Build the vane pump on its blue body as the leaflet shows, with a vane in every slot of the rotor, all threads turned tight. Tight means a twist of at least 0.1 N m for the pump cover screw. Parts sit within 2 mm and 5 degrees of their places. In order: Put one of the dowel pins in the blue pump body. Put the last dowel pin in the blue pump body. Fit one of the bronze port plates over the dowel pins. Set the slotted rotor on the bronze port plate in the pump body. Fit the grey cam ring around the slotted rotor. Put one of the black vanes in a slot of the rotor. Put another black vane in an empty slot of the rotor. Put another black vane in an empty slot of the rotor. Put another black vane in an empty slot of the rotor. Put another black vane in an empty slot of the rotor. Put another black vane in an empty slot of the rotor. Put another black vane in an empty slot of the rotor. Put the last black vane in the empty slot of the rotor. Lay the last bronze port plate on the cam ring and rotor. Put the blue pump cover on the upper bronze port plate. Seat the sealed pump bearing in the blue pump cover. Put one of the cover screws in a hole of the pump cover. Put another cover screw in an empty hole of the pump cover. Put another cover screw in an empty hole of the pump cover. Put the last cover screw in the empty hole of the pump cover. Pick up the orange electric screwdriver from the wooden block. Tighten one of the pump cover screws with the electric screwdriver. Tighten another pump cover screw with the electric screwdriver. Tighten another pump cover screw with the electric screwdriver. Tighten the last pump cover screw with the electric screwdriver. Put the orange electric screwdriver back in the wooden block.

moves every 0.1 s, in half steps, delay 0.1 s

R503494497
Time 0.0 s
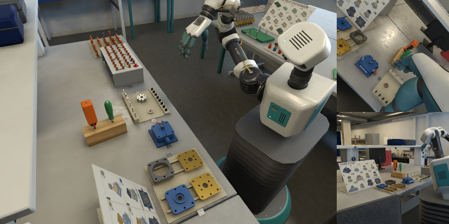C542 R534603452500600500422500437096t515488623i521606624m504606625r487607622l472604602e583607521

R504490498e489504500
R504482500e488498503
R506470500e487488505
R506460500499500503500e485474506
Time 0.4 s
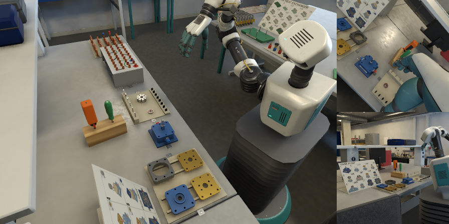C542 R534601452500600500422500437096t515488623i521606624m504606625r487607622l472604602e583606521

R506450500e497458508
R506444498e519436505
R505444496e519434505
R503446497e507442506
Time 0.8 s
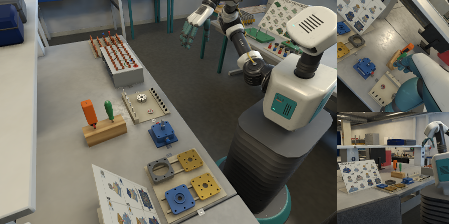C542 R535592453499600500422499437096t515488623i521606624m504606625r487607622l472604602e586596522

R501454497e486462508
R501456497e486464508
R500454496e494458507
R502454495e494458507
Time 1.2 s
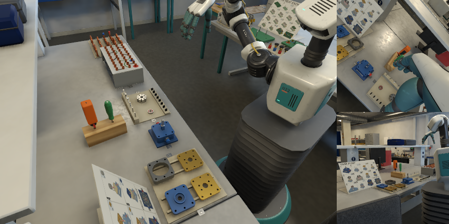C542 R535583453499600499422499437096t515488623i521606624m504606625r487607622l472604602e588584523

R502452495e496456506
R502456495e490462506
R501454497e494458507
R500456496e493460505
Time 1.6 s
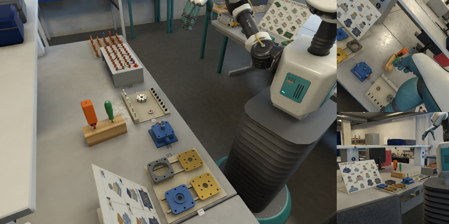C542 R535574453499600499422499437096t515488623i521606624m504606625r487607622l472604602e590573524

R500454496e500454504
R500456496e493460505
R500456496e493460505
R500458494e493460505
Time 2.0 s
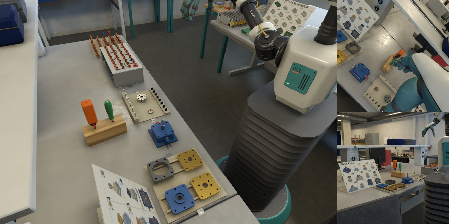C542 R535565453499600499422499437096t515488623i521606624m504606625r487607622l472604602e591562525

R500458494e495460504
R500458494e495460504
R500458494e493462503
R500458494502500499500e493462503
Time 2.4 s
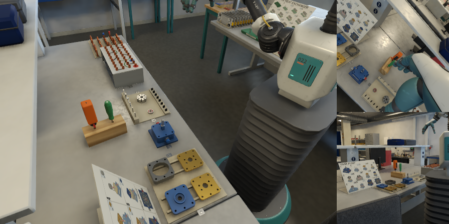C542 R535557453499600499422499437096t515488623i521606624m504606625r487607622l472604602e593552525

R500460494e479472507
R500466494e461492510
R498478494e466500508
Re484502502
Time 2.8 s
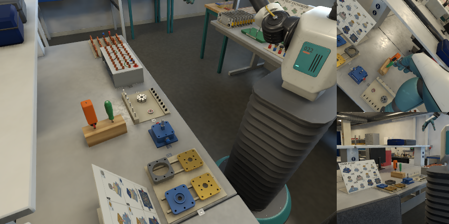C542 R535550452499600500422500437096t515488623i521606624m504606625r487607622l472604602e590544526

R500496494
hold
hold
hold
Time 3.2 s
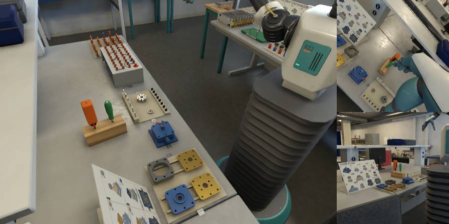C542 R535550452500600500422500437096t515488623i521606624m504606625r487607622l472604602e590543526

hold
Rm500499500
Ri498500500m500488501r500494501l500499500
Ri496500500m500457488r500467498l502482507
Ri495500500m502442464r502439474l505451500
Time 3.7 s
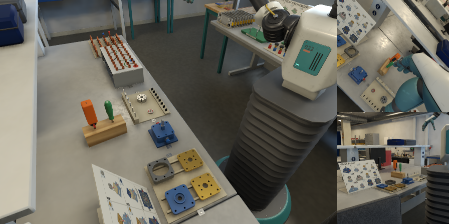C542 R535550452500600500422500437096t515488623i520606624m504598626r487602622l472603603e590543526

Rm502458455r502446453l507438474
Ri498500500m502482466r504471452l505458454
Rr502494474l503487462
Rm500498493r500499492l501500483
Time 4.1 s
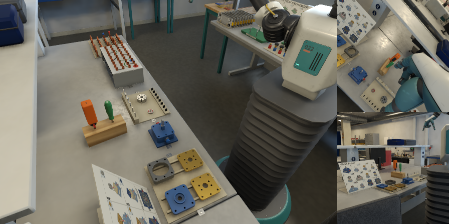C542 R535550452499600500422500437072t515488623i516605624m506545580r490540574l478538571e590543526

Rr500500495l501500494
Rl500500496
R495494493r500500498l500500498
R486494493498496501500r500500499l500500499
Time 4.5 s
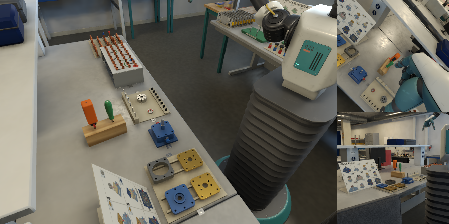C542 R535550452499600500422500437072t515488623i515606624m506543575r490540567l479539560e590543526

R476492490496494502500
R462494488495492504500
R451494486494490507500
R442498485492488508500
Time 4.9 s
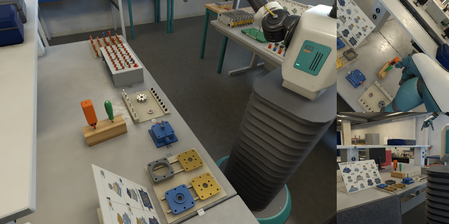C542 R529550451498600497425496434072t515488623i515606624m506543575r490540566l479539560e586544526

R433502485492488508500
R421508483490488508500
R412516482490490508500
R406526483490490508500
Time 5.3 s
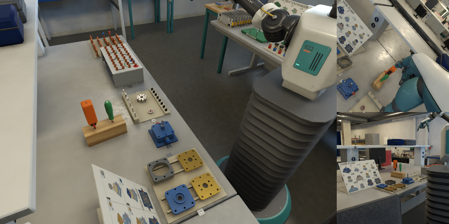C542 R514552448493599490432488428072t515488623i515606624m506543575r490540566l479539560e574552523

R400540483492490508500
R395554483492492508500e428582463
R392570486492496508500e424598454
R394588484494496507500e436598451
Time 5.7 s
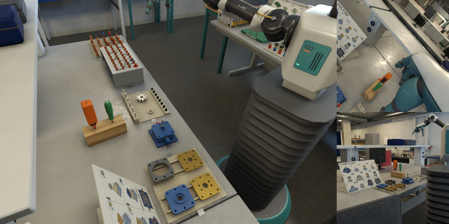C542 R492562446490598483437480425072t515488623i515606624m506543575r490540566l479539560e561564518

R400606488e453588455
R406620487
R417636487503500501500
R430650488504500500500
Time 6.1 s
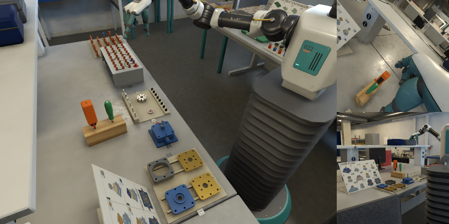C542 R472586443488598481439478424072t515488623i515606624m506543575r490540566l479539560e550584507

R444658491507500497500
R460660493509500496500
R475660491511498495500
R490654491513498495500
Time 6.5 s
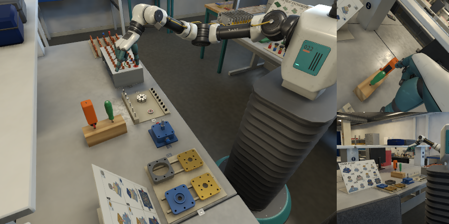C542 R461619442492599486439484423072t515488623i515606624m506543575r490540566l479539560e547603497

R501646491513498495500
R510632492511498495500
R516618491511496495500
R519600494511496495500
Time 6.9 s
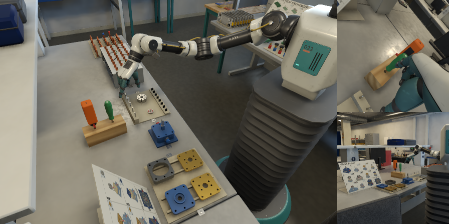C542 R461650440496600494440493420072t515488623i515606624m506543575r490540566l479539560e550617488

R519580494509496496500
R517560495505498496500
R514538496503498497500
R508516499
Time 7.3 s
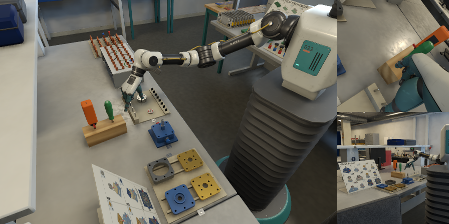C542 R464666439500600499442499419072t515488623i515606624m506543575r490540566l479539560e553625483

R506502500
hold
hold
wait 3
R504492498
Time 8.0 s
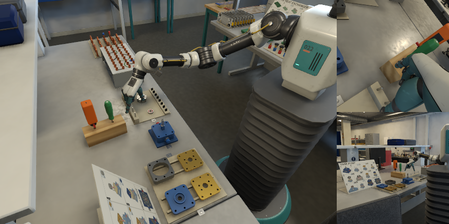C542 R465668439500600500442500419072t515488623i515606624m506543575r490540566l479539560e553626483

R504490498
hold
R504496500
hold
hold
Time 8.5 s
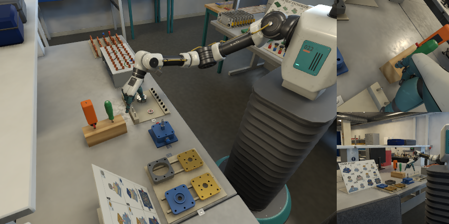C542 R465667439500600500442500419072t515488623i515606624m506543575r490540566l479539560e553626483

R502496499t500505501i500495501
R502498499t500512501i500489501
R501500497t500513501i500487501
Rt500513500i500486500
R501498497t500512500i500487500
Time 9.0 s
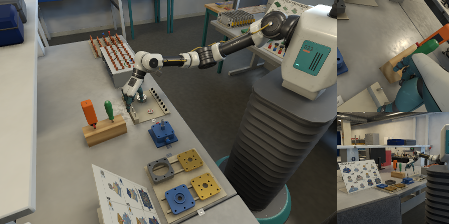C542 R465668439500600500442500419053t515500624i515593625m506543575r490540566l479539560e553626483

R500498500501500502500t500513500i500487500
R500500500t500513500i500487500
Rt500511500i500488500
R501498497t500509500i500489500
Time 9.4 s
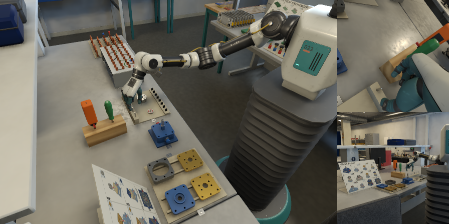C542 R464668439500600500442500419028t515516624i515575625m506543575r490540566l479539560e553626482

R501498497t500508500i500489500
R501500497t500509500i500496500
R500498500t500508500i500496500
R500498500t501507498i501491498m500500499r500501499l500500499
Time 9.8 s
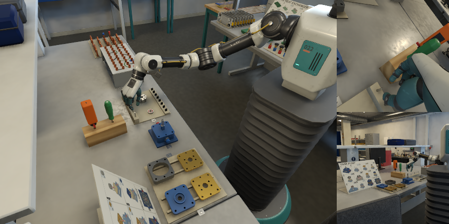C542 R464669439500600500442500419013t515527625i516565625m506543575r490540566l479539560e553627481

R500498500t500503500i500497500m500501500r500501500l501500500
R501500497t501508498i501492498m500500499r500500499l500500499
Rt499500501i499503501m500500501r500500501l500500501
R502500499500502500500
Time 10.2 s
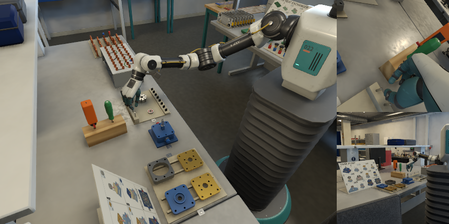C542 R463670439500600500442500419002t516534623i516558624m506543574r490540566l479539559e553627480

R502500499
R502500499t500498500
R502500499m500500499r500500499
hold
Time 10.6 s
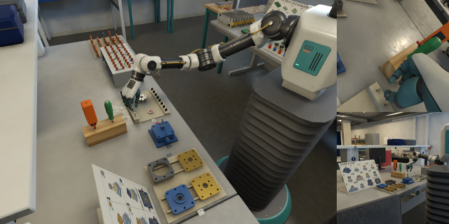C542 R463670439500600500441500419007t515531624i516562625m506543575r490540567l479539560e553627480

R504500498
hold
R502500499
R502500499
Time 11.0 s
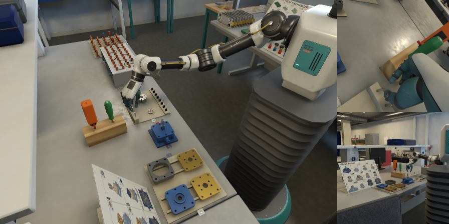C542 R463671438500600500441500419007t515531624i516562625m506544574r490540566l479539560e553627479

R502500499
hold
R502498499
R502500499
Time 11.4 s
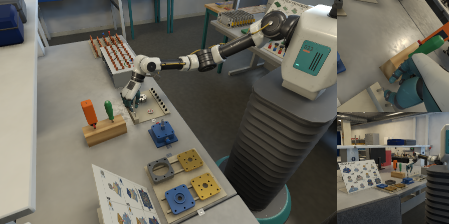C542 R463672438500600500441500419007t515531624i516562625m506544574r490540566l479539560e553628479

R502500499
R502502499
R502504499
hold
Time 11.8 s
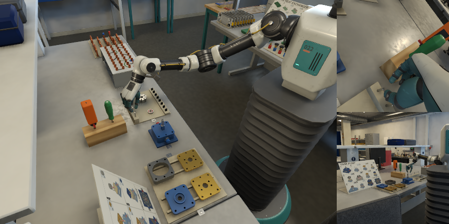C542 R462673438500600500441500419007t515531624i516562625m506544574r490540566l479539560e552628478

hold
hold
R506512500
R509530501500498500500
R509536501
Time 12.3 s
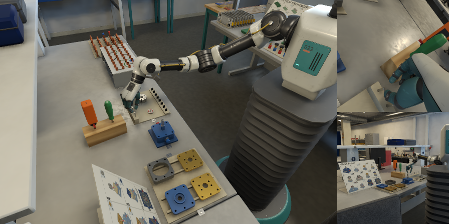C542 R462674438500600500441500419007t515531624i516562625m506544574r490540566l479539560e553628478

R504526500
R504514500
hold
hold
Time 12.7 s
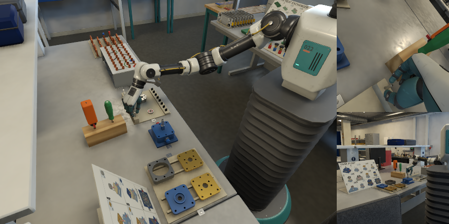C542 R463681438500600500442500418007t515531624i516562625m506544574r490540566l479539560e554630476

Rt500504500i500495500
hold
Rt500504500i501495500
Rt500504500i501495500
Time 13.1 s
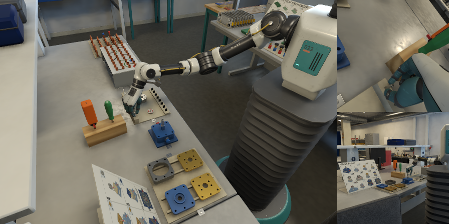C542 R463681438500600500442500418002t515534624i516558626m506543574r490540566l479539560e554630476

Rt500504500i501495500
Rt500504500i501495500
Rt500501500i500497499l500500499
Rt501505498i501493497m500500498r500500498l500500498
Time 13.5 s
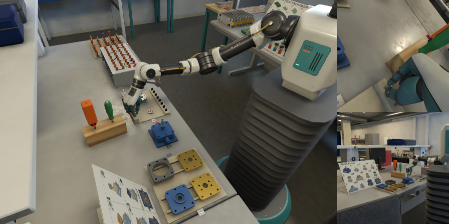C542 R463681438500600500442500418000t515537625i517555627m506543574r490540566l479539560e554630476

Ri501494497m500500497r500500497l501500497
Rt501507498i501497498m500500497r500500497
Rt501506498i500498498m500500497r500500497l501500497
Ri500498498m500500497r500500497
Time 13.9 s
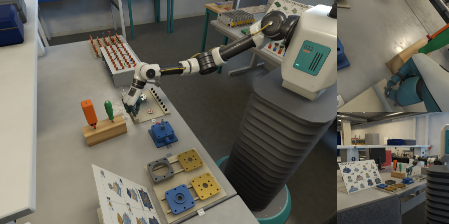C542 R463681438500600500442500418000t515535624i517552626m506543571r490540563l479539557e554630476

hold
Rm500500497r500501498l500501498
R503486501
R503470501
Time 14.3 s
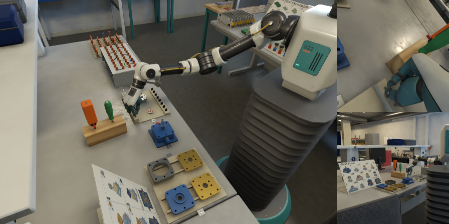C542 R463681438500600500442500418000t515535624i517552626m506544567r490540560l479540554e554630476

R503454501
R504448500
R512442493
R524434479
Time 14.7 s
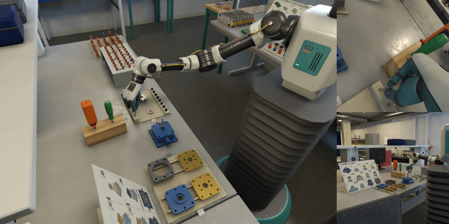C542 R463673438500600500442500419000t515535624i517551625m506544566r491541559l479540554e553628479

R540428466t501506499i500499499m500501500r499501500
R556430453t501505499i500500499
R566436444t501506498i500499499m500500501
R572444440t501507498i500499499
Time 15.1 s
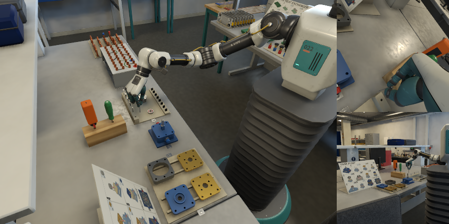C542 R472659431499600500442500419000t515535625i517551625m506544566r490541559l479540554e555627485

R575454436i500499499
R578462433i500499499m500500499
R580480432i500499499
R580498432
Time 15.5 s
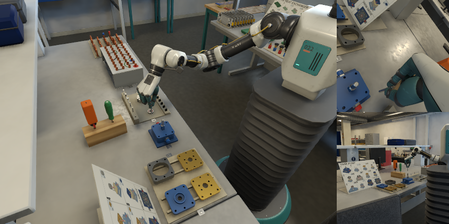C542 R488650418499600500442500419000t515535624i517551625m506544567r490541559l479540554e559631484

R574526439
R561556449
R540572466
R521568483t501505498i500500499
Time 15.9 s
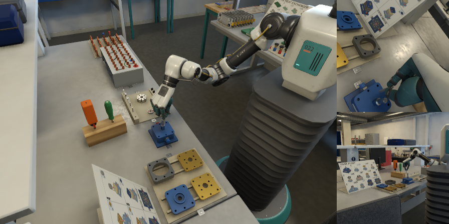C542 R502658406500600500442500419000t515535624i517551625m506544566r490541559l479540554e568644472

R508550494i500500499m500500501
R504528498i500500499l500500501
Rt501506499i500500499r500500501
R502500499
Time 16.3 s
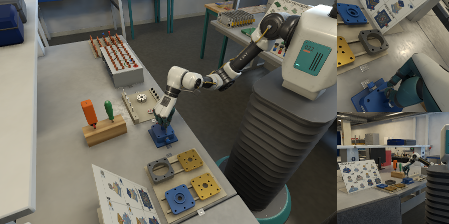C542 R503668405500600500442500419000t515535624i517551625m506544567r490542560l478540554e575649468

hold
hold
hold
R501502497
R500508494
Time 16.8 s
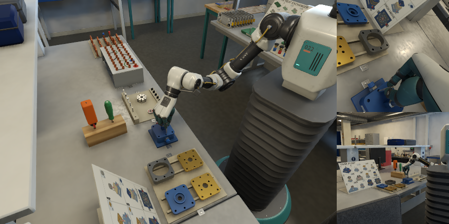C542 R503668405500600500442500419000t515535624i517551625m506544567r490541560l478540555e576649468

R500510494
R501508497
R502510499
R502512499498500501500
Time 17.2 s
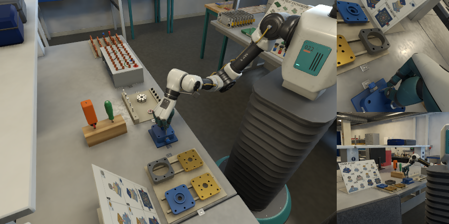C542 R502670404500600500442500419000t515535625i517551625m506544567r490541560l478540555e576650467

R502508499
hold
hold
Rt501505499m500500501
Rt500502499m500500501
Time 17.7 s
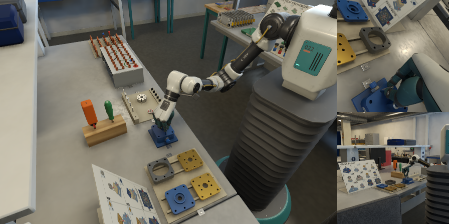C542 R502673404500600499442499419000t515535624i517551625m506544567r490541560l478540555e577650467

Rt500499500i500501500m500500499
Rt500497500i499504501m500500499
Rt500496500i499506502
Rt500492499i498516500m500500503r500500502l500500502
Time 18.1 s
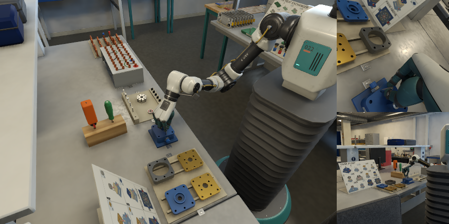C542 R502673404500600499442499419000t515532625i517551625m506544567r490541560l478540555e577650467

Rt500494500i498513500m500500505r500498503l501499503
Rt500501500i499507499m500500505r500498503
Rt500504500i500501500m500499503r500499503l501499502
R502484499m500500502l500500502
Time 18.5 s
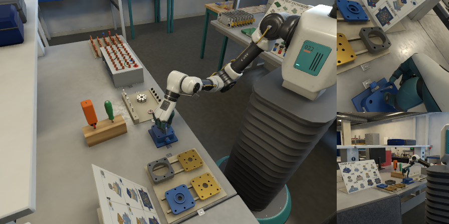C542 R502673404500600499442499419013t515526624i515564626m506544572r490540563l479539557e577650467

R501468502t500502500m500500502
R490448513r500501501
R477440527
R455446547r500500501
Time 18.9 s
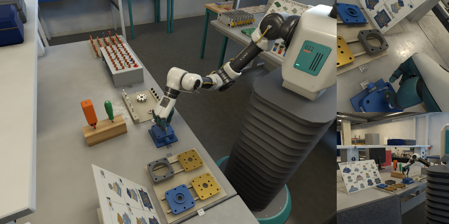C542 R502667405500600499442499419008t515530624i515563626m506543574r490540565l478539559e574648469

R437460563
R429474573
R428486576
R427496574
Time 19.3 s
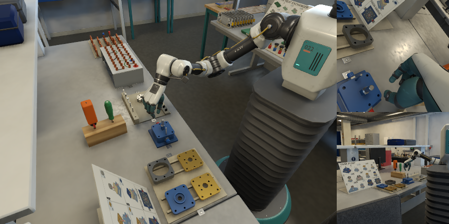C542 R489659417500600500442500418008t515530624i515563626m506543574r490540566l478539559e563636483

R427502574503500501500
R429510575
R429518573
R432530572
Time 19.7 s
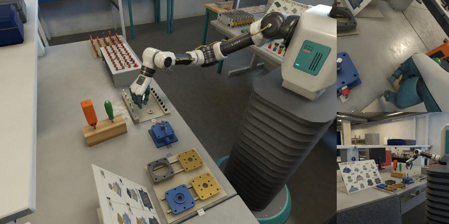C542 R474660433500600500442500418008t515530624i515563626m506543574r490540566l478539559e556626488

R436538566
R455544549
R475544528
R492532512
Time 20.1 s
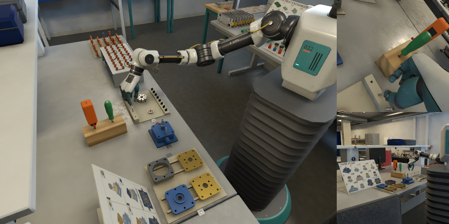C542 R460668446500600500442500418008t515530624i515563626m506543574r490540566l478539559e551623483

R499516503
hold
hold
hold
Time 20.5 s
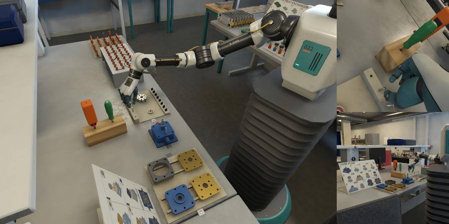C542 R459673448500600500442500418008t515530624i515563626m506543574r490540566l478539559e550624480

R504514500500502500500
R504530500
R504534500
R504526498
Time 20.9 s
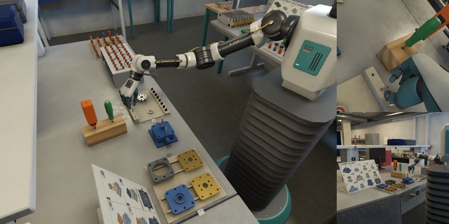C542 R459677448500600500442500419008t515530624i515563626m506543574r490540566l478539559e550625479

R504514498
hold
hold
Rt500505500i500493500
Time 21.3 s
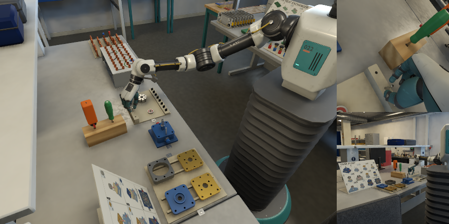C542 R459681448500600500442500419008t515530624i515563626m506543574r490540566l478539559e550626477

hold
Rt500505500i501493500
Rt500505500i501493499
Rt500505500i501494499
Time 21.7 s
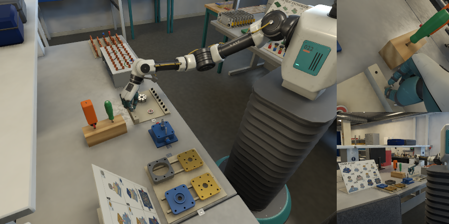C542 R459681448500600500442500419000t515536625i516556626m506543574r490540566l478539559e550626477

Rt500501499i500497499
Rt501505498i501494498m500500499r500500499l500500499
Rt501506498i501493498m500500497r500500497l501500497
Rt501507498
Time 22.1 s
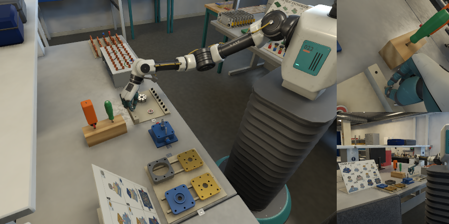C542 R459681448500600500442500419000t515536624i516554626m506544574r490540566l478539559e550626477

Rm500500497r500500497
Rm500500497r500500497l500500498
Rm500500497
hold
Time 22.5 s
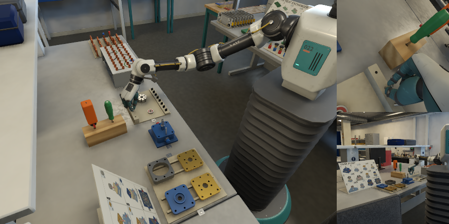C542 R459681448500600500442500419000t515537624i516554626m506544570r490540562l479539556e550626477

Rm500500497r500501498l500501498
R504486498
R504470498
R503456501
R503448501
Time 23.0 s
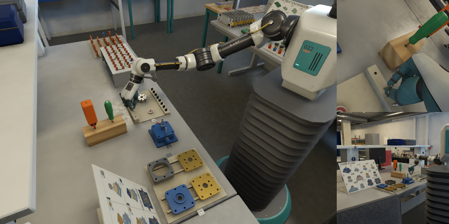C542 R459679448500600500442500419000t515537624i516554626m506544566r490541559l478540554e551625478

R512444493
R528442480
R553448465
R572456450
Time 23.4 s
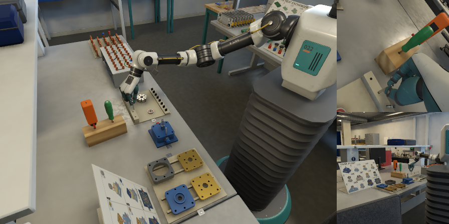C542 R461668446500600500441500419000t515537624i516554626m506544566r490541559l478540553e552624484

R587470438
R592480434
R592492434
R590502434
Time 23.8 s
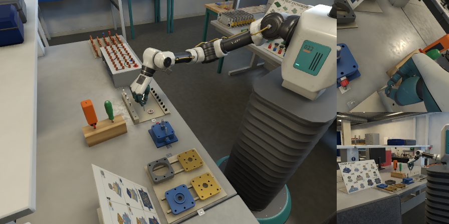C542 R477662435499600501441500419000t515537624i516554626m506544566r490541559l478540553e559625494

R578514444
R560524458
R537526474
R516520487
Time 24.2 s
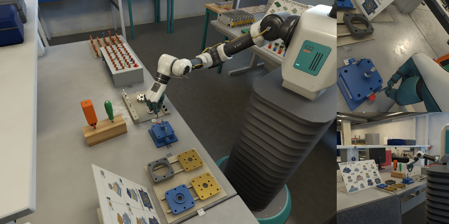C542 R493665423499600501441500419000t515537624i516554626m506544566r490541559l478540553e567633493

R503508497
R500500500
hold
hold
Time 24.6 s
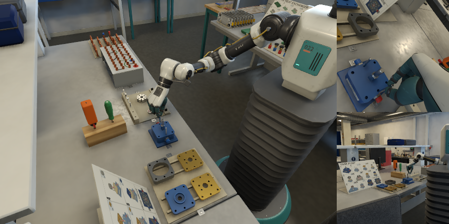C542 R495668422500600500441500419000t515537624i516554626m506544566r490541559l478540553e569636491

R502500499494500502500
R502502499489498505500
R503504501489498505500
R503506501492500506500
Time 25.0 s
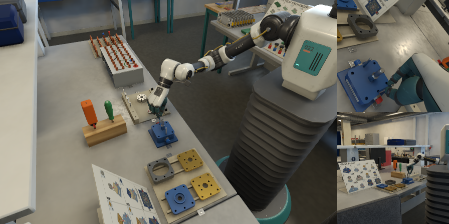C542 R495669422498600497442496419000t515537624i516554626m506544566r490541559l478540553e569634494

R503508501
R502508499
R501510497
R503512497
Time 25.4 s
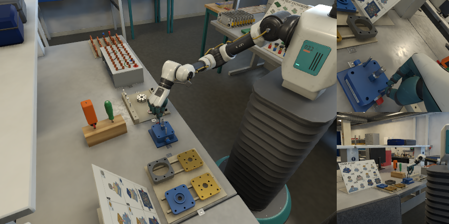C542 R495670422496600493442492419000t515537624i516554626m506544566r490541559l478540553e571634496

R502508499
hold
hold
hold
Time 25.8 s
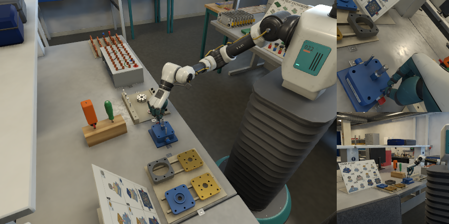C542 R495673422496600493442492419000t515537624i516554626m506544566r490541559l478540553e572635496

hold
hold
R501498497
hold
hold
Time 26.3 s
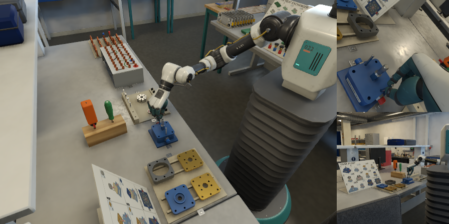C542 R495673422496600493442492419000t515537624i516554626m506544566r490541559l478540553e572635495

hold
Rt500503499i501497499
Rt501500500i500499500
Rt500498500i500502500
Rt500496500i499504500
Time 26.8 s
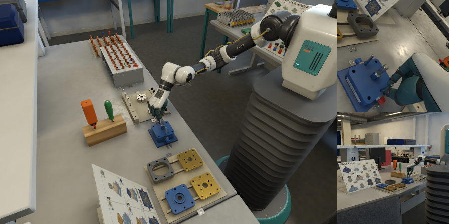C542 R495673422496600493442492419000t515536624i516555626m506544566r490541559l478540553e572635495

Rt499492500i498513500m500500502r500500502l500500502
Rt500492500i498517500m500500505r500500504l500499504
Rt500498500i499509499m500500506r500500504
Ri500499499m500500505r500500504l501499503
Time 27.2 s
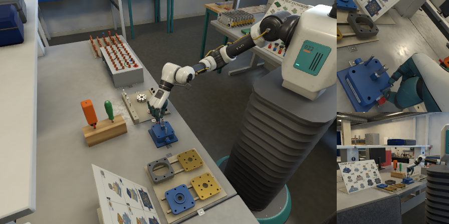C542 R495673422496600493442492419010t515529624i515564627m506544569r490540561l478540555e572635495

R502490499t500503500r500500502
R502476499m500500502r500500502l500500502
R506458493500496500500t500489500i500511499l500500501
R514442481500490500500t500486500i500513500l500500501
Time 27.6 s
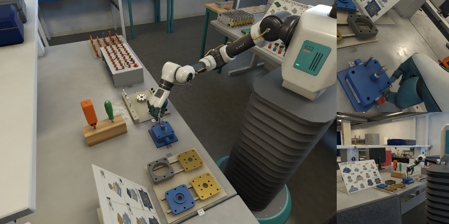C542 R495671422496600493442492419008t515531624i515564626m506543574r490540565l479539559e571634496

R525440466502480499500i500511500
R536454452502470499500
R543474443502464499500
R545488442504464498500
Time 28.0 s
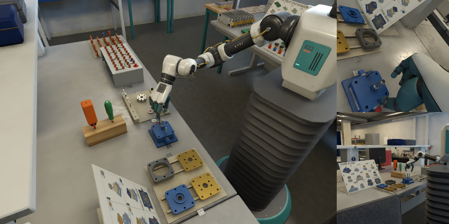C542 R499661416497600493453493412027t515517624i515576626m506543574r490540566l479539560e567632494

R544498440504464498500
R544504440504464498500
R545510442502462499500
R545514442502462499500
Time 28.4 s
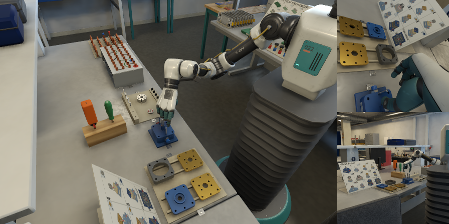C542 R508660404499600495478495403028t515517624i515577626m506543574r490540566l479539560e568641479

R544520445504464500500
R545522442504464500500
R545526442503464501500
R545530442503464501500
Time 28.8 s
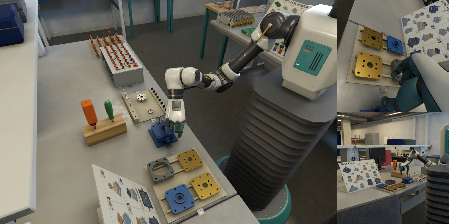C542 R518665392501600498505498400028t515517624i515577626m506543574r490540566l479539560e572648460

R545538442503464501500
R545544442503464501500
R540550451503468501500
R531550465503478501500
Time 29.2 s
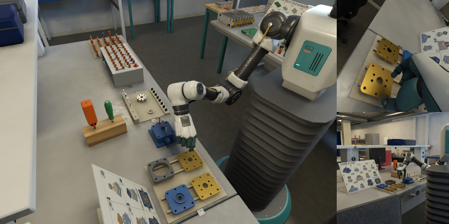C542 R527673380500600499531499405028t515517624i515577626m506543574r490540566l479539560e579651442

R518542480501488502500
R508524492500494500500
R504508498
hold
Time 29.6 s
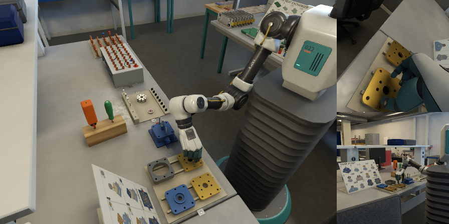C542 R531682375500600500541500409028t515517624i515577626m506543574r490540566l479539560e583652435

hold
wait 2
Rt500497500i501505500m500500504
Rt500488501i503514501m499502521
Rt500478500i505522500m498523541
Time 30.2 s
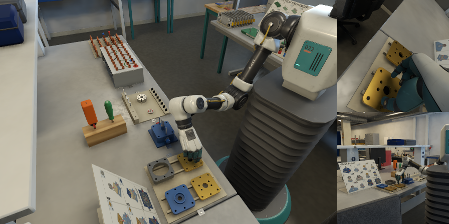C542 R531682375500600500541500409029t515516624i515578626m506543575r490540566l479539560e583652435

Rt500477499i505520499m500555544
Rt500483497i506512498m501553527
Ri504507498m502538508
Rt500497499m501517500
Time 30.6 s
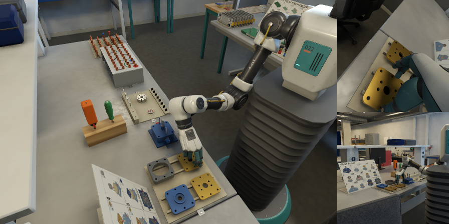C542 R531682376500600500541500409090t515491624i521602625m505590626r490540566l479539560e583652435

hold
hold
hold
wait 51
R504514500
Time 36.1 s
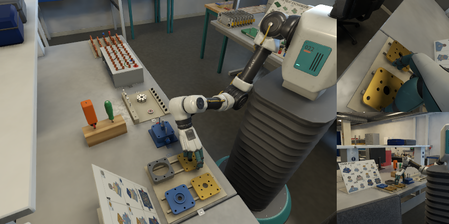C542 R531682376500600500541500409096t515488623i524605624m506606626r490540566l479539560e583652435

R504528500
R504532500
R502524499
R502514499501500502500
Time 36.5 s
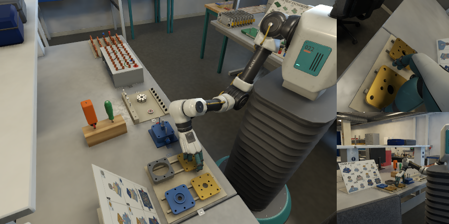C542 R531687376501600500541500409096t515488623i524605624m506606626r490540566l479539560e584652436

hold
hold
Rt500510502i500493502m500495500
Ri500491501
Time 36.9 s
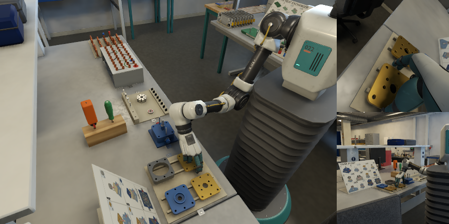C542 R531689375500600501541500409096t515488623i524605624m506606626r490540566l479539560e585652436

Rt500508501
Rt500499500i500496500m500496500
Rt500499500i500501500m500496500
Rm500496499
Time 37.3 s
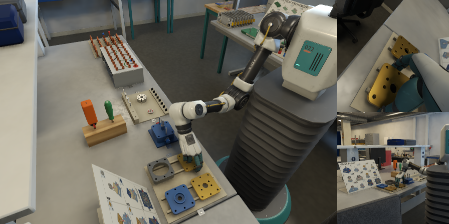C542 R531689376500600501541501409090t515494624i524598625m506600626r490540566l479539560e585652436

Rm500496500
Rm500495500
Rt500508502i500496501m500496501
Rt501523503i499488502m500490500r500500498l500501498
Rt501536501i499482502m500483499r500500497l501500497
Rt501539499i499481501m500480498l501500497
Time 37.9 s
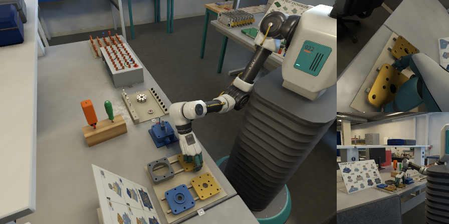C542 R531689376500600501541501409085t515496625i524596626m506597625r490540565l479539558e585652436

Rr500500497l501501498
R504498498r500500497l501500498
Rl500500498
Rr500500497l500500498
hold
Rt502538499r500501497l500501498
R504490498
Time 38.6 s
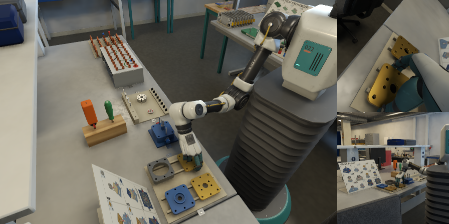C542 R531689376500600500541500409084t515497625i524596626m506596625r490540559l479540554e585652436

R504476498
R498454505r499501498l500501499
R487428516
R475414534
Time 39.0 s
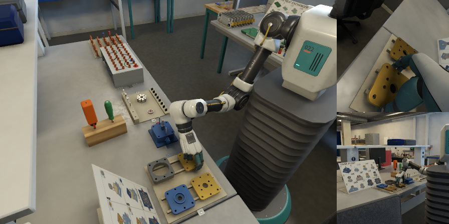C542 R531686376500600501541500409084t515497625i524596626m507596625r490541557l479541552e584652436

R462416550
R452426566
R446438572
R444448573
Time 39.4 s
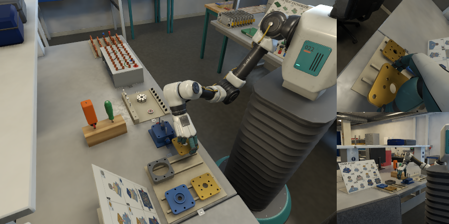C542 R523670386500600501541501409084t515497625i524596626m507596625r490542556l478542551e573649446

R442454578
R441462581
R439470582
R448488572
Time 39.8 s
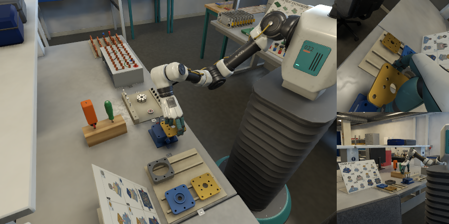C542 R510662402500600501541501409084t515497625i524596626m507596625r490542556l478542551e560640463

R460504556
R477512533
R492510512
R501504502
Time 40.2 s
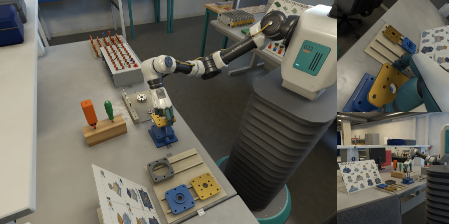C542 R501663414500600500541500409084t515497625i524596626m507596625r490542556l478542551e555633471

hold
hold
hold
hold
R504500500498502505500
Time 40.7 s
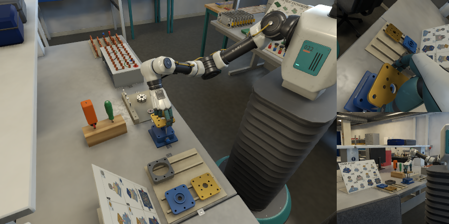C542 R501664414500600501541500409084t515497625i524596626m507596625r490542556l478542551e555634471

R504508500496502510500
R505516502
R503520501498500505500
R502520499
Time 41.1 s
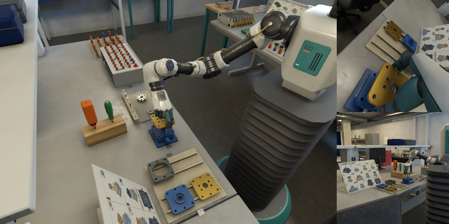C542 R501667414496600499540501409084t515497625i524596626m507596625r490542556l478542551e557635474

R504512498
R504502498
Rt501537499r500501500l500500499
hold
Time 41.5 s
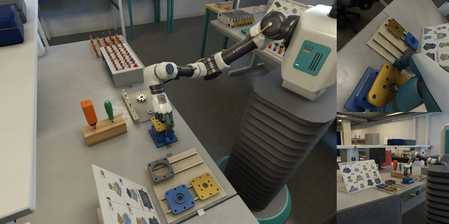C542 R501671414495600498540500409084t515497625i524596626m507596625r490542556l478542551e559636474

hold
hold
hold
R503492501
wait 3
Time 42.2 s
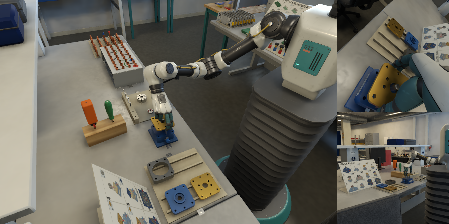C542 R501670414495600498540501409084t515497625i524596626m507596625r490543556l478542551e559636474

R504508498500498500500
R504526498
R502536499
R502534499
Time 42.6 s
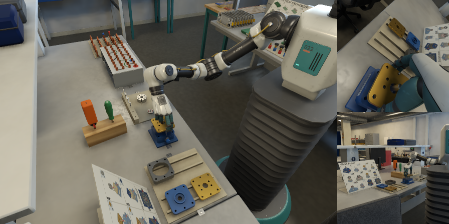C542 R501674414495600498541500409084t515497625i524596626m507596625r490543556l478542551e559637473

R504528498
R504518500
R502506499
R502498499
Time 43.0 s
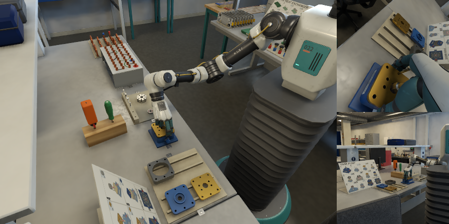C542 R501681414495600498541500409084t515497625i524596626m507596625r490543556l478542551e561639471

hold
hold
hold
R503498501t500533500i499483501m499482499
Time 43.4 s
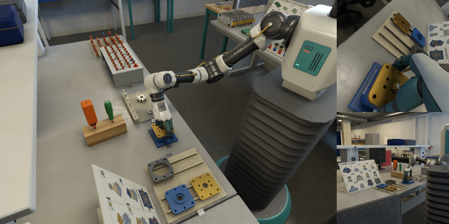C542 R501681414495600498541500409084t515497625i524596626m507596625r490543556l478542551e561639470

Rt500515501i500493501m499492500
Rt500499500i500501500m500501500
Rt500498500i500502500m500502500
Rt500496500i500503501m501504500
Rt500494499i500506500m500508500r500498502l500499501
Ri500505499r500499504l501498505
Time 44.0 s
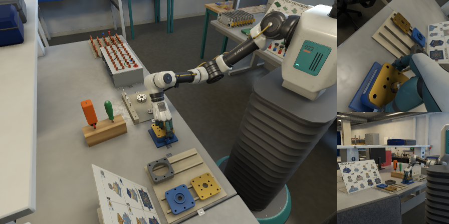C542 R501681414495600498541500409092t515493624i524600626m507600625r490543556l478541551e561639471

Rt500497499l501499504
Rm500501500r500499506l501499506
Rr500499505
Rr500499505l500499504
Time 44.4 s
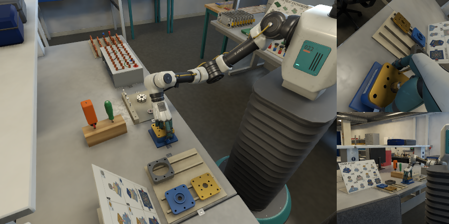C542 R501681414495600498541500409096t515489623i524603625m506606625r490541562l479539557e561639471

Rr500500502l500500502
Rr500500501
hold
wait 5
R502480499
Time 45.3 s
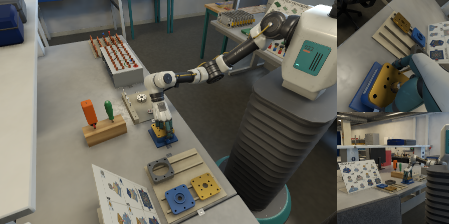C542 R501682414495600498541500409096t515489623i524603625m506606625r490540566l478539560e561639471

R502460499
R502440499
R504432498
R504432500i500502499
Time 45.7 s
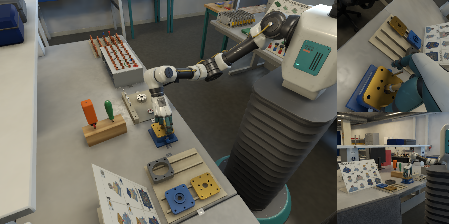C542 R501673414495600498541501409096t515489623i524603625m506606625r490540566l478539560e560637472

R504442500
R502460499
hold
hold
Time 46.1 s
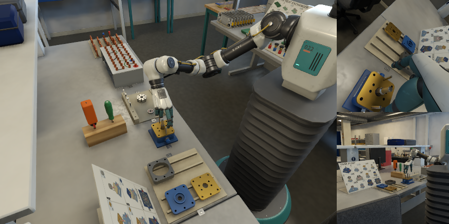C542 R501663414495600498541501409096t515489623i524601626m506606625r490540566l478539560e557634475

hold
hold
B499499501
B494496504
B485490508
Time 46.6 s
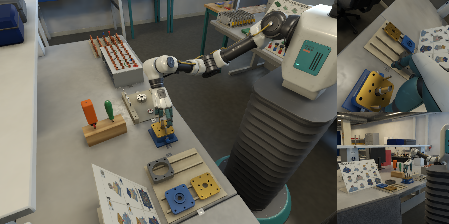C542 R501663414495600498541500409096t515489623i524600626m506606625r490540566l478539560e557634475

B476484513
B469479517
B466477519
B466477518
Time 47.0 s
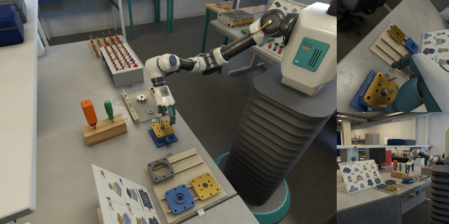C542 R504663420495600498545501410096t515489623i524600626m506606625r490540566l478539560e558633483

B469479517
B475483514
B484489509
B493496504
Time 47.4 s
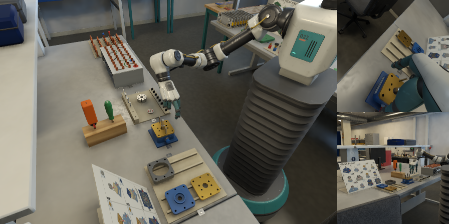C542 R509663428495600497549500413096t515489623i524600626m506606625r490540566l478539560e559634493

hold
hold
hold
hold
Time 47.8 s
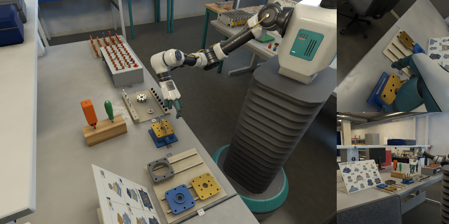C542 R510663428495600498550501413096t515489623i524600626m506606625r490540566l478539560e560634494

hold
hold
hold
hold
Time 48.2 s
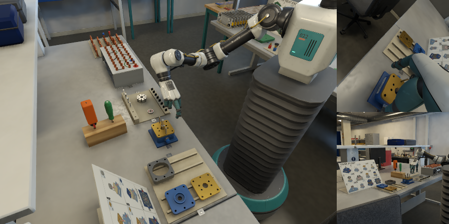C542 R510663429495600498549500413096t515489623i524600626m506606625r490540566l478539560e560634494

hold
hold
R494486511500512500500t500509501i500492499m500488500
R484478524500528500500
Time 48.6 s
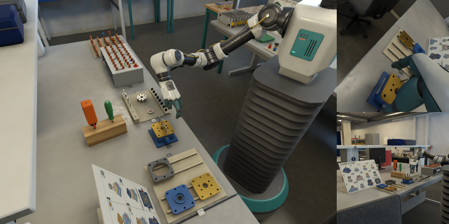C542 R510663429495600498550500413096t515489623i524600626m506606625r490540566l478539560e560634494

R471480540500544500500t500508501i500492499m500489500
R462488550499556498500t500506500
R458494556499562498500i500498500m500499500
R458498556499564498500t500511501i500494501m500496500r500500498l500500498
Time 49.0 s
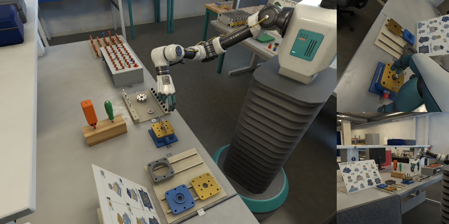C542 R504661436495600499522500403078t515499624i523592625m506593626r490540566l478539560e559627507

R458502556500566500500t500501500i501500500m500499500r500500501l501500500
R458504554500564500500i500502500r500500501
R456506555499564498500l500500501
R456510555499564498500
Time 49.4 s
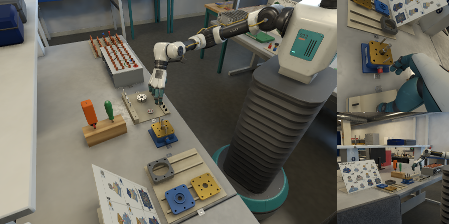C542 R495661448497600501476500403071t515504625i524590626m506591626r490540566l479539559e560616523

R456512555500564500500
R458514554500564500500
R457516557500564500500
R457518557500566500500
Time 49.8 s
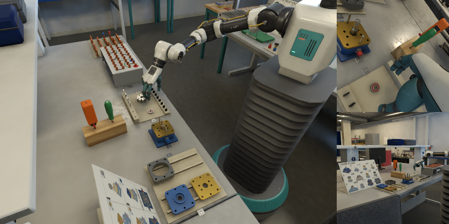C542 R485664460499600502436500424074t515502624i523591626m506591626r490540566l478539560e562610530

R457522557497566499500
R456526555498564501500
R457534557500564500500
R460540554500562500500
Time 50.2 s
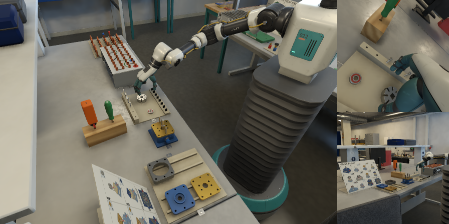C542 R475669472500600501408500461074t515502624i523591626m506591626r490540566l478539560e564616528

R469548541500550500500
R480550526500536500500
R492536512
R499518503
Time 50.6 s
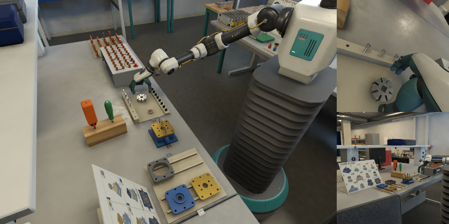C542 R468679481500600500400500496074t515502624i523591626m506591626r490540566l478539560e566628518

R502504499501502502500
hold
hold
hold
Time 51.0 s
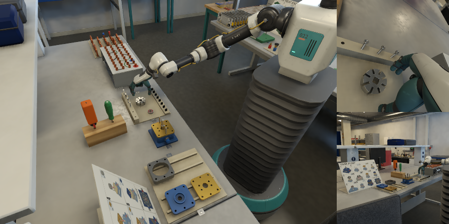C542 R467682482500600500400500499074t515502624i523591626m506591626r490540566l478539560e566630516

hold
R499486477
R495480452
R495488437
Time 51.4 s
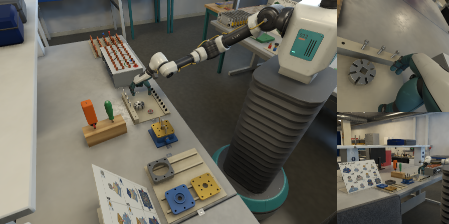C542 R467681480500600500400500499074t515502624i523591626m506591626r490540566l478539560e566631514

R496502439502500499500
R497508462
R498506486
R503504501
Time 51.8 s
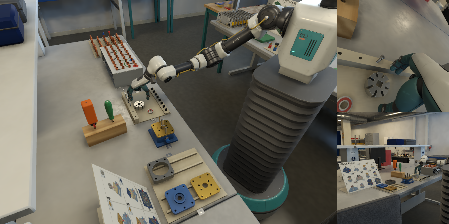C542 R466681469500600501400500499074t515502624i523591626m506591626r490540566l478539560e565636502

hold
hold
hold
R501492487500502500500
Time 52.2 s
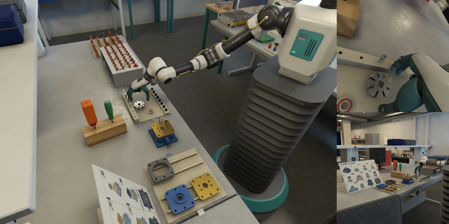C542 R466682469500600501400500499074t515502624i523591626m506591626r490540566l478539560e565636501

R500488474
R500492478
R501500493
R502502499
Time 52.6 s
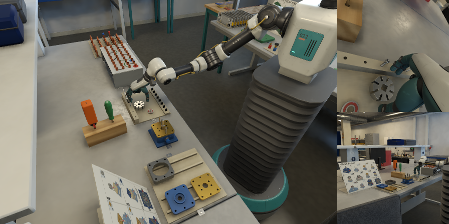C542 R466681466500600501400500500073t515502624i523591626m506590626r490540566l478539560e565637498

hold
Rm501502500
hold
hold
hold
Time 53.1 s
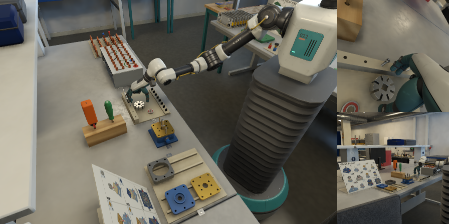C542 R466682466500600501400500500073t515502624i523591626m506590626r490540566l478539560e565637498

R499514498m501503499
R499532498
R498538496
R501538497t500505500i500495500m502496500
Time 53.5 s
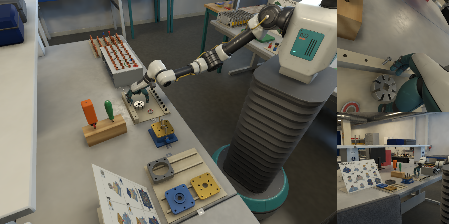C542 R465684466498600500400498501072t515502624i523591625m505588625r490540566l478539560e565638497

R501540497m501496500
Rt500505500i501494500m501495500
Rt500505500i501493501m501495501
Rt500505500i501493501m501496501
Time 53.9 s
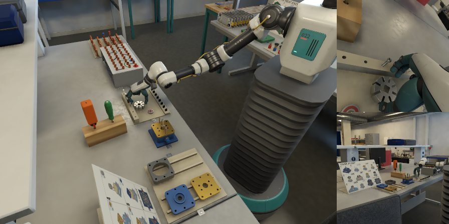C542 R464685466494600499400494500062t515507624i523587624m505581625r490540566l478539560e566638496

Rt500505500i501493501m501496500
Rt500504500m501495500
Rt500504500m501495500
Rt500504500m500495500
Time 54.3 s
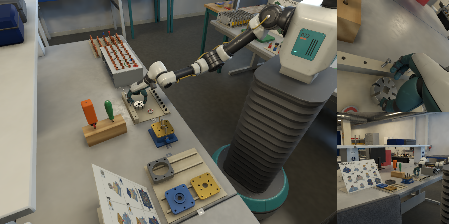C542 R464685466494600499400494500052t515513624i522585624m506575625r490540566l478539560e566638496

Rt500504500m500495500
Rt500504500m500495500
Rt500504500i502499501m500495500
Rt500504500m500495500
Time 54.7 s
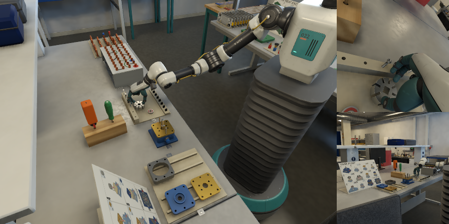C542 R464685466494600499400494500044t515518624i522585624m506569625r490540566l478539560e566638496

Rt500499500m500495500
Rm500495500
Rm500495500
Rm500495500
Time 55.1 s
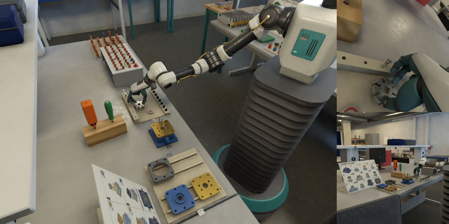C542 R464685466494600499400494500041t515518624i522586624m506562625r490540566l478539560e566638496

Rm500495500
Rm500495500
Rm500494500
Rm500494500
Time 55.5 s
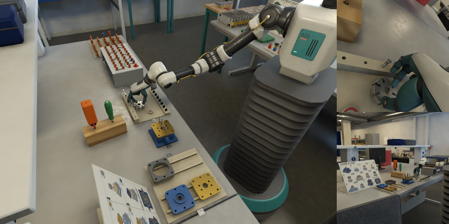C542 R464685466494600499400494500038t515518624i522586624m506556626r490540566l478539560e566638496

Rt500504500i502497501m500498499
Rt501516498i501490501m500495497r500500498l501500498
Rt502528493i501484500m499490494r500500497l501500497
Rt503533488i500478499m498486492r500500497
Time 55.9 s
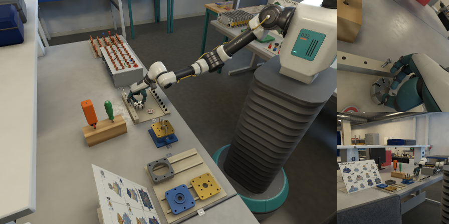C542 R464685466494600499400494500025t516527624i522585624m506550624r490540565l479539558e566638496

Rt502524490i500477498m499488494r500500497l501500497
Rt500511496m499493497r500500497
Rt498496503i501483499m500500502r500500497l501501498
Rt498488506i501487500m501505504r500500497l500500498
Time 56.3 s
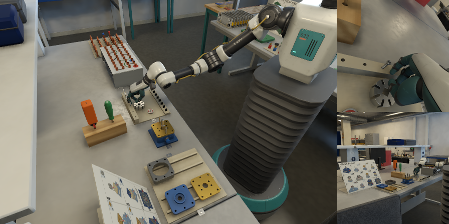C542 R463684465494600499400494500000t518552616i522580625m505539619r490540561l479539555e565638496

Rt497483507i502491500m501508505l500500498
Rt497484505i501491500m501509504r500501497l500500498
Rt497489503r500501499l500501499
Ri501490500r499502500l500501500
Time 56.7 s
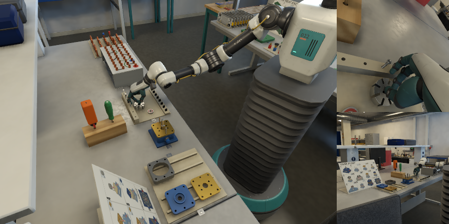C542 R464684466494600499400494500014t516535623i522582625m506547623r490540558l479540553e565638496

Rt501510497i500484499m499495497r500501502l500501502
Rt503523491i500478497m499489494r500501501l500500501
Rt503527488i499474496m499487492r500501499l500501499
Rt501516493i500476497m500492495r500501497l500501498
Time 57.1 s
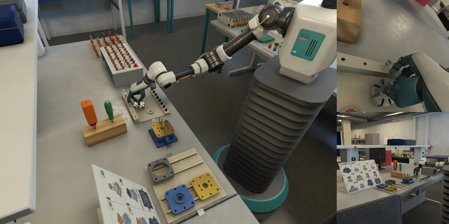C542 R463684466494600499400494500000t518547618i523581625m505542621r490542559l478541554e565638496

Rt500504498m500497498l500501498
Rt499495503i500496500m500502502r500501498l500501498
R512522502501500491500t498490506i500501502m501506504r499501498l500501498
Rt497484508i501505503m501509506r499501498l500501498
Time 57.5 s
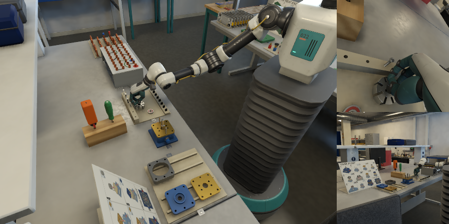C542 R464686465497600500400497500000t519554615i522562622m505538618r490543556l478542551e565638495

Rt497481508i501507503m501509505l500500499
Rt497487505i501506503r500499501l501499502
Rt498497501i501503501m500502501r500499504l501498504
R507526501t499510496i500496500m500496498r500499504
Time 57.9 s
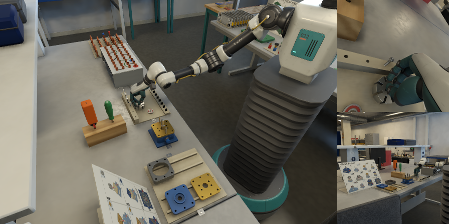C542 R465686465497600499400497500000t518543621i523564623m506545623r490543556l478542551e565638496

Rt501521489i499490498m499490494r500500501l501500501
Rt501520489i499490498m499491494r500500499
Rr500501498l500501498
Rt501511494i499492498m500497498
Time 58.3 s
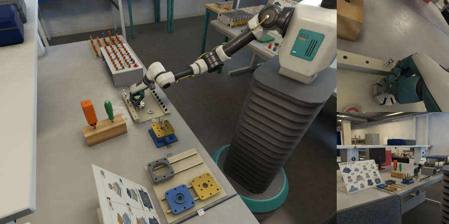C542 R464686465497600499400497500000t518553617i523561623m505538619r490542558l479541553e565638495

Rr500501498
Rr500500499
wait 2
Rt500507496i500493498m500500499r500501498l500501499
Rt499499500i500498500m500503502l500501498
Rt498491503i501502502m501506504r500501498
Rt497484506i501506503m501509506r500501498l500501498
Rt497484506i501507503r500500501l501499501
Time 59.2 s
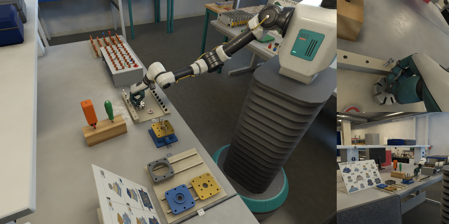C542 R464686465497600499400497500000t518551618i523562623m505540620r490544554l478543549e565638495

Rt497488504r500499503l501498503
Ri501506502r500498504l501498504
Rt498494501i501507502m501507503r500499502l500499501
Rt498483503i501515503m501518505r500499502l500499501
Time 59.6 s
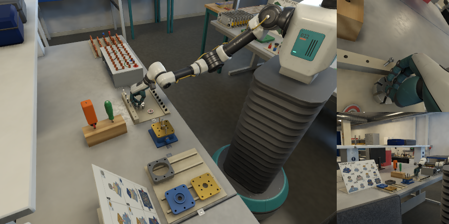C542 R464686465497600499400497500000t517539622i523563623m506544622r490543557l478541552e565638495

Rt498469503i501522503m502536505r500498506l501498505
Rt498465502i501527502m501538503r500499505l501499505
Rt499461501i501527500m500534501
Rt499461499i501524499m499528500r500500502l500500502
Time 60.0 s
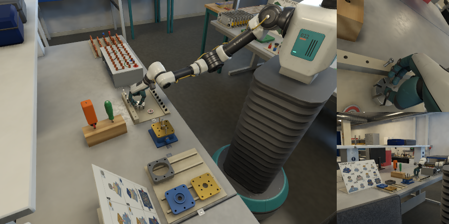C542 R464686465498600499400498500026t516530623i523573625m507568624r490541562l479539556e565638495

Rt500472496i501522498m499525496r500500502l500500502
R495516498t501482496i502522498m499522497r500500502
Rt500490498i502523498m500521498r500500502l500500502
Rt500496499i503523497m501521499
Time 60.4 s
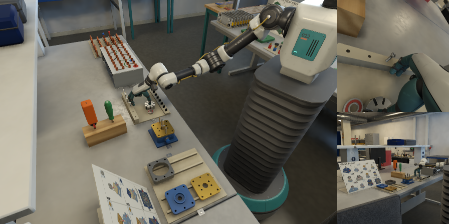C542 R467687466498600500400498500079t515492622i522583626m505587623r490541565l478539558e566639496

R490504496t501499500i503523496m501520499
R488486496t502503500i504524495m501520499
R486468497t502505501i504524495
R485456495t500508501i504524494m502518499
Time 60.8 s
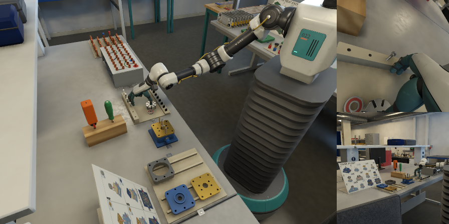C542 R467687466499600500400499501084t516490622i523587626m505592624r490541566l478539560e566639496

R486458493t498509502m502514500
R487466490t498507502i504525494m503512500
R500496494t499505501i501505499m502500501
Ri499494502m503494501
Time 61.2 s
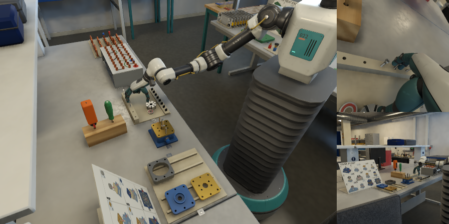C542 R465682466500600500400500500093t516500624i527609621m505608624r490541566l478539560e564637498

Ri498488503m503491501
Ri498488503m503489502
Ri498490502m503488501
Ri498492501m503488501
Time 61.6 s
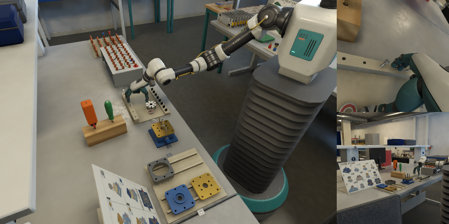C542 R465682466500600500400500501083t515503624i525599624m505602625r490541566l478539560e564637498

Ri498494501m503489500
Ri499497500m503491500
Ri500500501
Ri500501500
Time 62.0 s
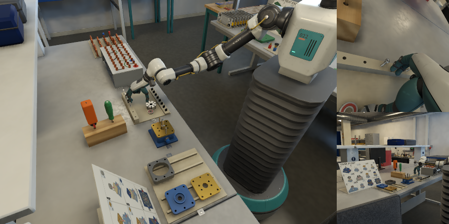C542 R465682466500600500400500501071t515502624i523590625m507587625r490541566l478539560e565637498

R514486498500496500500m501502500
R532472500500492500500m501504500
R557470502502486499500m500504500
R578478500502482499500m499503500
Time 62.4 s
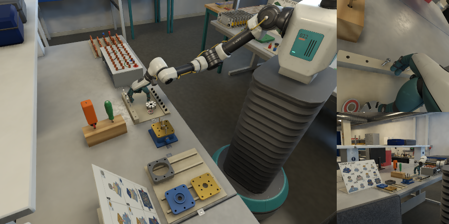C542 R468679465500600500400500498072t515502624i523591626m508588625r490541566l478539560e566637502

R574500500500484500500m498502500
R551518498499488498500
R525524498
R510516498
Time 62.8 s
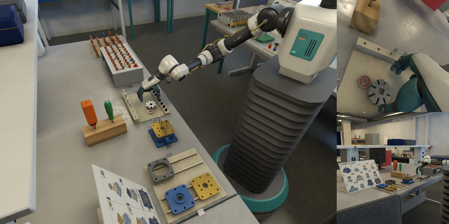C542 R481679466500600501401500487073t515502624i523591626m506591625r490541566l478539560e572635515

R502506499
hold
hold
R500514500
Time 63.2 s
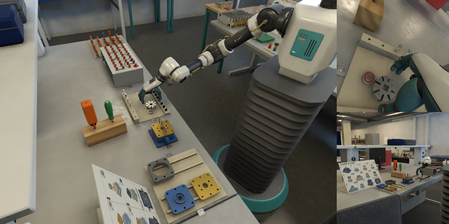C542 R482682466501600500401501487074t515502624i523591626m506591625r490541566l478539560e573636515

R496532502
R498536501
R500528500499500503500
R502516499
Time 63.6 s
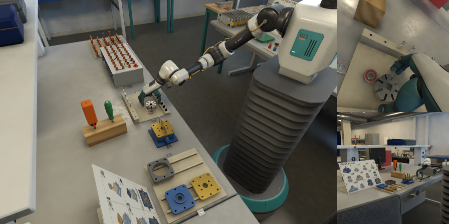C542 R482687466501600500401501487074t515502624i523591626m506591625r490541566l478539560e574638512

hold
Rt500506500i500496500m500495500
hold
Rt500506500i500496500m500495500
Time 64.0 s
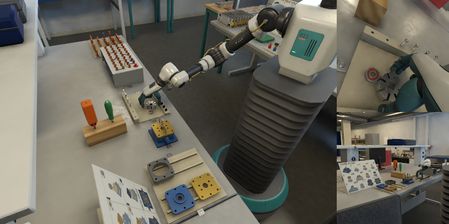C542 R482689466500600500401500487072t515503624i523590626m506590625r490541566l478539560e575639512

R502498499t500506500i500496500m500495500
Rt500505500i500496500m500495500
Rt500505500i501496500m500495500
Rt500505500i501496500m500495500
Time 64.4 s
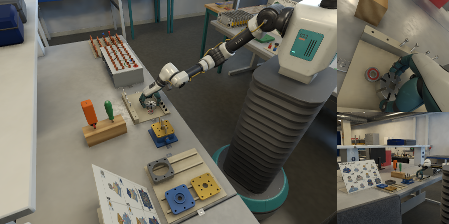C542 R482690466500600500401500487058t515510624i523584626m506583625r490541566l478539560e575639512

Rt499500500i500495500m500495500
Rt500499500i500495500m501500500
Rt500501500i499500500m500499500
Rt501516499i499495500m500494499r500500499l501500499
Rt502529495i499489498m499487496r500500497l501500497
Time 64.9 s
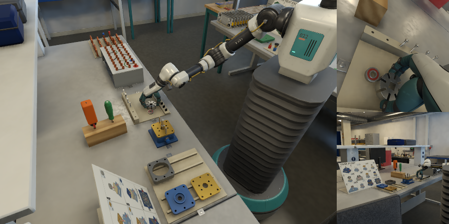C542 R482689466500600500401500487054t515511624i524580626m506580626r490541566l478539560e575639512

Rt503537491i499483497m499482495
Ri499483497r500500497l501500497
Rt503536490i498481496m500481494r500500497l500500498
Rl500500498
Rm500481495r500500497l500500498
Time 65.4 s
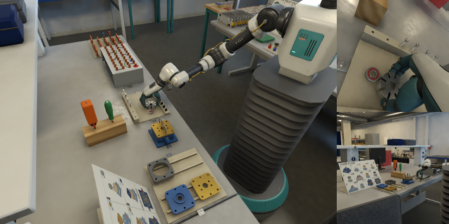C542 R482690466500600500401500487050t515514624i524579625m506579625r490541562l479539556e575639512

hold
Rr500501497l500501498
hold
R500496500
Rt502537490i499482497r499501498l500501498
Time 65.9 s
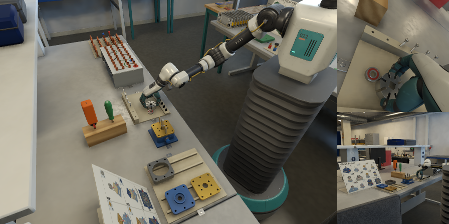C542 R482690466500600500401500487050t516514624i524579625m506579625r491541558l479540553e575639512

hold
hold
R502486499
R501474497
R505448487500498500500
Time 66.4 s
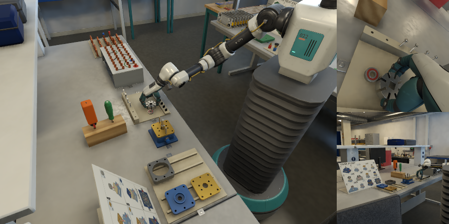C542 R482689466500600500401500487050t515514624i524579625m506579625r490542556l478541551e575639512

R510426472500496500500
R517414452500492500500
R523420436500490500500
R528432421500488500500
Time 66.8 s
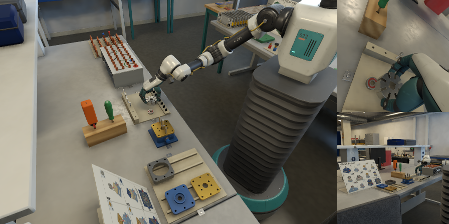C542 R484675459500600500401500483050t515514624i524579625m506579625r490542556l478541551e572637513

R529440414500486500500
R530446412500486500500
R532452411500486500500
R533458408500484500500
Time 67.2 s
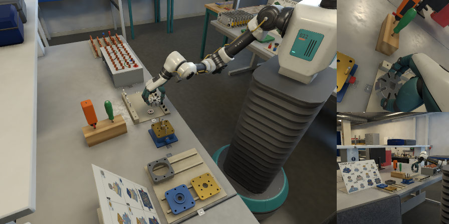C542 R489664442500600500403500474050t515514624i524579625m506579625r490542556l478541551e572642499

R532464406500484500500
R532472404500484500500
R533480408500486500500
R528494426500488500500
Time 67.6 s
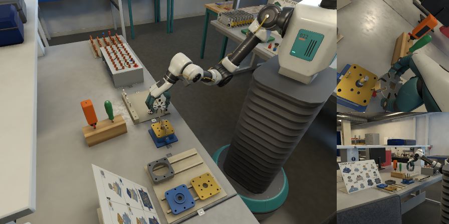C542 R496658422500600500407500463050t515514624i524579625m506579625r490542556l478541551e575647476

R520508450500492500500
R512512476500496500500
R505508491
hold
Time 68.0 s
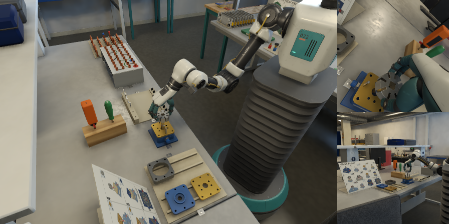C542 R499660413500600500409500459050t515514624i524579625m506579625r490542556l478541551e579648464

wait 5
R504494500
hold
hold
R503494501
hold
R503496501
R503508501
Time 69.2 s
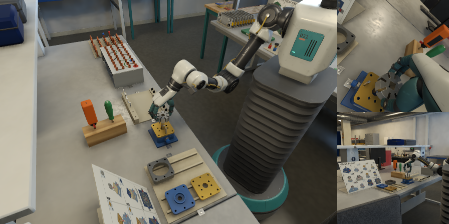C542 R499661413500600500409500459050t515514624i524579625m506579625r490542556l478541551e579649464

R503522501
R503532501
R502532499501500502500
R502526499
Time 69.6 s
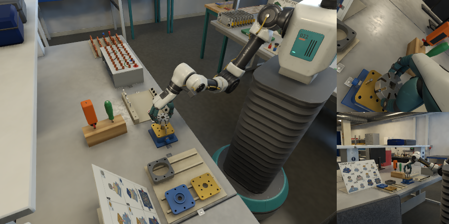C542 R499666413501600500409501459050t515514624i524579625m506579625r490542556l478541551e581650465

R504518498
R504510500
R502506499
hold
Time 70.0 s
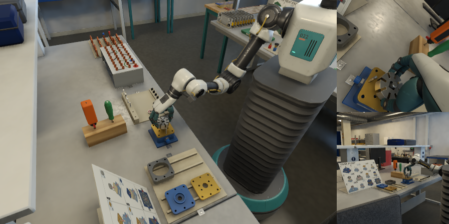C542 R499671413500600501409500459050t515514624i524579625m506579625r490542556l478541551e583651466

hold
hold
R504506500
R504518500
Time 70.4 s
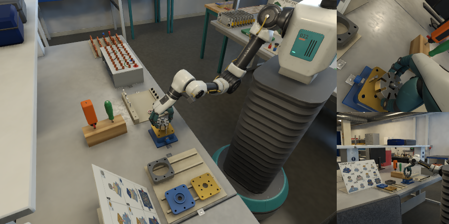C542 R499672413500600501409500459050t515514624i524579625m506579625r490542556l478541551e583651466

R504520500
R504512498
R504504500t504536490i497481497r500501500l500501500
hold
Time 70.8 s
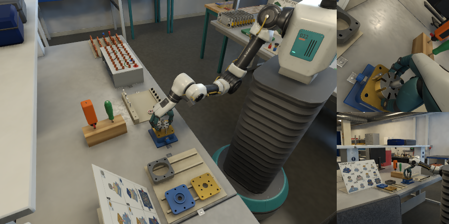C542 R499677413500600501409500459050t514514624i524579625m506579625r490542556l478541551e584651466

hold
R503498501t503528494i499485498m500485496
Rt501510499i500495499m500495499
Rt500499500i500501500m500501500
Rt500497500i500503500m500503500
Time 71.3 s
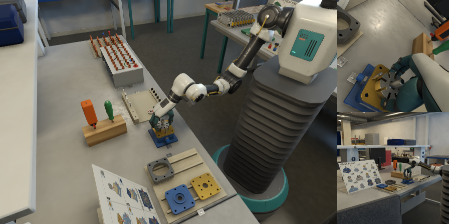C542 R499677413500600500409500458051t515514624i524580626m506580626r490543556l478542551e585651466

Rt500495500i500505500m500505500
Rt500489500i500511500m500511500r500498503l500500502
Rt500492500i500507500m501507500r500497504l501498505
Rt500497500i500502500m501502500r500498506l501497506
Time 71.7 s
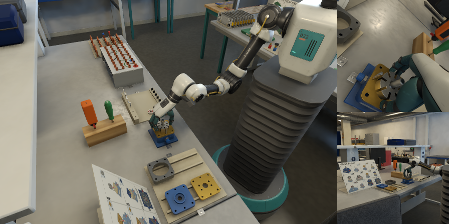C542 R499677413500600501409500459064t515508624i524587626m506586626r490542557l478542552e585651467

R502494499l500499503
R502484499l500500502
R502472495t500494500i500507500m500507500r500500502l500500502
R502462480t500483499i500517499m500518500r500500502
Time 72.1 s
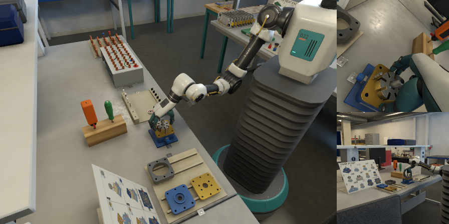C542 R499676413500600501409500459069t515505624i524589626m507589626r490540563l478540557e584651466

R501458456r500500502
R500462426r500500502l501500501
R499472405
R501484393500500500500l501499501
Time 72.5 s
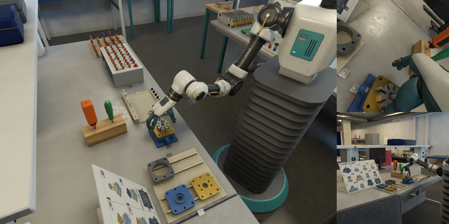C542 R499669405500600500409500459096t515489623i524604625m507606626r490540565l478540559e583648456

R500490392
R500498392
R498506392
R499520394
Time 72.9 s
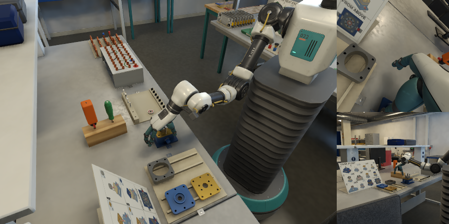C542 R498667383500600501409501459096t515488623i524604625m507606626r490540566l479539560e583640438

R499530403498500501500
R501540430
R502544458
R501534482
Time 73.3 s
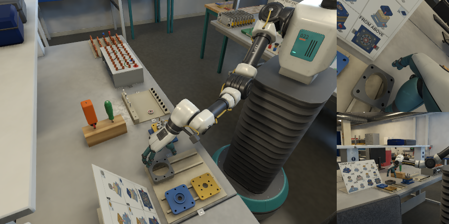C542 R498674363501600501409501458096t515488623i524604625m507606626r490540566l479539560e580628426

R500516496
hold
hold
hold
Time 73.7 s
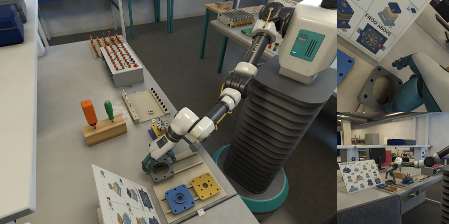C542 R498679360500600500409500458096t515488623i524604625m507606626r490540566l479539560e579626424

hold
hold
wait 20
R503514501
R503530501
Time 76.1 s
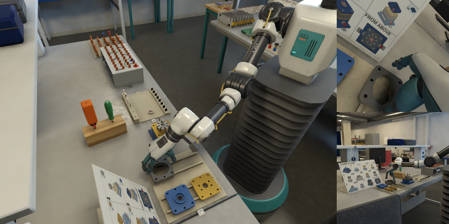C542 R498679360500600500409500459096t515488623i524604625m507606626r490540566l479539560e580627424

R503534501
R503526501
R503512501
R503502501
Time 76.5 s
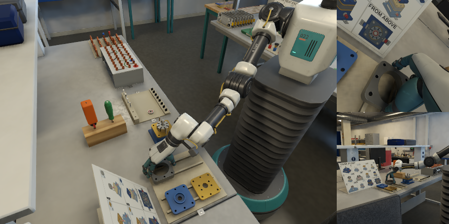C542 R498686361500600500409500459096t515488623i524604625m507606626r490540566l479539560e579626424

hold
Rt500510502i500495501m500495500
Ri500495501
Ri500499500
Rt500501500i500504499m500496500
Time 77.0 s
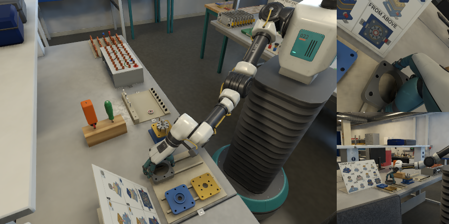C542 R498686361500600500409500459092t515494624i524600626m507603626r490540566l479539560e579626424

Rm500496500
Rm500496499
Rm500496499
Rt500508501i500497501m500497500
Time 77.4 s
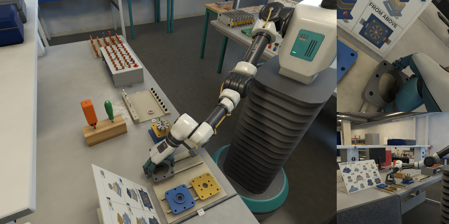C542 R498686361500600500409500459091t515495624i524604625m506599625r490540566l479539560e579626424

Rt501523502i500489503m500491501r500501498l500500498
Rt501537500i499483504m500484500r500500497
Rt501539498i499483503m500481499r500500497l501500497
Rr500500497
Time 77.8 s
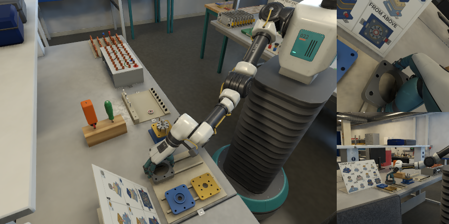C542 R498686361500600500409500459086t515498625i524600626m507598625r490540564l479539558e579626424

Rm499481499r500500497l501501497
Rr500500497
Rt502538498r500500497l500500498
Rr500501497l500500498
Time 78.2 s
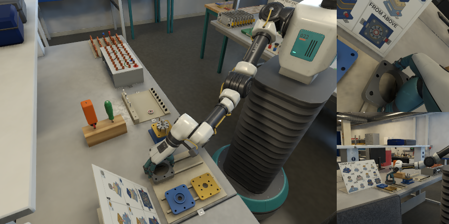C542 R498686361500600500409500459085t515498625i523599626m506598625r490540560l479540555e579626424

R502488499
R500476500
R501450508r500501498l500501498
R503420523
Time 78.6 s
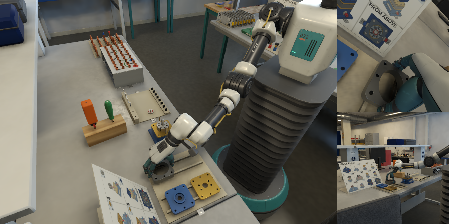C542 R498685361501600501409501459085t515499625i523600626m506598625r490541558l479540553e579626425

R504404546
R506408571t501538498r499501499l500501499
R505420589
R505436600
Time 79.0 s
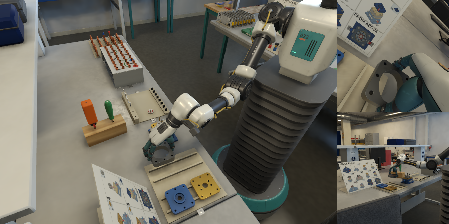C542 R498669372500600500409500459085t515499625i523600626m506598625r490542556l478541551e582634430

R503444605
R503452607
R506460608
R507468610
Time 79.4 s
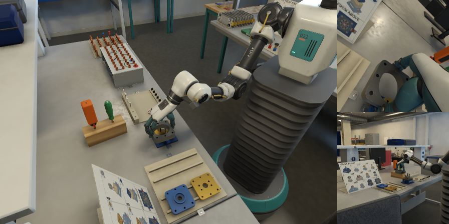C542 R499659393500600500409500459085t515499625i523600626m506598625r490542556l478541551e582642443

R507484599
R504500576
R502510547
R501506519
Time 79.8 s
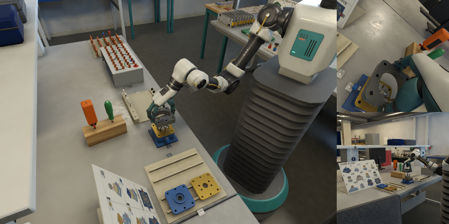C542 R499659412500600500409500459085t515499625i523600626m506598625r490542556l478541551e579648461

R503500503
hold
hold
hold
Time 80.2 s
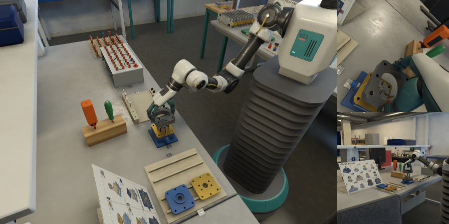C542 R499661413500600500409500459085t515499625i523600626m506598625r490542556l478541551e579649464

hold
hold
R503506501
R503518501
R505522502
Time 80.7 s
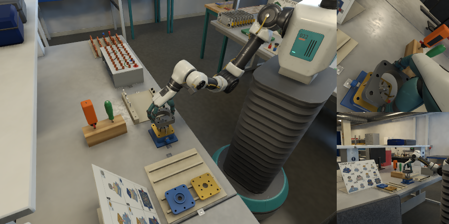C542 R499662413500600500409500459085t515499625i523600626m506598625r490542556l478541551e580649464

R503514501
R502506499
R504502498
R504498500
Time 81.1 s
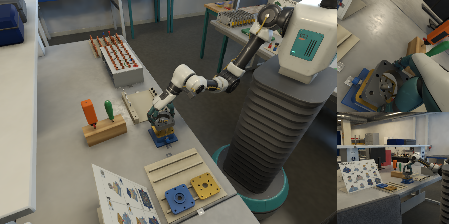C542 R499667413500600500409500459085t515499625i523600626m506598625r490542556l478541551e581650466

hold
hold
hold
R502504499
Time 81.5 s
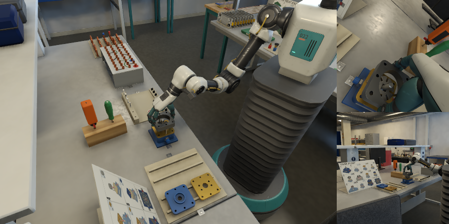C542 R499668414500600500409500459085t515499625i523600626m506598625r490542556l478541551e582650466

R502518499
R504528498
R504524498
R504518500
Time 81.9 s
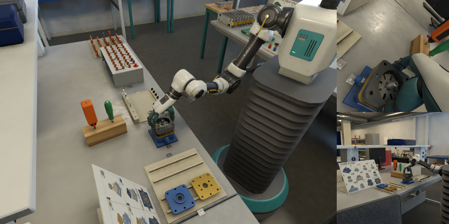C542 R499673413500600500409500459085t515499625i523600626m506598625r490542556l478541551e583651466

R503510501t500537498m500480499r500501500
R502500499
R502494499
hold
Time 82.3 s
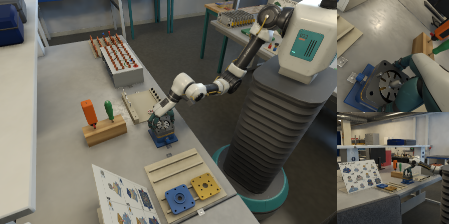C542 R499676413500600500409500459085t514499625i523600626m506598626r490543556l478541551e584651467

hold
R504498500t500519501i500492502m500490500
Rt499500500i500499500m500499500
Rt500498500i500502499m500502500
Rt500496500m500504500
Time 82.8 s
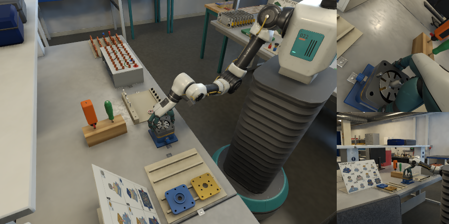C542 R499676413500600500409500459088t514496624i524601626m506599626r490543556l478541551e584651467

Rt501494499i500502499m500507500r500499502l500499501
R504498500t501494499i500504499r500500504l501498505
Ri500505498m500503500r500499503l500499504
Ri501506498r500498506l500499503
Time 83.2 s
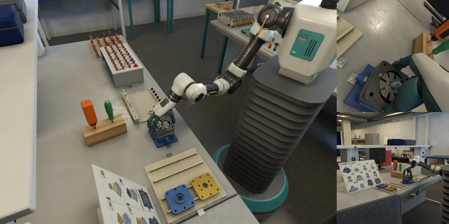C542 R499676413500600500409500459096t514489623i523602625m506605626r490542559l478540554e584651467

R503498501i500503499l500499504
Rr500501503l501499504
R503490501i500499500r500500502
R503480501r500500502
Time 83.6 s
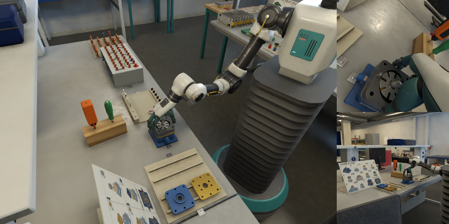C542 R499676413500600500409500459096t515488623i523606624m506606626r490541564l478539558e584651467

R502470499l500500501
R502470499
R502476499
Rr500499501
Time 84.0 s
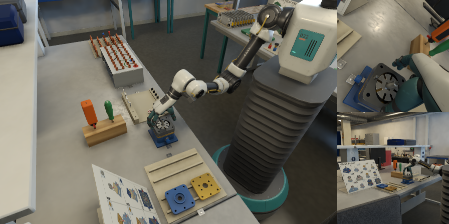C542 R499672414500600500409500459096t515488623i524605624m506606626r490541565l478539559e583651466

hold
hold
Rm500499500
Ri498501500m499482499
Ri495501500m498455486
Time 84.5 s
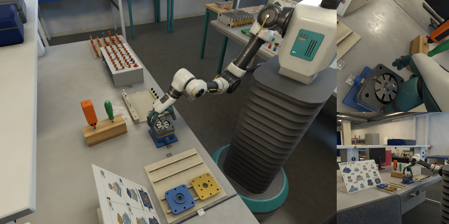C542 R499671413500600500409500459096t515488623i524605624m506604626r490540566l478539559e583651466

Ri493500500m499445462
Rt501499500i494500500m501462455
Rm501484469
hold
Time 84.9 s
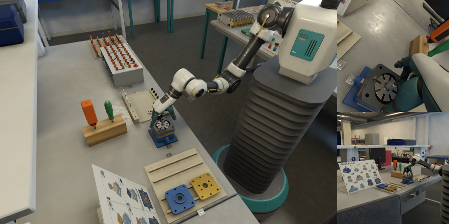C542 R499671413500600500409500459072t515488623i516605624m505546584r490540566l478539559e583651466

Rm500499494
hold
hold
hold
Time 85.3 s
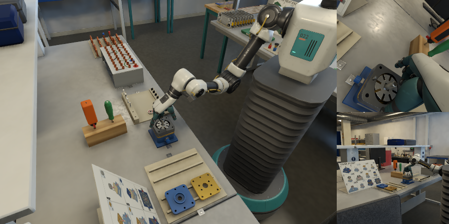C542 R499671413500600500409500459072t516487623i515606624m506544575r490540566l478539559e583651466

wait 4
R504482505500494500500t499508502i499486502
R505468511500486500500t499512502i499482502
R503462518500480500500t500515501i500485501
R506468524500476500500t500511500i500489500
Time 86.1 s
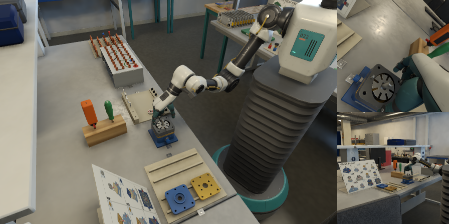C542 R499667415500600500412500453055t515497625i515590626m506544575r490540566l478539559e581650468

R506472530500470500500t500509500i500489500
R506478534500464500500t500511500i500489500
R505484537500462500500t500510500i500489500
R506490536500462500500t500509500i500487500
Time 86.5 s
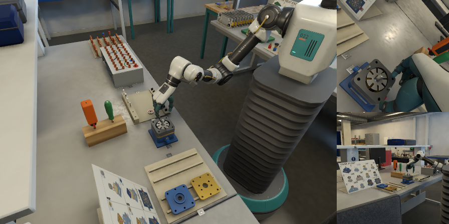C542 R500663421500600500425500434035t515511625i515577626m506544575r490540566l478539559e575648480

R506492536500460500500t500509500i500487500
R506496536499460498500t500509500i500493500
R505498537499460498500t500511500i500493500
R505500537499462498500t500512500
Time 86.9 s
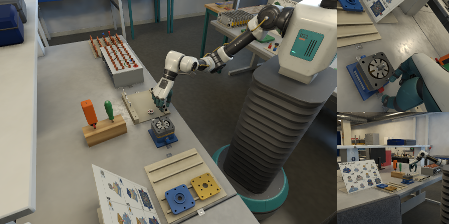C542 R501662429500600501446501416017t515522625i515565626m506544575r490540566l478539559e569641498

R505504537500462500500t500505498i501492498m500500499r500500499
R505506537498460501500t501514496i503485495m500500497r500500497l501501498
R506506536498460501500t500503500i500501500m501500500r500501500l501500500
R506508536500462500500m500500501r500500501
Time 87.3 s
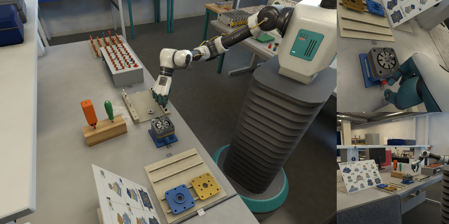C542 R501664437500600501472500404000t516535623i517552623m506544573r490540565l479539558e564630512

R504512535499462498500l500500501
R504514535499462498500
R505516537500462500500
R507520538500460500500
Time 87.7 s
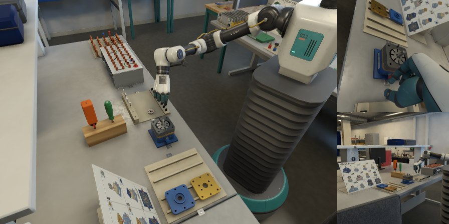C542 R502667445500600500500500400004t515533625i516560625m506544574r490540566l479539559e562623518

R506526536500460500500
R506530534500462500500
R503532529500468500500
R504534524500474500500
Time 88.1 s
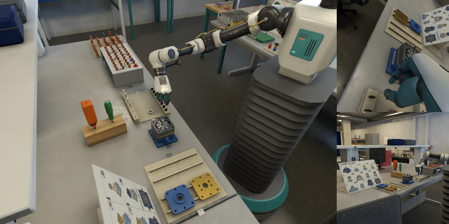C542 R503673452500600500527500404004t515533625i516560625m506544574r490540566l479539559e560622517

R503534518502480499500
R505532513502486499500
R503522507500492500500
R503512501
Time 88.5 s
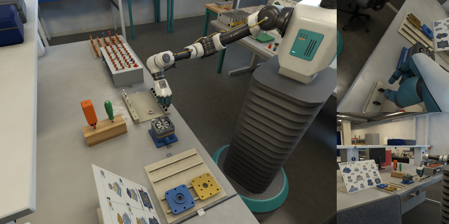C542 R503681456501600500540500408004t515533625i516560625m506544574r490540566l479539559e561626513

hold
hold
hold
R503510501503500501500
R503524501503498501500
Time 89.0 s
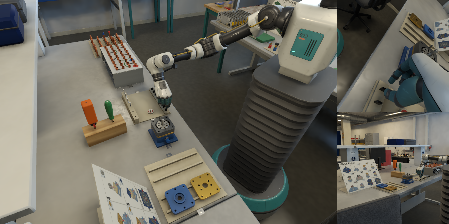C542 R503682456501600500540500408004t515533625i516560625m506544574r490540566l479539559e561627512

R502528499
R502520499
R502510499
hold
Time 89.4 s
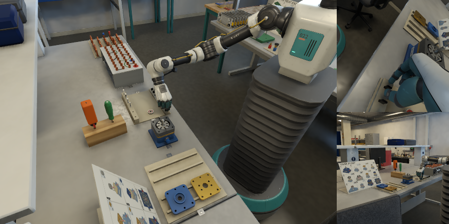C542 R503687456501600501541501409004t515533625i516560625m506544574r490540566l479539559e562629509

R502496499
Rt500506500i500495500
hold
Rt500506500i501495500
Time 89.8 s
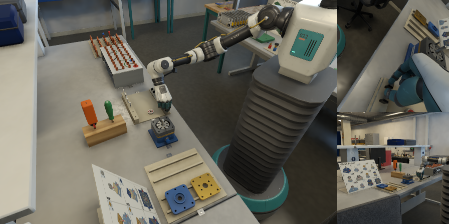C542 R503688456500600501541501409000t515535625i516558626m506544574r490540566l479539559e562630509

Rt500505500i501495500
Rt500503500
Rt500505498i500495498m500500499r500500499l500500499
Rt501507497i501493497m500500497r500500497l500500497
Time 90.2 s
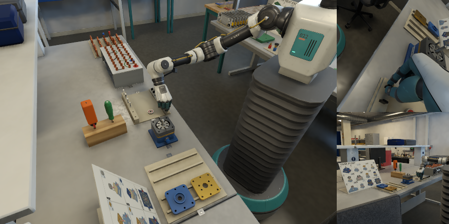C542 R503688456500600501541501409000t515539625i516555626m506544574r490540566l479539559e562630509

Rl501500497
Rt501510497i502491497m500500497r500500497
Rm500500497r500500497l501501498
R502488499m500500497l500500498
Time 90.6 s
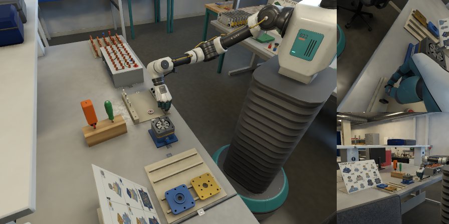C542 R503688456500600501541501409000t515540624i517554626m506544571r490540563l479539556e562630509

R502472499m501500497r500500497l500500498
R501450491m501500497l500501498
R499428477498502501500
R495416457497502499500t501508498m500500497r500501498l500501499
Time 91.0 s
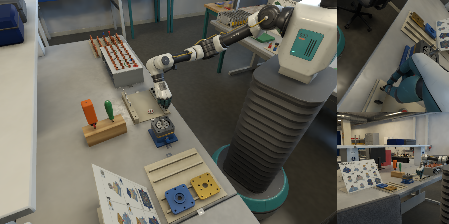C542 R503681455500600501541501409000t515540624i517554626m507544567r490540560l479540553e561628510

R488416436497502499500
R486424419497504497500
R483432407t501509497r499502499l500501499
R482444404497504499500
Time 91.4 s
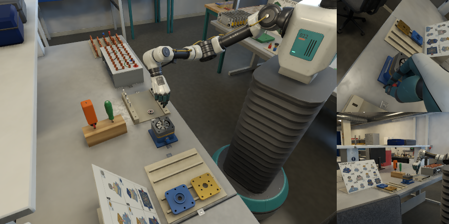C542 R500665441501600499539498408000t515540625i517554626m507544564r490541558l478541553e556627503

R481456397497506499500
R482474399497506499500
R483498401497504499500
R487524423497504499500
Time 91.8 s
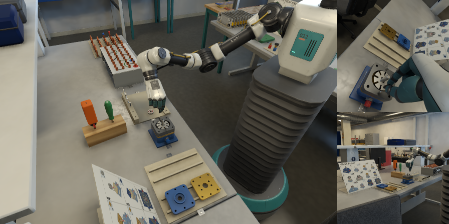C542 R496658420503600497536496407000t515540625i517555626m507544564r490542557l478542552e553628480

R493544451
R499544481
R500526496
R503510501
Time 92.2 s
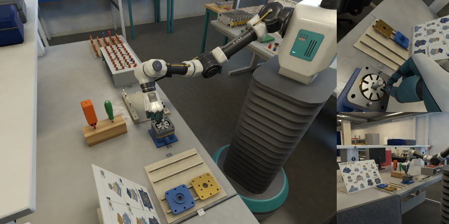C542 R494667411504600496534495406000t515540625i517555626m507544564r490542557l478542552e553627466

hold
hold
hold
R501502502498502501500t502508497
R501506502496504500500
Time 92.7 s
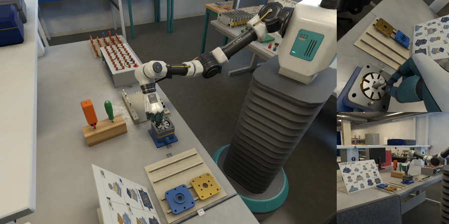C542 R494668411503600496534495406000t515540625i517555626m507544564r490542557l478542552e553627466

R502508504
R503506501
R504508500
R504510498
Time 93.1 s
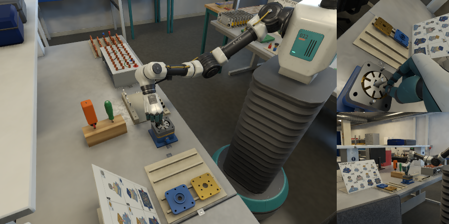C542 R494670411503600494532493406000t516540624i517554626m507544564r490542557l478542552e554628467

R503508501
hold
R503496501
hold
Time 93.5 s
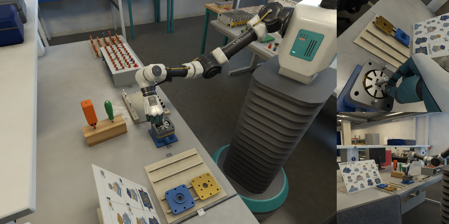C542 R494672411503600494532493406000t516540624i517554626m507544564r490542557l478542552e554628467

hold
Rt501504499i500495499
Rt499500500i500499500
Rt500498500i500502500
Rt500496500i500504500
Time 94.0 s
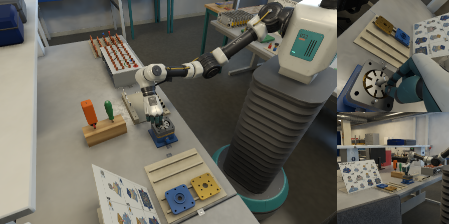C542 R494672411503600494532493406000t515539625i517555626m507544564r490542557l478542552e554628467

Rt500493500i499506499m500500502r500500502l500500502
Rt500493500r500500503l500498504
Rt500494500m500499507r500500504l500499503
Rt500496500r500500504l501498503
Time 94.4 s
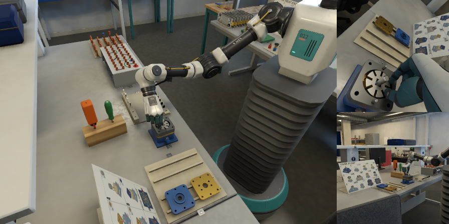C542 R494672411503600494532493406004t515533624i516561625m507544566r490542560l478540555e554628467

R504492500t500499500m500501504r500500502l501499503
R504482500t500501500i500499500m500500502r500500502l501499503
R504462509t500502500m499500502r500500502
R506438524l500500502
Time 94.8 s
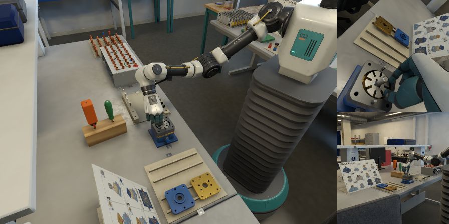C542 R494670411503600494532493406006t515531624i516561625m507543572r490542563l479539558e554628467

R510436550503498501500m500500502r500499501
R512456582503496501500r500499501
R516484606503494501500
R517506614504494500500r500499501
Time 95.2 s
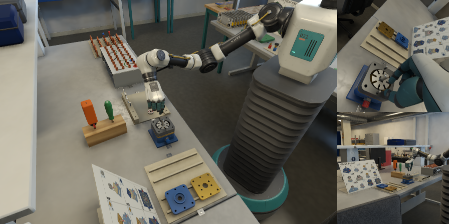C542 R495660424502600495534495406004t515532624i516561625m506543574r490541565l478539560e553628479

R516524612504494500500
R516536606504494500500
R516548602503494503500
R517556597503494503500
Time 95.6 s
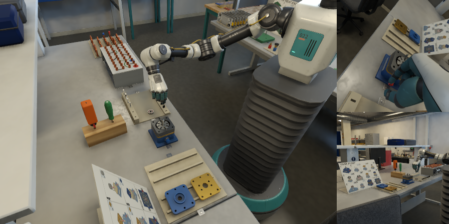C542 R498666447501600498538498408004t515532624i516561625m507543574r490540566l478539560e555625502

R512560582503496501500
R508562555
R505550528503498501500
R504528509
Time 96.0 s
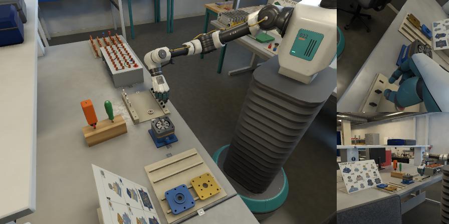C542 R500679462500600500540500409004t515532624i516561625m507543574r490540566l478539560e559622515

R503508501
R504500500500500500500
hold
hold
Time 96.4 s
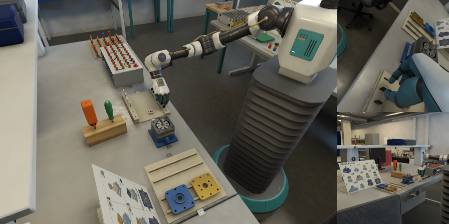C542 R500682463500600500541500409004t515532624i516561625m507543574r490540566l478539560e559624514

hold
R500510500
R499522498500498500500
R501526497
R504520498
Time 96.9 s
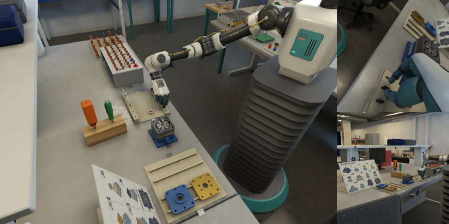C542 R500685463500600500542500409004t515532624i516561625m507543574r490540566l478539560e560625512

R504510500
hold
R502496499
Rt500505500i500495500
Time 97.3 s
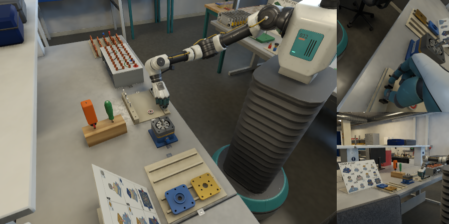C542 R500688463500600500542500409004t515532624i516561625m507543574r490540566l478539560e560627510

hold
Rt499505500i500495500
Rt500505500i501495500
Rt500505500i501495500
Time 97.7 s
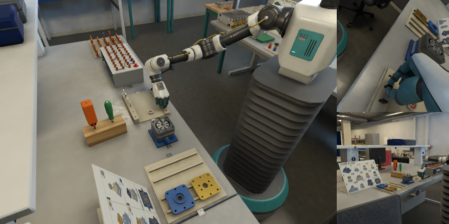C542 R500688463500600500542500409000t515537625i516556626m507543574r490540566l478539560e560627510

Rt500501500i500497500
Rt501505498i501494498m500500499r500500499l501500499
Rt501507497i501492496m500500497r500500497l501500497
Rt501508497i501493497
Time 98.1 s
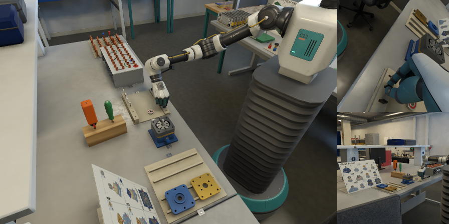C542 R500688463500600500542500409000t515538625i516554626m507543574r490540565l479539559e560627510

Rt500510497i501491497m500500497r500500497l501500497
Rm500500497r500500497l501500497
Rt501509498m500500497
Rm500500497r500500497l500500498
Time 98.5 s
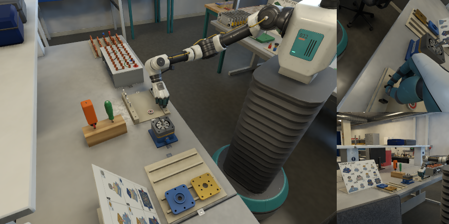C542 R500688463500600500542500409000t515539624i516554626m507543570r490540561l479539555e560627510

R502494499
R502480499m500500497r500501498l500501498
R503462497
R505444485500502500500
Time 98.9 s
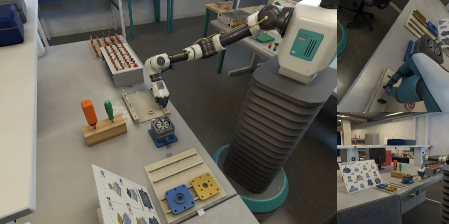C542 R500686463500600500542500409000t515540625i516554626m507543566r490540559l479540553e560626511

R505432470m500501499r500501499l500501499
R507430445497502499500
R508436425497504499500
R511448411497506497500
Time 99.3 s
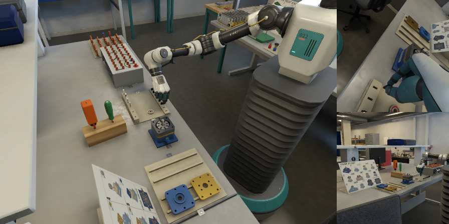C542 R500673455500600499541499409000t515540625i516554626m507544565r490541558l478541552e558623513

R511458407497506497500
R511464402497504499500
R511472402497504499500
R510482400497506499500
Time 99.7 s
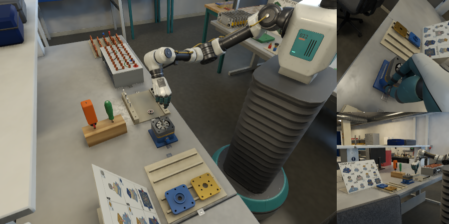C542 R502665435502600498537497407000t515540625i516554626m507544565r490542558l478541552e557629500

R510490405496506500500
R510504424496504500500
R508516451
R505518476500502500500
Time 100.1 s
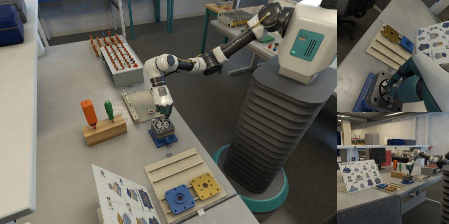C542 R504665417503600495534494406000t515540625i516554626m507544565r490542558l478541552e558634482

R503510492
hold
R503498501
hold
hold
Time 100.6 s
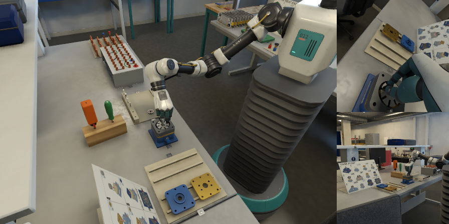C542 R504667416503600495533494406000t515540625i516554626m507544565r490542558l478541552e559635478

R503502501501498502500
R503508501
R504510500
R504508500
R503508501
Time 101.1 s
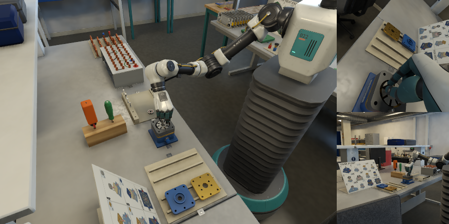C542 R504669416502600495534495406000t515540625i516554626m507544565r490542558l478541552e560636478

R502510499
R502508499
hold
hold
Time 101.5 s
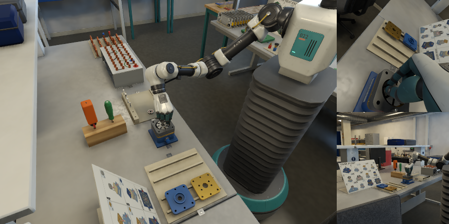C542 R504672416502600495534495406000t515540625i516554626m507544565r490542558l478541552e560636478

Rt501506498i501493498r500501500
Rt500502499i500498499r500501500
Rt500499500i500501500r500499500
Rt500497500i500503500r500499500
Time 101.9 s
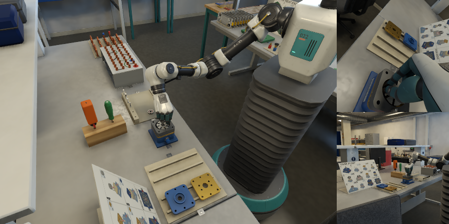C542 R504672416502600496534495406000t515539625i516554626m507544565r490542558l478541552e560636478

Rt500495500i499505500
Rt500492500i499507499m500499503r500500503l500499503
Rt500492500i499505500m500499505r500500504
R504496500i500502500m500500504r500499503
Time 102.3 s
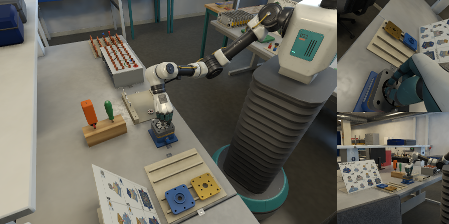C542 R504672416502600496534495406002t515535624i516559626m507544566r490541558l478541553e560636478

R504494500m500501504r500500502l500500502
R502486499t500501500m499501503r500500502
R502476504t500503500r500500502l500500502
R500468522m500500502r500500502
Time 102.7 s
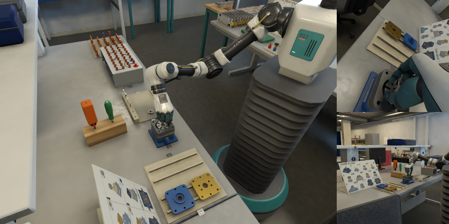C542 R504671416502600496534495406008t515530624i516562626m506544571r490541562l478540556e560636478

R498468546503498501500r500500502l500500502
R493476577r500500502
R489488598503498501500m500499501
R487500609503498501500r500499501l501499502
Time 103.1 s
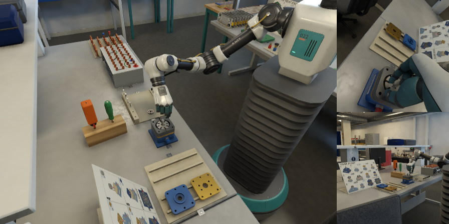C542 R503666425501600497535496406005t515533624i516562626m506544573r490541565l478540558e558633487

R488508611503498501500
R489516609l501499501
R488524607503498501500
R489532604
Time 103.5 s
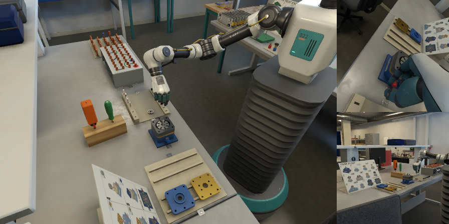C542 R500668447501600498536498407005t515533625i516561626m506543574r490540566l479539560e557625508

R490540595503498501500
R492548575
R496548547
R500534520
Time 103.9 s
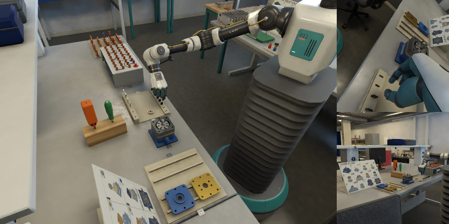C542 R497677467500600500537500407005t515533625i516561626m506543574r490540566l479539560e558619518

R502516504
hold
R504498498
hold
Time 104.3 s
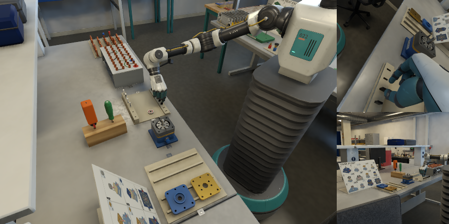C542 R497682470500600500537500407005t515533625i516561626m506543574r490540566l479539560e559621516

hold
R502510499503496501500
R502522499503494501500
R504526498
R502522499500498500500
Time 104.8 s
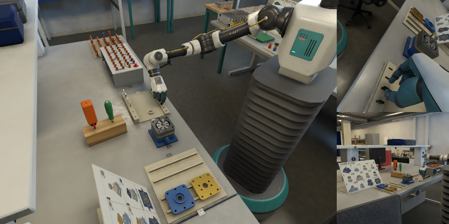C542 R497685470500600501539501408005t515533625i516561626m506543574r490540566l479539560e559623514

R502510499
hold
hold
Rt500505500i500494500
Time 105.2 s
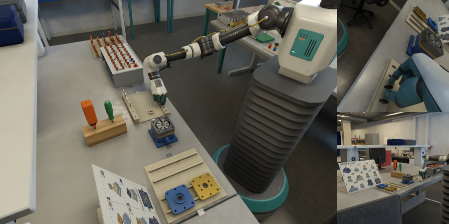C542 R497688470500600501540501408005t515533625i516561626m506543574r490540566l479539560e559624512

hold
Rt500505500i501493500
Rt500505500i501493499
Rt500505500
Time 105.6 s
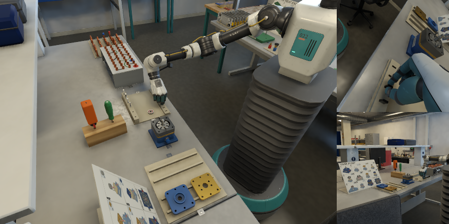C542 R497688470500600501540501408000t515538625i516555626m506543574r490540566l479539560e559624512

Rt500503499
Rt501507497i501492497m500500498r500501498l500501498
Rt501508497i502491497m500500497r500500497l500500497
Rt501509497i502491497m500500497
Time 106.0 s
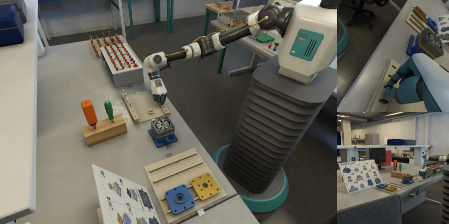C542 R497688470500600501540501408000t515538625i516553626m506543573r490540565l479539559e559624512

Rm500500497r500500497l501500497
R502488499i501491497m500500497r500500497
R502472499m500500497l501501498
R502450490500504500500m500500497r499501497l500500498
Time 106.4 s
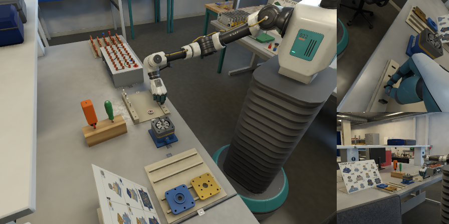C542 R497687470500600501540501408000t515539624i517553626m506543569r491540561l479539555e559624512

R501430471500514500500
R500424448497524499500m500501497l500501498
R499430429497532499500
R498442416497538499500r500501499l500501499
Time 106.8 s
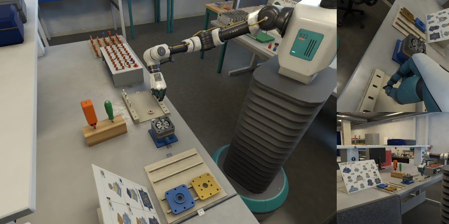C542 R496674462500600500529500404000t515539624i517553626m506544565r490541558l479540553e558619517

R497452410496540500500
R496462413496538500500
R496468413496538500500
R498474412498540501500
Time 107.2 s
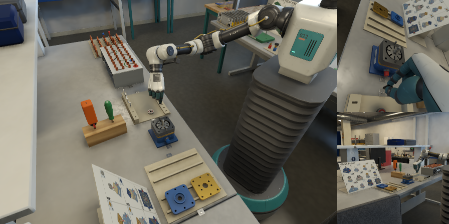C542 R495665444501600498501498400000t515539624i517553626m506544565r490541558l478541552e558623514

R498480412498540501500
R499486414496540502500
R497494415496540502500
R498508423496534502500
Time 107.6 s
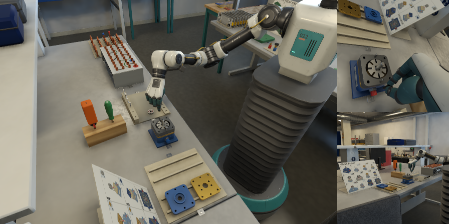C542 R494662426500600496473496404000t515539624i517553626m506544565r490541558l478541552e561633499

R500524442499526503500
R501530467501516502500
R503520486
R501508497
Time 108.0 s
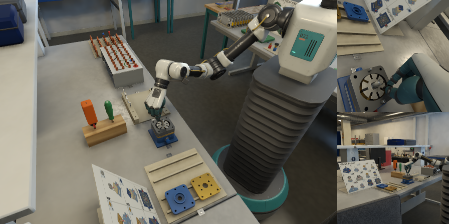C542 R494667415499600495457495410000t515539624i517553626m506544565r490541558l478541552e566641483

hold
hold
hold
R504502500498502501500
R503506501496504502500
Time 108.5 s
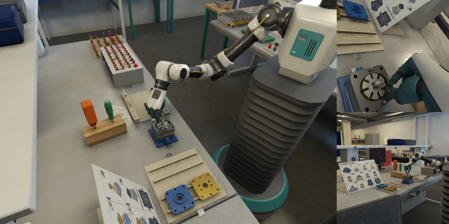C542 R493668415498600495457495410000t515539624i517553626m506544565r490541558l478541552e567642482

R503508501t502509497r500501499
R503506501
R503510501
R502512499
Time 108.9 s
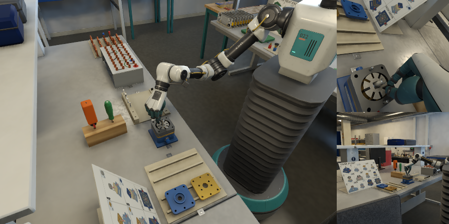C542 R493670415498600493456493411000t515539624i517553626m506544565r490542557l478541552e568643483

R504508498
hold
hold
hold
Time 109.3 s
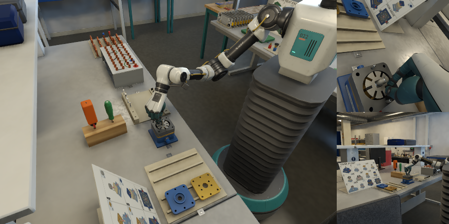C542 R494672415498600494456493411000t515539624i517553626m506544565r490542557l478541552e569643483

Rt501504499i500496499
Rt501500500i500499500
Rt500498500i500502500
Rt500496500i500505500
Rt500493500i499511500m500500502r500500502l500500502
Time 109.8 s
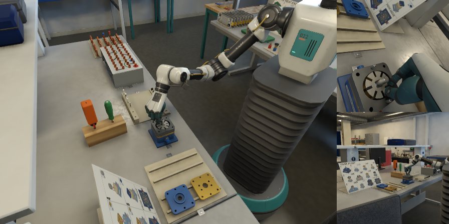C542 R494672415498600494456493411000t515537625i516554626m506544565r490542557l478541552e569643483

Rt500494500i498513500m500499505l500500503
Ri499506499m500499507r500498506l500499503
Rt500499500i500500499m500498504r500499504l500500503
R503492501i500497499m500499503r500501503l500500502
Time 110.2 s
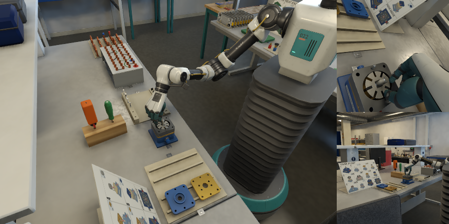C542 R494672415498600494456493411008t515531625i515564626m507543569r490542560l478541555e569643483

R503482501t500502500m500500502r500500502l500500502
R502470510500496500500r500500502
R502458525500488500500m500501502
R503460549503480501500r500500502l501500501
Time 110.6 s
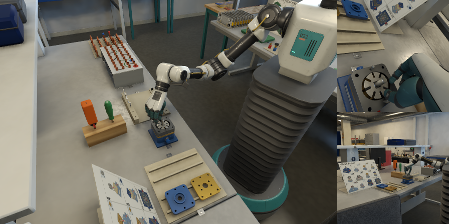C542 R494669416498600494457493410005t515532625i515561625m507543573r490541564l478540558e568642484

R503472570504472500500r500499501
R502486582504466498500r500499501
R503494585501464497500l500499501
R503502585502464499500
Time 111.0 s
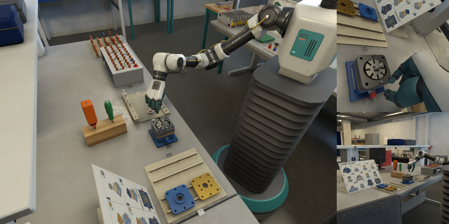C542 R493664429498600496474495404005t515532625i515561625m507543574r490540566l479540559e562634500

R503506585502464499500
R503510585502464499500
R503512585502464499500
R501518586504464500500
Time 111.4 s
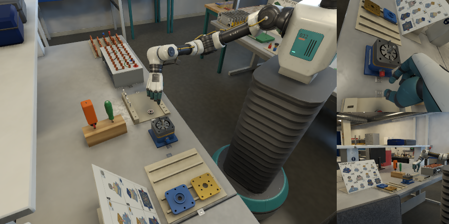C542 R494665447500600497500497400005t515532625i515561625m507543574r490540566l478539559e558622515

R503524585504466500500
R502530584503466501500
R502538584503464501500
R504544572503468501500
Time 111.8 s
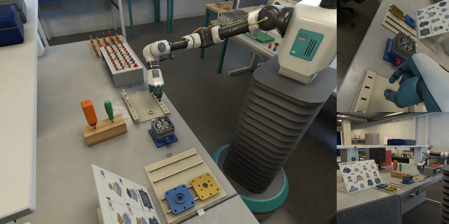C542 R493671465500600499525499403005t515532625i515561625m507543574r490540566l478539559e557616519

R503546549503478501500
R503538527503488501500
R504522509
hold
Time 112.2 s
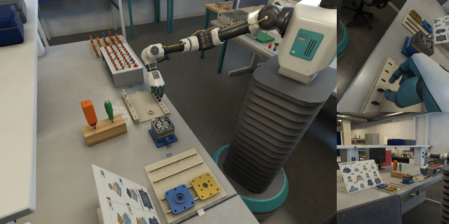C542 R493680476500600499541500409005t515532625i515561625m507543574r490540566l478539559e557618516

R502500499502500499500
hold
hold
hold
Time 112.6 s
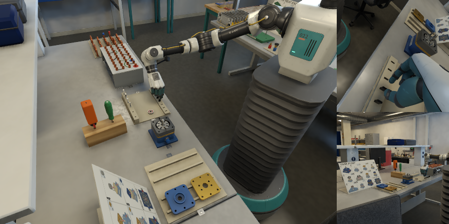C542 R493682477500600500541500409005t515532625i515561625m507543574r490540566l478539559e556619514

R504508500
R504522500
R504526498
R504520498
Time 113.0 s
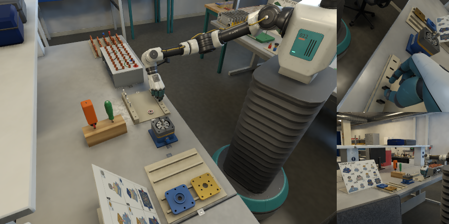C542 R494685477500600500541500409005t515532625i515561625m507543574r490540566l478539559e557621513

R504510498
hold
hold
Rt500506500i500496500
hold
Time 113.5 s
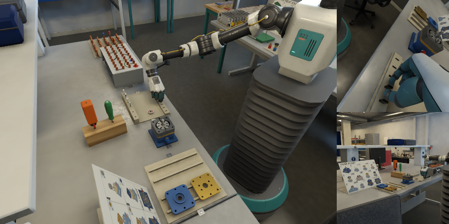C542 R494688476500600500541500409005t515532625i515561625m507543574r490540566l478539559e557622511

Rt500506500i501495500
Rt500505500i501495500
Rt500505500i501495500
Rt500502499i500498500
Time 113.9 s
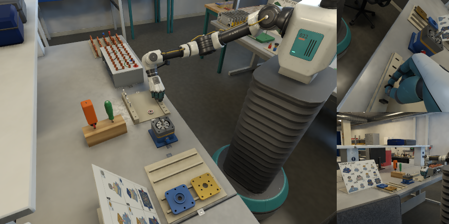C542 R494688477500600500541500409000t515539625i516556626m507543574r490540566l478539559e557622511

Rt500506498i500495498m500500499r500500499l501500499
Rt501508497i501493497m500500497r500500497l501500497
hold
Rt501509497i501493497m500500497r500500497l500500497
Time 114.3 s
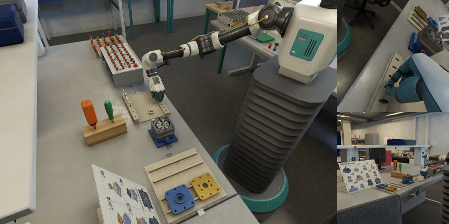C542 R494688477500600500541500409000t515540625i516555625m507543573r490540565l479539558e557622511

Rm500500497r500500497l500500498
Ri501492498m500500497r500500497l500500498
Rm500500497r500500497l500501498
hold
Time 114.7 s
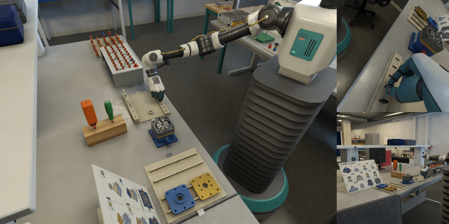C542 R494688477500600500541500409000t515541624i516555625m507544569r490540561l479539555e557622511

R504486498m500500497r500501498l500501498
R502472499
R503450492500502500500
R506432478500508500500m500501499r499501499
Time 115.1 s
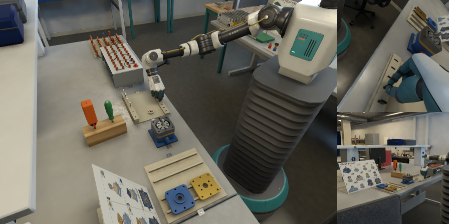C542 R493686476500600500541500409000t515541624i516555626m507544566r490541558l478541553e557621512

R511422459500516500500
R514426436497526499500
R517434417497532499500
R518446408496536500500
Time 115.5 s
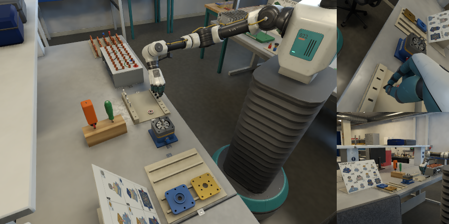C542 R495672468500600500531500405000t515541624i516555626m507545565r490541558l478541552e557615520

R516456404496536500500
R518462404496536500500
R518468402496538500500
R517476406497538499500
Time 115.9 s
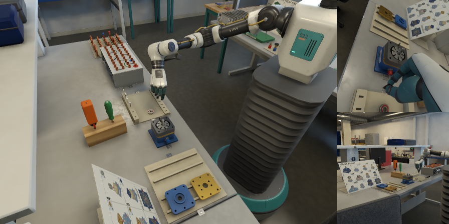C542 R498662449500600498506498400000t515541624i516555626m507545565r490541558l478541552e558617520

R516482404497536499500
R518488404498536501500
R518498404496536502500
R517510406496536502500
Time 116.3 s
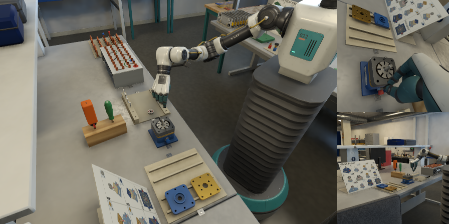C542 R502659429500600496480496402000t515541624i516555626m507545565r490541558l478541552e562632505

R516524420498532501500
R512536445501522502500
R507538471501512502500
R502524490
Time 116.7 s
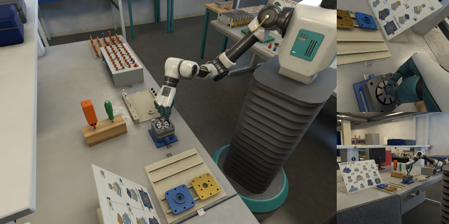C542 R504664412499600495459495409000t515541624i516555626m507545565r490541558l478541552e572645483

R502510499
hold
hold
hold
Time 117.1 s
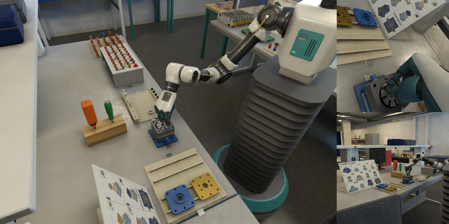C542 R504668411498600495457494410000t515541624i516555626m507545565r490541558l478541552e574647481

R503500501494500502500
R504504505491500504500
R504508505493500503500
R503508501
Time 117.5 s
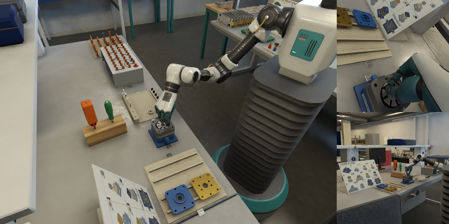C542 R505669412497600491457490410000t515541624i516555626m507545565r490541558l478541552e575647484

R502510499498500501500
R502512499
R503508501
hold
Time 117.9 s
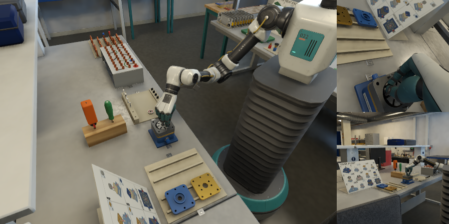C542 R504672412497599490457489410000t515541624i516555626m507545565r490541558l478541552e576648485

hold
R502496499t501506499i501494498r500501500
Rt500502499i500498499
Rt500499500i500501500r500499500
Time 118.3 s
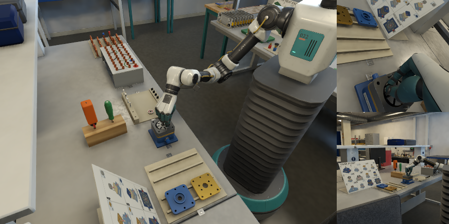C542 R504672412496599490457489410000t515540625i516555626m507545565r490542558l478541552e576648485

Rt500497500i500503500r500499500
Rt500495500i499505500
Rt500492500i499506500m500498503r500500503l500499503
Rt500492500i499503500m500498504r500499504l500499504
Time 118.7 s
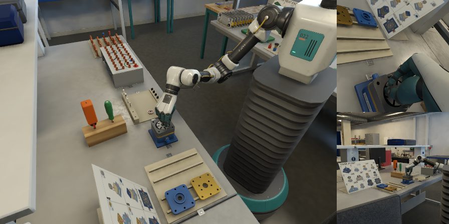C542 R504672412496599490457489410000t515537625i516559626m507545565r490541558l478541552e576648485

Ri500501500m500500503l500499503
Rm500500502r500500502
R502488499t500499500m500500502r500500502l501500502
R503474501t500501500r500499503l501501503
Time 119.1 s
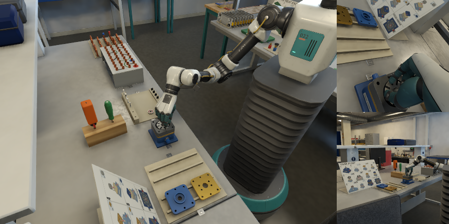C542 R504672412497599490457489410007t515531624i515561626m507543569r490540562l478539556e576648485

R500452515500494500500t500502500m499500502r500500502l501500502
R496440536502486499500m499500502r500500502l500500502
R488446566504476498500m500500502
R486464590504468498500m500500502r500500501
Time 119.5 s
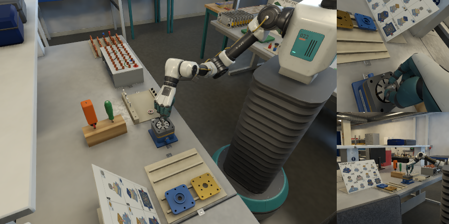C542 R503662417497599490463490408005t515532624i516561626m506543571r490540565l479540559e571644490

R483482605504464498500m500500502r500500501
R484496606504462498500
R481506605506462500500m500501502
R480514604504464500500m500501501
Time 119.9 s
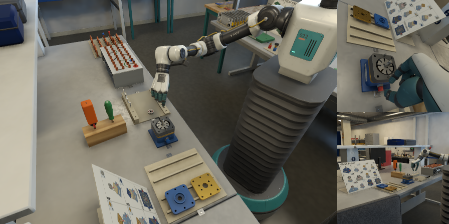C542 R500660438500600493488493401005t515532624i516561626m506543573r490540566l478540560e561625514

R480520604504464500500
R483524605504464500500
R483530605504462500500
R483536600504464500500
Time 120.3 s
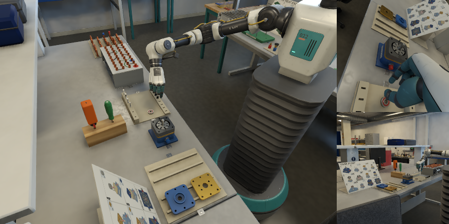C542 R495665460500600497514497401005t515532624i516561626m506544574r490540566l478540560e558612524

R484544596505466502500
R485552589505468502500
R491554567504474500500
R497550540504482500500
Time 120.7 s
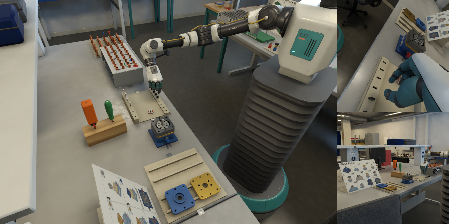C542 R491675480500600499537499407005t515532624i516561626m506544574r490540566l478540560e556614519

R501534519
R504516505
hold
hold
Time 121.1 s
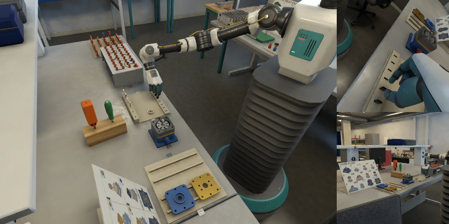C542 R490682483500600500542500409005t515532624i516561626m506544574r490540566l478540560e554618513

hold
R504510498
R503524497
R503526497
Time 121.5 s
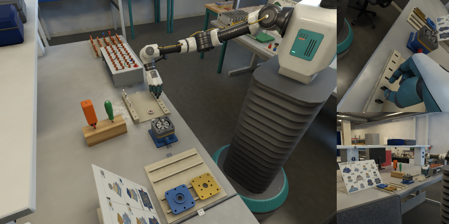C542 R490684484500600500542500409005t515532624i516561626m506544574r490540566l478540560e554618512

R502518499
R504510500
hold
hold
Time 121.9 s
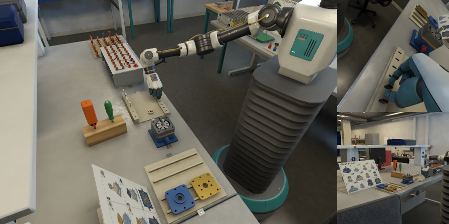C542 R490688483500600500542500409005t515532624i516561626m506544574r490540566l478540560e554620508

Rt500505500i500494500
hold
Rt500505500i501493500
Rt500505500i501493499
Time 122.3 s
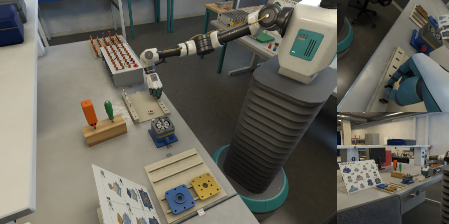C542 R490688483500600500542500409000t515536625i516556626m506544574r490540566l478540560e554620508

Rt500505500
Rt500502499
Rt501506497i501492497m500500498r500501498l501500499
Rt501508497i502491497m500500497r500500497l501500497
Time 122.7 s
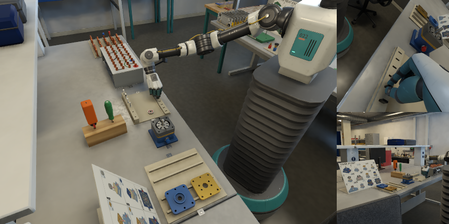C542 R490688483500600500542500409000t515538625i516554626m506544574r490540566l478540560e554620508

Rm500500497r500500497
Rm500500497r500500497l500500497
R504486498m500500497r500500497
R504470498m500500497r500500497l500500498
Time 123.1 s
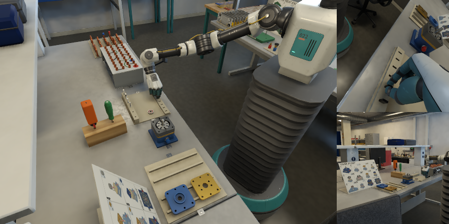C542 R490688483500600500542500409000t515538624i517553626m506544570r490540562l479540556e554620508

R503450492500508500500
R505434476500524500500m500500497r500501498l500501498
R506426458498542501500
R510430442498554501500
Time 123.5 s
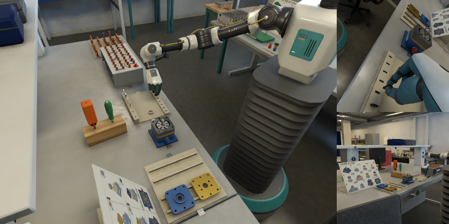C542 R490678480500600501532501405000t515539624i517553626m506544567r490540559l478540554e556616516

R511438433497560499500m500501498r500501499l500501499
R510446431497564499500
R507454434496562500500
R507462439496556502500
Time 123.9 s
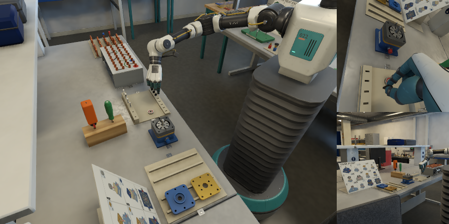C542 R492666467500600501490501401000t515539624i517553626m506545564r490541558l478542553e558602531

R506466441496554502500r499501499
R508468440496552502500
R508470442496550502500
R508472440496552502500
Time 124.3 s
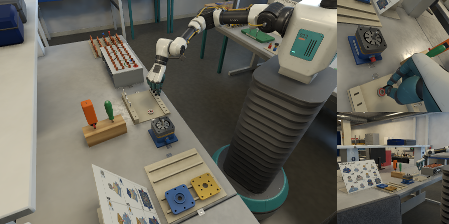C542 R493660455499600499454499411000t515539624i517553626m506545564r490542557l478542553e559594534

R505474439498556501500
R504474438499558503500
R504476438499558503500t502508497
R505480439501556502500
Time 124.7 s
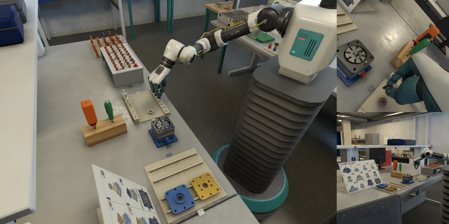C542 R494655443498600497423496436000t515539624i517553626m506545564r489542557l478542553e565623522

R507484439501556502500
R507488439501556502500
R508492436502560499500
R508496432502562499500
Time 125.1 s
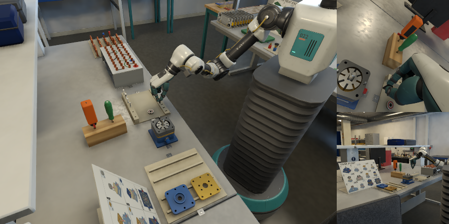C542 R495652430496600497404495472000t515539624i517553626m506545564r489542557l478542553e572645487

R510502431503564501500
R510512431503564501500
R508530432503560501500
R508550436503558501500
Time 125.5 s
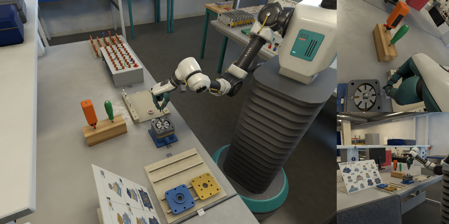C542 R496653416495600500402495518000t515539624i517553626m506545564r489542557l478542553e580646454

R507562454501542502500
R504562474501524502500
R503544492
R504520498
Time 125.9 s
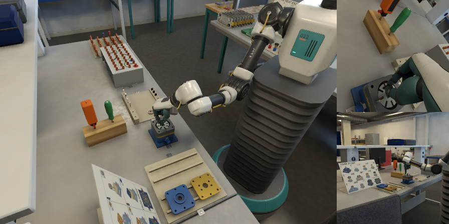C542 R497666408495600502410494543000t515539624i517553626m506545564r489542557l478542553e584643441

R504504500
R504500498t502507498
hold
hold
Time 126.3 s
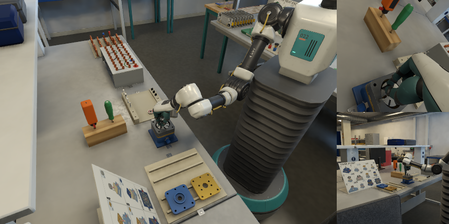C542 R497668408495600502410494543000t516539624i517553626m506545564r489542557l478542553e585643442

hold
R503500501502502504500
R503504501503502507500
R504508500
R503508501
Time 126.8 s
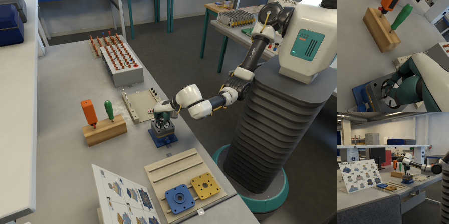C542 R497668408492600503410492543000t516538624i517553626m506545564r489542557l478542553e586644442

R503510501
R503512501
hold
R502500499
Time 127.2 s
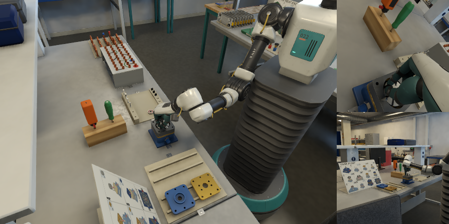C542 R497671408492600504410491543000t516538624i517553626m506545564r489542557l478542553e587644442

hold
hold
Rt502506498i500494498
Rt501502499i500498499
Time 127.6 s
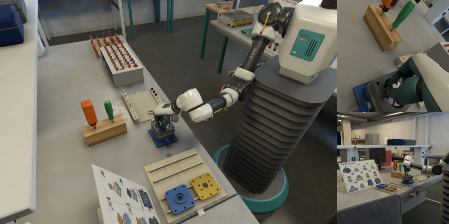C542 R497672408491600504410491543000t516538624i517553626m506545564r489542557l478542553e587644442

Rt500499500i500501500
Rt500497500i500503500
Rt500495500i500505500
R503496501t500493500i499508499m500500502r500498503l500500502
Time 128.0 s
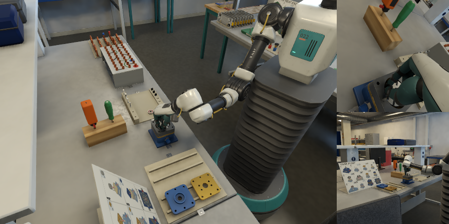C542 R497672408492600504410491543000t516537624i517555626m506545564r489542557l478542553e587644442

Rt500492501i499505500m500497505r501497504l501497503
Rt500493501m500499504r500499506l500499503
R504496498t500494501r500500505l500500503
R504488498t500494501m500500502l500500503
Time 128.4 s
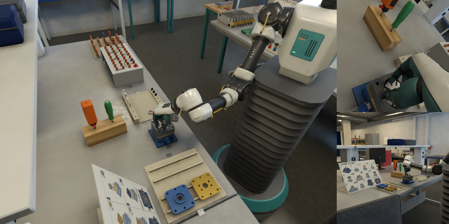C542 R497672408491600504410491543004t515533624i516561626m506543568r490540562l478540555e587644442

R504474500m500500502r500500502
R503450512500504500500t500495501m500500502
R500430530500508500500t500499500m500500502r500500501l501500501
R493432561500514500500t500505500m500500502
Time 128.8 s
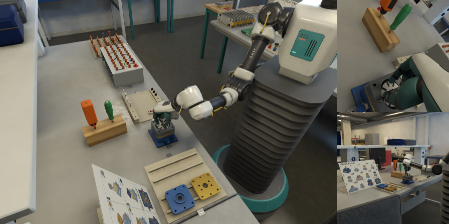C542 R497667409492600504411491544010t515527625i516561626m506543570r490540565l478540558e586644442

R491450588499520498500m500500502
R490474606498526496500m500500502l500499501
R491488608498528496500t500502500m500500502
R491500608498528496500
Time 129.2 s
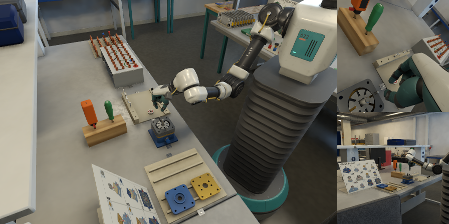C542 R495657425493600503417492556005t515532625i516561626m506543573r490540566l479539559e580645450

R491508608498526496500
R491514608498526496500
R490520606499526498500
R490524606499526498500
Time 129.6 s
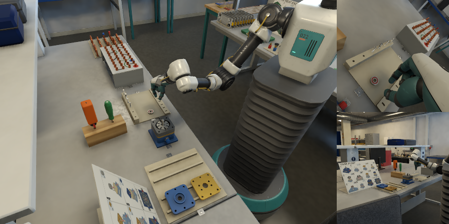C542 R492659448496600503429496571005t515533625i516561626m506543574r490540566l478539560e573646468

R491528603499526498500
R490532602498526496500
R490540602497526497500
R492546596497524499500
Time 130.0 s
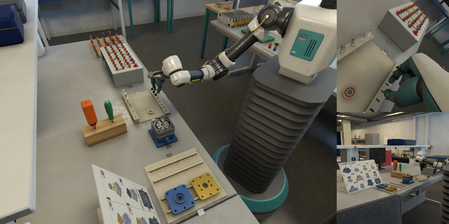C542 R490666470499600502444497583004t515533625i516561626m506543574r490540566l478539560e570643489

R494550589497522499500
R496552569499516498500
R497546545500510500500
R500532520
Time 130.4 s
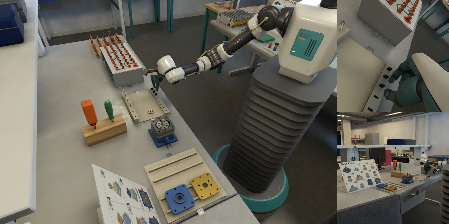C542 R488677488500600500457500590004t515533625i516561626m506543574r490540566l478539560e570639504

R500514506
hold
hold
hold
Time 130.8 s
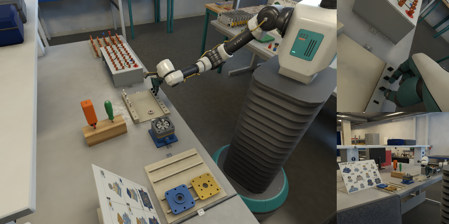C542 R487682491500600500459500591004t515533625i516561626m506543574r490540566l478539560e570639505

R501510497
R501524497
R504528498
R504520498
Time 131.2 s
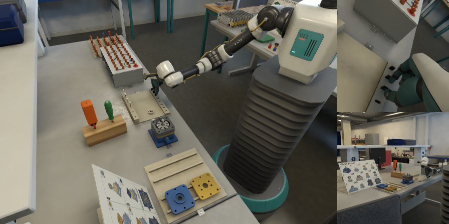C542 R487685491500600500459500591004t515533625i516561626m506543574r490540566l478539560e571640503

R502510499
hold
hold
Rt499506500i500494500
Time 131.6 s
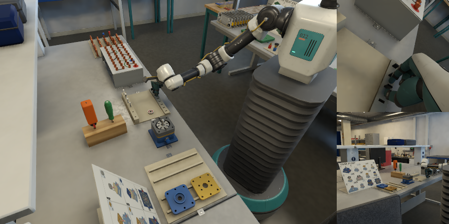C542 R487688491500600500459500591004t515533625i516561626m506543574r490540566l478539560e572641502

hold
Rt500506500i501493500
Rt501506499i501494499
Rt501504499
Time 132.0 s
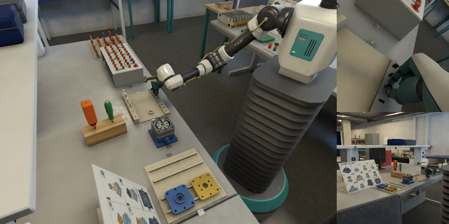C542 R487688491500600500459500591000t515538625i516556626m506543574r490540566l478539560e572641502

Rt501507497i501492497m500500498r500500498l501501498
Rt501508497i501492497m500500497r500500497
Rt501509497i502491497m500500497r500500497l501500497
Rm500500497r500500497l500500498
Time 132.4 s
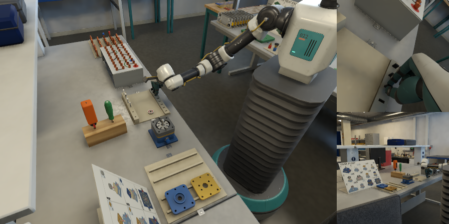C542 R487688491500600500459500591000t515539624i516554626m506543572r490540564l479540558e572641502

Rm500500497r500500497l500500498
R502488499i501491497m500500497r500500497l500500498
R502472499
R504454490500496500500m500500497r500501498l501501498
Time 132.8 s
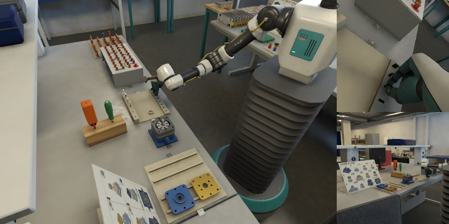C542 R487687491500600500459500591000t515540624i517554626m507543568r490540561l479540555e572641502

R508440473500492500500
R511436448500486500500
R514442425503480501500t501508498m500501498r500501498l500501499
R518452408503474501500
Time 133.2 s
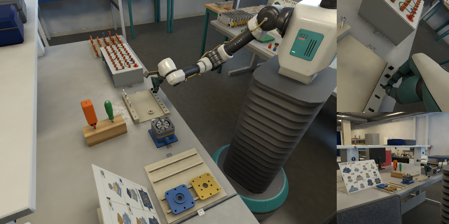C542 R489677485500600500454499589000t515540624i517554626m507543566r490541559l479541553e570640502

R519460401501472502500
R521466400501472502500
R521470400501472502500
R520474398503472501500
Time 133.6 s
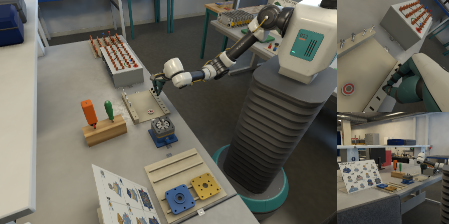C542 R492669466498600502438498579000t515540625i517554626m507544564r490541558l479541553e573646487

R520478396501472502500
R520482398501472502500
R522484398502472504500
R523490399502472504500
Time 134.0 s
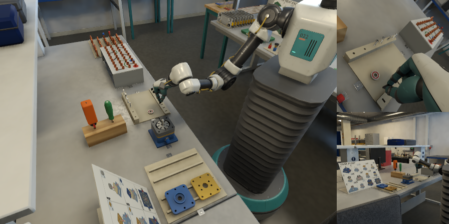C542 R496664445497600502424496564000t515540625i517554626m507544564r490541558l479541553e578649468

R522496398501472502500
R520504412499476503500
R515514433499480503500
R509518459499488503500
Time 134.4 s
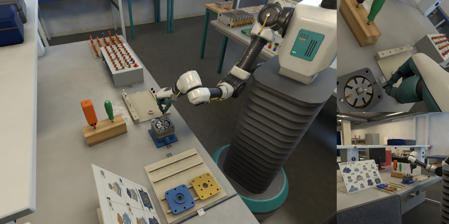C542 R500664424495600503413494548000t515540625i517554626m507544564r490541558l479541553e586648452

R506512482
R503506497500498500500
hold
hold
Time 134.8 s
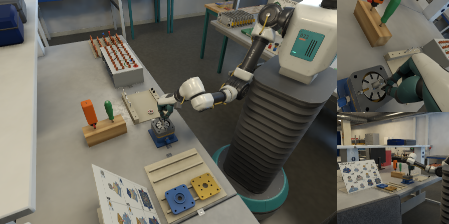C542 R501667419494600502410494543000t515540625i517554626m507544564r490541558l479541553e588648450

hold
R504502500498502501500
R505508502
R503510501501502502500
R503508501
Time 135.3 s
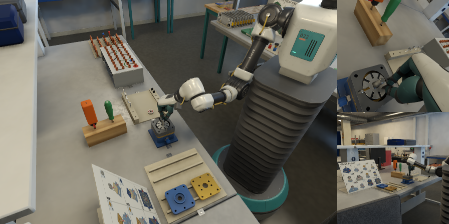C542 R501669419494600502410494544000t515540625i517554626m507544564r490541558l479541553e589649450

R502510499
R503512501
hold
R503500501
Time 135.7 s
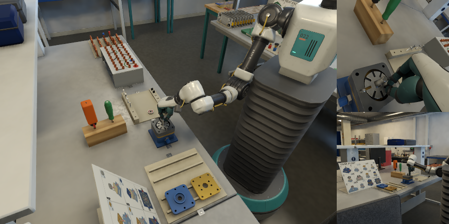C542 R501671419494600503411493544000t515540625i517554626m507544564r490541558l479541553e589649451

hold
hold
Rt501504499i500496499
Rt500499500i500499500
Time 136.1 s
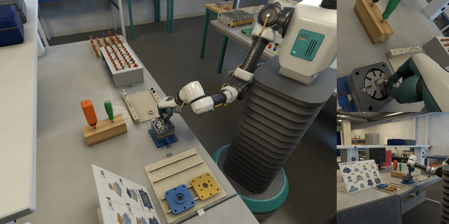C542 R501672419494600502411493544000t515540625i517554626m507544564r490541558l479541553e590649451

Rt500498500i500502500
Rt500496500i500504500
Rt500493500i499508499m500500503r500500502l500499502
Rt500492500i499506499m500500502r500498503
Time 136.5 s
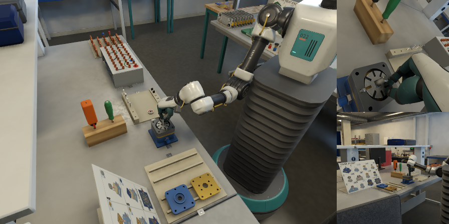C542 R501672419494600502411493544000t515538625i517556626m507544564r490541558l479541553e590649451

Ri499503500m500499507r500499506l501498503
Rt500495500m500500504l501498503
R504492498i500499500m500501504l501498503
R502482499t501499500m500500502r500500502l500500502
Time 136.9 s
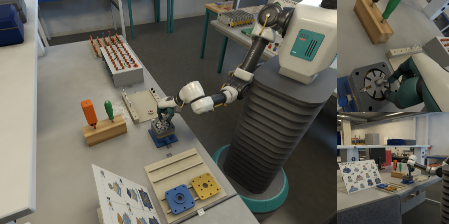C542 R501672419494600502411493544007t515531624i516562626m507543570r490540563l479539556e590649451

R500472511500502500500t501501500m500500502r500500502l500500502
R496468532499508498500t500503500m500500502
R490472560499514498500
R483480589499522498500m500500502
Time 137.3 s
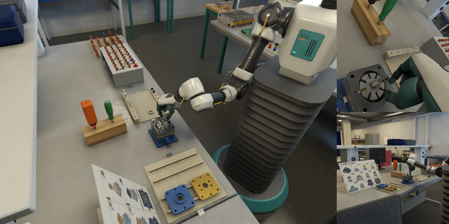C542 R501668422494600502412494546006t515531624i516560626m507544572r490540565l479539559e588649452

R479490606499526498500
R477494611499528498500l500501501
R478500613499528498500
R480502612499528498500
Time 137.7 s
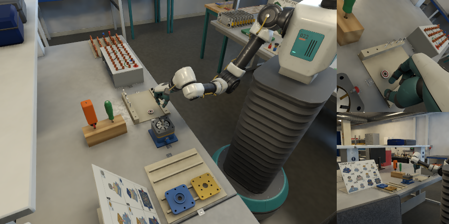C542 R496666442496600502421496561005t515532624i516560626m507544574r490540566l479539559e580649467

R481506610499528498500
R479510611499528498500
R478514609499528498500
R478518609499528498500
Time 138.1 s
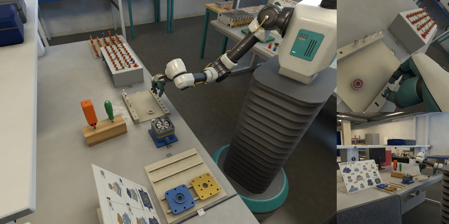C542 R491668465498600502435497576005t515532624i516560626m507544574r490540566l479539560e573646488

R480524608499526498500
R481530605499526498500
R484536591497522499500
R488542566497516499500
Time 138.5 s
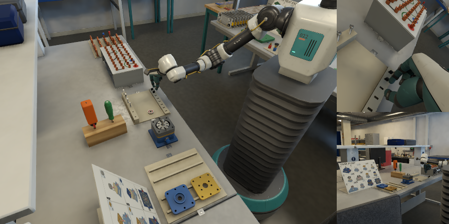C542 R486674488500600501451499587005t515532624i516560626m507544574r490540566l479539560e569638506

R494536537500510500500
R499522513
R502508499
hold
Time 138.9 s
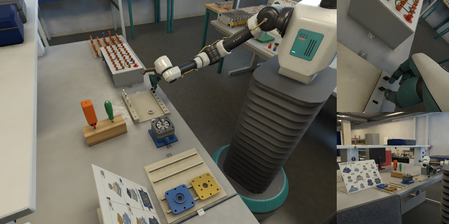C542 R484681498500600500458500591005t515532624i516561626m507544574r490540566l479539560e569636510

hold
hold
R502510499
R502522499
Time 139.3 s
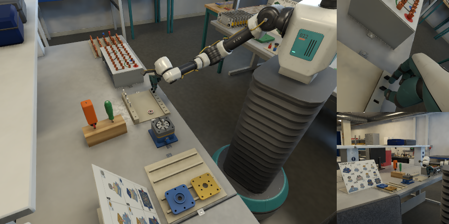C542 R484682498500600500458500591005t515532624i516561626m507544574r490540566l479539560e569636509

R502526499
R502520499
R502512499
hold
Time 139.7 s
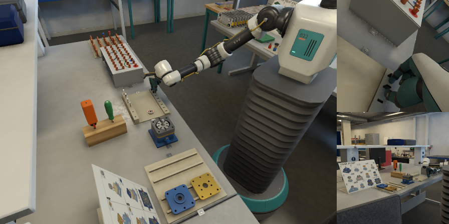C542 R484687498500600500458500591005t515532624i516561626m507544574r490540566l479539560e570638507

hold
Rt500505500i500495500
hold
Rt500505500i500494500
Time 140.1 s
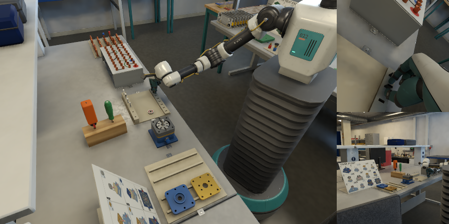C542 R484688497500600500458500591001t515535624i516558626m507544574r490540566l479539560e570638507

Rt500504500i501494500
Rt500504500i501495500
Rt500501500i500497499
Rt501505498i501493498m500500498r500500499l500500499
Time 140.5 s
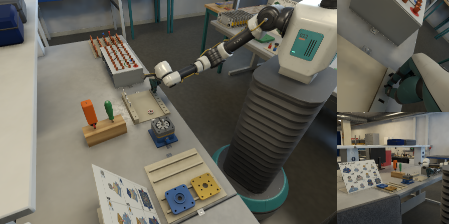C542 R484688497500600500458500591000t515538625i516554626m507544574r490540566l479539560e570638507

Rt501508497i501492497m500500497r500500497l500500497
Rt501509497i502491497m500500497l501500497
Rm500500497r500500497
Rm500500497r500500497l501501498
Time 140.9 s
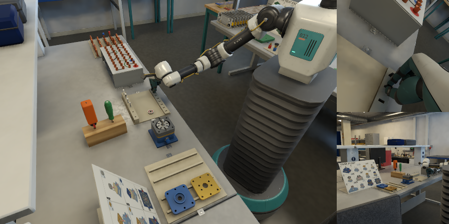C542 R484688498500600500458500591000t515539624i517553626m507544571r490540563l479539557e570638507

Rm500500497l500500498
Rm500500497r500500497l500500498
Rm500500497l500500498
hold
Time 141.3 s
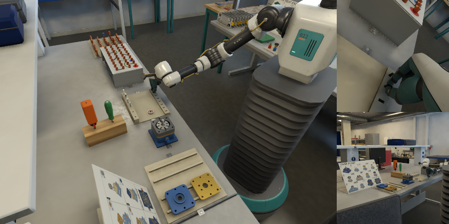C542 R484688498500600500458500591000t515539624i517553626m507544567r491540560l479540555e570638507

Rm500500498r499501499l500501498
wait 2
R501480497r500501499
R502460495500498500500
R503440477500488500500
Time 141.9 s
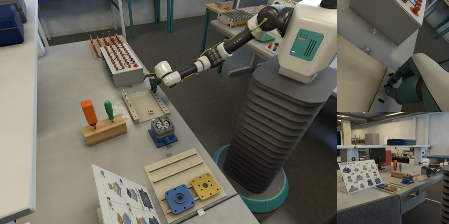C542 R484687497500600500458500591000t515539624i517553626m507544565r490541558l479541552e570638507

R509430455500476500500
R513430427501460502500
R516438409503450501500
R517448395503446501500
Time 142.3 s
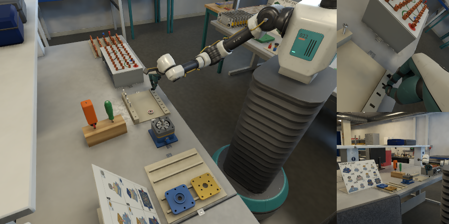C542 R485674489499600500444499583000t515539624i517553626m507544565r490542558l479541552e570636510

R517454389501442502500
R518462388501440502500
R519466390501440502500
R518470388499440503500
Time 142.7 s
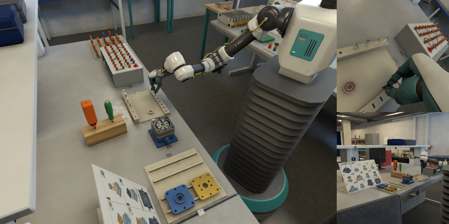C542 R489665467498600502415498553000t515539624i517553626m507544565r490542558l479541552e572642500

R518474388499440503500
R520480386499440503500
R520488386500438504500
R520498386499438503500
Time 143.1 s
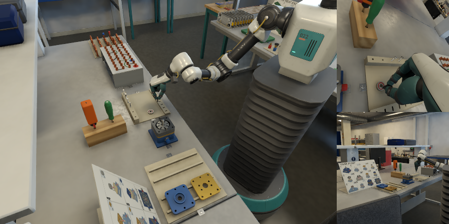C542 R493660443496600500401496513000t515539624i517553626m507544565r490542558l479541552e576648485

R519510395499442503500t502508498r500501500
R516526418499454503500
R511538448499470503500
R507532475498486501500
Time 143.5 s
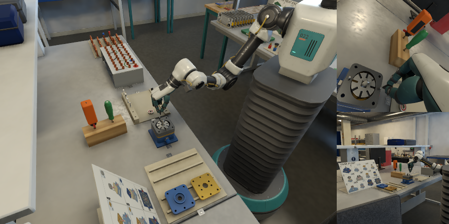C542 R496663422495600498404494472000t516539624i517553626m507544565r490542558l479541552e580650472

R504516494
R503504501
hold
hold
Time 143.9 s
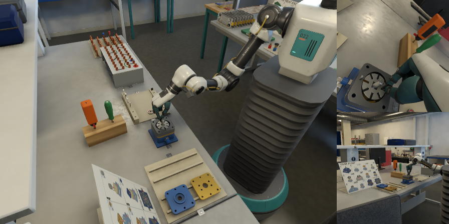C542 R496668419495600497406494466000t516539625i517553626m507544565r490542558l479541552e582651471

hold
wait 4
R503502501
R502506504503498501500
R502508504
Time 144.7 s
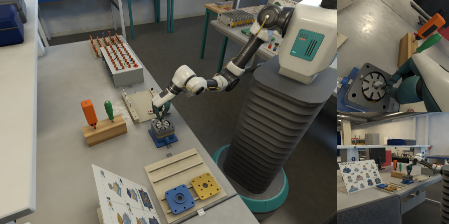C542 R496668419495600497406494467000t516539625i517553626m507544565r490542558l479541552e583651471

R503508501500500500500
R504510498
R504510498
R502506499
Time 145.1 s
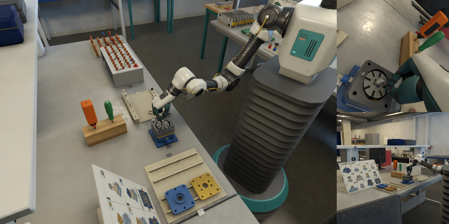C542 R496671419495600498406494466000t516539625i517553626m507544565r490542558l479541552e583651472

hold
hold
hold
Rt501504499i500496499
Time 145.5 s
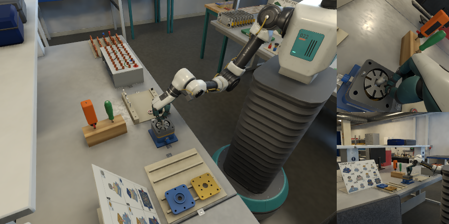C542 R496672419495600498406494466000t516539625i517553626m507544565r490542558l479541552e584652472

Rt501500500i500499500
Rt500498500i500502500
Rt500496500i500504500
Rt500493500i499511500m500500502r500500502l500500502
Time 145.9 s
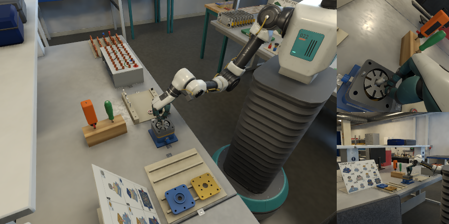C542 R496672419495600498406494466000t516537625i517554626m507544565r490542558l479541552e584652472

Rt500493500i498514500m500499505
Rt500494499i499506498m500500506r500497504l501497503
Ri499499499m500500505r500498504l501498503
R503492501t499500500m500499503r500498504l500499503
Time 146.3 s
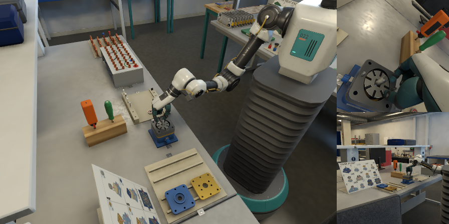C542 R496672419495600498406494466009t515530624i516564626m507544570r490540561l479539555e584652472

R504482500t500503501m499500502r500500502l500500502
R502470510500506500500m499500502r500500502l500500502
R497460529500514500500r500500502
R491462556502528499500r500500502
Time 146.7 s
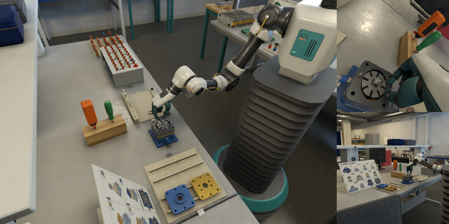C542 R496668421495600498405494469005t515532625i515561626m506543573r490540565l479539558e583651472

R489474583501542497500l500500501
R485484599501552497500
R484490606501554497500
R484498606501556497500
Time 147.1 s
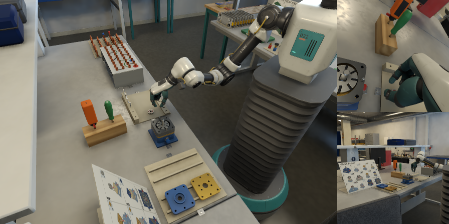C542 R493664438496600500400496499005t515532625i515561626m506543574r490540566l478539559e579649481

R485504604499554498500
R483506605500554500500
R484508606501554497500
R484512606501556497500
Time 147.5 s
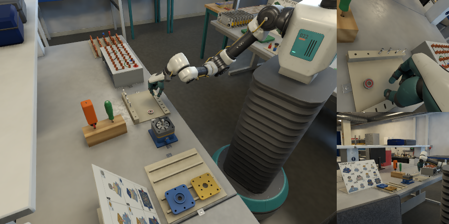C542 R489665460497600501407497538005t515532625i515561626m506543574r490540566l478539559e574645497

R483514605499554498500
R485520604499554498500
R485522604499554498500
R484528602499554498500
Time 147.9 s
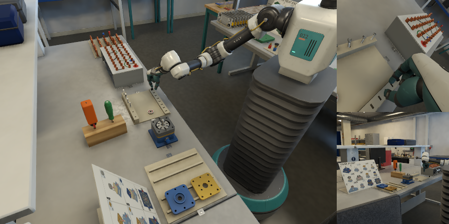C542 R485669482499600501429499570005t515532625i515561626m506543574r490540566l478539559e570637509

R482532598500550500500
R487540583500542500500
R492542560500532500500
R497536534500520500500
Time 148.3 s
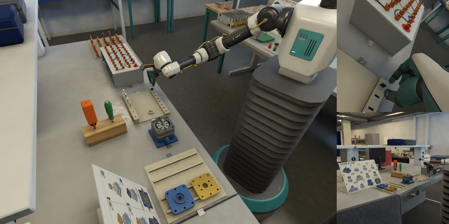C542 R482677502500600500456500590005t515532625i515561626m506543574r490540566l478539559e567632514

R501520513
R503506501
hold
hold
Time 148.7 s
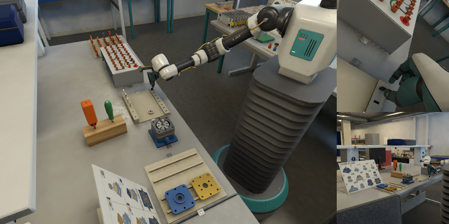C542 R481682504500600500461500592005t515532625i515561626m506543574r490540566l478539559e567633512

hold
hold
hold
R501496497
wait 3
R502512499500498500500
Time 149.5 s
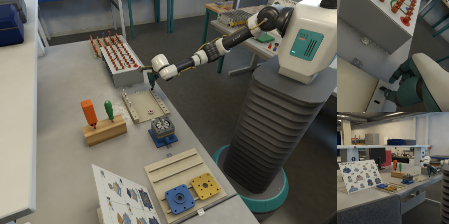C542 R481682504500600500461500592005t515532625i515561626m506543574r490540566l478539559e567633512

R503524501500496500500
R503528501
R502520499
R504510498
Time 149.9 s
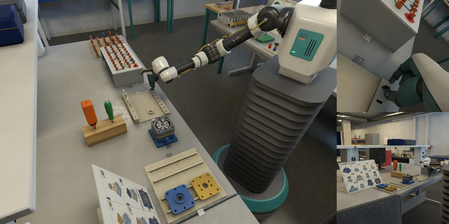C542 R481686504500600500460500591005t515532625i515561626m506543574r490540566l478539559e568634511

R504502498
R502498499
Rt500507500i501494500
hold
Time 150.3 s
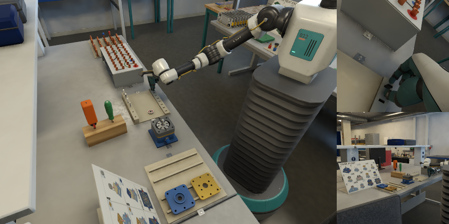C542 R481688504500600500460500591005t515532625i515561626m506543574r490540566l478539559e568635510

Rt500507500i501494500
Rt500506499i501494499
Rt500505498
Rt500509497i501492497m500500497r500500497l501501498
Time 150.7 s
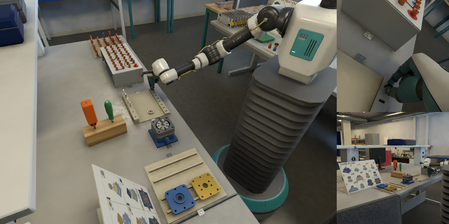C542 R481688504500600500460500591000t515539625i516555626m506543574r490540566l478539559e568635510

hold
Rt501509497i501492497m501500497r500500497l501501497
Rm501500497r500500497
Rm500500497r500500497l500500498
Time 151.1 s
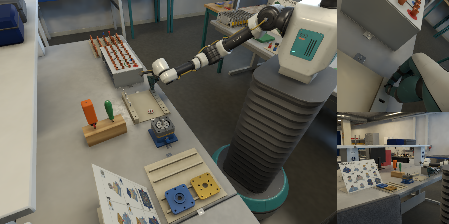C542 R481688504500600500460500591000t515540625i516555626m506543571r490540563l479540557e568635510

R502486499m500500497r500500497l500500498
R502472499
R504452490500496500500m500500497r500501498l500501498
R509436470502486499500
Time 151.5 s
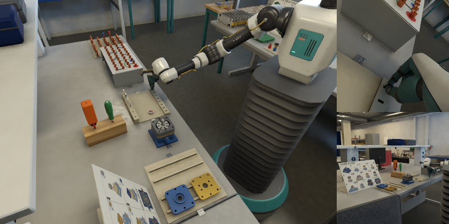C542 R481686504500600500460500591000t515540624i516555626m507543567r490540560l479540554e568634511

R514428444502476499500
R517430426501468502500m500501499r499501499l500501499
R518438414501462502500
R520446412500460500500
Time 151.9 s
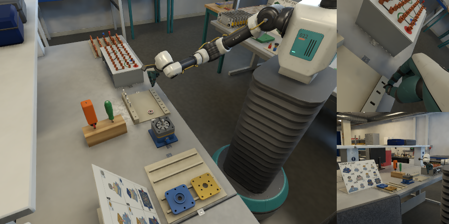C542 R483673494499600501446499584000t515540624i516555626m506544565r490541558l479541553e568633513

R520452412500462500500
R520456412500462500500
R518462414501462502500
R518462412501460502500
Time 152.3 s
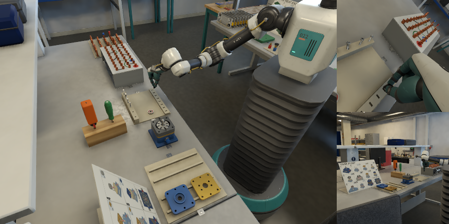C542 R487663476499600501425498566000t515540624i516555626m507545565r490541558l478542552e569637507

R520466412501460502500
R520468412501462502500
R520472414501462502500
R520476412499462503500
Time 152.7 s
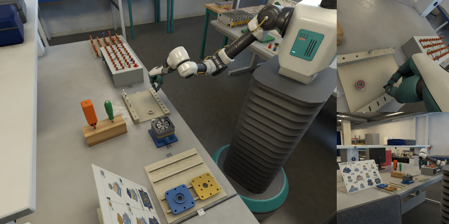C542 R491656458497600502410497543000t515540624i516555626m507545565r490541558l478542552e571643493

R520478414498462501500
R520482414500460500500
R520486414501460502500
R520490414499462503500
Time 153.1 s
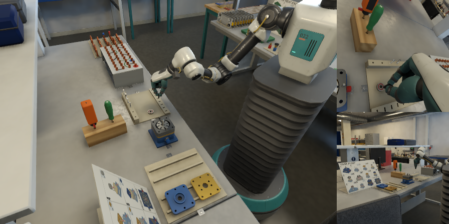C542 R495652440497600501401497516000t515540624i516555626m507545565r490541558l478542552e574647478

R518496414499462503500
R518506414499462503500
R519522416498462501500
R521542420498462501500
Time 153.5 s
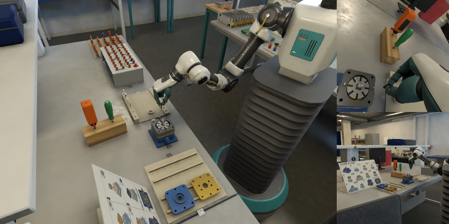C542 R498652422495600500401495488000t515540624i516555626m507545565r490541558l478542552e579649464

R516556435498470501500
R512562460498482501500
R508552484
R505530496
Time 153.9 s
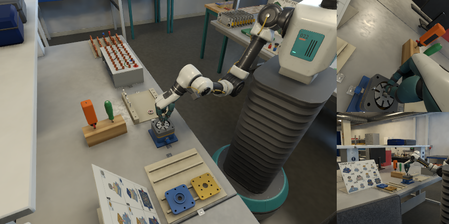C542 R501663408495600498406495467000t515540624i516555626m507545565r490541558l478542552e586650458

R502508499
hold
hold
hold
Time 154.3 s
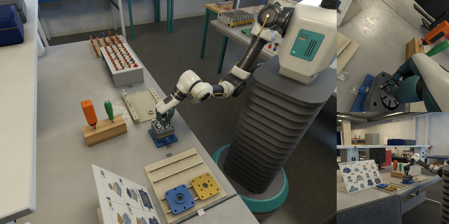C542 R501668408495600497406495467000t515540624i516555626m507545565r490541558l478542552e587651459

R504502500499498503500
R505508502
R505510502
R503506501
R502508499
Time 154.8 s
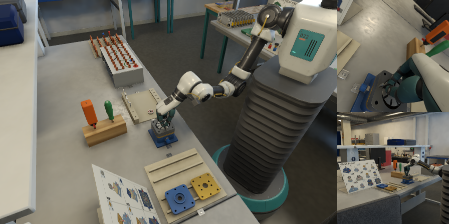C542 R501670408494600497406494466000t515540624i516555626m507545565r490541558l478542552e588652460

R502510499
R504506500
R503500501
hold
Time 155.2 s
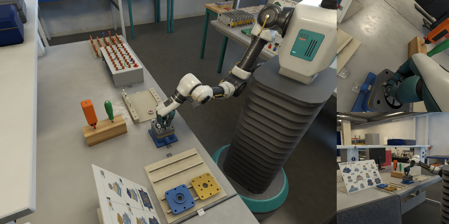C542 R501672408494600497406494466000t515540624i516555626m507545565r490541558l478542552e589652461

hold
hold
Rt501504499i501496499
Rt500501500i500499500
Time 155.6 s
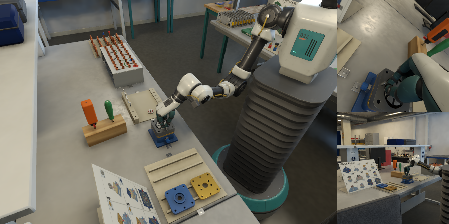C542 R501672408494600497406494466000t515540624i516555626m507545565r490541558l478542552e589652461

Rt500498500i500502500
Rt500496500i499504500
Rt500493499i499506499m500500502r500500502l500500501
Rt500493500m500501504r500500503l500498503
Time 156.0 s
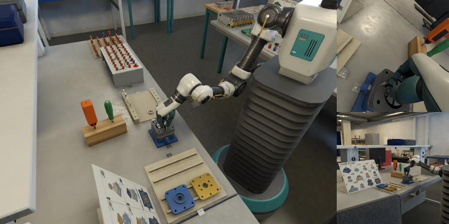C542 R501672408494600497406494466000t515538624i516558626m507545565r490541558l478542552e589652461

Ri500502500m500499507r500500504l500499503
Rt500498500r500500504l501498503
R504492498m500499504l501499503
R504482498r500500502l501499503
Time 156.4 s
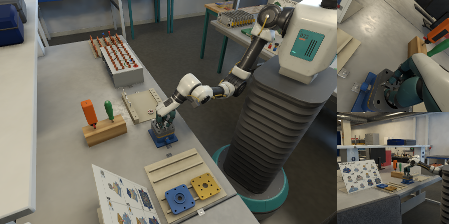C542 R501672408494600497406494466005t515533624i516561626m507544572r490541563l478539556e589652461

R503464503500506500500m500500502r500500502
R506446508502518495500t500501500l500500502
R506442515502532490500
R507452521504542488500r500499501
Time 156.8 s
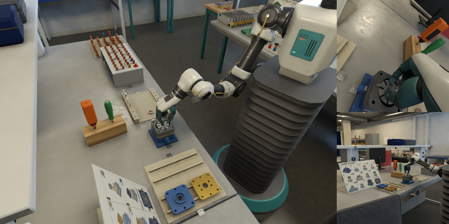C542 R502664409496600498404496474005t515532624i516561626m507543574r490541565l479539559e588651459

R509468527504550483500
R510482528501552482500
R510502528499552483500
R510522528500552485500
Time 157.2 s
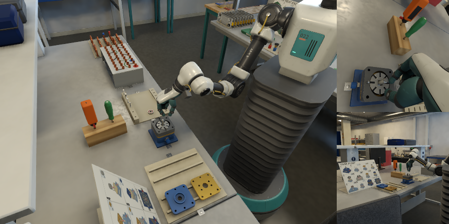C542 R504659415507600498401507509004t515533624i516561626m507543574r490540566l478539560e584648453

R507538523501544487500
R505544513499526492500
R505538507498512496500
R503522503
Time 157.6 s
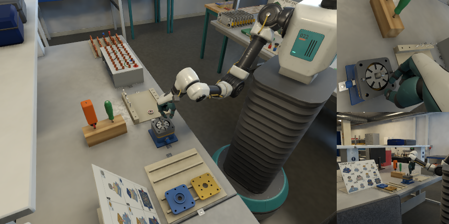C542 R505668419514599495407515534004t515533624i516561626m507543574r490540566l478539560e583647453

R503508501
hold
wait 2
R501500502
R499502503
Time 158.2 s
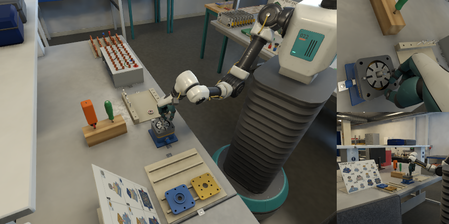C542 R505670419514599494408516535004t515533624i516561626m507543574r490540566l478539560e584648454

R499504503
R500504500
hold
R502498495
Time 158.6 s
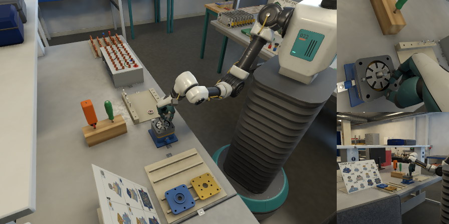C542 R504671419515599494408516535004t515533624i516561626m507543574r490540566l478539560e583648455

R501498493
hold
R500498496
R500498496
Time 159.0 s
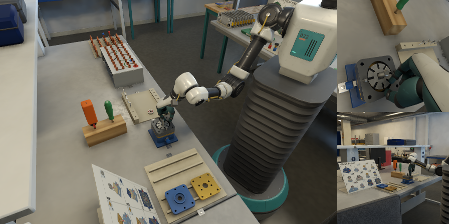C542 R504672419514599495408515535004t515533624i516561626m507543574r490540566l478539560e583648454

R502498495
hold
hold
Ri500500499
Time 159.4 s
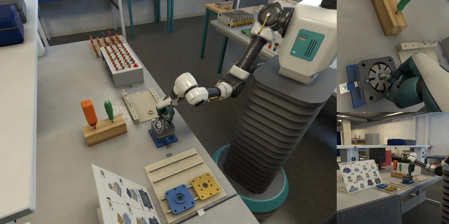C542 R504672418514599494408515535004t515533624i516561626m507544574r490540566l478539560e583648453

hold
hold
R503496501
hold
R503494501i499499500
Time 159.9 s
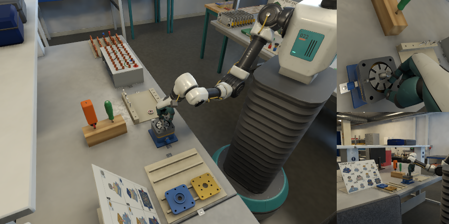C542 R504672418514599494408515535005t515533624i516562625m507544574r490540566l478539560e583648453

R502486499
R502480499
R502482499
Ri500500501
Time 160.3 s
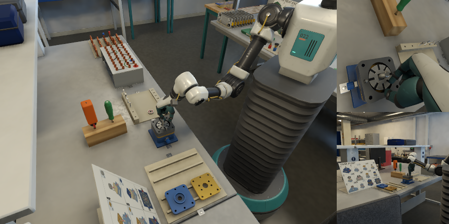C542 R504670418515599494408516535004t515533624i515561625m507544574r490540566l478539560e583647453

hold
hold
hold
R503470501i500500499
R503446501
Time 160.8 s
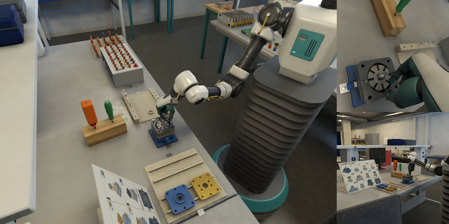C542 R504669418514599494408516535004t515533624i515561626m507544574r490540566l478539560e583647453

R502434499
R504442498
R502462499502500499500
R503484501
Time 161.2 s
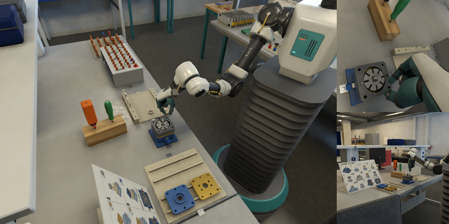C542 R504658418514599494408515535004t515533624i516561625m507544574r490540566l478539560e580644450

hold
hold
hold
B503502501
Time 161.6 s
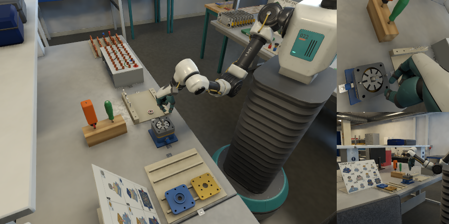C542 R504657418515599495408516535004t515533624i516561625m507544574r490540566l478539560e579644450

B510506505
B521512510
B530518514
B537522516
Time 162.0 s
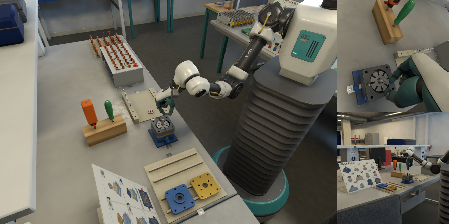C542 R503656410515599495407516533004t515533624i516561625m507544574r490540566l478539560e578644443

B540524518
B538523518
B533520515
B525516512
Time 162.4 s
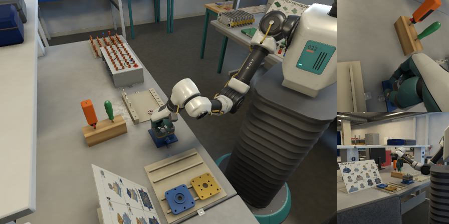C542 R500657381515599497405516528004t515533624i516561625m507544574r490540566l478539560e574644421

B514509507
hold
hold
hold
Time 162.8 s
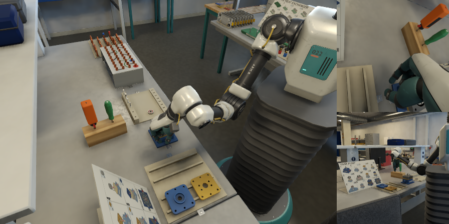C542 R500657374515599497405515527004t515533624i516561625m507544574r490540566l478539560e572644412

hold
hold
hold
hold
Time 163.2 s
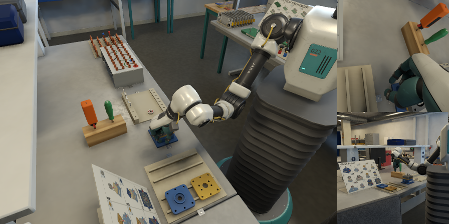C542 R500657374515599496405516527004t515533624i516561625m507544574r490540566l478539560e572644412

hold
hold
hold
hold
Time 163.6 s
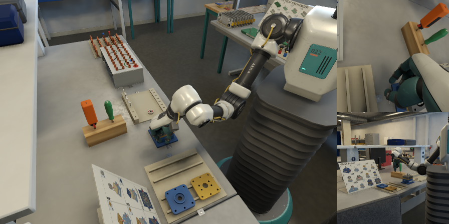C542 R500657374515599496405516527004t515533624i516561625m507544574r490540566l478539560e572644412

Rt500496501i500506502m499500503
Rt499483503i500518503m499503519
Rt500468502i503532502m498523541
Rt501465499i506534498m499547545
Rt501471496i507526496m501557529
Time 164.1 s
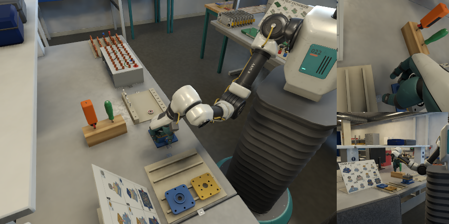C542 R500657374515599496405516527032t514516627i516580628m505548597r490540566l478539560e572644412

Ri505513497m502534509
Rm501519500
hold
hold
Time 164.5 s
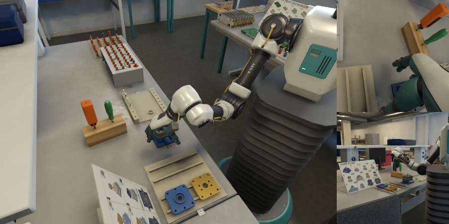C542 R500657374515599496405516527096t515488623i523605624m506601626r490540566l478539560e572644412

R512488493501486502500
R522480486501470502500
R532482478500454504500
R539490473500444504500
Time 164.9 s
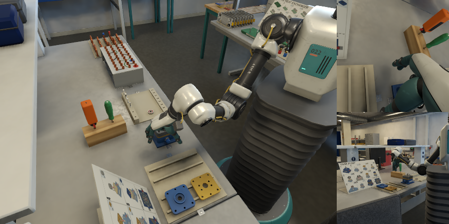C542 R502655373515599498403515517096t515488623i523605624m506606626r490540566l478539560e573644411

R542498472500438504500
R544502471500436504500
R544508471499436503500
R542508472497438503500
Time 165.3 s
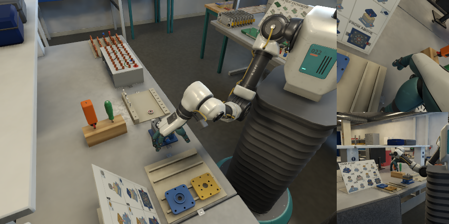C542 R510655367511599504404512475096t515488623i523605624m506606626r490540566l478539560e580648412

R542510472497436503500
R544512471497436503500
R542514472497438503500
R543516473496438502500
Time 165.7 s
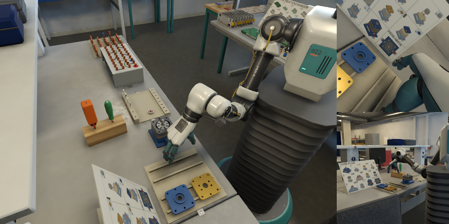C542 R518658361506600507425509434096t515488623i523605624m506606626r490540566l478539560e585650414

R543518473494438502500
R541518474494438502500
R541522474496438502500
R542526472496436500500
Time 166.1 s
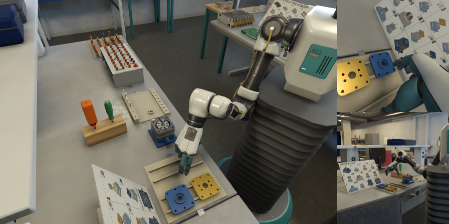C542 R526662355502600506461506408096t515488623i523605624m506606626r490540566l478539560e587652417

R542528472496436500500
R541532474496438500500
R540540472495438498500
R539550475495440498500
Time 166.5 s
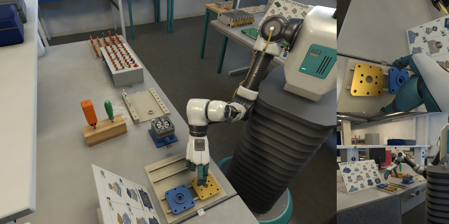C542 R535668350499600503506503400096t515488623i523605624m506606626r490540566l478539560e586652417

R531554481496454500500
R522552486497468499500
R512536493
R504516498500496500500
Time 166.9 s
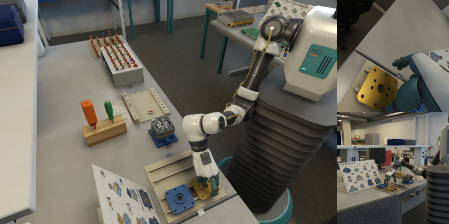C542 R541680345500600501540501408096t515488623i523605624m506606626r490540566l478539560e586651415

R503504501
hold
hold
hold
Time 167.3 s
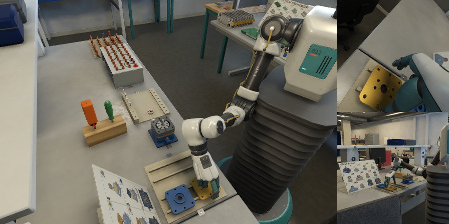C542 R541682345500600501541500409096t515488623i523605624m506606626r490540566l478539560e586651416

Rm500499500
Ri498501500m499483499
Ri495501499m499455486
Ri493500499m500444462
Rm501461455
Ri497503499m501484469
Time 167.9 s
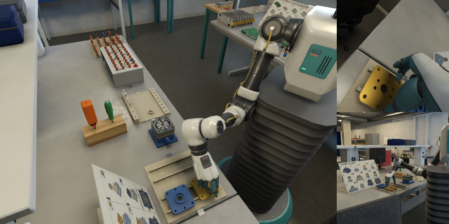C542 R541682345500600501541500409079t515487623i518603625m505560609r490540566l478539560e586651416

hold
Rm500499494
hold
hold
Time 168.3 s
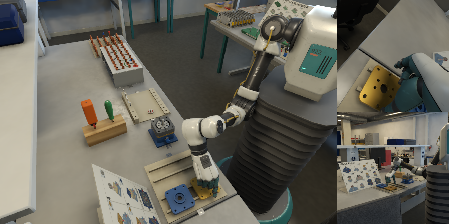C542 R541682345500600501541500409072t515487623i515604624m506544578r490540566l478539560e586651416

hold
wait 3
R498482510t500513501i500492501
R493468520t500517501i500488501
R486462530t500515501i500488501
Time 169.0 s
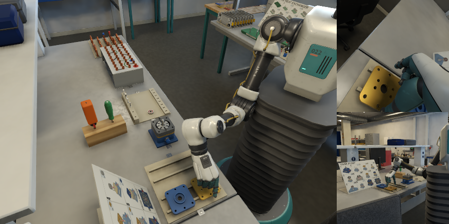C542 R541681346500600501541501409067t515491624i515602625m506544575r490540566l478539560e586651416

R484464535503500501500t500513500i500493499
R478464546t500513500i500492499
R475466554503500501500t500512500i500491499
R473470559503500501500t500511500i500489500
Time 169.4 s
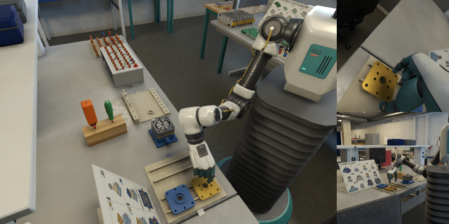C542 R537674353499600501541502409040t515511624i515588626m506544575r490540566l478539560e580651422

R473472559504498500500t500509500i500488500
R471474560504500500500t500508500i500488500
R471476560503500501500t500508500i500488500
R472478562503500501500t500509500i500488500
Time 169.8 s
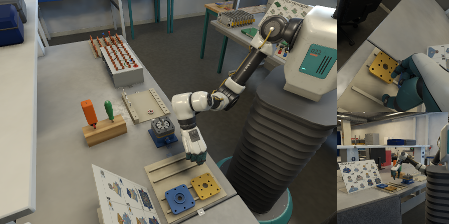C542 R530669365498600504541504409021t515523624i516573625m506544575r490540566l478539560e571650434

R470480562503500501500t500502499i500496499m500500499
R470482562505500502500t501514496i502486496m500500497r500500498l501500498
R470482562t500503500i500497500m501500500r501500500l501500500
R470484562503500501500t499500501i499500501m500500501r500500501
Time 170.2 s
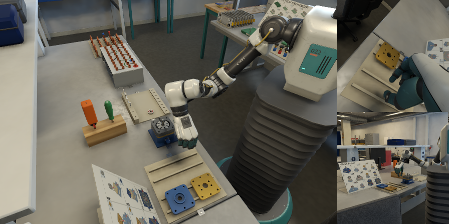C542 R524665379497600506541507409006t515531623i516561624m506544573r490540565l479539559e561644451

R470486562503500501500t500497501i499503501r500500501l500500501
R470488562504500500500t501512496i502487496m500500498r500500498l500500498
R470488562503500501500t500499500i500501500m500499500r500501500l499500500
R470492562503500503500t500505499i500496499m500500499r500500499l500500499
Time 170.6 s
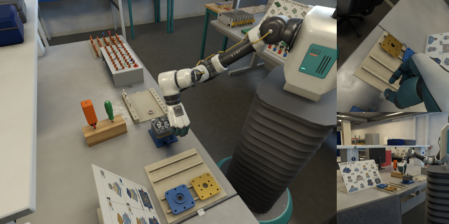C542 R517663392496600509541509409000t516535623i516557624m506544574r490540565l479539559e553633468

R469494565t499494502i498508502m500500501r500500501l500500501
R468496563504500500500i499505502
R468496563504500500500
R470502562503500501500
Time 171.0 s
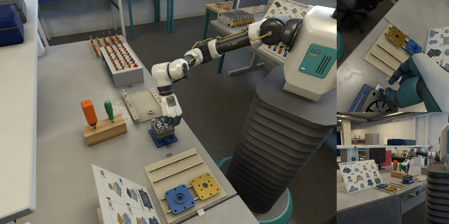C542 R510662405495599511541512410002t515535624i516559625m506544574r490540566l478539559e547617483

R469508561503500503500
R474516552
R479520543503500501500
R486524534
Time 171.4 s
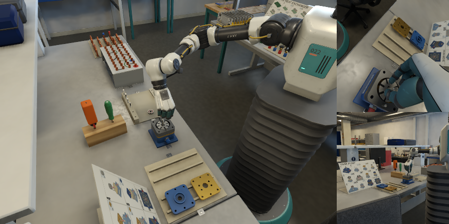C542 R503664418494599513541514410004t515533624i515561626m506544574r490540566l478539559e545602491

R490524524
R495520513
R500512504
hold
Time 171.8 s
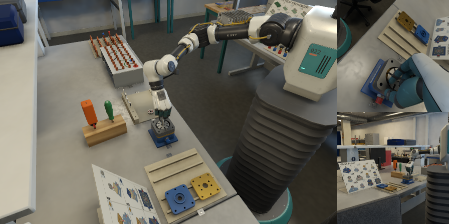C542 R500669423494599514541515410004t515533624i515561626m506544574r490540566l478539559e546602492

hold
hold
R503500497503500501500
R502504495
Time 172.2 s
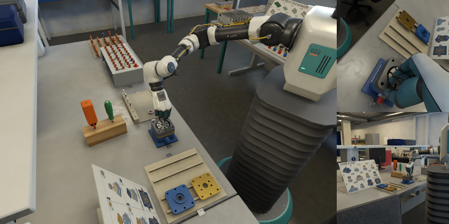C542 R500670423494599514541515410004t515533624i515561626m506544574r490540566l478539559e546603492

R502506495
R503506497
R501502497
R501500497i500501500
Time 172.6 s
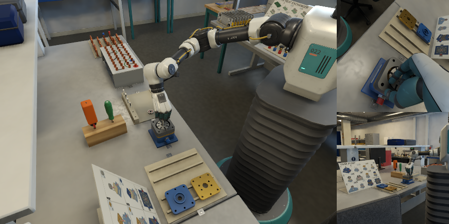C542 R500671422493599515541516410004t515533624i516560625m506544574r490540566l478539559e547607491

R500500496
R500500494
R498498494i499503500
R498498494
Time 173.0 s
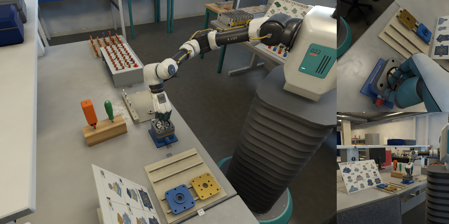C542 R500672422493599515541516410003t515533624i516559625m506543574r490540566l478539559e547609490

Ri499503501
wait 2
Rm500500501
hold
R502496499
R502488499
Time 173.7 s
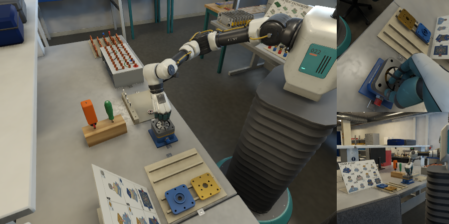C542 R500671421493599514541516410004t515533624i516560625m506543574r490540566l478539559e547610489

R501470497i499502500
R500446494i500501500
R496438484i500499500m500500499
R490448470
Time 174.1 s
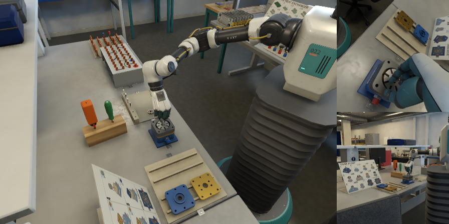C542 R499666421493599515541516410005t515533624i515562626m506544575r490540566l478539559e545605490

R486478460
R483512455
R486536462
R494544474
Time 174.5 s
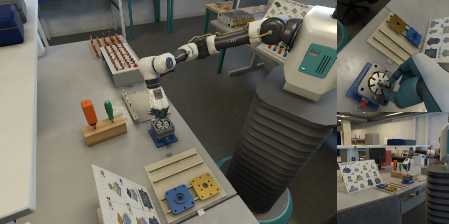C542 R496661414494599515541516410004t515533624i515561626m506544574r490540566l478539559e545616481

R498538490
R501522497
R502506499
hold
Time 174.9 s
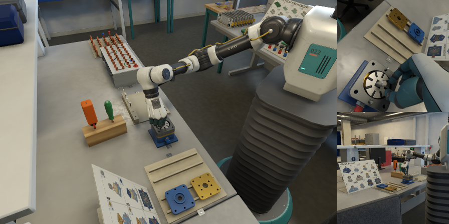C542 R495669410494599515541516410004t515533624i515561626m506544574r490540566l478539559e547624473

R502498499
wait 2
R504500498
R504504498
R504508498
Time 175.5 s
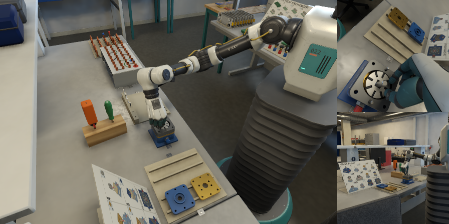C542 R495670410494599515541516410004t515533624i515561626m506544574r490540566l478539559e547625472

R504506500
hold
R504502505
Ri500501500
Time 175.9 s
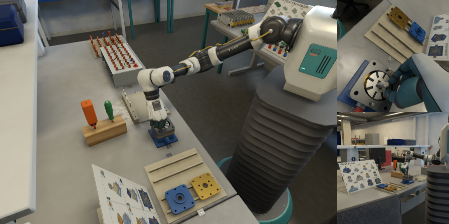C542 R495671410493599515541516410004t515533624i515560626m506544574r490540566l478539559e548626472

R505500507500500500500
R504500509
R503500507
R505500507i500501500
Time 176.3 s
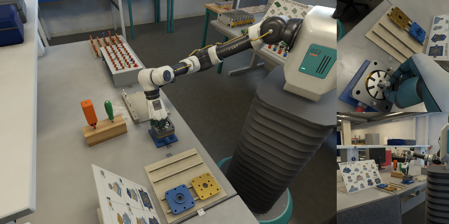C542 R496671411493599514541516410004t515533624i516560625m506544574r490540566l478539559e548625474

hold
R504500505
hold
hold
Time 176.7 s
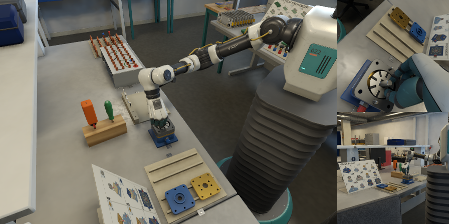C542 R496672412493599514541515410004t515533624i516560625m506544574r490540566l478539559e548624475

R503500501i499502500
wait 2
R503484501
R503472501
R502476499i500500501
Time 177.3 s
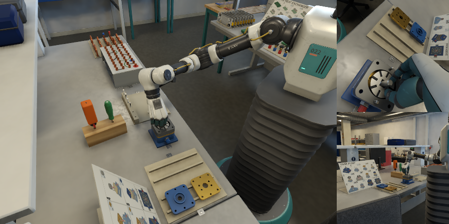C542 R496671412493599514541516410005t515533624i515561625m506544574r490540566l478539559e548623476

Ri500499500
Ri500499500
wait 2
Rt500499501i500502501m500500501
Rt500489502i500513502m499501509
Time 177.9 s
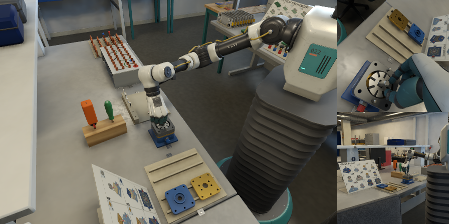C542 R496668412493599514541516410005t515533624i515561626m506544574r490540566l478539559e547622476

Rt500474503i503528502m498514535
Rt500465500i505534500m499536547
Rt500467496i508530496m499557537
Rm502548515
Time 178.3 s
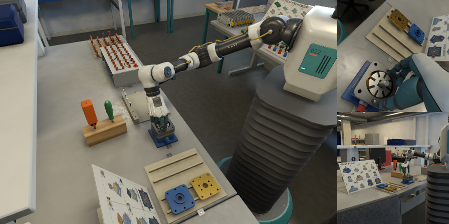C542 R496668412493599514541516410062t515503627i519594627m504567618r490540566l478539559e547622476

Ri503508498
Rm501510499
hold
Rm500502500
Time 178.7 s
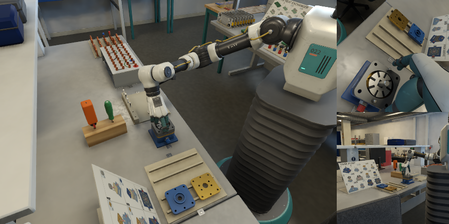C542 R496668412493599514541516410096t515488623i524606624m506605625r490540566l478539559e547622476

hold
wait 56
R511480489
R521466472497500499500
R537466448
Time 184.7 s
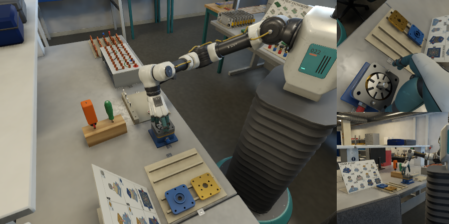C542 R497666410493599514541516410096t515488623i524606624m506606625r490540566l478539559e547622476

R552478426495500498500
R558488415495500498500
R559496413495500498500
R561502412495500498500
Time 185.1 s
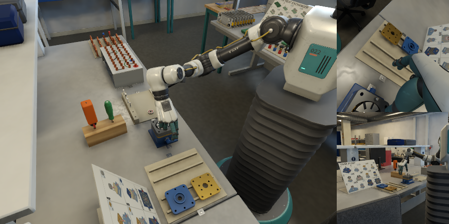C542 R507663395495599511541512410096t515488623i524606624m506606625r490540566l478539559e549629469

R561506412495500498500
R560508414495500498500
R560512414495500498500
R559516417495500498500
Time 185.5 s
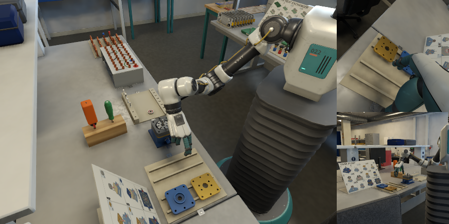C542 R519665377497600507541508409096t515488623i524606624m506606625r490540566l478539559e558642450

R559520417495500498500
R559522417495500498500
R557526418495500498500
R554534421495500498500
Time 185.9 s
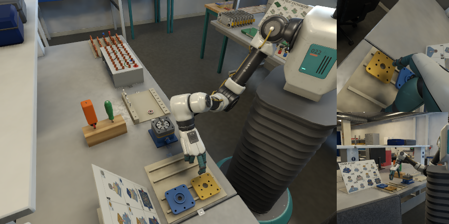C542 R531670360499600504541504409096t515488623i524606624m506606625r490540566l478539559e571649430

R552540426
R542544444496500500500
R528542464
R513530484
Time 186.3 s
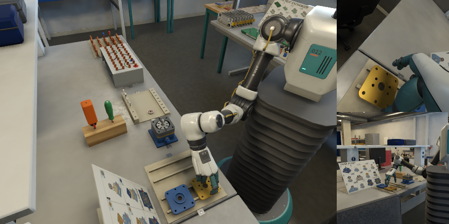C542 R541679346500600501541501409096t515488623i524606624m506606625r490540566l478539559e584651416

R505514496
hold
hold
R502496499
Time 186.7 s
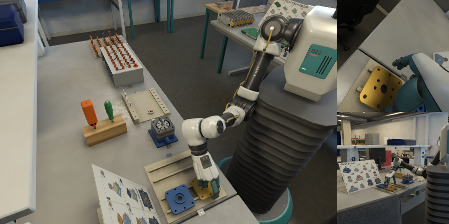C542 R541682345500600500541500409096t515488623i524606624m506606625r490540566l478539559e586651416

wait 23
R503512501
R503528501500498500500
R503534501
R502524499
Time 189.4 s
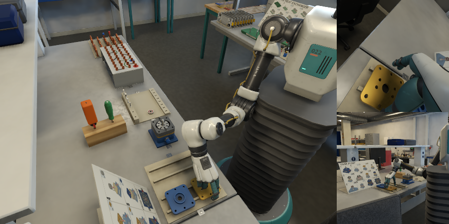C542 R541685345500600501542500409096t515488623i524606624m506606625r490540566l478539559e587651416

R503512501
R503502501
hold
Rt500510502i500495501m500495500
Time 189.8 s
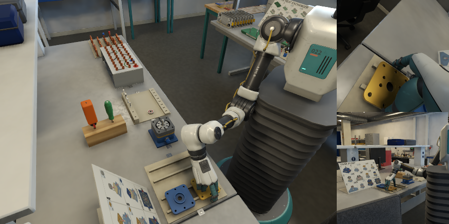C542 R541689345500600500542500409096t515488623i524606624m506606625r490540566l478539559e587652417

Rt500511502
Ri500494500m500494500
Rt500501500i500495500m500494500
Ri500495500m500494500
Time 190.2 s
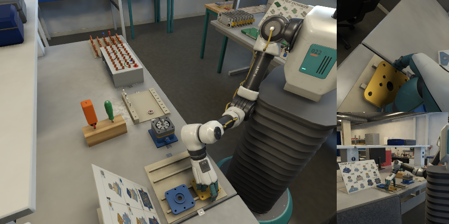C542 R541689345500600500542500409088t515496624i523599625m506600625r490540566l478539559e587652417

Ri500500501m500499500
Rt501516502i500493502m500495501r500500499l500500499
Rt501531501i500486501m500488500r500500497l501500497
Rt502541498i499479501m500482499
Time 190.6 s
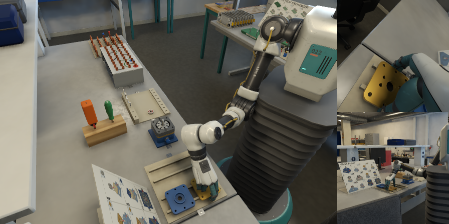C542 R541689345500600500542500409086t515497624i524597626m506598625r490540565l478539559e587652417

Rm500482499r500500497l501501497
Rm500481499r500500497l501501497
hold
Rr500500497l500500498
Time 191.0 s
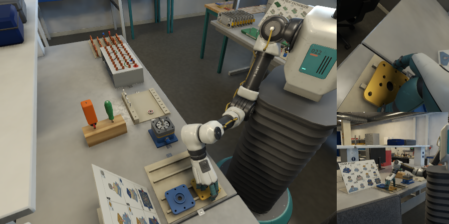C542 R541689345500600501542501409084t515498625i524597626m506597625r490540561l479540555e587652417

hold
R502490499r500501497l500500498
R502476499
R497454508
R487432525i499479501r499501499l500501499
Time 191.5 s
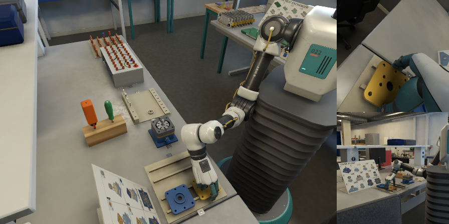C542 R541688345500600501542501409084t515498625i524597626m507597625r491541558l479540552e587652416

R473420550
R458424572
R451438585r500501499l500501499
R447450591
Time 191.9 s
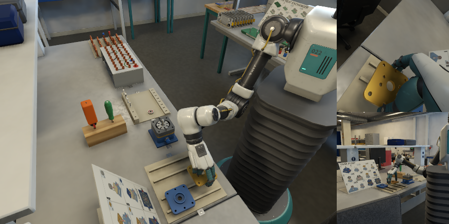C542 R536674354500600500542500409084t515498625i524597626m507597625r490542557l479541552e578651424

R447456591
R445460592
R446464594
R445468597500498500500
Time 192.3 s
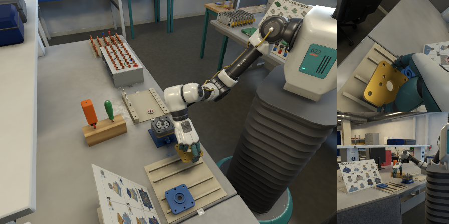C542 R524666373500600500542500409084t515498625i524597626m507597625r490542556l478542551e562645448

R443472597
R442474596
R443478597
R443486597
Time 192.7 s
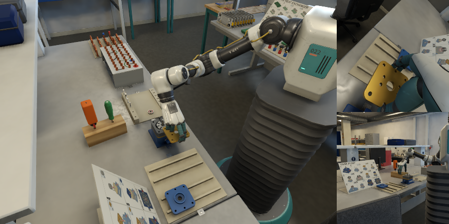C542 R511661393500600500543500410084t515498625i524597626m507597625r490542556l478542551e549627473

R449496586
R461506568
R476512542
R491510519
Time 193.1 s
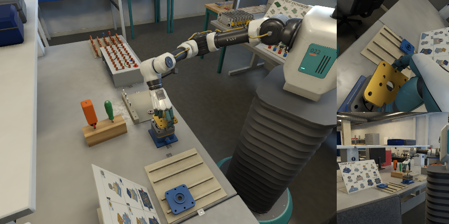C542 R501661411500600500543500410084t515498625i524597626m507597625r490542556l478542551e545609486

R500504504
hold
R504494498
hold
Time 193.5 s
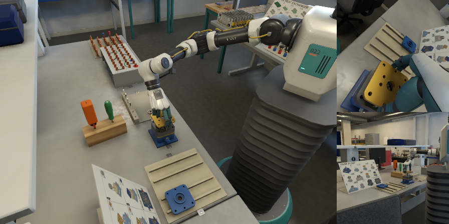C542 R499663413500600500543500410084t515498625i524597626m507597625r490542556l478542551e545609487

hold
R504506500499500503500
R504516500500500504500
R503522501
R502518499
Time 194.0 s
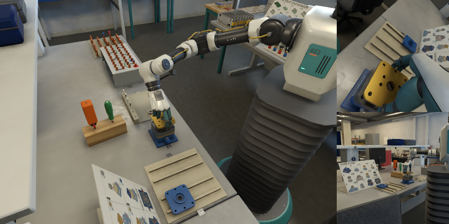C542 R499666413499600500543500410084t515498625i524597626m507597625r490542556l478542551e546610487

R502512499
R503506501
hold
hold
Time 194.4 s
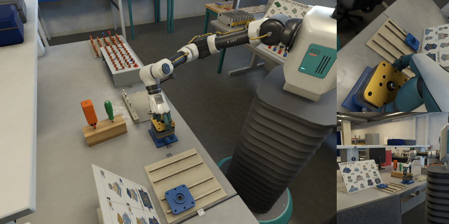C542 R499670413498600500543501410084t515498625i524597626m507597625r490542556l478542551e547613486

hold
R502500499
R502508499501502502500
R502510499
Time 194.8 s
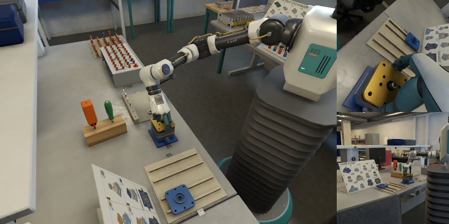C542 R499671414498600500543501410084t515498625i524597626m507597625r490542556l478542551e547614486

R502506499
hold
hold
hold
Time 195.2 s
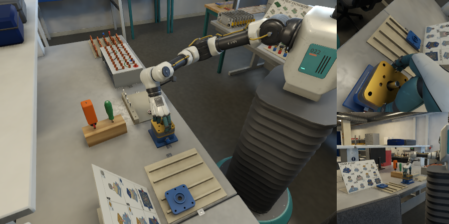C542 R499673413498600500542501409084t515498625i524597626m507597625r490542556l478542551e548616485

R502498499t501520501i499489501m499491500
Rt500499500i500499500m500499500
Rt500498500i500502500m500502500
Rt500497500i500504500m500504500
R503496501t500494499i500504500m500508500r500499502l500499501
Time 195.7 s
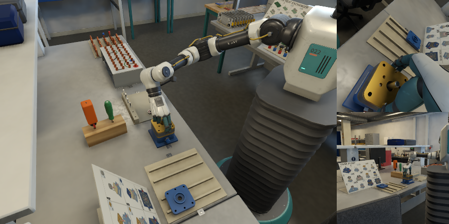C542 R499673413498600500542501409089t515495624i524599625m507599625r490542556l478542551e548616485

Rt500494499i500504500r500497503l501497503
Ri500504499m500503500r500499506l501498505
Rr500499504
Rr500500503l500500502
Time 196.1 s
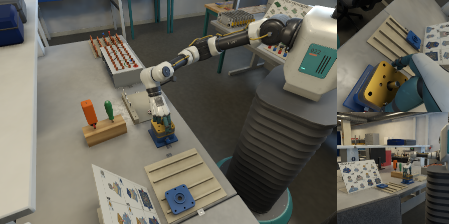C542 R499673414497600500542501409096t515489623i524604625m507605625r490540561l479539555e548616485

Rr500500502l500500502
R502490499r500500502
R502480499r500500502l500500502
R504464490r500500502l500500502
R507450471r500500502
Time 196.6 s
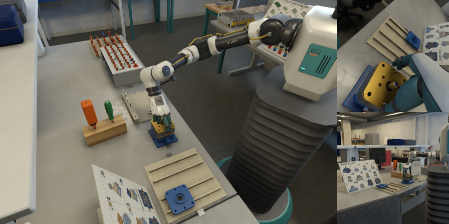C542 R499671413497600500542501409096t515488623i524605624m507605625r490540564l478539557e547615485

R514448444l501500502
R520460418499500498500
R522474402
R523484393
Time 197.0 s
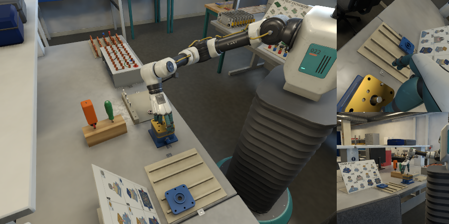C542 R501663403498600500542501409096t515488623i524605624m507605625r490540566l479539560e546619479

R523492393
R523498393
R523502395500500500500
R524506397
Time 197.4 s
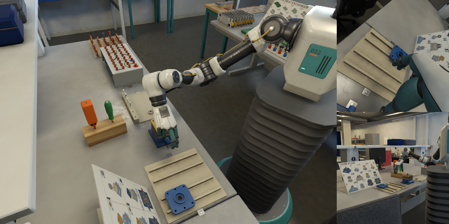C542 R506661381499600500542501409096t515488623i524605624m507605625r490540566l479539560e550635452

R524510397
R522514398500500500500
R523518399
R523524399
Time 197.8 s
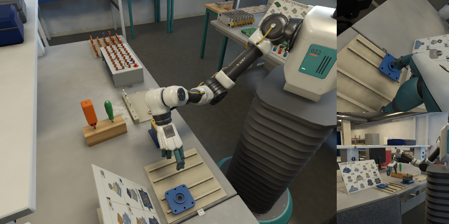C542 R510664360500600500542500409096t515488623i524605624m507605625r490540566l479539560e556639427

R522532402
R522540406498502501500
R518546423
R512548450
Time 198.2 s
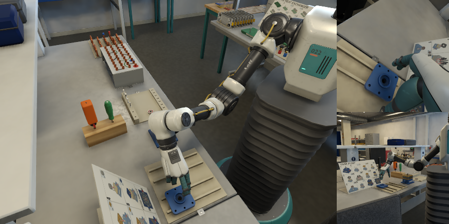C542 R515671339500600500542500409096t515488623i524605624m507605625r490540566l479539560e563635407

R506540474
R502524490
R502510499
hold
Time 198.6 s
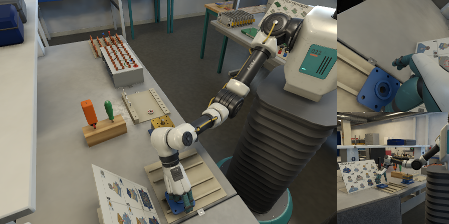C542 R516680331500600500542500409096t515488623i524605624m507605625r490540566l479539560e564633402

hold
hold
R503516501
R503534503502500499500
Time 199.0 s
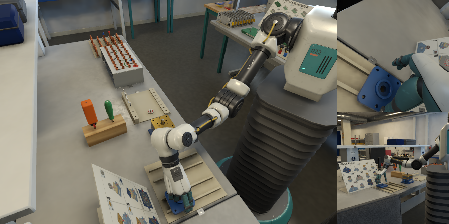C542 R516680331500600500541500409096t515488623i524605624m507605625r490540566l479539560e565633402

R503540503
R503530501
R502514499
R502502499
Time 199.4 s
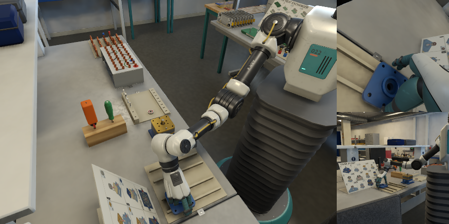C542 R516688332501600501542500409096t515488623i524605624m507605625r490540566l479539560e564633401

hold
Rt500504501i499493501m500495500
Ri499491501
Rt500506501m500495500
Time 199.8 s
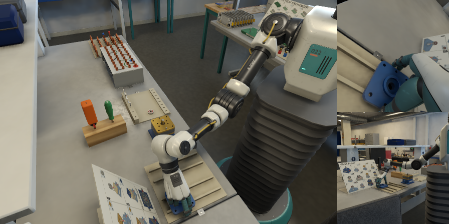C542 R516689332500600501541500409096t515491624i524601625m507602625r490540566l479539560e564632401

Rt500506500i500495500m500495500
Ri501500500m500495500
Rt500499500m500495500
Rt500508501i500495501m500497500l500500499
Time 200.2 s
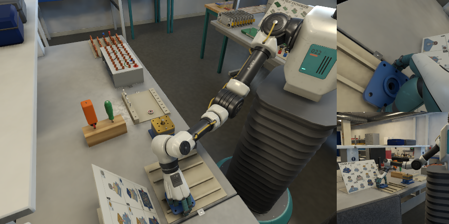C542 R516689332500600500541500409088t515494624i524598625m507597625r490540566l479539560e564632401

Rt500523502i499487501m500491500r500500498l500500498
Rt501538500i499481501m499484499r500500497l500500497
Rt502541499i499479501m499481499r500500497
Rt502540498r500500497l501500497
Rr500500497
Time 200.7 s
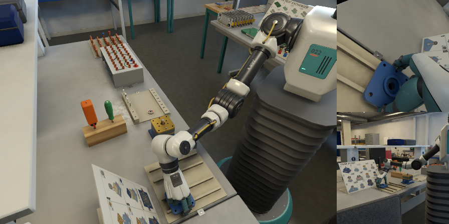C542 R516689332500600501541500409084t515497625i524596625m506596625r490540563l479539557e564632401

Rr500500497l501501498
Ri498478501r500500497l500500498
hold
Rr500501498l500500498
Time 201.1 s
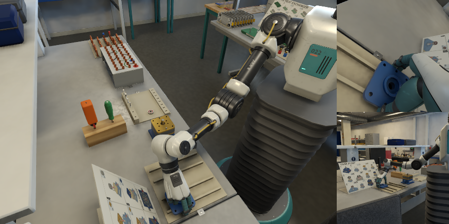C542 R516689332500600501541500409084t515498625i524596625m506597625r490540559l479539554e564632401

R503488501
R503476501
R499456509m500480498r499501499l500501499
R497438525
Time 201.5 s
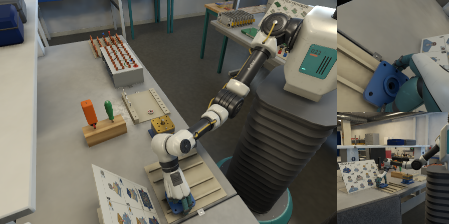C542 R516686332500600501541500409084t515498625i523596625m506597625r491541558l479540552e565633402

R493430551
R489434572t501539498r500501499l500501499
R484442587
R483452594
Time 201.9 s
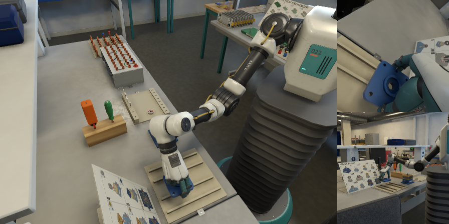C542 R514673343500600500541500409084t515498625i523596625m506597625r490542557l478541551e563637410

R482458598
R483464600
R483466600
R483470600
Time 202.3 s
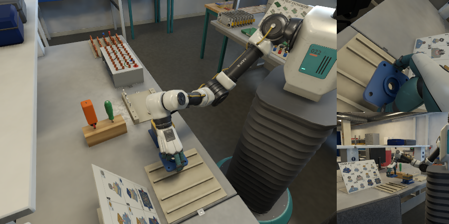C542 R509666364500600500541500409084t515498625i523596625m506597625r490542556l478541551e557640428

R481472601
R481474601
R482478603
R482482603
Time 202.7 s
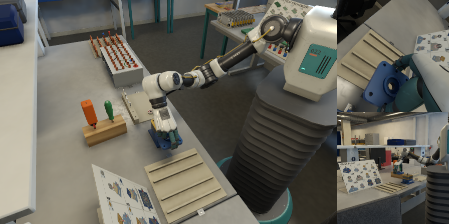C542 R505661384500600500541500409084t515498625i523596625m506597625r490542556l478541551e550635453

R482486603
R481490601
R483498589t500539498i499478501r500501499
R487508568
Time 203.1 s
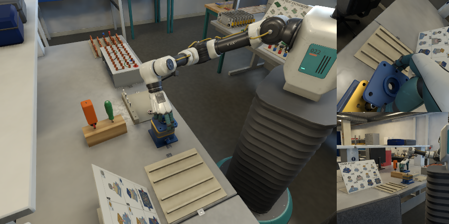C542 R501660406500600500541500409084t515498625i523596625m506597625r490542556l478541551e545618479

R494512542
R499510518
R502504504
hold
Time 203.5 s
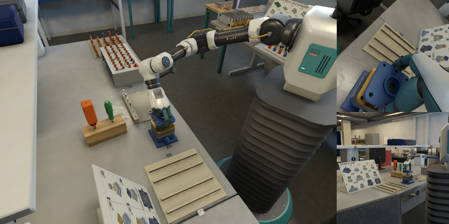C542 R499662413500600500541500409084t514498625i524596625m506597625r490543556l478541551e545608487

hold
hold
R503508501
R503520501501502497500
R503526501t502538498
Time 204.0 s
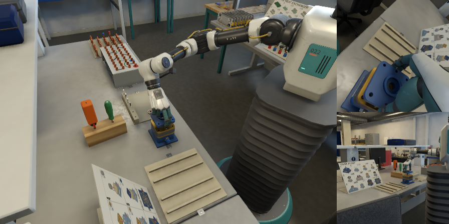C542 R499663413500600500541500409084t514498625i524596625m506597625r490543556l478541551e545609487

R502520499
R504514498
R503508501
R503502501
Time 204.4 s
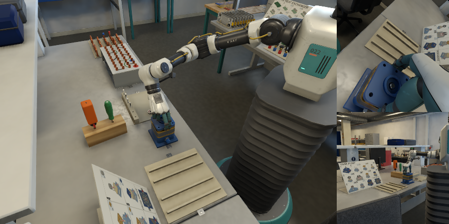C542 R499669413502600501541500409084t514498625i524596625m506597625r490543556l478541551e546614485

hold
hold
R502498499t503539498
R502502499
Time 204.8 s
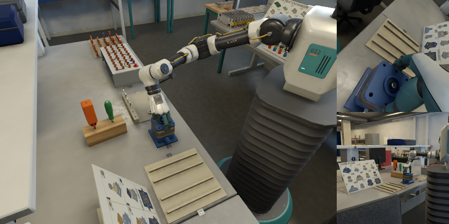C542 R499670414502600501541500409084t514498625i524596625m506597625r490543556l478541551e547614485

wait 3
R504498498t501520501i499489501m500490500
Rt499500500i500499500m500500501
Rt500498500i500502500m500502500
R502498499t500497500i500504500m500504500
Rt501494499i500504500m500508499r500499502l500499501
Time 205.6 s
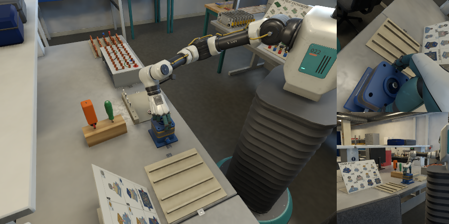C542 R499671414501600501541500409088t514494624i524597625m506598626r490543556l478541551e547615484

Rt501494498i500503500r500497503l501497503
Rt500496499i500504500m500504500r500498506l501498505
Rt500499500i500503499r500499504
Rl500500502
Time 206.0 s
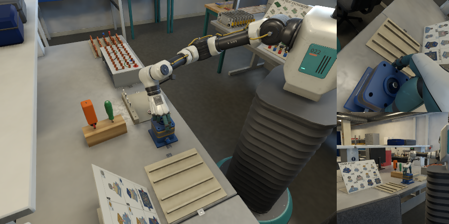C542 R499671414502600501541500409096t515488623i524603625m506605625r490540559l479539554e547615484

Ri500501500r500500502l500501503
hold
Rr500500502l500500503
R502488499r500500502
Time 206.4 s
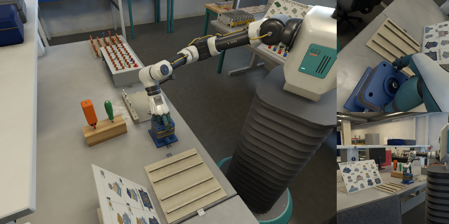C542 R499671414502600501541500409096t515489623i524605624m506606625r490540563l478540558e547615484

R502474499r500500502
R502460499r500500502
R504450500
R504448500
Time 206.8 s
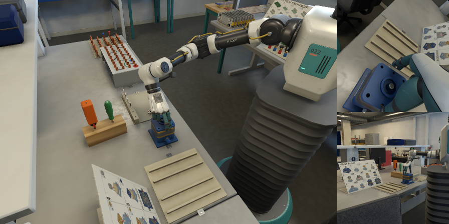C542 R499667413501600501541500409096t515489623i524605625m506605625r490540565l478539559e546612486

R502454499
R502468499
R502484499
hold
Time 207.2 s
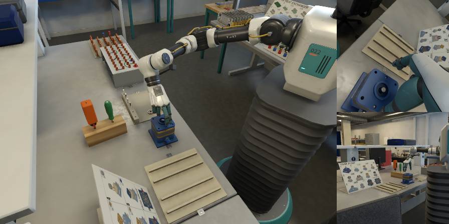C542 R499658413501600501541500409096t515489623i524605625m506605625r490540566l478539559e544604488

hold
B499499500
B496495500
B490490500
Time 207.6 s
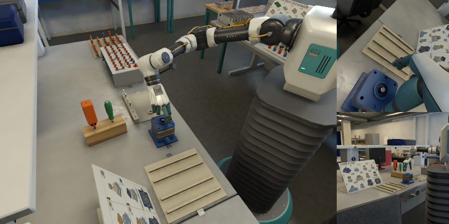C542 R499658413501600501541500409096t515489623i524605625m506605625r490540566l478539559e543604488

B485484500
B481479500
B478475500
B475473500
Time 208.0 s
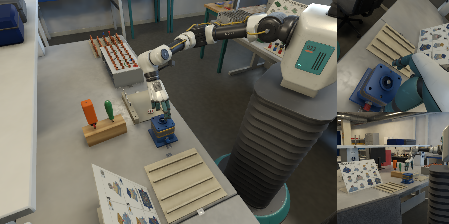C542 R498658422501600501541500409096t515489623i524605625m506605625r490540566l478539559e542603497

B473471500
B472470500
B473470500
B474472500
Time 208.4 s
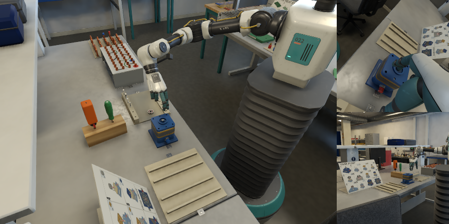C542 R496658438502600501541500409096t515489623i524605625m506605625r490540566l478539559e540604513

B476474500
B479477500
B483482500
B488487500
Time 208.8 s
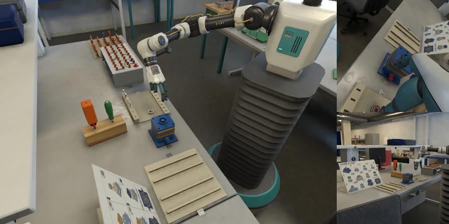C542 R494658454501600501541500409096t515489623i524605625m506605625r490540566l478539559e539604528

B493492500
hold
hold
hold
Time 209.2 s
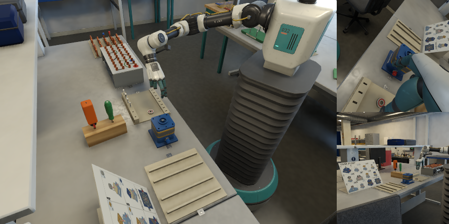C542 R494658459501600501541500409096t515489623i524605625m506605625r490540566l478539559e538604534

hold
hold
R493506499500510500500t500503501i500497501m500497500
R484514494500520500500t500511501i500488501m500489500
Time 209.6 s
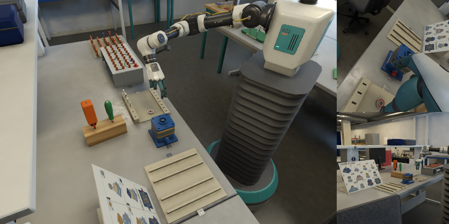C542 R494658458501600501541500409096t515489623i524605625m506605625r490540566l478539559e538604533

R479520491500530500500t500511501m500489500
R479522491501536502500t500511500i500490499m500489500
R484524494499542503500t500510500i500491500m500488500
R486524493499544503500t500511500i500489500m500488500
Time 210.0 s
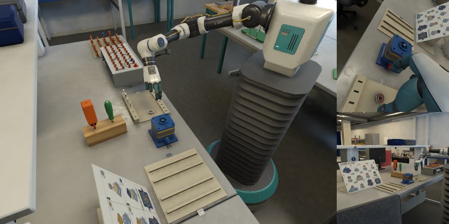C542 R489662457502600501522501402077t515501625i524592626m506594625r490540566l478539559e539607533

R487522495501546502500t500512500i500488500m500488500
R489522494500548500500t500502500i500500499m500499500
R490522496498548501500t500514498i499495499m500493498r500500498l501500499
R491522495499546503500t500502500i500497500m500497500r500500501l501500500
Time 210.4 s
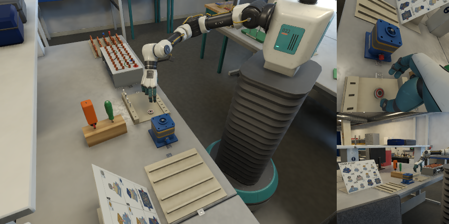C542 R486668456502600501489501401052t515513625i524580625m506580626r490540566l478539559e542607536

R491522495501546502500t500499500i500499500m500499500r500500501
R491522495501548502500t501510499i500493500m500494500r500500499l500500499
R491526495501548502500t499500500i500499500m500499500r499500500l500500501
R494528496501546502500t500499500l500500501
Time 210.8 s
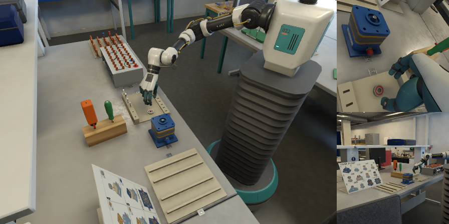C542 R484673455501600500457500410045t515518624i523577625m506577625r490540566l479539559e546614537

R494528496500544500500m500503500r500500501l500500501
R494530496500540500500
R496532495501534502500t500499500
R498534496501524502500
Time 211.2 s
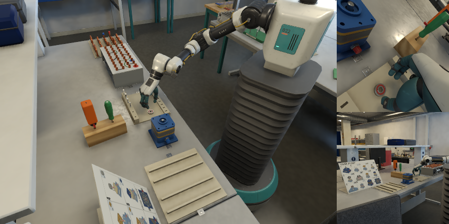C542 R482679455501600499431500428045t515517624i523577625m506577625r490540566l479539560e554628531

R499524498501514502500
R500512500
hold
R502498499
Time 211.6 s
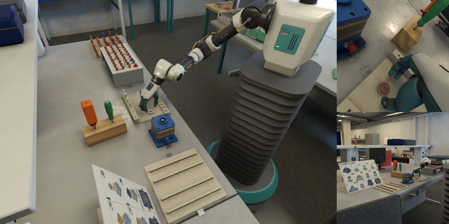C542 R482685455500600500422500437045t515517624i523577625m506577625r490540566l479539560e558635526

hold
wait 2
R502510499
R503524497502498499500
R503528497
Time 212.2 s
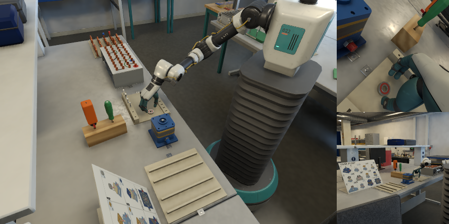C542 R482686455500600500423500437045t515517624i523577625m506577625r490540566l479539560e559636526

R502520499
R503510501
hold
R502498499
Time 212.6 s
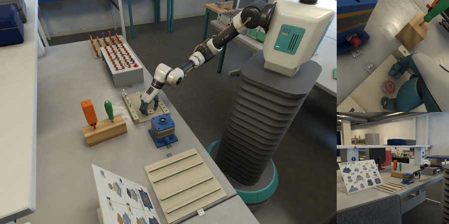C542 R482691454500600501423501436045t515517624i523577625m506577625r490540566l479539560e560639523

Rt500505500i500495500m500496500
hold
Rt500505500m500496500
Rt500504500i500496500m500496500
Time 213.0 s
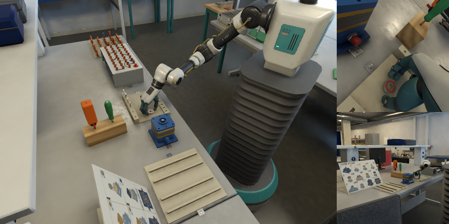C542 R482691454500600501423501436038t515520624i523572625m506574625r490540566l479539560e560639523

Rt500504500i500496500m500496500
Rt500504500i500496500m500496500
Rt500505500i500496500m500496500
Rt500505500i500496500m500496500
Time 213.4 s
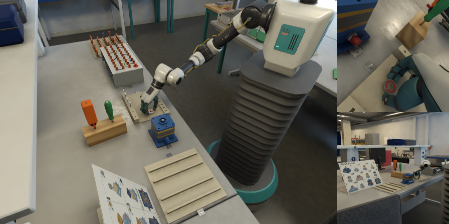C542 R482691454500600501423501436029t515524625i523568625m506569625r490540566l479539560e560639523

Rt500502500i500496500m500496500
Rt500502499i500499500m500499500
Rt500507498i500498499m500499499r500500499l500500499
Rt501512497i499496498m500497498r500500497l500500497
Rt501513497i499495498m500495498l501500497
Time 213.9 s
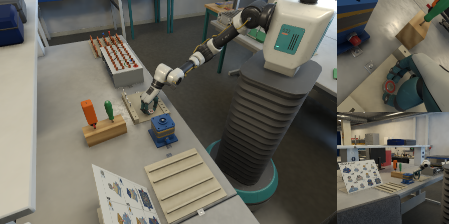C542 R482691454500600501423501436026t515525624i524566625m506567625r490540566l479539560e560639523

Rr500500497
Rt501511498r500500497l501501497
hold
Rr500500497l500500498
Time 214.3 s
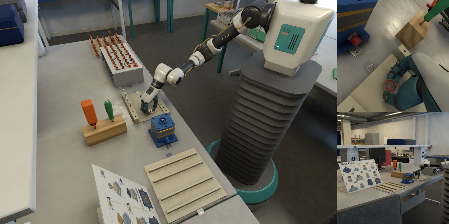C542 R482691455500600501423501436025t515527624i524566625m506567625r490540562l479539556e560639523

Rr500500497l500500498
R502492499
R502484499
R504462494r500501498l500501498
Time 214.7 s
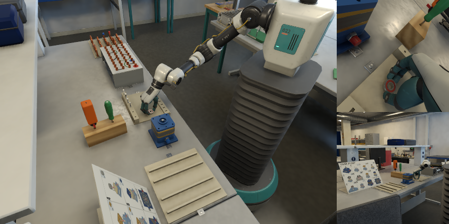C542 R482691454500600501423501436025t515527624i524566625m506567625r490540559l479540553e560639523

R508438484
R514420466
R522416448r499501499l500501499
R528422432
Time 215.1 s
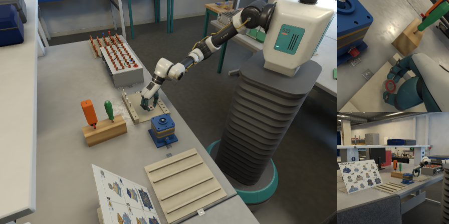C542 R483680451500600500423500436025t515527624i524566625m506567625r490541557l478541551e557636525

R532430422
R536440416r500502500
R537448413
R540458408
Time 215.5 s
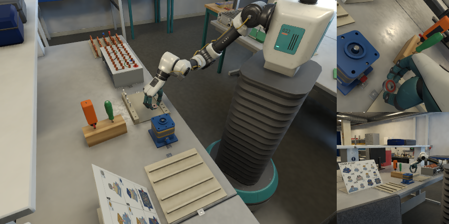C542 R489666436500600500423500436025t515527624i524566625m506567625r490542556l478542551e558644508

R541466407
R535484418
R527502439
R518514464
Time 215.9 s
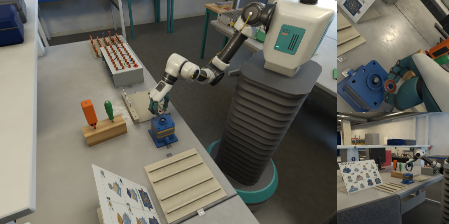C542 R497660418500600500423500436025t515527624i524566625m506567625r490543556l478542551e566650480

R508512488
R504506498
hold
hold
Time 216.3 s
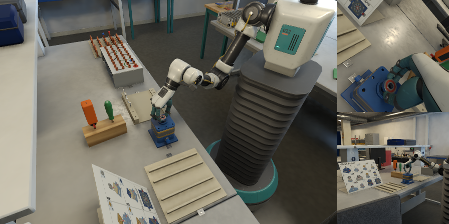C542 R499663413500600501423501436025t515527624i524566625m506567625r490543556l478542551e570651475

hold
R503502501502502499500
R503508501501502497500
R504510500
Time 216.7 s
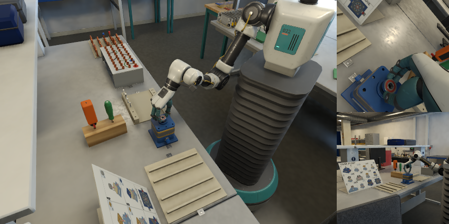C542 R499663413501600501423502437025t515527624i524566625m506567625r490543556l478542551e570651474

R503510501
hold
hold
hold
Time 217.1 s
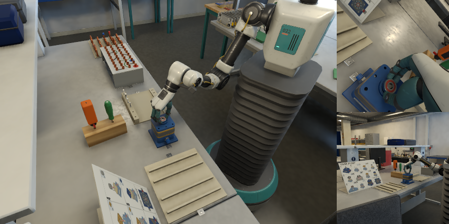C542 R499665413502600501423502437025t515527624i524566625m506567625r490543556l478542551e571652475

Rt500505499i500497500m500497500
Rt499500500i500499500m500499500
Rt500498500i500502500m500502500
Rt500496500i500505500m500505500
Ri500504500
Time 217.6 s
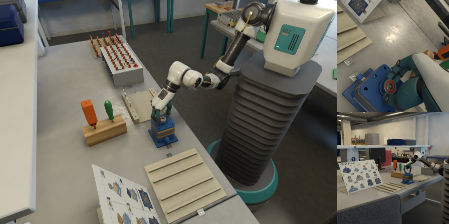C542 R499665413502600501423502437028t515525625i524568625m506568625r490543556l478542551e571652475

Ri500501500
Rt500498500m500501500r500500501l500500501
Rt500499500i500501500r500498503l500498504
R504494498r500499503l500499503
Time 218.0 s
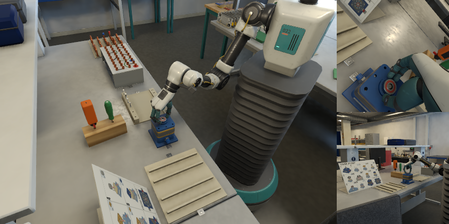C542 R499665413502600501423502437034t515522625i524570625m506572625r490543557l478542551e571652475

R504490498r500498506l501498505
R503482501r500499504l501500503
R503478501499500503500r500500503l500500503
R503480501r500500502l500500502
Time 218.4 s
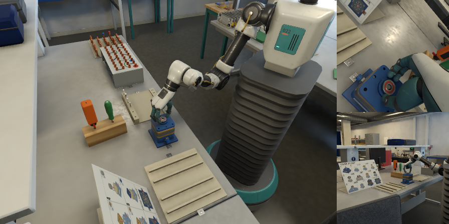C542 R499663413501600501423502437035t515522625i524572625m506572625r490541563l478540556e571651475

R504488500499500503500r500500502
Rr500500502l501500501
Rr500500502l501500501
R502498499t500512499i500489500m500489500r500499501l501499501
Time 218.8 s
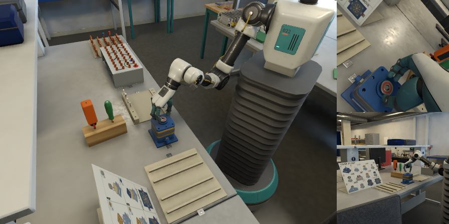C542 R499662413500600500423500437035t515521625i524572625m506572625r490541565l479540558e570651475

Rt500512499
Rt500504499i500499500m500499500
Rt501513496i499495498m500496498r500500498l500501499
Rt500501500i500497500m500497500r500500501l500500501
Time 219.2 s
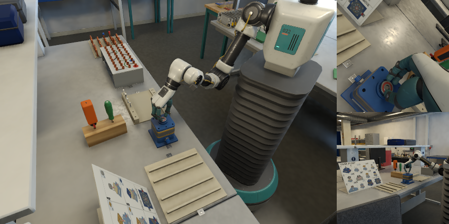C542 R499662413500600500423500437019t515531624i524564625m506565625r490540566l479539559e570651474

Ri500497501m500496501r500500501l500500501
Ri500501501m500501501r500500501
Rt501510497i499495498m500495498r500500498l500500499
Rt500501501i500499500m500499500r500501500l500501500
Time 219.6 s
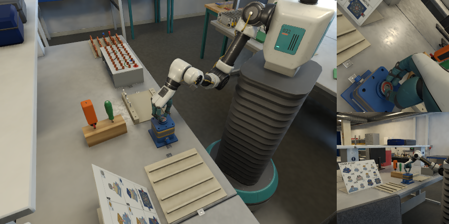C542 R499662413500600500423500437013t515533624i524561625m506561625r490540566l479539560e570651474

Rt501505499i500496499m500496499r500500499l500500499
Rt501510496i499493498m499493497r500500497l500500497
Rt500497501i500501501m500501501r500500501l500500501
R503498501m500504502l500500501
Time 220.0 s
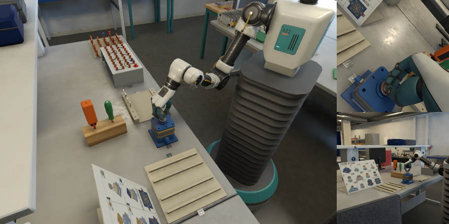C542 R499662413500600500423500437000t516543621i523554624m506554623r490540564l478539558e570651474

R503502501i501505501r500500502
R503506501
R502506499
R502504499
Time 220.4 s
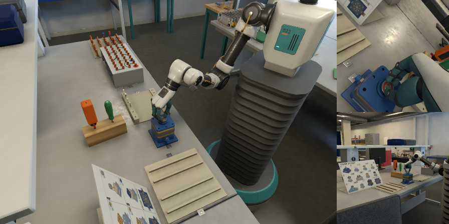C542 R499663413500600500423500437010t515534624i524560625m506559625r490540566l478539559e571652475

R504504498
hold
R503502501
hold
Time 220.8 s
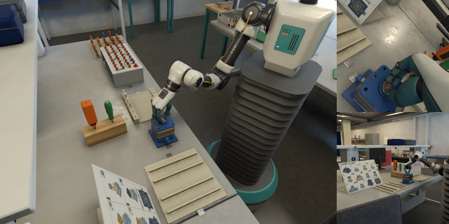C542 R499665413500600500423500437010t515534624i524560625m506559625r490540566l478539559e571652475

R503500501
hold
Rm500501500
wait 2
R502490499m500501501
R502482499t499500500i499499501
R502482499
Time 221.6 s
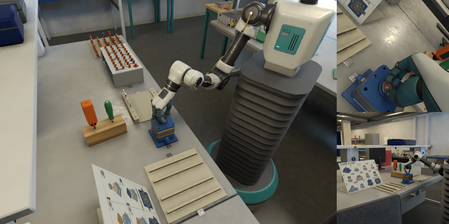C542 R499664413500600500423500437011t515534624i524560625m506560625r490540566l478539559e571652475

hold
Ri500500499
Rt501500500
hold
Rt500499500i500503501m500499499
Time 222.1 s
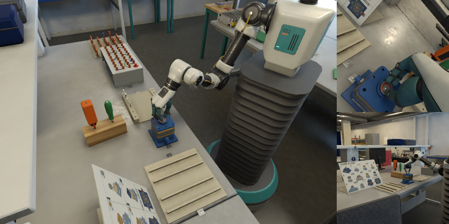C542 R499663413500600500423500437011t515534624i523560625m506561626r490540566l478539559e571651475

Rt500489502i500514503m499493494
Rt499473503i498530503m499482475
Rt500462500i495536499m500483460
Rt501466496i496530495m501493460
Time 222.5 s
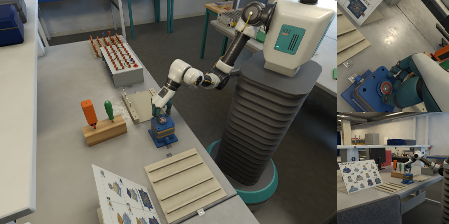C542 R499663413500600500423500437034t514515628i522583629m505546608r490540566l478539559e571651475

Ri494516495m501500477
hold
Rt500497499m500501497
hold
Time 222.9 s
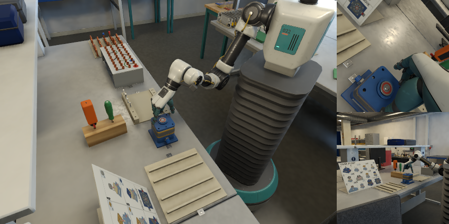C542 R499663413500600500423500437069t515488623i516601625m506543576r490540566l478539559e571651475

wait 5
R501494502t500502501i499500500
R497490508t500515501i500489500
R488484514t500516499
R484482520t500513497i500491496
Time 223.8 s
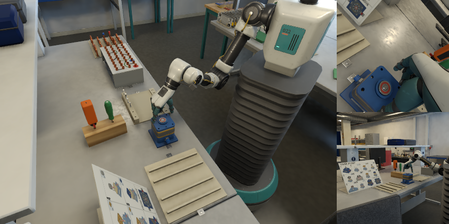C542 R498662414500600500423500437056t515497625i515593626m506544575r490540566l478539559e570651475

R481482521t500509493i500490486
R473488529t500511486i500489483
R465492536t500509486i501490487
R461494542t501510490i502490495
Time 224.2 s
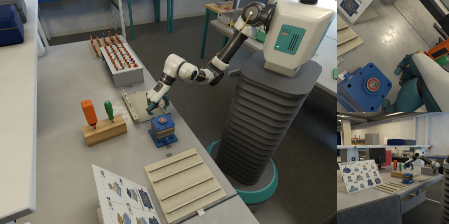C542 R493659419500600500423500437033t516513613i515579610m506544575r490540566l478539559e564649481

R461496542t501511496i501490499
R463498541t501510499i501489500
R463500541t501509500i501495500
R461502542t501506500i501496500
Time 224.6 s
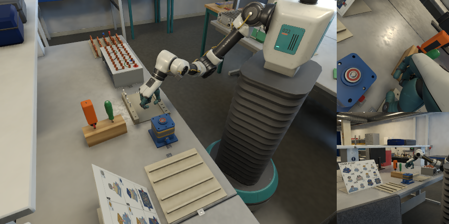C542 R484660428500600500423500437015t517525607i517566608m506544575r490540566l478539559e556645493

R460504540t500500499i500498499
R460506540t500500497i501491496m500500498r500500498l501500499
R463506541t500501500i500499500m500500499r499500500l501500500
R463508541t500502500i500498500r499500500
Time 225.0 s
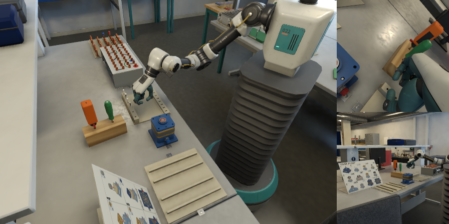C542 R475661437500600500423500437009t517528605i518560606m506544573r490540565l479539559e550639503

R463510541t501508498i501495498m500500498r500500498l500500498
R462512540t500501500i499502501m500500501r500500501l500500501
R462512540t500499501l500500501
R462516540i499505502
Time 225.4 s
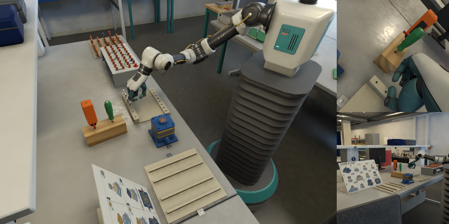C542 R467664445500600500423500437004t518533605i518560607m506543573r490540565l479539559e547634510

R464520539
R466522538
R467522535
R474522526
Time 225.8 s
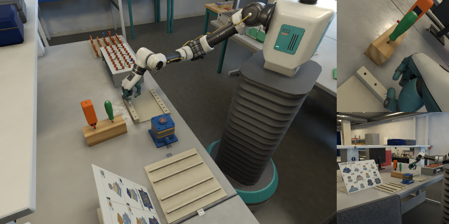C542 R459669453500600500423500437008t517531606i518564608m506544574r490540566l479539560e544630513

R482524518
R488524514
R492524512
R497518508
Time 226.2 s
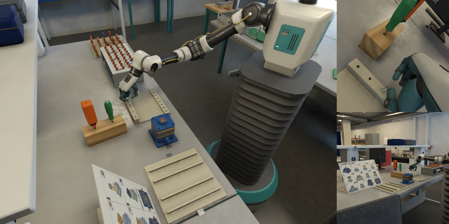C542 R455675457500600500423500437008t517531606i518564608m506544574r490540566l479539560e543630512

R499510503
hold
hold
hold
R504512500
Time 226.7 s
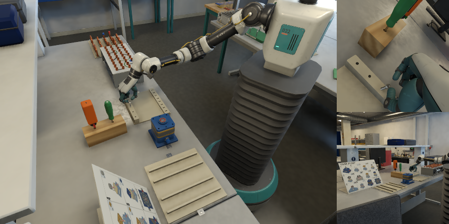C542 R454677458500600500423500437008t517531606i518564608m506544574r490540566l479539560e544631511

R504528500
R504532498
R502524499
R502512499
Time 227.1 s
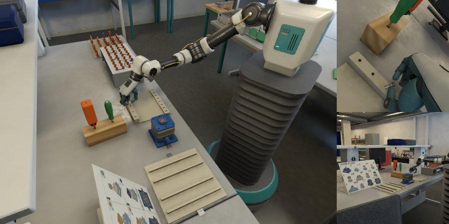C542 R454682458500600500423500437008t517531606i518564608m506544574r490540566l479539560e545632509

hold
hold
Rt500505500i501495500
hold
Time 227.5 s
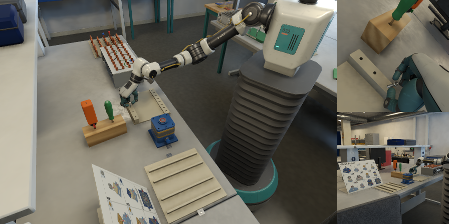C542 R454684458500600500423500437008t517531606i518563608m506544574r490540566l479539560e545633508

Ri501495500
Ri500495500
Rt500501500i500495500
Rt500501500i500495500
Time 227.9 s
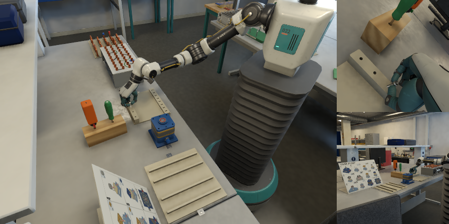C542 R454684458500600500423500437000t517536606i519557608m506544574r490540566l479539560e545633508

Rt500502500i501495499
Rt500501500i500499500
Rt500501498i500498498m500500499r500500499l500500499
Rm500500497r500500497l501500497
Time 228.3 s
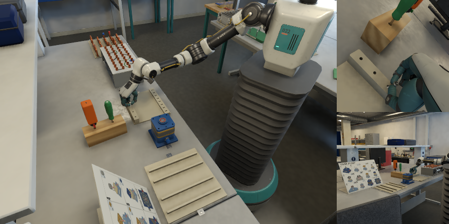C542 R454684458500600500423500437000t517536607i519554608m506543574r490540566l478539560e545633508

Rt501503498i501496498
Rm500500497r500500497l501500497
Rm500500497r500500497
Rt500503499i500498499m500500497l500501498
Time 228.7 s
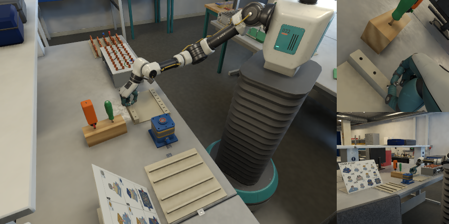C542 R454684458500600500423500437000t518536606i519553608m506544571r490540563l479539556e545633508

Rm500500497r500501498
Rl500501499
R503488501
R503472501
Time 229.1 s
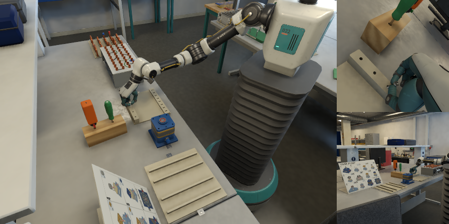C542 R454684458500600500423500437000t518536606i519553608m506544567r490541560l478540555e545633508

R503458501
R504450500
R511444491
R522432474500502500500
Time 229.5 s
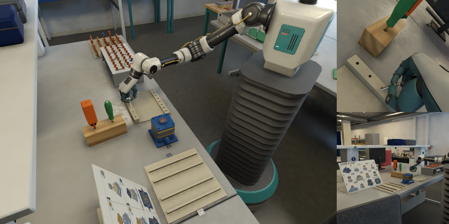C542 R454676458500600500423500437000t518537606i519553608m506544567r490541560l478540554e544631511

R536430452498506501500r500501499
R550436434498508501500l500500499
R560448421499510503500m500500499
R563454413497512503500
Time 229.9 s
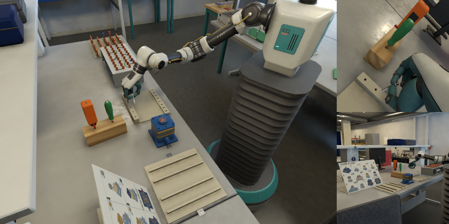C542 R462664447499600499420499440000t518537606i519553608m506544567r490541560l478541554e544631511

R566464410497512503500
R566468410499512503500
R566474410499512503500
R568478409499512503500
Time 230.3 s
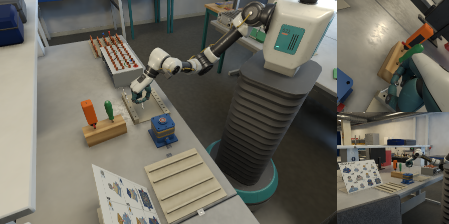C542 R475657429496600498415496448000t518537606i519553608m506544566r490542559l478540554e551641494

R568484409499512503500
R568490409500512504500
R561502418500512504500
R549514436499508503500
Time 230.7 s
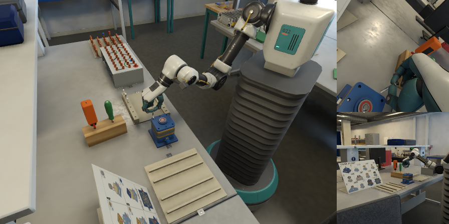C542 R489655410494600497411493455000t518537606i519553608m506544566r490542559l478540554e565647469

R531518461499506503500
R514514486
R504508498500500500500
hold
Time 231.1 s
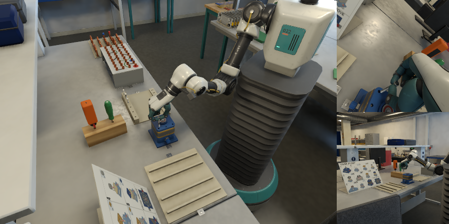C542 R494658403492600497409492459000t518537606i519553608m506544566r490542559l478540554e575648459

hold
hold
R504500498496500502500
R501504497495500504500
R502510499495500504500
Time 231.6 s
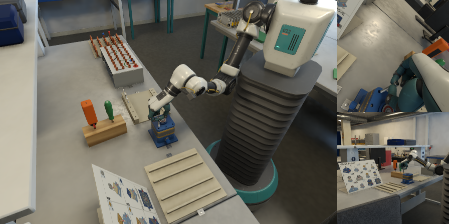C542 R494659402492600496409491459000t518537606i519553608m506544566r490542559l478540554e575649459

R502510499
R503510501
R503508501
hold
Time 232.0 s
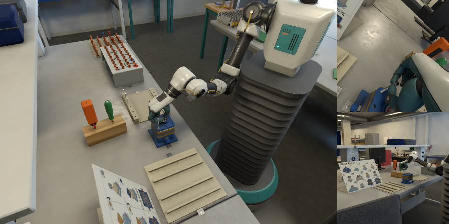C542 R494661402490599494410489459000t518537606i519553608m506544566r490542559l478540554e576650461

hold
R502496499
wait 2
R503510501
R503524501
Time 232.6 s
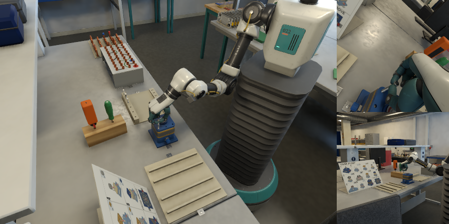C542 R494662402491599494410489459000t518537606i519553608m506544566r490542559l478540554e577650461

R503534501
R503532501
R503526501
R502516499500500500500
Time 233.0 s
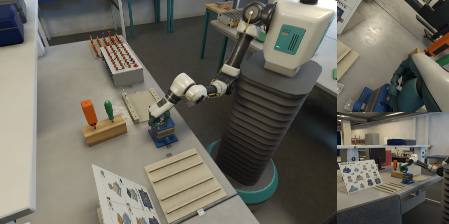C542 R494669402491599494410489459000t518537606i519553608m506544566r490542559l478540554e578651463

R502508499
hold
hold
hold
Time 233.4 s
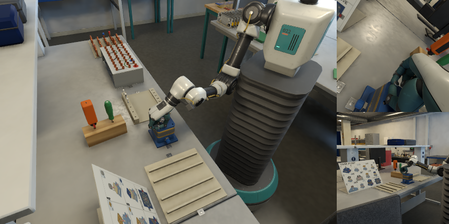C542 R494672402491599494410489459000t518537606i519553608m506544566r490542559l478540554e578651464

Rt500501500i500499500
Rt500499500i500501500
Rt500496501i500503500
R504498500t500494501i499505500
Rt500491501i499510500m500500502r500500502l500499502
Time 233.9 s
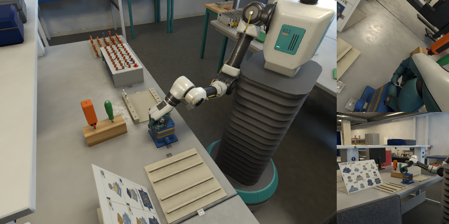C542 R494672402491599494410489459000t517535606i519555608m506544566r490542559l478540554e578651464

Rt500491501i499507500l501498503
Rt500492501m500500502l501498503
R503498501m500500506r500500502l501499502
R503488501r500500502l500500502
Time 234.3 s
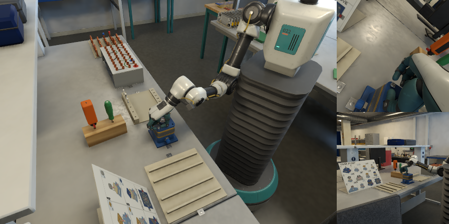C542 R494671402491599494410489459011t517527606i518563608m506544569r490542562l479538557e578651464

R501476502t500498501r500500502
R490466517500498500500t500502500r500500502
R476464536502496499500t500505500m500500501l500500501
R459466563501492497500t500505500
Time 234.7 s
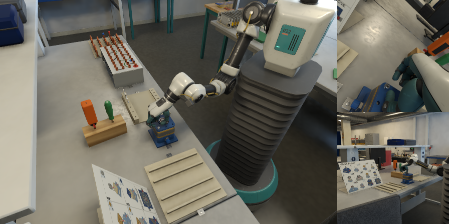C542 R492667405491599495410490458012t517526606i518563608m506543574r490541564l478538558e577651464

R447474581501490497500r500499501l500501501
R440484590503490497500t500502500
R440490590503490497500r500499501
R440492590503488497500
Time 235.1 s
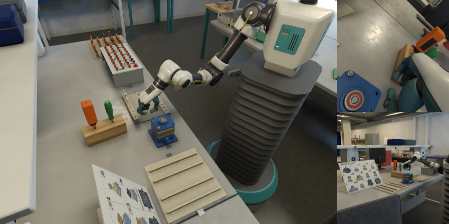C542 R480663421494600496413492452007t517531607i518563608m506543574r490541565l478539559e563649480

R441496592503488497500l501500500
R439500593503490497500
R439506593503490497500
R438510591503490497500
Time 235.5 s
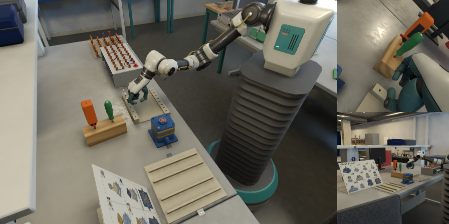C542 R467664440497600498417496445007t517531606i518563608m506543574r490540566l479539559e550639502

R440516590503490497500
R443524587501490497500
R446534583502490499500
R461542562502494499500
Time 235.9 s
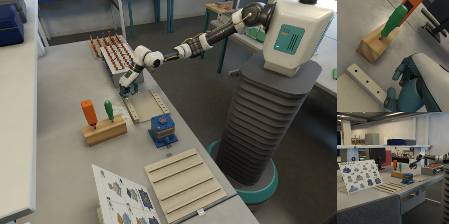C542 R455669459500600499421499439007t517531606i518563608m506543574r490540566l479539559e543628515

R475544539502496499500
R491530515
R500514504
R503502501
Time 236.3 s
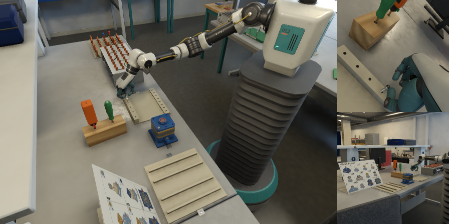C542 R449677466501600500423500436007t517531606i518563608m506543574r490540566l479539559e541626514

hold
hold
hold
R502512499
R502528499
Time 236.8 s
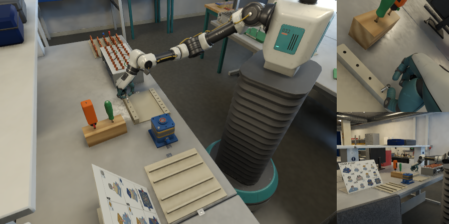C542 R449677466500600500423500436007t517531606i518563608m506543574r490540566l479539559e541627514

R504532498
R503524501
R503512501
hold
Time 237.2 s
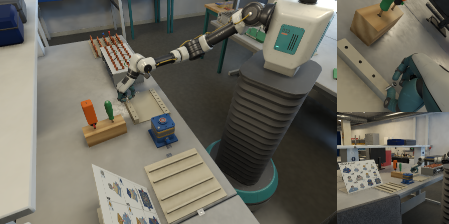C542 R449684466500600500423500436007t517531606i518563608m506543574r490540566l479539559e542629511

hold
Rt500505500i501495500
hold
Ri500495500
Ri500495500
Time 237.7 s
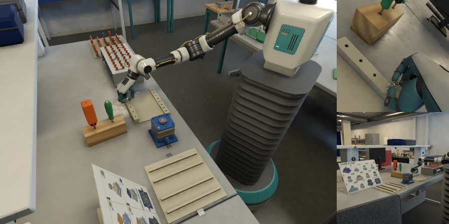C542 R449684466500600500423500436002t517534607i519559608m506543574r490540566l479539559e542629510

Rt500501500i500495500
Rt500496500i501495500
Rt500499499i500499499
Rt501503498i501497498m500500498r500500498l500500498
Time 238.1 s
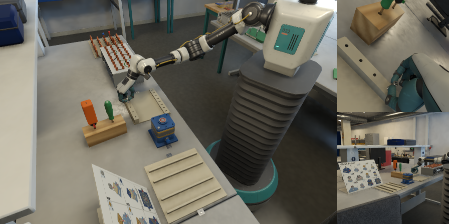C542 R449684466500600500423500436000t517535607i519554608m507543574r490540566l479539559e542629510

Rm500500497r500500497
Rt500503499m500500497r500500497l500500497
Ri500498499m500500497r500500497
Rm500500497r500500497l500500498
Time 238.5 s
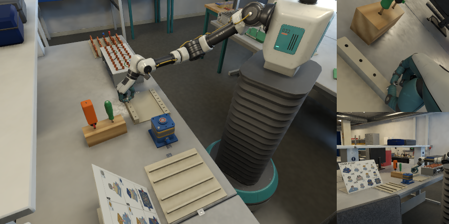C542 R449684466500600500423500436000t518536606i520553607m507543571r490540563l479539557e542629510

Rt500502499m500500497l500501498
Rm500500497r500501498
R504488498l500501498
R504472498
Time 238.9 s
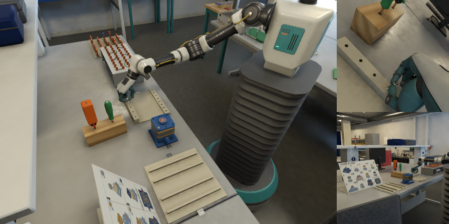C542 R449684466500600500423500436000t517536606i519553607m507544568r490540560l478540555e542629510

R503458501
R503452501
R510444492
R519434479498500501500
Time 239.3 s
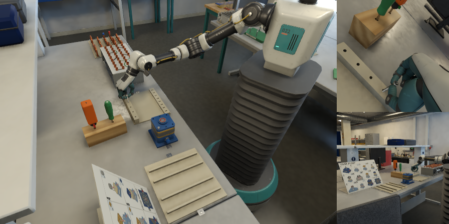C542 R449678466500600500423500436000t517536606i519553607m507544567r490541559l478541553e541627513

R534430462498500501500
R548436443496500500500
R558446430496500500500
R561454423496500500500
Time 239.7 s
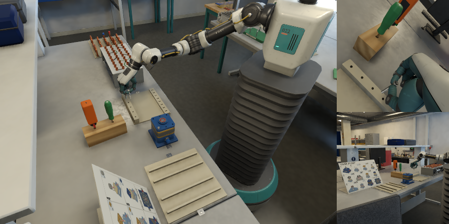C542 R455665459499600499423499437000t517536606i519553607m507544567r490541559l478541553e542625518

R562462420496500500500
R564468419494498500500
R564474419494498502500
R566478418496500502500
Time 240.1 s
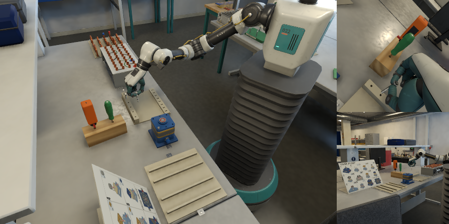C542 R468657443499600495423496437000t517536605i519553607m507544567r490541559l478541553e545631513

R566484418496500500500
R566490418494500500500
R559502428
R546514444498500501500
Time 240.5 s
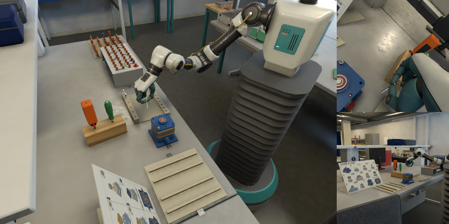C542 R481655426498600491423493437000t517536605i519553607m507544567r490541559l478541553e552642497

R529518466
R512514486
R504506498
hold
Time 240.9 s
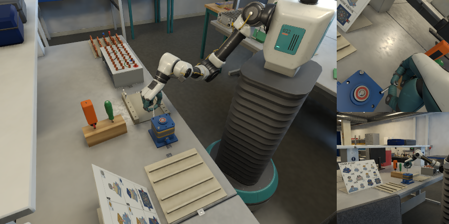C542 R487658417498600491423492437000t517536605i519553607m507544567r490541559l478541553e559647487

R503498501498500501500
R502496499
hold
R502496499
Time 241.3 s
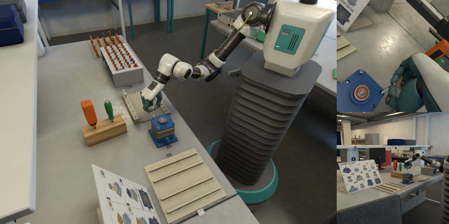C542 R487659418498599490423492437000t517536605i519553607m507544567r490541559l478541553e560647487

R502500499496498502500
R502504499495498504500
R503508501
R503510501498500501500
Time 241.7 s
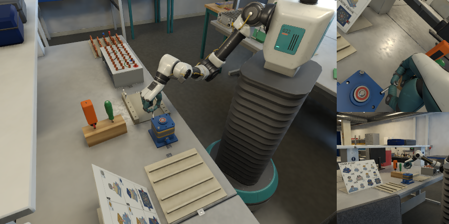C542 R487659417497599488424490436000t517536605i519553607m507544567r490541559l478541553e560647489

R502510499
R502508499
hold
hold
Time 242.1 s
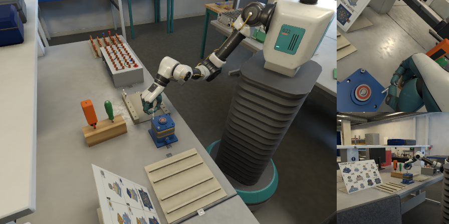C542 R487662417497599487424489436000t517536605i519553607m507544567r490541559l478541553e561648489

hold
R503512501
R503526501
R503534501501502502500
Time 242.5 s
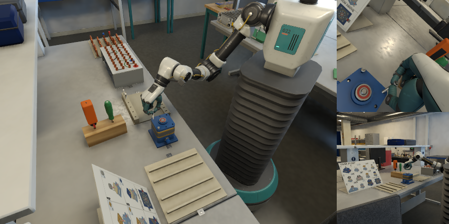C542 R487663417496599487424489436000t517536605i519553607m507544567r490541559l478541553e561648489

R502532499
R504526498
R503518501
R503508501
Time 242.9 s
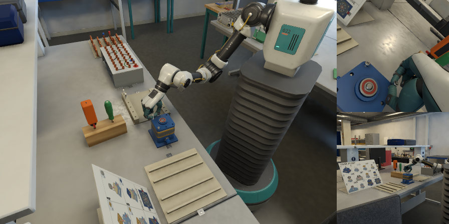C542 R487670417496599488423489437000t517536605i519553607m507544567r490541559l478541553e564650489

hold
hold
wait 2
Rt500501500
Rt501500500i500499500
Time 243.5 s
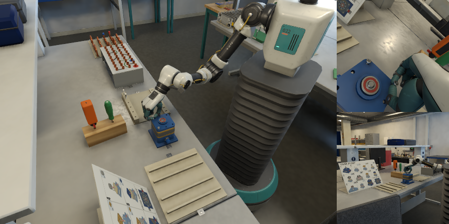C542 R487672418496599488423489437000t517537605i519553607m507544567r490541559l478541553e565650490

Rt500498500i500502500
Rt500495501i499505500
Rt500492502i499510500m500500502r500500502l500500501
Rt500491502r500499503l501498503
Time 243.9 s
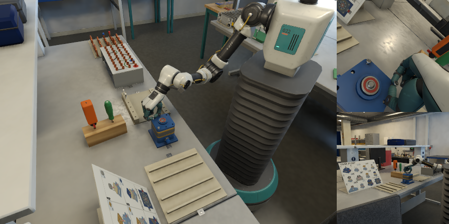C542 R487672418496599488423489437001t517534605i519556607m507543567r490541559l478541553e565650490

Rt500492502m500500502r500498503
Rm500500505r500499503l501499503
R503494501m500500505l500500502
R503484501t500497501r500500502l500500502
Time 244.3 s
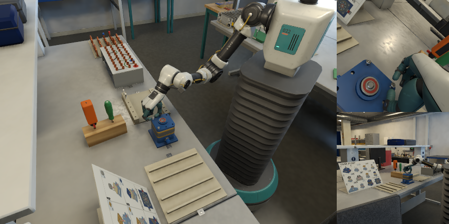C542 R487671417496599488423489437011t517528606i518563607m507543571r490539563l479539557e565650490

R497472508r500500502l500500502
R487464521500500500500t500504499
R472468542502500499500t500506499r500501501
R458476565504500498500t500505499m500500501
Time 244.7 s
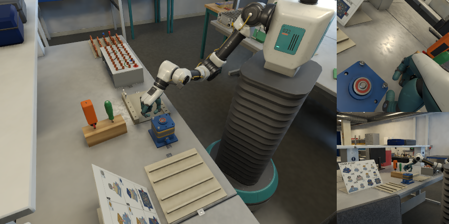C542 R485667420496599488423489437011t517527606i518563607m507543573r490540566l479539559e562649492

R447484581506500498500t500502500
R444490584506500498500
R444496584506500498500
R444500584504500498500
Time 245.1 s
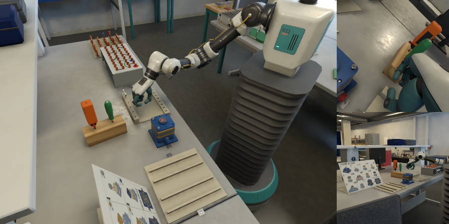C542 R473664437497600492423493437008t517531606i518563607m507543574r490540566l479539559e551639508

R443502582504500500500
R442506585506500500500
R444508584506500500500
R444512584506500498500
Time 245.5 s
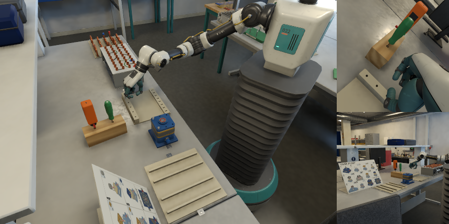C542 R461666455499600495423496436008t517531606i518563607m507543574r490540566l479539559e545627520

R445518581506500498500
R446524579506500500500
R455530569
R469536550
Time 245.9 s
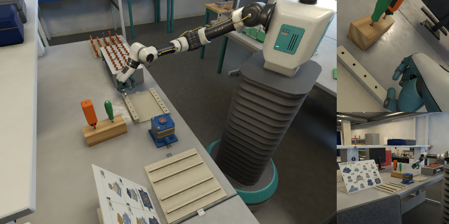C542 R449671472500600499423500436008t517531606i518563607m507543574r490540566l479539559e541621522

R484532528503500501500
R495518509
R503506501
hold
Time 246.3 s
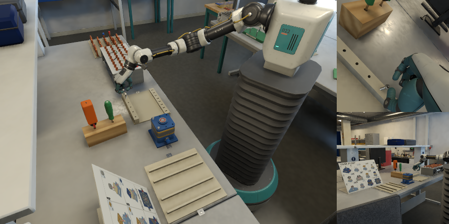C542 R445677477500600500423500436008t517531606i518563607m507543574r490540566l479539559e539622518

R504498500
hold
hold
R502512499500502500500
R502528499
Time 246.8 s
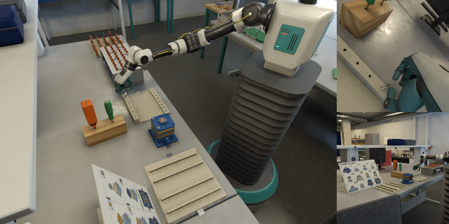C542 R445677477500600500423500436008t517531606i518563607m507543574r490540566l479539559e540622518

R504532498
R504524498500500500500
R504510498
hold
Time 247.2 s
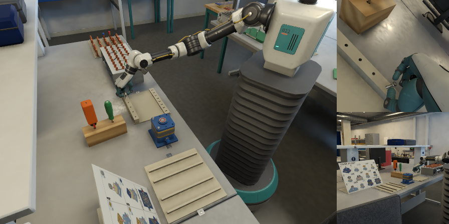C542 R445684477500600500423500437008t517531606i518563607m507543574r490540566l479539559e540625514

R504496500
Rt500504500i500495500
hold
Ri500495500
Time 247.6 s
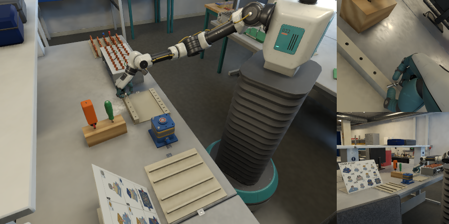C542 R445684477500600500423500437006t517531606i518562608m507543574r490540566l479539559e540625514

Rt500502500i501495500
Rt500502500i501495500
Rt500502500i501495500
Rt500503500i500496500
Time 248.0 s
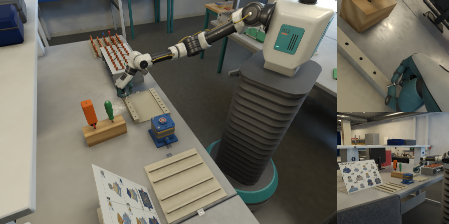C542 R445684477500600500423500437000t517535606i519555608m507543574r490540566l479539559e540625514

Rt500499500i500499500
Rt500501498i500499498m500500498r500500498l500500499
Rm500500497r500500497l500500498
Rt500504498i500497499m500500497l501500497
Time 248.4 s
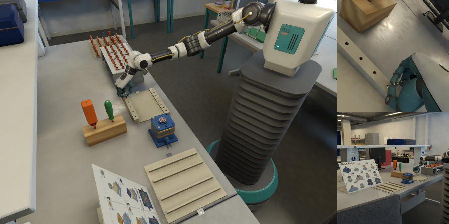C542 R445684477500600500423500437000t517535607i519553608m507543574r490540565l479539559e540625514

Rm500500497r500500497
Rm500500497l500501498
Rt501503499m500500497r499501498
Rm500500497r499501498l500501498
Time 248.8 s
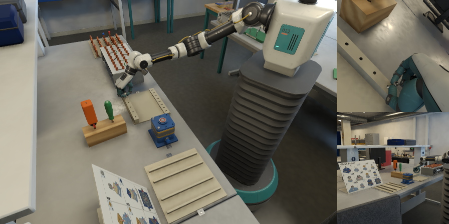C542 R445684477500600500423500437000t517536606i519553608m507544570r491540562l479539556e540625514

hold
hold
hold
hold
hold
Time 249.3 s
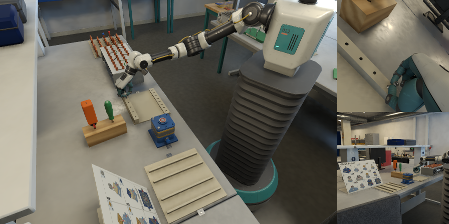C542 R445684477500600500423500437000t518537606i519553608m507544567r490541560l479540554e540625514

R503480501
R504462500
R504452500
R506448500
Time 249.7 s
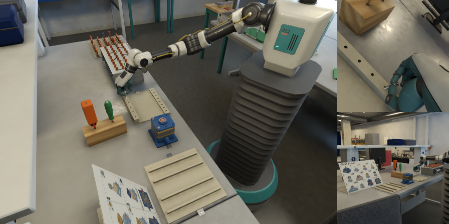C542 R445680477500600500423500437000t518537606i519553608m507544567r490541560l479540554e540624516

R517440489500502500500
R534432473498504501500
R554436454498506501500i501497498r500501499
R570444438498508501500
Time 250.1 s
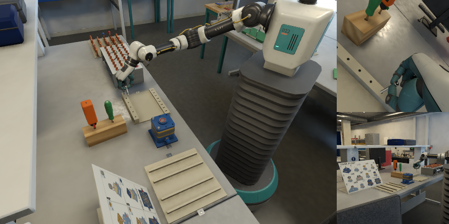C542 R450668473499600500421499438000t518537606i519553608m507544567r490541560l479540554e540619524

R577454431499510503500
R581462429499510503500
R580468428496510502500
R581472425496510502500
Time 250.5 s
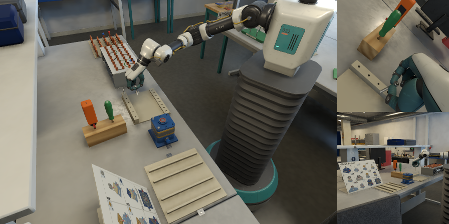C542 R465660459497600499417497444000t518537606i520552608m507544567r490542559l479540554e544617531

R580476428498510501500
R581478425499510503500
R583482424499510503500
R583486424499510503500
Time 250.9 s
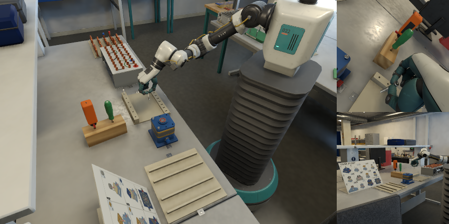C542 R482655444495600497413494450000t518537606i520552608m507544567r490542559l479540554e550632521

R581492425499510503500
R578500428499510503500
R566512440501508502500
R549520456
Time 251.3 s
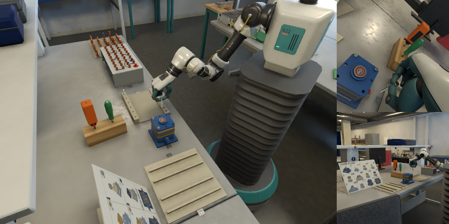C542 R498655429493600496410492457000t518537606i520552608m507544567r490542559l479540554e567651493

R526516478500502500500
R508510494
hold
R502500499
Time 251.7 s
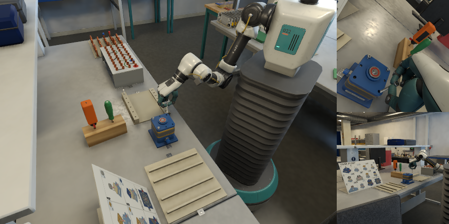C542 R503658425493600497409492459000t518537606i520552608m507544567r490542559l479540554e577655483

hold
hold
hold
hold
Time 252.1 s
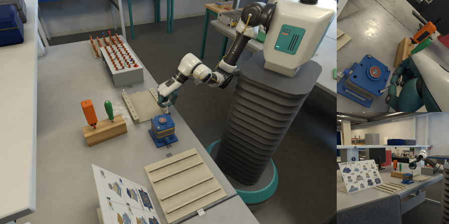C542 R503658425493600497409492459000t518537606i520552608m507544567r490542559l479540554e578655482

hold
R500498500
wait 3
R502502499500500504500
R501506497499500507500
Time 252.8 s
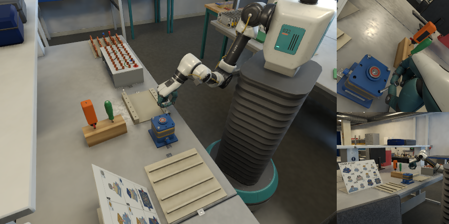C542 R502658425493600497409492459000t518537606i520552608m507544567r490542559l479540554e577655483

R503510497
R502510499
R503510501
R502508499
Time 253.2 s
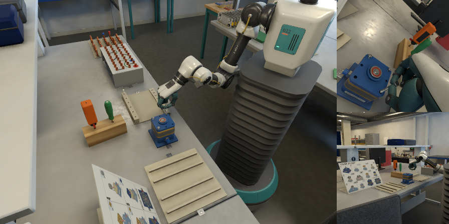C542 R502661425490599496410489459000t518537606i520552608m507544567r490542559l479540554e580656483

hold
hold
hold
R503512501
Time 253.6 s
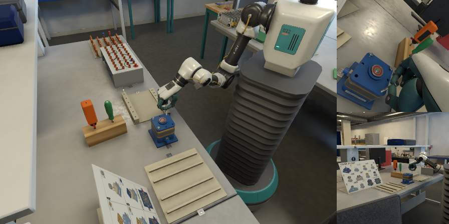C542 R502662425490599496410489459000t518537606i520552608m507544567r490542559l479540554e580656484

R503526501498502501500
R503534501
R502532499
R502528499
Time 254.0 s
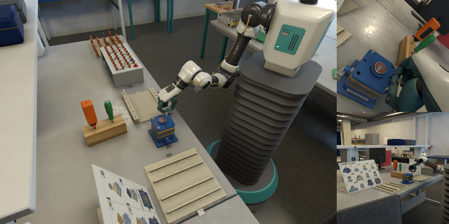C542 R502667425490599495409489459000t518537606i520552608m507544567r490542559l479540554e582657485

R504520498
hold
R502500499
hold
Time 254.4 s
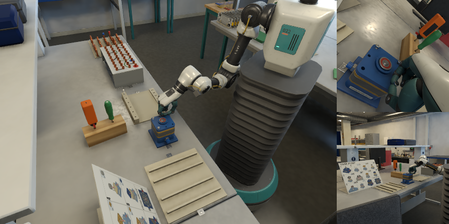C542 R502672425490599495409489459000t518537606i520552608m507544567r490542559l479540554e584657486

hold
Rt500501500i500498499
Rt499500500i500499500
Rt500498500i500502500
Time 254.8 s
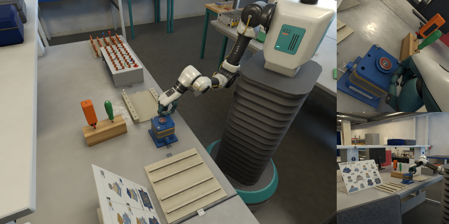C542 R502672425490599495409489459000t518537606i519552608m507544567r490542559l479540554e584657487

Rt500495501i500505500
Rt500492502i499510500m500500502r500500502l500500501
Rt500490503i499509500m500500504r500498503l500500503
Rt500491503i499505500m499500505r500498503
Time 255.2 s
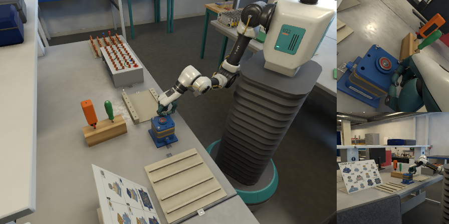C542 R502672425490599495409489459002t518534605i519558608m507544567r490542560l479540554e584657486

Rt500494501m499500505r500499503l500500502
R502494499t500495500l500500502
R502480499t500503499r500500502
R494468507t500505499r500500502
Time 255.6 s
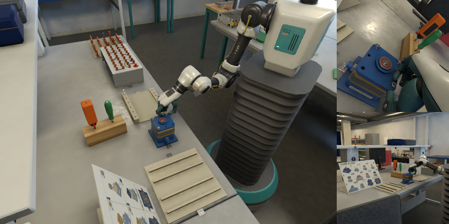C542 R502672425490599495409489459013t517525607i518563608m506543573r490540564l478540557e584657487

R482466520t500506500r500500502
R462472540501500497500t500503500l501499501
R444478558503498497500
R432484572503498497500
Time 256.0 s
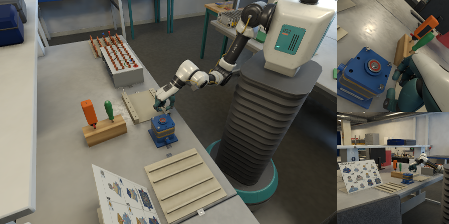C542 R498666429490599495409489459008t518530607i518563608m506543574r490540566l478540559e577655492

R428490578501500497500
R426494576500500496500
R428496576
R428498576501500497500
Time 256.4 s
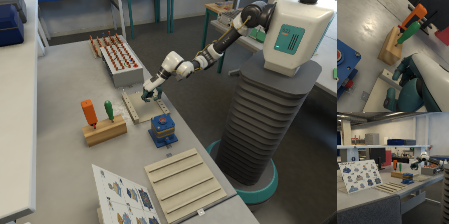C542 R483665445493600497409492459007t517531607i518563608m506543574r490540566l479539559e559642515

R429502575503500497500
R427504574
R425506575501502497500
R426510576501502497500
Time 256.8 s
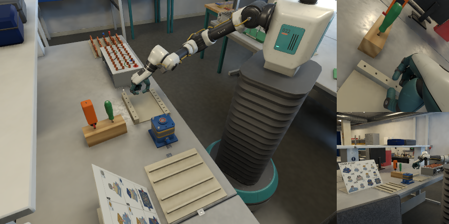C542 R467666460496600498409495458007t517531607i518563608m506543574r490540566l479539559e548624529

R428512576501500497500
R429516575503500497500
R429522573
R439530562502500499500
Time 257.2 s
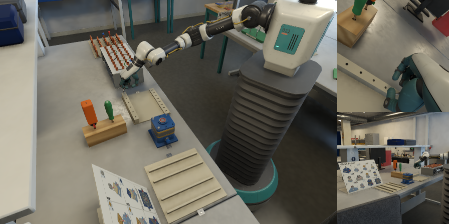C542 R452669476499600499409499459007t517531607i518563608m506543574r490540566l479539559e543618530

R456536546502500499500
R478530524
R493520509
hold
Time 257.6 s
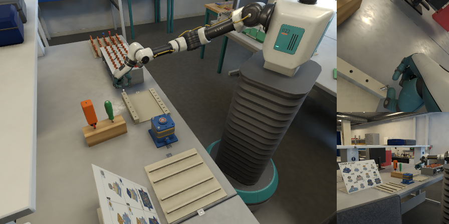C542 R441676487500600500409500459007t517531607i518563608m506543574r490540566l479539559e540621521

R504498498
hold
hold
hold
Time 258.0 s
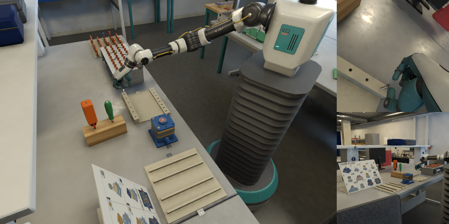C542 R441677487500600500409500459007t517531607i518563608m506543574r490540566l479539559e540621520

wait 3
R504512500
R504528500
R504532498
R504524498
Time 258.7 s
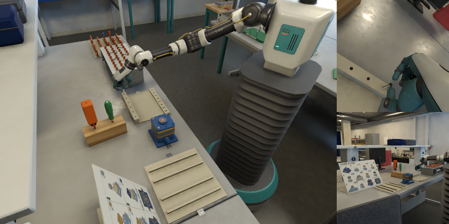C542 R441681487500600500409500459007t517531607i518563608m506543574r490540566l479539559e541623519

R504512498
hold
hold
Rt500504500i500495500
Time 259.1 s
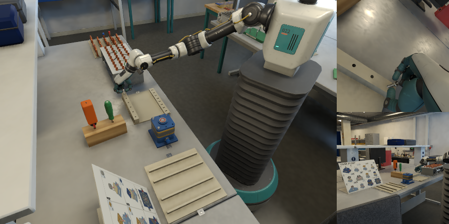C542 R441684487500600500409500459007t517531607i518563608m506543574r490540566l479539559e541625516

hold
Ri500495500
Rt500502500i501495500
Rt500502500i501495500
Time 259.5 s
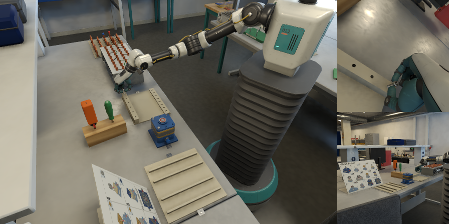C542 R441684487500600500409500459001t518535607i518558608m506543574r490540566l479539559e541625516

Rt500502500i501495500
Rt500503500i500495500
Rt500499499i500499499
Rt500501498i500498498m500500499r500501499l500500499
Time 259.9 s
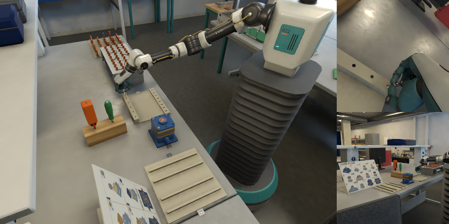C542 R441684487500600500409500459000t517536607i519553609m506543574r490540566l479539559e541625516

Rm500500497r500500497l500500497
Rt500504498i500497499
Rm500500497r500500497l501500497
Rt501503499m500500497r500500497
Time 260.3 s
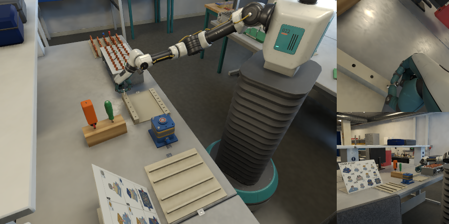C542 R441684487500600500409500459000t517536606i519553608m506543571r490540563l479539557e541625516

Rt501502499m500500497l500501498
Ri500498499r500501498
Rt500502499
R504488500
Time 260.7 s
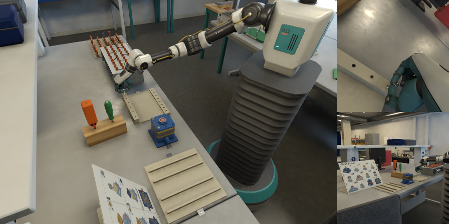C542 R441684487500600500409500459000t518536606i519553608m506543568r490540560l479540554e541625516

R503472501
R503458501
R504452500
R512446493500498500500
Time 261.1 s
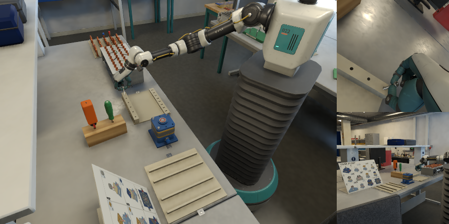C542 R441679487500600500409500459000t518536606i519553608m506543568r490541560l479540554e541623519

R524438475500494500500
R542438454498490501500
R560446436498488501500
R571456425498486501500
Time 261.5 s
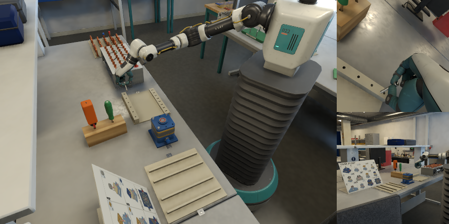C542 R447668480499600500411499454000t517536606i519553608m506543568r490541560l479540554e541617527

R575462419498484501500
R574468417498484501500i500497498
R573472415498484501500t500503499
R575476415498484501500m500501499r500501499
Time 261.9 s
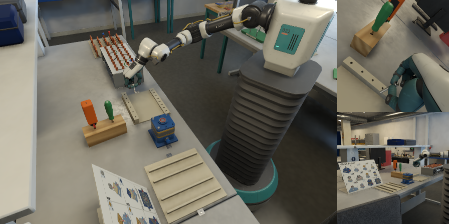C542 R462661464498600499416498445000t517536606i519552608m506543568r490541560l479540554e543614532

R575476415499484503500
R575480415499482503500
R575482415498482501500
R575484415498484501500
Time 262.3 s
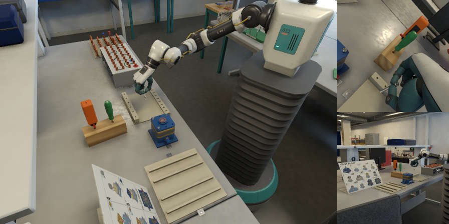C542 R477657446496600498424496435000t517537606i519552607m506544567r490542559l479540554e546625526

R575486415498484501500
R575488415499484503500
R575490415499484503500
R577494414498484501500
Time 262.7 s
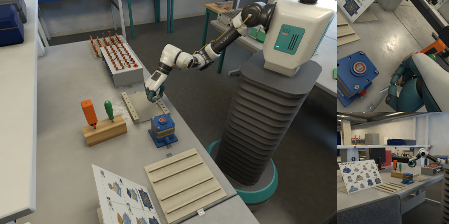C542 R492655429495600496432494427000t517537606i519552607m506544567r490542559l479540554e555642507

R576498416498484501500
R566504425499484503500
R553514441499488503500
R535516464498492501500
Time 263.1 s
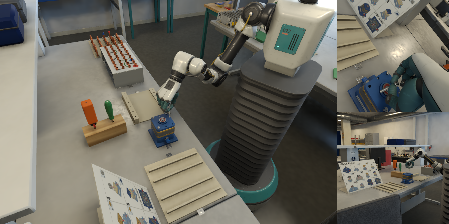C542 R507655412495600494440492420000t517537606i519552607m506544567r490542559l479540554e569652482

R517514484
R504506498
R503502501
hold
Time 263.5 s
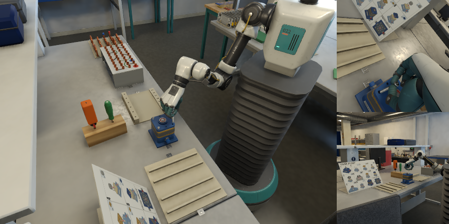C542 R509658409495600494442492419000t517537606i519552607m506544567r490542559l479540554e575654477

hold
hold
R502500499497500503500
R502504499496502506500
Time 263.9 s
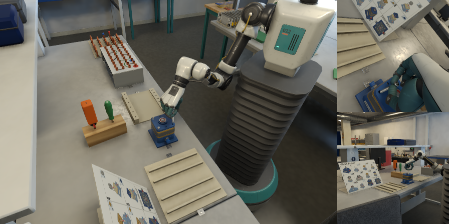C542 R510658409495600493442491419000t517537606i519552607m506544567r490542559l479540554e576654477

R502508499495502504500
R504510498
R502512499
R502508499
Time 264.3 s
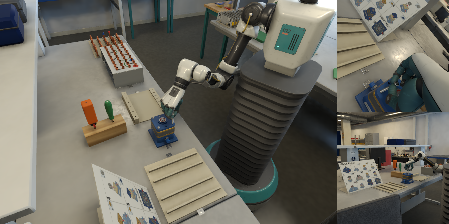C542 R510661409493599491442488420000t517537606i519552607m506544567r490542559l479540554e578655479

hold
R503500501
hold
hold
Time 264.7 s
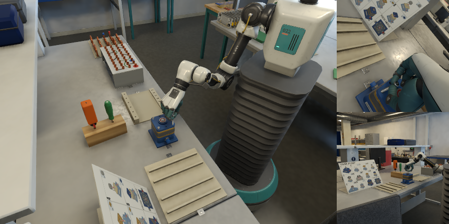C542 R510662409492599491442488420000t517537606i519552607m506544567r490542559l479540554e578655479

R502496499
R502504499
R502518499
R502530499501498502500
R503534501
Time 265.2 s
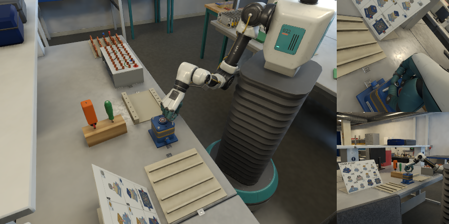C542 R509665409492599491442488419000t517537606i519552607m506544567r490542559l479540554e579655480

R503528501
R502522499
R502512499
hold
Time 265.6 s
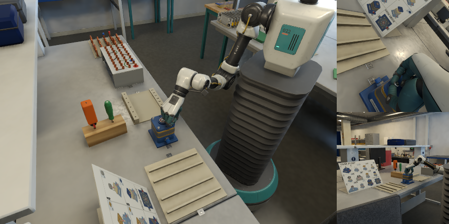C542 R509671409492599491443488419000t517537606i519552607m506544567r490542559l479540554e581656481

hold
hold
Rt500501499i500498499
Rt500500499i500499500
Rt500498500i500502500
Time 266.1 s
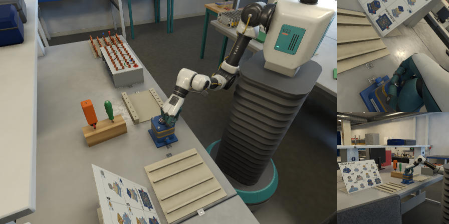C542 R509672409492599491443488419000t517536606i519552608m506544567r490542559l479540554e581656482

Rt500495502i499505500
Rt500493500i499511499m500500502r500499502l500500501
Rt500493501i499509500r500498503l500500502
Rt500494500m500500502r500498503
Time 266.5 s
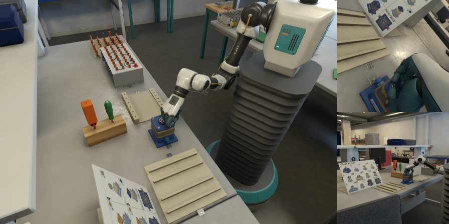C542 R509671409492599491443488419007t517531606i518560607m506544568r490541560l478540555e581656481

Rt501500500m500500502r500499503l500500502
R502490499m500499505
R502474499r500500502l500500502
R502456499t500502500m500500502
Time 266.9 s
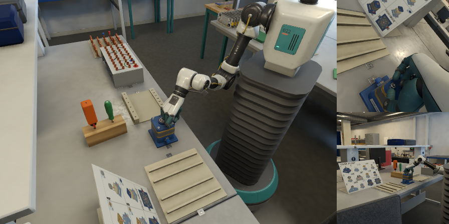C542 R509670409492599491443488419009t518529606i518563608m506543572r491539564l478540557e581656481

R503444501m500500501r500501502l501499502
R502444499m500500501
R502450499
R504466498
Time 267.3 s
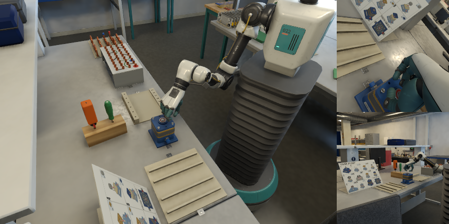C542 R509660409492599491443488419008t518531606i518564608m506543574r491540566l479539559e578655479

R504482498
hold
R502496499
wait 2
B498498503
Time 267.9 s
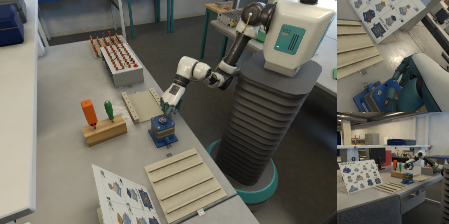C542 R509657409492599491443488419008t518531606i518564608m506543574r491540566l479539559e576654478

B495495508
B492491513
B489486518
B486482524
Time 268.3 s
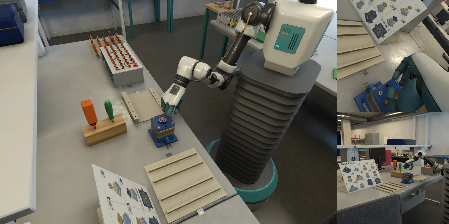C542 R510657408492599491444488418008t518531606i518564608m506543574r491540566l479539559e576654479

B483479530
B480476534
B478473538
B476470542
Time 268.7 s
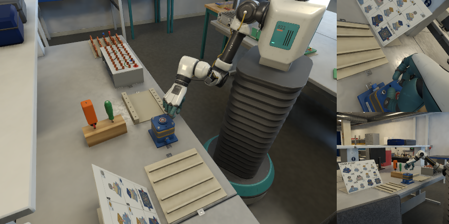C542 R513658409493599490451488413008t518531606i518564608m506543574r491540566l479539559e572654485

B474467546
B472464549
B471463551
B470462552
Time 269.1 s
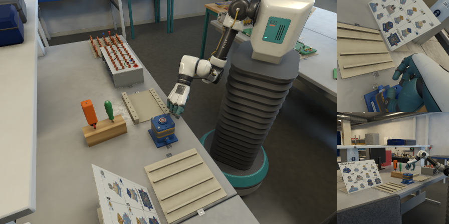C542 R518657409494599489464488408008t518531606i518564608m506543574r491540566l479539559e566654493

B469460554
B469460555
B470461554
B470461554
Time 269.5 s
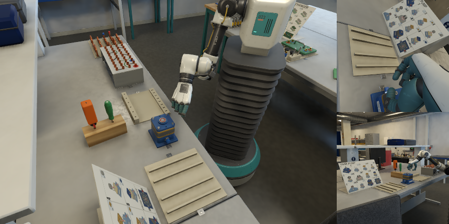C542 R523657411496599488479488403008t518531606i518564608m506543574r491540566l479539559e558654501

B470462553
B471463551
B472464549
B473466547
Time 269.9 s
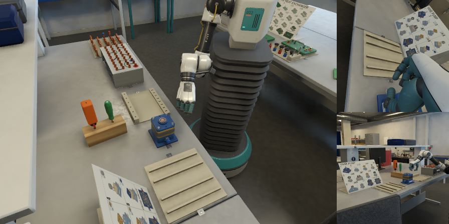C542 R528657414498599488494488401008t518531606i518564608m506543574r491540566l479539559e548654508

B475469543
B477471539
B480475535
B483478531
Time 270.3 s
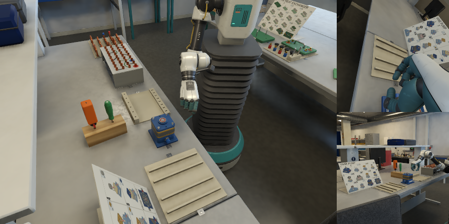C542 R531657417499599488507488401008t518531606i518564608m506543574r491540566l479539559e540654512

B486482525
B488486520
B491490515
B494493510
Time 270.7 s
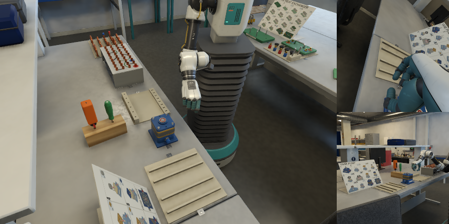C542 R533657418500599488515488402008t518531606i518564608m506543574r491540566l479539559e534654514

hold
hold
hold
hold
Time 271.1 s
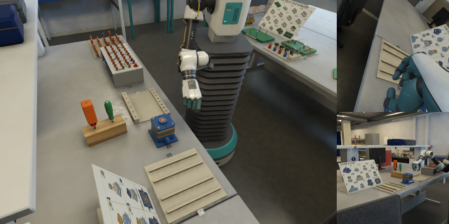C542 R534657419501599488517488402008t518531606i518564608m506543574r491540566l479539559e533654515

hold
hold
Rt500499501i500501502m500500501
Rt500493509i499509511m499501511r499499505l500499501
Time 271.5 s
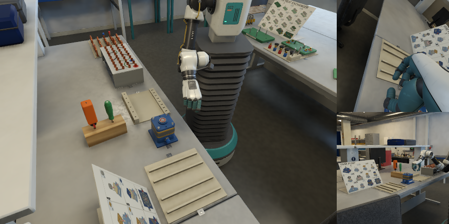C542 R534657418501599488517488402008t518531606i518564608m506543574r491540566l479539559e533654515

Rt501480517i498524517m498510532r499501524l501497514
Rt500469516i501534513m498538546r497526550l499509538
Rt499470508i504530504m498559537r497554549l493542546
Rt498478500i505517499m500551517r498563527l491562528
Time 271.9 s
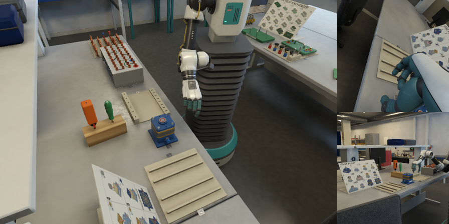C542 R534657418501599488517488402046t518511623i516589625m504555608r489542595l480536578e533654515

Rt497489498m501526502l495550505
Rt498494499m500509499r501518498l499526493
Rl500510495
Rt500499500m500502500r500502499
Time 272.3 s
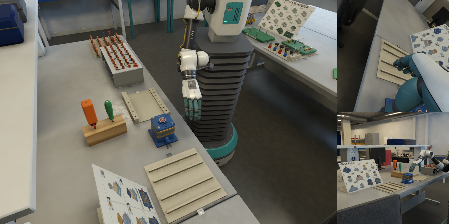C542 R534657418501599488517488402096t515489623i521606624m504605625r487605622l472598606e533654515

hold
R494484500500502500500t500511501i500488501m500488500r500489500l501491504
R482462499500506500500r500488500l501491505
R458444498500514500500t500513500i500487500m500488500r500488500l501492504
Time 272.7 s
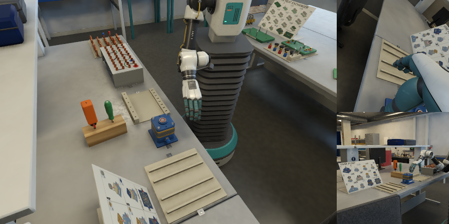C542 R533657418501599488516488402096t515491624i521602625m504603625r488604622l472601604e532654514

R429438497503522501500t500508500m500494500r500494500l500495502
R409444495504528500500t500510501i500495501m500496500r500493500l500494502
R397450493504532498500t500504500i500496500m500496500r500496500l500497501
R395458492504534498500t500506500m500499500r500496500l500498501
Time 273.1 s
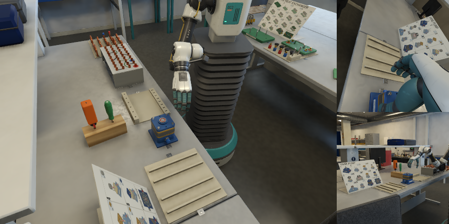C542 R520646417499599489502489401070t515505625i521589625m504591625r488591622l473591609e518648509

R395460492503534501500t501516499i500491500m500496500
R395464492503534501500t500504500i500498500m500498500
R393466493502534499500t500495500i500502500m500498500
R391470493504534498500t499490500i500504500m500499500
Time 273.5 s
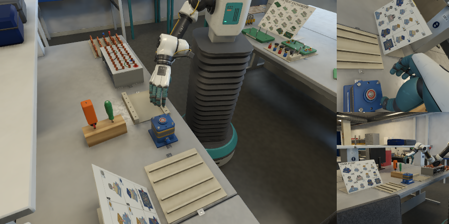C542 R497638415497600492478492403052t516517624i521582626m504587625r488587622l472589609e499638508

R391474493504534498500
R390474492502536499500
R390476492502536499500
R390478492502534499500
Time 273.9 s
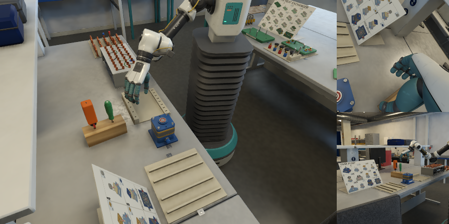C542 R474633413498600496454495411063t515508624i521586626m504586625r488587622l472589609e488627506

R390480492502534499500
R390482492502534499500
R388484490502536499500
R393490493502534499500
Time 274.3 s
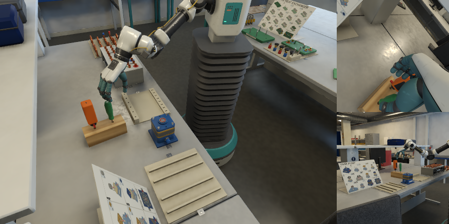C542 R450630411499600498433498426064t515508624i521586626m504586625r488587622l472589609e486619500

R400494494503532501500
R409498495501530502500
R424506495501524502500
R445512497501518502500
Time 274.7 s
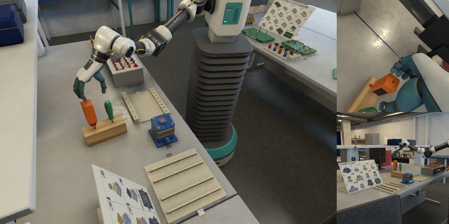C542 R428629409500600500418500443064t515508624i521586626m504586625r488587622l472589609e489609488

R473512498501510502500
R496508500
hold
hold
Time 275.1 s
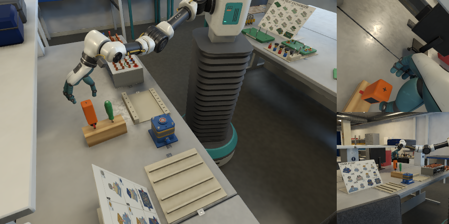C542 R420632408501600500413501451064t515508624i521586626m504586625r488587622l472589609e491602482

R503496503
hold
hold
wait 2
R505496507
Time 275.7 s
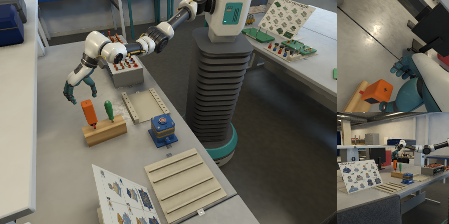C542 R420632408500600500413500450064t515508624i521586626m504586625r488587622l472589609e491603482

hold
hold
R503494503
hold
hold
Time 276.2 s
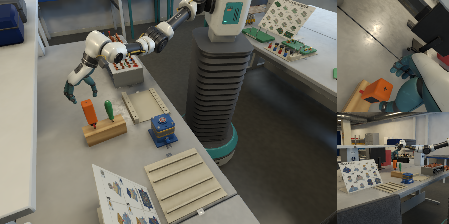C542 R421632409500600500413500450064t515508624i521586626m504586625r488587622l472589609e491603483

R503508503
R505526502
R505540502
R503546503
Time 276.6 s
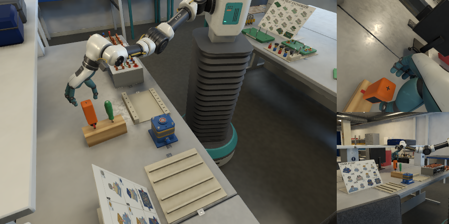C542 R421636408500600500413500450064t515508624i521586626m504586625r488587622l472589609e491604483

R503548503
R504550505
R504542505
R502532506
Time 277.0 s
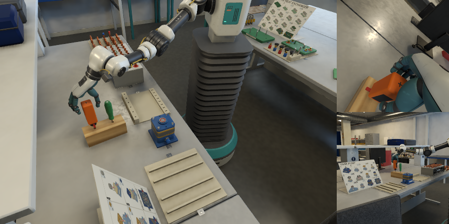C542 R421647408500600500413500450064t515508624i521586626m504586625r488587622l472589609e492608484

R502520504
hold
hold
Rt500501500m500499500r500499500l500501500
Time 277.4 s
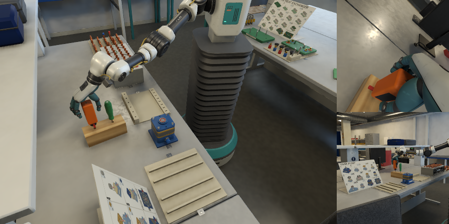C542 R421651408500600500413500450064t515508624i521586626m504586625r488587622l472589609e493609484

Rt500505500i500496500m500495500r500495500l500497500
Rl500497500
Rt500505500i500496500m500495500r500495500l500498500
Rt500504500i500495500m500495500r500495500l499502499
Rt500504500i500495500m500495500r500495500l499503498
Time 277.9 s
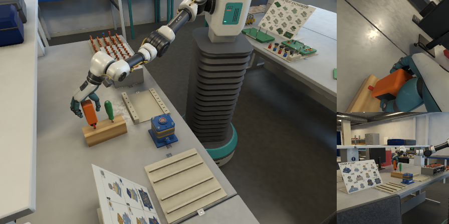C542 R421651408500600500413500450055t515512624i521582626m504581625r488582622l473583611e493609484

Rt500504500i500495500m500495500r500495500l499508498
Rt500504500i500495500m500495500r500495500
Rt500504500i500494500m500495500r500495500
Rt500504500i500494500m500495500r500495500
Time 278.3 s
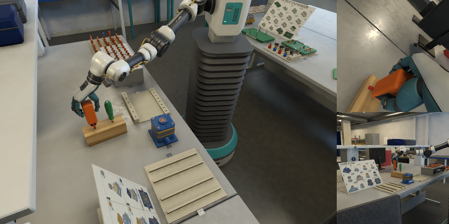C542 R421651408500600500413500450044t515517624i521576626m504575625r488575622l473588610e493609484

Rt500499500i500494500m500498500r500495500
Rt500507499i500496499m500498499r500495500
Rt501522495i500491497m500495498
Rt503534490i499485496m500492498l500499500
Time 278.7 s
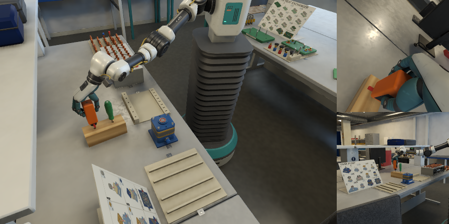C542 R421651408500600500413500450039t515517625i521571626m504572625r488569622l472590609e493609484

Rt503536488i499483495m500491497r500494498
Ri499481495m500490497l500498500
Ri500480495m500489497l500498501
Rl500497501
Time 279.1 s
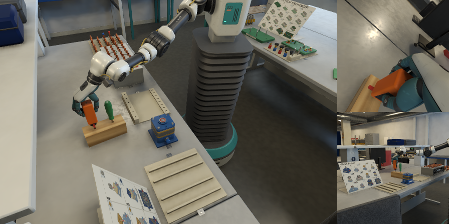C542 R421651408500600500413500450036t516521624i520572625m504572625r487569622l472588609e493609484

Rl500498500
Ri499479494l500501500
R504490505t501534489l500501500
R504474505
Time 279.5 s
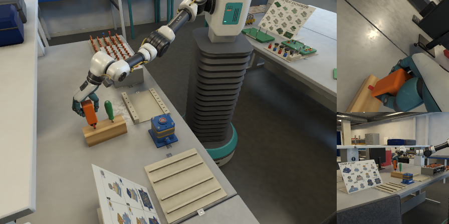C542 R421651408500600500413500450036t516521624i521572626m503572625r487569622l472587610e493609484

R504456505l501500500
R503442503
R504438505
R502436506
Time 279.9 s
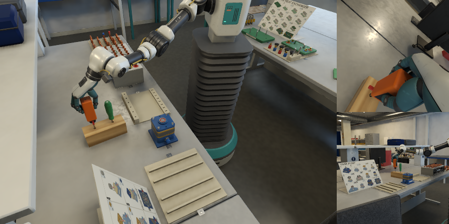C542 R421645408500600500413500450036t516521624i520572626m503571625r487568622l473588610e492608484

R502440506
R502440504
R508442503500498500500
R525442503500490500500t500534488i500480494l500501500
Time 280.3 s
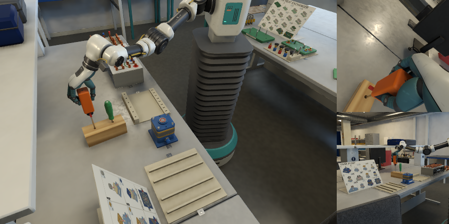C542 R421633408500600500413500450036t516521624i520572626m503571625r487568622l473588610e491604483

R544446501500480500500
R563454500500472500500
R575464499500466500500
R581472497500464500500
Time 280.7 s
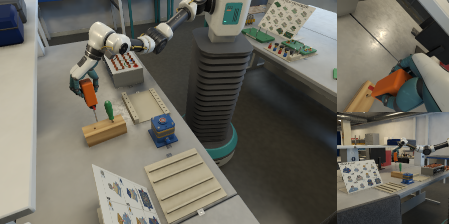C542 R428624408500600500420500440036t515521624i521571625m503571625r487568622l473588610e490606485

R581476497500462500500
R583480496501462497500
R583482496501462497500
R583486496499462498500
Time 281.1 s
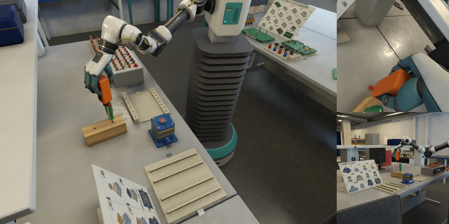C542 R445619407499600500438500421036t515521624i521571625m503571625r487568622l473588610e488611490

R583488496500462500500
R583488496500462500500
R582490494499462498500
R580492495499464498500t499534488
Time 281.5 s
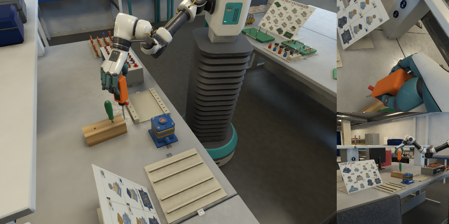C542 R461618405499600500462500408036t515521624i521571625m503571625r487568622l473588610e489615491

R581492497501464497500
R583494496500462500500
R580496495500464500500
R580502495500464500500
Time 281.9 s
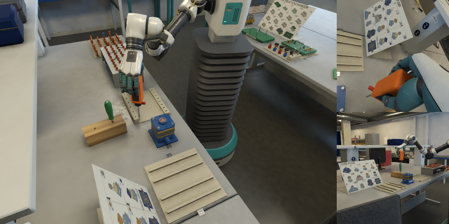C542 R478617404500600500487500401036t514520624i521571625m503572625r487569622l473588610e493617490

R578504496499464498500
R564512497500470500500
R548518500500480500500
R526514500500490500500
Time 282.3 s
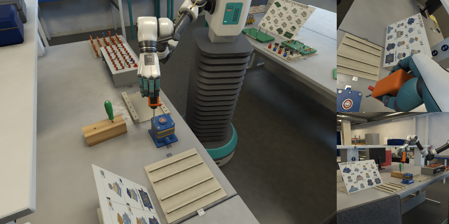C542 R493619403500600500512500401036t514520624i521571625m503572625r487569622l473588610e498621487

R510508502
hold
hold
hold
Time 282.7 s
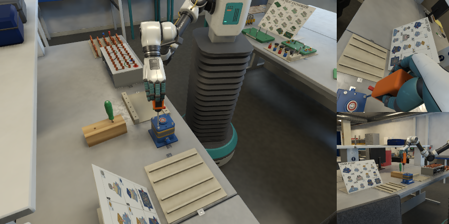C542 R496623402500600500516500401036t514520624i521571625m503572625r487569622l473588610e500623488

hold
hold
Rt502534489
R501494502
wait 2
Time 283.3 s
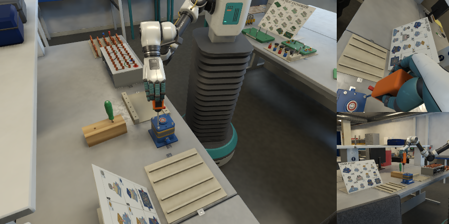C542 R496623402500600500516500401036t514520624i521571625m503572625r487569622l473588610e500623488

R503494501
R503500501499500498500
R502506499
R500510500501500497500
R501508502
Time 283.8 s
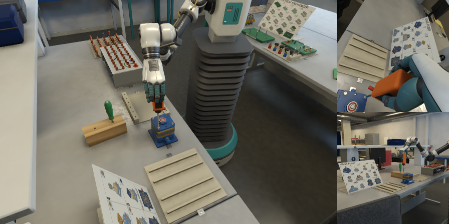C542 R496624402501600500516500401036t514520624i521571625m503572625r487569622l473588610e499623488

R502508504
R502506504
R503506503
R503506501500500500500
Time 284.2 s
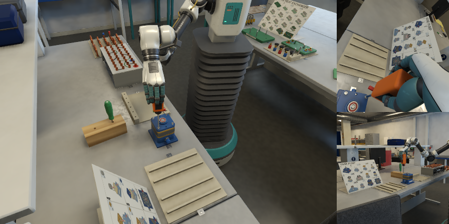C542 R496626402501600500516500401036t514520624i521571625m503572625r487569622l473588610e499624489

hold
R501506502
hold
hold
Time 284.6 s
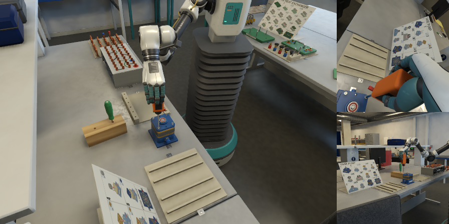C542 R496626402501600500516500401036t514520624i521571625m503572625r487569622l473588610e499624489

hold
hold
hold
hold
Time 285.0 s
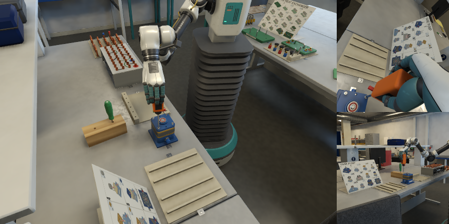C542 R496626402501600500516500401036t514520624i521571625m503572625r487569622l473588610e499624489

R503506503
hold
hold
R501506502
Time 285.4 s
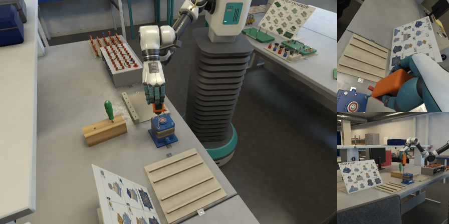C542 R496626402501600500516500401036t514520624i521571625m503572625r487569622l473588610e499624489

hold
hold
hold
hold
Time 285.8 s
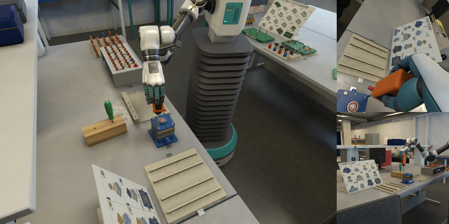C542 R495626402501600500516500401036t514520624i521571625m503572625r487569622l473588610e499624489

R503506503
hold
hold
R503506501
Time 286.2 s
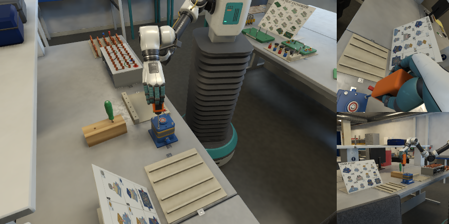C542 R496626402501600500516500401036t514520624i521571625m503572625r487569622l473588610e499624490

hold
hold
hold
hold
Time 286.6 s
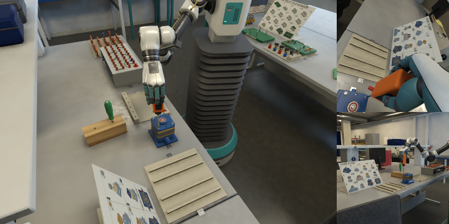C542 R496626402501600500516500401036t514520624i521571625m503572625r487569622l473588610e499624489

hold
hold
hold
R502506504
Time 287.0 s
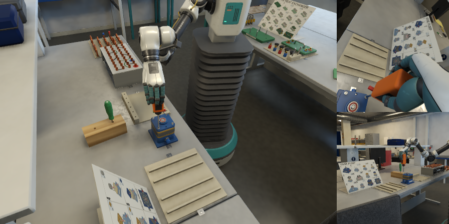C542 R496626402501600500516500401036t514520624i521571625m503572625r487569622l473588610e499624489

hold
hold
R503506501
hold
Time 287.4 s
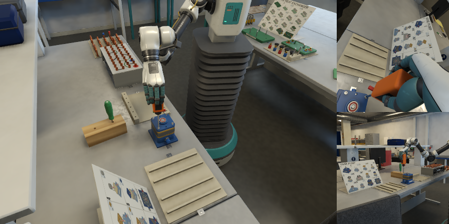C542 R495626402501600500516499401036t514520624i521571625m503572625r487569622l473588610e499624490

hold
hold
hold
hold
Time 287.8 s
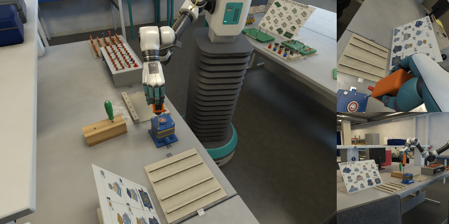C542 R496626402501600500516500401036t514520624i521571625m503572625r487569622l473588610e499624490

R503506503
hold
hold
R503506501
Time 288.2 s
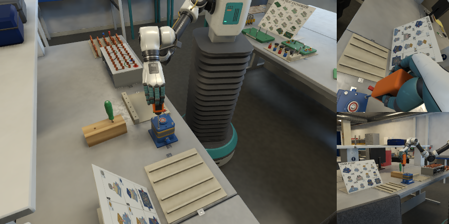C542 R496627402501600500516500401036t514520624i521571625m503572625r487569622l473588610e499624490

hold
hold
Rt503534489m501489496
hold
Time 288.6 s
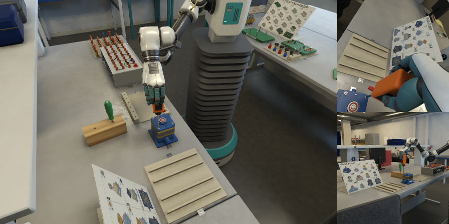C542 R496627402501600500516500401036t514520624i521571625m503572625r487569622l473588610e499624490

R502506504
hold
hold
R503506501
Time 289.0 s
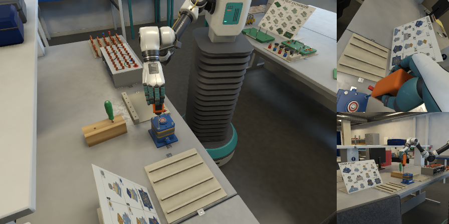C542 R496627402501600500516500401036t515520624i521571625m504571625r487568621l473588610e499624490

hold
hold
hold
hold
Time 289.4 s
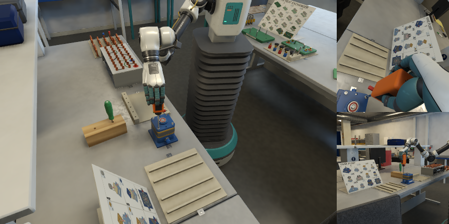C542 R496627402501600500516500401036t515520624i521571625m504571625r487568621l473588610e499624490

hold
hold
hold
Rt507535488i498483495r501494498
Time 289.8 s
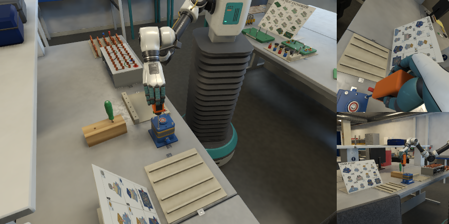C542 R496627402501600500517500401036t510520624i521569625m505572625r487570622l473588610e499624490

Rt512536489i498485496
Rt518536489i498487496
Rt523537489i499489497
Rt525537489
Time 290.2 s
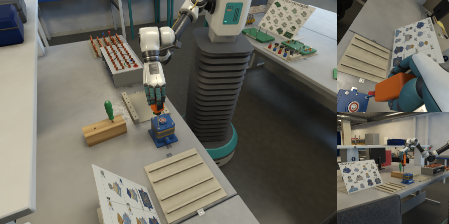C542 R496627402502600500518499402035t501519623i521566624m506573625r487570621l473588610e499624490

Rt526538488
hold
Rt527538487m498487496
hold
R501502502
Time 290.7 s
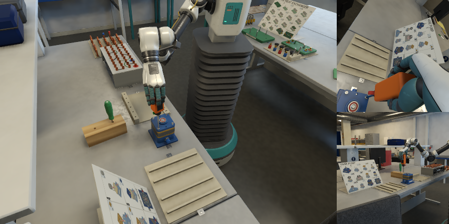C542 R496627402502600500519499402035t502520623i522566625m506573625r487570621l473588610e499624490

R501498502
R501494502500496500500t527538487i498487496
R502492504500472500500
R502490504500454500500
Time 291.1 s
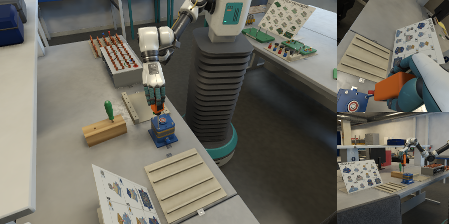C542 R496627402502600500522500402036t505519623i522567625m506573625r487570621l473588610e498623490

R503490503500450500500
R506490504498456501500i498482495r500497499
R504490505498458501500t515536487i498480494m499487496r500498500
R502488506498460501500
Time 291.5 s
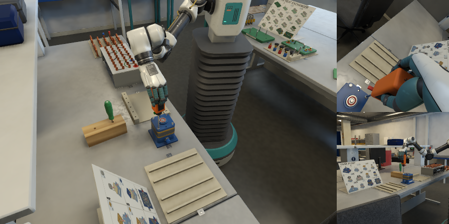C542 R495627402502600501555500416036t519521624i521572626m504573625r487565620l473588610e496618487

R502488504498460501500t507533488i499477493r501499500
R502488504498462501500
R502488506500462500500t500532489m500491497r501499500
R502488506500468500500t496532489m501492497r500499500
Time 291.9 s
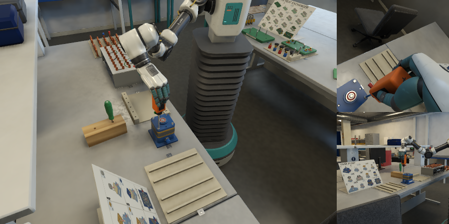C542 R495627402501600501577499436033t528523624i519573626m503569625r488564620l473588610e497613483

R502494506501482502500
Rt492531489r500498500
Rt491531489
R501494502500500500500
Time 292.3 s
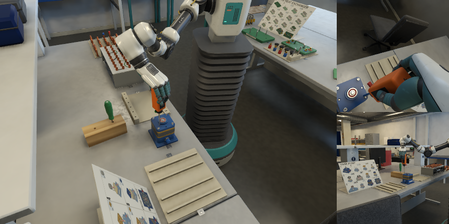C542 R495626403501600501586500449033t528523624i518573626m503569625r488564621l473588610e499610479

Rt491532489r500498499
R503494503
Rt493533489i501478494r501496499
hold
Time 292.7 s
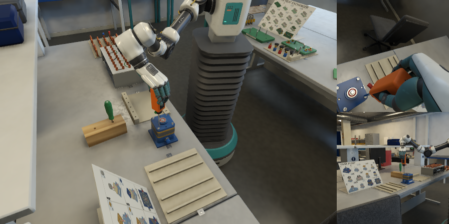C542 R495626403501600501586500449035t521521624i519572625m503570625r487566621l473588610e499609479

R503492503t494533488i501479494r501494498
R502486504
R503476507500504500500
R508468518500518500500
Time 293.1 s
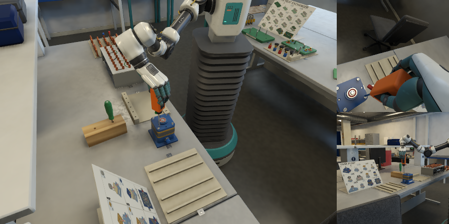C542 R495625403501600501586500449036t517520625i520571625m503571625r488567622l473588610e499609479

R513468531500532500500t497535488i500481495
R518472544500546500500
R522478552500554500500
R525486555500558500500
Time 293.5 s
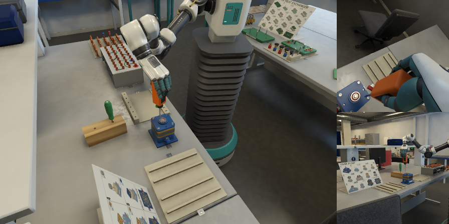C542 R497620408501600501573500432036t515520624i520571625m504571625r487568622l473588610e493614487

R527490554499560498500
R528496551501558497500
R524500546501554497500
R520508537500544500500
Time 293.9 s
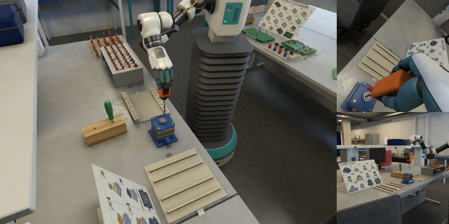C542 R502619419501600500539500408036t515520624i520571625m504571625r487568622l473588610e483618503

R513512527500530500500
R508510514
R504504505502504499500
R503500501
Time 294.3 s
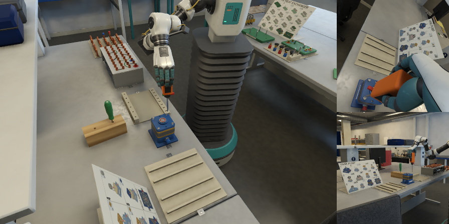C542 R504622424502600500517499401036t514520624i520571625m504571625r487568622l473588610e480620511

hold
hold
hold
R502498504498500505500
R501504502497502508500
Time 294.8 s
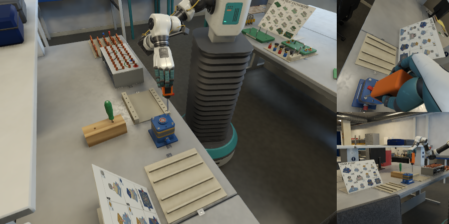C542 R504623424502600500517500401036t514520624i520571625m504571625r487568622l473588610e480621510

R503508501
R503510501499500503500
R503508501
R503508501
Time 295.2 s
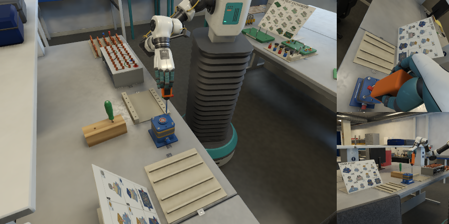C542 R504625424499600499516499401036t514520624i520571625m504571625r487568622l473588610e481623511

hold
R503506501
Ri501482495m501491497r501492497
hold
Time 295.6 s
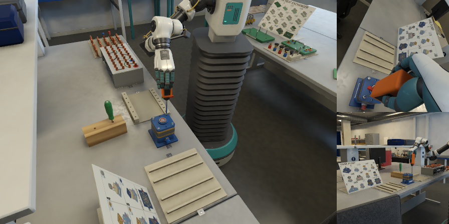C542 R504625424498600498516499401036t514520624i520570625m504571625r487568622l473588610e482623512

R503508501
hold
hold
hold
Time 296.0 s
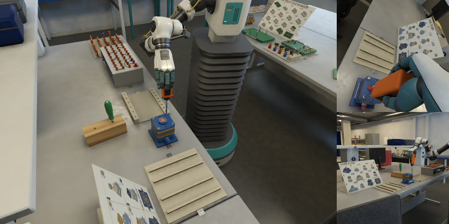C542 R504626424498600498516499401036t513520624i521570625m504572625r488569621l473588610e481623512

hold
Rt501535488i499483495r501492497
hold
hold
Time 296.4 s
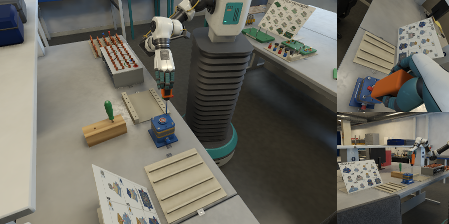C542 R504626424498600498516499401036t513520624i521570625m504572625r488569621l473588610e481623512

Rt502535489m500491498r501493498
hold
R502506499
hold
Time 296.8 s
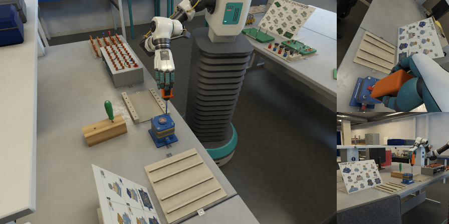C542 R504626424498600498516499401036t513520624i521570625m504572625r488569621l473588610e481623512

hold
R503506501
hold
hold
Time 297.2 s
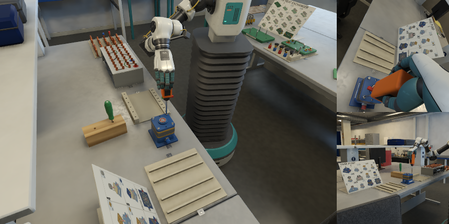C542 R504626424498600498516499401036t513520624i521570625m504572625r488569621l473588610e481623512

Rt503535489r500493498
hold
R502506499
hold
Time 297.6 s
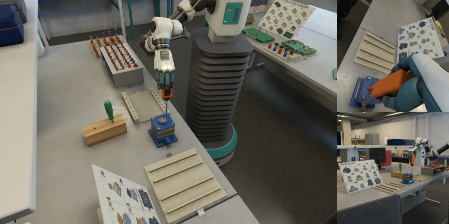C542 R504626424498600498516499401036t514520624i521570625m504572625r488569621l473588610e481623512

hold
R503506501
hold
hold
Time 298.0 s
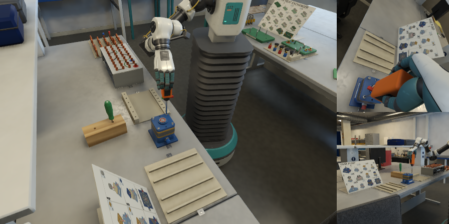C542 R504626424498600498516499401036t514520624i520570625m504572625r488569621l473588610e481623512

hold
hold
Rt504535488m500491497
hold
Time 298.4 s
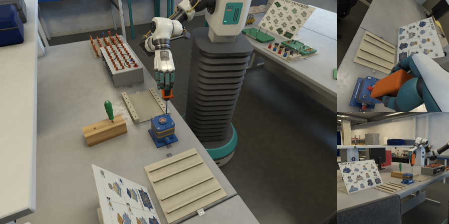C542 R504626424498600498516499401036t514520624i520570625m504572625r488569621l473588610e481623512

R502506499
hold
hold
R503506501t501534489
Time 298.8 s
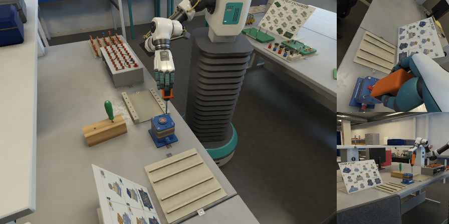C542 R504626424498600498516499401036t516520624i520571625m504571625r488568620l473588610e481623512

hold
hold
hold
hold
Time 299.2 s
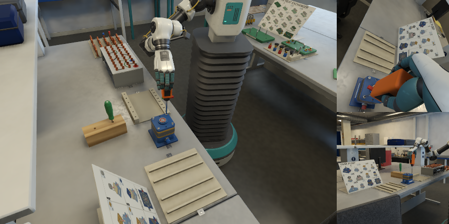C542 R504626424498600498516499401036t516520624i520571625m504571625r488568620l473588610e481623512

hold
hold
hold
R503506501
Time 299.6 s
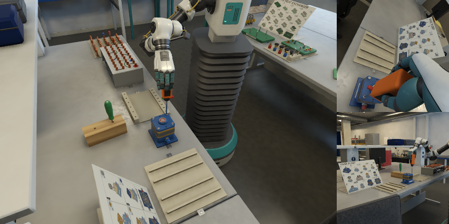C542 R504627424498600498516499401036t516520624i520571625m504571625r488568620l473588610e481623512

hold
hold
hold
hold
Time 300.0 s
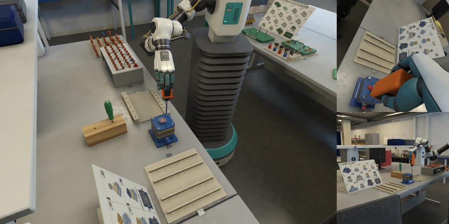C542 R504627425498600498516499401036t516520624i520571625m504571625r488568620l473588610e481623513

Rt500534489m500491498
hold
hold
hold
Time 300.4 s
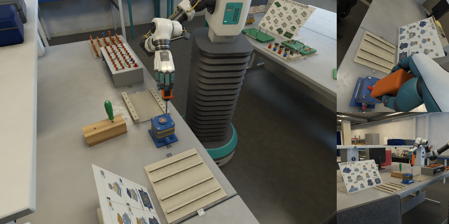C542 R504627424498600498516499401036t515520624i520571625m504572625r488569620l473588610e481623513

hold
hold
hold
R500504500t509535489i500486496
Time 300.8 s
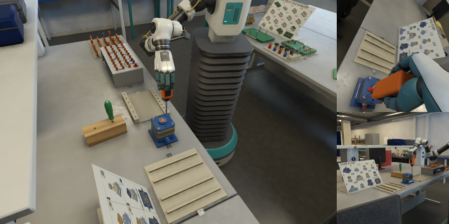C542 R504627425498600498517499401036t509520624i521569625m504572626r488571621l473588610e481623513

Rt515535489i499488497m499488497
Rt521536489r501492497
Rt524537489i498491498
Rt525537489
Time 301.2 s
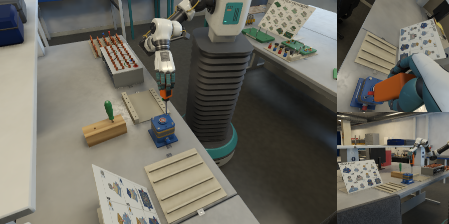C542 R505627425499600498518498402035t500520623i522566624m506573625r487569620l473588610e481623513

R498500501t526537488r501493498
R498496501t528538487i499490497m498487496
R500494500503492501500
R501492502501464502500
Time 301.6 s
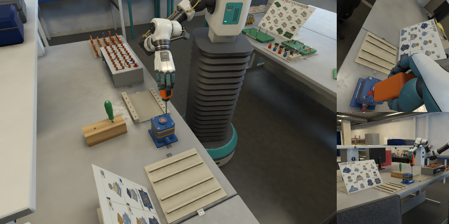C542 R504627424499600498519499402035t502519623i521566625m506573626r487569620l473588610e480623513

R502490504500448500500
R502490504500446500500t522538486i498486496
R505490502500450500500t518536487i498483495
R506490504498456501500
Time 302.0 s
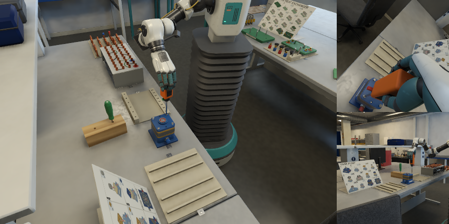C542 R504627425499600499551500414036t517521624i522571625m504573625r488565620l473588610e475615514

R504490505498458501500t509533488i499479494m499489497r500498499
R502488504498458501500t504532489i499478494r500499500
R502488504500458500500t500531490i499476494m500490497
R500490504501460502500t496530489r500500501
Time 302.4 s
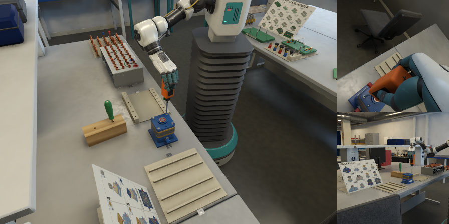C542 R504627425500600498577499436033t528524624i520574626m503570625r488560618l473588610e476614510

R502494504500468500500t494529490i501475493
R501494502500484500500t492529490r501500500
hold
Rt492530490m501491497r501500500
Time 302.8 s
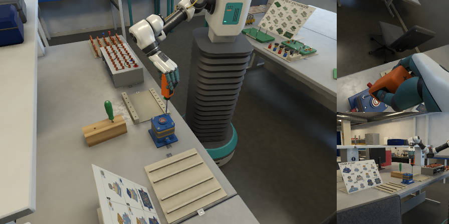C542 R504626425500600498589499454034t527524624i520574626m503571625r488560619l473588610e480615504

hold
R503494503t492531489i500477493
R503488503
R501482502500502500500
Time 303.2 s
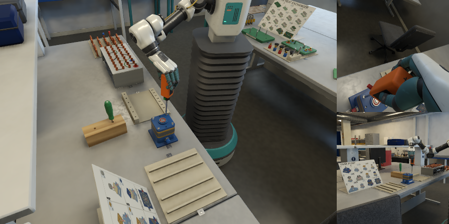C542 R504626425500600498589499454035t521522624i521573626m503572626r488562619l473588610e480615504

R492474497500516500500t496533488i499479494m501489496
R484470494500530500500
R478474488500546500500
R472480486500556500500
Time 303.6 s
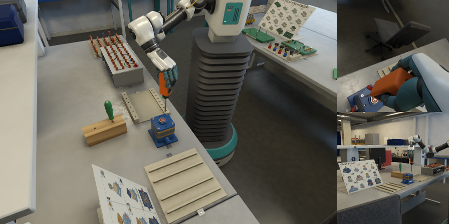C542 R502622424500600498583499445036t517521624i521572625m504572626r488563620l473588610e478613505

R470486484500560500500
R469488483498562501500
R469492483498562501500
R470496484500558500500t498533489i499481495
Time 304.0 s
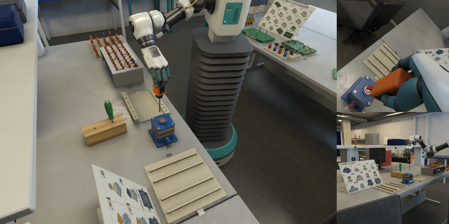C542 R495620420499600499553499415036t516521624i521571625m504572626r487564620l473588610e475612509

R476502488500550500500
R483506490500538500500
R491506495501522502500
R500506500
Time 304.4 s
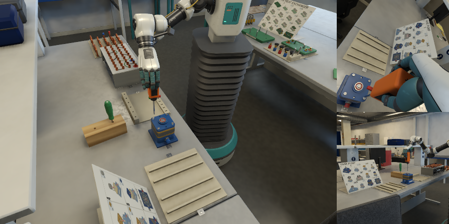C542 R490621417499600499520499402036t516521624i521571626m504572626r487564620l473588610e477615509

hold
hold
hold
R497500503497500499500
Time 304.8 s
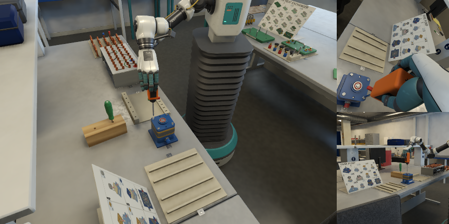C542 R489622417499600499516500401036t516521624i521571626m504572626r487564620l473588610e478617509

R494506507495500498500
R496508506
R502508504
R504510500
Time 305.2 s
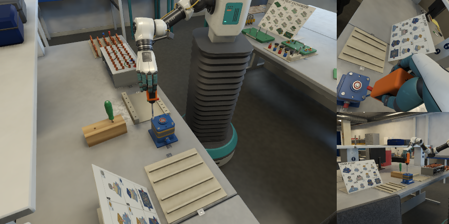C542 R488624418500600497516497401036t515521624i521571626m504572626r487564620l473588610e475614513

R504508500t498533489
R503506503
R501506502
hold
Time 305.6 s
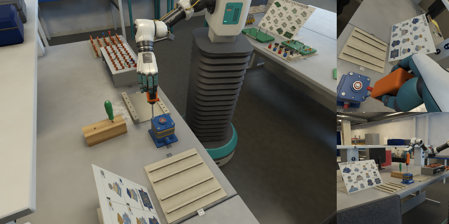C542 R488625418499600497516497401036t514521624i521571625m504573626r487565620l473588610e475615514

hold
R503506501
R503506501
hold
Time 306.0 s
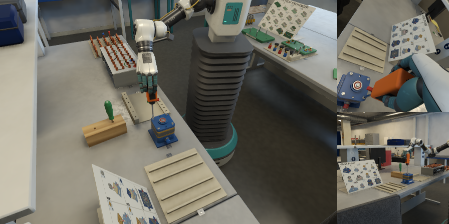C542 R488626418499600497516497401036t514521624i521571625m504573625r487565620l473588610e475614514

hold
hold
hold
R503506501
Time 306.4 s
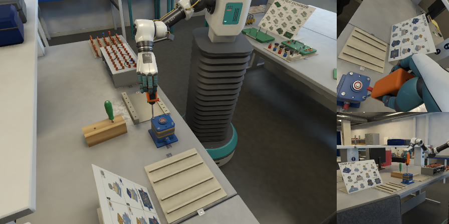C542 R488626418499600496516497401036t514521624i521571625m504573625r487565620l473588610e475615514

hold
hold
Rt501533489
hold
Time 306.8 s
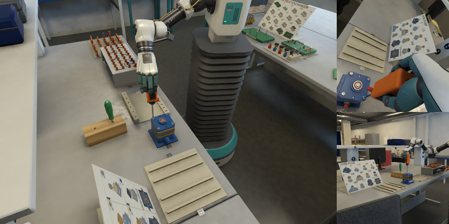C542 R488626418499600497516497401036t514521624i521571625m504573625r487565620l473588610e475615514

R501506502
hold
R503506501
hold
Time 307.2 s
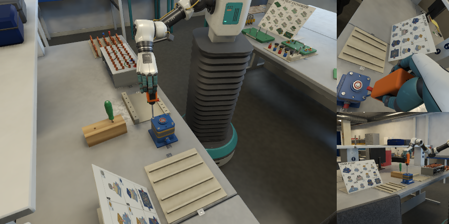C542 R488626418499600497516497401036t514521624i521571625m504573625r487565620l473588610e475614514

hold
hold
hold
hold
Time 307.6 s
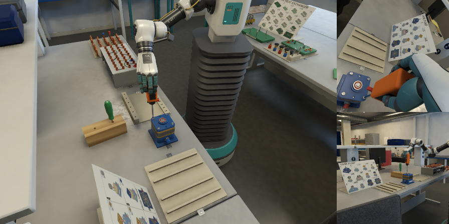C542 R488626418499600497516497401036t514521624i521571625m504573625r487565620l473588610e475615514

R503506501t502533489m499487496
hold
hold
hold
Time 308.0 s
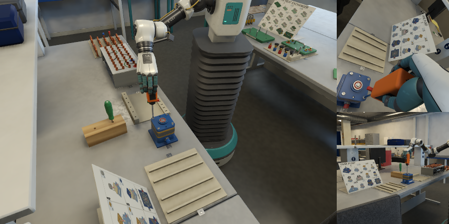C542 R488626418499600497516497401036t514521624i521571625m503573625r487565620l473588610e475615514

hold
R501506502
hold
hold
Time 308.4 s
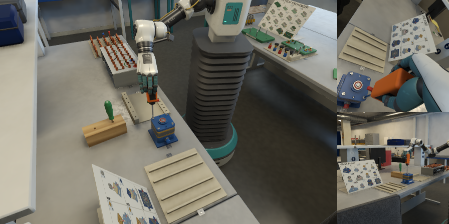C542 R488626418499600497516497401036t515521624i521571625m503573625r487564620l473588610e475615514

R502506499
hold
hold
R503506501
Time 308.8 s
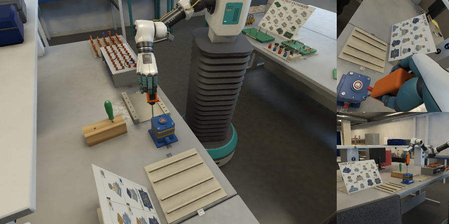C542 R488626418499600497516497401036t515521624i521571625m503573625r487564620l473588610e475615514

hold
hold
hold
hold
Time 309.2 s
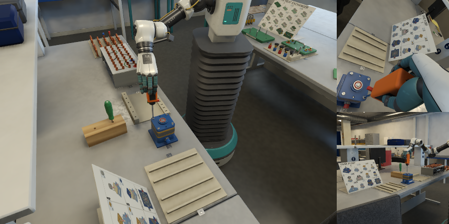C542 R488626418499600497516497401036t515521624i521571625m503573625r487564620l473588610e475615514

R503506501
hold
hold
hold
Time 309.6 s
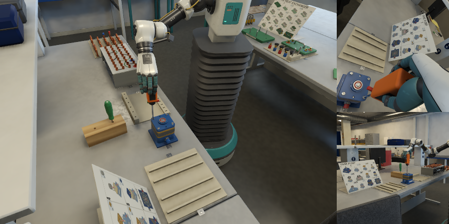C542 R488626418499600497516497401036t515521624i521571625m503573625r487564620l473588610e475615514

R503506501
hold
hold
hold
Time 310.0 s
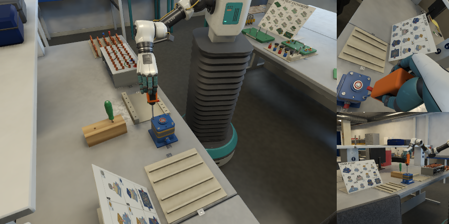C542 R488627418499600497516497401036t515521624i521571625m503573625r487564620l473588610e475615514

R501506502
hold
R503506501
hold
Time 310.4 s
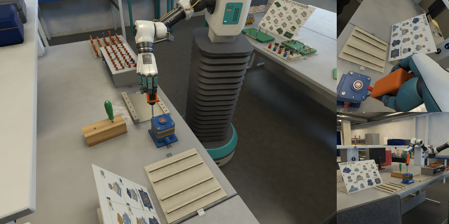C542 R488627418499600497516497401036t515521624i521571625m503573625r487564620l473588610e475615514

R502506499
hold
hold
R503506501
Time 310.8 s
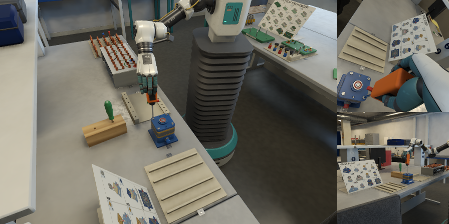C542 R488627418499600497516497401036t515521624i521571625m503573625r487564620l473588610e475615514

hold
hold
hold
hold
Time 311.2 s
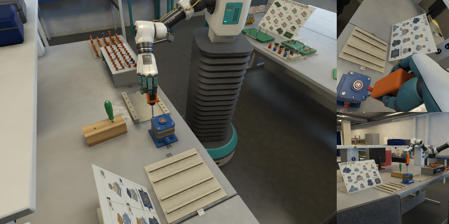C542 R488627418499600497517497401036t513520624i521571625m503573625r487565620l473588610e475615514

hold
Rt508535489i499485495r502495499
Rt513536489i499487496
Rt518537489i499490497
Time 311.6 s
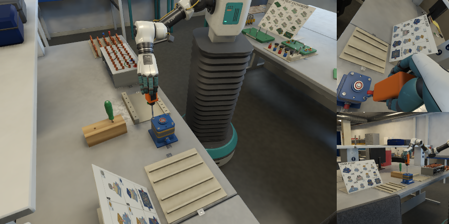C542 R489627418500600496518497402036t503519623i521566625m504573625r488567621l473588610e475615514

Rt522538489r501494498
hold
Rt524538489
hold
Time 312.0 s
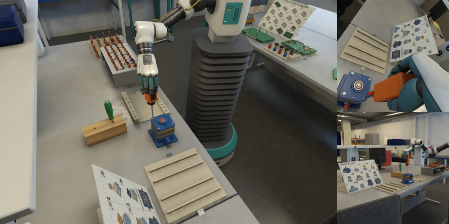C542 R489627418500600496519496402036t502519623i521566624m504573625r488568621l473588610e475615514

Rt525539488
Rt526539487i498490497r500494498
R501502502
R501496502
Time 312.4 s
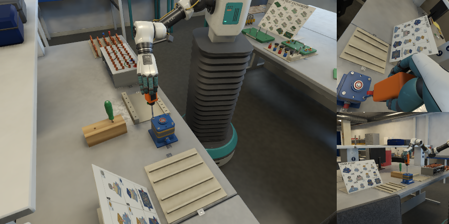C542 R488627418499600496519497402036t505518623i521566624m504573625r488567620l473588610e475615514

R501492502502490499500
R501490502500462500500
R501490502500446500500
R503488503500446500500t520538487i499485496r501496499
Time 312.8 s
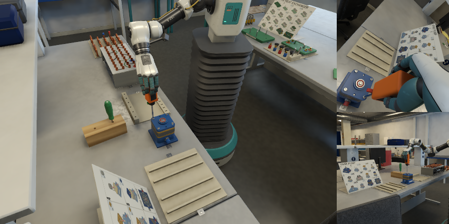C542 R488627418500600497538497407037t513519624i521570625m504573625r487566620l473588610e473612514

R505488502500450500500
R505488502498452501500t511534488i499480495
R503488503498454501500t506533489i499478494r500499500
R502488504498456501500t501531489i500477493m501489496
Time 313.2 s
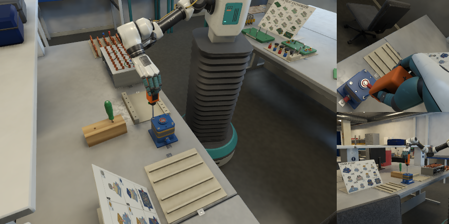C542 R488627418502600498570497428034t527523624i519574626m503571625r488561619l473588610e476612507

R500488504500466500500t496530489r500501501
Rt492529490r500500501
R501496502501496502500t490529490
Rt490530490r501499500
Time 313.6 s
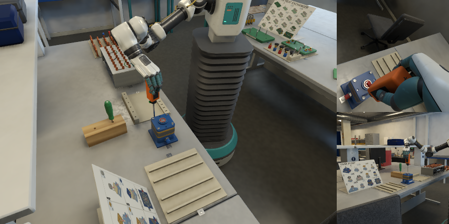C542 R488626418502600498582497443033t529523624i519573626m503569625r488561620l473588610e480612501

R503494503500500500500t490531490r501500500
hold
Rt491532489i501479494r501497499
hold
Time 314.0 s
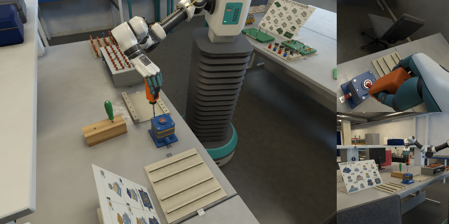C542 R488626418502600498583497444035t523521625i519572625m503570625r488563620l473588610e480612500

R501488502t492533488
R503480501
R514470498500512500500
R528466495500526500500t495535488i499482495
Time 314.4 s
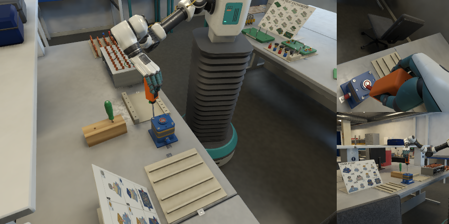C542 R488624418502600498582497443036t518520625i521571625m503571625r488565621l473588610e480611500

R541468489500540500500
R551474483500548500500
R559484480500554500500
R559490480500556500500
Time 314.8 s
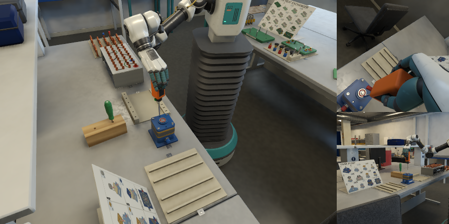C542 R497619414501600498562497421036t516520625i520571625m503571625r488566621l473588610e482614500

R557494481500556500500
R555498481500552500500
R546506485498542501500
R534512492501532502500t496534488m501489496r501494498
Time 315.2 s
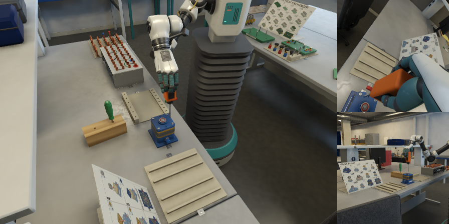C542 R508619410501600497527497404036t516520625i520571625m503572625r488566621l473588610e497625493

R518512497501518502500
R506506500
R501502502
hold
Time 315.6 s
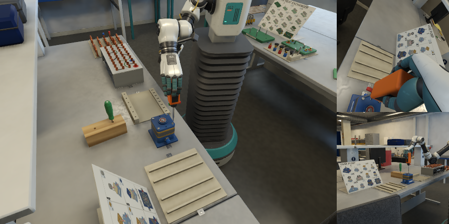C542 R511622409500600497516497401036t512520624i520570625m504572625r487567621l473588610e506630490

Rt501535489i500484496
hold
hold
R505500502499500503500
R506506504498500505500
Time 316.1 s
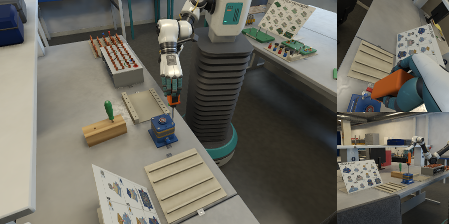C542 R511623409500600497516498401036t512519624i520570625m504572625r487567621l473588610e507630490

R506508504
R503508503t503535489
R503508501
R503508501
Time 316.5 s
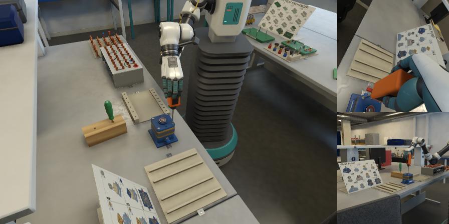C542 R511625409498600497516497401036t513519624i520570625m504572625r487567621l473588610e508632491

hold
hold
R501504502
hold
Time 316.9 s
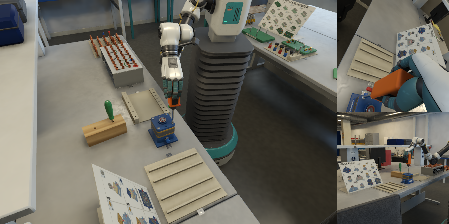C542 R512626409497600496516497401036t513519624i520570625m504572625r487566621l473588610e508633491

hold
hold
hold
hold
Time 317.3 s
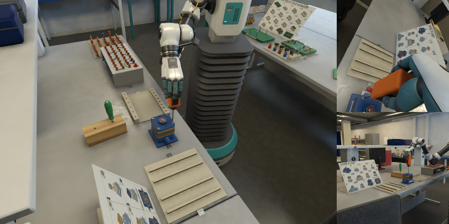C542 R511626409498600496517497401036t513519624i520570625m504572625r487566621l473588610e508633492

Rt503535488r501494498
hold
hold
hold
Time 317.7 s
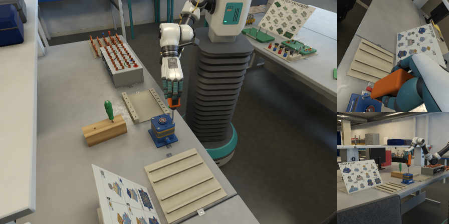C542 R511626409498600496517497401036t514520624i520570625m504572625r487566620l473588610e508633492

R501504502
hold
hold
R503504503
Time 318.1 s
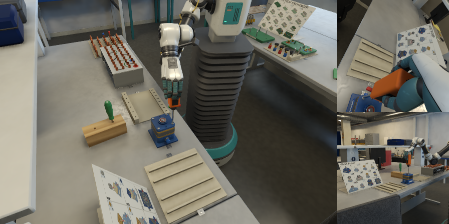C542 R511626409498600496517497401036t514520624i520570625m504572625r487566620l473588610e508633492

hold
hold
R501504502
hold
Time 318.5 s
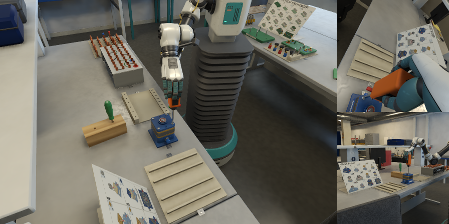C542 R512626409498600496517497401036t514520624i520570625m504572625r487566620l473588610e508633492

hold
hold
hold
hold
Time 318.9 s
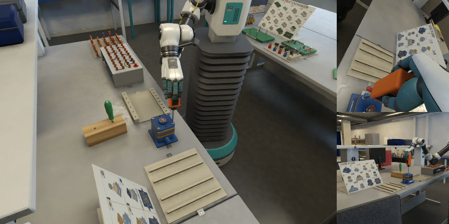C542 R511626409498600496517497401036t514520624i520570625m504572625r487566620l473588610e508633492

hold
hold
R502504504
hold
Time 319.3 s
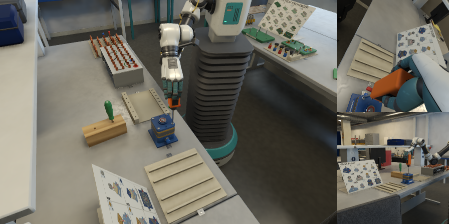C542 R511626409498600496517497401036t514520624i520570625m504572625r487566620l473588610e508633492

hold
R503504501
hold
hold
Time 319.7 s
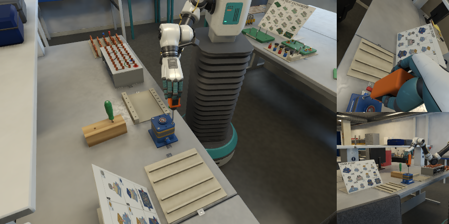C542 R511626409498600496517497401036t514520624i520570625m504572625r487566620l473588610e508633492

R501506502
hold
hold
Rt503535489i499483495
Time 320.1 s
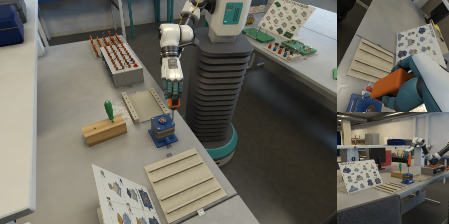C542 R511626409498600496517497401036t514520624i520570625m504572625r487566620l473588610e508633492

hold
hold
hold
hold
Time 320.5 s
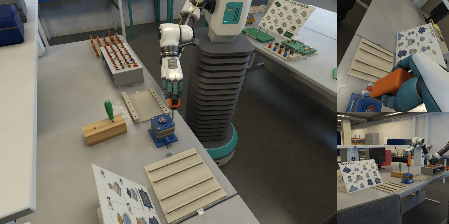C542 R511626409498600496517497401036t516520624i520570625m504572625r487566620l473588610e508633492

hold
hold
hold
Rt500535489
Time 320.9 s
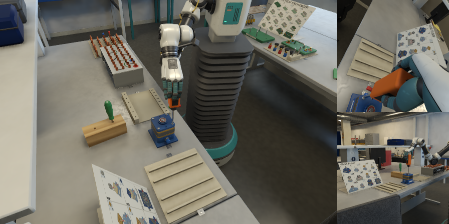C542 R511627409498600496517497401036t516520624i520570625m504572625r487566620l473588610e508633492

hold
hold
R503506501
hold
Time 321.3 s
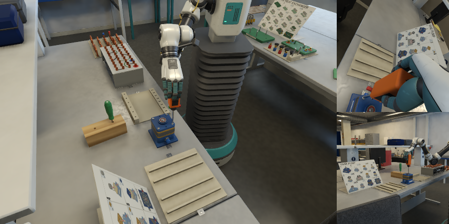C542 R511627409498600496516497401036t515520624i520570625m504572625r487566620l473588610e508633492

hold
hold
hold
hold
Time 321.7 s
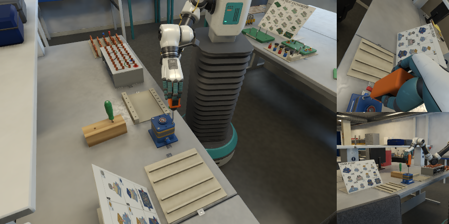C542 R512627409498600496517497401036t515520624i520570625m504572625r487566620l473588610e508633492

hold
hold
hold
hold
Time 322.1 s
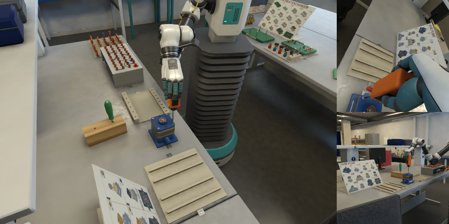C542 R511627409498600496516497401036t515520624i520570625m504572625r487566620l473588610e508633492

Rt499535489i500483495m500489497
hold
R502504504
hold
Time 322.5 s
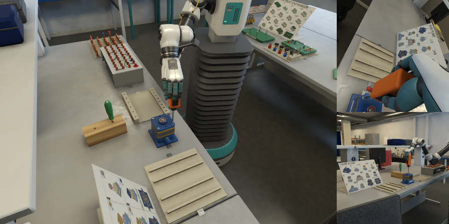C542 R512627409498600496517497401036t514520624i520570625m503572625r487566620l473588610e508633492

R501504502
hold
hold
hold
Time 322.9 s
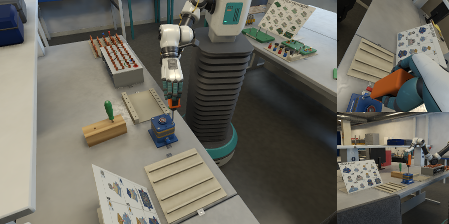C542 R511627409498600496517497401036t514520624i520570625m503572625r487566620l473588610e508633492

hold
hold
hold
hold
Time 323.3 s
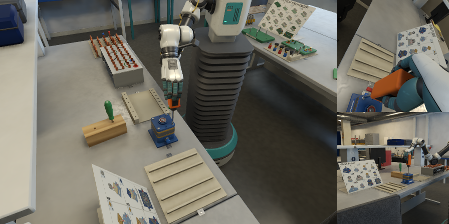C542 R511627409498600496517497401036t513519624i520570625m503572625r487566620l473588610e508633492

hold
Rt505535489i500485496r501494498
hold
Rt510536489
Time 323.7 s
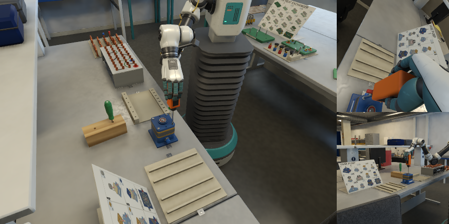C542 R512627409498600496517497402036t507519624i521568625m504573625r487567620l473588610e508633492

Rt512536489m500487496r501494498
Rt515536489
hold
Rt519536489i498488497m499486496
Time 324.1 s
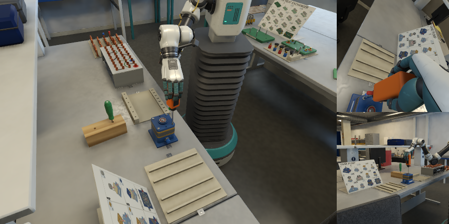C542 R512627409498600496518496402036t503520623i521567625m505574625r488567620l473588610e508633492

Rt522537489
hold
R501500502t524537488m498485495
R501494502t525537487
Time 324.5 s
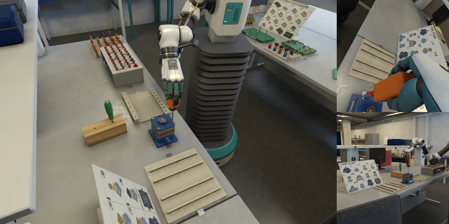C542 R512627409498600496519496402036t503520623i521567625m505574626r488567620l473588610e507633493

R502490504500492500500t526538487
R500488504500470500500
R500488506500458500500
R502488506500460500500t520537487i499485496
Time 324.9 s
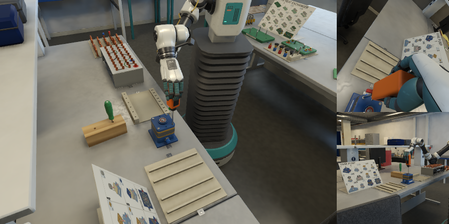C542 R511627409499600497534497406037t512520624i521570626m504574625r488565620l473588610e504631493

R506486504498464501500i499483495m499486496r500497499
R506486504498466501500
R504486505498476501500t510535487i499480494m500488496r500499500
R502486504498490501500t506534488r500499500
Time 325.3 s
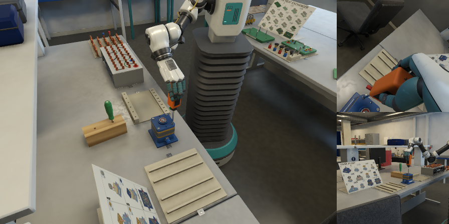C542 R511627409499600496559497419035t522521625i520572626m502572625r488561619l473588610e498627493

hold
Rt502533488m501489496
hold
R503486503500500500500t501533489
R503486503500490500500t500533489
R502486504500482500500
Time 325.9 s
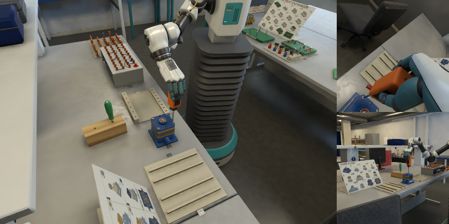C542 R511627409499600496561497421035t522522625i520572626m502571625r488561619l473588610e497626493

R500494504500478500500t498533489r501500501
R501500502500480500500t497532489i501478494
R501498502500486500500t496532489r501501501
Rt495533489r500503501
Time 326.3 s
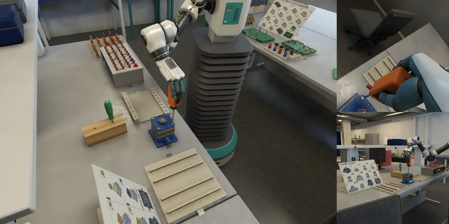C542 R511626409500600495572497431035t523522624i520572626m502571625r488560619l473588610e497623491

hold
Rt496533489m501488496r500501500
Rr501498500
R503490503
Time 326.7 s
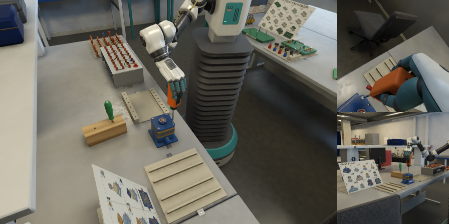C542 R511626409500600496574497432036t518521625i521572626m503573625r488562620l473588610e497623491

R503484503
R488472503500508500500t498533488i499479494m501487495r500499500
R467458503500522500500
R436454503500540500500
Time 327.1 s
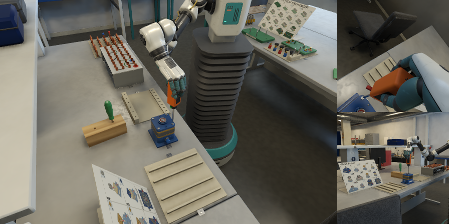C542 R510624410500600496572497431036t518521625i520572626m503572625r488562621l473588610e496622491

R410462503500554500500t497533488r501500500
R395476503500562500500
R391484504499566498500
R393488503499566498500i500480494r501497499
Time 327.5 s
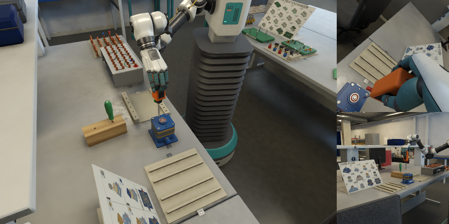C542 R493617409499600496544497410036t515521624i520571626m503573625r487563621l473588610e486616496

R392492502498566501500
R392496502499566503500
R392500502500568500500
R393502503500568500500
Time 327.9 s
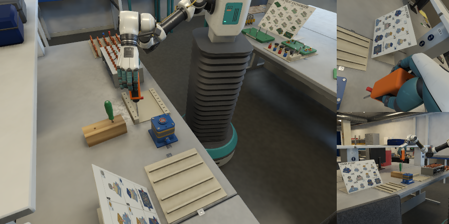C542 R470616409498600496497496400036t514520624i520571626m503573625r487563620l473588610e480613501

R391506504498566501500
R393510503499566503500
R392514502499566503500
R394522501501566502500
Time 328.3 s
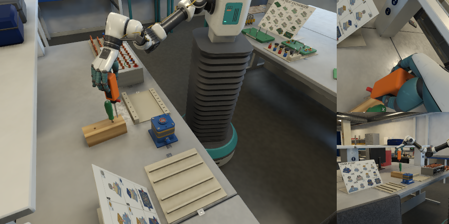C542 R446618410498600497451496413036t514520624i520571626m503573625r487563620l473588610e481612498

R399530501501562502500
R416538502501552502500
R443544504501538502500
R471538503499522503500
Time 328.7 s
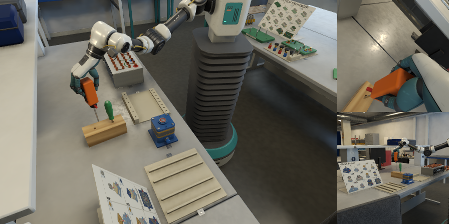C542 R425625409497600498419496442036t514520624i520571626m503573625r487563620l473588610e488607488

R490522502499510503500
R502506504
hold
hold
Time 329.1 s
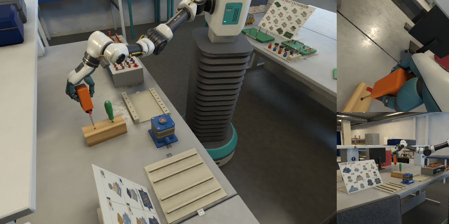C542 R420632409496600498413496451036t514520624i520571626m503573625r487563620l473588610e490607486

R503494503
hold
R503496503t502534489i500482495r501496499
R504502500503500501500
R506510498
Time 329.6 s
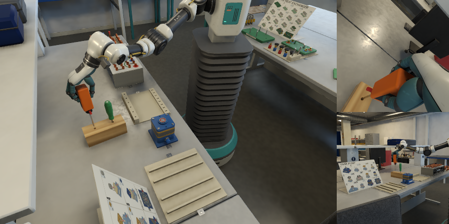C542 R420632409496600498413496451036t514520624i521571626m503573625r488563620l473588610e490607486

R506512500
R503510503
R502508504
R504508505
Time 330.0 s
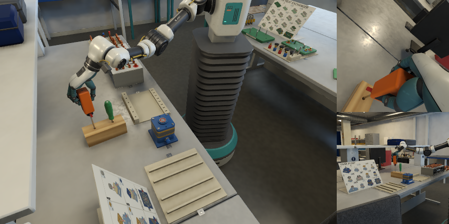C542 R420636408495600500413496451036t514520624i521571626m503573625r488563620l473588610e491607485

hold
R503496503
hold
hold
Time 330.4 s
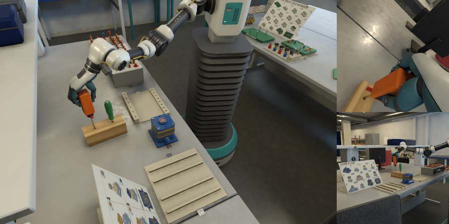C542 R420637408495600500413496451036t514520624i521571626m503573625r488563620l473588610e491608485

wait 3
R505494507
hold
hold
R502492504
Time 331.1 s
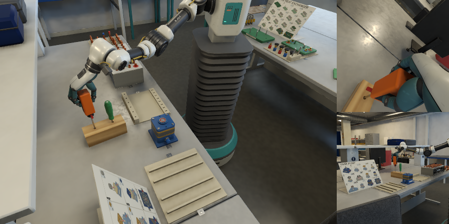C542 R421637409495600500413496451036t514520624i521571626m503573625r488563620l473588610e491608485

hold
hold
R504514505
R504536505
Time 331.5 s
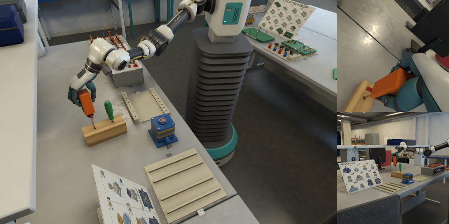C542 R420637409495600500413496451036t514520624i521571626m503573625r488563620l473588610e491608485

R504550505
R503548503
R503536503
R504522505
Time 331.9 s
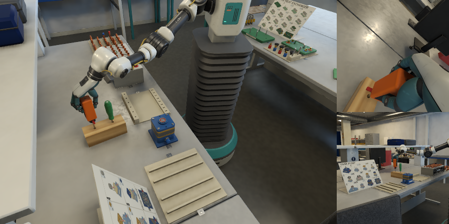C542 R421647409496600500413496451036t514520624i521571626m503573625r488563620l473588610e492611486

R502508506
hold
hold
R503494503
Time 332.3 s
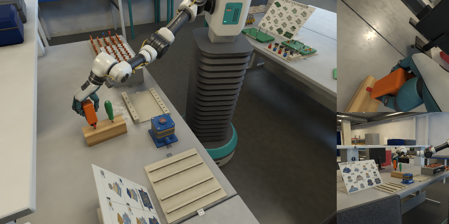C542 R421651409495600500413496451036t514520624i521571626m503573625r488563620l473588610e492612486

hold
R503496503t501518496i499490498m501493498r500499499
Rt501500500i500499500m500499500r500499500l500501500
Rt500498500i500502500m500502500r500502500l500502499
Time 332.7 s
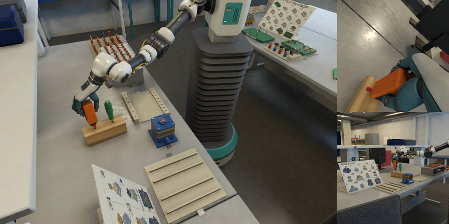C542 R421651409495600500413496451037t515520624i521571626m504573625r487563620l473588610e492612486

Rt499497500i500504500m499504500r500505500l500504499
Rt499491500i500511500m500511500r500514501l501506498
Rt500488499i500515499m500515499r500523501l500510496
Rt501492500i500510500m501508500r500518501l500506497
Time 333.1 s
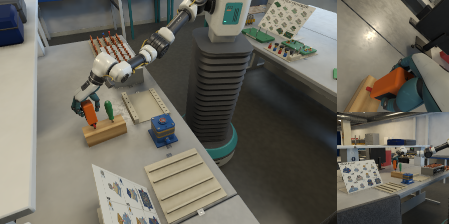C542 R421651409495600500413496451052t514513625i521579626m503581626r487573621l473593608e492612486

Rt501497500i500504500r500509500l500501499
Rt500501500i500499500m500498500l500497502
Rl500495503
R504486505m500499500l500494503
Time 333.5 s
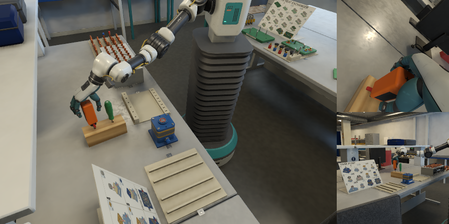C542 R421651409495600500413496451063t515508624i521586626m504586625r487586621l472595607e492612486

R504470505l500493502
R502450504l500498501
R502432504l500499500
R502426504l500499500
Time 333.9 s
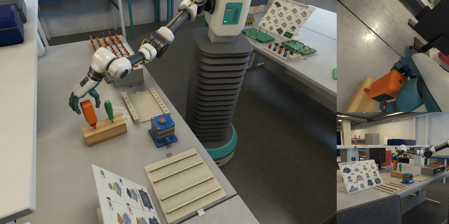C542 R421645409495600499413496451062t515508624i521585625m504585625r487586621l472589609e492611486

R503426503
R510432509
R523436519
R535448533
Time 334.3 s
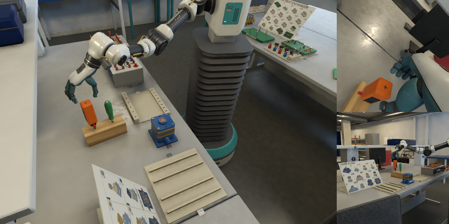C542 R422631409495600499413496451062t515508624i521585625m504585625r487586621l472588609e490607485

R550460546
R555474549
R550484542
R536492528
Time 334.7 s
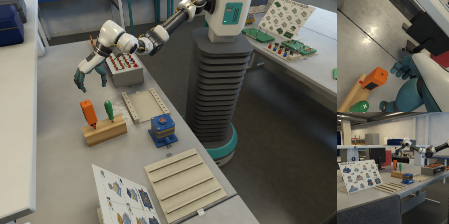C542 R431624418495600499413495451062t515508624i521585625m504585625r487586621l472588609e485613495

R519496514
hold
hold
hold
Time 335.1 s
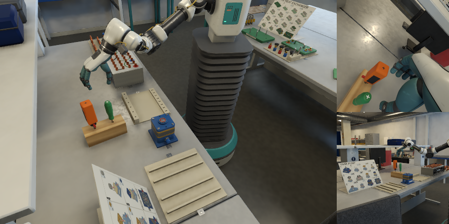C542 R434624420495600499413496451062t515508624i521585625m504585625r487586621l472588609e482614500

hold
hold
hold
hold
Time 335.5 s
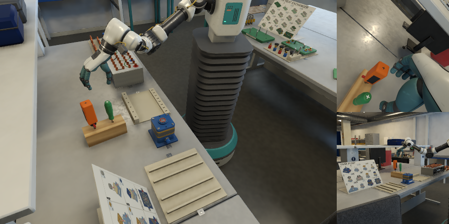C542 R434624420495600500413496451062t515508624i521585625m504585625r487586621l472588609e482614500

hold
hold
hold
hold
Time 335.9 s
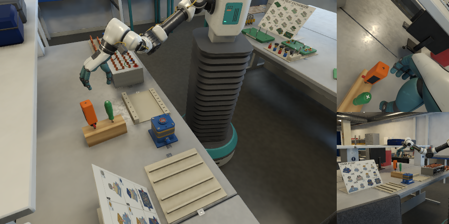C542 R434624420495600500413496451062t515508624i521585625m504585625r487586621l472588609e482614500

done
